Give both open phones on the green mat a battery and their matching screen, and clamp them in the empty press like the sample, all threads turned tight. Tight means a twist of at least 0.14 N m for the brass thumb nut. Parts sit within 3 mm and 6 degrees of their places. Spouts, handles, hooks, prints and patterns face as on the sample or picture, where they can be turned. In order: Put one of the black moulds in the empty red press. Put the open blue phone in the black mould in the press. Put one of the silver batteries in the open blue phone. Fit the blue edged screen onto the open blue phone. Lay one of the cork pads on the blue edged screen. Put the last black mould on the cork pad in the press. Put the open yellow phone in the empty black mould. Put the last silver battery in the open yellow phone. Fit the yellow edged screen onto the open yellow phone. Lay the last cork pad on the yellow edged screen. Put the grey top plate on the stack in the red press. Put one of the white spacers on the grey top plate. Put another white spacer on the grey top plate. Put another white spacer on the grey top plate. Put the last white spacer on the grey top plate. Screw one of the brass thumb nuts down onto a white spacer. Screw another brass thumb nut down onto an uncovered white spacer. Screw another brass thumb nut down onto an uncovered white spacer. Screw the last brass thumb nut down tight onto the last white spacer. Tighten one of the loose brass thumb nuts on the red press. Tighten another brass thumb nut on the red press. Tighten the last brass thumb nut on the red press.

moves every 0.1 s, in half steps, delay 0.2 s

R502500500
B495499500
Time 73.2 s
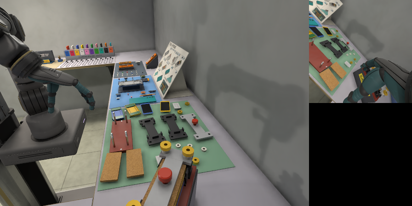C528 R442551346500600500599500517080t513490603i518589604m503590605e376508405

B482497500
B467494500
B459492500
B462493500
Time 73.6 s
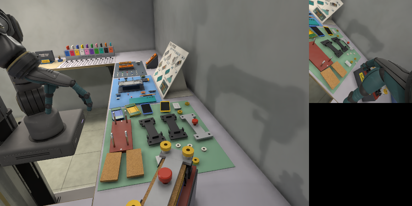C528 R439551345500600500599500517080t513490603i518589604m503590605e373508404

B475496500
hold
hold
hold
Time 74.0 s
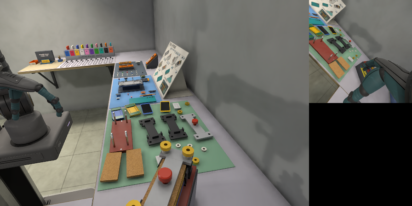C528 R424551339501600500599499517080t513490603i518589604m503590605e359508399

hold
hold
hold
hold
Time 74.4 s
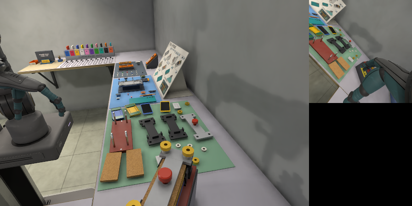C528 R425551340500600500599500517080t513490603i518589604m503590605e359508399

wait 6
R504500500
hold
hold
R502504500
R502514500e500516500
R500532500e500532500
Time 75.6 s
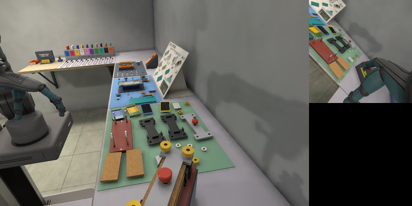C528 R426551340500600500599500517080t513490603i518589604m503590605e359508398

R500550500e500548500
R502564500e500554500
R502564500e500556500
R502562498e500556500
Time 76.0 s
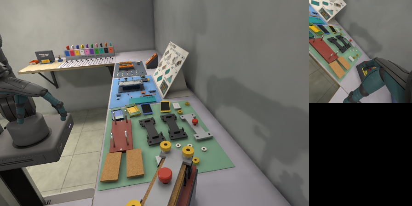C528 R425555340500600500599500517080t513490603i518589604m503590605e359511399

R502556498e500556500
R502554498e500556500
R502554500e500556500
R502554500e500556500
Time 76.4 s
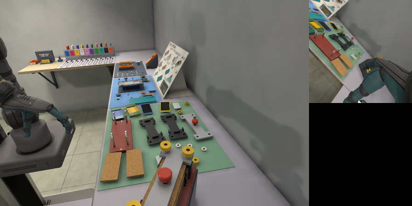C528 R425566340500600500599500517080t513490603i518589604m503590605e359520398

R502548500e500556500
R500534500e500548500
hold
hold
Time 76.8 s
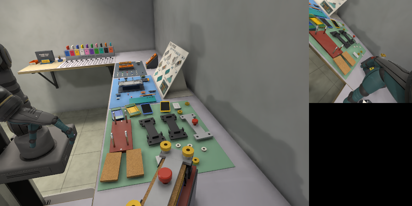C528 R426574340500600500599500517080t513490603i518589604m503590605e359529398

R502502500
hold
hold
hold
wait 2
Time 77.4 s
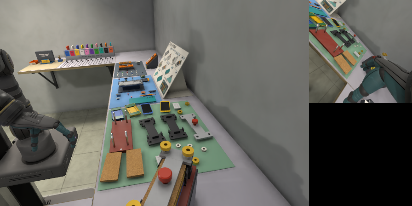C528 R426576340500600500599500517080t513490603i518589604m503590605e359533398

hold
Ri501500500
Rm501500500
Ri502500500m502500500
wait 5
R511492511
R524490524t500502501i500495501m500497500
R550502550500498500500t500508501i500489501m500492500
R572522574500496500500t500512501i500486501m500488500
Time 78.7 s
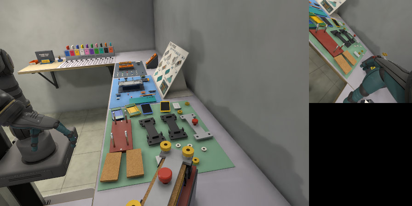C528 R426576340500600500599500517080t513490603i520589604m505590605e359533399

R589538592500494500500t500512501m500488500
R596544600500494500500i500496500m500495500
R598546605500494500500t500505499i500498500m500495500
R598548605500494500500t500502500i500496500m500496500
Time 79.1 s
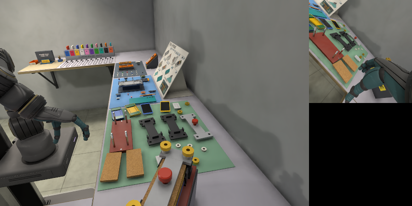C528 R435578350500600500598500518065t513499605i520575606m505579605e358533400

R598548605t500496499i500499500m500498500
R598548603500494498500t500500499
R598546603t500512499i500495500m500494499
R598546605500494498500t500498500i500501500m501500500
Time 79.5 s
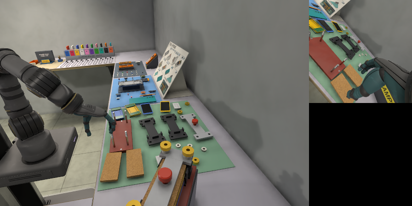C528 R450586366499600500598501521056t513504606i520572606m505574605e361533400

R598546605t500502500i500501500m500499500
R598548605500494500500t500496500i500504500m500503501
R598548603500494498500m500502500
R598548603500494498500
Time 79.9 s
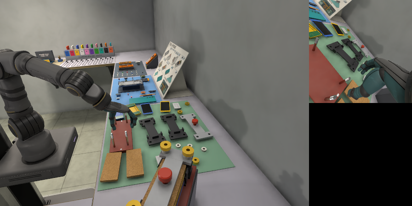C528 R466593383499600500597501524054t513506605i520572606m506572605e368534397

R594552598500494498500
R585558589
R561558563502496500500
R535554535
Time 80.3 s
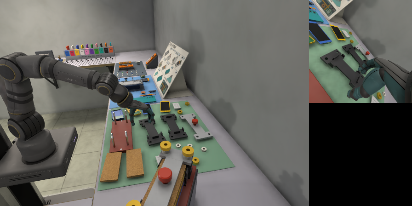C528 R481601399500600500596501527056t513505605i520574606m506574605e381537394

R515538513
hold
hold
hold
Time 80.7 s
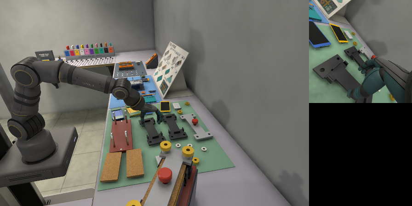C528 R489610408499600500596501529056t513505605i520574606m506574605e390541394

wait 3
R500500498
hold
R498500498
hold
hold
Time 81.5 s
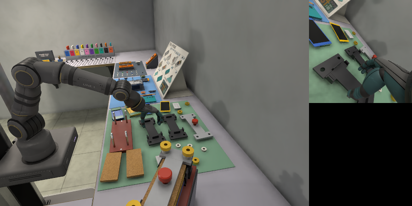C528 R489611408500600500596500529056t513505605i520574606m506574605e390542394

hold
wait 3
R500514498498500498500
R500528498
R500538498
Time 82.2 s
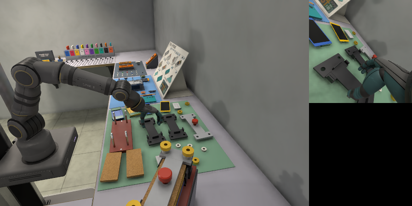C528 R489611408500600500596500529056t513505605i520574606m506574605e390542394

R500536500
R500524500
hold
hold
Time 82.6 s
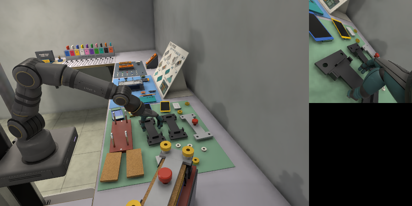C528 R489616407500600500596500529056t513505605i520574606m506574605e391542394

Rt500501500i500499500m500497500
Rt500503500i500497500m500495500
Rm500495500
Rt500503500i500497500m500495500
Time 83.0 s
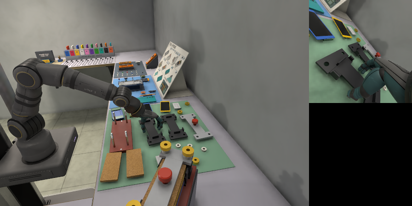C528 R489617407501600500596500529055t513506605i520574606m506573605e391542394

Rt500503500i500496500m500495500
Rm500495500
Rt500503500i500496500m500495500
Rt500503500i500495500m500495500
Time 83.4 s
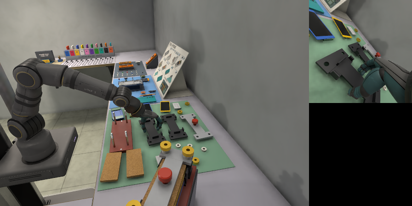C528 R489617407501600500596500529046t513509605i520569606m506567605e391542394

Rt500503500i500495500m500495500
Rt500504500i500495500m500495500
Rt500499500i500494500m499500500
Ri500494500m500501500
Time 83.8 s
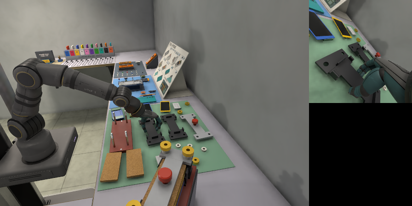C528 R489617407501600500596500529039t513511605i520564606m506562605e391542394

Ri500494500
Rt500506499i500499499m500497499
Rt501512499i500498499m500495499
Rm500495499
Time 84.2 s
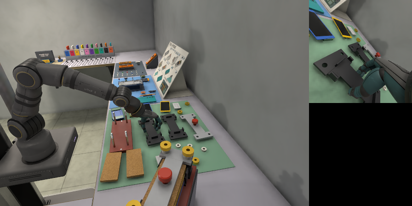C528 R489617407501600500596500529039t513509605i520559606m505562606e391542394

Ri499495499m500495499
hold
hold
R500482500
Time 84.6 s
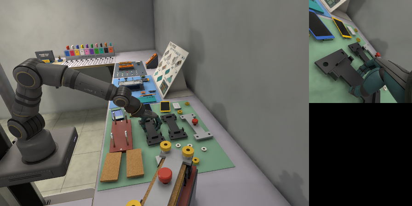C528 R489617407501600500596500529036t513512605i520561605m505561605e391542394

R500462500
R500432500
R496410498
R474398494500502500500
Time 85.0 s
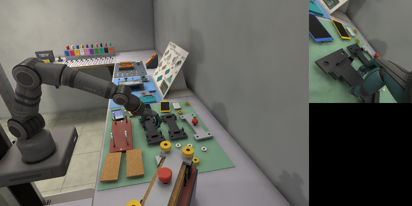C528 R489614407501600500596500529036t513512605i520560605m505560605e391542394

R449400490500506500500
R415428485500510500500
R389460483500514500500
R375486481500516500500
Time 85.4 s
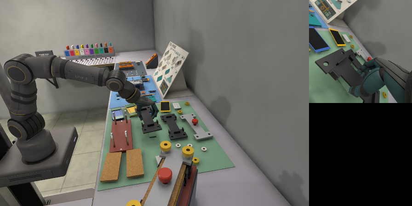C528 R484599407501600500596499527036t513512605i520560605m505560605e384539396

R375500479500518500500
R395504483500514502500
R419504487500512502500
R449504492
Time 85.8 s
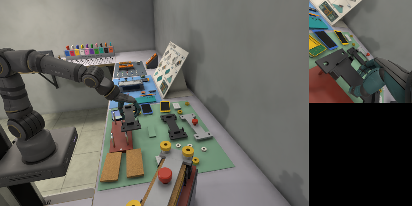C528 R465596404502600499598498519036t513512605i520560605m505560605e365533401

R472502494
hold
hold
hold
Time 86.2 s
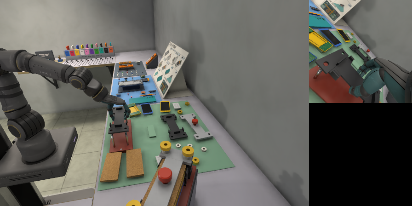C528 R457596402501600499599499515036t513512605i520560605m505560605e355533405

R500500500
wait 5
R502506500496498500500
R500514500494498499500
R500518500
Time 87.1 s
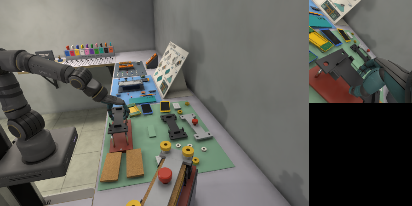C528 R456596402501600499599499515036t513512605i520560605m505560605e354533405

R500516500
R504510500
hold
R502502502
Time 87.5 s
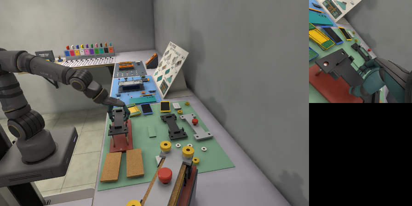C528 R456599402501600497599499516036t513512605i520560605m505560605e355533405

R498502502
R496502498
R499502494
R500502496
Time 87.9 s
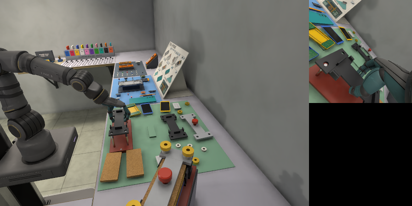C528 R456599403501600497599499516036t513512605i520560605m505560605e355533405

R502502498t499509498i500496499
R502502500
hold
R502500500
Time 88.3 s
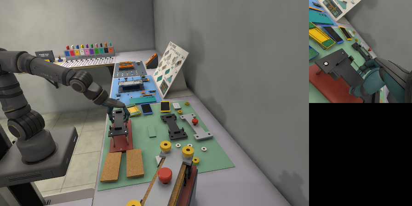C528 R456600402501600497599499516036t513512605i520560605m505560605e355533405

R502500500
hold
hold
Rt501509499m500495498
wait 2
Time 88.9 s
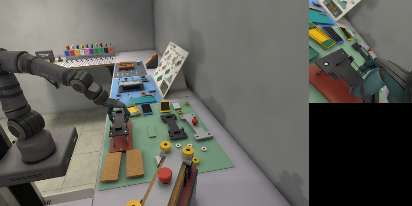C528 R456600402501600497599499516036t512512604i520560605m505560605e355533405

hold
hold
R500504500498500498500
R500508500498502496500
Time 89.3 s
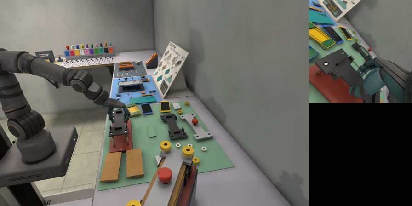C528 R456600402501600497599499516036t513512604i520560605m506560605e355533405

R500520500
R500530500498502498500
R502542498
R502550498
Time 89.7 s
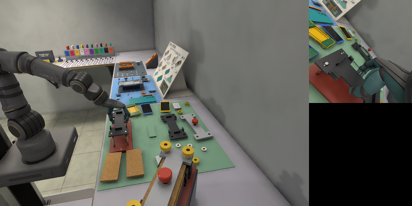C528 R456601402503600496599498515036t513512604i520560605m506560605e355533405

R500554498
R500552500
R500544500
R500534500t501507500i500497500m500496499
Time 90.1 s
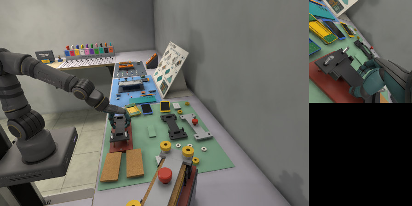C528 R456609402503600495599498515036t513512604i520560605m506560605e357533404

Rt500502500i500499500m500499500
Rt500499500i500501500m500501500
R500504500t500499500
Rt500498500i500502500m500502500
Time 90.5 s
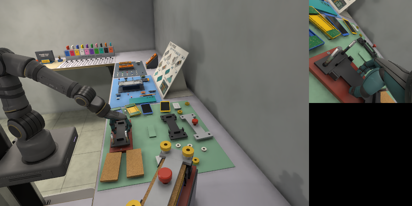C528 R456615402503600495599498515036t513511604i520560605m506560605e360533403

Rt500498500i500503500m500503500
Rt500494500i500507500m500507500
Ri500508500m500508500
Rt500495500
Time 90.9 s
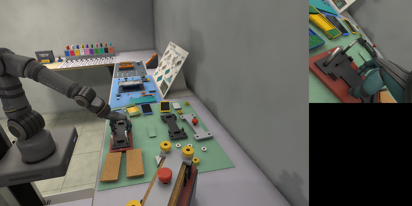C528 R456615402503600495599498515040t513510604i520562605m506562605e360533403

Rt500497500
hold
hold
hold
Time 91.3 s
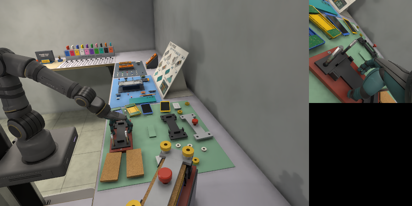C528 R456615402503600495599498515053t513504604i520570605m506570605e360533403

hold
hold
R502500500t500501500
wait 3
R502480500t500501500
R502454500t500502500
R502420504t500502500
R497398514t500498500i500504500m500504500
R486404545502498500500t500492500i500510500m500510500e455504528
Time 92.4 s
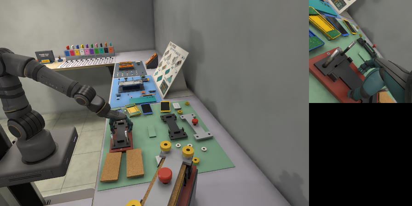C528 R456613403503600495599498515052t513505604i520570605m506570605e359533403

R475426578502494502500t500493500
R469458608502492502500
R464482623502490502500
R461496631504490502500
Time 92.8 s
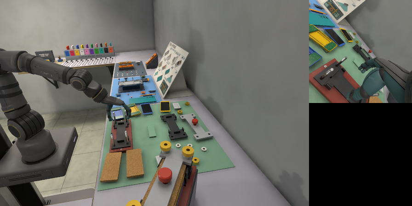C528 R454598408503600496599497516065t513500604i520578606m506578605e352533407

R461502633504490502500
R463514629504488502500
R466532622504488504500
R472560596504488504500
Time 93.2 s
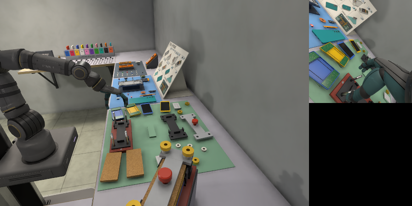C528 R448596429502600497598498521069t513499604i520580605m506580605e346535410

R480582567504488502500
R489582535504490502500
R497564516
R500538504
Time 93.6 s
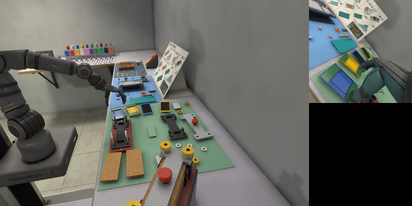C528 R443604445501600498596500527069t513499604i520580605m506580605e348535411

hold
hold
hold
hold
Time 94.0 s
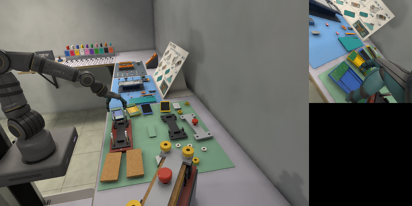C528 R442612447500600500595500530069t513499604i520580605m506580605e351534410

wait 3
R502512498
R502526498
R502532498
R500530498502500500500
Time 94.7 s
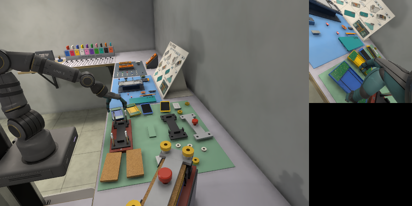C528 R442613447500600500595500530069t513499604i520580605m506580605e352534410

R500520500
hold
hold
Rt500503500i500497500m500497500
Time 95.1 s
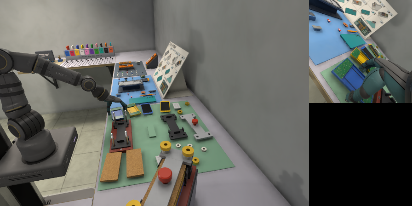C528 R442617447500600500595500530069t513499604i520580605m506580605e354534410

Rt500506500i500495500m500495500
hold
Rt500506500i500495500m500495500
Rt500505500i500495500m500495500
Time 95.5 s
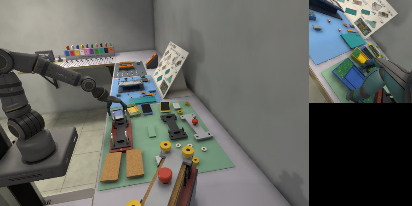C528 R442618448500600501595500530062t513502604i520577605m506577605e355534410

Rt500505500i500495500m500495500
Rt500501500i499500500m499500500
Rt500508500i499497500m500497500
Rt501517499i499493500m500493499
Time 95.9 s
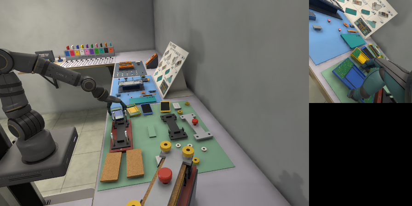C528 R442617448500600501595500530055t513505604i520573605m506573605e355534410

Rt501523498i500489500m500490499
Rt501521498
Rt501521497i499488499m499488498
hold
hold
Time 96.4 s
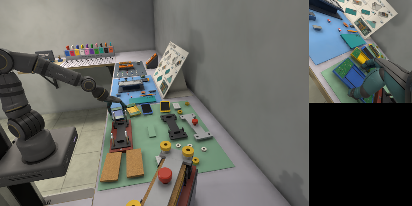C528 R442617448500600501595500530052t513508605i520573606m506573605e355534410

R502484498
R502462498
R502430498
R503406492
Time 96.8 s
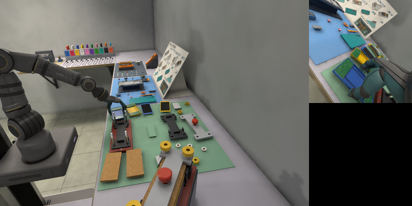C528 R442617447500600500595500530052t513507604i520572605m505572605e355534410

R509396469500502500500e455508506
R517400439500504500500
R526420408500506500500
R532442386498508500500
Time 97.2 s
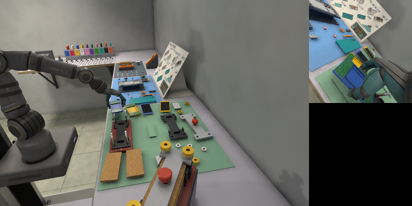C528 R443605446500600500596500529052t513507604i520572605m505572605e348534410

R535458374498508500500
R537468369498510500500
R537474367500510500500
R537486369500510502500
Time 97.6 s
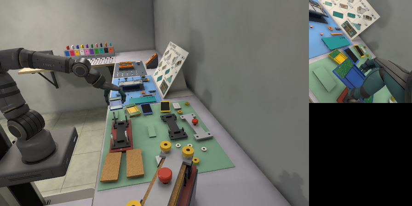C528 R447593430500600500597500526052t513507604i520572605m505572605e346535409

R532522384498512502500
R526562408498512502500
R517590441498510500500
R509598469498508500500
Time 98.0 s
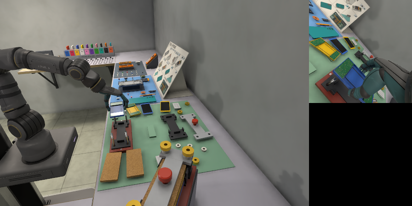C528 R453591410500600500598500521052t513507604i520572605m505572605e351534406

R503580488
R500556496498504500500
R500530500
Rt500522497m500490498
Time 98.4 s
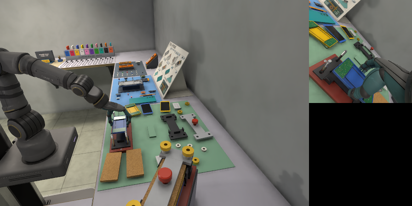C528 R455605402499600499599501516052t513507604i520572605m505572605e357533404

hold
hold
hold
hold
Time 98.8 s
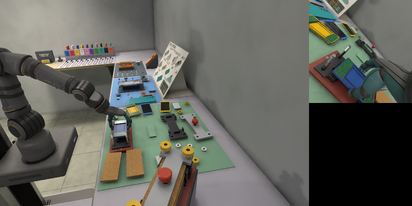C528 R455609402500600499599501515052t512507604i520572605m505572605e358533403

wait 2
R502502500502502500500
R502506500
R502514500
R502524500
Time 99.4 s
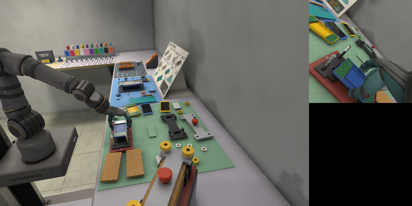C528 R455609403500600499599501514052t511507604i520572605m505572605e358533403

R500530500
R502528498
R500520498
hold
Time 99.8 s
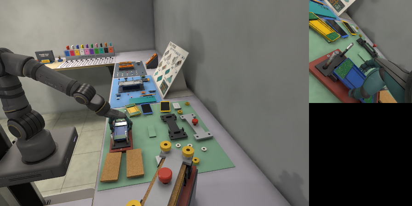C528 R455613403499600500599501514052t511507604i520572605m505572605e359533403

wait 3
Rt503522497
hold
hold
Rt501511499i500495500m500495499
Rt499500500i500500501m500500501
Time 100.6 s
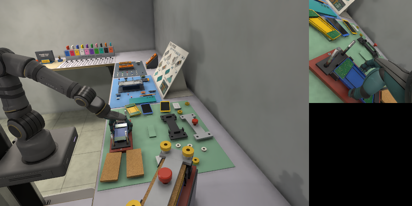C528 R455615402500600500599500514052t512507604i520572605m505572605e360533402

Rt500499500i500501500m500501500
Rt500499500i500501500m500502500
Rt500498500i500502500m500502500
Rt500498500i500503500m500503500
R502500500t500494500i500506500m500505500
Rt501495500i500504500m500504500
hold
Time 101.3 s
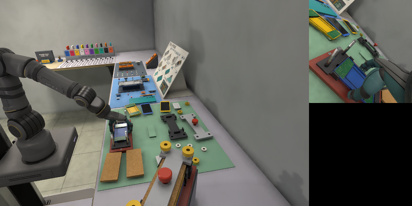C528 R455615402499600500599501514059t512504604i520576606m505576605e360533402

Rt501499500
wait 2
R500486498
R500474498
R502468500
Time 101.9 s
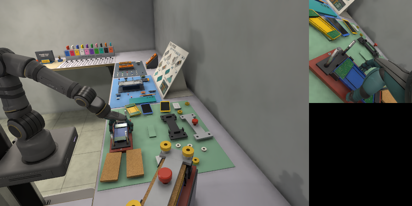C528 R455615403499600500599501514067t513500604i520579606m505579605e360533402

R502472500
R502480500
hold
hold
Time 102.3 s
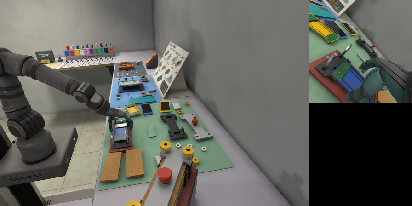C528 R455610403500600500599500514067t513500604i520579606m505579605e358533403

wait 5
Rm500499500
Rt500498500i498503500m499488498
Rt500494500i496507500m499467484
Rt500491499i494508498m499462468
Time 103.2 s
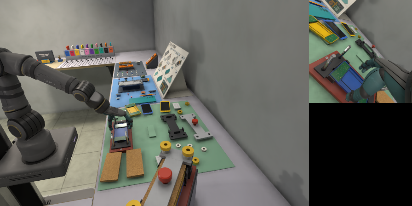C528 R455609403500600500599501514067t513500604i520579606m505579605e358533403

Rt500492499i495506498m500472463
Rm501488475
hold
Rm501499494
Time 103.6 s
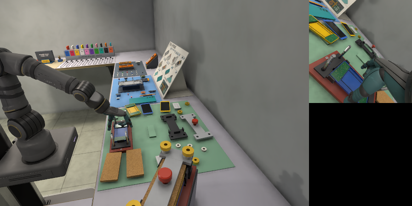C528 R455609403500600500599501514060t512491604i514588604m504539572e358533403

hold
hold
hold
R500478500
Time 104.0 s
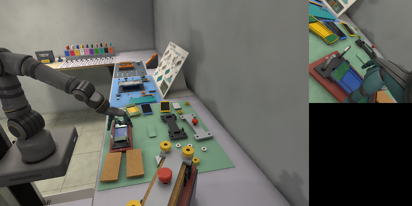C528 R455609403500600500599501514060t513490603i513588604m506537563e358533403

R502454496
R517430483
R535422467t500507501i499495501
R561440441500498500500t500510499i499487495
R581464421500496500500t500513494i500483488
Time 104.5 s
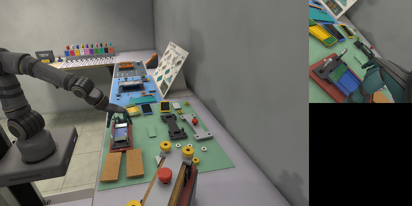C528 R456604402500600500599500514060t513490603i513588604m506537563e356533404

R594484406500494500500t500513487i500486487
R601494400t500511488i500497494
R603498398500496498500t500504493i500498497
R603500398500496498500t500502497i500501500
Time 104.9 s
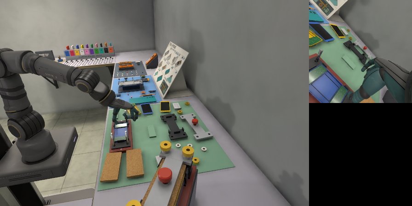C528 R467596392499600500599501516037t513504599i513570594m506537563e367534399

R603500398500496498500t500501501i501495498m500500499
R601506400500494498500t500499500i500499499m500499500e602566430
R592528407t500502500i500498500
R581556419500494498500t500501498i500501500
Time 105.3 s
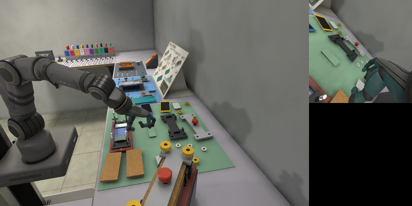C528 R483596376499600500598501518031t513509592i513569592m506537562e384539390

R555584442
R533596469500496498500t500500499
R513584487
R504562496500498498500
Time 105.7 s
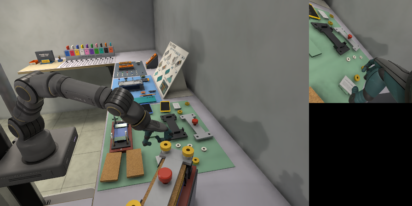C528 R497603362499600500598501521029t513510591i513568591m506536563e399551380

R502534498
hold
hold
hold
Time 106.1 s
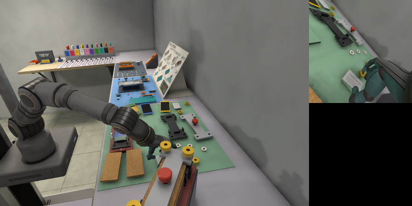C528 R498614360500600501597500523029t513510591i513568591m506536563e401555378

hold
hold
hold
R500498502
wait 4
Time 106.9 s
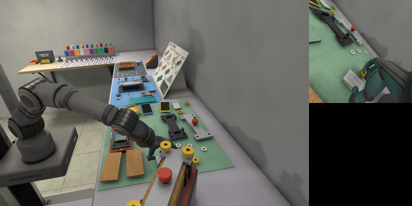C528 R499615361500600501597500523029t513510591i513568591m506536563e401555378

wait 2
R500512500
R500524498
R500532498
R500530498
R500520500498500500500
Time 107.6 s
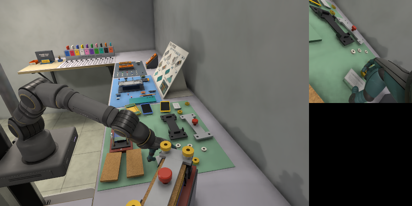C528 R499617361500600501597500523029t513510591i513568591m506536563e401555378

hold
hold
Rt500502500i500497500
Rt500505500i500495500
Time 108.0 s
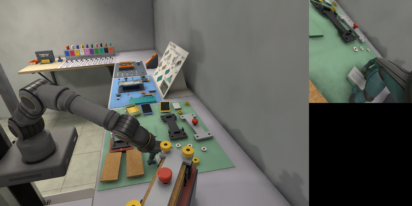C528 R499620361500600500597500523029t513510591i513568591m506536563e402556377

hold
Rt501505500i501495500
Rt500499500i501495500
Ri501495500
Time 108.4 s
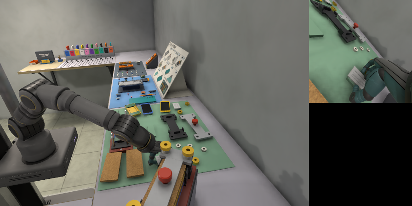C528 R499620360500600500597500523024t513513591i513564591m506536563e402556377

Ri501495500
Ri500495500
Ri500495500
Ri500495500
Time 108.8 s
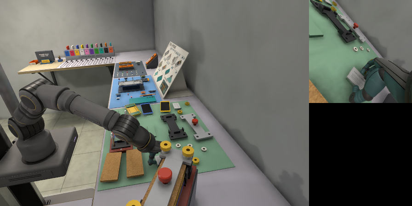C528 R499620361500600500597500523022t513512591i515558591m506536563e402556377

Rt500502500i500499500
Rt500505499i500498498m500500498
Rt500506499m500500497
Ri501496498
Rm500500497
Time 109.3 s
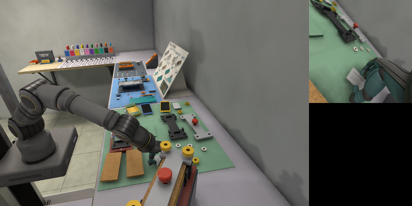C528 R499620361500600500597500523020t513513591i514555592m506536562e402556377

Rm500500497
hold
Rm500500497
hold
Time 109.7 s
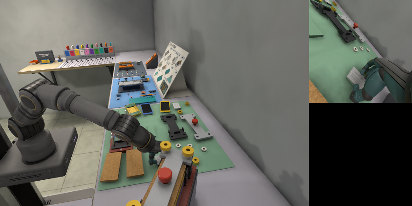C528 R499620360500600500597500523018t513516591i514557592m506536558e402556377

R500490500
R500472500
R498442502m500501499
R496410504
R480402520
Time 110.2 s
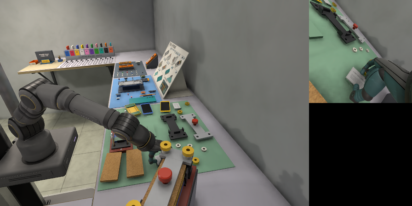C528 R499618360500600500597500523018t513516591i515557592m506536555e402555377

R454414544500502500500
R430440570502504500500
R413462585
R406478592502504500500
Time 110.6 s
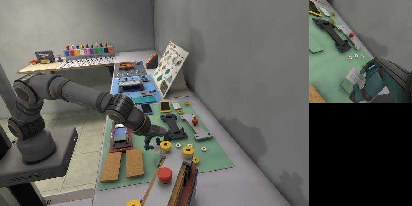C528 R495604364500600500597500522019t513516591i515557592m506537555e398550381

R404486594502504502500
R404490596500506502500
R404490596502506502500
R404492596
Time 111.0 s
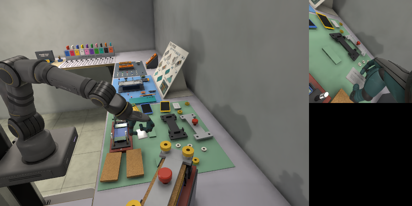C528 R480600379501600501598499520019t513516591i515557592m506537555e382539390

R404498594502506502500
R413520585502506502500
R428554568
R452574546502504502500
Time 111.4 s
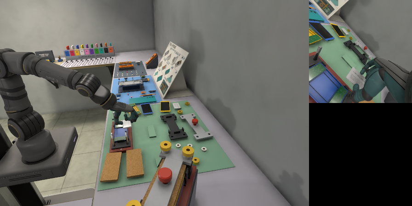C528 R464599394501600501599499517019t513516591i515557592m506537555e366533400

R474574526
R489554509500502500500
R496532504
hold
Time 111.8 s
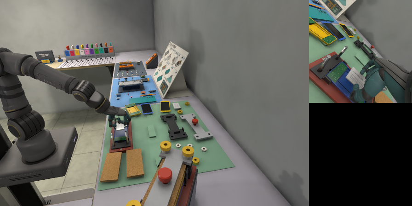C528 R456609402500600502599500514019t513516591i515557592m506537555e359533403

hold
hold
R502500498
hold
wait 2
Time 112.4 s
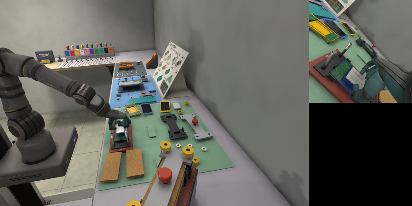C528 R456612402500600501599499514019t513516591i515557592m506537555e359533403

hold
R502502498504502502500
R504504498506504504500
R504510498
R504516498
R502518498
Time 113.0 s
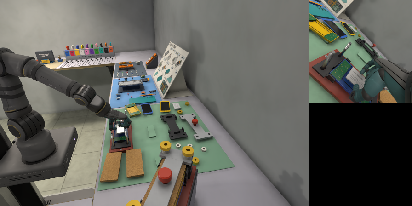C528 R456613402499600503599500513019t513516591i515557592m506537555e360533403

R500518498t500502499i501496499
R500512500t500501500i500498500
R502508500t500499500i500501500
Rt500498500
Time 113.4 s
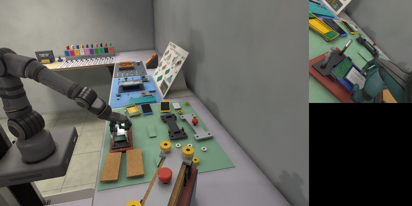C528 R456615402498600504599501512019t513516591i515557592m506537555e362533402

Rt500497500i500503500
Rt500497500i500504500
Rt500494500i499509500m500500501
Rt499494500i498511500m500499504
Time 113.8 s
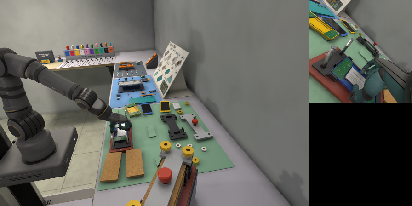C528 R456616402499600504599501512021t513514591i515558592m506537555e362533402

Rt498494500i498511500m500500505
Ri497511500m500500505
Rt499493499i498512500m500500504
R502502498500502500500t499492499i497513500
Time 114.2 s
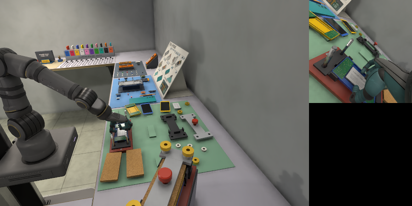C528 R456616402498600504599501512023t512513591i514561590m506537559e362533402

Rt500491499i498514501
R504500498t500490499i497515501
R504500498t500489499i497516502
R504498498i497516502m500500501
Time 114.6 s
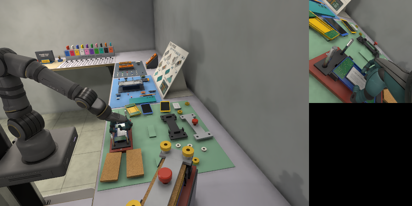C528 R456616402498600504599502512023t512514591i514562589m506536562e362533402

R506498499t501491498i497517501
R506496499i498513501
R504494500t501503499i500498500
R510494501500498498500t501508499i501490500m500500499
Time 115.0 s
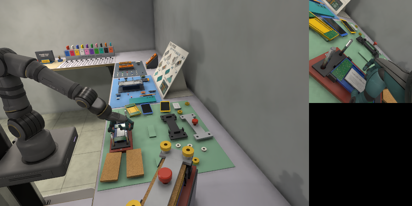C528 R456615402498600504599502512040t511504591i512577592m506536562e362533402

R522496502498498498500t501510499i501488500m500500497
R530500503496496498500t501504499i501495499m499500500
R534500505i500498499m500500501
R530500505496496498500t501500500i500499500
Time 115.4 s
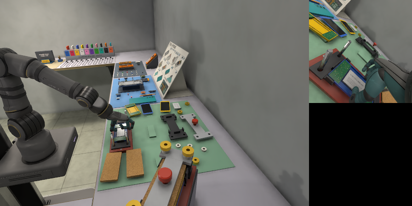C528 R458615402499600503599501512028t512511591i513568592m506536561e363533402

R522502502496496498500
R512506501
R506510501
R504510500
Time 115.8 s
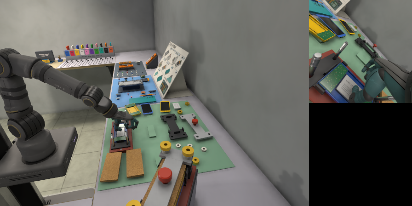C528 R462615403500600501599500514027t513512590i513567591m506536562e367534400

R502508500
R498506498
R494504498
R494504498t499500500
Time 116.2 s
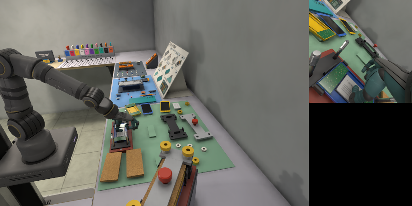C528 R463616403500600501599500515027t513512590i513567592m506536562e368534400

R494504499
R496504502
R499504506
R499504508
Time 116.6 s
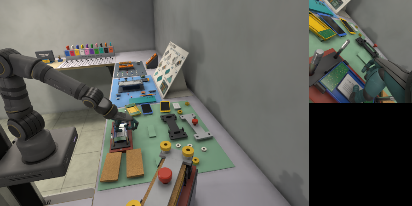C528 R462616403500600500599500515025t513513590i513566592m506536562e367534400

Rt500498501
R502504502t501498501
R502504498t502498501
R504502496
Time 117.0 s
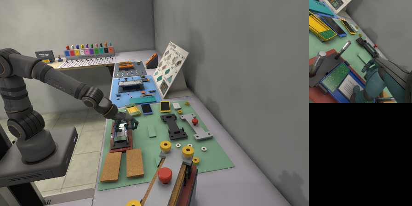C528 R462616403500600500599500515026t511513590i513566592m506536562e367534400

Rt503498501
R502494498
R500484500
R500472500t501499500
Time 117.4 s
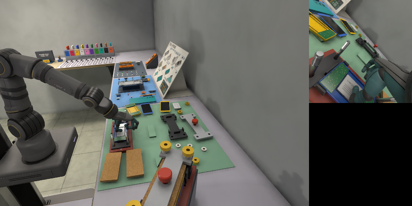C528 R463616403500600500599500515027t513512591i513566592m506536562e367534400

R500464500t499501500
R500466500t499501499
R500474498
R500484498
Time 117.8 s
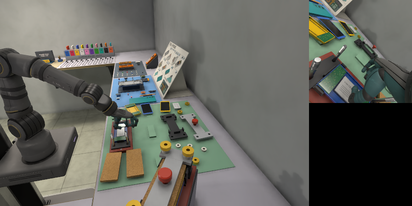C528 R462612403500600500599500515028t514511591i513566592m506536562e366533401

hold
R502496500
hold
hold
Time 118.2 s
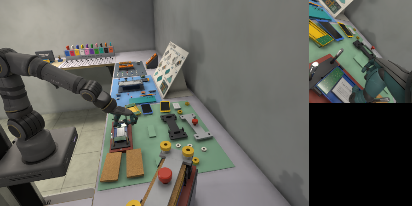C528 R462609403500600501599500515027t513512590i513566592m506536562e364533401

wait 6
R500500498
hold
hold
hold
R502478500
R504454502
R508426519
R515418539t500497501i500503500
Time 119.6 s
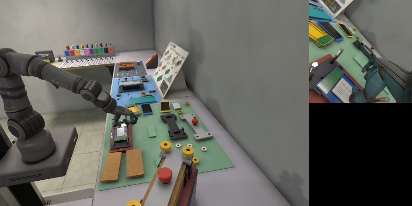C528 R462609403500600501599500515027t513512590i513566592m506536562e364533401

R528440575t500492506i500509506
R539474604500498500500
R548502624t499495504i500506505
R549516635500496500500t499498502
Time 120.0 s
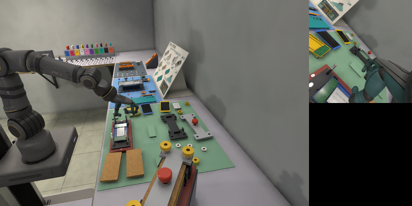C528 R464597408500600500599500515031t513509592i513570593m506536562e363533402

R549520637
R549522639
R551524639500498498500
R549530633500498498500
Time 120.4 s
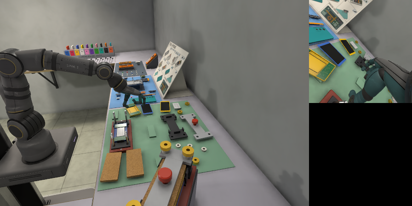C528 R472598429499600500599501517040t512504597i513576598m506536562e373535402

R543550614
R533572589500498498500
R519576556
R510564527
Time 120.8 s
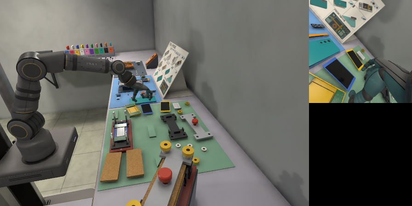C528 R479603450499600499598501518040t512504597i513576598m506536562e387540406

R503540508502498500500
hold
hold
R500502500
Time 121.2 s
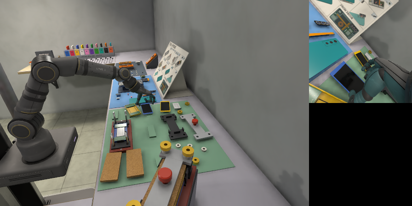C528 R482614457500600499598500518040t512504597i513576598m506536562e393544410

hold
hold
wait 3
R510498499501500492500
R520496502503500484500
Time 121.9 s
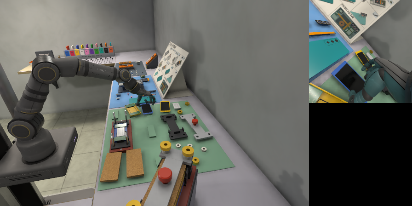C528 R482615457500600500598500519040t512504597i513576598m506536562e393544410

R534494505504500472500
R542494508507500466500
R538498507507500466500
R528502506506500472500e494500522
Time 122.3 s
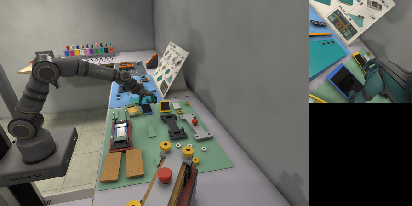C528 R485614458509600501598491519040t512504597i513576598m506536562e393544411

R514506503
R506510501
R502510500
R502510498
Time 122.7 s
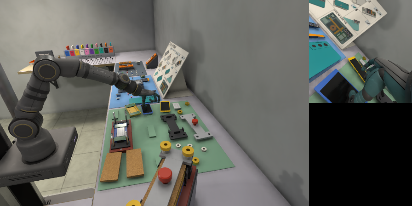C528 R490614459523597505596477518040t512504597i513576598m506536562e392544414

R504506498
R508502501
R512502501
R514502501t501499501
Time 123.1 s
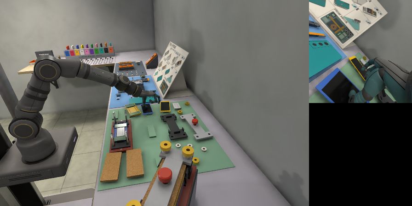C528 R490616459524597505595476518039t512504597i513576598m506536562e392544415

R514502501
R514502501t501499501
hold
R506502499
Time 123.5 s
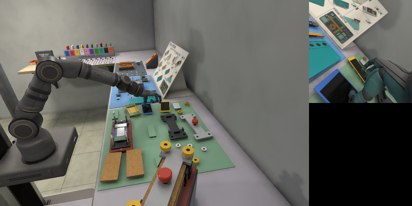C528 R492616460523597505595476518040t512503597i513576598m506536562e394545415

R504496498
R502490498t501498500
R500484498498500504500
R494480498497500512500t500499500
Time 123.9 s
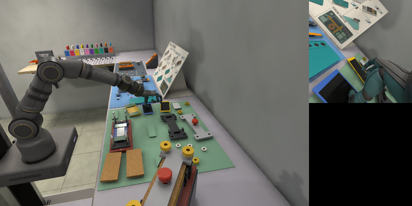C528 R493616460523597505595476518040t513504598i513576598m506536562e395546415

R478486494496500522500t500501500
R464496493495498530500t499501500
R456504492495498532500
R460506493495498530500
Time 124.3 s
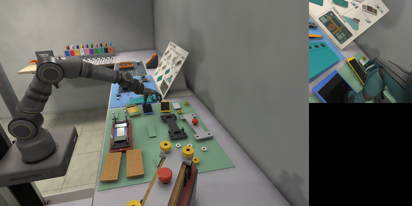C528 R491613459516599503597483518041t513503597i513576598m506536562e395545412

R470504493496500522500
hold
R492502497
hold
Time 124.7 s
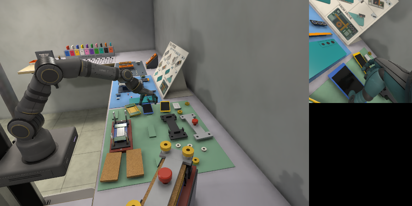C528 R485614458502600500598498519040t513503597i513576598m506536562e396545409

hold
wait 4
R508498501501500494500
R516496501503500486500
R528494504504500474500
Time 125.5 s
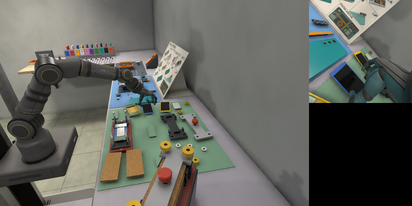C528 R484615458500600500598500519040t512503597i513576598m506536562e396545409

R536494505507500466500
R534498505507500466500
R524502504506498472500
R512508503
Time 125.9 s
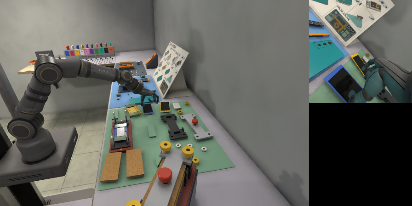C528 R488614458511599502598488519040t512503597i513576598m506536562e395545411

R504510500
R502510500
R500510498
R502506498
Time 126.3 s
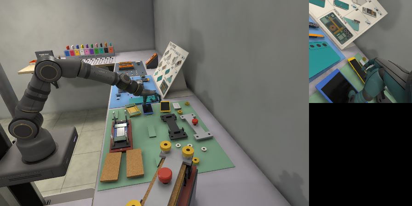C528 R492615459523597505595477519040t512503597i513576598m506536562e393545414

R504504498
R506502499
R508502501
R508502499
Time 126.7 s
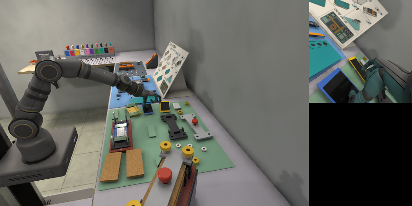C528 R492616459523597505595476519040t512504597i513576598m506536562e393545415

R508502499
Rt501499500
hold
R502496500
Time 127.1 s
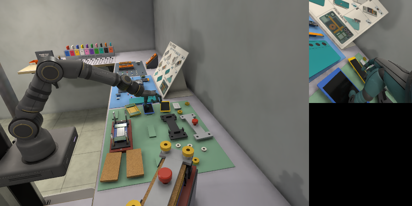C528 R493616459523597505595476519040t512504597i513576598m506536562e394545415

R500490500
R498482498500502504500
R492478497499504512500
R478486494496506522500
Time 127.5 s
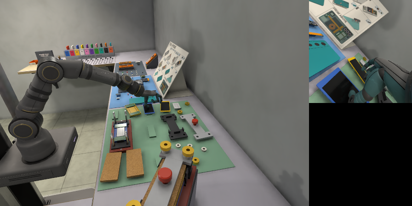C528 R493616459523597504595477519040t513503597i513576598m506536562e395545414

R464498493495506530500
R458504492495504532500
R460506493495504530500
R470506493496502522500
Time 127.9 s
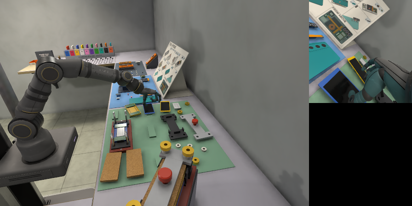C528 R490613459514599502598485517040t513503597i513576598m506536562e395545412

R482504496
hold
hold
R500500498500500502500
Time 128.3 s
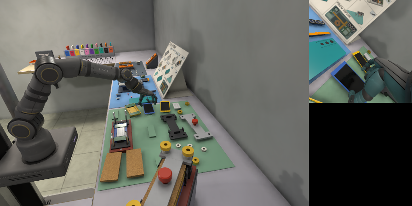C528 R484614458501600500599499515040t513503597i513576598m506536562e395545410

hold
hold
hold
hold
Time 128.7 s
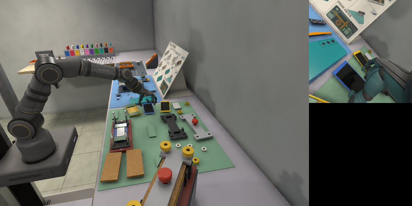C528 R484615458500600500599500515040t513503597i513576598m506536562e395545410

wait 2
R502512498
R502524500
R502530500
R502528500
R500520500
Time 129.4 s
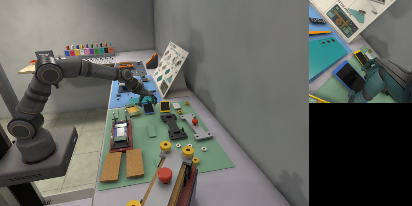C528 R484616458500600500599500515040t513503597i513576598m506536562e396545410

hold
hold
Rt500503497i500497497
Rt500505494i500495494
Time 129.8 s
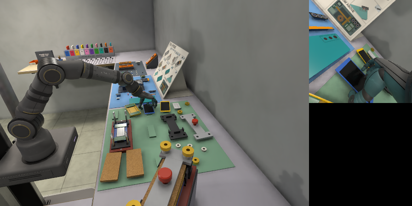C528 R484620458500600500599500515040t513503597i513576598m506536562e397546411

Ri500495494
Rt500504496i500495496
Rt500506498i500495498
Rt500506499i500495500
Rt499501500i500499500
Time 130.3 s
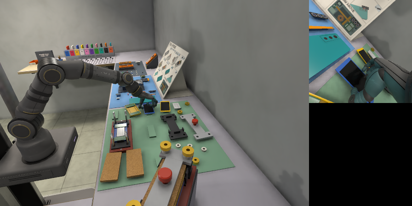C528 R484620458500600500599500515032t513508591i513569592m506536562e397546411

Rt499502500i500496499m500500498
Rm500500497
Rt500503499i501495499
Rm500500497
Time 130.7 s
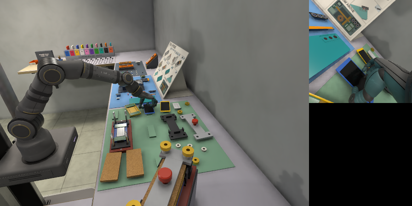C528 R484620458500600500599500515030t513510591i513569592m506536562e397546411

hold
hold
R502482498m500500498
R499462494
R488442473
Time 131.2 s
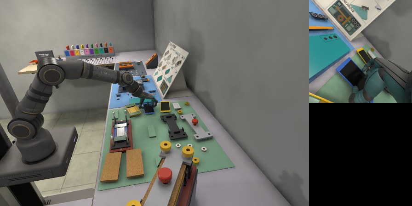C528 R484620458500600500599500515030t514510591i513570592m506536558e397546411

R472436447
R458438422500502500500
R450444405
R445448395
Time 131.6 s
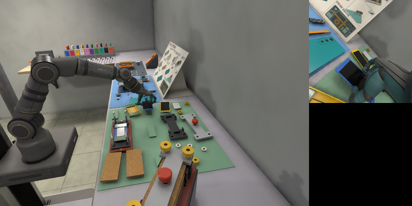C528 R482612453500600500599500515030t514510591i513570592m506537557e393543409

R443450391500500502500
R441450391
R443450391
R443452391
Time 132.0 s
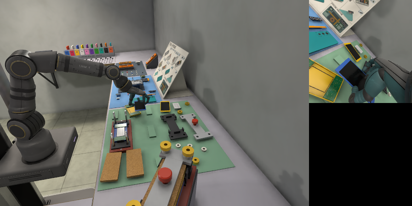C528 R473603437500600500599500515030t514510591i513570592m506537557e379536403

R443452389
R441456389500500502500
R443464391
R450502403
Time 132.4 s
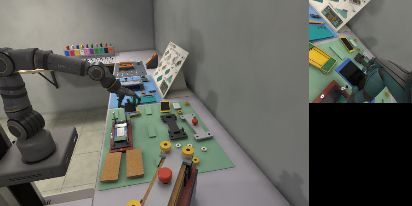C528 R464596419500600500599500515030t514510591i513570592m506537557e364533403

R460544422500500502500
R474580450
R486596473
R495582490
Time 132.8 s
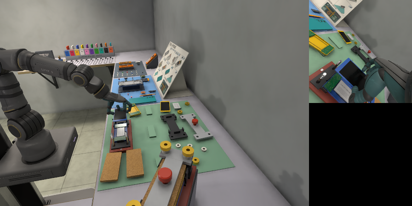C528 R456597404499600500599501515030t514510591i513570592m506537557e355533404

R500560496
R500532498
hold
hold
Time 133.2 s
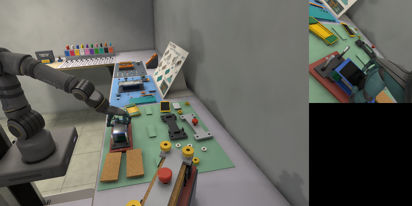C528 R455609402499600500599501515030t514510591i513570592m506537557e358533403

hold
R502500500
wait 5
R500502498508500501500
R498506498514498501500
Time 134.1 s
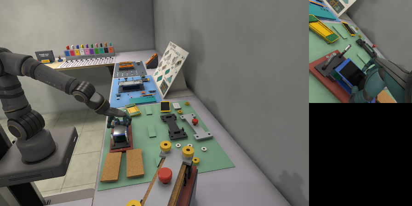C528 R455610402499600500599501515030t514510591i513570592m506537557e358533403

R498514498
R500520498508498501500
R500526498
R502526498
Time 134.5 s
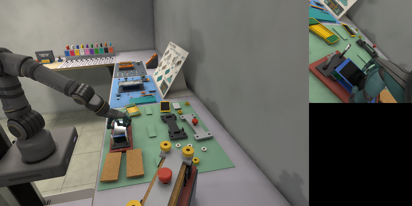C528 R455611402498600505599501515030t514510591i513570592m506537557e359533402

hold
R500510500
hold
hold
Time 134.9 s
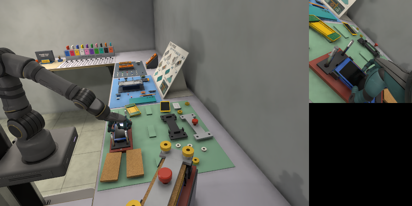C528 R455615402498600506599501516030t514510591i513570592m506537557e361533401

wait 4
Rt500501500i500497500
Rt499500500i500499500
Rt500499500i500501501
Rt500498500i500502502
Rt500497501i500503504
Rt501496502i500504505
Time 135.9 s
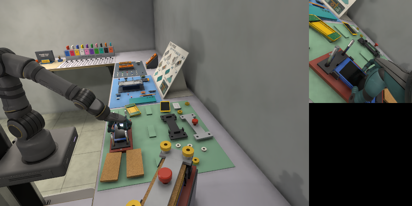C528 R455615402498600506599501516030t513510591i513570592m506537557e361533401

Ri500505505
Rt500498501i500506504
Ri500507503
R502506500t499500500i500507502
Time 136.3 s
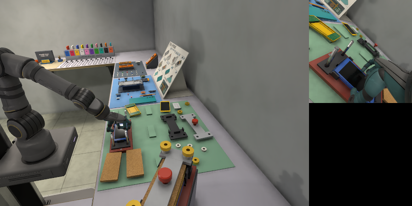C528 R455614402499600507599500515034t514506593i513570595m506537557e361533402

R502506500500500502500i500508502
R504504500i500508501
R504502500i499508501
R504500500i499508500
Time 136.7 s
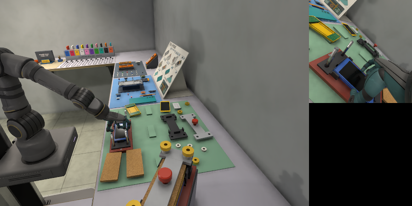C528 R455614402499600507599500515035t513506593i514571597m506537557e360533402

R504492500i499509500
R502482498
R502472498t500499502i500500499m500500502
R500464498i500494498m500500504
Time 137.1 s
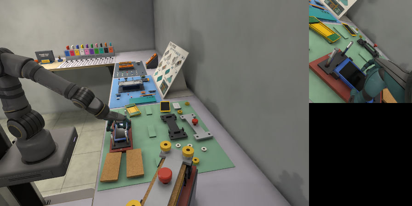C528 R455614402499600507599500515038t513506593i513577598m506537557e360533402

R500468500t500500501i500493498m500500504
R500480500m500500504
hold
hold
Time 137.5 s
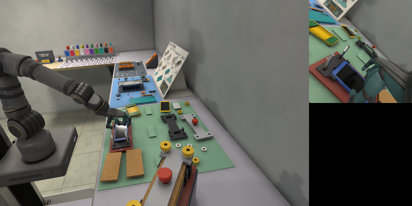C528 R455609402498600506599501515038t513505595i513575596m506536560e358533402

hold
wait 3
R516504501498500500500
R532508503496500500500
R546516506494500498500
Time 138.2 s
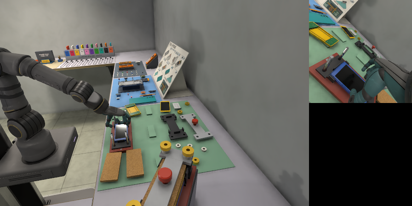C528 R455608402498600507599501515036t513506595i513573595m506536562e358533402

R550520506492500497500
R542524506492502497500
R532524505492500497500
R518522504
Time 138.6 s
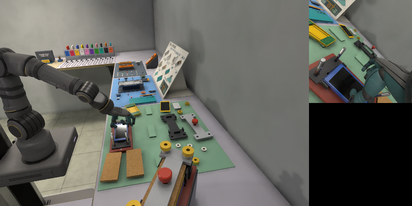C528 R460610403499600504599500515036t513506595i513573595m506536562e363533401

R508518501
R502514500
R500510500
R498506498
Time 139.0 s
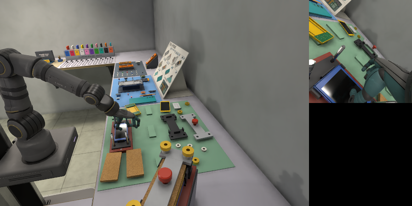C528 R464613403500600500599500515036t513506595i513573595m506536562e368534400

R494506498
R492506497
hold
hold
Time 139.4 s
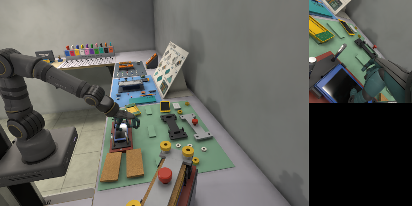C528 R464614403500600500599500515036t513506594i513573595m506536562e368534400

R502504500
Rt500498501
R504502500
R502494500
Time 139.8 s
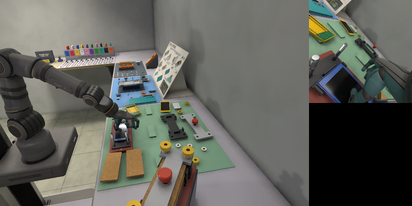C528 R463614403500600500599500515035t513507594i513573595m506536562e367533400

R500486500
R500474500
R500464500
R502464498t500501500
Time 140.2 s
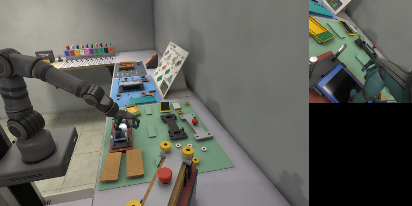C528 R464614403500600500599500515037t513505595i513573595m506536562e367534400

R502472498
R500484498
R500492500
hold
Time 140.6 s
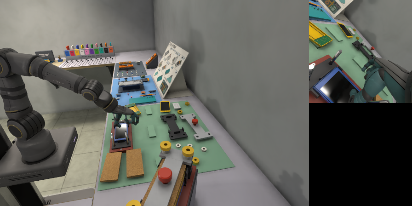C528 R464608403500600500599500515036t513506595i513573595m506536562e365533401

hold
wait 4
R502504498
R504510498
R504516500
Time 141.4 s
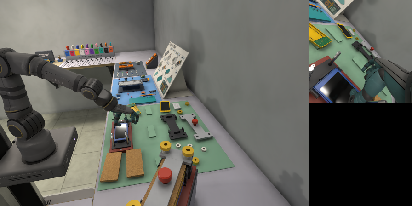C528 R463607403500600500599500515036t513506595i513573595m506536562e365533401

R504522500
R502526500
R502528500
R502524500
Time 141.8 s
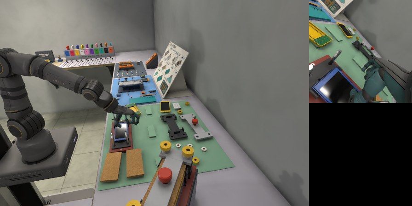C528 R464609403500600500599500515036t513506595i513573595m506536562e366533401

R502520500
R502514498
R500510498
R496506498
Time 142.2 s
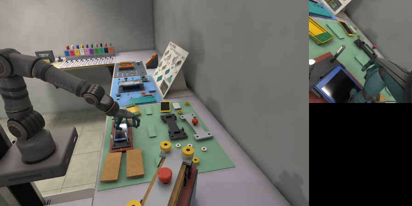C528 R464613403500600500599500515036t513506595i513573595m506536562e368534400

R494506499
R492506499t500499500
R492504499
R496504500
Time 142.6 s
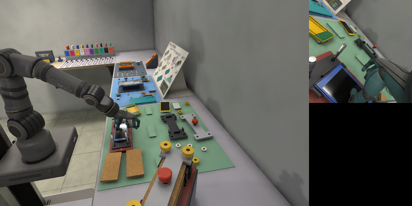C528 R464614403500600500599500515035t513507594i513573595m506536562e368534400

R502504500500502500500t501498501
Rt501497501
R504502500
R502494500500500500500
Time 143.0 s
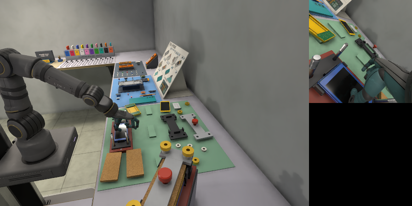C528 R463614403500600500599500515035t512507594i513573595m506536562e367533400

R500484500
R500472500t501499501
R500464498t500501500
R500466498
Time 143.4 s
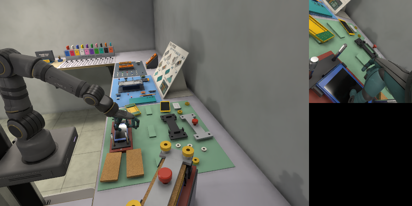C528 R463614403500600500599500515037t513504594i513573595m506536562e367533400

R500472498
hold
R502492500
hold
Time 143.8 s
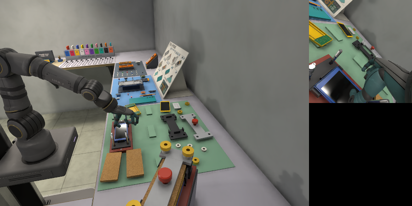C528 R463608403500600500599500515037t513505595i513573595m506536562e365533401

hold
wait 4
R502504498
R504508498
R504516498
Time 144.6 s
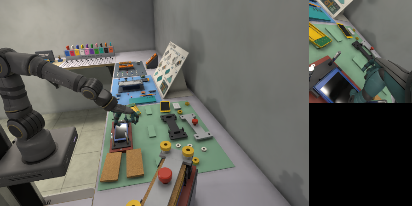C528 R463607403500600500599500515037t513505594i513573595m506536562e365533401

R504522498
R504526500
R504528500
R502524500
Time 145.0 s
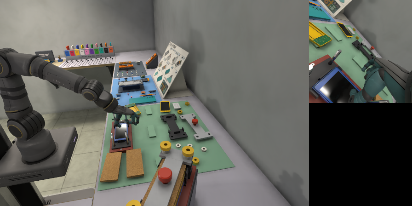C528 R464609403500600500599500515037t513505594i513573595m506536562e366533401

R502520500
R502514498
R500510498
R496506498
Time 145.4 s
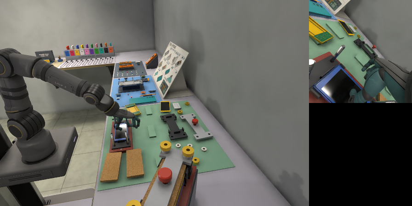C528 R464613403500600500599500515037t513505594i513573595m506536562e368534400

R492506497
R490504497
R490504499
R494504505
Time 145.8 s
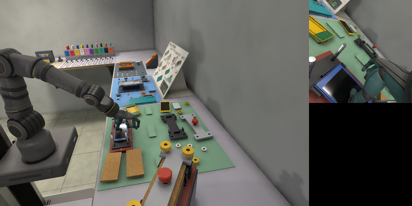C528 R464614403500600500599500515035t513506594i513573595m506536562e368534400

R497504510t500499501
R499504512
R499504512
R502504504
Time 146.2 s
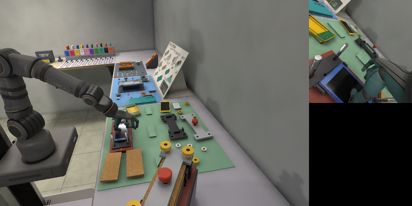C528 R463614403500600500599500515035t512506594i513573595m506536562e367533400

R504504498t501499501
hold
R504502496t501499501
R502494498t501499501
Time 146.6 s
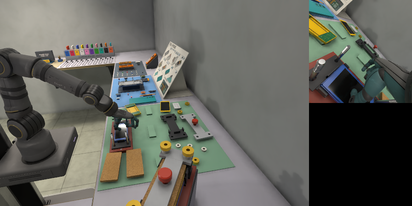C528 R463614405500600500599500515036t512506594i513573595m506536562e367533401

R502486498
R500472498t501499501
R500464498
R500466498t500501500
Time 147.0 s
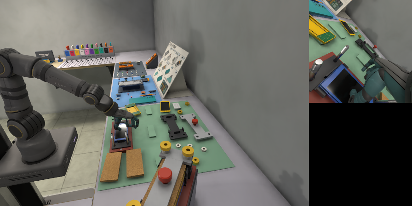C528 R463614404500600500599500515037t513505595i513573595m506536562e367533401

R500474500t500501499
R502482500
hold
hold
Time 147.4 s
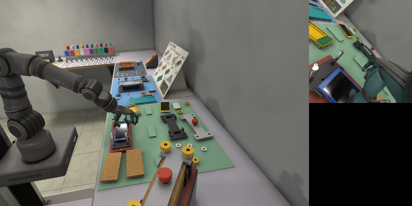C528 R463608404500600500599500515037t513505595i513573595m506536562e365533401

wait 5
Rt500500501i500501501m500500501
Rt500497505i501505505m499501510
Rt500491509i503511509m498512530
Rt500486508i504513507m499531539
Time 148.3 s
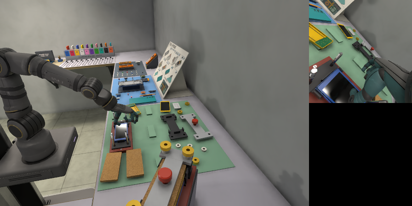C528 R463607404500600500599500515036t513506594i513573596m506536562e364533401

Rt501487504i505510504m500549532
Rt500493501i505504501m501539515
Rt499497499i504502500m501524502
Ri502500500m501512499
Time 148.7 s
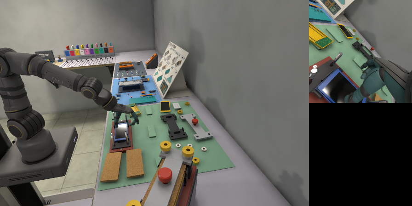C528 R463607404500600500599500515069t513493604i516588604m504562602e364533401

hold
Rt500499500
hold
R500492498
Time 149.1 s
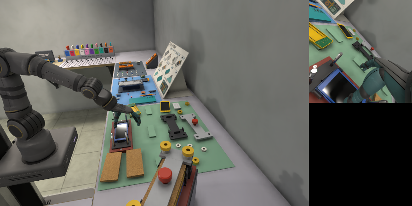C528 R463607404500600500599500515080t513490603i520587605m505589605e364533401

R500472498
R499448490
R495430467
R489430435500502500500t500508501i500497500m500495500
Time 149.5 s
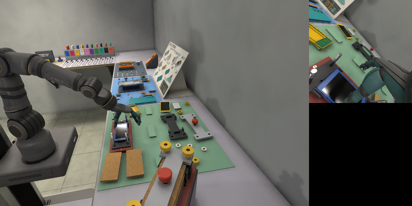C528 R463606404500600500599500515080t513489603i520586605m505590605e364533401

R482450400500504500500t500509501i500496500m500494500
R477476374500506500500t500508501i500497500
R474494357500508500500i500501499m500494500
R472506353500508500500i501503498
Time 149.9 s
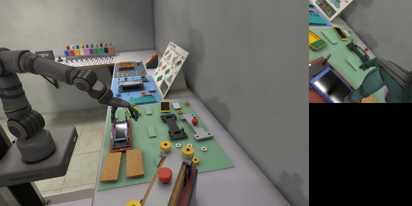C528 R461596396500600500599500514076t513495604i520582607m505586605e360533402

R472516353500510500500i501504498
R473534363500510500500t500503500i500507498
R479564392t500501500i500508498
R484586424500508502500i500503498
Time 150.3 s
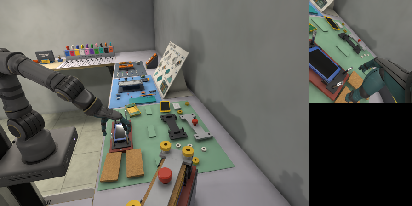C528 R457596373500600500600500510068t513499605i520579607m505581605e362533399

R491586459t500499500
R496566480i500498499
R499538494498502500500t500499500i500499500
R500518498i500497500
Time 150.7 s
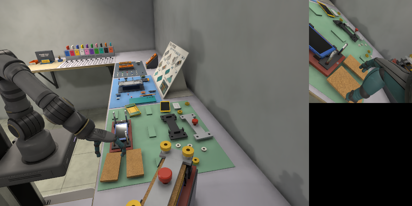C528 R454607359500600501600500505069t513500605i520583606m505580605e367534395

hold
hold
hold
hold
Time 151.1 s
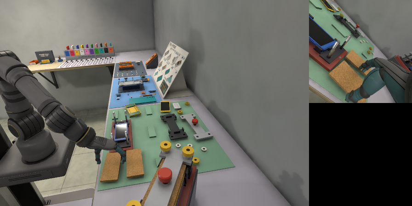C528 R454612358500600500600500504068t513499605i520580605m505580605e369534394

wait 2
R502512500
R502524502
R502532502
R502530500
hold
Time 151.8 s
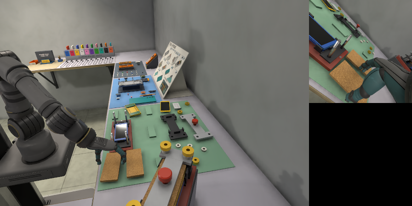C528 R454613358500600500600500505068t513499605i520579605m505580605e369534394

R500512500
R500504500
Rt500503500i500497500m500497500
Rt500505500i500495500m500494500
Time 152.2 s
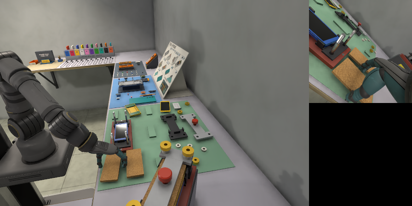C528 R454617358500600500600500505068t513499605i520579605m505580605e371535393

Ri500495500
Rt500505500i500495500m500495500
Rt500505500i500495500m500495500
Rt500505500i500495500m500495500
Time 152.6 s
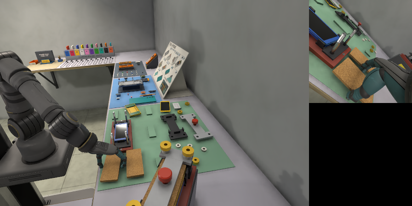C528 R454617358500600500600500505060t513503605i520575605m505576605e371535393

Rt500499500i501500500m500495500
Rt500504500i500498500m500499500
Rt500513500i500494500m500496500
Rt501522498i499490500m500493499
Rt501522497i499490499m500491498
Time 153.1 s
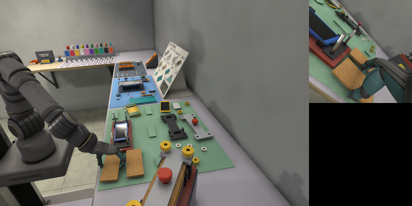C528 R454617358500600500600500505055t513504604i520572605m505571605e371535393

Rt501522497i499488499m500489498
hold
hold
R502482500
R502462500
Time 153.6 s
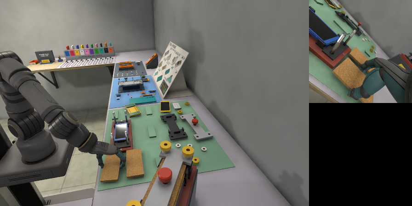C528 R454617358500600500600500505051t513507605i520571605m505571605e371535393

R502430500
R502406504
R502392522
R502394548
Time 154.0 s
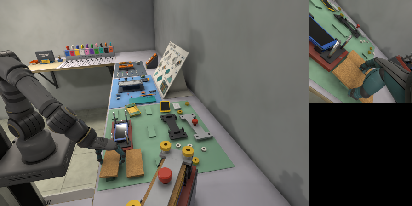C528 R454611358500600500600500505051t512507605i520571605m505571605e369534394

R503414583500496500500
R505438609e453498536
R505460627500494500500
R505470635500494500500
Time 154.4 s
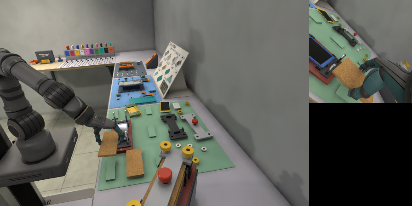C528 R455595366500600500600500505051t512507605i520571605m505571605e362533398

R505478637500492500500
R505492633502492500500
R504528615502492500500
R505566589502492500500
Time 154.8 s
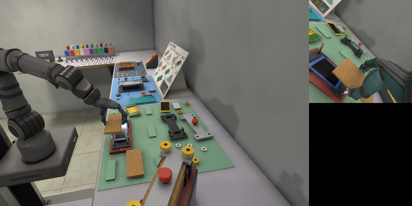C528 R455590388500600499600500509051t512507605i520571605m505571605e355533403

R503592554
R502598526500494500500
R501580510
R500554502t502521497
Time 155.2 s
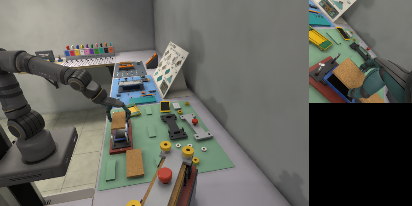C528 R456600402500600500599500513051t512507605i520571605m505571605e354533405

R500530500
hold
hold
hold
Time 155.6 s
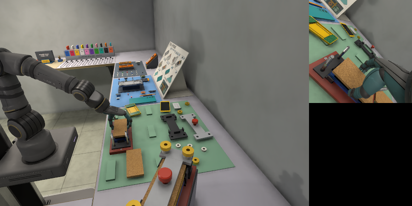C528 R456609402500600500599500514051t513507604i520571605m505571605e358533403

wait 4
R500500500500498500500
R500504498502498498500
R500514498
R500522498
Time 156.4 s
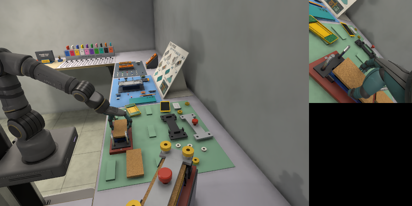C528 R456609402500600500599500514051t513507604i520571605m505571605e358533403

R502520500
hold
hold
hold
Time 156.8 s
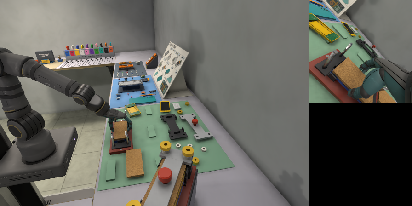C528 R456612402501600501599499515051t513507604i520571605m505571605e359533403

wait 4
Rt501511500i500494500m500495500
Rt499500500i500499500m500499500
Rt500499500i500501500m500501500
R500502498t500499500i500502500m500502500
Rt500499500i500503500m500503500
Rt500498500i500503500m500503500
Rt500495500i500506500m500506500
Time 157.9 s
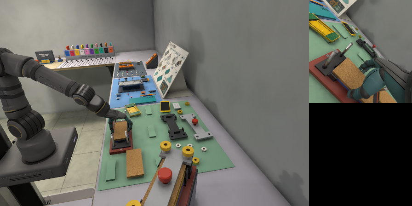C528 R456612402501600501599499515055t513505604i520573605m505573605e359533403

Ri500504500m500504500
Rt500497500i500503500
hold
hold
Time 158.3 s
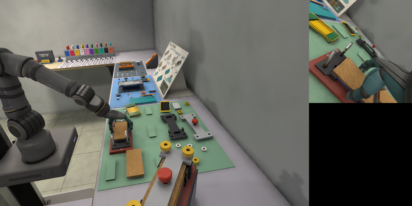C528 R456613402501600501599499515064t513501605i520578605m506578605e359533403

hold
R502476500
R510458501t500503500i500498500m500497500
R544456508500498500500t500505500i500495500m500496500
R583472515t500501500i499500500m500499500
R619492522500496502500t500506500i500497500m500497500
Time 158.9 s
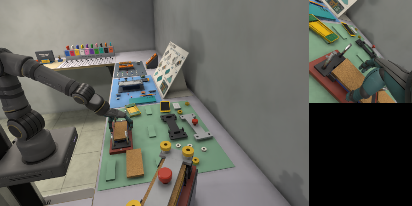C528 R456610402501600501599499515065t513500605i520578605m506578605e358533403

R636504528t500502500m500498500
R642510528500496500500t500507500i500496500m500496500
R644514530t500499500i500499500m500499500
R644514528t500499500
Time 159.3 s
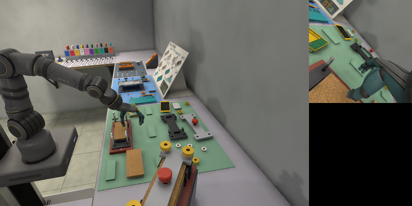C528 R471607405500600500599500516057t513505605i520575605m505574605e372534399

R642514528500498500500m500501500
R636514528
R624514527500496500500
R597510520
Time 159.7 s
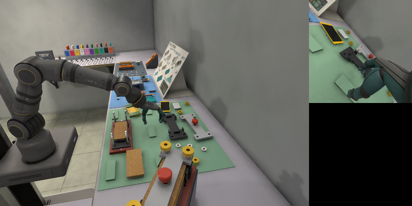C528 R494609410500600500598500518055t513505605i520574605m505573605e393543397

R567508514
R538504507
R520502504
R512500501
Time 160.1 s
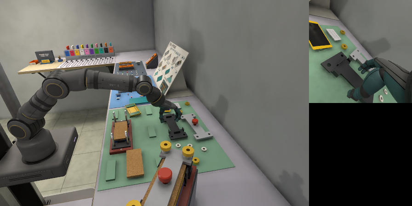C528 R511610413499600500598501519056t513505605i520574605m505573605e408556399

R508500501
R506498501
hold
hold
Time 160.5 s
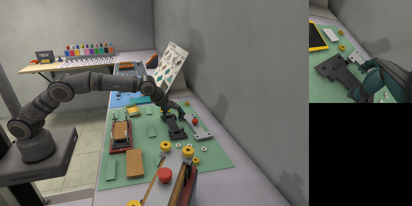C528 R514611414499600500598500520056t513505605i520574605m505573605e411559399

hold
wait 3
R500516498
R498530498
R498540498
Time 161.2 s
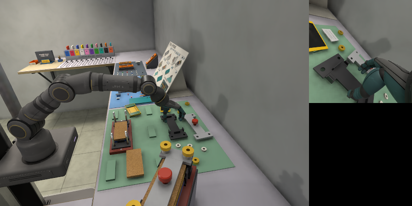C528 R514611414500600500598500520056t513505605i520574605m505573605e411560399

R498536500
R500524500498500498500
hold
hold
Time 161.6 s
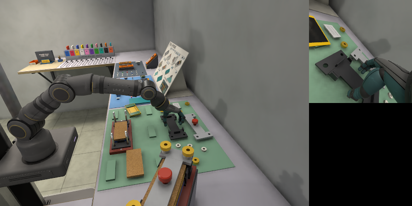C528 R514616414499600500598500520056t513505605i520574605m505573605e411560399

R500500498500500500500t500502500i500498500m500497500
Rt500505500i500496500m500495500
Ri500496500m500495500
Rt500504500i500495500m500495500
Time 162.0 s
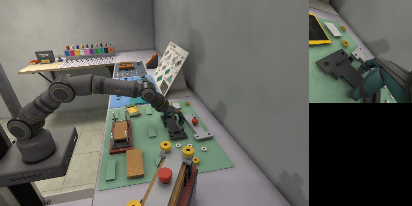C528 R514617414500600500598500520054t513506605i520573605m505572605e411560399

Rt500504500i500495500m500495500
Rt500504500i500495500m500495500
Rt500504500i500495500m500495500
Rt500504500i500495500m500495500
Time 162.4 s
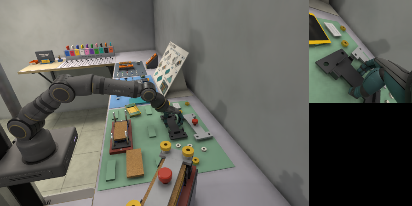C528 R514617414500600500598500520043t513511605i520567605m505566605e411560399

Rt500504500i500495500m500495500
Rt500499500i500494500m500500499
Rt500504499i500499499m500498499
Rt500509499i500498499m500497499
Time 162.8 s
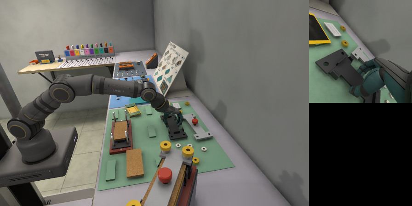C528 R514617414500600500598500520037t513512605i520562606m505562606e411560399

Rt501511498m500496499
Rt501510499i499496500
Rm500495499
Rt500508499
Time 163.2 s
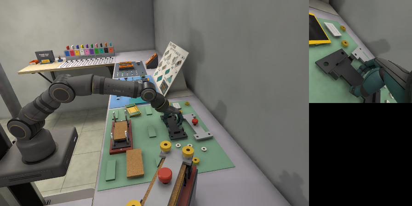C528 R514617414500600500598500520036t513514604i520562605m506562605e411560399

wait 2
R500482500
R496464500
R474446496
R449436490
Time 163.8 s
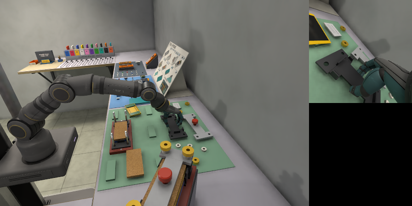C528 R514616414500600500598500520036t513514604i520562606m506562605e411560399

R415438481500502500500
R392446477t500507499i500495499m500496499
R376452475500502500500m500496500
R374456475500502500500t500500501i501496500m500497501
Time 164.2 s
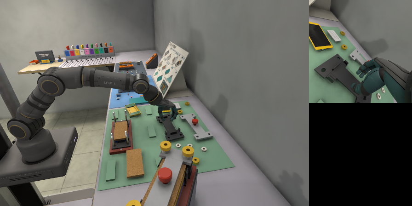C528 R505607412501600500598499519024t513521603i519558605m506558604e404552398

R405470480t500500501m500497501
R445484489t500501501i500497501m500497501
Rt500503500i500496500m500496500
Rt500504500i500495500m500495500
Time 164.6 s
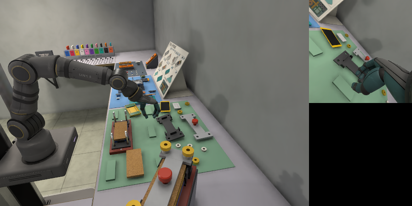C528 R487600409502600500598498518019t513523604i520554605m506554605e386539397

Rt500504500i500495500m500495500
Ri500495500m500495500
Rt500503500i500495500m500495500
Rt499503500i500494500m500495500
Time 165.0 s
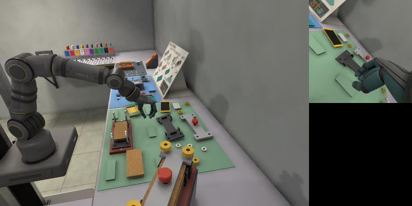C528 R486600408501600500598499518009t513527604i520549605m506549605e384538398

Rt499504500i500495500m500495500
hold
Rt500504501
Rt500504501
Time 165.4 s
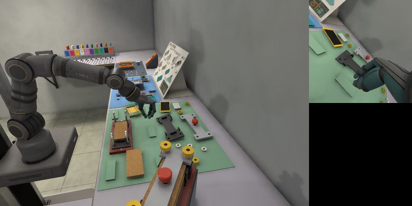C528 R486600408501600500598499518000t512530604i520543606m506543605e384538398

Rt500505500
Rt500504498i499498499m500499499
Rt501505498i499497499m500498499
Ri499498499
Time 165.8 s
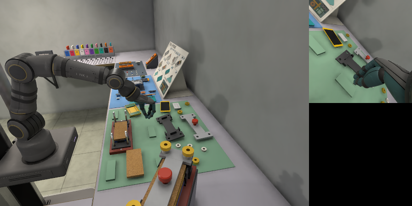C528 R486600408501600500598499518000t513534605i520542606m506542606e384538398

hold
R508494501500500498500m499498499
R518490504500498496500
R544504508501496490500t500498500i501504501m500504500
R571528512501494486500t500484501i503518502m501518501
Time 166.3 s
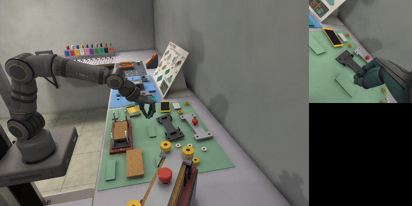C528 R486600408501600500598499518000t513534604i520542605m506542605e384538398

R593550516502492482500t500473500i501527501m501528501
R601558519504492480500t500473500i500524500m500522500
R587552515504492482500t500482499i499518498m499518499
R565540512503494484500i499509498m499509499
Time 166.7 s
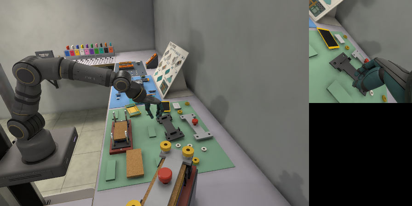C528 R495603410507600500598493521021t513523605i522556607m506556606e391542397

R542524508i499505499
R524514504
R512506501500500496500
R504502500
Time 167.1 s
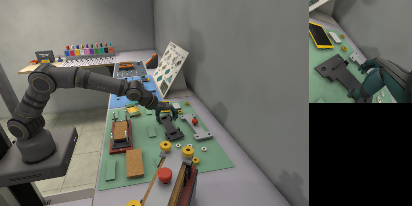C528 R508610413515599502596485524055t513505604i520573605m505573605e400549395

hold
hold
hold
hold
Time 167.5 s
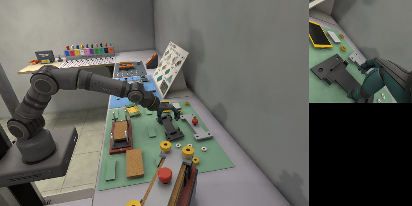C528 R509611413517599503596483524057t513505604i520574605m505574605e401549395

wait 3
R500514498
R498530498500500502500
R498538498
R500536498
R500524500
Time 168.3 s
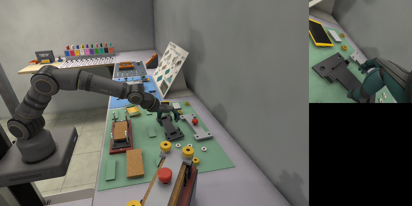C528 R509614413516599503596484524057t513505604i520574605m505574605e402550395

R500514500
hold
Rt500504500i500497500m500497500
Rt500506500i500495500m500495500
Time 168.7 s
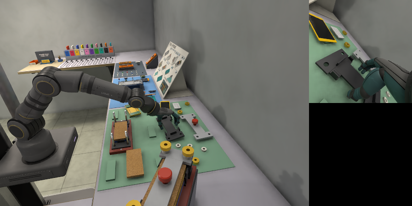C528 R509617413516599502596484524057t513505604i520574605m505574605e403551395

Rt500506500i500495500m500495500
Rt500505500i500495500m500495500
Rt500505500i500495500m500495500
Ri500495500m500495500
Rt500504500i500495500m500495500
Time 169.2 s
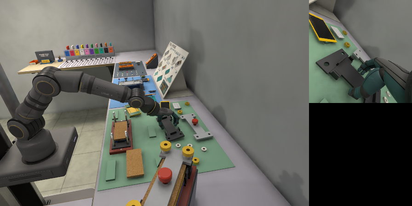C528 R509617413516599502596484524046t513510604i520569605m505569605e403551395

Rt500504500i500495500m500495500
Rt500501500i500495500m500495500
Rt500502500i500499500m500499500
Rt500506500i500499500m500498499
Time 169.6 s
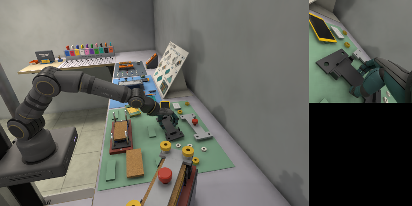C528 R509618413516599502596484524037t513513604i520563605m505563606e403551395

Rt501510499i500498500m500498499
Rm500497499
Rt501509499i499495499m500495499
Rm500494499
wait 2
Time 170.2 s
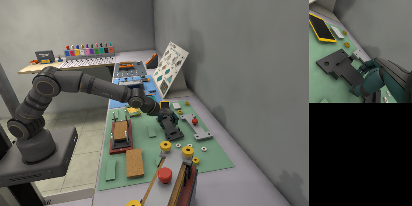C528 R509618413516599502596484524036t513514605i520563605m505563605e403551395

R500480498
R494458498
R468436493500500502500
R435428486499502506500
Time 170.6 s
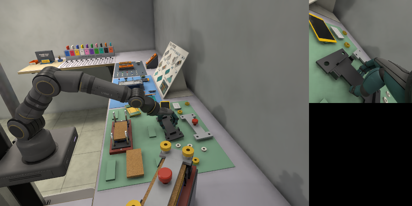C528 R509616413516599502596484524036t513514605i520562605m505562606e403551395

R399430479499504508500
R378436476499506510500
R364440474499506510500
R360442474499506512500t499509499
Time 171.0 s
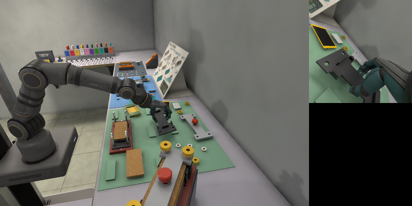C528 R498606410514599502596486523036t513514605i519562605m505562606e394544395

R358444472499506512500
R358446472499506514500
R362458472499508514500
R374476475499508514500
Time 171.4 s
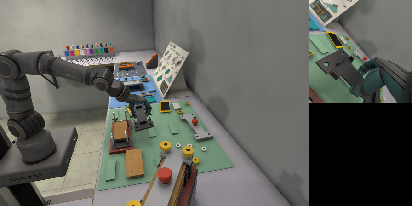C528 R476596406509600501598491520036t512514605i519562605m505562606e374535398

R409504482499506512500
R447526489499504510500
R478530496
hold
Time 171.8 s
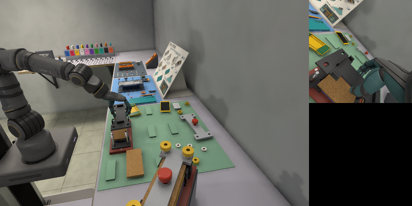C528 R457593402503600500599497516036t512514605i519562605m505562606e355533405

hold
hold
hold
Rt501510499i500496500
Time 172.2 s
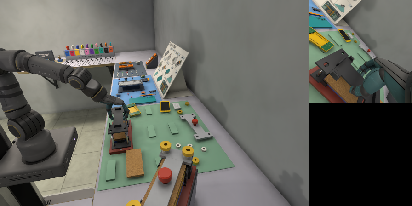C528 R455596402500600500599500515036t512514605i519562605m505562606e354533405

hold
hold
R502506500498502500500
R504514500496502502500
R504518500496502502500
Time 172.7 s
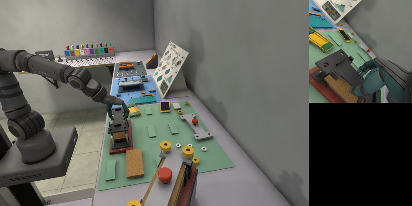C528 R455596402500600500599500515036t512514605i520562606m505562606e354533405

R502516500
R502510500
R504506500
R502502502
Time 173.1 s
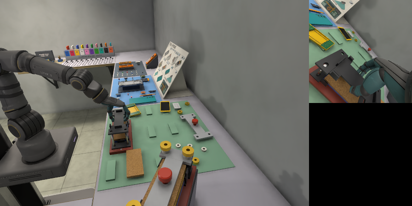C528 R456599402500600498599501514036t512514605i520562606m505562606e355533405

R498502502
R496500500
R498502496
R502502496
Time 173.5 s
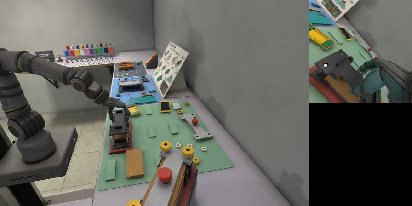C528 R456599403500600498599501514036t512514605i520562606m505562606e355533405

R504504498
hold
hold
hold
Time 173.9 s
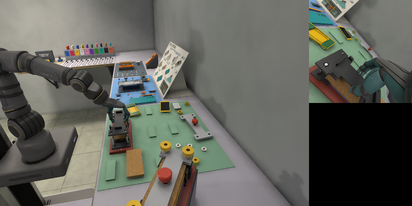C528 R456600402500600498599501514036t512514605i520562606m505562606e355533405

R500500500
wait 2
R500502498502500498500
R500508498506500499500
R500518498
R500530498
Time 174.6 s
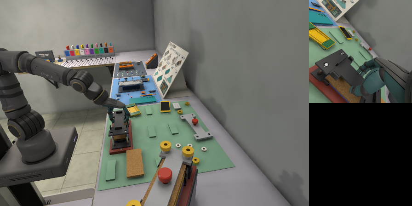C528 R456600402500600498599501514036t512514605i520562606m505562606e355533405

R500538498t502510499i500496499
R500542498
R502536500
R502530500t501507499i500497499m500497499
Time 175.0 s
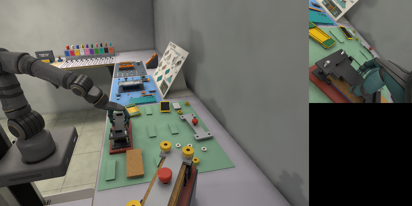C528 R456604402500600501599500514036t513514605i520562606m505562606e356533404

R502518500t500502500i500499500m500499500
Rt500499500i500501500m500501500
Rt500499500i500501500m500501500
Rt500498500i500502500m500502500
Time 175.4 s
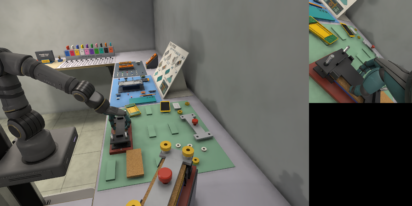C528 R456609402500600501599500514036t513513605i520562605m505562606e358533403

Rt500498500i500503500m500503500
Rt500495500i500506500m500507500
Ri500506500m500509500
Rt500498500m500509500
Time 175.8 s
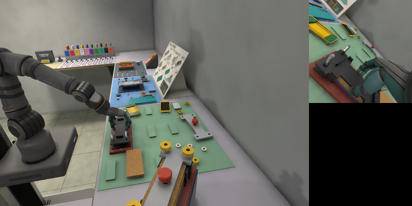C528 R456609402500600501599499514040t513511605i520564605m505564606e358533403

hold
Rm500501500
Rm500498500
Rm500497500
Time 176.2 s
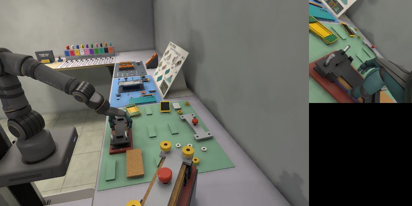C528 R456610402500600501599500514051t513508605i520570605m505573605e358533403

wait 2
R500478500
R500452500
R501418506
R503400516t500496500i500504500m500504500
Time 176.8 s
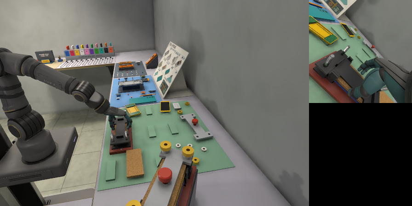C528 R456608402500600501599500514050t513508605i520570605m505571605e358533403

R508418551500494500500t500491500i500510500m500509500
R513454587500488500500
R518492618500484500500
R519518632500484500500
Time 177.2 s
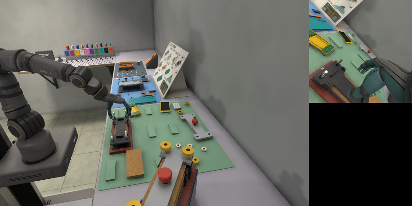C528 R456595407501600501599499516061t513503605i520577606m505576606e354533405

R519530636500484500500
R519534636500484500500
R519534636500484500500
R519536634502482500500
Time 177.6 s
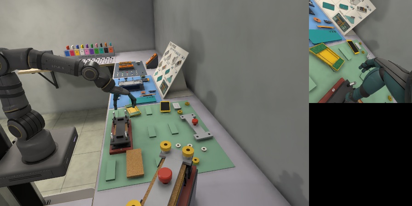C528 R459597427500600500597500524068t513499605i520580605m505579605e358533405

R518548624502482500500
R515560606502484500500
R510562571500486500500
R505554539500490498500
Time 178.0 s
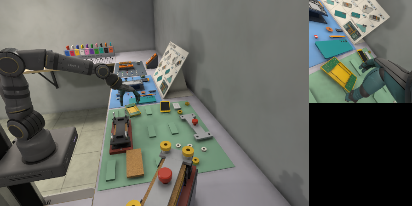C528 R462603448499600500594501533068t513499605i520580605m505579605e369534404

R503536514
hold
hold
hold
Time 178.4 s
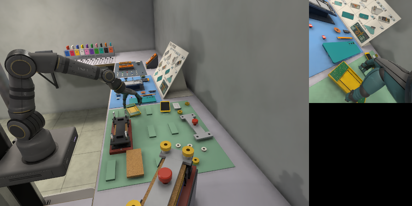C528 R463612455500600500592500538068t513499605i520580605m505579605e377536404

R500500498
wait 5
R500512500
R502524500
R502532500
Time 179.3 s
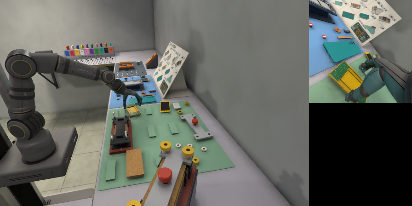C528 R462612455500600500592500538068t513499605i520580605m505579605e378536404

R500530498
R500520500502498502500
hold
hold
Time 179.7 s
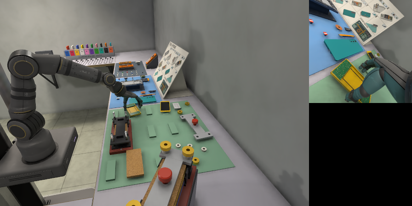C528 R463616455500600500592500538068t513499605i520580605m505579605e379537404

R500500498500500500500i500498500m500498500
Rt500503500i500496500m500495500
Ri500496500
Ri500496500m500495500
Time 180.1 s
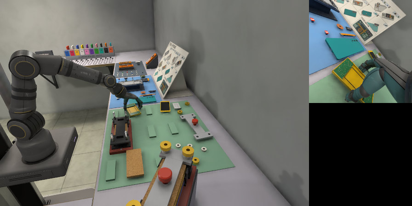C528 R463617455500600500592500539068t513499605i520580605m505579605e380537404

Rt500502500i500496500m500495500
Rt500502500i500496500m500495500
Ri500495500m500495500
Rt500502500i500495500m500495500
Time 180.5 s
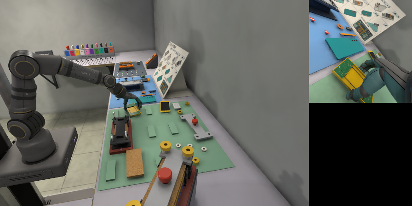C528 R462617455500600500592500539059t513502605i520575605m505573605e380537404

Rt499497500i500495500m500500499
Ri500499500m500501500
Rt500507500i499498500m500496499
Rt501517500i499494500m500492499
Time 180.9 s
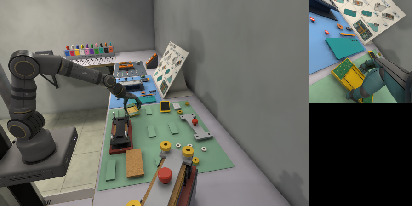C528 R462617455500600500592500539055t513502605i520570605m505570606e380537404

Rt501523499i499490499m500489498
Rt501520499
Ri499489499m500489498
Rt500520499
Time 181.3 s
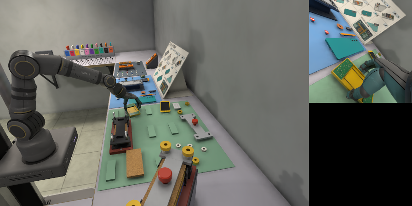C528 R462617455500600500592500539052t513504605i520569606m505569605e380537404

hold
hold
R502480500
R502458498
R500420496
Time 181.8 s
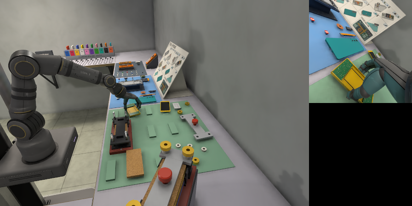C528 R462617455500600500592500539052t512503605i520568606m506568605e380537404

R499396488
R494394455500504500500
R491408419500508500500
R486434384500512500500
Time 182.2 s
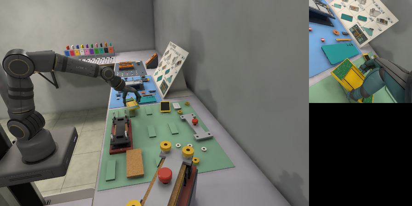C528 R463605454500600500592500539052t512503605i520568606m506568605e376535404

R483456364500514500500
R482468354500516502500
R482474352500516502500
R483478350500518502500
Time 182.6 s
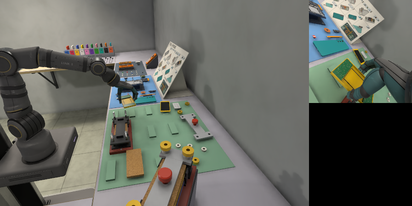C528 R460595436500600500595500533052t512503605i520568606m506568605e364533404

R482488354500518502500
R485520372500518502500
R488556399500518502500
R493570435498514500500
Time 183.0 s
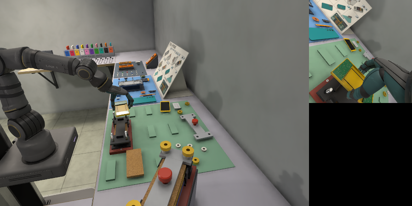C528 R458592413499600501597501523052t512503605i520568606m506568605e356533405

R497564466498510500500
R499542486
hold
hold
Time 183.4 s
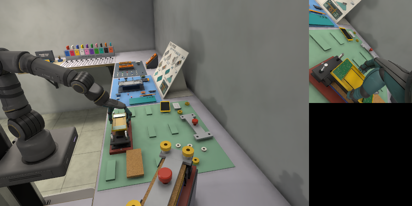C528 R456602402499600500599501516052t512503605i520568606m506568605e357533404

hold
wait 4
R502500500502502502500
R502504502502504502500
R502514502
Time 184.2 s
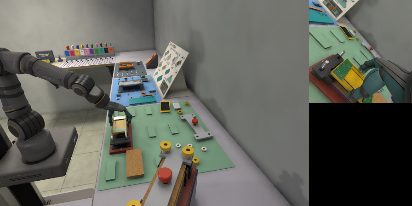C528 R456603402499600500599501515052t512503605i520568606m506568605e357533404

R500524500
R500530500
R500530500
hold
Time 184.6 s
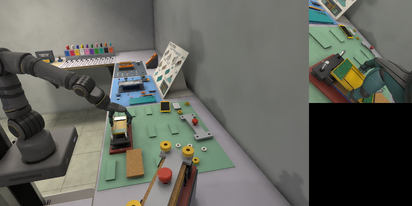C528 R456605403498600501599502514052t512503605i520568606m506568605e358533404

hold
hold
R500502498
hold
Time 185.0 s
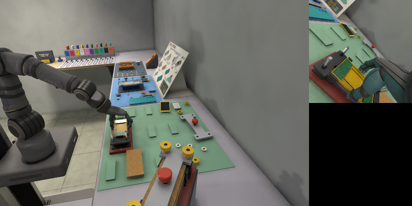C528 R456609403498600501599502514052t512503605i520568606m506568605e359533403

Rt502521499i500491499m499490498
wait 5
Rt501510500i500495499m500495499
Rt499500500i500499500m500499500
Rt500499500i500501500m500501500
Rt500499500i500502500m500502500
Rt500499500i500503500m500503500
R502500500t500498500i500503500m500503500
Rt500497500i500504500m500504500
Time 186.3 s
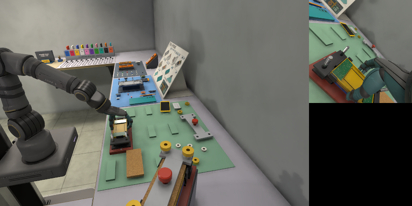C528 R456609402498600501599502514057t513501605i521570605m505570605e359533403

Ri500506500m500506500
Ri500507500m500507500
Rt500501500i499505500m500505500
Rt500502500
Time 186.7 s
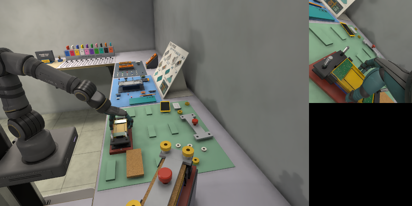C528 R456609403498600501599502514065t512498605i521575605m505575605e359533403

hold
hold
R500486500
R500474500
R502468498
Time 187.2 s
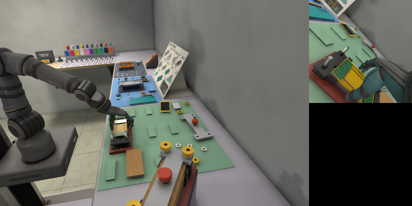C528 R456609403498600501599502514067t513500605i520579605m505579605e359533403

R502470498
R502480498
hold
hold
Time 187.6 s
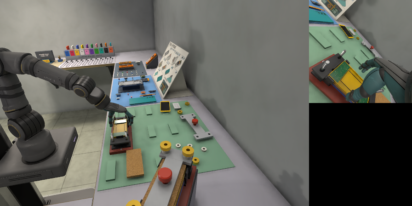C528 R456604403498600501599502514066t513500605i520579605m505579605e358533404

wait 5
Rm500499500
Rt500498500i498503500m499490499
Rt500494499i496507499m499468484
Rt500491499i494509499m499462468
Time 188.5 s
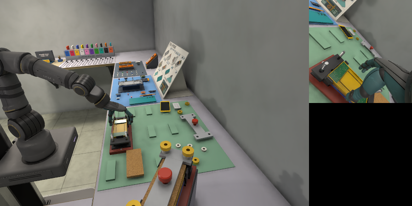C528 R456604403498600501599502514066t513500605i520579605m505579605e357533404

Rt500492499m500471463
Rt500495499m501487475
Ri498501500
Rm501498494
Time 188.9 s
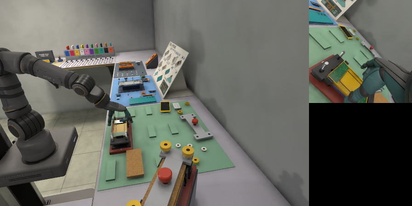C528 R456604403498600501599502514060t512491604i515588604m504541577e357533404

Rm500500496
B504500500
B516502500
B530503500
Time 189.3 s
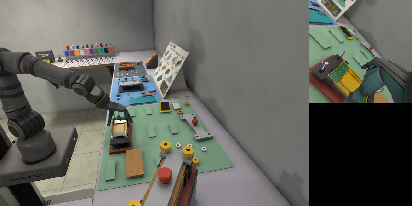C528 R456604403498600501599502514060t513490603i513588604m505536564e357533404

B536504500
B529503500
B514501500
hold
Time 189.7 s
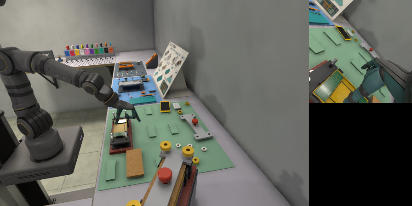C528 R467604405498600501599502514060t513490603i513587604m505537563e368533407

hold
hold
R502500500
hold
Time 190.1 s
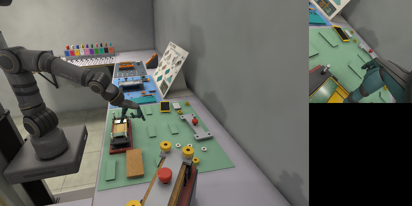C528 R470603406498600501599502514060t513490603i513587604m505537563e371533408

hold
R511490509
R524484522t500502501i500497501
R552490549500502500500t500507501i500492499
R576506573t500510498i500488493
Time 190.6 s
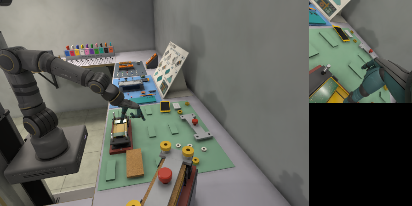C528 R470603406498600501599502514060t513490603i513587604m505537563e371533408

R593518592t500512494i500488489
R602522601500502498500i500490487
R604524603i500497494
R606524603500504496500t497498492i500498496
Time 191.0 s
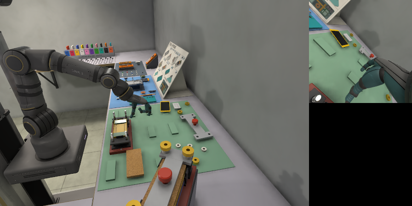C528 R480603416498600500599502513044t512498602i513574599m505537563e380534405

R606526603
R604526603t499499488i500499499
R604526603500502498500t499501493
R604526603500502498500t500504495
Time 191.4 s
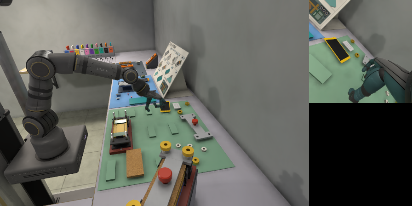C528 R496607432498600501599502511033t514507599i513569592m505537563e399539404

R604526601500504498500t500502501i500497500m500500499
R598526597t500500499i500499500
R578526579t500501499
R554526555498502496500i500501500
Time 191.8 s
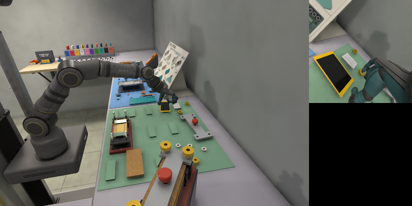C528 R513611449499600501599501510031t513509592i513568592m505537563e417552412

R530518531
hold
hold
hold
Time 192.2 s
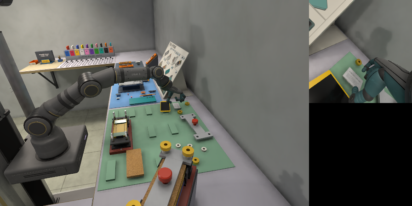C528 R523615459500600500600500509030t513510591i513568592m505537562e426567421

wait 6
R500498498
hold
hold
R500510498
R500522498
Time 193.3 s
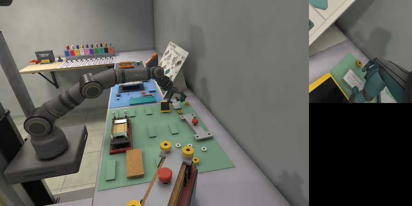C528 R524615460500600500600500509029t513510591i513568592m505537562e427568421

R500530498500500502500
R500528500
R500520500
hold
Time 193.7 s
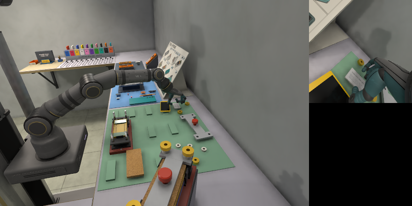C528 R524618460500600500600500509029t513510591i513568592m505537562e427568421

hold
Rt500503500i500497500
Rt501506499i501495500
hold
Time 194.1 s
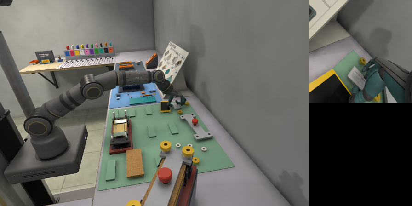C528 R524620460499600500600501509029t513510591i513568592m505537562e427569421

Ri501495500
Rt500502500i500495500
Ri500497500
R498500498t499497500i500499499
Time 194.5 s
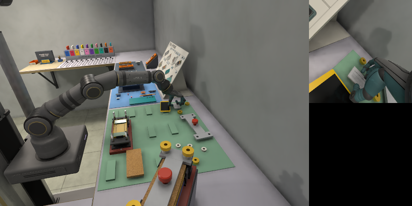C528 R524620460500600500600500509021t514516590i514563592m505537562e427569421

Rt500501500i501497499m500500499
Rt500503499i501496499m500500497
hold
Rt500504499i500496499m500500497
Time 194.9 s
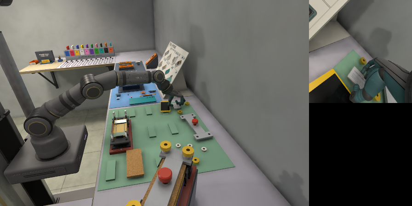C528 R524620460500600500600501509020t513516590i514559591m505537561e427568421

Rm500500497
hold
Rm500500497
hold
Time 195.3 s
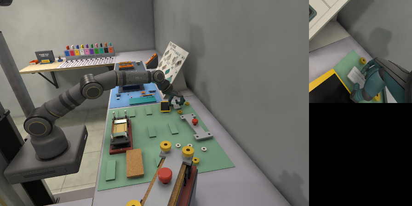C528 R524620460500600500600500509018t513517591i514559591m505537558e427568421

R500490498
R500470498
R485456485
R455454460
R425462435500498502500
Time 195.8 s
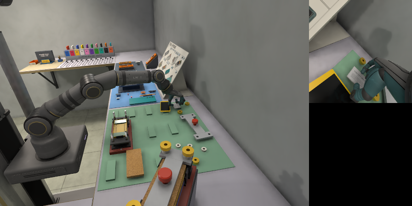C528 R524619460499600500600501509018t514517591i514559591m505537555e427568421

R404470420
R395476413
R391480409500498504500
R391480409
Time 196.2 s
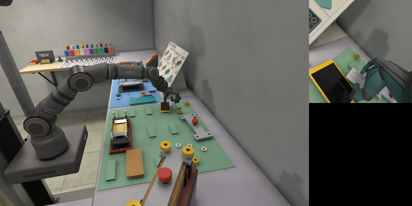C528 R515612452499600500600501509018t514518591i514559591m505537555e419554414

R393480409
R393480409500498504500
R393480411499498506500
R393480409
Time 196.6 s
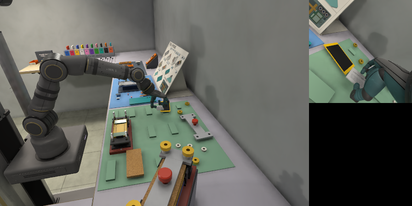C528 R498609438499600500599501510018t514518591i514559591m505537555e402540407

R395480411
R395480411498498504500
R395480411
R395480411500498504500
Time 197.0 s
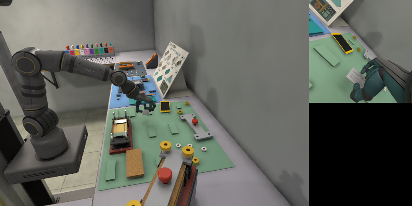C528 R481606423497600500599503511018t514518591i514559591m505537555e383534405

R397482411500498504500
R412496426
R440516449500498504500
R468526471
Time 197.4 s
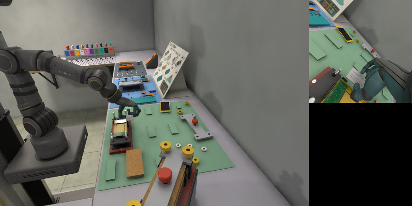C528 R464603409496600499599504511018t514518591i514559591m505537555e365533409

R487522487
hold
hold
hold
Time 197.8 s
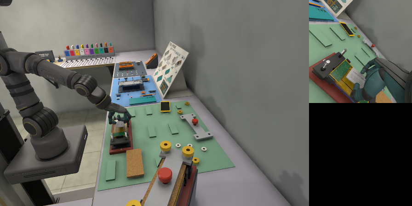C528 R456606402494600499599506512018t514518591i514559591m505537555e359534409

hold
hold
hold
R504500500
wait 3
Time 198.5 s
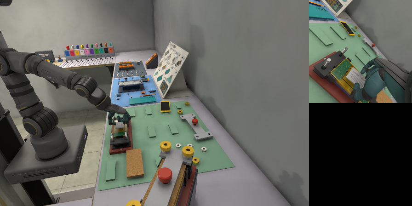C528 R456606402494600499599506512018t514518591i514559591m505537555e359534409

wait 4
R502502498510500499500
R502504496520498496500
R500506496529498492500
R500508496531498493500
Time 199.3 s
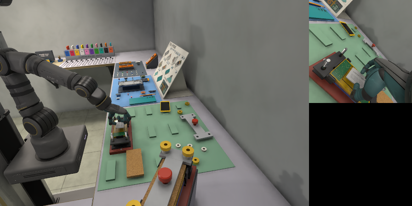C528 R456607402494600501599505512018t514518591i514559591m505537555e360534409

R500516498523500494500
R500522498t499502499i501496499m500500499
R500520500t500501500i500499500
Rt500499500i500501500m500500501
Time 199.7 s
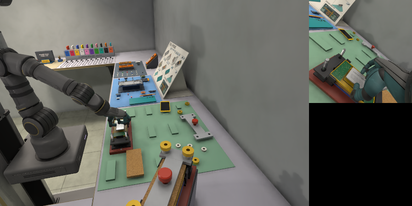C528 R456608402498599516599500514018t514518591i514559591m505537555e361534406

Rt500498500m500500501
R502502500t500497500i500503500
Rt500497500
Rt498494500i499507500m500500501
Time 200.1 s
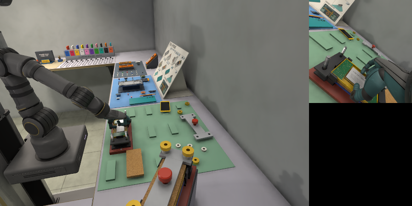C528 R456610402498599517599499513019t513517591i514560591m505537555e361534406

Rt498494500i499508500m500500504
Rt498494500i498508500m500500505
Rt500496500i499506500m500500505
Ri499505501
R500502500t501497500m500500502
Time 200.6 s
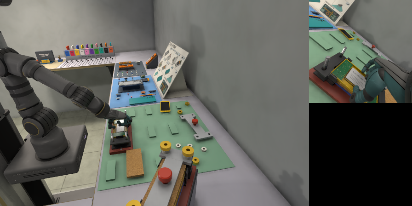C528 R456610402499599517599499513027t512512590i513566591m505537559e362534406

R500500500t501499500i500501501
R500498500t501502500i500497500m500500499
R500496500t501503500i500496500m500500497
R502494500
R504492498t500499500i500502501m500500502
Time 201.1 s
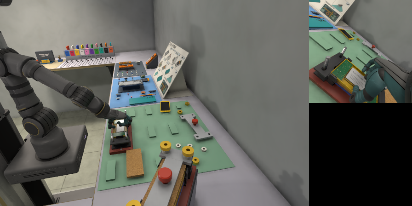C528 R456610402498599517599499513026t513513591i513566591m505537561e361534406

R512494499494500499500
R522496500488500499500
R534498503482500498500
R538500505480500498500
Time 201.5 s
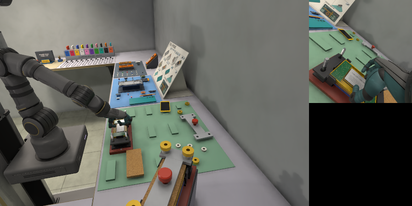C528 R457609402498599515599499513026t513513591i513566592m505537562e361534406

R532502505480500498500
R524502502482498498500
R514506501486498499500
R508508501
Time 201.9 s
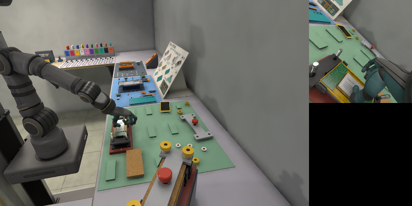C528 R462609403499600505599500514026t513513591i513567592m505537563e365533406

R504510500
hold
R498506498
R496506498
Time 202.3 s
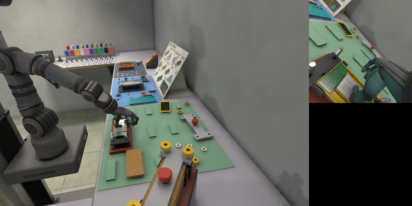C528 R463610403500600500599500514027t513512590i513567592m505537563e366533406

R494506498t500499500
R494506499
R496506504
R498506506
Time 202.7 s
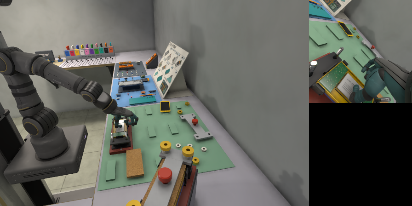C528 R463610403500600500599500514025t513514590i513567592m505537563e366533407

R499506508t501497501
R501506508
R502506502t502497501
R504506498
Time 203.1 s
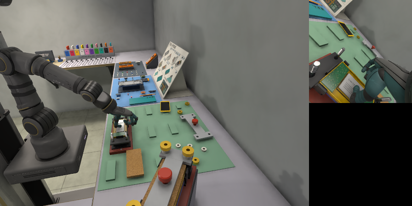C528 R462610403500600500599500514026t512513590i513567592m505537563e365533407

hold
R502504496
R502498498t502499500
R500488498
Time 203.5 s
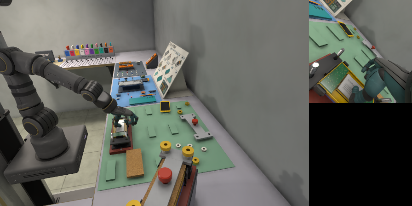C528 R463610403500600500599500514028t513511591i513567592m505537563e366533407

R500474500t501500500
R500464500t500501500
R502466500t499501500
R502474500t499501500
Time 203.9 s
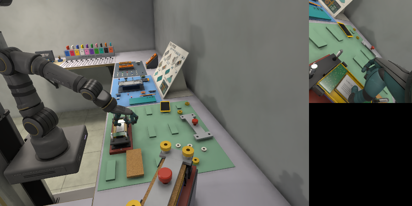C528 R462608403500600500599500514028t514511591i513567592m505537563e365533407

R502484500
hold
hold
hold
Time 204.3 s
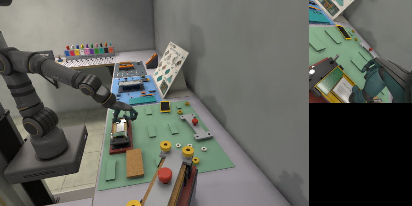C528 R463604403500600500599500514027t514512591i513567592m505537563e363534407

hold
R500500498
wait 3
R502504500
R502508498
R502516498
R502522498
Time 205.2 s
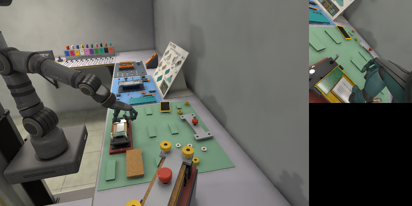C528 R462604403500600500599500514027t514512591i513567592m505537563e363534407

R502526498
R502526498
R502524500
R502520500
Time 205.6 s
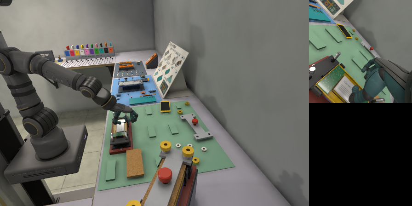C528 R463607403500600500599500514027t514512591i513567592m505537563e364533407

R502514500
R500510498
R498506498
R494506498
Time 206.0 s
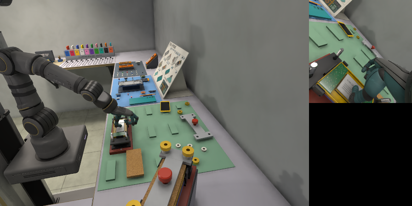C528 R463610403500600500599500514027t514512591i513567592m505537563e366533407

R492506497t499500500
hold
hold
R502506500t500498501
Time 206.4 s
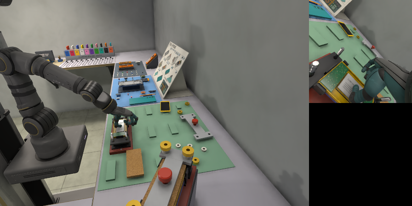C528 R462610403500600500599500514026t514513590i513567592m505537563e365533407

R504504500t500497501
R504502500
R502496500
R500486500
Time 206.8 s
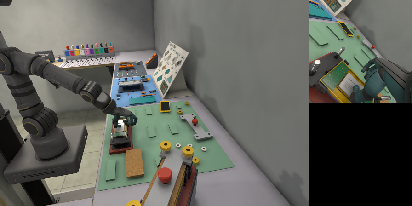C528 R462610403500600500599500514026t513513590i513567592m505537563e365533407

R500474500t500498500
R502464500t500499500
R502466498t500501500e489502511
R502472498
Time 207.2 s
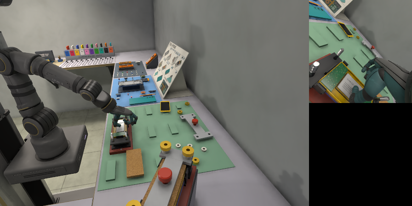C528 R462608403500600500599500514028t513511591i513567592m505537563e364533407

hold
hold
hold
hold
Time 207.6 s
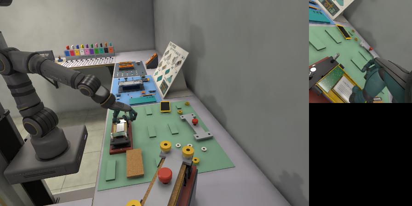C528 R462604403500600500599500514027t513512591i513567592m505537563e363534408

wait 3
R502504500
R504508500
R504516500
R506522501
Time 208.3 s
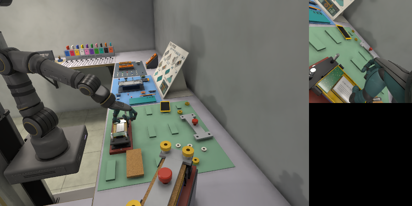C528 R462604403500600500599500514027t513512591i513567592m505537563e363534408

R504526500
R504526500
R502524500
R502520500
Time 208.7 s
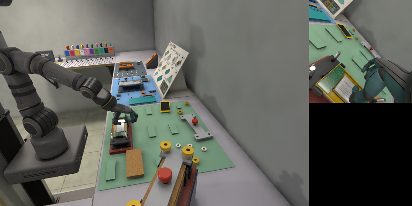C528 R463607403500600500599500514027t513512591i513567592m505537563e364534408

R502514500
R500510500
R496506500
R494506498
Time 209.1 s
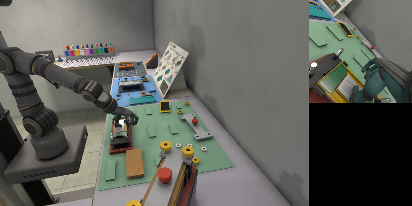C528 R463610403500600500599500514027t513512591i513567592m505537563e366533407

R492506497
R492506497
R496504500t501497500
R500504500
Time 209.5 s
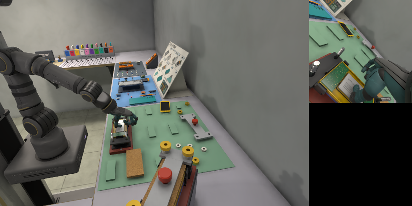C528 R462610403500600500599500514025t513514590i513567592m505537563e365533407

R504504500
R502502500
R502496500t502497501
R500486500
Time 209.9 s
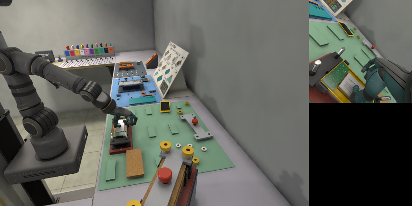C528 R462610403500600500599500514027t513512590i513567592m505537563e365533407

R500474500
R500464498t499501500
R502464498
R502472500
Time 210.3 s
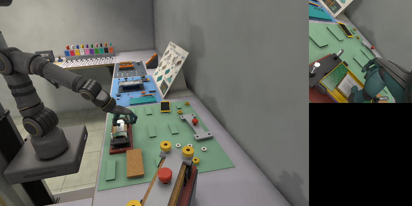C528 R462608403500600500599500514029t515510591i513567592m505537563e364534408

R502484500
hold
hold
hold
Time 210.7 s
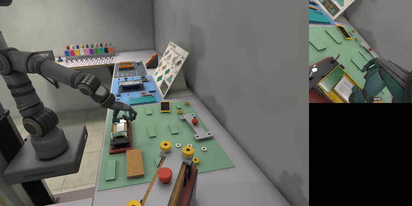C528 R462604403500600500599500514027t514512591i513567592m505537563e363534408

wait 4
R502504498
R504508498
R506516501
R506522501
R506526501
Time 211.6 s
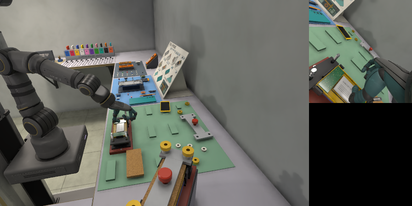C528 R462604403500600500599500514027t514512591i513567592m505537563e363534408

R504528500
R502524500
R502520500
R502514498
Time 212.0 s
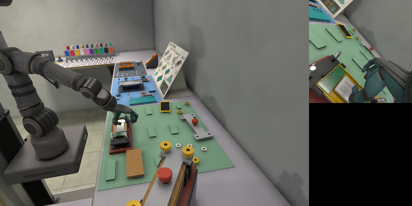C528 R463608403500600500599500514027t514512591i513567592m505537563e365533407

R500510498
R496506498
R492506497t499500500
R490506497t499500500
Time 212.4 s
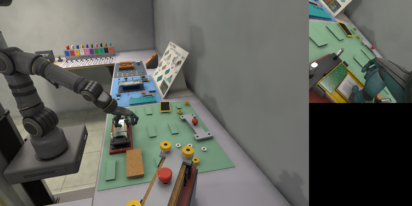C528 R463610403500600500599500514027t514512591i513567592m505537563e366533407

R490506497
R496504498
R502504498t500498501
Rt500497501
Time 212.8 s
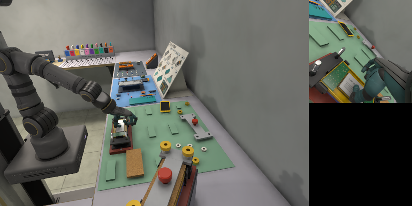C528 R461610403500600500599500514025t513514590i513567592m505537563e365533407

R504502500
R502494500
R500486500t500498500
R500474498500500498500t500498500
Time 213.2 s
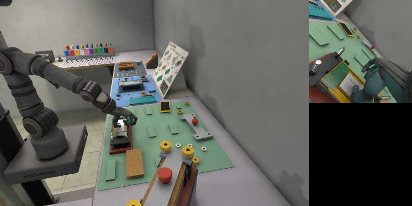C528 R462610403500600500599500514026t513513591i513567592m505537563e365533407

R500464498t500500499
R502466498t500501500
R502472500
R502484500
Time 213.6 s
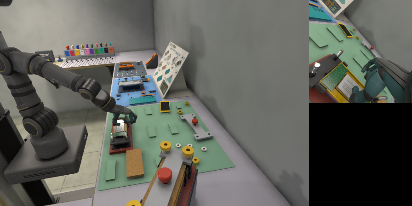C528 R461607403500600500599500514028t513511591i513567592m505537563e363534408

hold
hold
hold
hold
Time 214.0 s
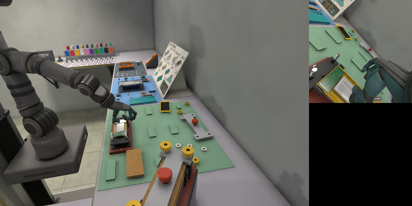C528 R462604403500600500599500514027t513512591i513567592m505537563e362534408

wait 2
R490504497t500498500i499502500
R476508496
R466514495
R462520495
R468524495
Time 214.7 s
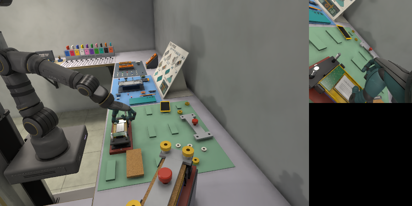C528 R460604403501600500599499514029t513511591i513568592m505537563e361534408

R476524496
R486522497
R494518498
R498514498
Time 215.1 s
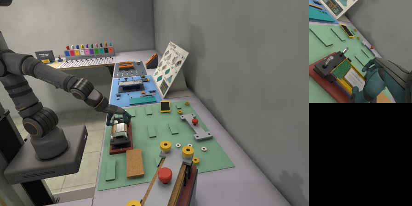C528 R455607402501600500599499514030t513510591i513568592m505537563e356535409

R500510498
R498506498
R496504500
R496502500
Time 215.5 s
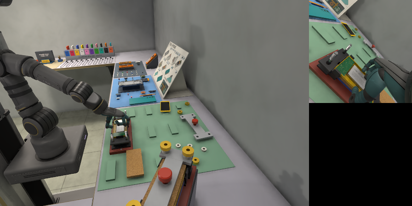C528 R454610402500600500599500514030t513510591i513568592m505537563e356535409

R496500500
R494500498
hold
hold
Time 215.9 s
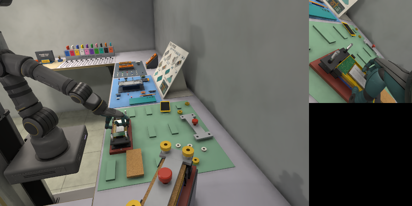C528 R453610402500600500599500514030t513510591i513569592m505537563e356535409

R500498500
R502494500i500499499
R504486500
R508476501
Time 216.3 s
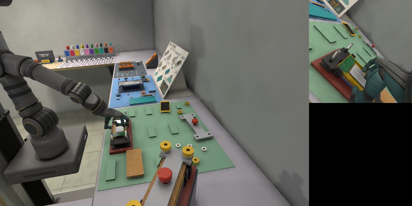C528 R452610402500600500599500514030t513510591i513569592m505537563e355535409

R510468501
R512466501
R512470501
R508480501
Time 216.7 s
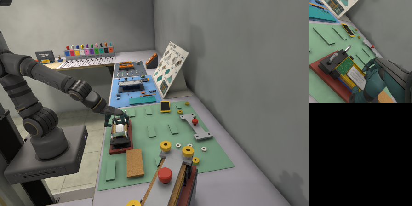C528 R453607402500600500599500514030t513510591i513568591m505537563e355535409

hold
hold
hold
hold
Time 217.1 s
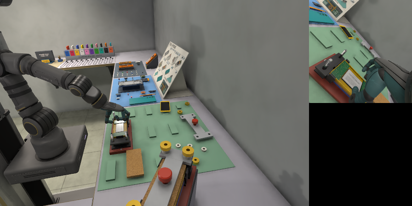C528 R454603402500600500599500514030t513510591i513568591m505537563e355535410

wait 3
R502478498
R506456502t500498501i500503502
R524446522500502500500t500494506i500507507
R546454548500504502500t500494506
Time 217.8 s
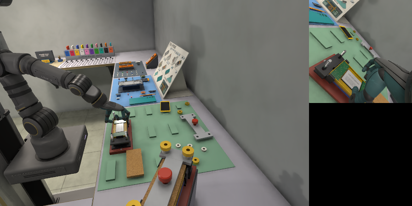C528 R454602402500600500599500514030t513510591i513568591m505537563e355535410

R570482574500506502500
R585508591502508500500t500498502
R594526600502508500500
R596534604502510500500
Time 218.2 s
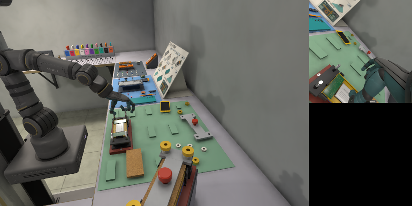C528 R462596410499600499599501512039t513504597i513575598m505537563e358535410

R599536607500510498500
R599536609502510498500
R599534609502508496500
R599534609502508496500
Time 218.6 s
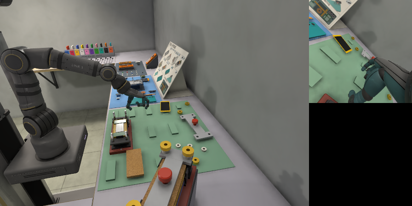C528 R476601426499600499600502507040t513503597i513575598m505537563e374533408

R599536607500508498500
R599538607500510498500
R598540605500510498500
R592538598500510498500
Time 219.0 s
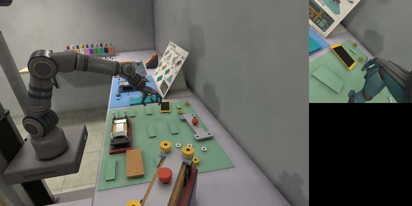C528 R492606443499600500600501502040t513503597i513575598m505537563e396538405

R572538578500508498500
R550536554e557556537
R526526528e533534519
hold
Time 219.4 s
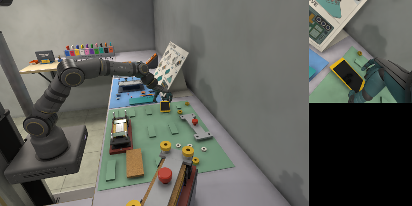C528 R506612458499600501600501497040t513503597i513575598m505537563e414550412

hold
hold
hold
hold
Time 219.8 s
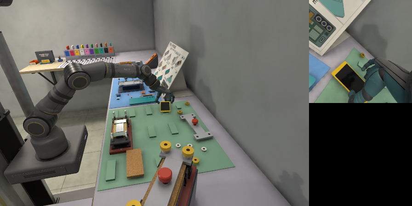C528 R508614461500600501600500496040t513503597i513575598m505537563e418554415

hold
hold
hold
R500498496
hold
hold
hold
R500500500
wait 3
R500512500500502500500
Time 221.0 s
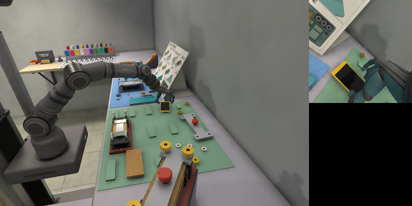C528 R508614461500600501600500496040t513503597i513575598m505537563e418554414

R498524500
R498532500
R498530500
hold
R500510500
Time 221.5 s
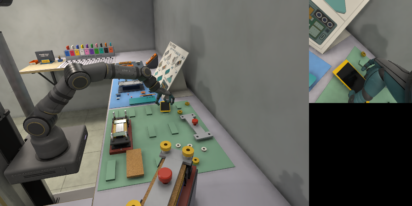C528 R508617461500600500600500495040t513503597i513575598m505537563e418554415

hold
Rt500502497i500497497
Rt500505494i500495494
Ri500495494
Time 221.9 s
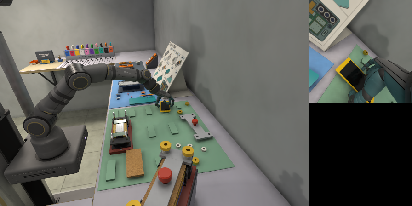C528 R508620461500600500600500496040t513503597i513575598m505537563e419555415

Rt500504496i500496496
Rt500506498i500495499
hold
Rt499500500i500499500
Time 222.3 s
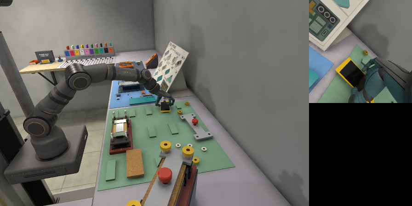C528 R508620461500600500600500496031t513509591i513569591m505537563e419555415

R500500498t500502500i501496499m500500499
Rm500500497
hold
Rm500500497
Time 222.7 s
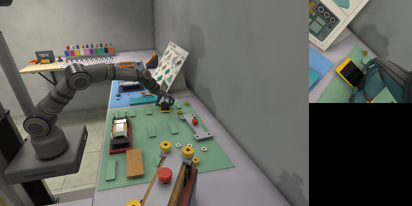C528 R508620461500600500600500495031t513510591i513569592m505537562e419555415

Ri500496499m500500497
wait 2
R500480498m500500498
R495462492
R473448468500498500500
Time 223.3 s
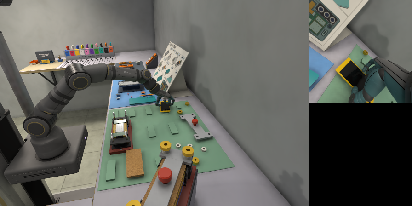C528 R508620461500600500600500496031t513510591i513569591m505537558e419555415

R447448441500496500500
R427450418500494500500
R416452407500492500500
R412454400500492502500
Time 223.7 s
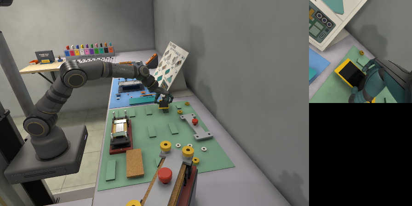C528 R504613457500600500600500496031t513509592i513569591m505537556e414550412

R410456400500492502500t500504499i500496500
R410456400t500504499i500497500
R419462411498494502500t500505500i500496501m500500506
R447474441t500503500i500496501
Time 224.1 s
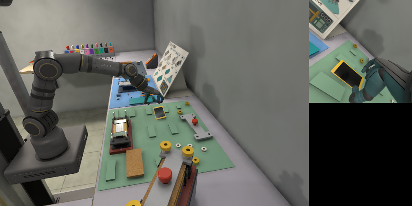C528 R491606442500600501600500501026t513512591i513565591m505537556e397538405

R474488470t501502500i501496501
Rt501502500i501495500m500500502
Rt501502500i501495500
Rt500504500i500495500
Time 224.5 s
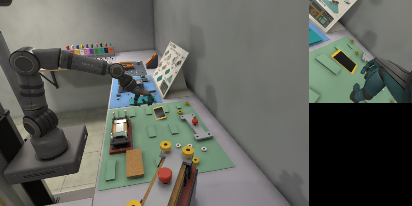C528 R481601431500600500600500503019t513517591i514560592m505537561e382534406

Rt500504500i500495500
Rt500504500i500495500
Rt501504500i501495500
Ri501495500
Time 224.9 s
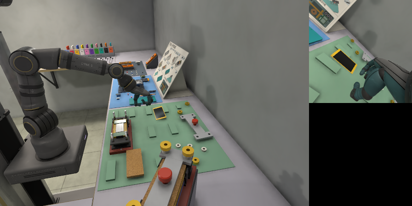C528 R481601431500600500600500503013t514520591i515554592m505537562e382534406

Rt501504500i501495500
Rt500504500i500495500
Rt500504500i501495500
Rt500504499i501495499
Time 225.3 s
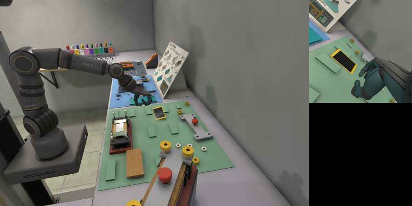C528 R481601431500600500600500503006t515524591i516548592m505537562e382534406

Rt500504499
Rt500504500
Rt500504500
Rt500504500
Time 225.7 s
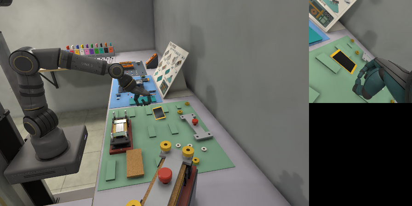C528 R481601431500600500600500503000t515529590i517543591m505537562e382534406

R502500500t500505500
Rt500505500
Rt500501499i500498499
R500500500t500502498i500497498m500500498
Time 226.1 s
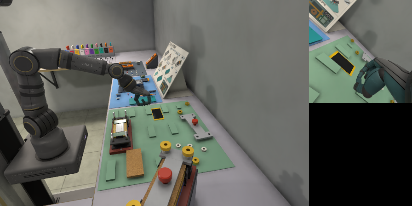C528 R481601431500600500600500503000t515533591i517543591m505537562e382534406

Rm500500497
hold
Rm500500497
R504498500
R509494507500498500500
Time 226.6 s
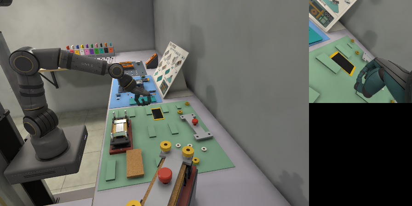C528 R481601431500600500600500503000t514533590i516542591m505537559e382534406

R521500516500496500500t500501500i500499500
R539524535500492500500t500492503i499508503m500500501
R556552551500488500500t498480506i497523505m500499503
R567570562500486498500t498473505i497528505m500500505
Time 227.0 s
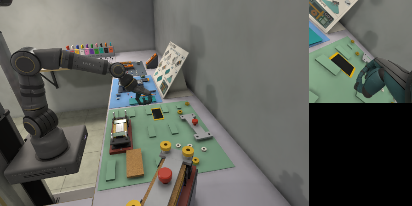C528 R482601432499600500600501504000t514533591i516543591m505537558e383534405

R567574562500486498500t499480502i498523502m500499503
R554560551t499487500m500501502
R539544537502492498500t500495499
R522524520
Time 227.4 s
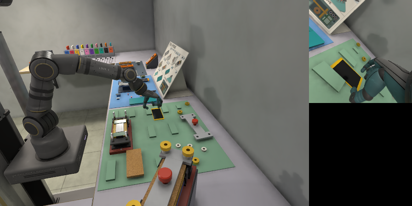C528 R492611442500600499599500512032t513509596i513570597m505536562e398539403

R511512509i500501500
hold
R502502502500500500500
hold
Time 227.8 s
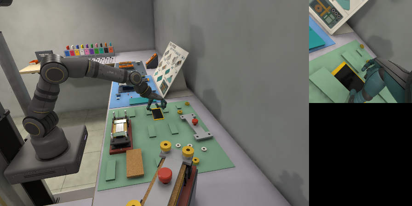C528 R496615445500600500599500514037t513505595i513573596m505537562e405542404

hold
hold
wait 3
R500514498
R500530498500498500500
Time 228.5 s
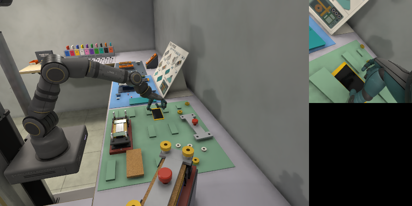C528 R496616445500600500599500514037t513505595i513573596m505537562e405543404

R500538498
R500536498
R500524498
R500524498t500505496i500495495
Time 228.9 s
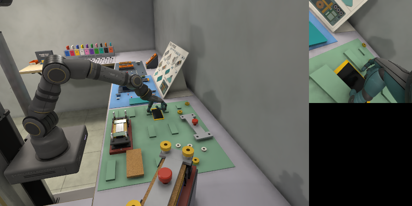C528 R496619445500600500599500515038t513505595i513573596m505537562e406543405

hold
Rt500505497i500494497
Rt501505499i501495499
Rt501505500i500495500
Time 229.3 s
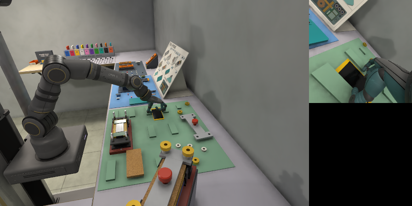C528 R496620445500600500599500515031t512509591i513569591m505537562e407543405

Rt501505500i500495500
Ri500495500
Rt501504500i500495500
Ri500495500
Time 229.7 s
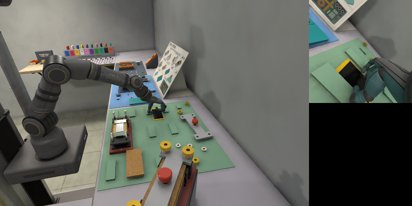C528 R496621445500600500599500515025t512513590i513564591m505537562e407544405

Rt501504500i500495500
Ri500495500
Rt502504501i501495500
Ri500495500
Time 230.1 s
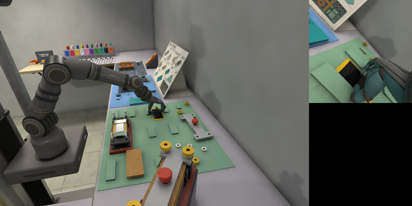C528 R496621445500600500599500515019t513516589i514558591m505537562e407544405

Rt501504501i500495500
Rt501504501i501495500
Rt501504501i501495500
Rt501504501i501495500
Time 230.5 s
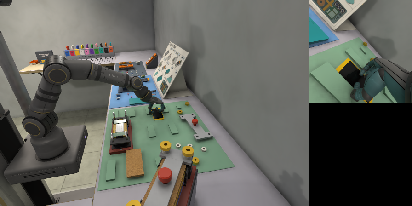C528 R496621445500600500599500515012t513520589i515552592m505537562e407544405

Rt501504501i500495500
Rt501504501i500495500
Rt501504501i501495500
Rt501504500
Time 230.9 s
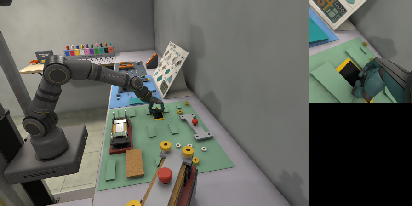C528 R496621445500600500599500515005t514524590i516546592m505537562e407544405

Rt500504500
Rt500505500
Rt500505500
Rt500505500
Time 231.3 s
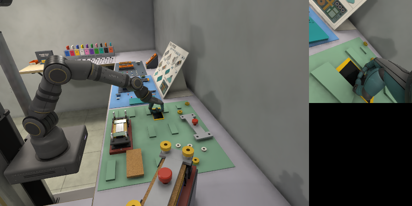C528 R496622445500600500599500515000t514529590i517542592m505537562e407544405

Rt500505500
Rt500505500
Rt501501499i500499499
Rt501503498i500496498m500500498
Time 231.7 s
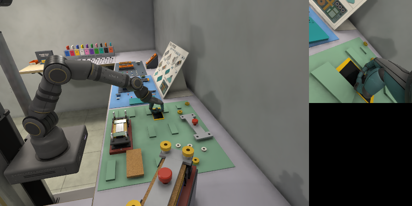C528 R496622445500600500599500515000t514533591i517542592m505537562e407544405

Ri500495497m500500497
R500502498
R500494498m500500497
R502486498i501497498
R502484498t500496502i499505502m500500499
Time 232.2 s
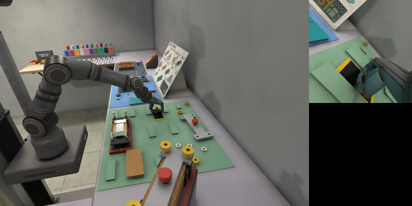C528 R496622445500600500599500515000t514534590i516542591m505537560e407544405

Rt499482505i497520505m500500502
R500494500t499475505i497529505m500500502
Rt499477503i498526503
Rt499485500i499516500m500500503
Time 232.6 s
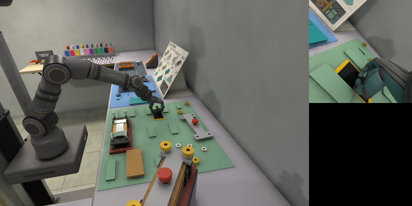C528 R496620445500600500599500515007t514525594i515553595m505537559e407543405

Rt499489500
Rt499491500i499505500
Rt500491500i499505500
R500510498i499505500
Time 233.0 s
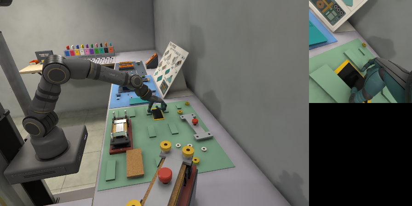C528 R496619445500600500599500515033t513509595i513571596m505537562e406543405

R502516498
R502518498i499505500
R502522498
Rt501498502i500506501
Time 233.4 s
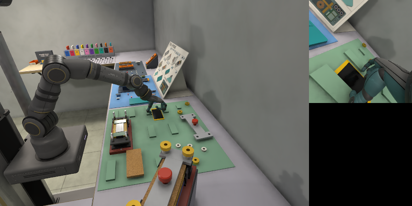C528 R496619445501600500599499515039t512503594i513572595m505537563e406543405

Rt501503499i500500497
R502524496t501508497i500497496
R502526498t501508497i500496497
Rt501508499i500495499
R504520498i500495500
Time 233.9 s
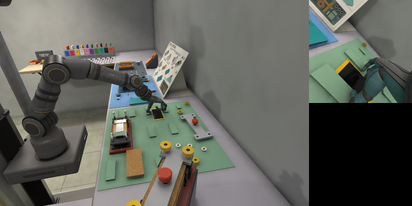C528 R496620445500600500599500515036t512505592i513571593m505537563e407543405

Rt502504500i501495500
Rt502505500i501495500
Ri501495500
Ri501495500
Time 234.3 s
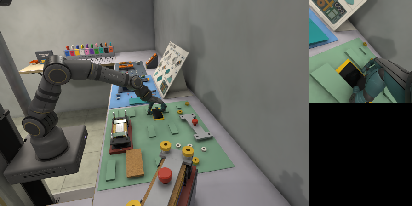C528 R496621445500600500599500515027t512512590i513565592m505537563e407544405

Ri500495500
Rt501504501i500495500
Ri500495500
Rt502503501i501495500
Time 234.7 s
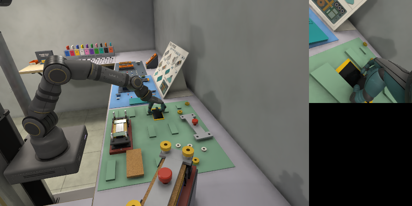C528 R496621445500600500599500515021t512515590i514559592m505537563e407544405

Rt502504501i501495500
Ri501495500
Rt501504501i500495500
Rt501504501i500495500
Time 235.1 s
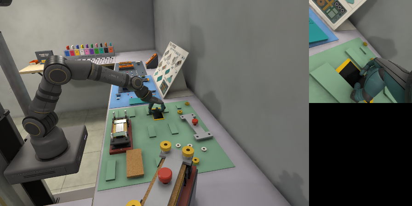C528 R496621445500600500599500515014t513519589i515553592m505537563e407544405

Rt501504501i500495500
Rt501504501i501495500
Rt501504501i501495500
Rt501504501
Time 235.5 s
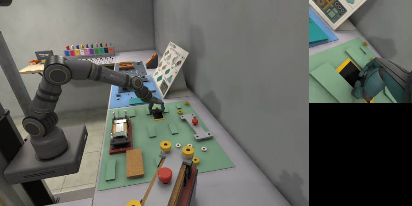C528 R496621445500600500599500515006t514523590i515548592m506537563e407544405

Rt501504500i500497499
Rt501505500
R500506498t500505500
R500504498t500505500
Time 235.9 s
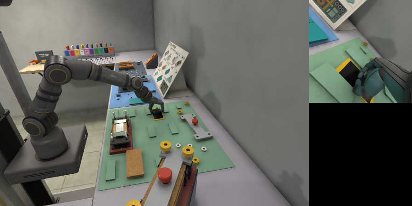C528 R496622445500600500599500515000t514528590i516543592m506537563e407544405

R502502496t500505500
R503502490t500505500
R503502484
R506502478t500501499i500498499
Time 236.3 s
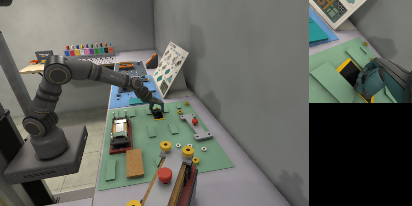C528 R496622445500600500599500515000t514532590i516542591m506537563e407544405

R506504476t501503498i501495498m500500497
R506504474
R504502476i501496498
R504502480m500500497
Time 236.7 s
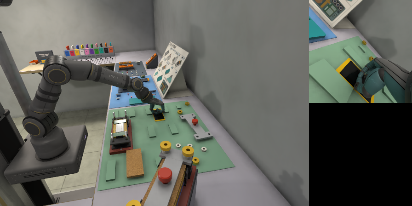C528 R497622443500600500599500515000t514533590i516542591m506537562e407544404

R501500486
R501496492
R500488498t501502499i500499499
R500480502t500497500i499505500m500500502
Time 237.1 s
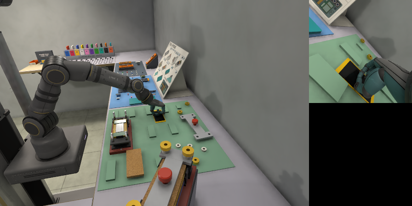C528 R498622440500600500599500515000t515533590i517541591m506537558e407544403

R500478502i499507500m500499504
Rt500491501i499513500m500500504
Rt499486500i497516500m500500503
Rt498483500i497518500
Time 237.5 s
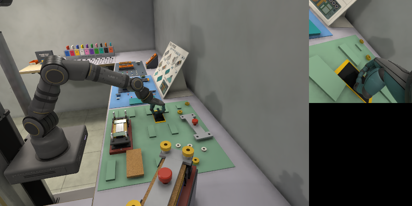C528 R498620440500600500599500515000t515532590i516545591m506537559e406543402

Rt498482503i497518503
Rt499486504i499514505
Rt500490504
Rt500495502
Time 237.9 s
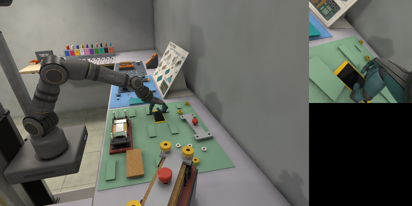C528 R498619440500600500599500515024t513515591i513565592m506537562e406543402

hold
hold
R500506498500498500500
R500510496500494500500
R501516494
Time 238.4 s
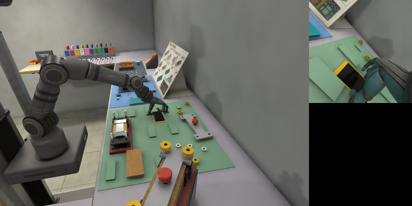C528 R498619440500600500599500515037t513505595i513574596m506537562e406543402

R500516496
R500514498
R500510500t500502498i500497497
R500510500t500505495i500495495
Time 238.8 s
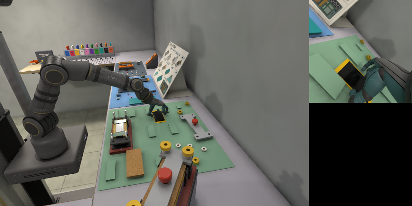C528 R498621439500600500598500517037t513505595i513574596m506537562e406543402

Rt500505496
Rt500505498i500496498
Rt500501500i500500501
Rt500502500i500497500m500500499
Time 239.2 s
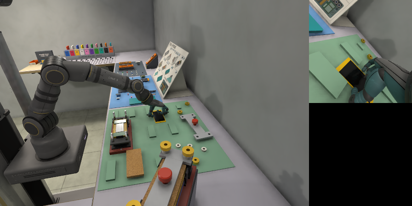C528 R498622439500600500598500518031t513509591i513569592m506537562e407544402

Rt500503500i500496500m500500497
hold
Rm500500497
Rm500500497
hold
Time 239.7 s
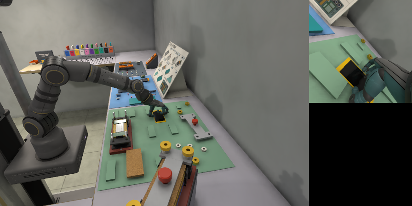C528 R498622439500600500598500518030t513510591i513569592m506537559e407544402

R502498498
R500490498m500500497
R500474498
R500456500
R496438496
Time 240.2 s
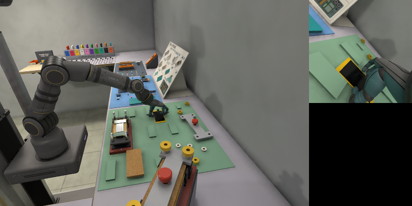C528 R498621439500600500598500517030t513510591i513569592m506537556e407544402

R487424487
R470422473
R450432456
R435448442
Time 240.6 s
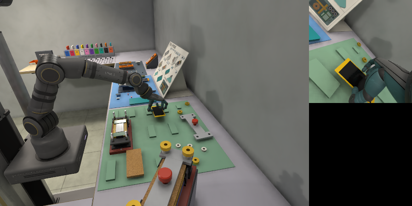C528 R497612438500600500598500517030t513510591i513569592m506537555e404542401

R425460435500502502500
R423468433
R423470431
R423470431
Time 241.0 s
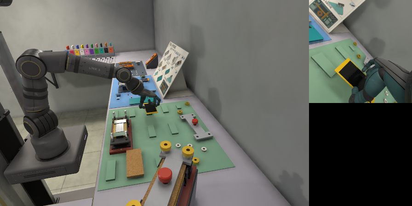C528 R486603429500600500599500517030t513510591i513569592m506537555e390536401

R423470431500502502500
R421468433
R421466433e421510556
R421470433
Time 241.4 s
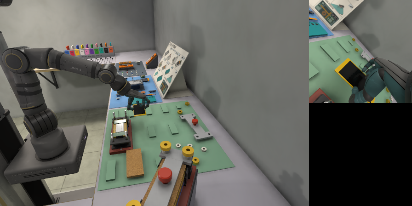C528 R474598418500600500599500516030t513510591i513569592m506537555e374533410

R421478433
R429502438500502500500
R442536449
R461558465500502502500
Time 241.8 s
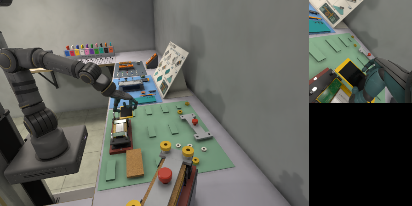C528 R461594408500600500599500516030t513510591i513569592m506537555e362535417

R480562480
R493548491
R498530496
hold
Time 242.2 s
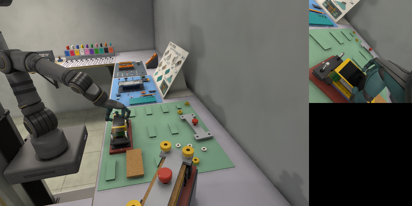C528 R455602402500600500599500515030t513510591i513569592m506537555e357536419

hold
hold
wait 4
R502502500508500501500
R502504500514500501500
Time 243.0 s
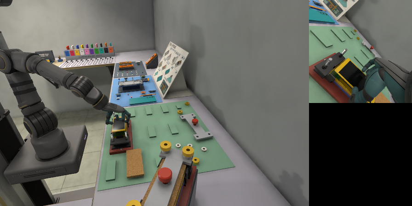C528 R455605402499600500599501515030t513510591i513569592m506537555e358536418

R502512498514498501500
R502520498
R500524498
R500524500
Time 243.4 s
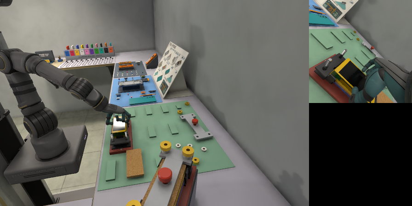C528 R455606402499600506599500515030t513510591i513569592m506537555e359535416

R500518500
hold
hold
hold
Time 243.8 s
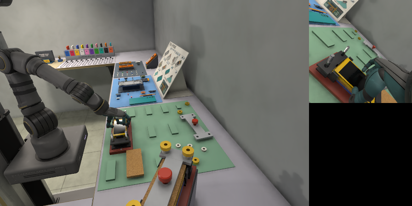C528 R455609402499600507599500516030t513510591i513569592m506537555e360535415

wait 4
Rt500502500i500498500
Rt499500500i500499500
Rt500499501i500501501
Rt501498502i500502502
Rt501498503i500502503
hold
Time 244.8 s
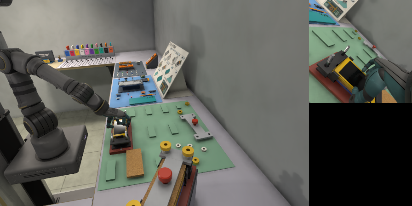C528 R455609402499600507599500516031t512510592i513569592m506537555e361535414

Rt500497502i500503502
Rt501496501
Ri500504501
Rt500495501
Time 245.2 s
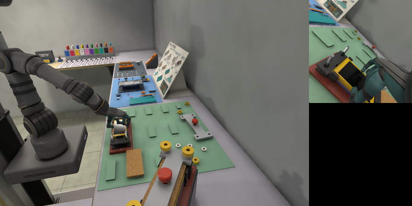C528 R455609402499600507599500516031t513510594i513569595m506537555e360535415

R502502500t500495501i499505501
R502500500t500494501
R502498500i499505501
R500494500t500499500i500500499m500500503
R500486498t499501499m500500505
R500478498m500500505
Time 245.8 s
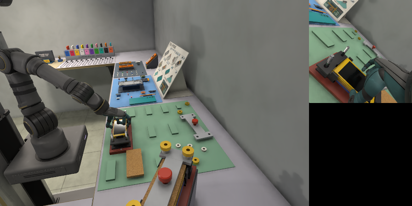C528 R455609402499600507599500516038t513504595i512574596m506537555e360535415

R502470498t500501500m500500505
R502466500
R502470500
R500480500
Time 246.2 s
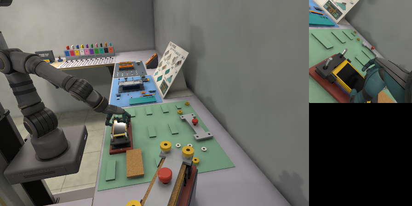C528 R455605402499600507599500516036t513506594i512573595m506537561e359535415

hold
hold
hold
hold
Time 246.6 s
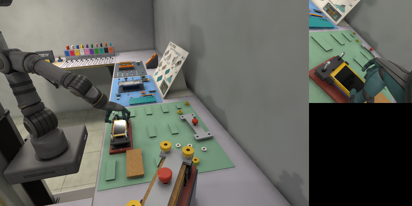C528 R455602402499600507599500516036t513506595i512573595m506537562e358536416

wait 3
Ri500501501m500500501
Rt500497504i501505506m499501510
Rt501491508i503511509m498508527
Rt500486508i505513508m499531540
Rt502488505i506508504m500550532
Rt500493502m501540517
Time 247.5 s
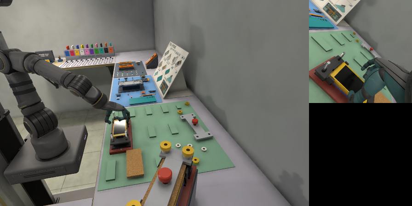C528 R455602402499600507599500516047t513500601i514582603m505539580e358536416

Rt499497500i503502500m502525503
Rm501512500
Rt499499500
hold
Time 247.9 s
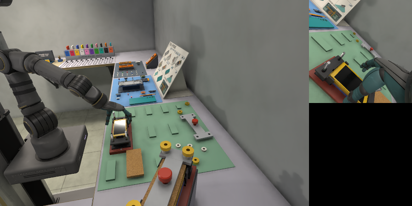C528 R455602402499600507599500516080t513490604i519588604m505584606e358536416

R502488498
R502468498e499502512
R512458479t500507501i500492501m500495499
R527462446498502500500
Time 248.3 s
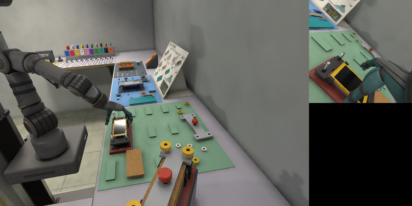C528 R455601402499600507599500516080t513489603i520590604m505590606e358536416

R541474413t500506501i500493501m500496500
R552488388496502500500i500497500m500494500
R556496378496500500500
R559502372494500499500t500502500
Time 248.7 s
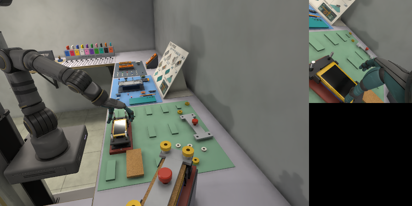C528 R459595394499600506599500515075t513495604i520581605m505585605e362535415

R559510374
R556524378494502499500
R547548396494502498500t500500499
R534576425494502498500t500502500i500497500m500497500
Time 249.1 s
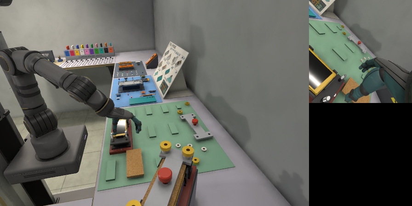C528 R468596374499600504599501515069t513498605i520580605m505580605e375533404

R522586454t500501500i500499500m500499500
R512576477496500500500
R505552490496500500500i500501500
hold
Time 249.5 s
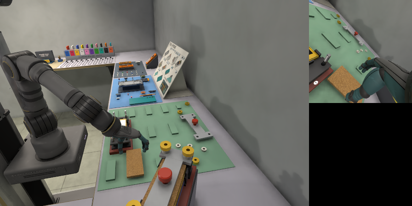C528 R474607362500600502599500515067t513499605i520578605m505579605e385535394

hold
hold
hold
hold
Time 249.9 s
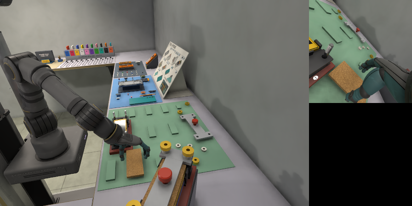C528 R474612361500600500599500515067t513499604i520579605m505579605e387536393

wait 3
R500512500
R500526500
R500532500
R502530500
R502520500
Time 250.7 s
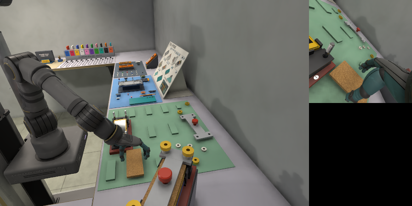C528 R474613361500600500599500514067t513499604i520579605m505579605e387536392

hold
hold
Rt500503500i500497500m500497500
Rt500505500i500495500m500495500
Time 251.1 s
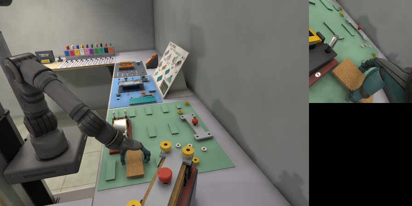C528 R474617361500600500599500515067t513499604i520579605m505579605e388537391

R500500500t500505500i500495500m500495500
Rt500505500i500495500m500495500
Rt500505500i500495500m500495500
Rt500505500i500495500m500495500
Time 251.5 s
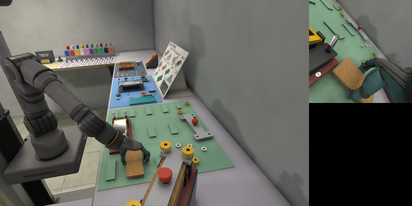C528 R474617361500600500599500515059t513503605i520575605m505575605e388537391

Rt499500500i501500500m500500501
Rt500508500i500497500m500497500
Rt501517499i500493500m500493499
Rt502523498i499490500m500490498
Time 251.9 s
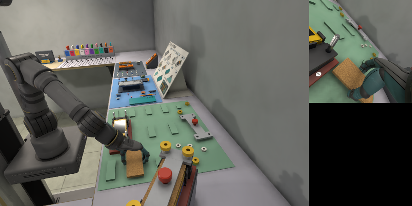C528 R474617361500600500599500515054t513505604i520572605m505572605e388537391

Ri499490499m500490498
Rt501521497i499488499m500489498
hold
hold
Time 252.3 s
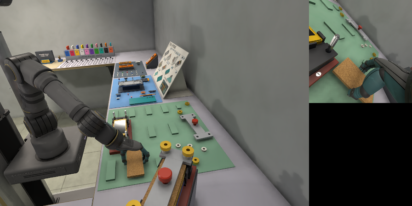C528 R474617361500600500599500515051t513507605i520571605m505572605e388537391

R500482500
R500460500
R502428500
R500404504
R492390519
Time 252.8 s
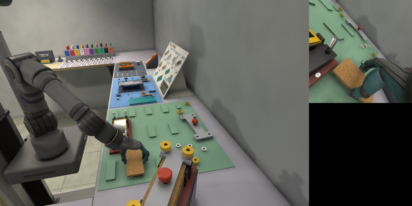C528 R474615361500600500599500515051t513507605i520571605m505571605e388536392

R483390541
R468414574
R455444601
R446472618
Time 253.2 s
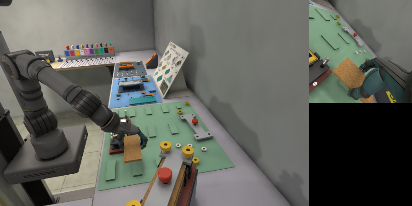C528 R473600364500600500599500515051t513507604i520571605m505571605e383534397

R443486626e415504579
R443494628e415512579
R443504624
R453530606502500500500
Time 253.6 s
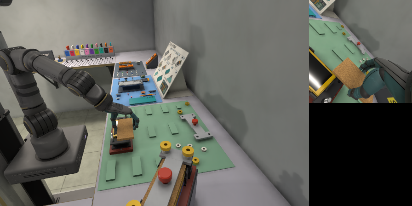C528 R465592381500600500599500514051t513507604i520571605m505571605e370533408

R463556583
R478566550
R490558525
R497538508500500500500
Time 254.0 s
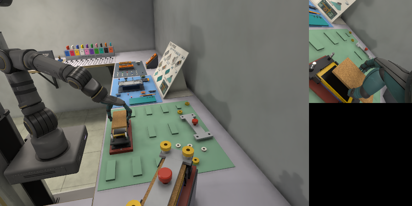C528 R457596399500600500599500514051t513507604i520571605m505571605e358536418

R500520502
hold
hold
Rt502521497
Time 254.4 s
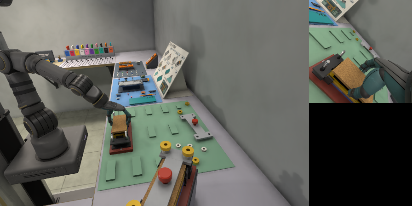C528 R455603402501600500599499514051t513507604i520571605m505571605e357536417

hold
hold
hold
hold
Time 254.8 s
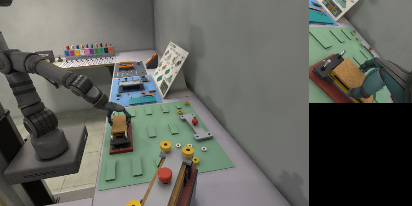C528 R455603402501600500599499514051t513507604i520571605m505571605e357536417

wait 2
R502504498500498500500
R502514498
R500524498
R500520500
R500512500
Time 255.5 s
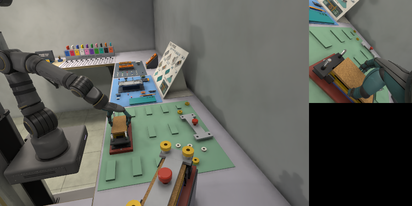C528 R455605402501600500599499515051t514507604i520571605m505571605e358536417

hold
hold
hold
hold
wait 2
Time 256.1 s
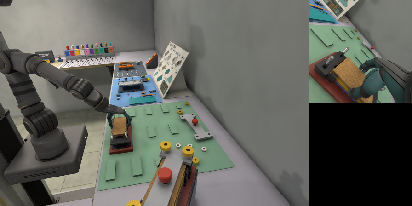C528 R455607402501600500599499515052t514507604i520571605m505571605e358536416

Rt501511499i499494500m500494499
Rt500501500i500499500m500499500
Rt500499500i500501500m500501500
Rt500499500i500502500m500502500
Rt500499500i500503500m500503500
Rt500498500i500503500m500503500
Rt500494500i500506500m500506500
Rt499495500i500504500m500504500
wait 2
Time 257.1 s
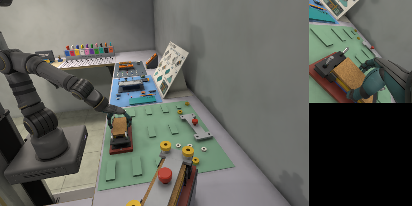C528 R455607402501600500599499515063t514502604i520577605m506577605e358536416

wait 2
R502474498
R502450498
R502438498
R502444500
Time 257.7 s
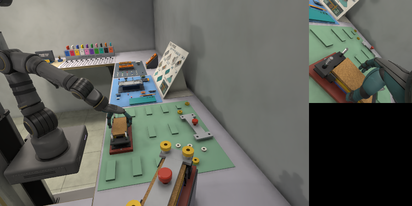C528 R455605402501600500599499515066t513499604i520578605m506578605e358536416

R500464500
hold
hold
hold
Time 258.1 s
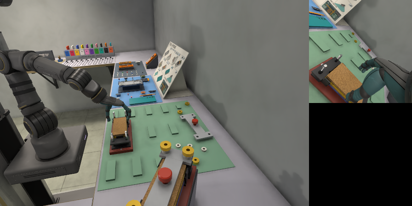C528 R455597402501600500599499515066t513499604i520578605m506578605e356537418

hold
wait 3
B502496500
B506484500
R504500496 B512470500
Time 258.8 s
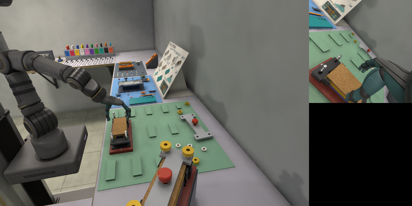C528 R455596402501600500599499515066t513499604i520578605m506578605e356537418

B515463500
B514466500
B509478500
hold
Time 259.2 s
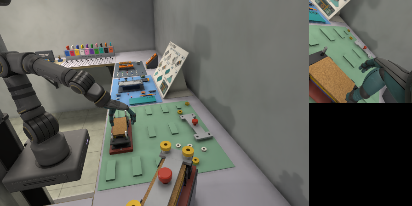C528 R462597390501600500599499515066t513499604i520578605m506578605e362537409

R498498504500500500500
hold
hold
hold
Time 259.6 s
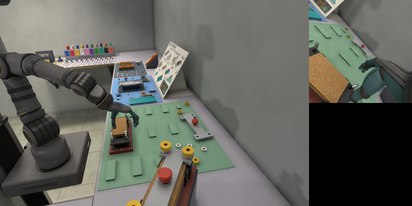C528 R464596388501600500599499515066t513499604i520578605m506578605e365537404

R502500500
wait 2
R514490503
R533484509t500503500i500497500m500497500
R569490520500498500500t500509500i500492500m500492500
R602504531500496500500t500513500i500488500m500488500
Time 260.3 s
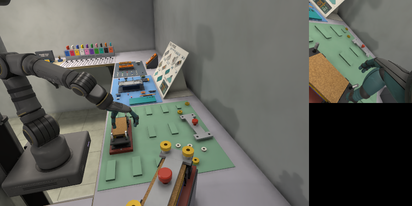C528 R464596388501600500599499515066t513499604i520578605m506578605e365537404

R627516539500496500500t500502500i500499500m500499500
R639520544500494500500t500507500i500497500m500497500
R643522546t500501500i500498500m500498500
R643522546502494498500t500504500m500495500
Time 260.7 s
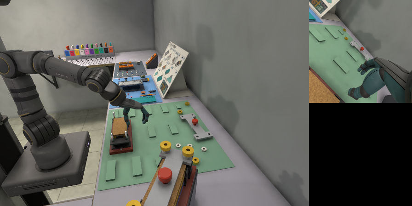C528 R478596392500600500599500517048t513509605i520569605m506569605e377534398

R645522546t500499500i500499500m500498500
R645522546500496496500t500508499i500496499m500496499
R645524546500496498500t500501500i500498500m500498500
R643524546500496498500t500505500i500497500m500497500
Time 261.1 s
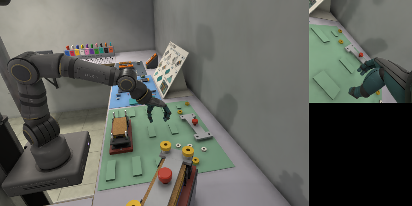C528 R500599399499600500598501520044t513511605i520568605m506567605e399536385

R639526544500496498500t500499500i500499500m500500501
R629524541498496498500
R604520533498496498500m500501500
R574516524
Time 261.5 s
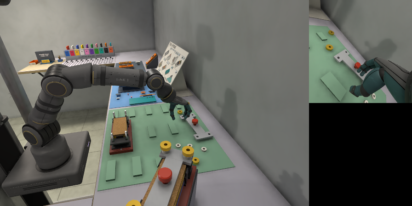C528 R522602406499600501598501522038t513515604i520565605m506565605e421548382

R545510514
R523504508
R512502503
R508500501
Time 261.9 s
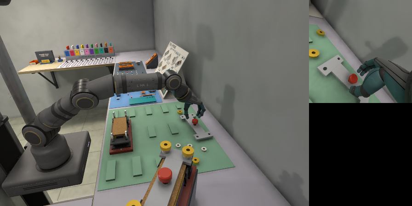C528 R537605411499600500597501524039t513513604i520565605m506566605e435563387

R508500501
R508500501
hold
hold
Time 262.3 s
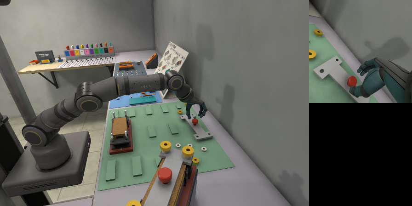C528 R538606412500600500597500524039t513513604i520565605m506566605e437565389

hold
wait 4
R498512500
R498524500
R498530498
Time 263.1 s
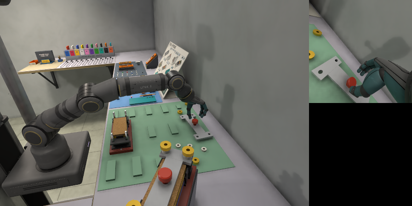C528 R539606412500600500597500524039t513513604i520565605m506566605e437566389

R500528498
R500520498
hold
hold
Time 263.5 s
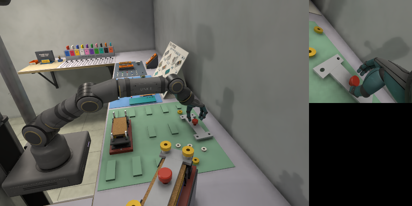C528 R539610412500600500597500524039t513513604i520565605m506566605e437566388

Rt500502500i500498500m500497500
Rt500505500i500496500m500495500
Ri500496500m500495500
Rt500504500i500496500m500495500
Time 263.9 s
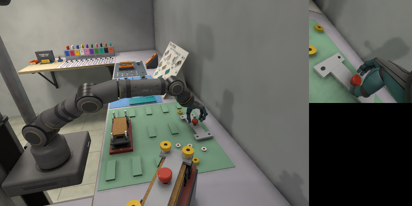C528 R539611412500600500597500524039t513514604i520564605m506565605e437566388

Rt500504500i500496500m500495500
Ri500496500m500495500
Rt500504500i500496500m500495500
Rt500504500i500496500m500497500
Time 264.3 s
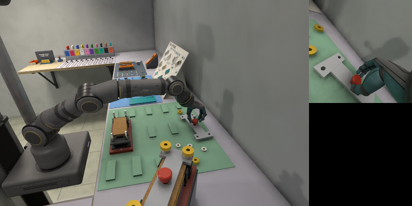C528 R539611412500600500597500524028t513518604i520559605m505559605e437566388

Rt500499500i500496500m500500499
Rt500501500i500501500m500498499
Rt500507499i500499500m500495499
Rt501512497i499498499m500494498
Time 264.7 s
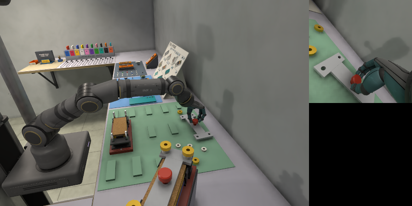C528 R539611412500600500597500524024t513519605i520555605m506556605e437566388

Ri499496499
Ri499495499m499494498
Rt500510498m499493498
hold
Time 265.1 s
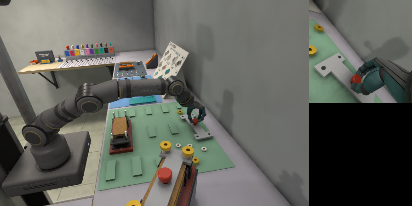C528 R539611412500600500597500524022t513521604i520556605m506556605e437566388

hold
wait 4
R500478500e499496514
R492460499
R460446497
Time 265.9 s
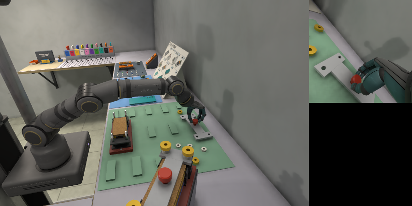C528 R539611412500600500597500524022t513520604i520555605m505555605e437566388

R418446491
R383454484500502500500t500512497
R361460484500504500500t500514497i500495499m500493498
R353464484t500515496i500494498
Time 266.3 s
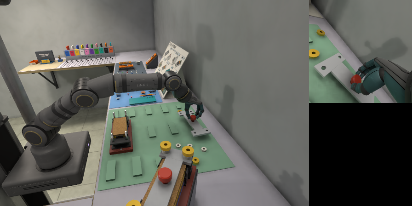C528 R534605411500600500597500524022t513521604i520555605m505555606e432558388

R349466483500504502500m500492497
R349466481500504502500t500514496i499494498
R349466483500504502500
R349466483500504502500
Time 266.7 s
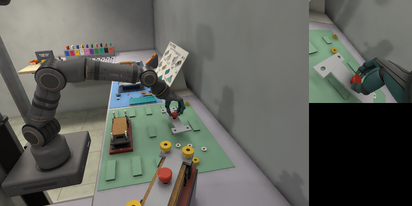C528 R512598409501600500598499522021t512521604i521555605m505556606e410540386

R351466483500504502500
R351466481500504502500
R353466484500504502500
R353466484500504502500
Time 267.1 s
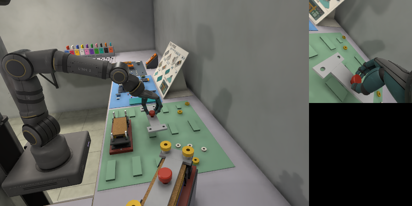C528 R488593406501600500598499520021t512521604i520555605m505555606e385533392

R361470486500504502500
R395490489
R432510492502502502500
R468516495
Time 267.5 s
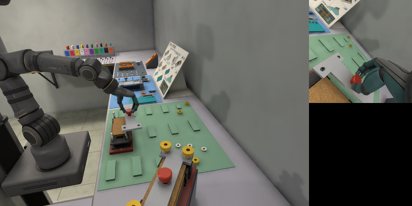C528 R464588403501600500599499517021t512521604i520555605m505555606e361537400

R486512497
R496504500500500502500
hold
hold
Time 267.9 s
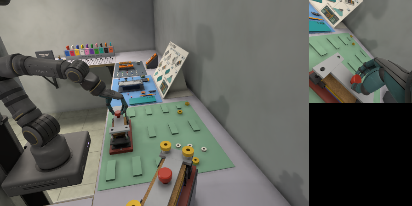C528 R456590402501600500599499516021t512521604i520555605m505555606e352541401

Rt502514497
hold
hold
hold
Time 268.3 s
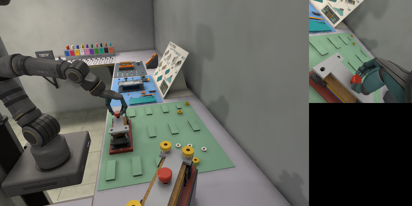C528 R455590402500600500599500516021t512521604i520555605m505555606e352541401

hold
R502506500498506500500
R502514500494510498500
R502516502e494506503
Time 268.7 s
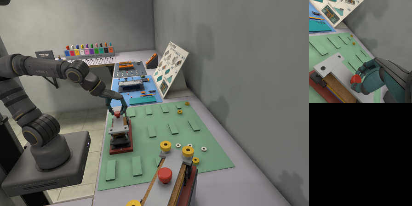C528 R455590402500600500599500516021t513521605i520555605m505555606e352541401

R502514500496506498500e496502496
R504510500e501498490
R506506501
R502502502
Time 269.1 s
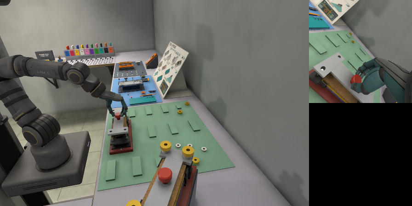C528 R455592402501600498599499511021t513521605i520555605m505555606e351541402

R498500502
R498500498
R501502494
hold
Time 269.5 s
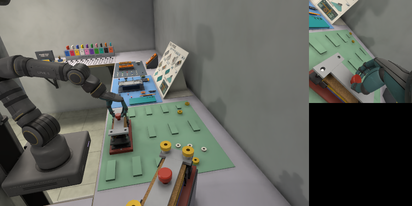C528 R455593403501600498599499511021t513521605i520555605m505555606e351541401

R502504498
hold
hold
R502500500
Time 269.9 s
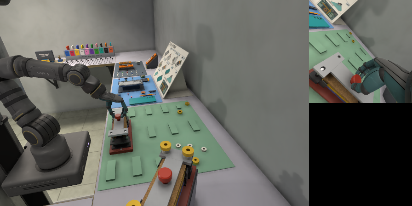C528 R455593402501600498599499511021t513521605i520555605m505555606e351541401

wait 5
R502502498500498502500
R502508498
R502514498
R502520500500498502500
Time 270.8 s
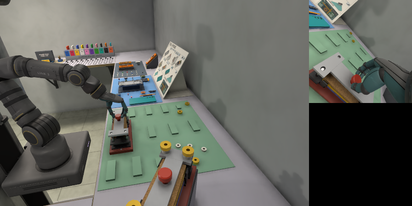C528 R455594402501600498599499512021t513521605i520555605m505555606e351541401

R502522500
R502520500t501511497i499496499m500494498
R502514500t500504499i500499499m500498499
Rt500499500i500501500m500501500
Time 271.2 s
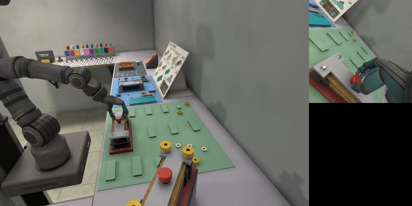C528 R455597402500600497599500512021t513521605i520555605m505555606e352541401

Rt500499500i500501500m500501500
Rt500498500i500502500m500502500
Rt500498500i500503500m500502500
Rt500495500i500506500m500507500
Rt500494500i500507501m500508500
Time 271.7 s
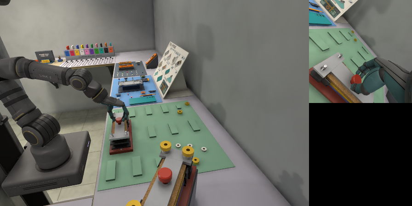C528 R456598402500600497599500513025t513519605i520557605m505557606e353540400

Rt500496499i500505500m500506499
Rt500498500
hold
hold
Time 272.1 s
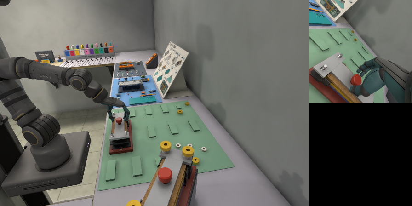C528 R455598402500600497599500513037t513514605i520563606m505565606e353540400

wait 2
R500478498
R506458497t500504500i500498500m500498500
R537460485502496500500i499499500m500499500
R572480474502492500500t500508499i499497500m500497500
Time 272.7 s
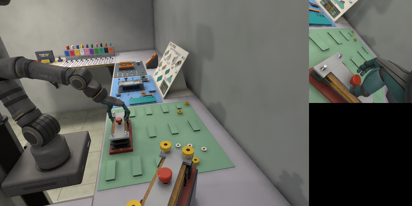C528 R455597402500600497599500513038t513514605i520564605m505565605e352540400

R606512463502490500500t500501499i500501500m500499500
R622534456500488500500t500505499i500498500m500498500
R628546453500488500500t500498500
R632552453500486500500t500502500i500499500
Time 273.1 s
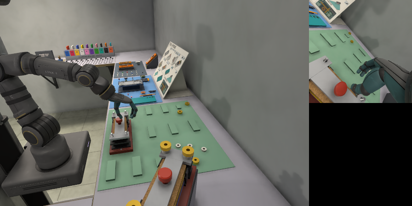C528 R466594399500600498599501517031t513519604i520562605m505563605e361536398

R632552453502486498500t501507499i500497500m500496499
R632554453502486498500t500498500i500500501m500499500
R633554451502486498500
R630552453500486498500i500501500
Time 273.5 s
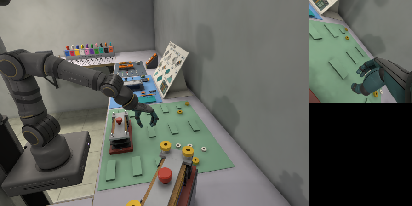C528 R487602392499600499597501524025t513523604i520560605m505560605e385533390

R620548456500488498500t500497501
R604542463500490498500
R573530472
R546518484502496498500
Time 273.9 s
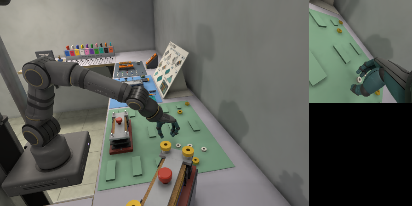C528 R507610385499600499595501531031t513518604i520561605m505561605e407539384

R523508492
R512504495
R508502497
R506502499
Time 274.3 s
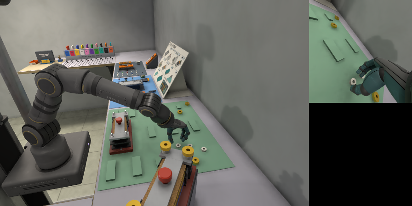C528 R515613382500600500594500534031t513517605i520561605m505561605e416545380

hold
hold
R502500498
hold
hold
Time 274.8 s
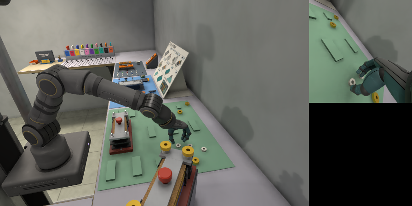C528 R516613382500600500594500534031t513517605i520561605m505561605e417546380

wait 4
R500512500
R500524500
R498532500
R500528500498500500500
R500520500
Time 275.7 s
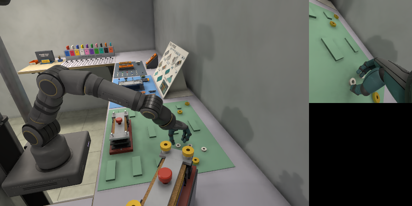C528 R516615381500600500594500534031t513517605i520561605m505561605e418546380

hold
hold
Rt500504500i500497500m500498500
Rt500506500i500495500m500496500
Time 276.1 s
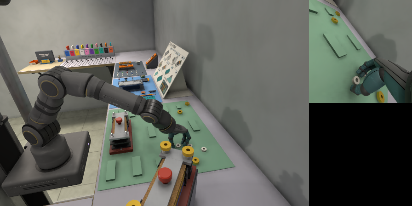C528 R516619381500600500594500534031t513517605i520561605m505561605e419547380

hold
Rt500506500i500495500m500496500
Rt500505500i500495500m500496500
Rt500505499i500495500m500496500
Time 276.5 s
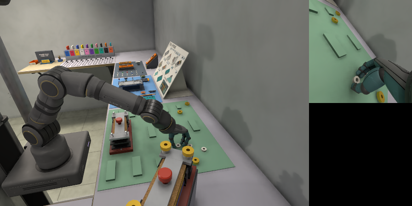C528 R516619381500600499594500534023t513522605i520556605m505557605e419547380

Rt500506499i500495500m500496500
Rt500504500m500496500
Rt500500499i500500499m500496500
Rt500503499i500497499m500499500
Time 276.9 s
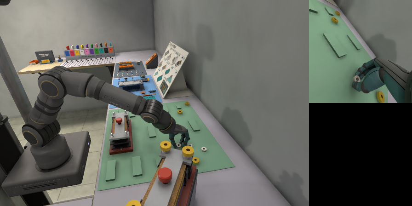C528 R516619381500600499594500534015t513525605i520552606m505553605e419547380

Rt501506498i499496499m500499499
hold
hold
R500482500
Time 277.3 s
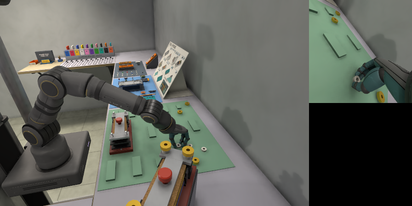C528 R516619381500600500594500534014t513525604i520551605m505552605e419547380

R496462500500498500500
R470442499500492500500t501505499i500498499
R438434499500486500500
R404436500500480500500
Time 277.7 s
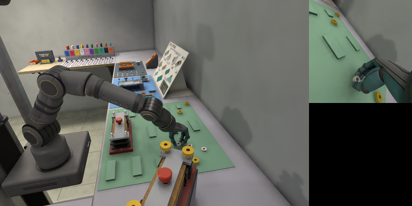C528 R516615381500600500594500534014t513525604i520551606m505552605e418546380

R380442500500474500500t500504499i499497499
R363450501500470502500t500505499
R357452500500468502500i499496499
R356452500502468502500m500498499
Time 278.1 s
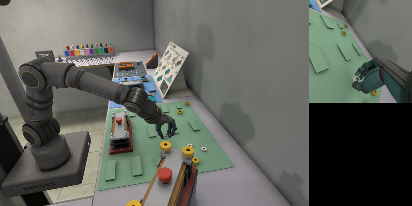C528 R501606381501600499590500544014t513526604i520552605m505553605e406539381

R356452500502468502500
R356452500502468502500
R357454500500468502500
R363460501500468502500
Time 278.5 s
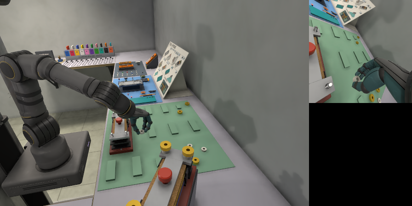C528 R478598381501600500581500559014t512525604i520551605m505552605e388534387

R377472502500468502500e428510550
R412498501502474502500
R448520500502480502500
R476526500
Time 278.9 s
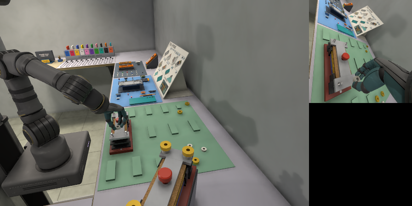C528 R456592381501600499569500572014t512525604i520551605m505552605e373534396

hold
hold
hold
R502500498
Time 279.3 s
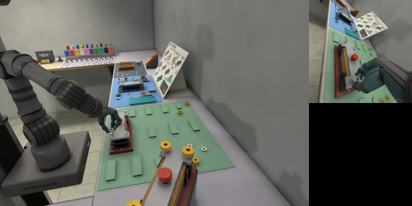C528 R452595381500600500565500576014t512525604i520551605m505552605e371535398

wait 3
Rt502506499
hold
hold
R500502500502500500500t501505499i500497500m500499500
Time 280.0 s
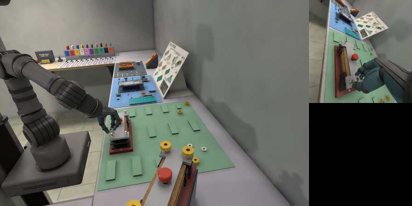C528 R452595381500600500564500576014t512525604i520551605m505552605e371534398

R500504500506500501500
R500512500t500504499i500497499
R500518500
R500522500
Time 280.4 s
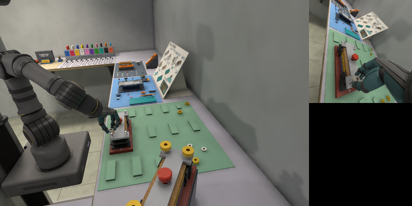C528 R452595381500600501564499576014t513526605i520552606m505553605e371534398

R500520498
R502516498
hold
hold
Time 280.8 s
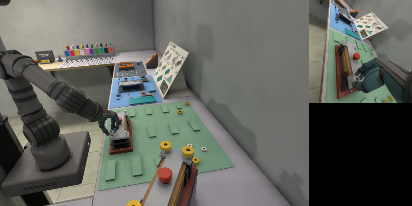C528 R451598381500600503565498576014t513525605i521551605m505553605e372534397

hold
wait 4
R500508500
R500516500t501503499i499498499
R500516500t500501500i500499500m500499500
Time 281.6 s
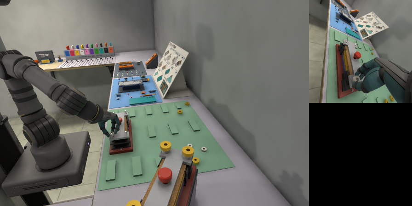C528 R451600381500600503564498576014t513525605i521551605m505553605e372534397

Rt500499500i500501500m500501500
Rt500499500i500501500m500502500
Rt500498500i500502500m500503500
Rt500497500i500503500m500503500
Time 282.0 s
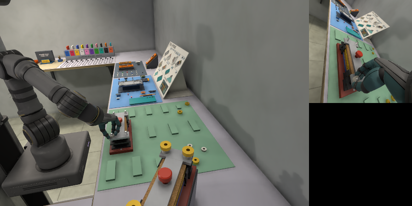C528 R451602381500600503565498576016t512524605i521552606m505553605e372534396

Rt500495500i500507500m500506500
Rt500495500i500507500m500506500
Rm500504500
hold
hold
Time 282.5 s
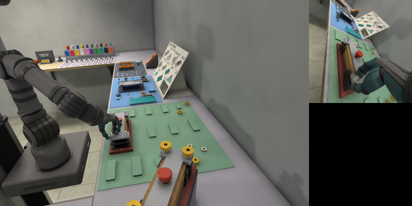C528 R451602381500600503564498576026t512520605i521558605m505559605e372534396

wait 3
R502478500
R506458497
R527452488500508500500
R554462476500516500500
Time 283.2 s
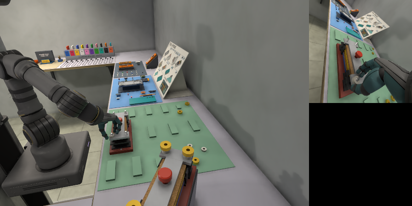C528 R451600381500600503564498576030t512518605i521561606m505561605e372534397

R587488463500524500500
R608512453500530500500
R623528446498534500500
R627536444498536500500
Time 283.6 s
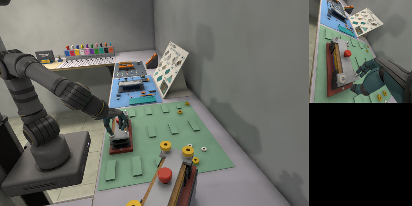C528 R460595378500600502571498571030t512518605i521561606m505561605e376534394

R629538445498536500500
R629540445498536500500
R629540445498536498500
R629540445498536498500
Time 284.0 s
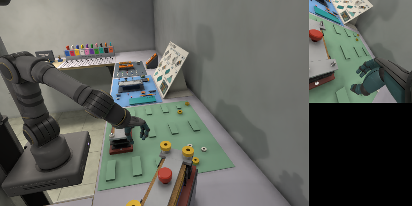C528 R480600369499600502583500556030t512518605i521561606m505561605e390534385

R627538444498536498500
R627538444498538500500
R625538446496536500500
R617536450496534498500
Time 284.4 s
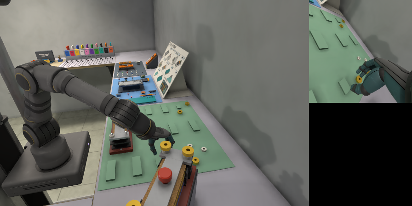C528 R500607360499600502592500539030t512518605i521561606m505561605e406540377

R594528460496526498500
R567520471498520498500
R540512483
R523506490
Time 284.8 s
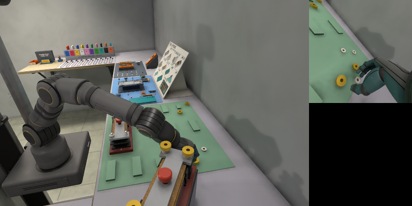C528 R518612353499600500597501522030t512518605i521561606m505561605e420550373

R512502495500504498500
R508502497
R506502497
R506502499500502500500
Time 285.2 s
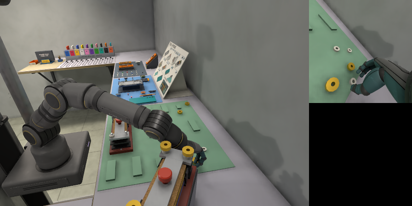C528 R522613351500600500598500518030t512518605i521561606m505561605e425554372

hold
hold
hold
R500500498
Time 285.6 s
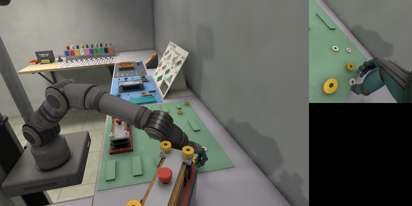C528 R523613351500600500598500517030t512518605i521561606m505561605e425555372

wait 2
R500512500
R500524500
R500530500
R500530500
hold
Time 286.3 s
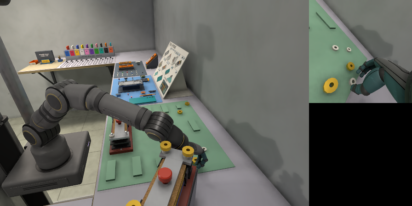C528 R523615351500600500599500517030t512518605i521561606m505561605e426555372

R500510500
hold
Rt500505500i499496500m500497500
Rt500507500i499494500m500495500
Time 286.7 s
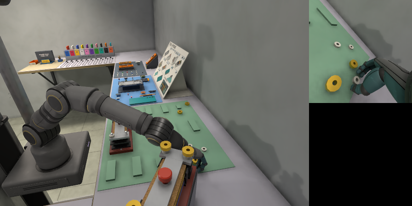C528 R523619351500600500598500517030t512518605i521561606m505561605e426556371

hold
Rt500506500i500494500m500495500
Rt500506500i500494500m500495500
Rt500506500i500494500m500495500
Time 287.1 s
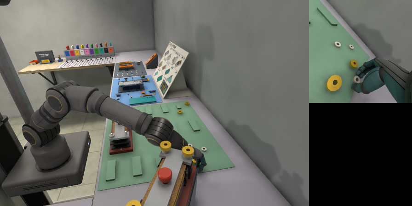C528 R522619351500600500598500517021t512523605i520556606m505557605e426556371

R502502500t500503500i500497500m500495500
Rt501502499i500499499m500495500
Rt501507498i500496499m500499499
Rt501510497i499495498m500499498
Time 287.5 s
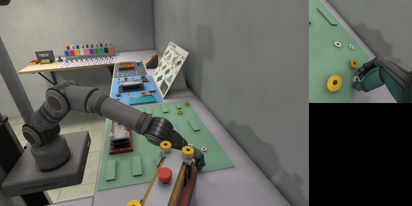C528 R522618351500600500599500517014t512525606i520552606m505552606e426556371

hold
Rm500498499
hold
hold
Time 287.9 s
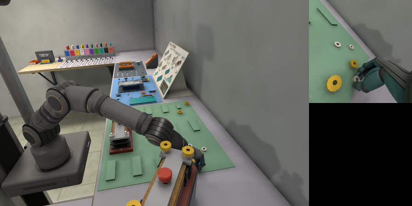C528 R523619351500600500598500517013t512526605i520551606m505551605e426556371

R498484502
R492470505
R464456521
R433456538
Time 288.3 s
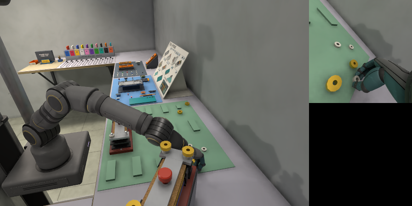C528 R522618351500600500598500517013t512526605i520552606m505552605e426556371

R405454554
R390456563
R386456565
R384458566
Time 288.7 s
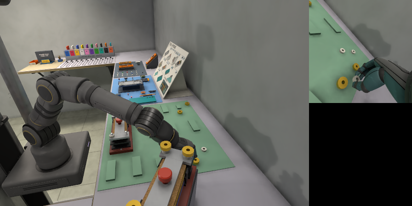C528 R514612355500600500599500517013t512526605i520552606m505552605e418547375

R384458566500500502500
R384456566
R384456566
R384456566
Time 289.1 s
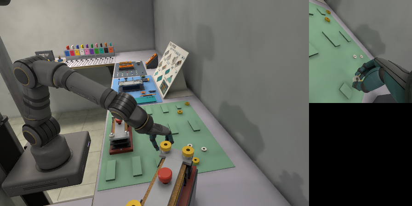C528 R496605366501600500599499517013t512526605i520552606m505552605e399536383

R386458565
R392462561
R414476547
R441492533
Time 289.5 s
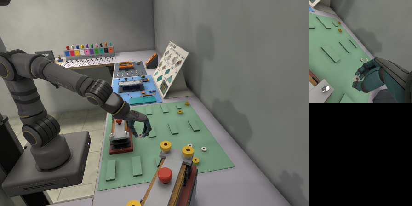C528 R477598376501600500599499517013t512526605i520552606m505552605e379533391

R468500517
hold
R496502502
R500500500
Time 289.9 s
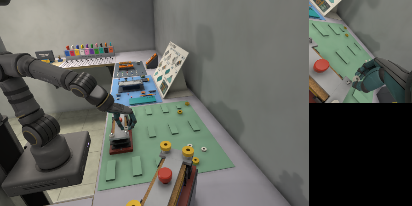C528 R466595383500600500599500517013t512526605i520552606m505552605e366535396

hold
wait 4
R500502500504500498500
R500504500508500499500
R500512500
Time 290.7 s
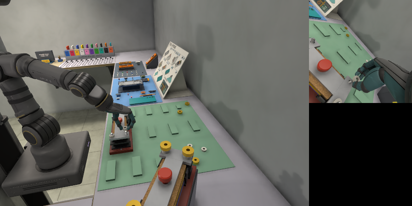C528 R465595383500600500599500517013t512526605i520552606m505552605e365535396

R500518500
R500524498
R500522500
R502516500
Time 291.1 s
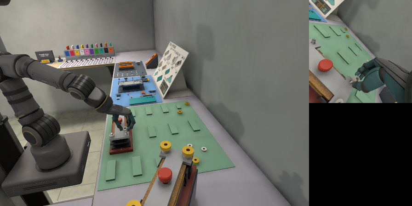C528 R465597383500600503599499517013t512526605i520552606m505552605e366535395

hold
hold
hold
R500500498
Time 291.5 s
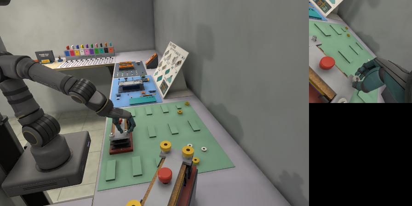C528 R465599383500600504599499517013t512526605i520552606m505552605e366535395

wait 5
R502508500
R502516500t502506499i500496499
R502516500t501502500i500499500m500499500
Rt500499500i500501500m500501500
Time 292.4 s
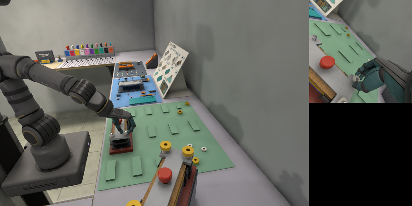C528 R465600383500600504599499517013t512526605i520552606m505552605e366535395

Ri499501500m500502500
Rt500498500i500502500m500502500
Rt500498500i500503500m500503500
Rt500494500i500506500m500506500
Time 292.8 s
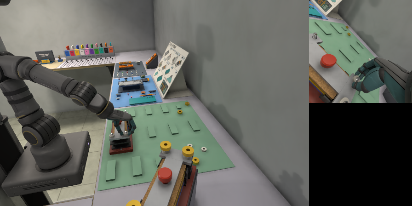C528 R465602383500600504599499517016t512525605i520553606m505553605e367535395

Rt500492499i500507499m500507500
Rt500492499m500505500
Rt500496500i500502500
Rt501500500
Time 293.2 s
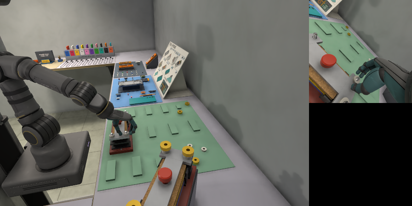C528 R465602383500600504599499517028t512519605i520559605m505559605e367535395

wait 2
R500478498t500501500
R508456499i500501500m500501500
R541454495500504500500
R579470491500506500500
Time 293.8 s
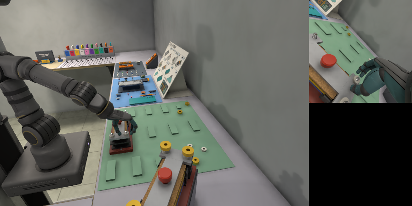C528 R465601383500600504599499517030t513517604i520560606m505560605e366535395

R614498485500508500500
R634520483498508500500
R642534484498510500500
R646540484498510500500
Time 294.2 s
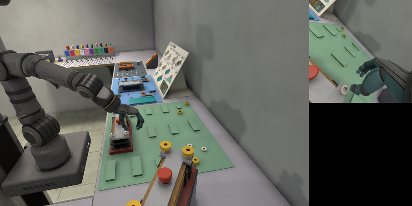C528 R474596382500600503599499515031t513518604i520561606m505561605e374534393

R646542482498510498500
R648542482498510498500
R646542482496510498500
R646542482496510500500
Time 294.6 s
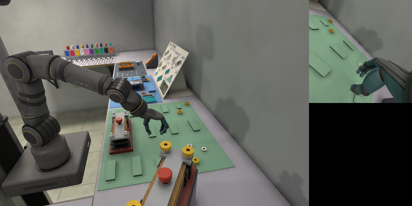C528 R497601380499600502600500510031t513518604i520561606m505561605e396535386

R646542484496510500500
R642542484498510498500
R622536486498508498500
R595528488498506498500
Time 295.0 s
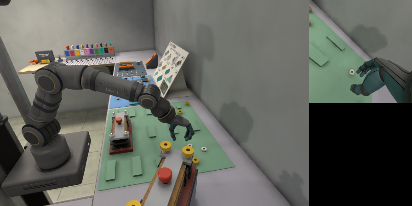C528 R520607377499600501600501504031t513518604i520561606m505561605e418546383

R561518493
R534510497
R516504499
R510502499
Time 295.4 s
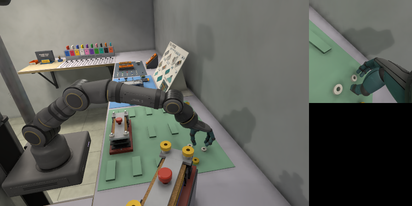C528 R537613375499600500600501500031t513518604i520561606m505561605e433561382

R508502499
R506500499500502500500
hold
R502500500
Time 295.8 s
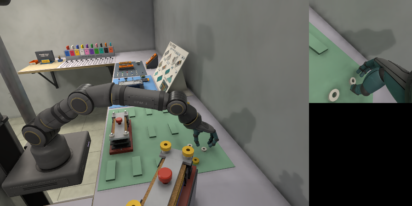C528 R539613375500600500600500500031t513518604i520561606m505561605e435564382

hold
hold
hold
hold
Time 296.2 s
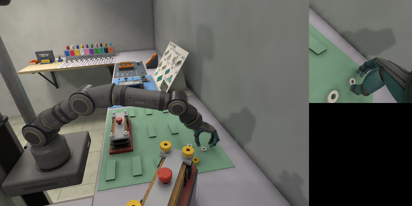C528 R540613375500600500600500499031t513518604i520561606m505561605e436565382

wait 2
R500510500
R500522500
R500530500
R500530500
R500520500
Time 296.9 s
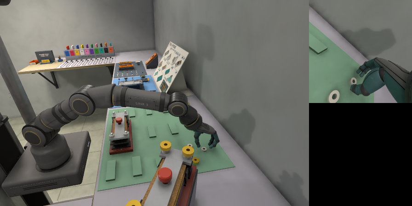C528 R540615375500600500600500499031t513518604i520561606m505561605e436565382

hold
hold
Rt500503500i500496500m500497500
Rt500505500i500494500m500495500
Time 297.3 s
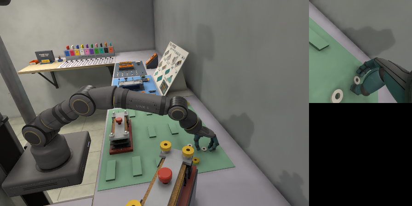C528 R540619375500600500600500499031t513518604i520561606m505561605e436565382

Rt500505500i500494500m500495500
Rt500505500i500493500m500495500
Rt500504500i500493500m500495500
Rt500504500i500493500m500495500
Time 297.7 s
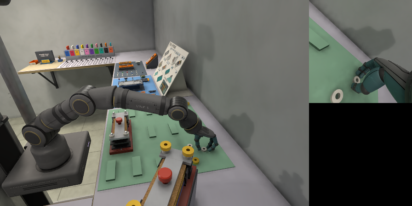C528 R540619375500600500600500499021t513522604i520556606m505557605e436565382

Rt500504500i500493499m500495500
Rt500499500m500497500
Rt500504499i499497499m500499499
Rt500507498m500499499
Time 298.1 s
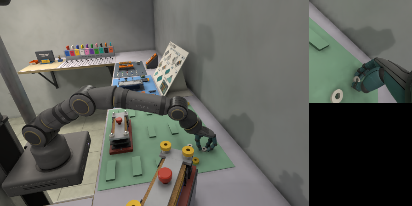C528 R540618375500600500600500499013t513524605i521549606m505552606e436565382

Rt501509498i499497499m500498499
Rt501507498
Rt501506499
hold
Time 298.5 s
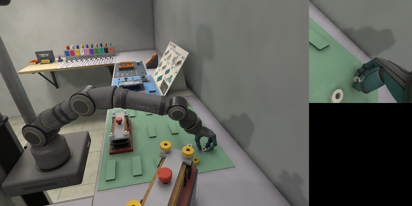C528 R540619375500600500600500499013t513525604i520549606m505552605e436565382

hold
R498484502
R489468507
R460458525
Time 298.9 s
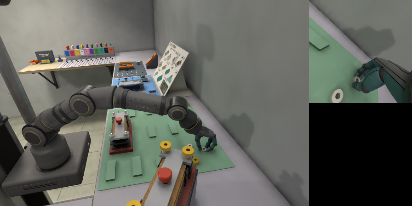C528 R540619375500600500600500499013t513525605i520549606m505552605e436565382

R426462544
R397464560
R384466568
R378466572t501507498m500497499
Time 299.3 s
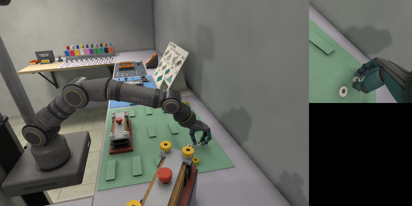C528 R533613379500600500600500499013t513525605i520549606m505552605e431558384

R377468574
R377468574
R377468574
R378468572
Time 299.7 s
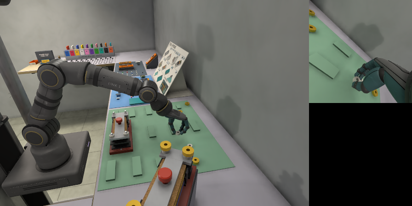C528 R514608391501600500600499499012t513525605i520549606m506552605e414542389

R378468572
R380468572
R379468574
R379466574
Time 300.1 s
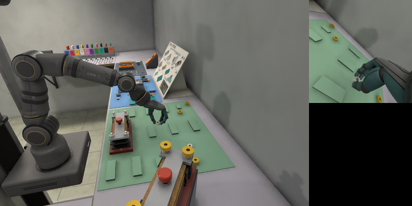C528 R494602402500600500600500499012t513525604i520549606m506552605e395535392

R380466572
R382466572e394508491
R388470567
R409482555
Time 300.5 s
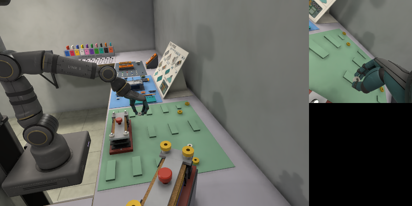C528 R475597414500600500600500499012t513525604i520549606m506552605e377533390

R437496539
R466504521
hold
hold
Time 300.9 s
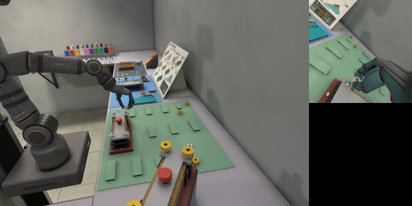C528 R460595422500600500600500499012t513525604i520549606m506552605e364535388

R500500500500500500500
hold
hold
hold
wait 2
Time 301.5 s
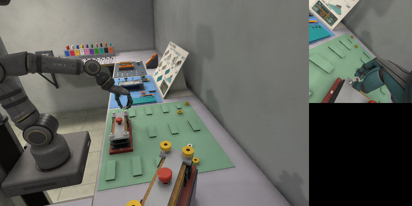C528 R459595423500600500600500499012t513525604i520549606m506552605e362536388

R502502500
R502504500
R502512500t502507498m499496498
R502518498
R502522498
R500522498
hold
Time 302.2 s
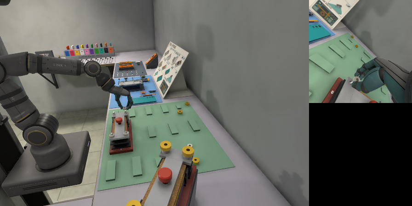C528 R459597423500600500600500499012t514525604i520549606m505552605e363536389

hold
R502502500
hold
hold
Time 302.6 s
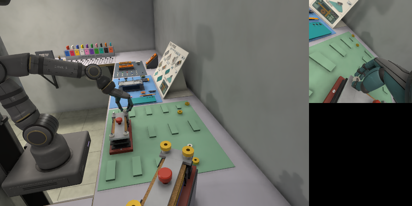C528 R459599423500600500600500499012t514525604i520549606m505551605e363536389

hold
Rt500506499m501498500
hold
hold
R502510498i499497499
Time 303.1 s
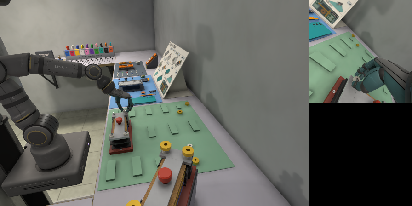C528 R459599423500600500600500499012t514525604i520549606m505551605e363536389

R500518498t500504499i499498499m500498499
Rt500501500i500499500m500499500
R500510500t500499500i500501500m500501500
Rt500499500i500501500m500502500
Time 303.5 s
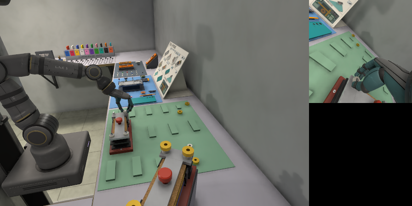C528 R459601423500600500600500499013t513525605i520549606m506552606e363535389

Rt500498500i500502500m500502500
R502500498t500497500i500503500m500503500
Rt500494500i500507500m500505500
Rt500491500i500510500m500507500
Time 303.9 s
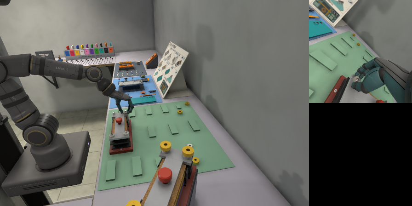C528 R459602423500600500600500499016t513524605i520551606m506553606e364535389

Rt500492499
Ri500504499
Rt499500500
Rt500503500
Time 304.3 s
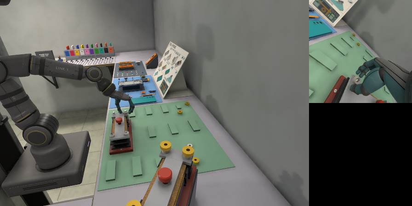C528 R459602423500600500600500499031t513516605i520560606m506560606e364535389

hold
hold
R502478500
R506458497
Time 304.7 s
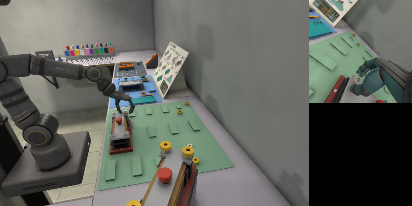C528 R459602423500600500600500499031t513517604i520560605m506561606e364535389

R532454481
R561466461
R591492441
R610514431
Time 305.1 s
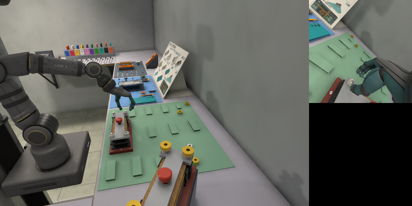C528 R461596422500600500600500499031t513517604i520560605m506561606e363535389

R617528424
R621536422
R621538420
R621538422
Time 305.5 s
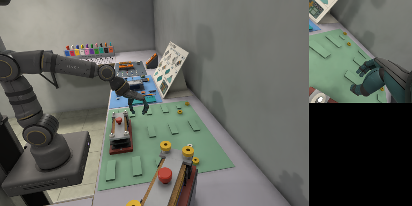C528 R478598412499600500600501499031t513517604i520561605m506561606e376533390

R621538420
R621538422
R621538422
R619536422
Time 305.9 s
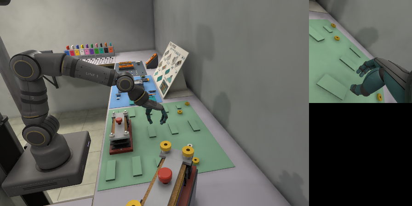C528 R497604399499600500600501499031t513517604i520561605m506561606e394535391

R615536423
R608532429
R585526445
R559518463
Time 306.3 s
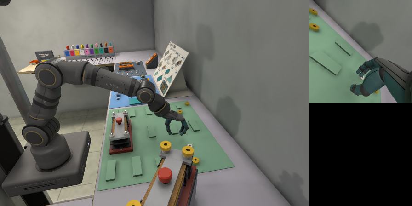C528 R516610387499600500600501499031t513517604i520561605m506561606e412542389

R534510479
R519506490
R511502493
R506502495
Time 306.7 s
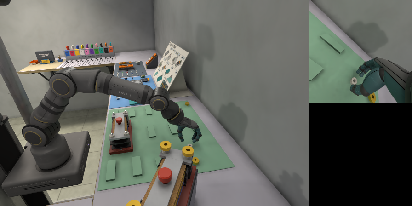C528 R526613381500600500600500499031t513517604i520561605m506561606e423549386

R506500495
hold
R504500498
hold
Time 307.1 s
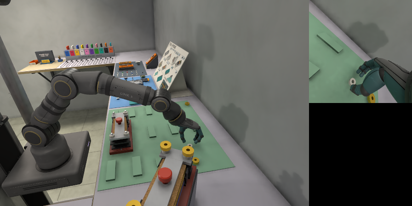C528 R527613380500600500600500499031t513517604i520561605m506561606e424550386

hold
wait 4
R500512498
R500524498
R500532498
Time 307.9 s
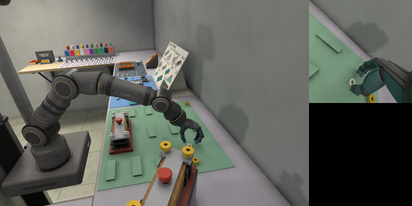C528 R527613380500600500600500499031t513517604i520561605m506561606e425551385

R500530500
R500520500
hold
hold
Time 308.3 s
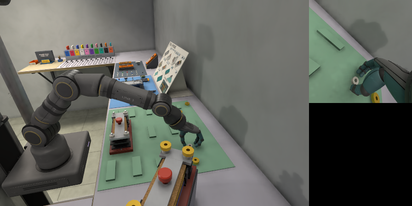C528 R527618380500600500600500499031t513517604i520561605m506561606e425551385

Rt500502500i500498500m499496499
Rt500504500i500496500m500494499
Rt500504500
Rt500504500i500496500m500495500
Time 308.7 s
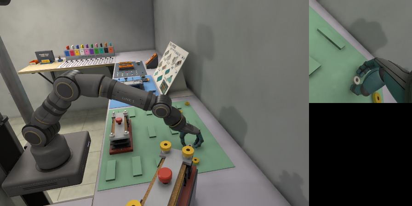C528 R527619380500600500600500499029t513518604i520560605m505559605e426552385

Rt500504500i500496500m500496500
Rt499504500i500496500m500496500
Rt499504500i500496500m500495500
Rt500504500i500496500
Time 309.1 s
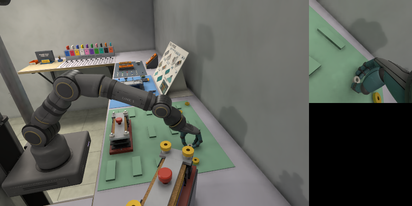C528 R527619380500600500600500499019t513523604i520555605m506553605e426552385

Rt500499500i500496500m500501500
Ri500496500
Rt500504499i499500500m500498499
Rt500508498i499500499m500496499
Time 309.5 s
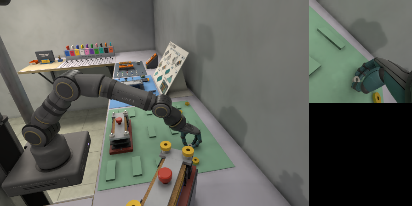C528 R527619380500600500600500499015t513523605i521551605m506552605e426552385

Rt501507499
hold
Rt500504499i500498500
hold
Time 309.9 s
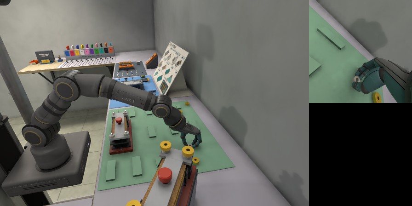C528 R527619380500600500600500499014t513525604i520552605m506551605e426552385

hold
R498484500500498500500
R490470505500496500500
R460460521500488500500
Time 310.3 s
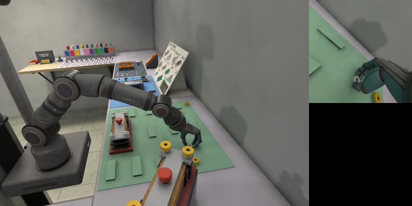C528 R527619380500600500600500499014t513524604i520551605m506551605e426552385

R427462538500478500500
R397464552500468500500t500505499
R383466558500464500500
R376466562500462502500t500506499m499497499
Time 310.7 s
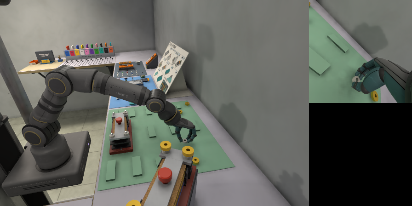C528 R520613384500600500600500507014t513524604i520551605m506551605e421547385

R374466564500462502500i499498499
R374466564500462502500
R374468564500462502500
R374468564502462502500
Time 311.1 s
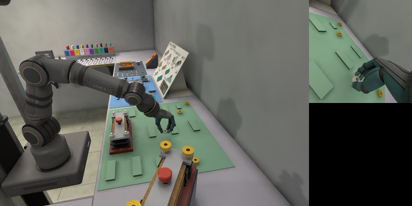C528 R501608393501600500596500527013t513525605i520552605m505551605e404538386

R374468562502462502500
R374468564502460502500
R374466564500460502500
R376466564500460502500
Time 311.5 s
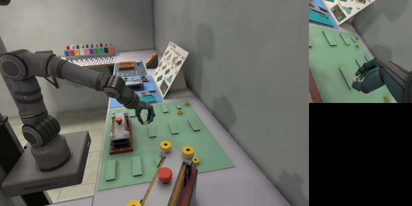C528 R481602403501600500589500546013t513525605i520552605m505551605e386534391

R376466562502462502500
R376468562502462502500
R383470558502464502500
R410484545502470502500
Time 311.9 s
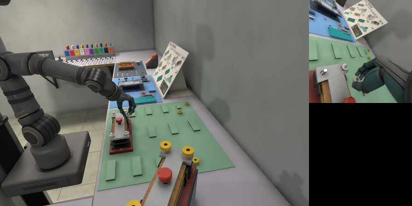C528 R461597413501600499577500564013t513525605i520552605m505551605e368535395

R441498529500478502500
R473504514500486502500
R489504507t499505499m500496499
hold
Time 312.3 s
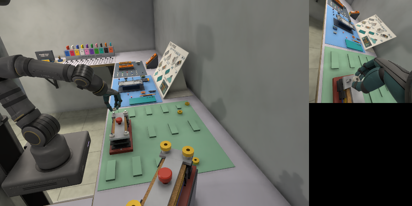C528 R447595420500600500566500575013t513525605i520552605m505551605e355539396

hold
hold
hold
hold
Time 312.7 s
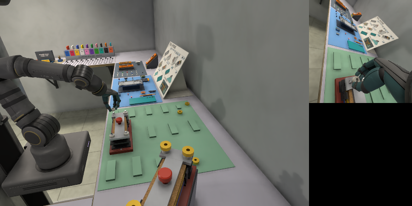C528 R446595421500600500564500576014t512525605i520551605m505550606e354539395

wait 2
R502502500
R502504500
R502512500502500500500
R502518500
R502522498
R502520498
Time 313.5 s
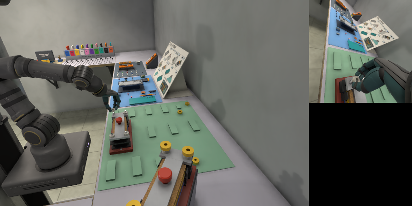C528 R446596421500600500564500576014t512525605i520551605m505550606e354539395

R502514498
R502508500
hold
hold
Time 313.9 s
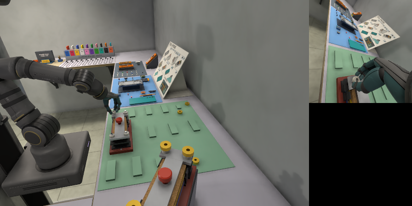C528 R446599421500600500564500576014t512525605i520551605m505550606e355539395

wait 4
R502508498
R500516498t499504499i500499500m500497499
R500516498t500501500m500499500
Rt500499500i500501500m500501500
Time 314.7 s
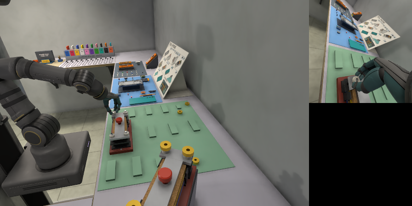C528 R446600421500600500564500576014t512525605i520551605m505550606e355539395

Rt500499500m500501500
Rt500498500i500503500m500502500
Rt500498500i500503500m500503500
R502500500t500495500i500506500m500508500
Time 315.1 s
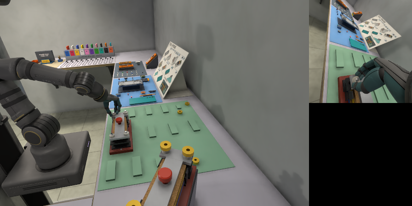C528 R446602421500600500564500576016t512523605i520552605m505551606e355539395

Ri500506500m500509499
hold
Rm500503500
hold
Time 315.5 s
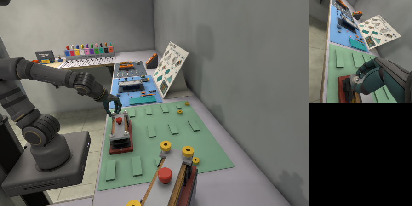C528 R446602421500600500564500576026t512519605i520558605m505558606e355539395

Ri500501500
Rt501500500
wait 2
R502476498
R504452496
R517426489500502500500
R532420477500506500500t500498500i500502500m500502500
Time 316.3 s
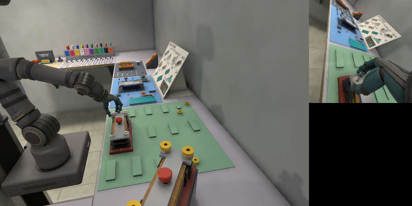C528 R446601421500600500564500576030t513518605i520561605m505561605e355539395

R560446455500514500500t500496500i500504500m500504500
R586484435500522500500
R605516423500526500500
R614532415500528500500
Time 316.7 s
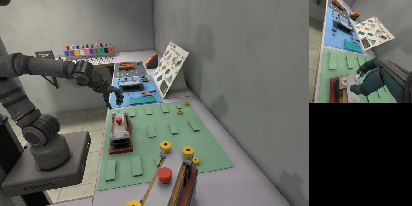C528 R450590418500600500567500575033t513517605i520562605m505562605e357538395

R616536413500528500500
R616538411500530500500
R616538411498530500500
R618538412498530498500
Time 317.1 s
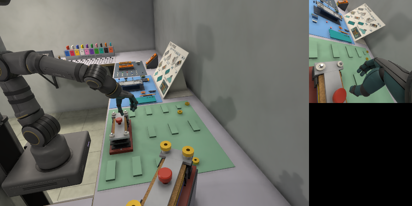C528 R467593406500600501577500564038t513514605i520564605m505565606e372534393

R618538414498528498500
R618538414498528498500
R616538413500528498500
R616538413500528498500
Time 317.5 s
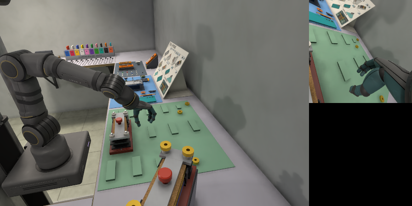C528 R485599392499600500586500551038t513514605i520565605m505565606e390534388

R616538413500528498500
R616538413498530498500
R616538415498530498500
R611536419498528498500
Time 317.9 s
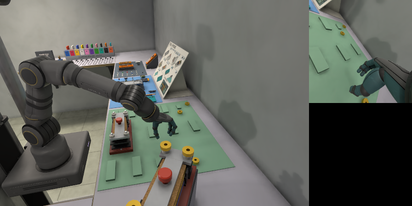C528 R504605378499600501593500537038t513514605i520565605m505565606e407539383

R592530433500522498500
R570524450500516498500
R543514469500510498500
R526508482
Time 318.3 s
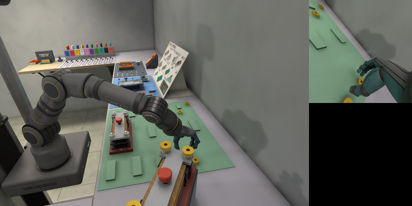C528 R521611365499600500597500523038t513514605i520565605m505565606e423550378

R513502491500504500500
R508502495
R506500497
R506500497
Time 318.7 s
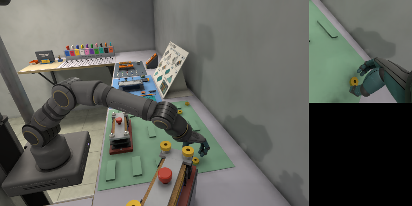C528 R527613361500600501598500519038t513514605i520565605m505565606e428556377

R504502496500502500500
R504502496
hold
R502500498
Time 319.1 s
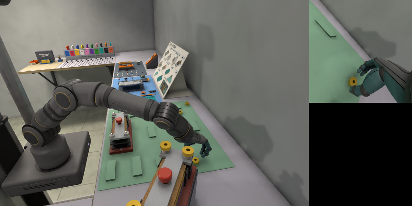C528 R528613361500600501598500518038t513514605i520565605m505565606e429557376

hold
hold
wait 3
R500512500
R500524500
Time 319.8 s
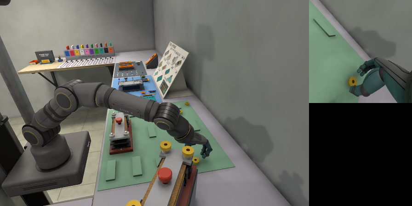C528 R528613360500600501599500517038t513514605i520565605m505565606e429557376

R500530500
R500528498498500498500
R500520500
hold
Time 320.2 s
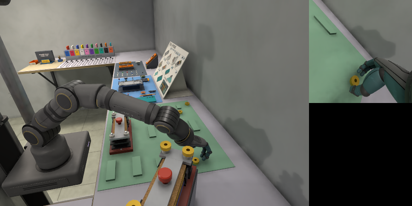C528 R528616360500600500599500517038t513514605i520565605m505565606e429558376

R500502500500500500500
R500500500t500505500i500498500m500497500
Rt500507500i500495500m500495500
Rm500495500
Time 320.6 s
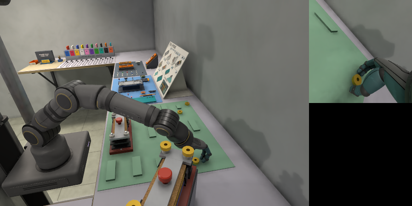C528 R528618360500600500599500517038t513514605i520564605m505565606e429558376

Rt500506500i500496500m500495500
Rt500505500i500496500m500494500
Rt500505500i500496500m500494500
Rt500505499i500496500m500494499
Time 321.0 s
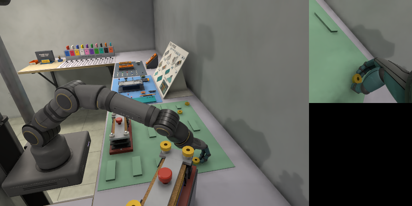C528 R528618360500600500599500517025t513522605i520559605m505559606e429558376

Rt500500499i500495500m500500499
Rt500505499i500499500m500497499
Rt501510497i500498499m500496498
Rt501513497m500494498
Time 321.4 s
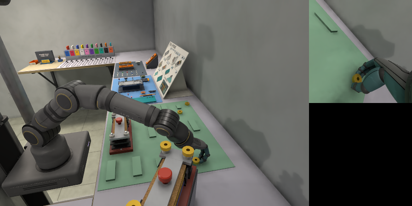C528 R528618360500600500599500517022t513522605i520556606m505556605e429558376

Rt501510498m500495499
Ri499497499
hold
Rm500494498
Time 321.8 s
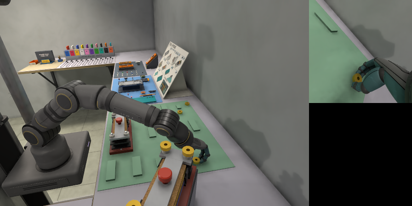C528 R528618360500600500599500517020t513524605i520557605m505556606e429558376

hold
hold
R496482502t500510497i500496499
R486466505
R452454518
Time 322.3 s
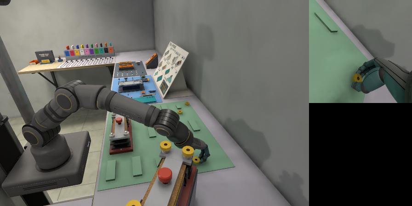C528 R528618360500600500599500517020t513524605i520557605m505556606e429558376

R415452531500498500500
R386452543500496500500m500494497
R370454547t500511497i499496499m500493497
R365456549500496502500
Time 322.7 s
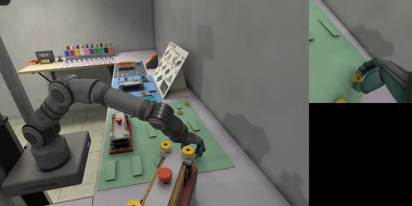C528 R523613362500600500598500517019t513524605i520556605m506556606e424551378

R363456551500496502500
R363456551500494502500
R361454551
R363454551502496502500
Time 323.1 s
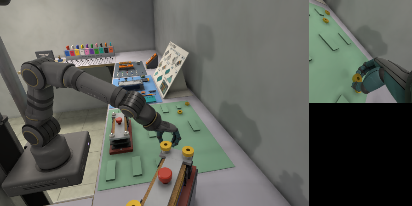C528 R502605370501600500598499519019t513524605i520556605m506556605e404538383

R365456549502496502500
R380462544502496502500
R398468538e394510537
R432478524e429512528
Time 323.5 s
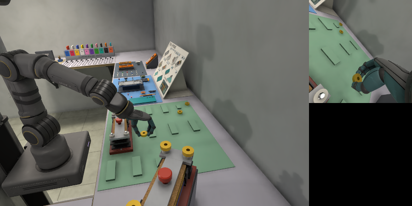C528 R480598378501600500598499521019t513524605i520556605m506556605e381533390

R461486513500498502500
R481494506
R492496503
R494496501
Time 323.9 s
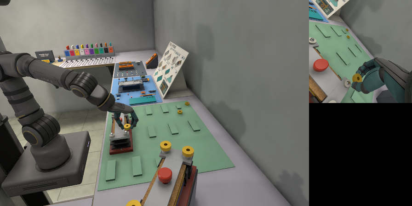C528 R466594383501600500597499523019t513524605i520556605m506556605e367535394

hold
R498498500
hold
hold
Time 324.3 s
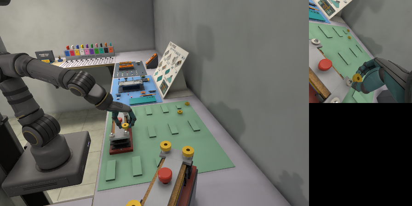C528 R465593383500600500597500523019t513524605i520556605m506556605e366535395

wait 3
R500502500
R500504500
R500514500
R502522500
R502528500
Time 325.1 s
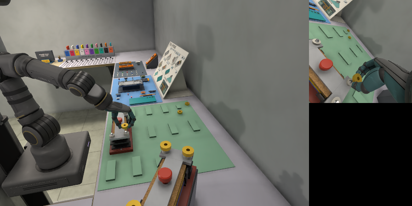C528 R465594383500600500597500523019t513524605i520556605m506556605e365535395

R502528500500502500500
R502522500500516500500
R502512498500532500500
R502504500500546500500
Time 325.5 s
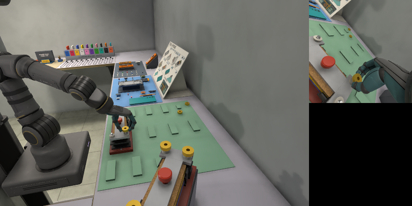C528 R465598383500600500597500523019t513524605i520556605m506556605e366535395

R502500500500552500500
R502500500500554500500
R502500498500550500500
R502502498500536500500
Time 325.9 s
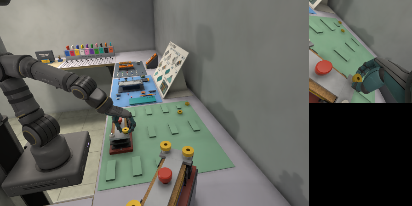C528 R465599383500600500600500499019t513524605i520556605m506556605e364536398

hold
R502500498500508500500
Rt502512497m499494498
hold
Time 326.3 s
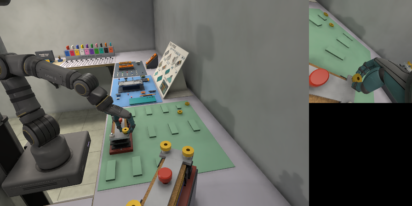C528 R465599383500600500598500480019t513524605i520556605m506556605e364537403

hold
R502496498500518500500
R502494498500530500500
R502494498500530500500
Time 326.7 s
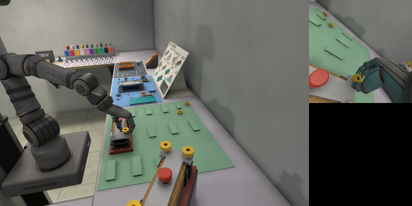C528 R465599383500600500598500479019t514524605i520556605m505556605e364537404

hold
hold
Rt500512497
hold
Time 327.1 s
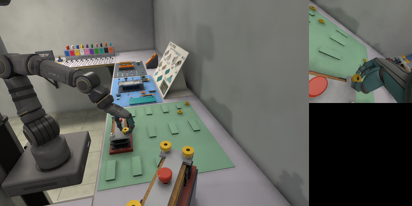C528 R465598383500600500594500466019t514524605i520556605m505556605e364538407

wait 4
R502498502500484500500t500506498i500498499m500497499
R504498504500468500500t500501500i500500501m500499500
R507498507500454500500t500499500i500501500m500501500
R511498509500448500500t500499500i500502500m500502500
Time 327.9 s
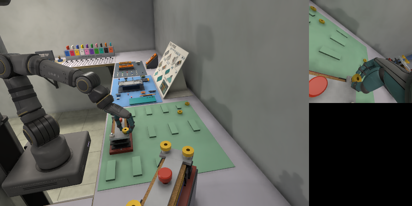C528 R465598383500600500595500469020t514523605i520556605m505556605e364538407

R511500509500448502500t500498500i500503500m500503500
R513502509500446502500t500498500i500504500m500503500
R522502520500446500500t500493499i500507500m500506500
R532502529500450500500i500505500
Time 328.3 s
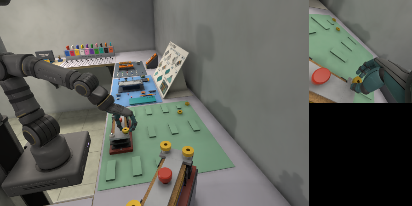C528 R466598385500600500600500496026t514519605i520558605m505558606e364536400

R544502522500464500500t499496499
R548502504t499499499
R542500479
R528500458t497503499
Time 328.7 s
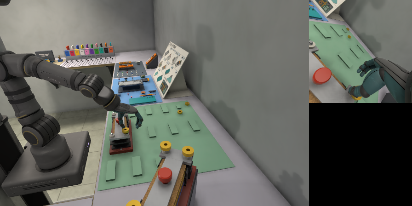C528 R471598389500600500598500521040t515511604i520564605m505563606e370534394

R504500448t493504499
R480500450t490500500
R460504471t491496501
R450502496t494494501
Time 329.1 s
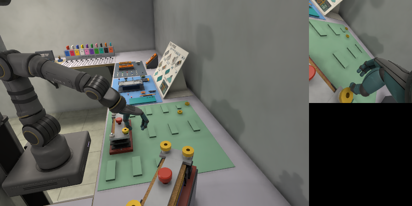C528 R475598383500600500597500523031t515520603i520564605m505564606e376534392

R458502521t498494501e458506521
R475500538
R500500544t503498501
R523500542t504500501
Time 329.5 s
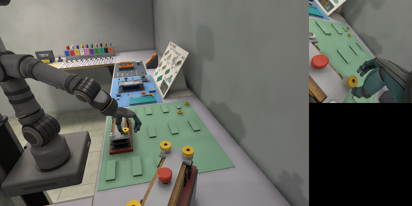C528 R468598383500600500597500523037t507514604i520564605m505564606e370534393

R540500523t505502501
R550500502t504505500
R544502478t502507500
R530502458t498508499
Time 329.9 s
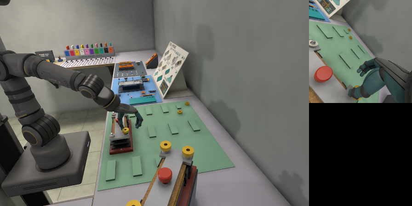C528 R470598389500600500597500523043t513508605i520564605m505564606e370534394

R504502450t494507499
R482502452t491502500
R462502471500498500500t493497500
R452502494t495494501
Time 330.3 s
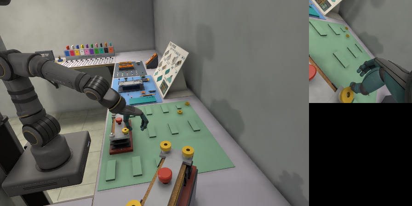C528 R475599384500600500597500523029t516522604i520564605m505564606e376533392

R458502519t498492501
R473500538t501492501
R498500546t504494501
R523500542t505498500
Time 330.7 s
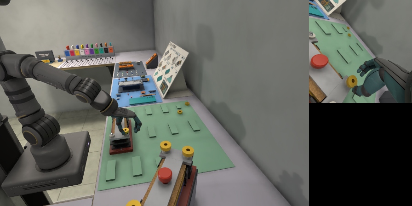C528 R468599383500600500597500523035t507516604i520564605m505564606e371534394

R542502524t505501500
R550500502t504504500
R542502477t502507500
R532500459t499508500
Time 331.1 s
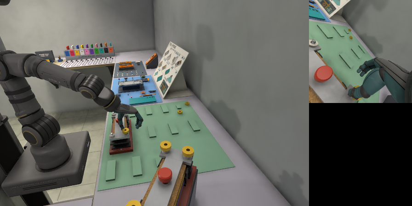C528 R470599389500600500597500523043t514508605i520564605m505564606e370534394

R518498453t494506499
R510492459t492502500
R502478474t493499500
R497466490t496498500
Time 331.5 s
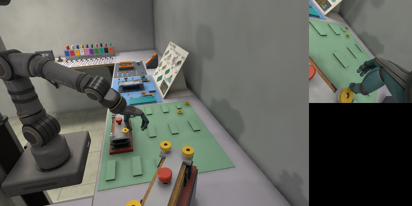C528 R475599384500600500597500523032t516519604i520564605m505564606e376533392

R472462502t499498500
R445466507t501498500
R439476509
R449484508t501499500
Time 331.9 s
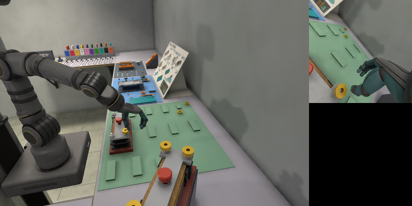C528 R473594382500600500597500524035t511516604i520564605m505564606e375533392

R469492505
hold
hold
hold
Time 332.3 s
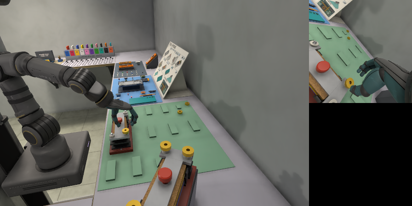C528 R465591383500600500597500523036t512515604i520564605m505564606e366535395

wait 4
R513492509
R526488524t500499500i500501500m500501499
R554498551500502500500
R578516573m500501500
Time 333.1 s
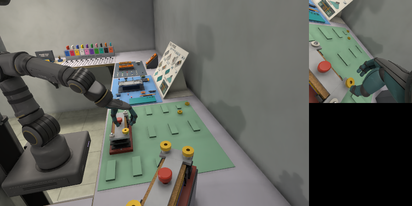C528 R465591384500600500597500523036t512515604i520564605m505564606e366535395

R595532590t500499500
R602540599502502500500
R606542603502504498500
R606542605
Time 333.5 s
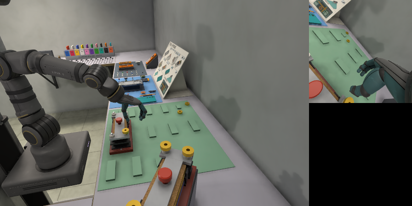C528 R475592393499600499597501522037t512515604i520565605m505565605e374534394

R606542605500504498500
R606542605
R608542603500504498500
R608542603
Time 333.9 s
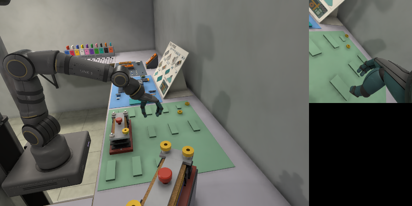C528 R492599410499600500598501521038t512514604i520565605m505565605e392534390

R608542603
R604542601500504498500
R598542595
R587538584
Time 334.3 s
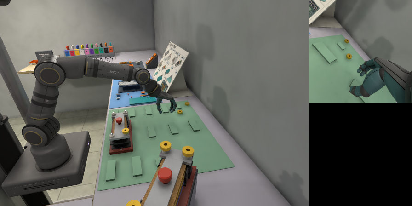C528 R509605426499600500598501519038t512514604i520565605m505565605e412541392

R563528562
R541516538
R520506520
R511502509
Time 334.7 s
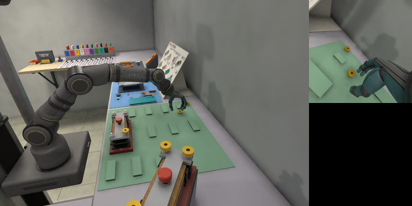C528 R523611440499600500598501518038t512514604i520565605m505565605e427554400

R507502507
R506502504
R506502504
R506502502
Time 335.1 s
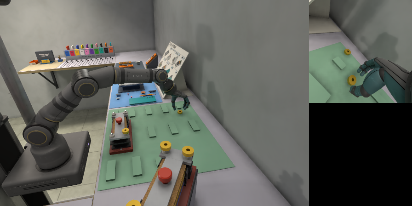C528 R526612443499600500598501517038t512514604i520565605m505565605e430557403

hold
R502500500
hold
hold
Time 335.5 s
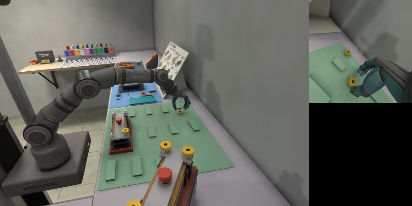C528 R526613444499600500598501518038t512514604i520565605m505565605e431559403

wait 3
R500510498502502498500
R500522498
R500530498
R500528498
R500520498
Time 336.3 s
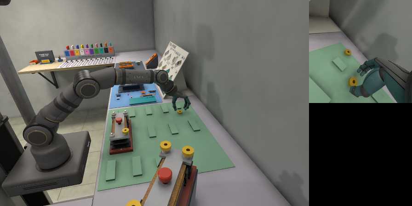C528 R526614444500600500599500517038t512514604i520565605m505565605e430559403

hold
R500504500
Rt500503500i500498500m500497500
Rt500505500i500496500m500495500
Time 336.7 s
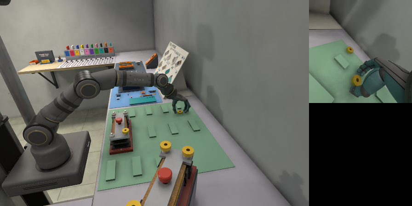C528 R527618444500600501599500517038t512514604i520565605m505565605e431559403

Ri500496500m500495500
Rt500504500i500495500m500495500
Rt500504500i500496500m500495500
Ri500496500m500495500
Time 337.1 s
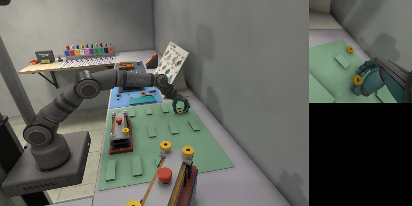C528 R527618444500600501599500517031t512518604i520562605m505561605e431559403

Rt500504500i500496500m500495500
Rt500504500i500496500m500495500
Rt500499500i500496500m500500499
Ri500496500m500500499
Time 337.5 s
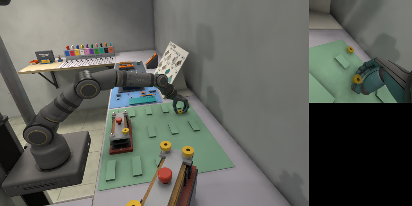C528 R527618444500600501599500517023t512521604i520557605m505556606e431559403

Ri500496500
Rt500502500i500499500
Rt501507499m500498500
Rt501508499
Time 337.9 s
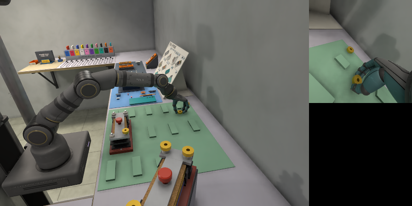C528 R527618444500600501599500517022t512519605i520553605m505555605e431559403

Ri499498499m500497499
Rt500506499i499496499m500496499
Rt500507498
Rt500508498
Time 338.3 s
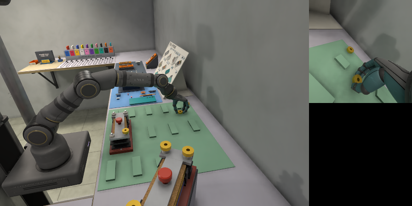C528 R526618444500600501599500517020t513522605i520554605m505555605e431559403

Ri499496499m500496498
hold
hold
R496482498t501509498
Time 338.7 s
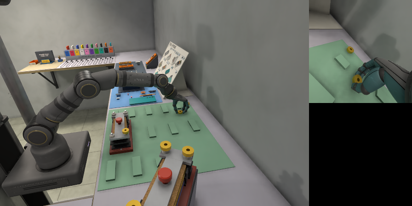C528 R527618444500600501599500517019t513522604i520553605m505555605e431559403

R488466495m500495499
R457456486i500495499
R422456475500498500500e435426466
R393456465m500495498
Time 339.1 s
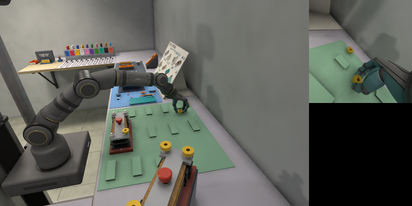C528 R526617444500600501599500517019t513522604i520553605m505555605e430558403

R377458462498496502500t500510498
R371458461498496502500t501511497i499495498
R369460461500496502500
R369460459500496502500m499495498
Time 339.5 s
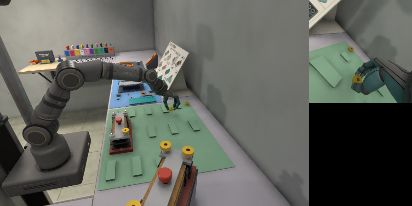C528 R512610439501600501598499518019t513522604i521552605m506554605e418545398

R369460459500496502500
R369460459
R369460459500496502500
R371460459
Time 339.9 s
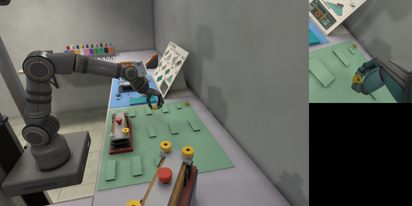C528 R491603433501600500598499520019t513522604i521552605m505554605e397535394

R379462462500496502500
R400468470
R426476478
R455484486500498502500
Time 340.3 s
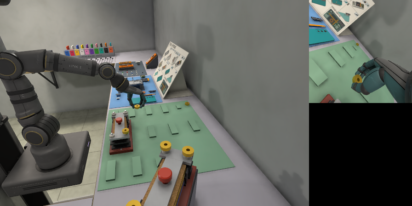C528 R471597426501600500598499522018t513522604i521552605m505554605e373534393

R477490492
R488494495
R492496497
R494498498
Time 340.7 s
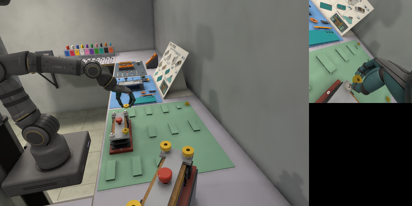C528 R461594424500600500597500523018t513522604i521552605m505554605e362536392

R494498498
hold
hold
hold
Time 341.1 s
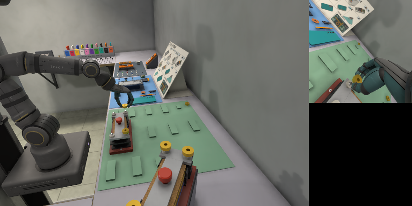C528 R459593423500600500597500523018t513522604i521552605m505554605e360536391

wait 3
Rt500510498m500494498
hold
hold
R502502498
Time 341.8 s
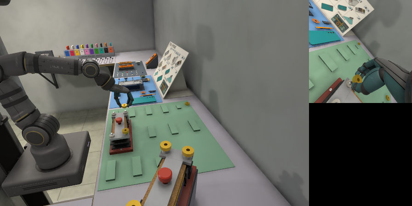C528 R459593423500600500597500523019t513522604i520552605m505554605e360537391

R502504498
R502514498
R500524500
R500530500
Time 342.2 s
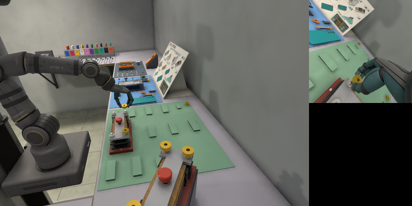C528 R459594423500600500597500523019t512522605i520552605m505554605e360537391

R502528500500502500500
R502520498500516500500
R502510498500532500500
R502504500500544500500
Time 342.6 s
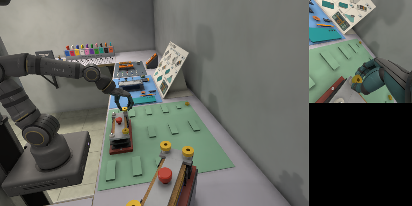C528 R459598423500600500597500522019t512522605i520552605m505554605e361536391

R500502498500550500500
R500502498500552500500
R500500498500554500500
R500496498500554500500
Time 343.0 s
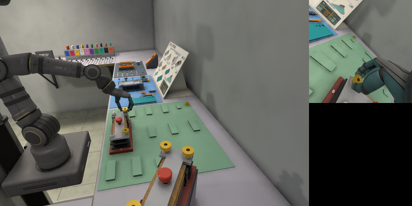C528 R459599423500600500600500500018t512522605i520552605m505554605e360537396

R500492500500552500500
R500492500500538500500
hold
hold
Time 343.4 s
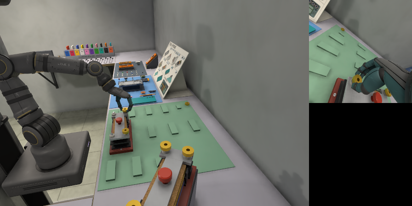C528 R459598423500600500596500471019t512523604i521553605m505555606e360538402

hold
Rm500493497
hold
R502496500500490500500t500505499i499497499m500496498
R502498504500474500500t500501500i500499500m499500500
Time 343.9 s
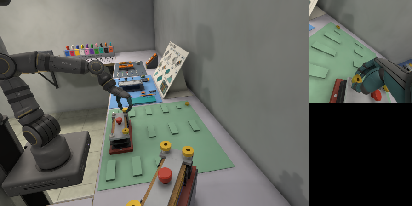C528 R459598423500600500594500465019t512523605i521553605m505555606e361538404

R505498506502460500500t500499500i500501500m500501500
R507498509502450500500t500499500i500502500m500502500
R509500507500448500500t500498500i500503500m500502500
R512500505500446500500t500497500i500504500m500503500
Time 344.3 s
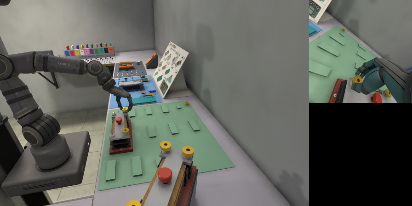C528 R459598424500600500598500478021t512521605i521553605m505556606e360538402

R517502511500448500500t501493500i500509500m500507500
R528502522500448500500t501493499
R540502521500456500500
R549500508
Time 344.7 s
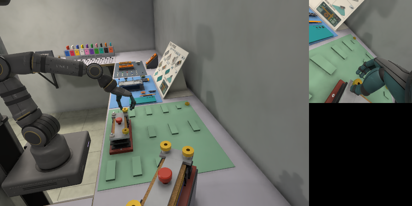C528 R461598426500600500600500507033t512515605i521560605m505561606e362536396

R545500486500486500500
R533500465t498503499
R512500451t494504500
R488502447t492503500
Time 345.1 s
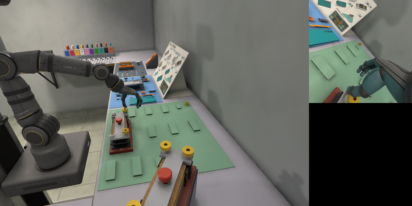C528 R468598427500600500597500523041t520510604i521564605m505564606e370534393

R465502463t489497501
R451502488t492493501
R455500514t495492501
R469500534t498494501
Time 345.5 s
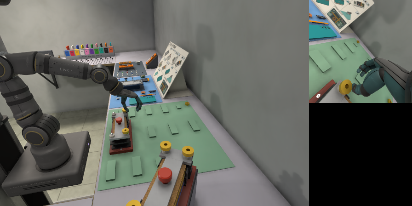C528 R466598420500600500597500523032t511519603i521564605m505564606e368534392

R492500544t501496501
R517500542t503498500
R536500529t504500500
R547502508t505504500
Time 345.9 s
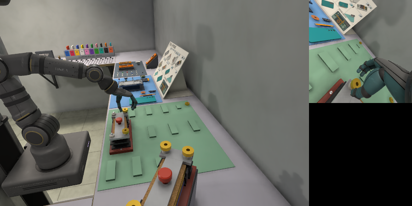C528 R461598425500600500597500523041t507510604i521564605m505564606e363536392

R546500484t503507500
R535500463t500509500
R514502451t495509500
R488502447t492506500
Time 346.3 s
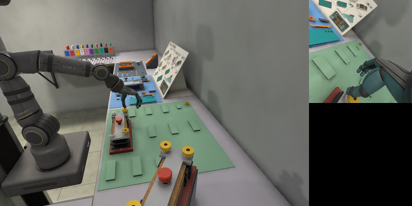C528 R467598427500600500597500523042t520509605i521564605m505564606e370534393

R467502463t490500500
R453502486t493495500
R455502512t496492500
R469502534t499492500
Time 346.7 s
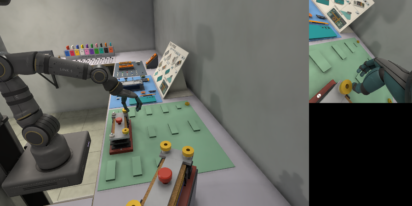C528 R466599420500600500597500523029t512522604i521564605m505564606e368534393

R492500546t502493501
R516500544t504496501
R536500529t505499501
R547500508t505503500
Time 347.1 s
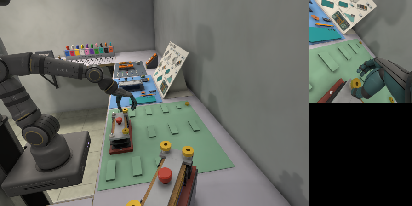C528 R461599425500600500597500523040t508511604i521564605m505564606e363536393

R548500484t503506500
R535502463t499508500
R514502451t495508500
R488502449t492504500
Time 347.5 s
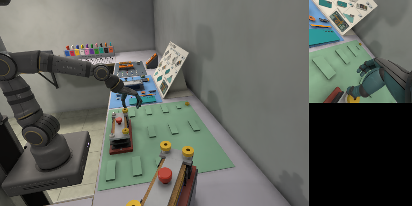C528 R468599427500600500597500523041t520510605i521564605m505564606e370534394

R467502463t491498500
R453502486t493494500
R455502510t496492500
R467502533t499492500
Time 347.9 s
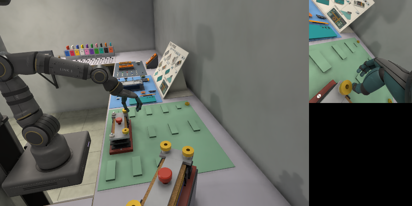C528 R466599421500600500597500523030t511522604i521564605m505564606e368534393

R490502543t502494500
R516502544t504496501
R536500529t505499501
R549500508t505503501
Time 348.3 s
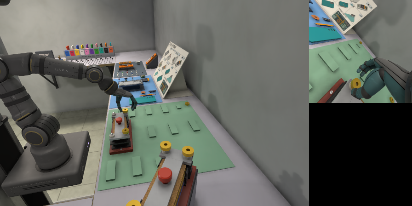C528 R461599425500600500597500523040t507511604i521564605m505564606e363536393

R546500484t504506500
R535500463t501509500
R520500452t496509500
R510496453t493507500
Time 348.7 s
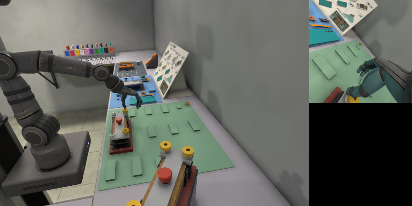C528 R467599427500600500597500523043t520508605i521564605m505564606e370534394

R503486462t488502500
R500472480t490498500
R484464495t494497500
R459462507t499497500e449512508
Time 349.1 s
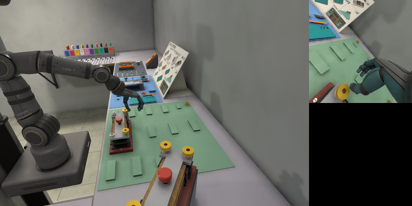C528 R469598421500600500597500523032t514519604i521564605m505564606e371534393

R443468511t502497500
R445476511
R461486509
hold
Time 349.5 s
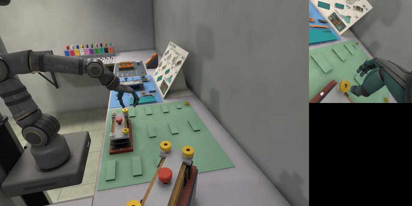C528 R463592422500600500597500523036t512515604i521564605m505564606e364536394

hold
hold
hold
hold
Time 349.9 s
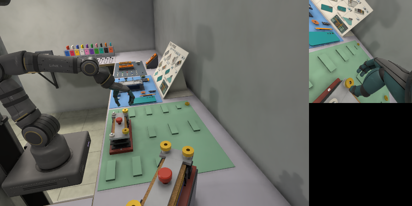C528 R459591423500600500597500523036t512515604i521564605m505564606e359537394

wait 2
B503504500
B510514500
B519526500
B524534500
B523533500
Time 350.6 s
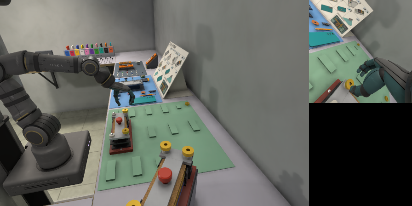C528 R460591424500600500597500523036t512515604i521564605m505564606e360537396

B517523500
hold
hold
hold
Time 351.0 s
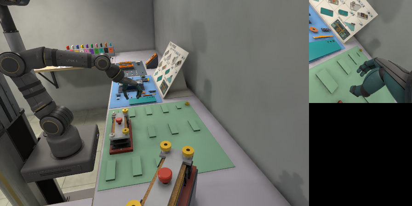C528 R467591440500600500597500523036t512515604i521564605m505564606e367537410

R500500500
hold
hold
R516492503
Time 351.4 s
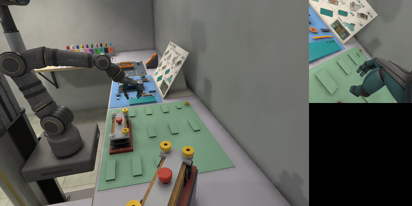C528 R467591439500600500597500523036t512515604i521564605m505564606e367537410

R533490511t500499500i499501500m501501499
R568502524500502500500
R599520534
R623536542500504500500
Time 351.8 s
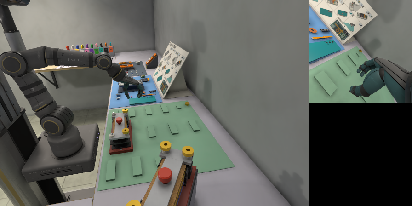C528 R469590440500600500597500523037t512515604i520564605m505564606e369536411

R633544545
R636546548502504498500
R636546548
R638546550502504498500
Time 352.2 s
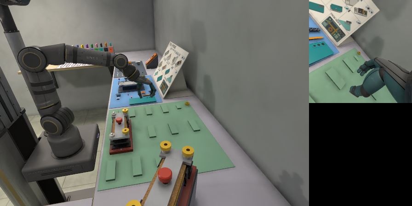C528 R486594446499600499598501522038t512514604i520564605m506565605e389534411

R638548550
R638548548500504498500
R636548548500504498500
R633548545500504498500
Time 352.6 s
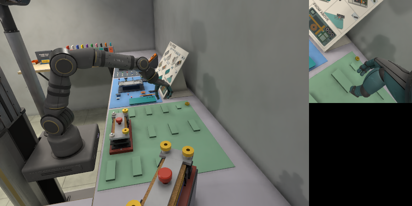C528 R508601454499600500598501520038t512514604i520564605m506565605e415539409

R625546543
R599538534500502498500
R572526524500502498500
R543514516
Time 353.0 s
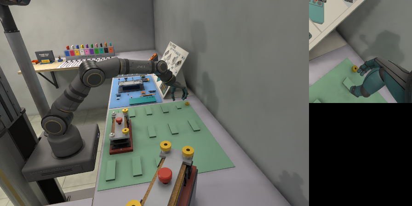C528 R529609461499600500598501518038t512514604i520564605m506565605e436554416

R523508508
R512504503
R508502501
R506500501
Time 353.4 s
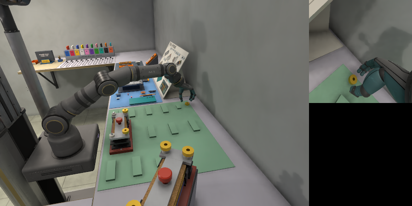C528 R538613465499600500599501517038t512514604i520564605m506565605e443566421

R506500501
hold
R504500500
hold
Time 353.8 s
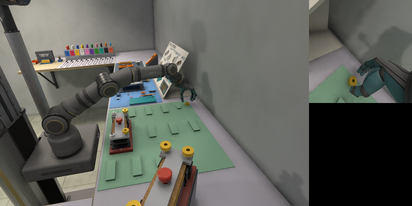C528 R539613465500600500599500517038t512514604i520564605m506565605e444568422

hold
hold
hold
hold
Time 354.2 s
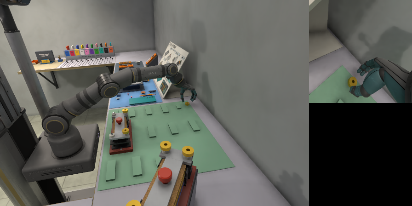C528 R540613465500600500599500517038t512514604i520564605m506565605e444569423

hold
R498498498
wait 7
R500510498
R500522500
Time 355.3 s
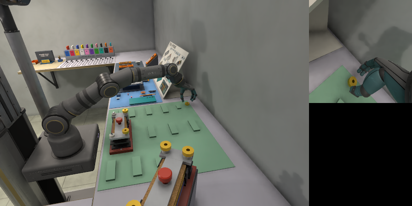C528 R540613465500600500599500517038t512514604i520564605m506565605e444568422

R500530498
R500530498
R500520498
hold
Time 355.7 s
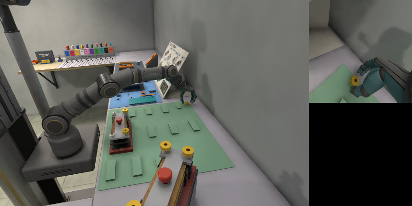C528 R540616465500600500599500517038t512514604i520564605m506565605e444568422

hold
Rt500503500i500498500m500498500
Rt500505500i500495500m500496500
hold
Rt500505500i500496500m500496500
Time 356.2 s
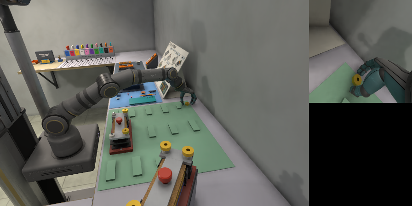C528 R540618465500600500599500517037t512514604i520564605m506565605e445568422

Rt500504500i500496500m500496500
Rt500504500i500496500m500496500
Rt500504500i500496500m500496500
Rt500504500i500495500m500496500
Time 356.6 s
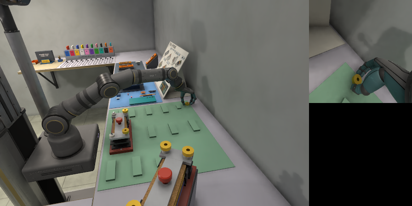C528 R540618465500600500599500517027t512520604i520559605m506560605e445568422

Rt500499500i501500500m500496500
Rt500502500i500499500m499500500
Rt501507498i500498499m500499499
Rt501512497i499495499m500498499
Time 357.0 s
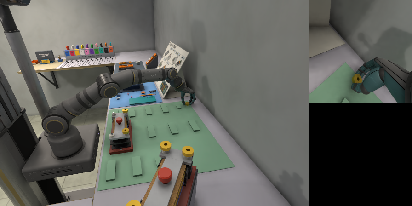C528 R540618465500600500599500517022t512521605i520556606m506556605e445568422

Rt501508498i499496499
Rt501507498i499495499m500496499
hold
hold
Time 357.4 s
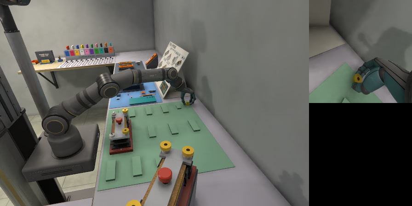C528 R540618465500600500599500517020t513523604i520556605m506557605e445568422

R498484498i500496499
R490468495500498500500
R461458481500484500500
R429460464500470500500
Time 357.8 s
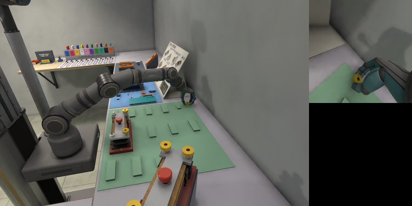C528 R540617465500600500599500517020t513523604i520555605m506556605e445568422

R400464451500458500500
R384466446500452500500t500509498i499496499
R378468444500448500500t501510498i499495499m499496499
R378468444500448500500
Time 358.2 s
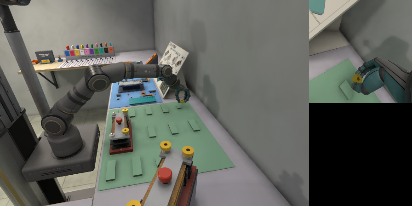C528 R529611460500600500595500532020t513523604i520555605m506556605e438556414

R378468444500448500500m500495498e408446420
R378468444500448502500t501510498i499494498
R378468444500448502500
R378468444500446502500
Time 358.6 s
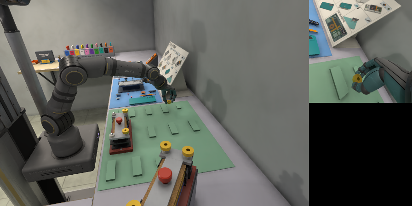C528 R510606451501600500582499557019t512523604i520555606m505556605e423544400

R378468444500446502500e403476456
R380470444500446502500e408490444
R380468444500448502500
R380464444500448500500
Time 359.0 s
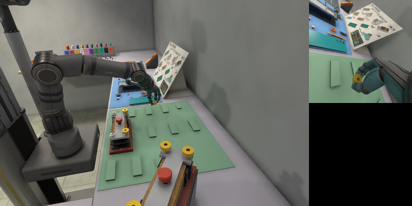C528 R490601442500600500562500578019t512523605i520554605m506556605e407538391

R378462444500448500500
R378462442500446500500
R380462442500446500500
R382464442500448502500e434552424
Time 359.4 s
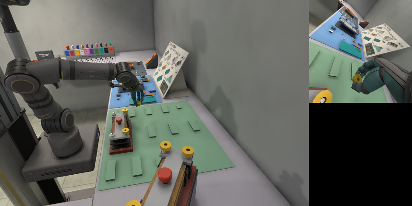C528 R471597433500600500538500593019t512523605i520554605m506556605e394540379

R392468445500450502500e443550439
R406476452500454502500e454546450
R433494464500462502500e473536464
R458512478500470502500e488526473
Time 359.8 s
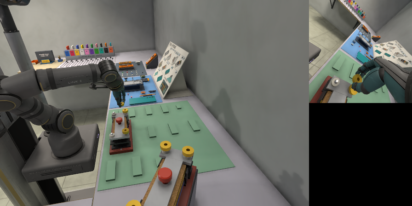C528 R453592424500600500510500599019t512523605i520554605m506556605e384548366

R479516488e497514486
hold
hold
hold
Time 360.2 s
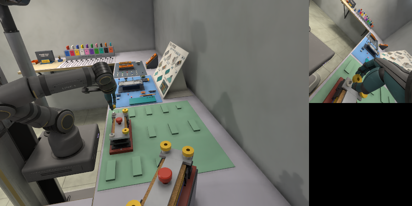C528 R446593421500600500495500600019t512523605i520554605m506556605e380553361

hold
hold
hold
R504500500
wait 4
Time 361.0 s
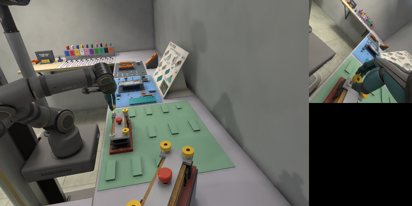C528 R446593421500600500494500600019t512523605i520554605m506556605e380553361

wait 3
Re507512487
Re521534466
Re537558447
Re549572440
Re557582441
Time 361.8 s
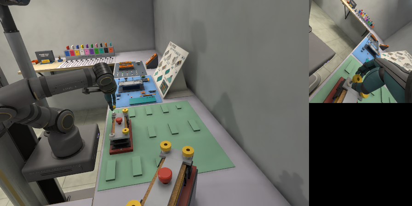C528 R446593421500600500494500600019t512523605i520554605m506556605e382555359

Re563586447
R502502502e553570462
R502502502502500500500e534548477
R502510502
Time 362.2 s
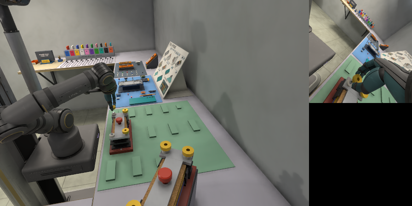C528 R446593420500600500494500600019t512523605i520554605m506556605e390567350

R500518502
R500526502
R500528500
R502524500500510500500t502511497i499496499
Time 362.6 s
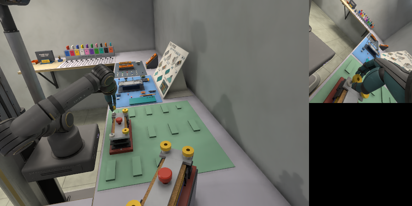C528 R446595421500600500494500600019t512523605i520554605m506556605e394573347

R502514500500526498500
R502506500500540500500
R502502502500548500500
R502502502500552500500
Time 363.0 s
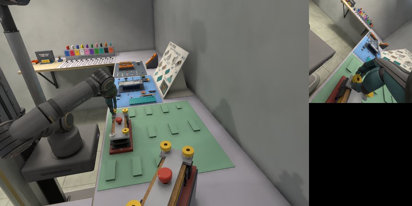C528 R446599421500600501499499600019t513523605i520554605m506555604e392574346

R502502502500554500500
R502498500500554500500e443486513
R502494500500554500500
R502492500500542500500
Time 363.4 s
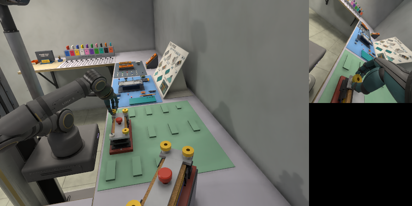C528 R446599421500600500526500597019t513523604i520554605m506555604e382571347

R502492502500526500500
R502494502500512500500
hold
hold
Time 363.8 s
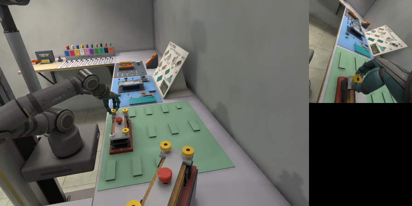C528 R446598421500600500549500587020t513523604i520555605m506555605e375569350

hold
R500498502500484500500t500508498i500497499m499497499
R496500504500466500500t500502500i500499500m500499500
R495498508500452500500t500499500i500501500m500501500
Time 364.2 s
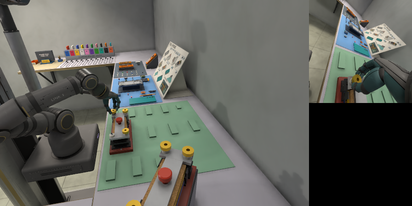C528 R446598421500600500551500586020t513523605i520554605m506555605e374569350

R495498510500448500500t500499500i500502500m501502500
R495500512500446500500t501499500i500503500m500502500
R495502514500446500500t501499500i500503500m500503500
R486502525500446500500t501496499i500507500m500506500
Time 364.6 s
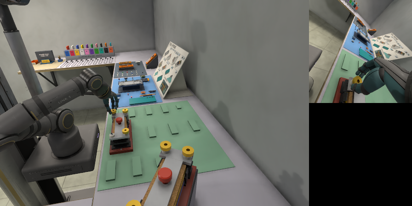C528 R445598422500600500529500596024t512519605i520555605m506557605e381571347

R479500536500448500500t500496499
R488500547500462500500i500505500
R508500547
R531500535t498504499
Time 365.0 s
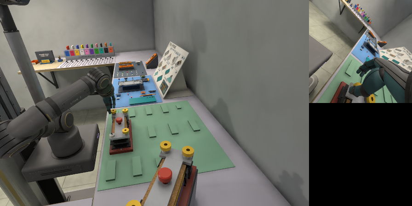C528 R442598426501600500500500600038t514512605i520562605m506562605e391574346

R547502518
R549502492t492503499
R541502469t492499500
R518502455t494496501
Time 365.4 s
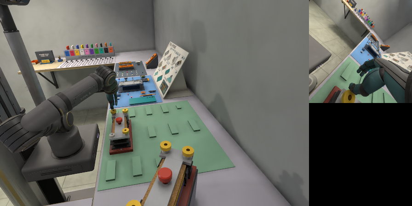C528 R446598431500600500494500600032t517518603i520563605m506563605e399571348

R494500451
R471500465t499495501
R457500484
R457500510t502497501
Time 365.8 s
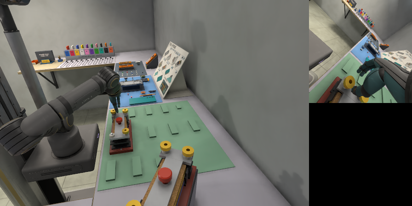C528 R448599425501600501494499600035t509516604i520563605m506563605e399573347

R465500529t504500501
R486500543t505503501
R508500549t504507500
R531502537t501510499
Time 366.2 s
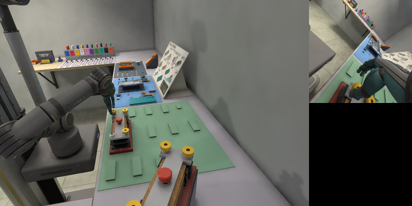C528 R442598425501600500494500600043t511507605i520563605m506563605e394575346

R546502520t497511499
R551502492t493508499
R543502471t492502500
R520502456t494498500
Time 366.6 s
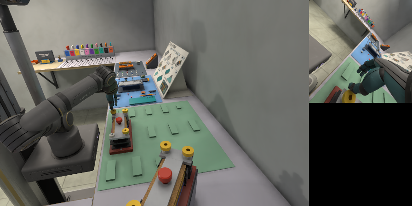C528 R446599431500600500494500600031t518519604i520563605m506563605e399571348

R496500453500500500500t496495500
R471500465t498494501
R457500484t500493501
R455500510t503495501
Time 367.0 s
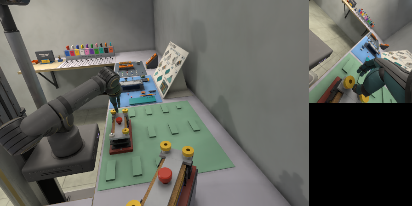C528 R449599425500600501494499600030t509520603i520563605m506563605e399573347

R463500531t506499500
R486500545t507502500
R508500549t505507500
R531500537t502508500
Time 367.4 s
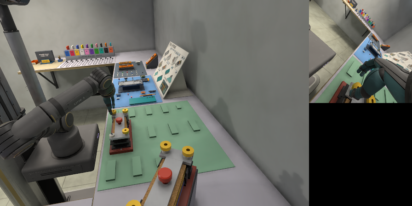C528 R442599425500600500494500600043t511508605i520563605m506563605e394574346

R546500520t497509500
R551502494
R541502471t492501500
R518502457t493497500
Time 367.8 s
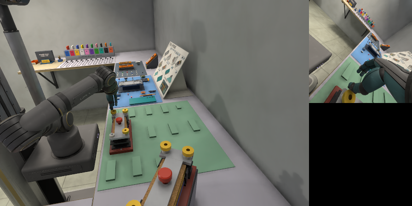C528 R446599431500600500494500600031t519519604i520563605m506563605e399571348

R496502453t495494500
R473500466t498492500
R457500482t501492501
R455500508t504494501
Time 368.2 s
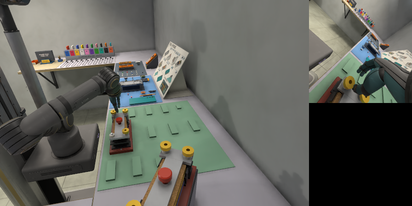C528 R449599425500600500494500600031t508520604i520563605m506563605e399572347

R463500531t506498501
R486500545t506502500
R508500549t504505500
R531500537t501508500
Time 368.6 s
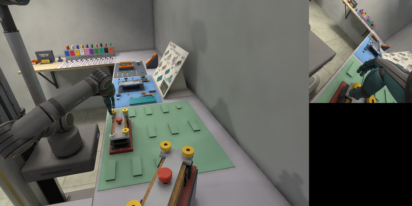C528 R442599426501600500494500600043t512508605i520563605m506563605e394574346

R547500518t497508500
R551502492t493507499
R543502469t491502500
R520502456t492498500
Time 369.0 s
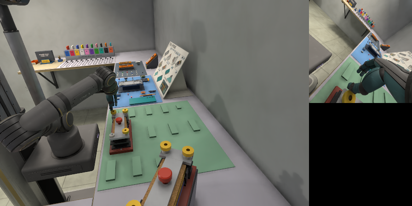C528 R445599431500600500494500600032t520518604i520563605m506563605e399571348

R498500452t494493501
R485498459t497490501
R485492469t500489501
R488478481t503490501
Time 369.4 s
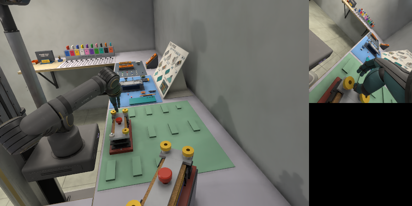C528 R449599425500600500494500600028t508523603i520563605m506563605e399572347

R495464492t504496501
R498460496t503500500
R498464498t503503500
R498474496
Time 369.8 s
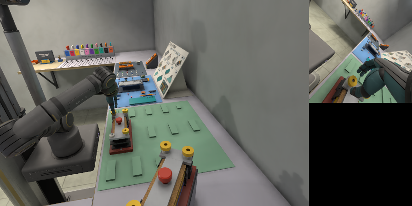C528 R447596422500600500494500600038t511512605i520563605m506563605e395574346

R498482498
hold
R500494500
hold
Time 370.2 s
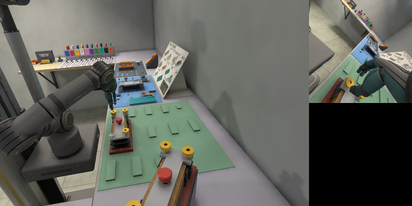C528 R446591421500600500494500600036t513515604i520563605m506563605e396572347

hold
hold
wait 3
B496499500
B484497500
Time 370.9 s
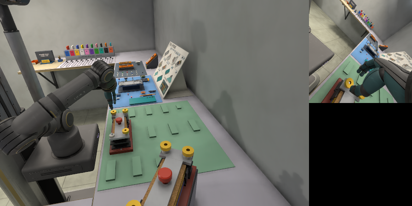C528 R446591421500600500494500600035t513515604i520563605m506563605e396572347

B468494500
R494498498 B456492500
B453491500
B459492500
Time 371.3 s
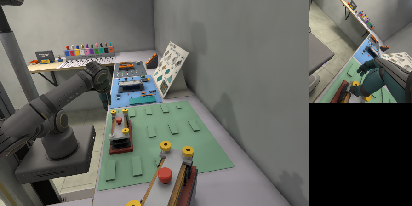C528 R438591418500600500494500600035t513515604i520563605m506563605e390572345

B472494500
hold
hold
hold
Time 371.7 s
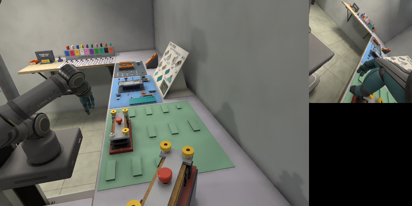C528 R423591412501600500494500600035t513515604i520563605m506563605e373572339

hold
hold
hold
R510490495500504500500
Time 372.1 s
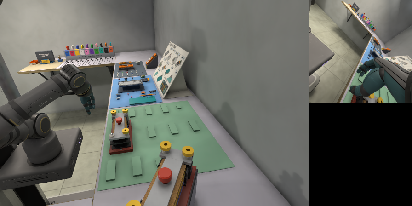C528 R424591413500600500494500600035t513515604i520563605m506563605e373572339

R523480486500510500500t500499500i500501500m500502500
R551484470500524500500
R576496452500536500500
R597506440500546500500i500501500
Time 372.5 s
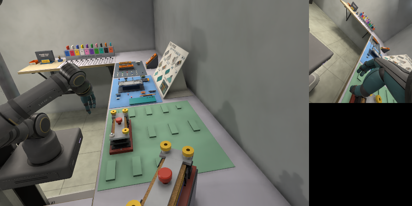C528 R425589412500600500497500600036t513515604i520564605m506564605e373571339

R606512433500550500500
R610512431500552500500
R610514431500552500500
R610514431498552500500
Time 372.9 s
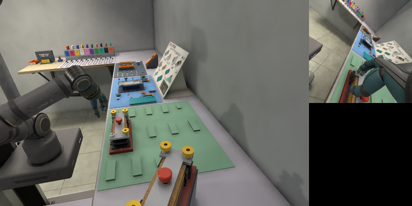C528 R440590403500600501521499598038t513514604i520565605m506565605e373569340

R610514433498552498500
R610512431498554498500
R610512431498554498500
R610512431498554498500
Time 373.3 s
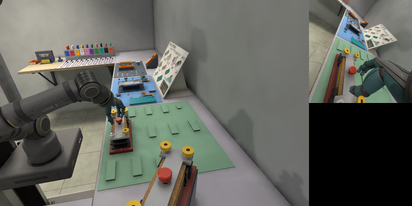C528 R458592392499600500548500588038t513514604i520565605m506565605e376566342

R610514433500552500500
R610514433500552498500
R610514433500552498500e560500523
R610512431498552498500e564504525
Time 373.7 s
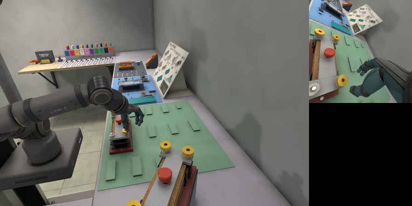C528 R475594381499600501571500570038t513514604i520565605m506565605e382563345

R610512433498552500500
R608512435498552500500
R601514440498554498500
R587518449498552498500
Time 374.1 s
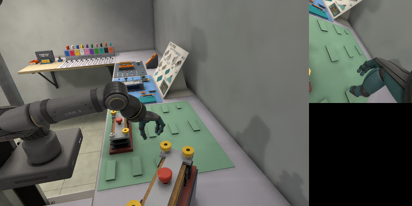C528 R492597370499600501588500548038t513514604i520565605m506565605e393563350

R572528458498550498500
R557554467498548498500
R544576474498546498500
R530578482500536500500
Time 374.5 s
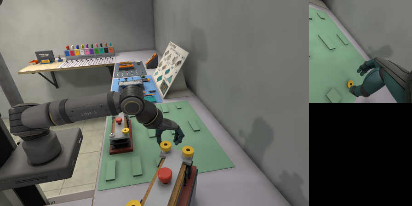C528 R506600362499600500598501521038t513514604i520565605m506565605e403565356

R515562491500526500500
R506538497500516500500
Re498504496
hold
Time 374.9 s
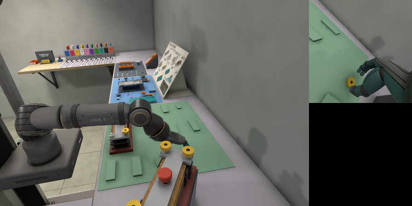C528 R511612359499600500600501502038t513514604i520565605m506565605e406566357

hold
hold
hold
hold
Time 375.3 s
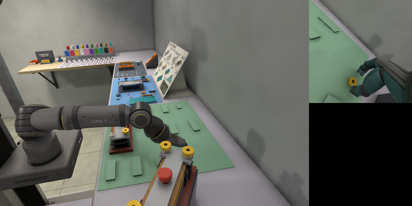C528 R511613359500600500600500499038t513514604i520565605m506565605e406567357

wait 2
R500512502
R500524502
R500530502
R500528500
R500520500
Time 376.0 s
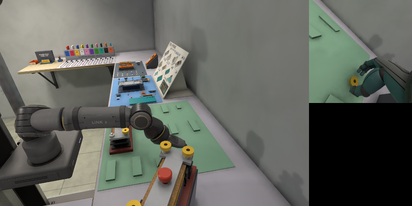C528 R511615359499600500600501499038t513514604i520565605m506565605e406567357

hold
hold
R500500500t500503500i500498500m499498500
Rt500505500i500495500m499495500
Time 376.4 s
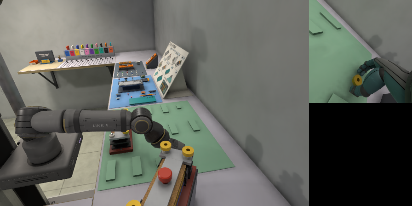C528 R511618359499600500600501499038t513514604i520565605m506565605e406568356

hold
Rt500504500i500495500m500496500
Rt500504500i500495500m500496500
Rt500504500i500495500m500496500
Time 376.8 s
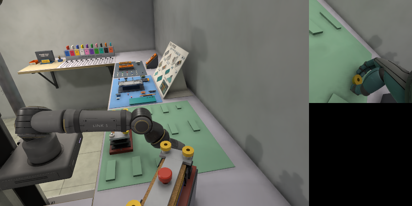C528 R511618359500600500600500499030t513518604i520560605m505561605e406568356

Rt500504500i500495500m500496500
Rt500504500i500495500m500496500
Rt500499500i499500500m500498500
Rt500504499i499499500
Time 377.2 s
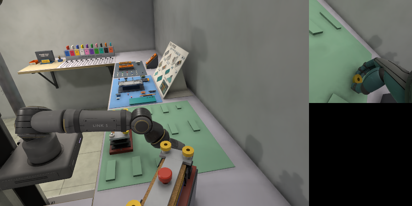C528 R511618359500600500600500499022t513521605i520555605m505557605e406568356

Rt501509498i499497499m500498499
Rt501513497i500495499m500497499
Rt501511497i500495498m500496498
Rt501511497i499494498m500494498
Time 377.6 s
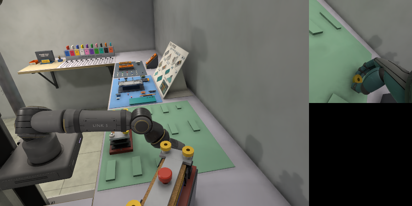C528 R511618359500600500600500499020t513522604i520555605m505556605e406568356

hold
hold
R500480500
R496460502
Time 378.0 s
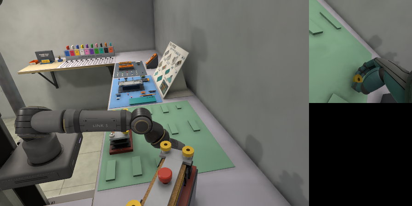C528 R511618359500600500600500499019t513524604i520554605m505556605e406568356

R479442508500508498500
R456438516500518498500
R427440528500532500500
R404446538500542500500e410398541
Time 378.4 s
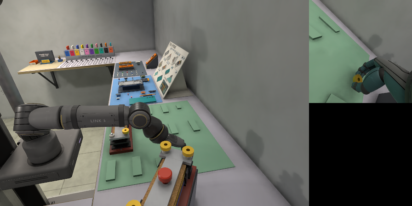C528 R509612360500600500600500497019t513524604i520554605m505556605e405566357

R390450543500548502500e401394560
R384454546500552502500e399398582
R382456546500552502500e399406606
R384456546500552502500e401418624
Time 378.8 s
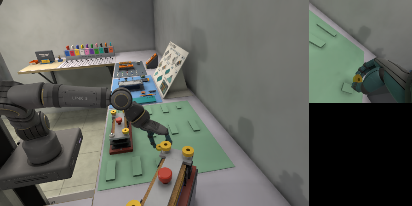C528 R494603365501600500597499475019t513524604i520554605m505556605e392551362

R392464543500548502500e412442613
R402472540502544504500e424468566
R408476538502542504500e431492508
R402466538500544502500
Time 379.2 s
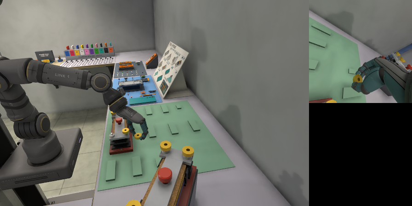C528 R476596372502600500586499450019t513524604i520554605m505556605e376537379

R398458540500546500500
R403464536498548500500e447514461
R419480529500544500500e467512467
R448504520500536500500e490510475
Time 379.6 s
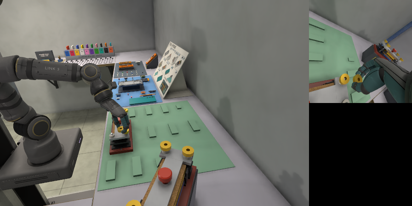C528 R461592379500600500572500430019t513524604i520554605m505556605e365536379

R473518510500526500500e503506484
R490518505e509504491
hold
R500504500t500510498i500494499m500494498
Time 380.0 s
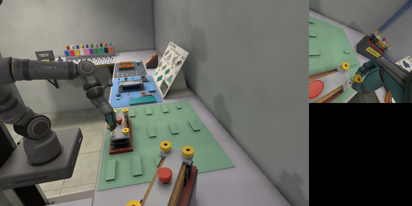C528 R452592382500600500557500418019t513524604i520554605m505556605e361538374

hold
hold
hold
hold
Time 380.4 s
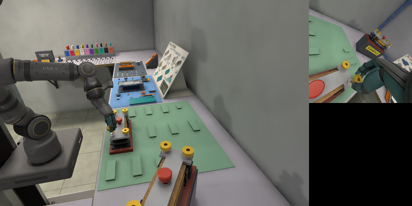C528 R452593382500600500556500417019t512523605i520554605m505556605e362538374

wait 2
R502504498500502500500
R502514498
R502524500
R502528500t502511497i499496499
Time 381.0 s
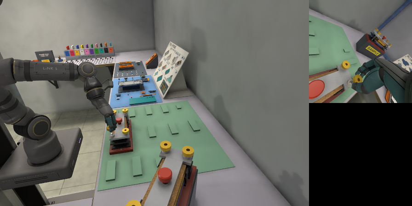C528 R452593382500600500556500417019t512523605i520553605m505556605e362538374

R502528500500502500500
R502520500500516500500
R500512500500532500500
R502504500500544500500
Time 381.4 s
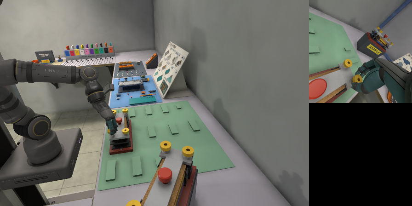C528 R452597382500600500555500416019t512523605i520554605m505556605e363538375

R500502500500550500500
R500502500500554500500
R500500500500554500500
R500496500500554500500
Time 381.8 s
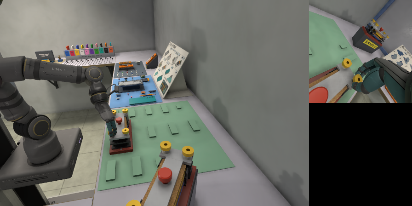C528 R452599382500600500537500407019t513524604i520554606m505556605e367535381

R502492500500552500500
R502492500500538500500
hold
hold
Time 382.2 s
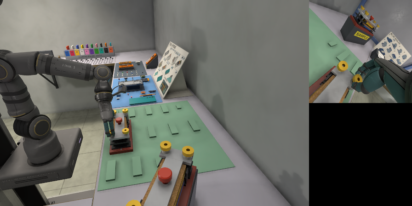C528 R452598382500600500509500400019t513524604i520554606m505556605e372534393

hold
hold
R502498500500484500500t501507498i499496499m500495498
R506500501500466500500t500502499i500499499m500498499
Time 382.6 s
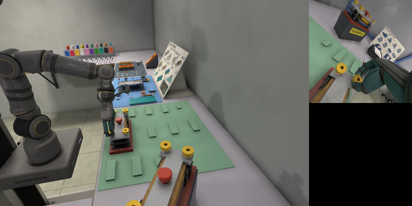C528 R452598382500600500499500400019t513524604i520554606m505556605e374534397

R508498497500454500500t500499500i500501500m500501500e474502446
R512498495500448500500t500499500i500502500m500501500
R513498493500448500500t500498500i500503500m500502500
R513500491500446500500t500498500i500503500m500503500
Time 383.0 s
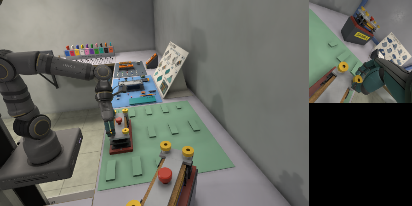C528 R453598382500600500516500401021t513522604i520555605m505557606e372534392

R525502484500446500500t500495500i500507500m500506500
R536502477500450500500t500494500i500507500
R533502465500464500500t500495500
R516500455e490504481
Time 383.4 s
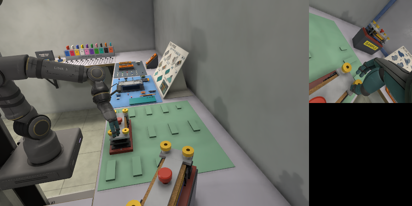C528 R456598380500600500544500410033t513515605i520560606m505562606e368535383

R490500455500492500500t499501499e476508472
R469500463t497503499
R453502482t492504499
R450502504t487501500
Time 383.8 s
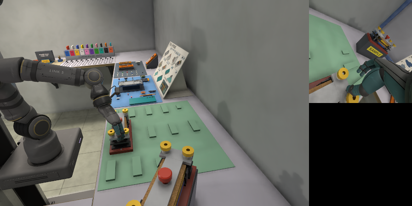C528 R458598375501600500555500417040t522511604i520564605m505564606e366536379

R461500531t488494501
R484502547t491490501
R512502547t495491501
R533502535t498493501
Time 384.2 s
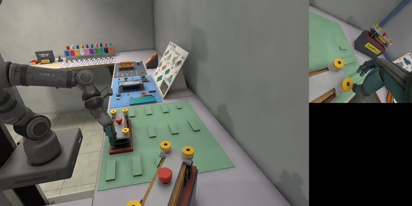C528 R451598375501600500555500417032t510519603i520564605m505564606e361538373

R545500512t503498501
R545500490t505501501
R533500469t506504500
R516500453t505507500e501498506
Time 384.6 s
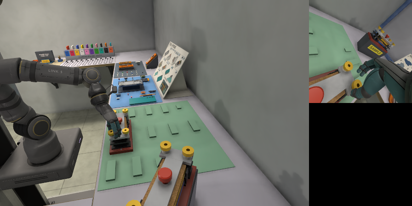C528 R456599380500600500555500417041t508510604i520564605m505564606e365536378

R490500453t502508500e481506482
R467500459t499508499
R453500482t494506499
R451502506t492500500
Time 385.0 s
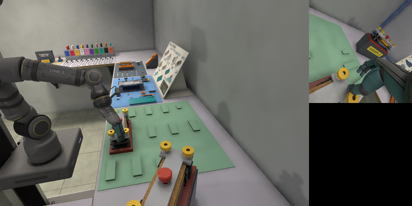C528 R458598374500600500555500416035t520516605i520564605m505564606e366536380

R465502531t493496500
R484502547t495493501
R510500547t498491501
R533500537t501492501
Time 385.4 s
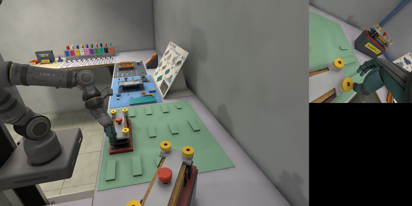C528 R451599375500600500555500416029t511522603i520564605m505564606e361538374

R545502514t504494501
R547502490t505498501
R533500467t505501501e518492528
R516500453t504504500e501498508
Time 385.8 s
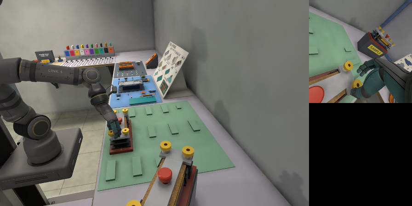C528 R456599380500600500555500417041t509510604i520564605m505564606e364536378

R490500453t502506500
R469500461t498508499
R453500484t493506499
R449502506t492501500
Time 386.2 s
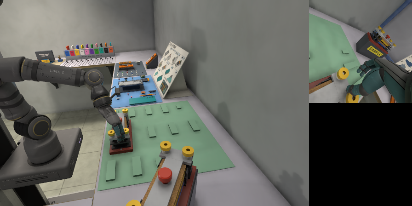C528 R458599374500600500555500416039t522513605i520564605m505564606e366536381

R463502531t491496500
R484502547t493492501
R510502547t496490501e522496506
R531502539t500490501e536490521
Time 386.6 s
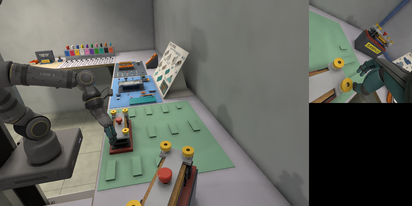C528 R451599375500600500555500416028t511523603i520564605m505564606e361538374

R545502516t503493501
R547500492t506497501
R535500469t507501501
R516500455t507505501
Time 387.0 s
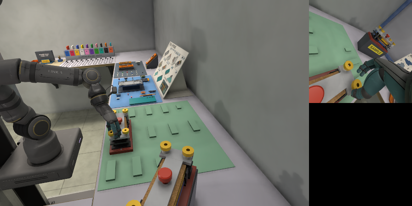C528 R456599380500600500555500417042t506509604i520564605m505564606e365537377

R492502453t505509500
R469502459t501512500
R456502480t495514500
R450502500t488514500
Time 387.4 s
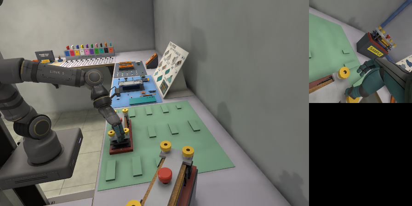C528 R458599375500600500555500416046t522505605i520564605m505564606e367536378

R460502521t482513500
R473502532t477509500
R483504535t474504500
R489504531t472498500
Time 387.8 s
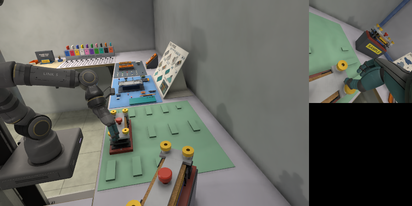C528 R453599376501600500554500416030t534521603i520564605m505564606e362538373

R492504519t474496500
Rt480499498
Rt491499499
Rt505496501
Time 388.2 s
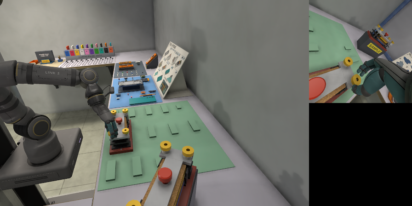C528 R452599381500600500554500416032t507520603i520564605m505564606e363538374

Rt510496502
Rt510497502
hold
hold
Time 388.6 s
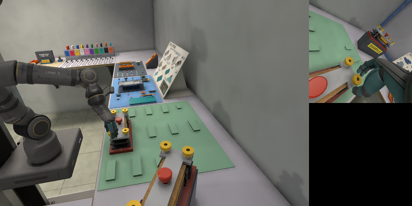C528 R452600381500600500555500416035t509516604i520564605m505564606e363538374

Rt501500500
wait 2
R500500500500456500500t500503500i500498500m500498500e471522457
R500500500500412500500t501508499i499496500m500496499
R500498498500376500500t500503500i500498500m500498500
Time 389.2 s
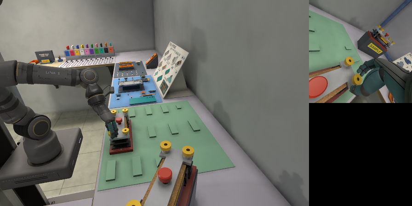C528 R452600381500600500555500417036t512515605i520564605m505564606e363538374

R500498498500362500500t500499500
R500498498500358500500
R500500500500358498500
R502500500500358498500t500499500
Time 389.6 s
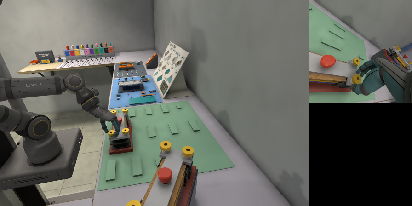C528 R451599381499600500594501467030t513519605i520561605m505561605e355548358

R502502500500356498500
R502502500500356500500
R502502500500356500500
R502502500500356498500e620580480
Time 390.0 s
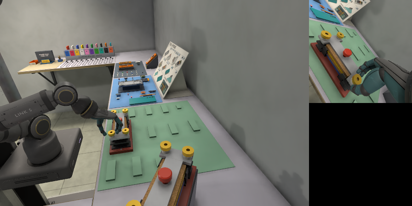C528 R451599381500600500590500543032t513517605i520562605m505562606e358570340

R502502500500356498500
R502502500500356498500
R500500502500362500500e618504530
R500500502500400500500
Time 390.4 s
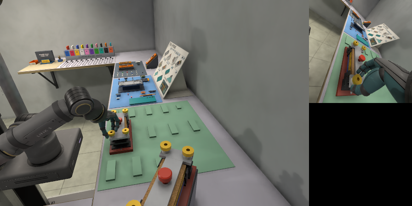C528 R451599381500600500533500594032t513517605i520562605m505562606e375584335

R500498502500442500500
hold
Rt500503500i500497500m500497500
Rt500505500i500495500m500494500
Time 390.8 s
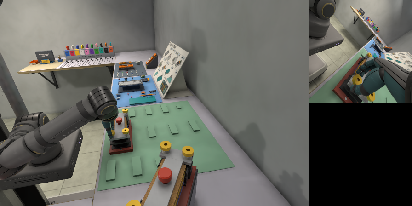C528 R451600381500600501480499598032t513517605i520562605m505562606e390585339

Rt500505500i500495500
Rt500505500i500494500m500494500
Rt500499500i500494500m500494500
Rt500499500i500494500m500499500
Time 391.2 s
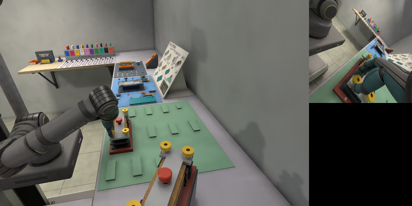C528 R451599381500600500479500598023t513521605i520557605m505557606e391585339

Rt500502500i500499500m500498499
Rt501510498i499497499m500495498
Rt501516496i498495498m499492497
hold
R502500500500508500500i499494498m499491497
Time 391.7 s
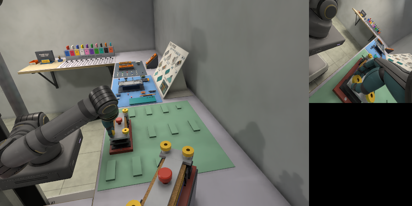C528 R451599382500600500479500598020t513521605i520553606m506555606e391585339

R502500500500546500500m500491497
R502498502500592500500
R500498502500628500500t501514496i499493498
R502498502500644500500t501516495m500490496e362454488
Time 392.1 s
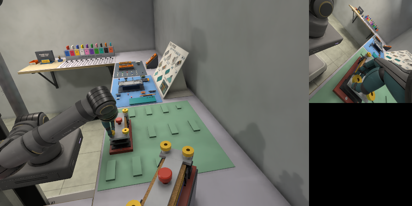C528 R451599382500600500491500600019t513522604i520553605m505555606e390585338

R502498502500650500500t502518494i498492497
R502498502502652498500i498491497m500489495
R502498502502652498500
R502498500502652498500e404364596
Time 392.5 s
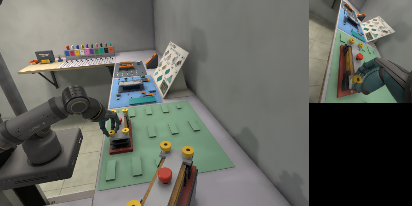C528 R451599382499600499563501578019t512523604i520553605m505555606e370578336

R502500500500652498500
R504500500500644498500
R502500500500606498500
R502500500
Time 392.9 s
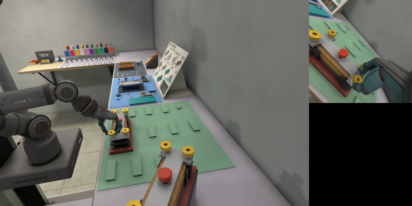C528 R452599382499600500600501505019t512523604i520553605m506556606e353558348

hold
hold
hold
hold
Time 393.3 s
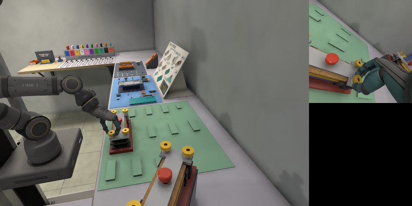C528 R452599382500600500595500470018t512523604i520553605m506556606e352546362

R502500500500548500500e519474536
R502500500500594500500t504518495m499488495e547454562
R502500500500632500500e576440593
R502498500498638500500e590446602
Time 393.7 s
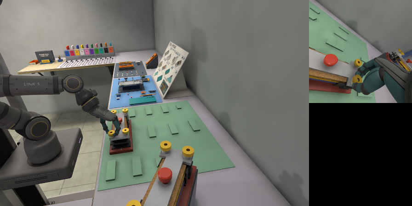C528 R452600382500600500591500460018t512523604i520553605m506556606e352545363

R502498500498604498500
R502498502498562498500
hold
hold
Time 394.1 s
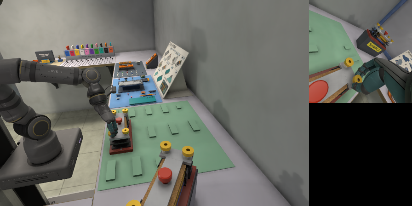C528 R452600382500600500547500412018t512523604i520553605m506556606e364537377

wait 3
Rt504517495i499492498m499488496
R500498502500498502500t502508498i499496499m499494498
Rt500499500i499500500m500499500
R500498500500496502500i500501500m500501500
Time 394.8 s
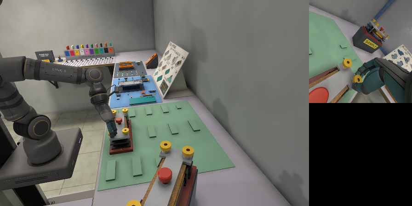C528 R452599382501600500540500409018t512523604i520553605m506556606e366536381

R500500500500488500500t500498500i500501500m501501500
R500500500500450500500t500498500i500502500m500502500
R500500500502408500500t500497500i500503499m500503499
R500500498502374500500t500496500i499507499m500505499e431578362
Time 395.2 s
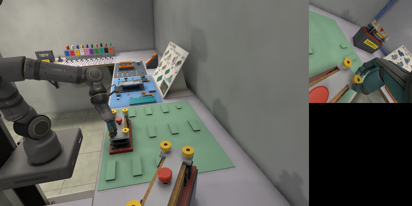C528 R452599382500600500542500409022t512521605i521555606m506558606e366536380

R498500498500358500500t501497500i500506500m500503499
R500498500500352498500
R500498500498350498500
R500500498500348498500
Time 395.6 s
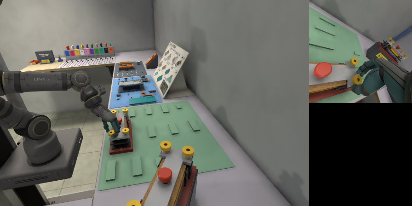C528 R452599382499600501585501447031t512518604i520561605m506562605e357546361

R500502498500348498500
R502502498500348498500
R502502500500348498500e605618449
R502502500500348500500
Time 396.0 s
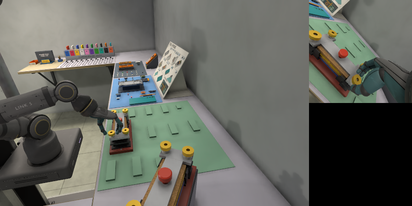C528 R451599381499600500596500527032t513517604i520562605m506562605e357568341

R500502500500348500500
R500502500500348500500e637542516
R500502500500356500500e622508530
R500500502500394500500
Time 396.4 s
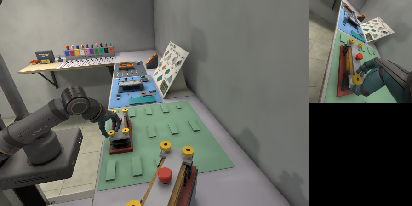C528 R451599381500600500545500589032t513517604i520562605m506562605e375584335

R500498502500440500500
hold
Rt500504500i500496500m499497500
Rt500506500i500494500m499495500
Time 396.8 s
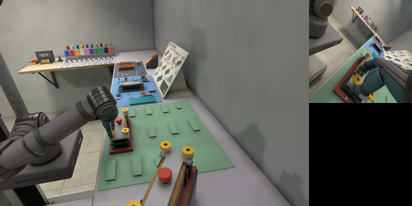C528 R451599381500600500482499598032t513517604i520562605m506562605e391586339

Rm500495500
Rt500501500i500494500m500495500
Rt500499500i500494500m500495500
Ri500494500m500495500
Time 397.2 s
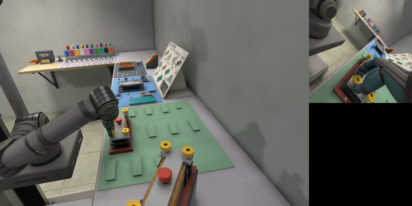C528 R451599381500600500479500598024t513520605i520557606m505558605e391585339

Rt500504499i499498499m500499499
Rt501512497i499496498m500497498
R502500498t502518495i498494497m500494497
Rt502519494i499492497m500492497
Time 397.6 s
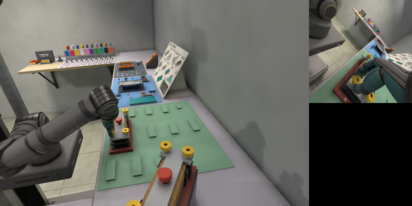C528 R451599382500600500479500598022t513520605i520553606m505555605e391585339

R502500500500506500500t501518495i499491497
R500498502500546500500
R500498502500592500500t499511497i499494498m499494498
R500498502500628500500
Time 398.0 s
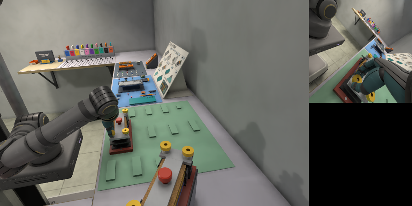C528 R451599381500600500481500598019t514523604i521553605m506555605e391585339

R502498502500636498500t502511497i498495499
R504500502502602498500t503513497i498494499e404468496
R504500500502558498500t504515496i498493498m500492497
R504500500t504517495m500491496
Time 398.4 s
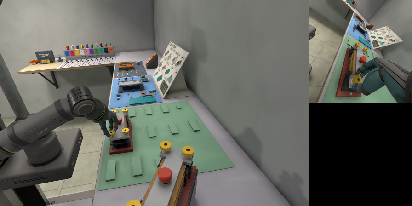C528 R451599382500600499544501590019t511523604i520553605m505555605e375581336

R502500500500508500500t504515496m500492497
Rt504517495
Rm499492497
hold
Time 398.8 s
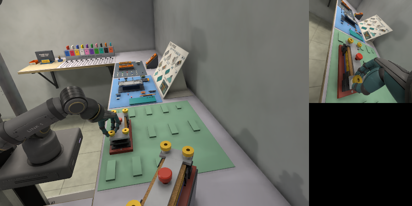C528 R451599382500600500558500581018t511523604i520552605m506555605e368579336

hold
hold
R504498500500546500500
R504498500500594500500
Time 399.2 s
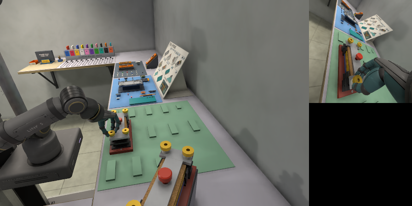C528 R451599382500600500558500581018t511523604i520552605m505555605e368579336

R504498500500632500500
R504500500500638498500e415372585
R504500500502604498500
hold
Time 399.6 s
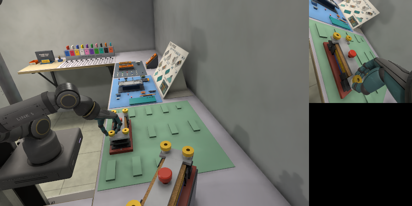C528 R451599382499600499589501545018t512523604i520552605m505555605e360570339

Rt504514496
R502500498500508500500t505512497i499495498m500493497
Rt505514496i499494498m500492497
Rt505516496i499493498
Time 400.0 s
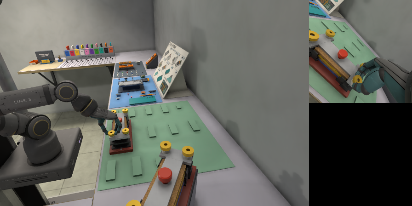C528 R452599382500600500599500512018t511523604i520552605m505555605e353558348

Rt504517495m499491496
hold
R502498500500530500500
R502498500500574500500
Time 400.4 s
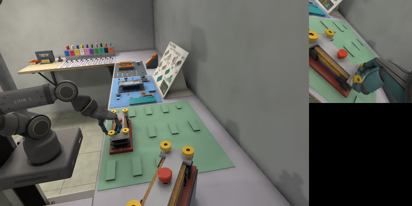C528 R452599382500600500599500511018t512523604i521552605m505555605e353557349

R504498500500616500500
R504500498500638500500e535400627
R504500498500620500500e548432596
R502500494498578498500
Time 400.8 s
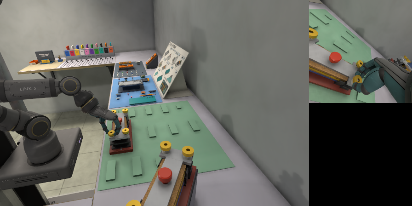C528 R452599382500600500596500472017t511524604i521551605m505556605e352549358

R500500496498540498500t511516495m500487495
R499500494t509517495m500486495
hold
Rt503514496m499485495
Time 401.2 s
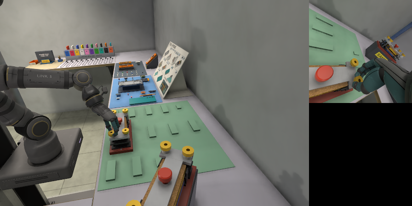C528 R452599383501600500576500435014t514526604i520548604m505557605e358540370

hold
R499498494500504502500t502510497i499498499m499489496
R502498498500518502500t501503499i500499500m500497499
R504498500500536502500t501500500i500501500m500501500
R504496500500562500500t500499500i500502500m500502500e546476550
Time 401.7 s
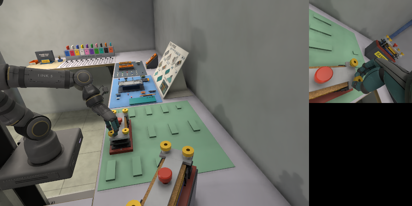C528 R453599383501600500574500433014t514525604i520548604m505557606e358540371

R502496500500574500500t500499500i500503500m500502500
R496492496500560500500t500498499i500504500m500502499
R493490491t500498500i500503500
R495490494t500493500i500512500m500506499
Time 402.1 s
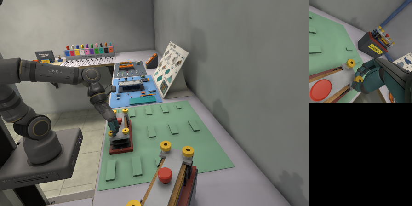C528 R453599383500600500550500413018t514524604i521550604m506560606e364537377

R498490496500502500500t499493501i500514501m500505500
R504484498500494500500i499513501m500503500
R510478501500488500500t499496500i499504500m500499500
R522478502500476500500i499499500m500499500
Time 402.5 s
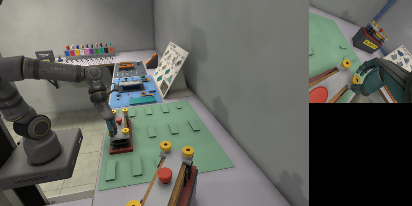C528 R452597382500600500542500409033t514518604i521563605m506565605e366536380

R534484503500464500500
R542488504500456500500
R546490504500452500500
R546492504500450500500
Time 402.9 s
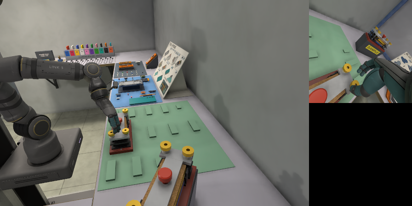C528 R456594382500600500554500416036t513515604i520564605m506564605e365536378

R544496504500452500500e507504489
R536510503500460500500
R528524502500470500500
R518534502
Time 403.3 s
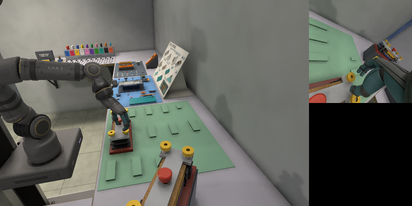C528 R463593383500600500574500433036t513515604i520563605m506564605e367537376

R510534501
R506524499
R506510497
R506502495
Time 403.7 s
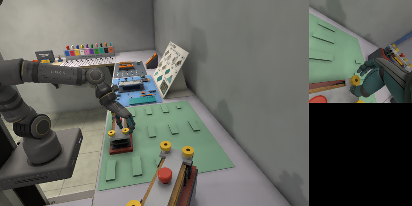C528 R465598383500600500580500441036t513515604i520563605m506564605e368537376

R510500497
R524500504
R537500509
R546500500
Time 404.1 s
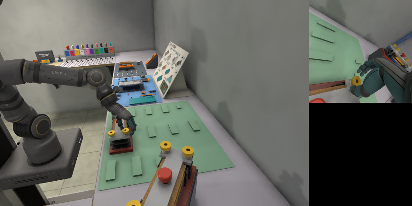C528 R466599383500600500580500441036t513515604i520563605m506564605e369537377

R546500482
R531498462t500503500
R510498453t499504500
R486500455
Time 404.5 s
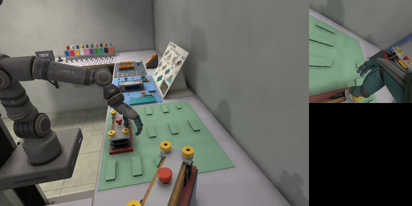C528 R473599383499600500580501441039t514512604i520563605m506564605e374536382

R465502465t495503500
R455502490t494499501
R455502514t495496501
R469500536t497493501
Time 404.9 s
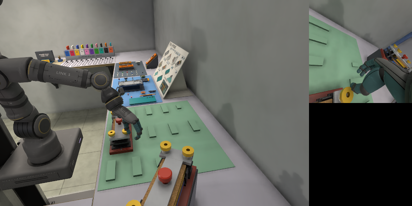C528 R471599376500600500580500440030t514521604i520563605m506564605e373536381

R488500547t500492501
R514502545t502493501
R535502533t505495500
R545502510t506499500
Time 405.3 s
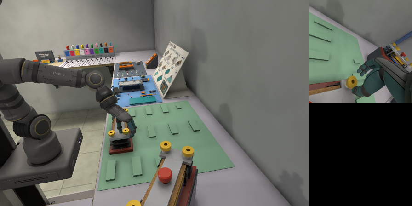C528 R466599381500600500580500441036t507515605i520563605m506564605e368536379

R545498486t505502500
R531496464t504504500
R512496453t502506500e504500496
R486500453t499507499e481500482
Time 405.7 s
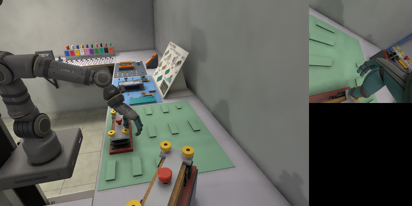C528 R473600383499600500580501441043t514508605i520563605m506564605e374535387

R465502463t496507499e464502469
R453502484t493506499e455504460
R451502504t488502500e455506458
R462500525498498500500t485495502e470504473
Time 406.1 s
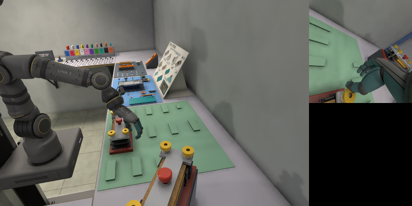C528 R472599378500600501580500440032t527519603i520563605m506564605e373535387

R475500536t482487503
R479500534t480478505
R480500526t480470505
Rt476464505
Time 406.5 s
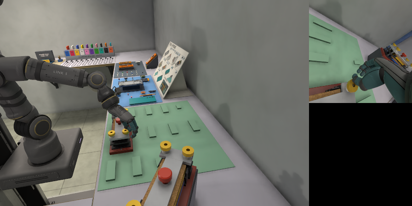C528 R468600381501600500580499440012t523539598i520563605m506564605e369535383

Rt475457504
Rt473452502
Rt472453497
R496502496t496489498
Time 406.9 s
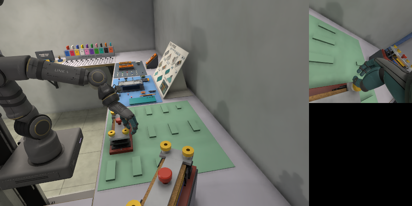C528 R467599384501600500581499441028t515523604i520563605m506564605e368535383

Rt511513502
Rt515521504
Rt511516502
Rt507508500
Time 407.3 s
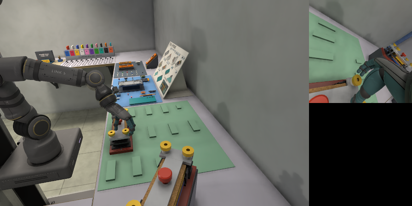C528 R465600383500600500581500441048t503503603i520563605m506564605e367535382

Rt504503500
hold
hold
R500500500500456500500t500503500i500498500m500498500
R500500500500410502500t500504500
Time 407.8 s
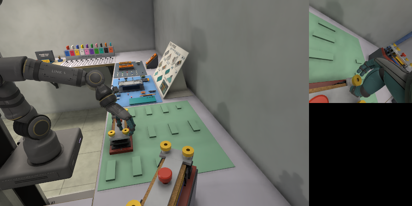C528 R465600383500600500581500441037t513514604i520563605m506564605e367535382

R498500498500374500500t500501500
R498500498500360500500t500504500i500499500m500498500
R500502500500356500500t501510499i500495500m500495499
R502502500500354500500t500502500i500499500m500499500
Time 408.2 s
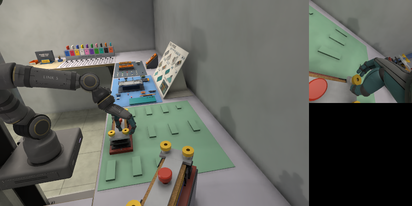C528 R465599383500600500596500473032t513517604i520562605m506562605e364540369

R502504500500354500500t500497500i500501500m500501500
R502504500500354500500
R500504500502354500500
R500502500502352500500e629586497
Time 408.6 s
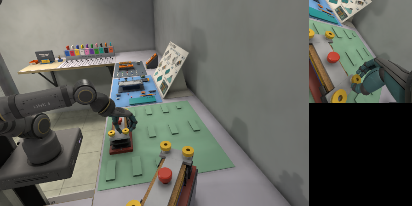C528 R465599383500600499587501550027t513520604i520560605m506560605e370562344

R500502500502352500500
R500502502500360500500
R500500502500398500500
hold
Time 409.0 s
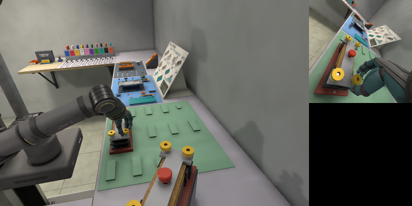C528 R465599383500600500524500597032t513517604i520561605m506561605e389577341

hold
R500498500500494500500t500502500i500498500m500498500
Rt500505500i500496500m500495500
Ri500496500
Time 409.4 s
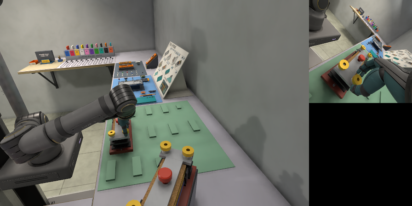C528 R465600383500600500480500598032t513517604i520561605m506561605e401579346

Rt500504500i500496500m500495500
Rt500499500i500496500m500495500
Ri500496500
Ri500496500m500501500
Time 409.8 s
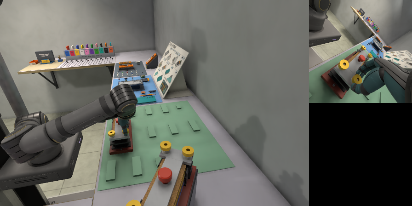C528 R465600383500600500479500598024t513520604i520557605m506557605e401579346

Ri500496500m500501500
Rt500501500i500500499m500499500
Rt500507499i499497499m500495499
Rt501510498i499496499m500494498
Rt500508498i500497499
R500498500500506500500t500508498i500496499
R500498500500546500500t500510498i499495499m499494498e460498477
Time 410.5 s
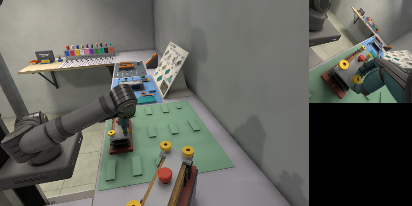C528 R465600384500600500479500598021t513521604i520554605m506554605e401579346

R500498500498592500500i499495499
R500498502500628500500t500511498i499494499m499493498
R502498502500644498500t501513497i499493498m500492497e366448471
R502498502502650498500t501514496i499492497m500491496
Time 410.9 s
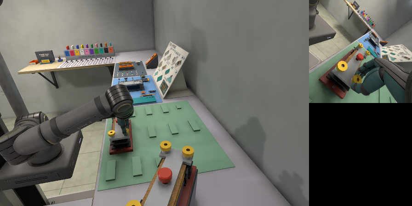C528 R465600384500600500499500600019t513522604i520553605m505554605e396578343

R502498502502652498500t502516495i499492497m500491496
R502498502502652498500e390370571
R502498502502652498500
R502498502500652498500
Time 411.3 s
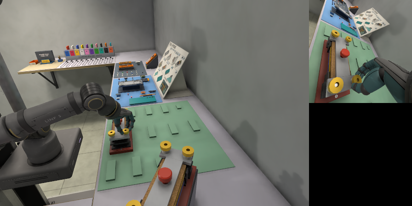C528 R465599384499600499571501570019t513522604i520552605m506554605e375568341

R502500502500644498500
R502502502500604498500
R502502500500560498500m499489496
R502500500
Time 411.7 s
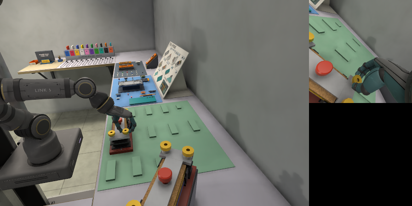C528 R465599384499600500600501495018t511523604i520552605m506555606e364544362

hold
hold
Rt506515496
R502498500500526500500
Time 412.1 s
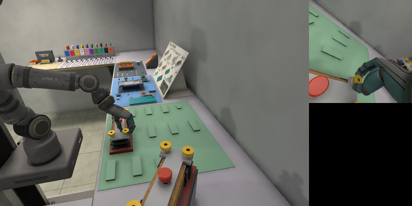C528 R465600384500600500595500470018t511523604i520552605m506555606e364539372

R502498500500570500500
R502500500500612500500
R502500500500638500500
R502500500498624500500
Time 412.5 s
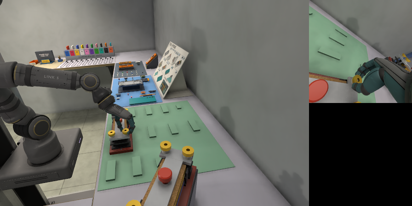C528 R465599384500600500591500458018t512523604i520552605m506555606e365537376

R502500502498582498500
hold
hold
R500498502500506500500
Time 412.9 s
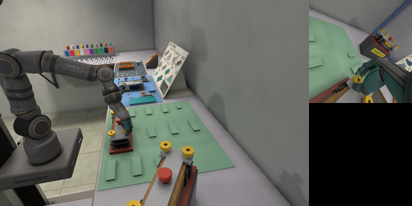C528 R466600384500600500547500412018t512523604i520552605m506555606e375534399

hold
hold
hold
R500500502500498500500t505511497i499495498m499491496
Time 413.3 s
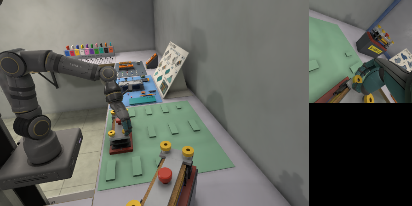C528 R466600384500600500541500409018t512523604i520552605m506555606e376534402

Rt502504499i499498499m500497499
R500500502500496500500t500499500i500501500m500501500
R500498500500490502500i500501500m500501500
R500498500500452502500t500498500i500501500m500501500
R500500498500408502500t500497500i500502500m500502500e444504377
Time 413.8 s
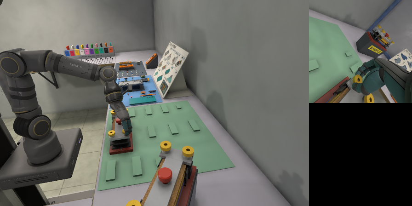C528 R466600384501600500541499409019t512522604i520553605m506556606e376534401

R498500498502372500500t500494500i500506500m500506499
R498500500502356498500i500507500m500505499e432542326
R500498500500352498500t501497500
R500498500500350498500t501500500
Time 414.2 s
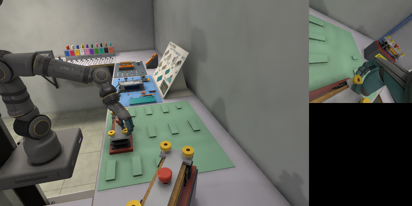C528 R465600384499600500573501431026t512519604i520556605m506559606e370534386

R500500500500350498500m500499500
R500502498500350500500
R502504498500348500500
R502506498500348500500
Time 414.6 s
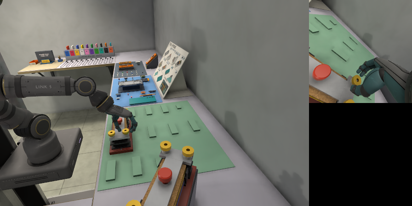C528 R465599384500600500600500506032t512517604i520561605m506562605e364548357

R500506500502348500500e620622452
R500504500502348500500
R500504500502348500500
R500502500500356500500
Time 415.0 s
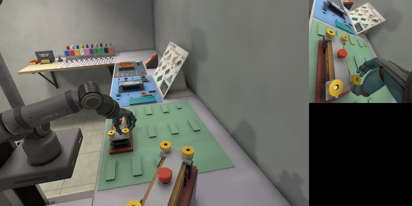C528 R465599383499600499563501578032t512517604i520562605m506561605e378570340

R500500500500394498500
R500498500500440498500
R498496500500476500500
Rt500502500i500498500m500497500
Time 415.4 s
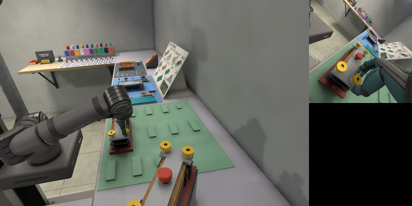C528 R465600383500600500490500599032t512517604i520562605m506561605e398579344

R500498500t500504500i500496500m500495500
hold
Rt500503500i500496500m500495500
Rt500503500i500496500m500495500
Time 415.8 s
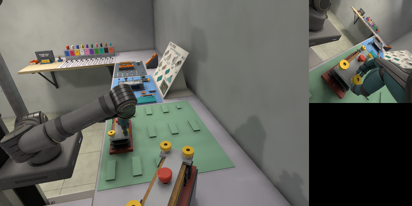C528 R465599383500600500479500598028t513519604i520560605m506559605e401579346

Rm499500500
Rt500498501i500496501
Rt500499500i499501500m500498499
Rt501506499i499498499m500494498
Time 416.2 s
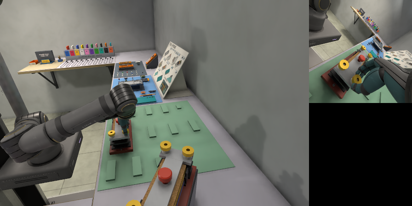C528 R465599383500600500479500598022t513521604i521556605m506556606e401579346

Rt501513497i499495498m500492498
R500500500500506500500t501508498i499497499m500495498e498506496
R500500500500538500500t500508498i499496499m500495498e471500482
R500500502500574500500t501509498m500494498
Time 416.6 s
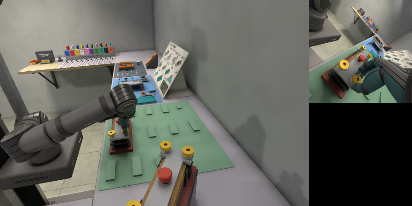C528 R465600383500600500480500598020t513522604i520555605m505555605e401579346

R500498502500604500500t501511497i499495499
R500498502500616500500t503512497m500493498e390464469
R500498502500622498500t505514496i499495498
R502498502502624498500t506515496i499494498m499492497e390436501
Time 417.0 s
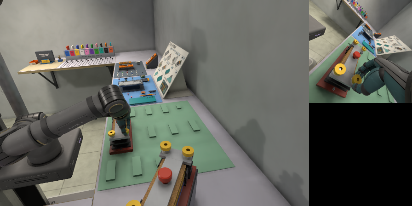C528 R465600384500600499518501598019t509522604i520554605m506555605e393577342

R502498502502624498500t507516495m499491496
R502498504502624498500t507516496
R502498504500622498500e423382580
R502500504500616498500
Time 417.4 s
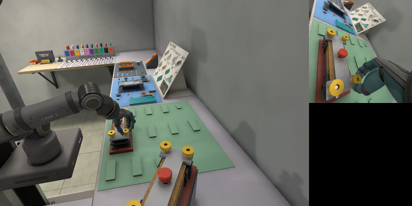C528 R465599384500600499576501565019t509523604i520554605m505554605e376568341

R502500504502584498500
R502500504502550498500
R502500502t509517495m499491497
Rt507513496i500497499m499492497
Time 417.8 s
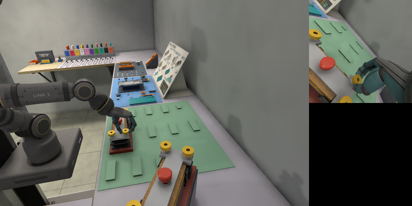C528 R465600384500600500599500513019t510522604i520553604m506555605e365550354

Rt507515495i500496499m499491496
Rt505516495i499496499
R502498500500524502500t505517495i499494499m500489496
R502498500500570502500
R504498500500612502500
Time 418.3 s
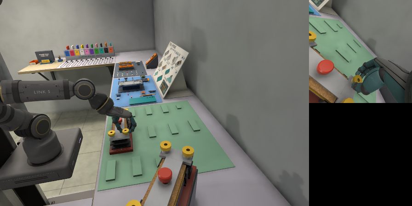C528 R465600384501600500600499508018t513523604i520552604m505555605e364548357

R504500498500638500500
R504500496498624498500m499486495
R501502494498584498500
Rt502513496i500500499
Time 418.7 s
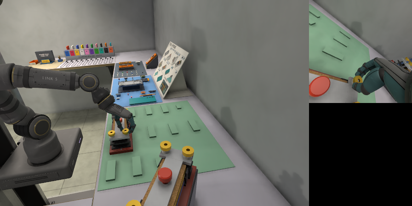C528 R465599385499600501592501462015t514525604i520550604m506557606e365537375

Rt498508498m497484493
Rt497506498i500501500
Rt496506498
R495500494500504502500t497505498m500488495
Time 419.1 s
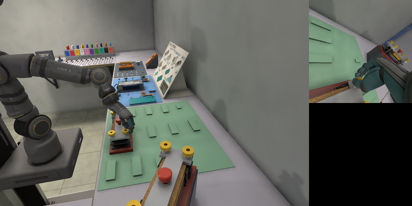C528 R466599385501600500573499432008t518531602i519547603m507556606e369534387

R500500498500518502500t499502500m501496499
R506498504500534502500t500501500m501501500
R505498506500558502500t500499500i500501500m500502500
R504496504500574502500t500499500i500502500m500502500
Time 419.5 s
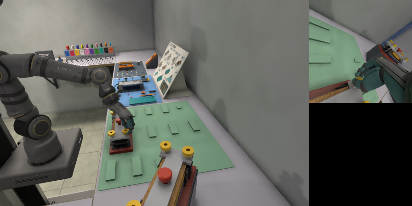C528 R466599385501600500571499430010t518530603i519548603m506556606e370534388

R496492498500562500500t500498500i500503500m500502500
R491490491500530500500
R489490489502474500500t499491501i501508501m499505499
R493492491502424500500t497490501i501510501e444500373
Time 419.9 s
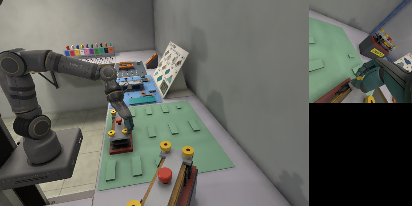C528 R467599385500600499544500410014t518529603i519550603m506560607e377534403

R496494496500388500500t496491501i500512502m499503499e433512342
R500494498500372500500t496494500i500506501m500500499
R500492500500366498500
R500496500500366498500t498498500
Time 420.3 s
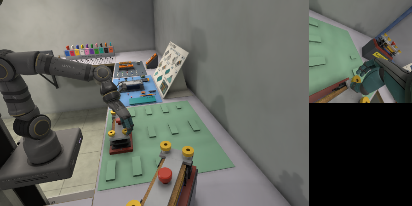C528 R465598384499600500566501425030t516520604i520560605m505564606e371534389

R502498500500366498500
R502498500500366498500
R502498498500366500500
R502500498500366500500
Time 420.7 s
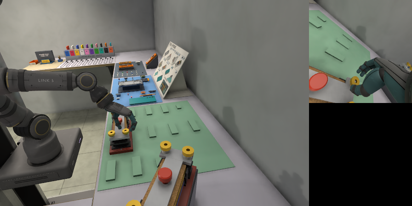C528 R465597384500600500599500489034t513516604i520563605m505563605e364544362

R502500498500366500500
R502500500500364500500
R502500500500364500500
R502498504500370500500e620566508
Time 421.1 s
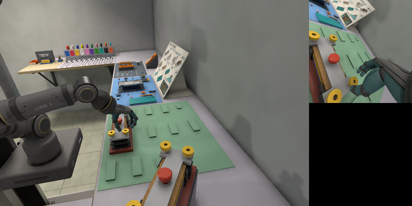C528 R465596384500600500581500559034t513516604i520562605m505563605e373564343

R499494514502398500500
R496490528500430500500
R492488547500450500500
R488488565500454500500
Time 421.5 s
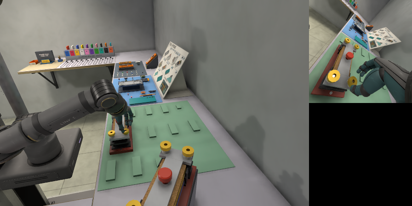C528 R466596384500600500524500597034t513516604i520562605m505563605e391576342

R487490577500452500500
R487490583500450500500
R487490583500450500500
R487490583500450500500
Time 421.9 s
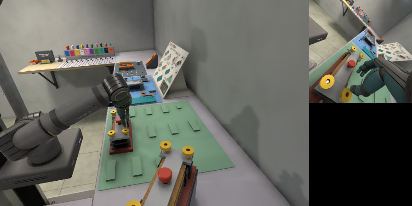C528 R464594393500600500495500600034t513516604i520562605m505563605e399576346

R487490583500450500500
R487490583500450500500e556500553
R487492583500450500500e555502557
R485496579500452500500
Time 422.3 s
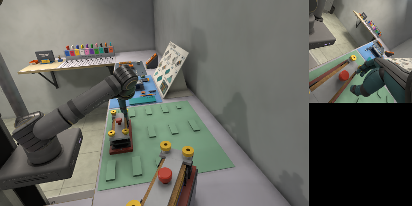C528 R462592407500600500468500595034t513516604i520562605m505563605e407575353

R488516565500460500500
R492536547500472500500
R496546526
R497544512
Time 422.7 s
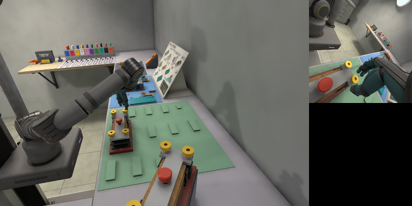C528 R459592419500600500444500583034t513516604i520562605m505563605e415575362

R498530504
hold
hold
Rt500502500i500497500m500498500
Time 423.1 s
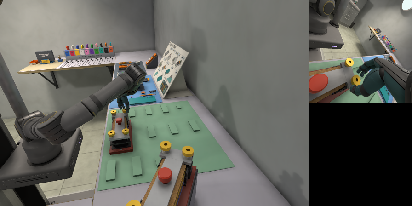C528 R459599423500600500439500579034t513516604i520562605m505563605e417578362

Rt500505500i500495500m500496500
Ri500495500
Rt500504500i500495500m500496500
Rt500503500i500495500m500496500
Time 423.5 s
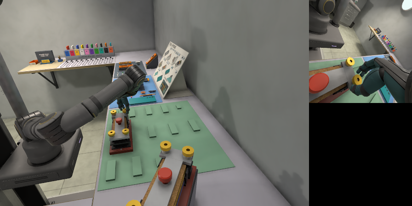C528 R459600423500600500439500579030t513518604i520560605m505561605e417578362

Rt500499500i500495500m500496500
Rt500498500i500495500m500496500
Ri499500500m500496500
Rt500501500i500498499m500501500
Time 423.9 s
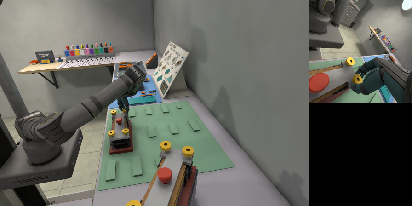C528 R459600423500600500439500579023t513520604i520555606m505556605e417578362

Rt500507499i499496499m500498499
Rt501514497i499492498m500495498
Rt501518495i498490497m500492497
R502498500500506500500
R502498500500546500500i499489496m500492497
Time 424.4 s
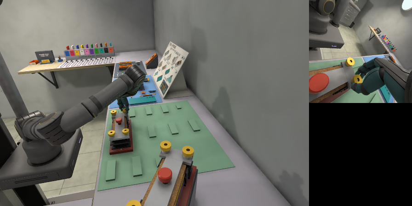C528 R459600423500600500439500579019t513522604i520553605m505555605e417578362

R502498500500592500500i499489497e437486436
R500498502500628500500
R502498502502644500500
R502498502502650498500e372424449
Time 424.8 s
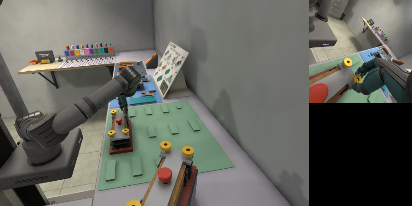C528 R459600423500600499463501593018t513523604i521552605m506555605e413577358

R502498502502652498500
R502498502502652498500
R502498502502652498500
R502498502502652498500
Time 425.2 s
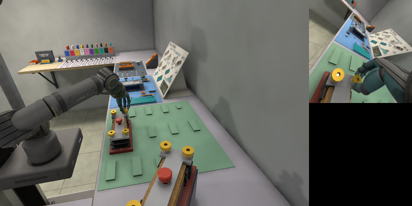C528 R459599423500600499543501590018t512522604i521552606m506555605e394567348

R504500502502644498500
R504502500502604498500t503516496
R502502500502560498500
Rt505516496
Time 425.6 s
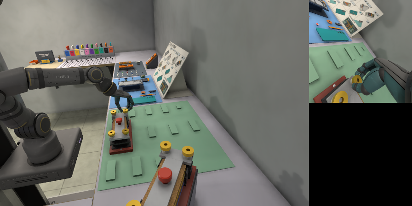C528 R459599423500600499595500530018t511523604i521551606m506555605e374543364

R502500500500508500500
hold
hold
hold
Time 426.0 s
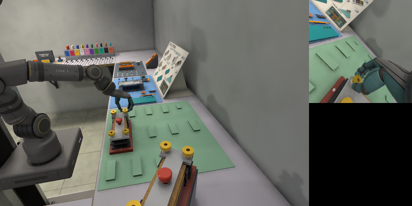C528 R459600423500600500599500514018t512522604i521551605m506554605e370538373

R502500500500546500500
R502500500500592502500t505517495m499492497e505474583
R502500500500632500500e520472620
R502500498500638500500
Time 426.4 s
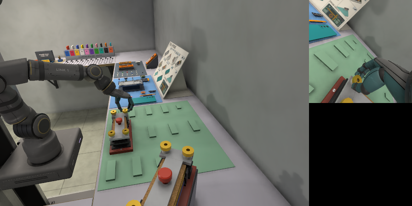C528 R459600423500600500600500503018t512522604i521551606m506554605e370538374

R502498500498604498500
R500498500498560498500
hold
hold
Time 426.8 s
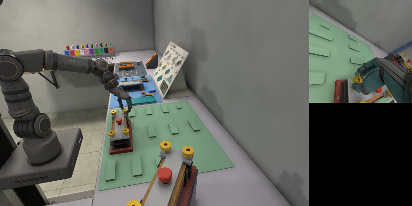C528 R460600423499600500580501441017t512523604i521551605m505555605e373534393

R500500500500502500500
hold
hold
Rt505515496
Rt503507499i499496499m500496499
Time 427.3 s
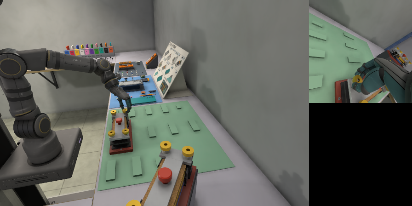C528 R460600423500600500577500436017t512523604i521551606m505555605e373534397

R500498500500498500500t500499500i500501500m500500501
Rm500501500
R500500500500490500500t500498500i500502500m500502500
R500500498500454500500t500498500i500502500m500502499
R500500498500412500500t500497500i500503500m500503500e492514385
R500500498500378500500t500495500i500508500m500505500
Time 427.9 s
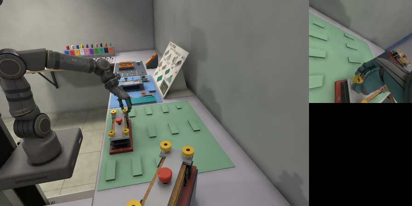C528 R460600423500600500578500438022t512521604i521553606m506557606e373534397

R500498498500364500500t500497500i499507500m500504500
R498498498500358500500m500502500
R498500498500358500500
R500502498500358500500
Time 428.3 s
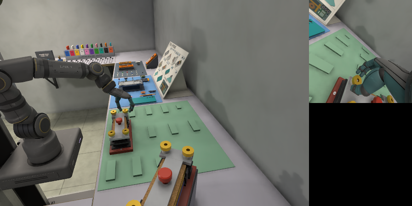C528 R459599423499600500600501497031t512517604i521561606m506562605e373537377

R500504498502358500500
R502504498502356500500
R502504498502356500500
R500504500500354500500
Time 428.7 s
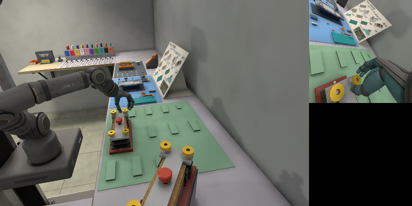C528 R459599423500600499573501568032t512517604i520562606m506562605e382555352

R500504500500362500500
R500502500502398498500e584558531
hold
hold
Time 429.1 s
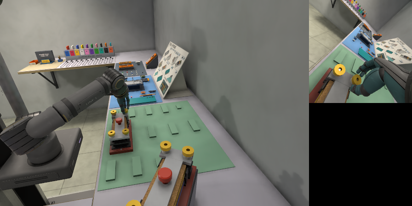C528 R459600423500600499505501600032t512517604i520562606m506562605e401574348

R500498500500494500500t501504500i500495500m500497500
Rt501506500i500493500m500495500
Ri500493500m500495500
Rt500505500i500493500m500494500
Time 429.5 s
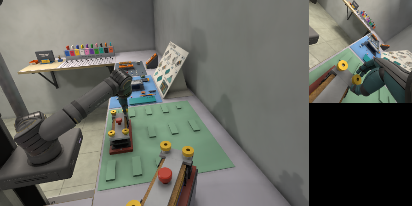C528 R459600423500600501488499599029t512519604i520559606m506560605e407578351

Rt500499500i500493500m500494500
R500500500i500498499m500494500
Rt500505499i499496499m500498499
Rt501514497i499494498m500496498
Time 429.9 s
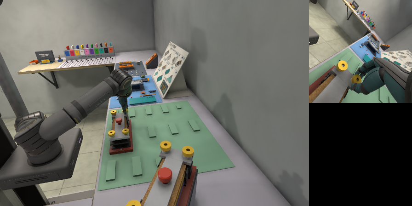C528 R459599423500600500488500599021t513520605i521553607m506555606e407578351

Rt502520494i498490497m499494496
Rt501517495i498491497
R500500500500508500500i498490497m499492497
R502498500498546500500t501516495
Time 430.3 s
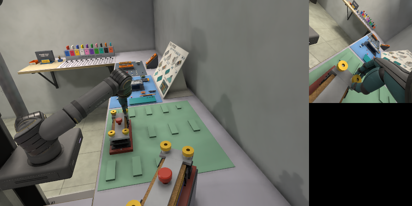C528 R459600423500600500488500599018t513523604i520553606m505554605e407578351

R502498502498592500500t501517495e426452470
R502498502500628500500
R502500502502636498500t502518494i498489496m500491496
R502500500502602498500t503519494
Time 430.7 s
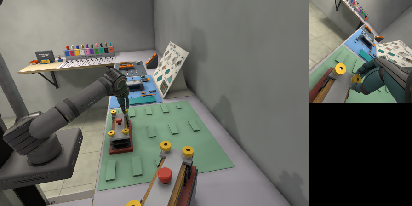C528 R459600423500600499516501599018t512523604i520552606m505555605e402575349

R502500500502560498500t506518495m500490496
Rt510518495i498491497
hold
Rt513519495m499489496
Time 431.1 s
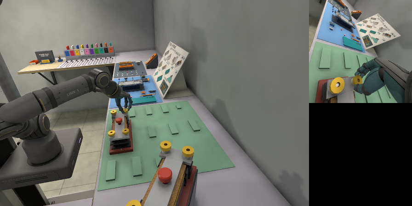C528 R458600423500600500564500577017t506523604i521550605m506555605e387562348

hold
R504498498500520500500t514519494
R504498498500554500500
R506498501500586500500
R506498501500606500500t515519494i496491497
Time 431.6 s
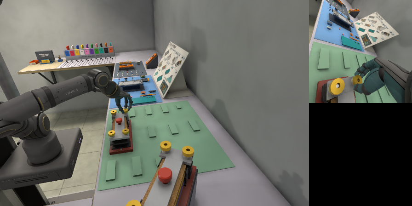C528 R459600423500600500566500575016t506523604i522550605m505555605e386560349

R504500500502594500500
R502502502502562500500
R502502498500532500500
hold
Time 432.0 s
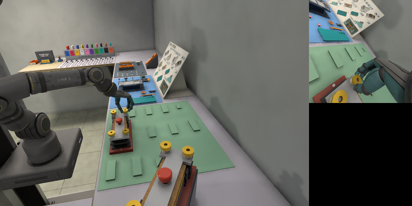C528 R459599423500600500593500536017t511522604i520551606m505555606e376545361

Rt500514495i499493497m499488495
Rt497512496
R501500494500504500500t498509497i499495498m500491496
R500498500500516500500t500503499i499499500m500497499
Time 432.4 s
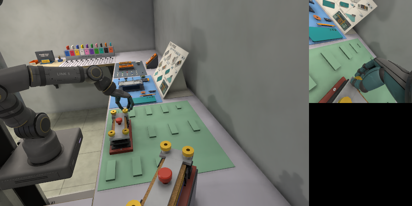C528 R459600424500600500597500523011t521527603i519548605m505555605e374542366

R499498506500534500500t501500500i500501500m500501500
R499496508500558500500t501499500i500502500m500501500
R500496504500574500500t501498500i500502500m500501500
R500494496500562500500t500497500i500503500m500501500
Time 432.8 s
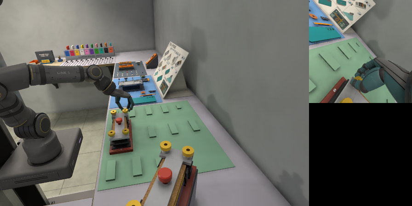C528 R459600424500600500599500516013t520526604i520549605m505556606e373541369

R501490488500530500500i500503500m500501499
R503490486500472500500t497492501i500512501m500506499
R503490490500420500500t495493501i500513500
R502494496500384500500t494494501i500510500m500503500
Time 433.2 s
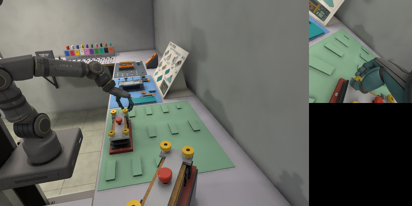C528 R459599425500600500599500483019t521524604i520552605m505559606e372536379

R502496498500368500500t495497500i500503500
R502498500500362500500
R502500500500360500500t498499500i500499500
R502500500500358500500
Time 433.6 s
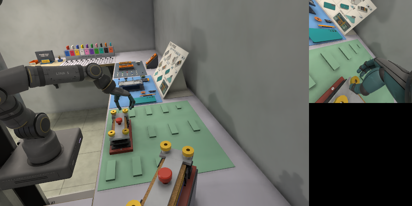C528 R459597423500600500594500534033t515517605i520564605m505563605e376545361

R502500500500358500500t499499500e625626472
R502500500500358500500
R500498500500364500500
R496488500502398500500
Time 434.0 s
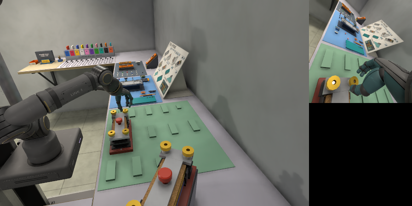C528 R459596423500600500544501590034t513516605i520563605m505563605e393566348

R490476499502436500500
R480478496500458500500
R470486493500462498500
R463498491500456500500e512516503
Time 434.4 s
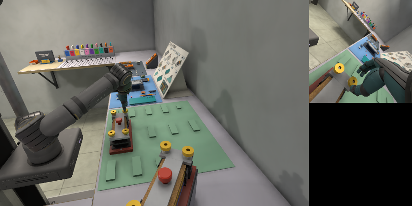C528 R459595423500600500484500599034t513516604i520563605m505563605e408576353

R459504490500454500500e514520503
R457506490500452500500
R457506490500452500500
R460512493500458500500
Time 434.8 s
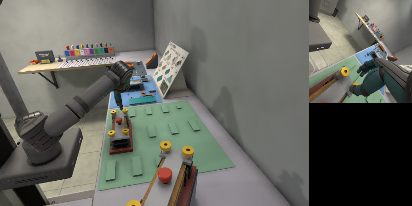C528 R453594422500600500462500593034t513516604i520563605m505563605e410577354

R468520493500466500500
R480526496498478500500
R490530497
R496522500
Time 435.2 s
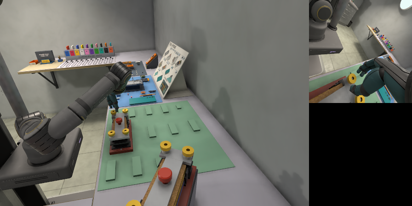C528 R447596421500600501441500581034t513516604i520563605m505563605e411580354

hold
R500504500
Rt500503500i500497500m500497500
Rt500505500i500495500m500495500
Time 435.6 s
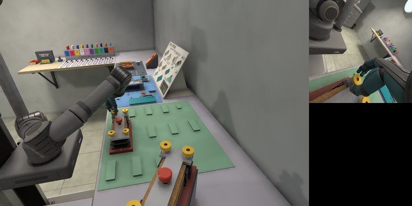C528 R446599421500600500437500578034t513516604i520563605m505563605e411582353

Ri500495500m500495500
Rt500504500i500495500m500495500
Rt500504500i500495500m500495500
Rt499504500i500495500m500495500
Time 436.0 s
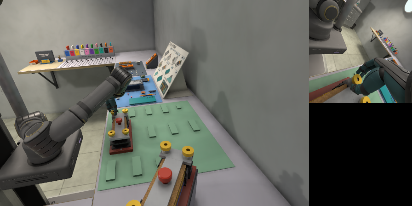C528 R446600421500600500437500578026t513520604i520559605m505559605e411582353

Rt499504500i500500499m500500499
Rt500505499i500497499m500497499
Rt501512496i499493498m500494497
Rt502517494i499490497m500490496
R500500500502508500500
R500498500500546500500i498490497m500491497
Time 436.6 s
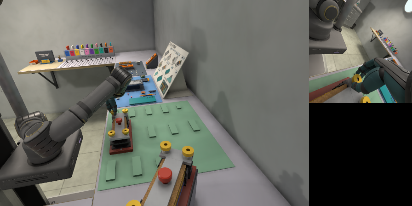C528 R446600421500600500437501578020t513523604i520555605m505556605e411582353

R500498500500592500500e430486448
R500498500500628500500i498491498
R500498502502636500500
R500498502502602500500
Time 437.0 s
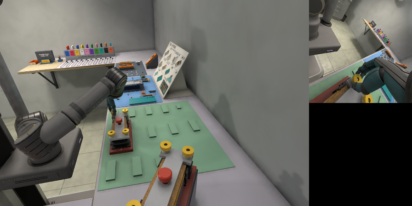C528 R446600421500600499462501592019t512523604i520555605m505555605e407581350

R500500502502560500500
Rt505517495
R502498500502508500500
hold
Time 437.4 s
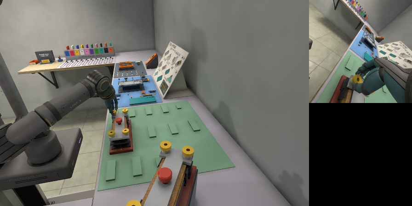C528 R445600421500600499514500599019t510523604i520554605m505555605e392575343

hold
hold
R500500500500508500500t506518495
R502498500500548500500
R502498502498592500500e413432505
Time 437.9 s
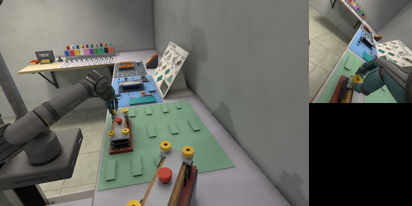C528 R446600421500600500515500599019t511523604i520554605m506554605e391575342

R502498502498628500500
R502500504500636500500
R502502504502602498500t507518494
hold
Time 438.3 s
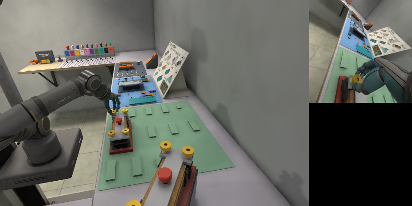C528 R446600421500600499552501586018t512523604i520554605m505554605e380566343

R502500502502524500500
hold
hold
hold
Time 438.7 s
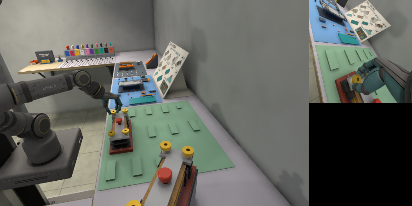C528 R446600421501600500583500556018t511522604i520553605m505554605e369554350

Rt509518494
R502498502500524500500
R502498502500570500500
R502500504500612502500e461420601
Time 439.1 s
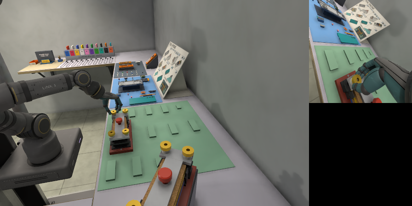C528 R446600421500600500584500554018t511522604i520553605m505554605e369554351

R502500504502638502500e495424606
R504500504502624498500e523448584
R504498504500582496500t510518494
hold
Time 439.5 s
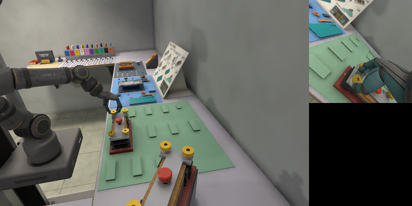C528 R446600421498600500600502500018t511523604i520554605m505554605e364544363

hold
R504498504500506500500
hold
hold
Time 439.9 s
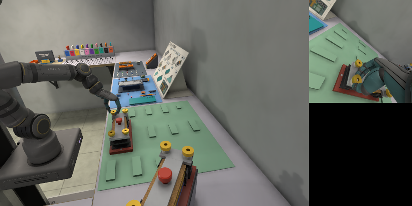C528 R446600421501600500597499475018t511522604i520553605m505554605e367540369

R504498502502532502500e525492516
R504498502502564502500e545486538
R504498502500590500500e548474568
R504498502500596500500
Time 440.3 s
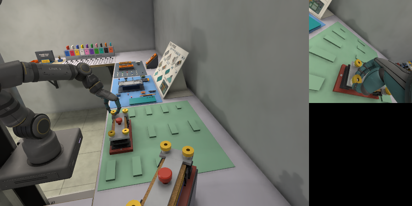C528 R446600421500600500594500467018t511522604i520553605m505554605e367540370

R504498500498574500500
hold
R498498498t499512497i499494498m499489496
Rt496509498m499488496
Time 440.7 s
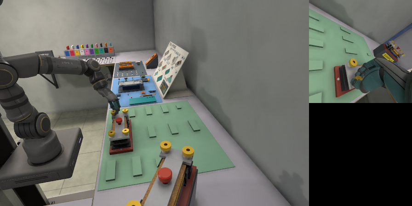C528 R447600422500600500570500429010t521529602i520550604m506555605e373536381

hold
Rt495510497
R498498500502508500500t498505499i500498500m500494498
R504500504502524502500t501500500i500501500m500500499e507496537
R507498507500546502500t501499500m500501500
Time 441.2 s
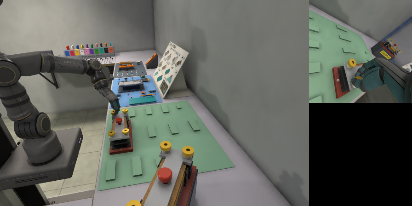C528 R447600422500600500567499426009t521529603i520549604m505554605e374535385

R507496507500568500500i500502500m500501500
R502492502500568500500t500498500i500503500m500502500
R492488495500548498500t500497499i500504500m500502499
R489488491500506500500t500495500i500505500m500503499
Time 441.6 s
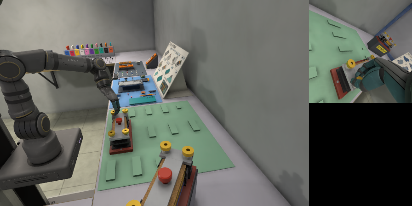C528 R448600422499600500550500414012t521529603i520550604m506557606e374534395

R491490491500458500500t496491501i500509501m499504499
R496494496500420500500t494491501i500509501m499504499
R500496498500398500500t493493501i500508501m500502500e516532339
R502496500500390500500i500504500
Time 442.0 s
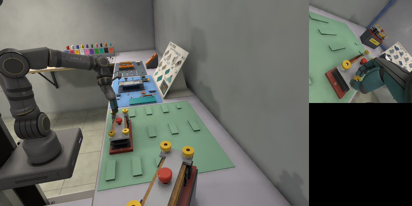C528 R446598421500600500539500408022t521524603i520556604m506561605e374534396

R502494500500388500500i500501500
R502490494500404500500t498499500m500499500
R503482486500432498500
R505478468500452498500
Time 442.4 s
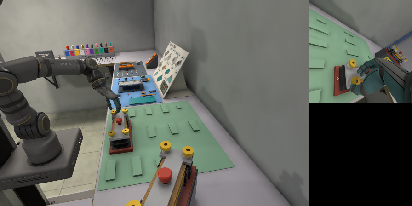C528 R446598421499600500583500444033t514517604i520563605m506563605e377540372

R507480446500458500500
R510486429500454500500
R511490417500452500500
R513490413500450500500
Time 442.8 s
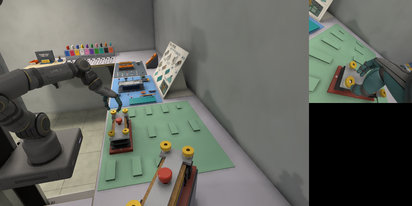C528 R447595417500600500597500476033t513517604i520562605m505563605e376549357

R511492413500448500500
R513492413500448500500
R513492413500448500500
R513490413498448500500
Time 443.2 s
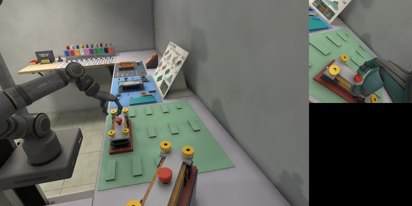C528 R449593404500600500600500504033t513517604i520562605m505563605e371563343

R511492415498446500500
R510504425498452500500
R509526441500462500500
R507544460500476500500
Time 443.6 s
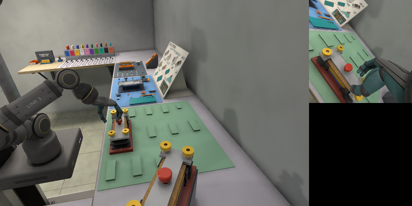C528 R451591390500600500595500532033t513517604i520562605m505563605e369577336

R504548478
R503538492
R500522498
hold
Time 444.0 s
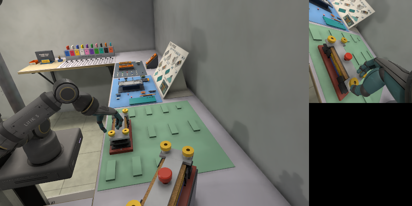C528 R452597382500600501588499548033t513517604i520562605m505563605e369585334

hold
Rt500504500i500496500m500495500
hold
Ri500495500
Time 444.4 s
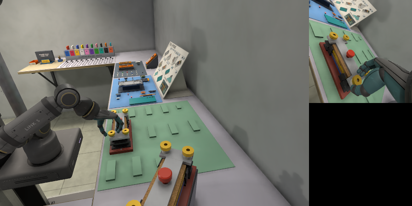C528 R452599382500600500588499548033t513517604i520562605m505563605e368587334

Rt500503500i500495500m500495500
R502500500t500503500i500496500m500495500
Rt500499500i500495500m500495500
Ri500495500m500501500
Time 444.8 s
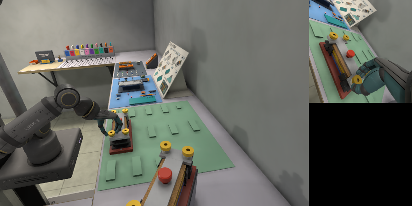C528 R452599382500600500588499548024t513520604i520557605m505557605e368587334

Ri500495500
Rt500507499i500498499m500496499
Rt501512498i499496498m500493498
R500500500500522502500t500509499i499498499m500495499
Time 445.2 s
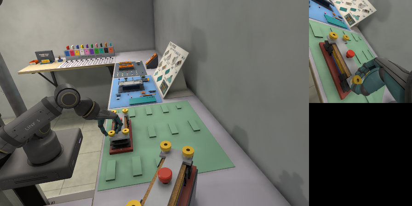C528 R452599382500600500588499548023t513519604i520553606m505557605e368587334

R502500500500560502500t501509498i499496499m500495498e475452512
R502500500498596502500t501510498i499495499m499494498
R504500500498618500500t502512497e473392538
R504500502500628498500t504511497
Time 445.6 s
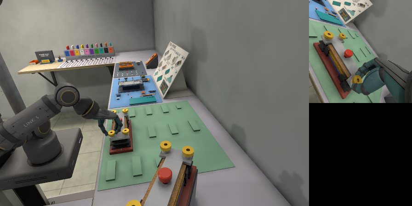C528 R452599382499600500595501533020t511521604i520553605m506555605e366584334

R504500500500632498500t506512497i499495498m500494498
R504500498500634498500m500493497
R502500496500634498500t505513497m500491497
R502500494498634498500t506515496i499497499m499489496
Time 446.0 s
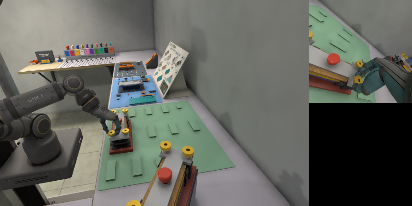C528 R452600382499600500594501465018t510523604i520551605m506556606e364566342

R499500492498634500500t502512496m498487495e566408616
R497498492498612500500t502514496i499497499m498485494
R497496494498574500500i499496499
Rt499512496
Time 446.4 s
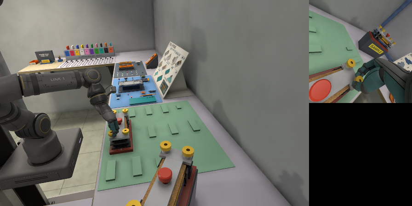C528 R453600382500600500547501412014t515526603i519549604m506556606e372547358

hold
R492498497i500499500
hold
R492498497502504502500t500510497m499489496
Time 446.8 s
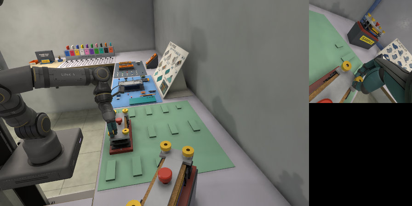C528 R454600382501600499526499403013t514526603i519547604m505556606e377542367

R498498500502516502500t500503499m500496499
R504498500502534502500t500499500i500501500m500501500
R504496500502560502500t500499500
R502494502500574500500t500498500i500503500m499502500e552490553
R496490502500562500500t500498500i500503500
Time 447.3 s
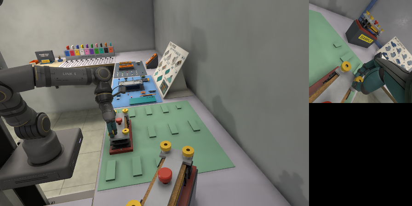C528 R454600382500600500519500402015t513525604i519547604m506557606e378541369

R490488499t500494500i500509500m500504499
R488482497500508500500i500512501
R492474499502488500500t500495501i500513501
R499460506500472500500i500507501
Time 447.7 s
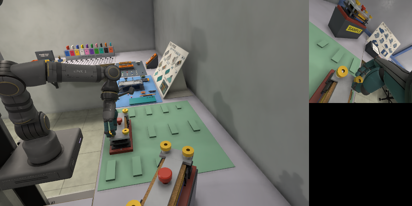C528 R454599382500600499486499401022t513522604i520552604m505561606e384540376

R505450510500460500500t499496501m500501500
R507450517500452500500t500492500i500506500m500506500
R508456519500450500500t500487500i500511500m500512500
R510462525500450500500t500483500i500516500m500516500
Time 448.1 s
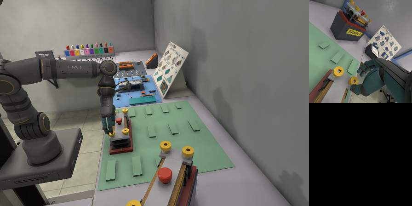C528 R453593382500600500497500400034t513517605i520563605m506563606e380539376

R512464529500450500500
R513464535500448502500
R515464537500448500500
R517462540500448500500
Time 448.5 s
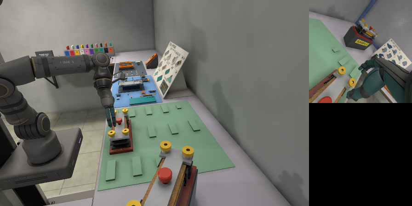C528 R454586386500600500524500403064t513501605i520578605m506578606e377540372

R517462542500450500500
R517462542500450500500
R515462539500450500500
R515462539500450500500
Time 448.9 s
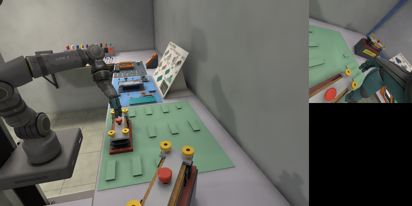C528 R456580392500600500551500414069t513498605i520580605m506580606e377541368

R517462540500448500500
R517462542500448500500
R517462540502450500500
R515464539500452500500
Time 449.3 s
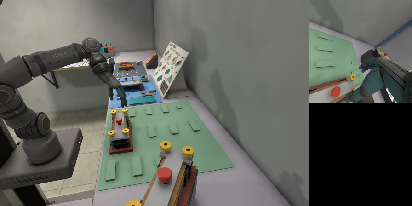C528 R459574399500600499573500431069t513498605i520580605m506580606e379543366

R513466535500456500500
R512474527500464500500
R508482519500476500500
R505490510502486500500
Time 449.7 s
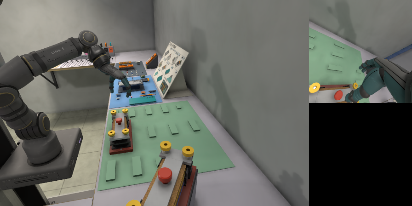C528 R461568405500600500589500454069t513498605i520580605m506580606e381545364

hold
R502496502500496500500
hold
R502498502500498500500
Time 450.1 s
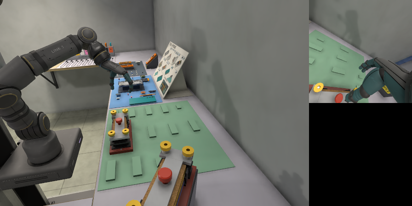C528 R462566408500600500593500464069t513498605i520580605m506580606e383545364

R502498502500498500500
hold
R502498500500498500500
hold
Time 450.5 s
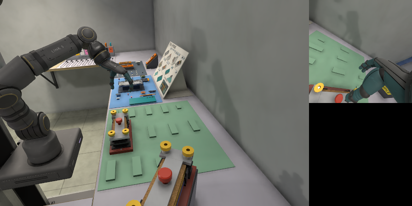C528 R462566408500600500594500465069t513498605i520580605m506580606e383545364

hold
hold
hold
hold
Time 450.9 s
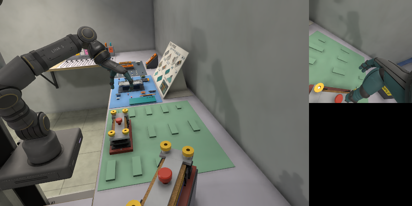C528 R462566408500600500594500466069t513498605i520580605m506580606e383545364

hold
hold
hold
hold
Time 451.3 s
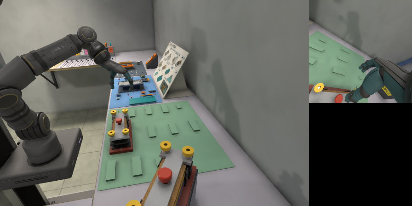C528 R462566408500600500594500466069t513498605i520580605m506580606e383545364

done
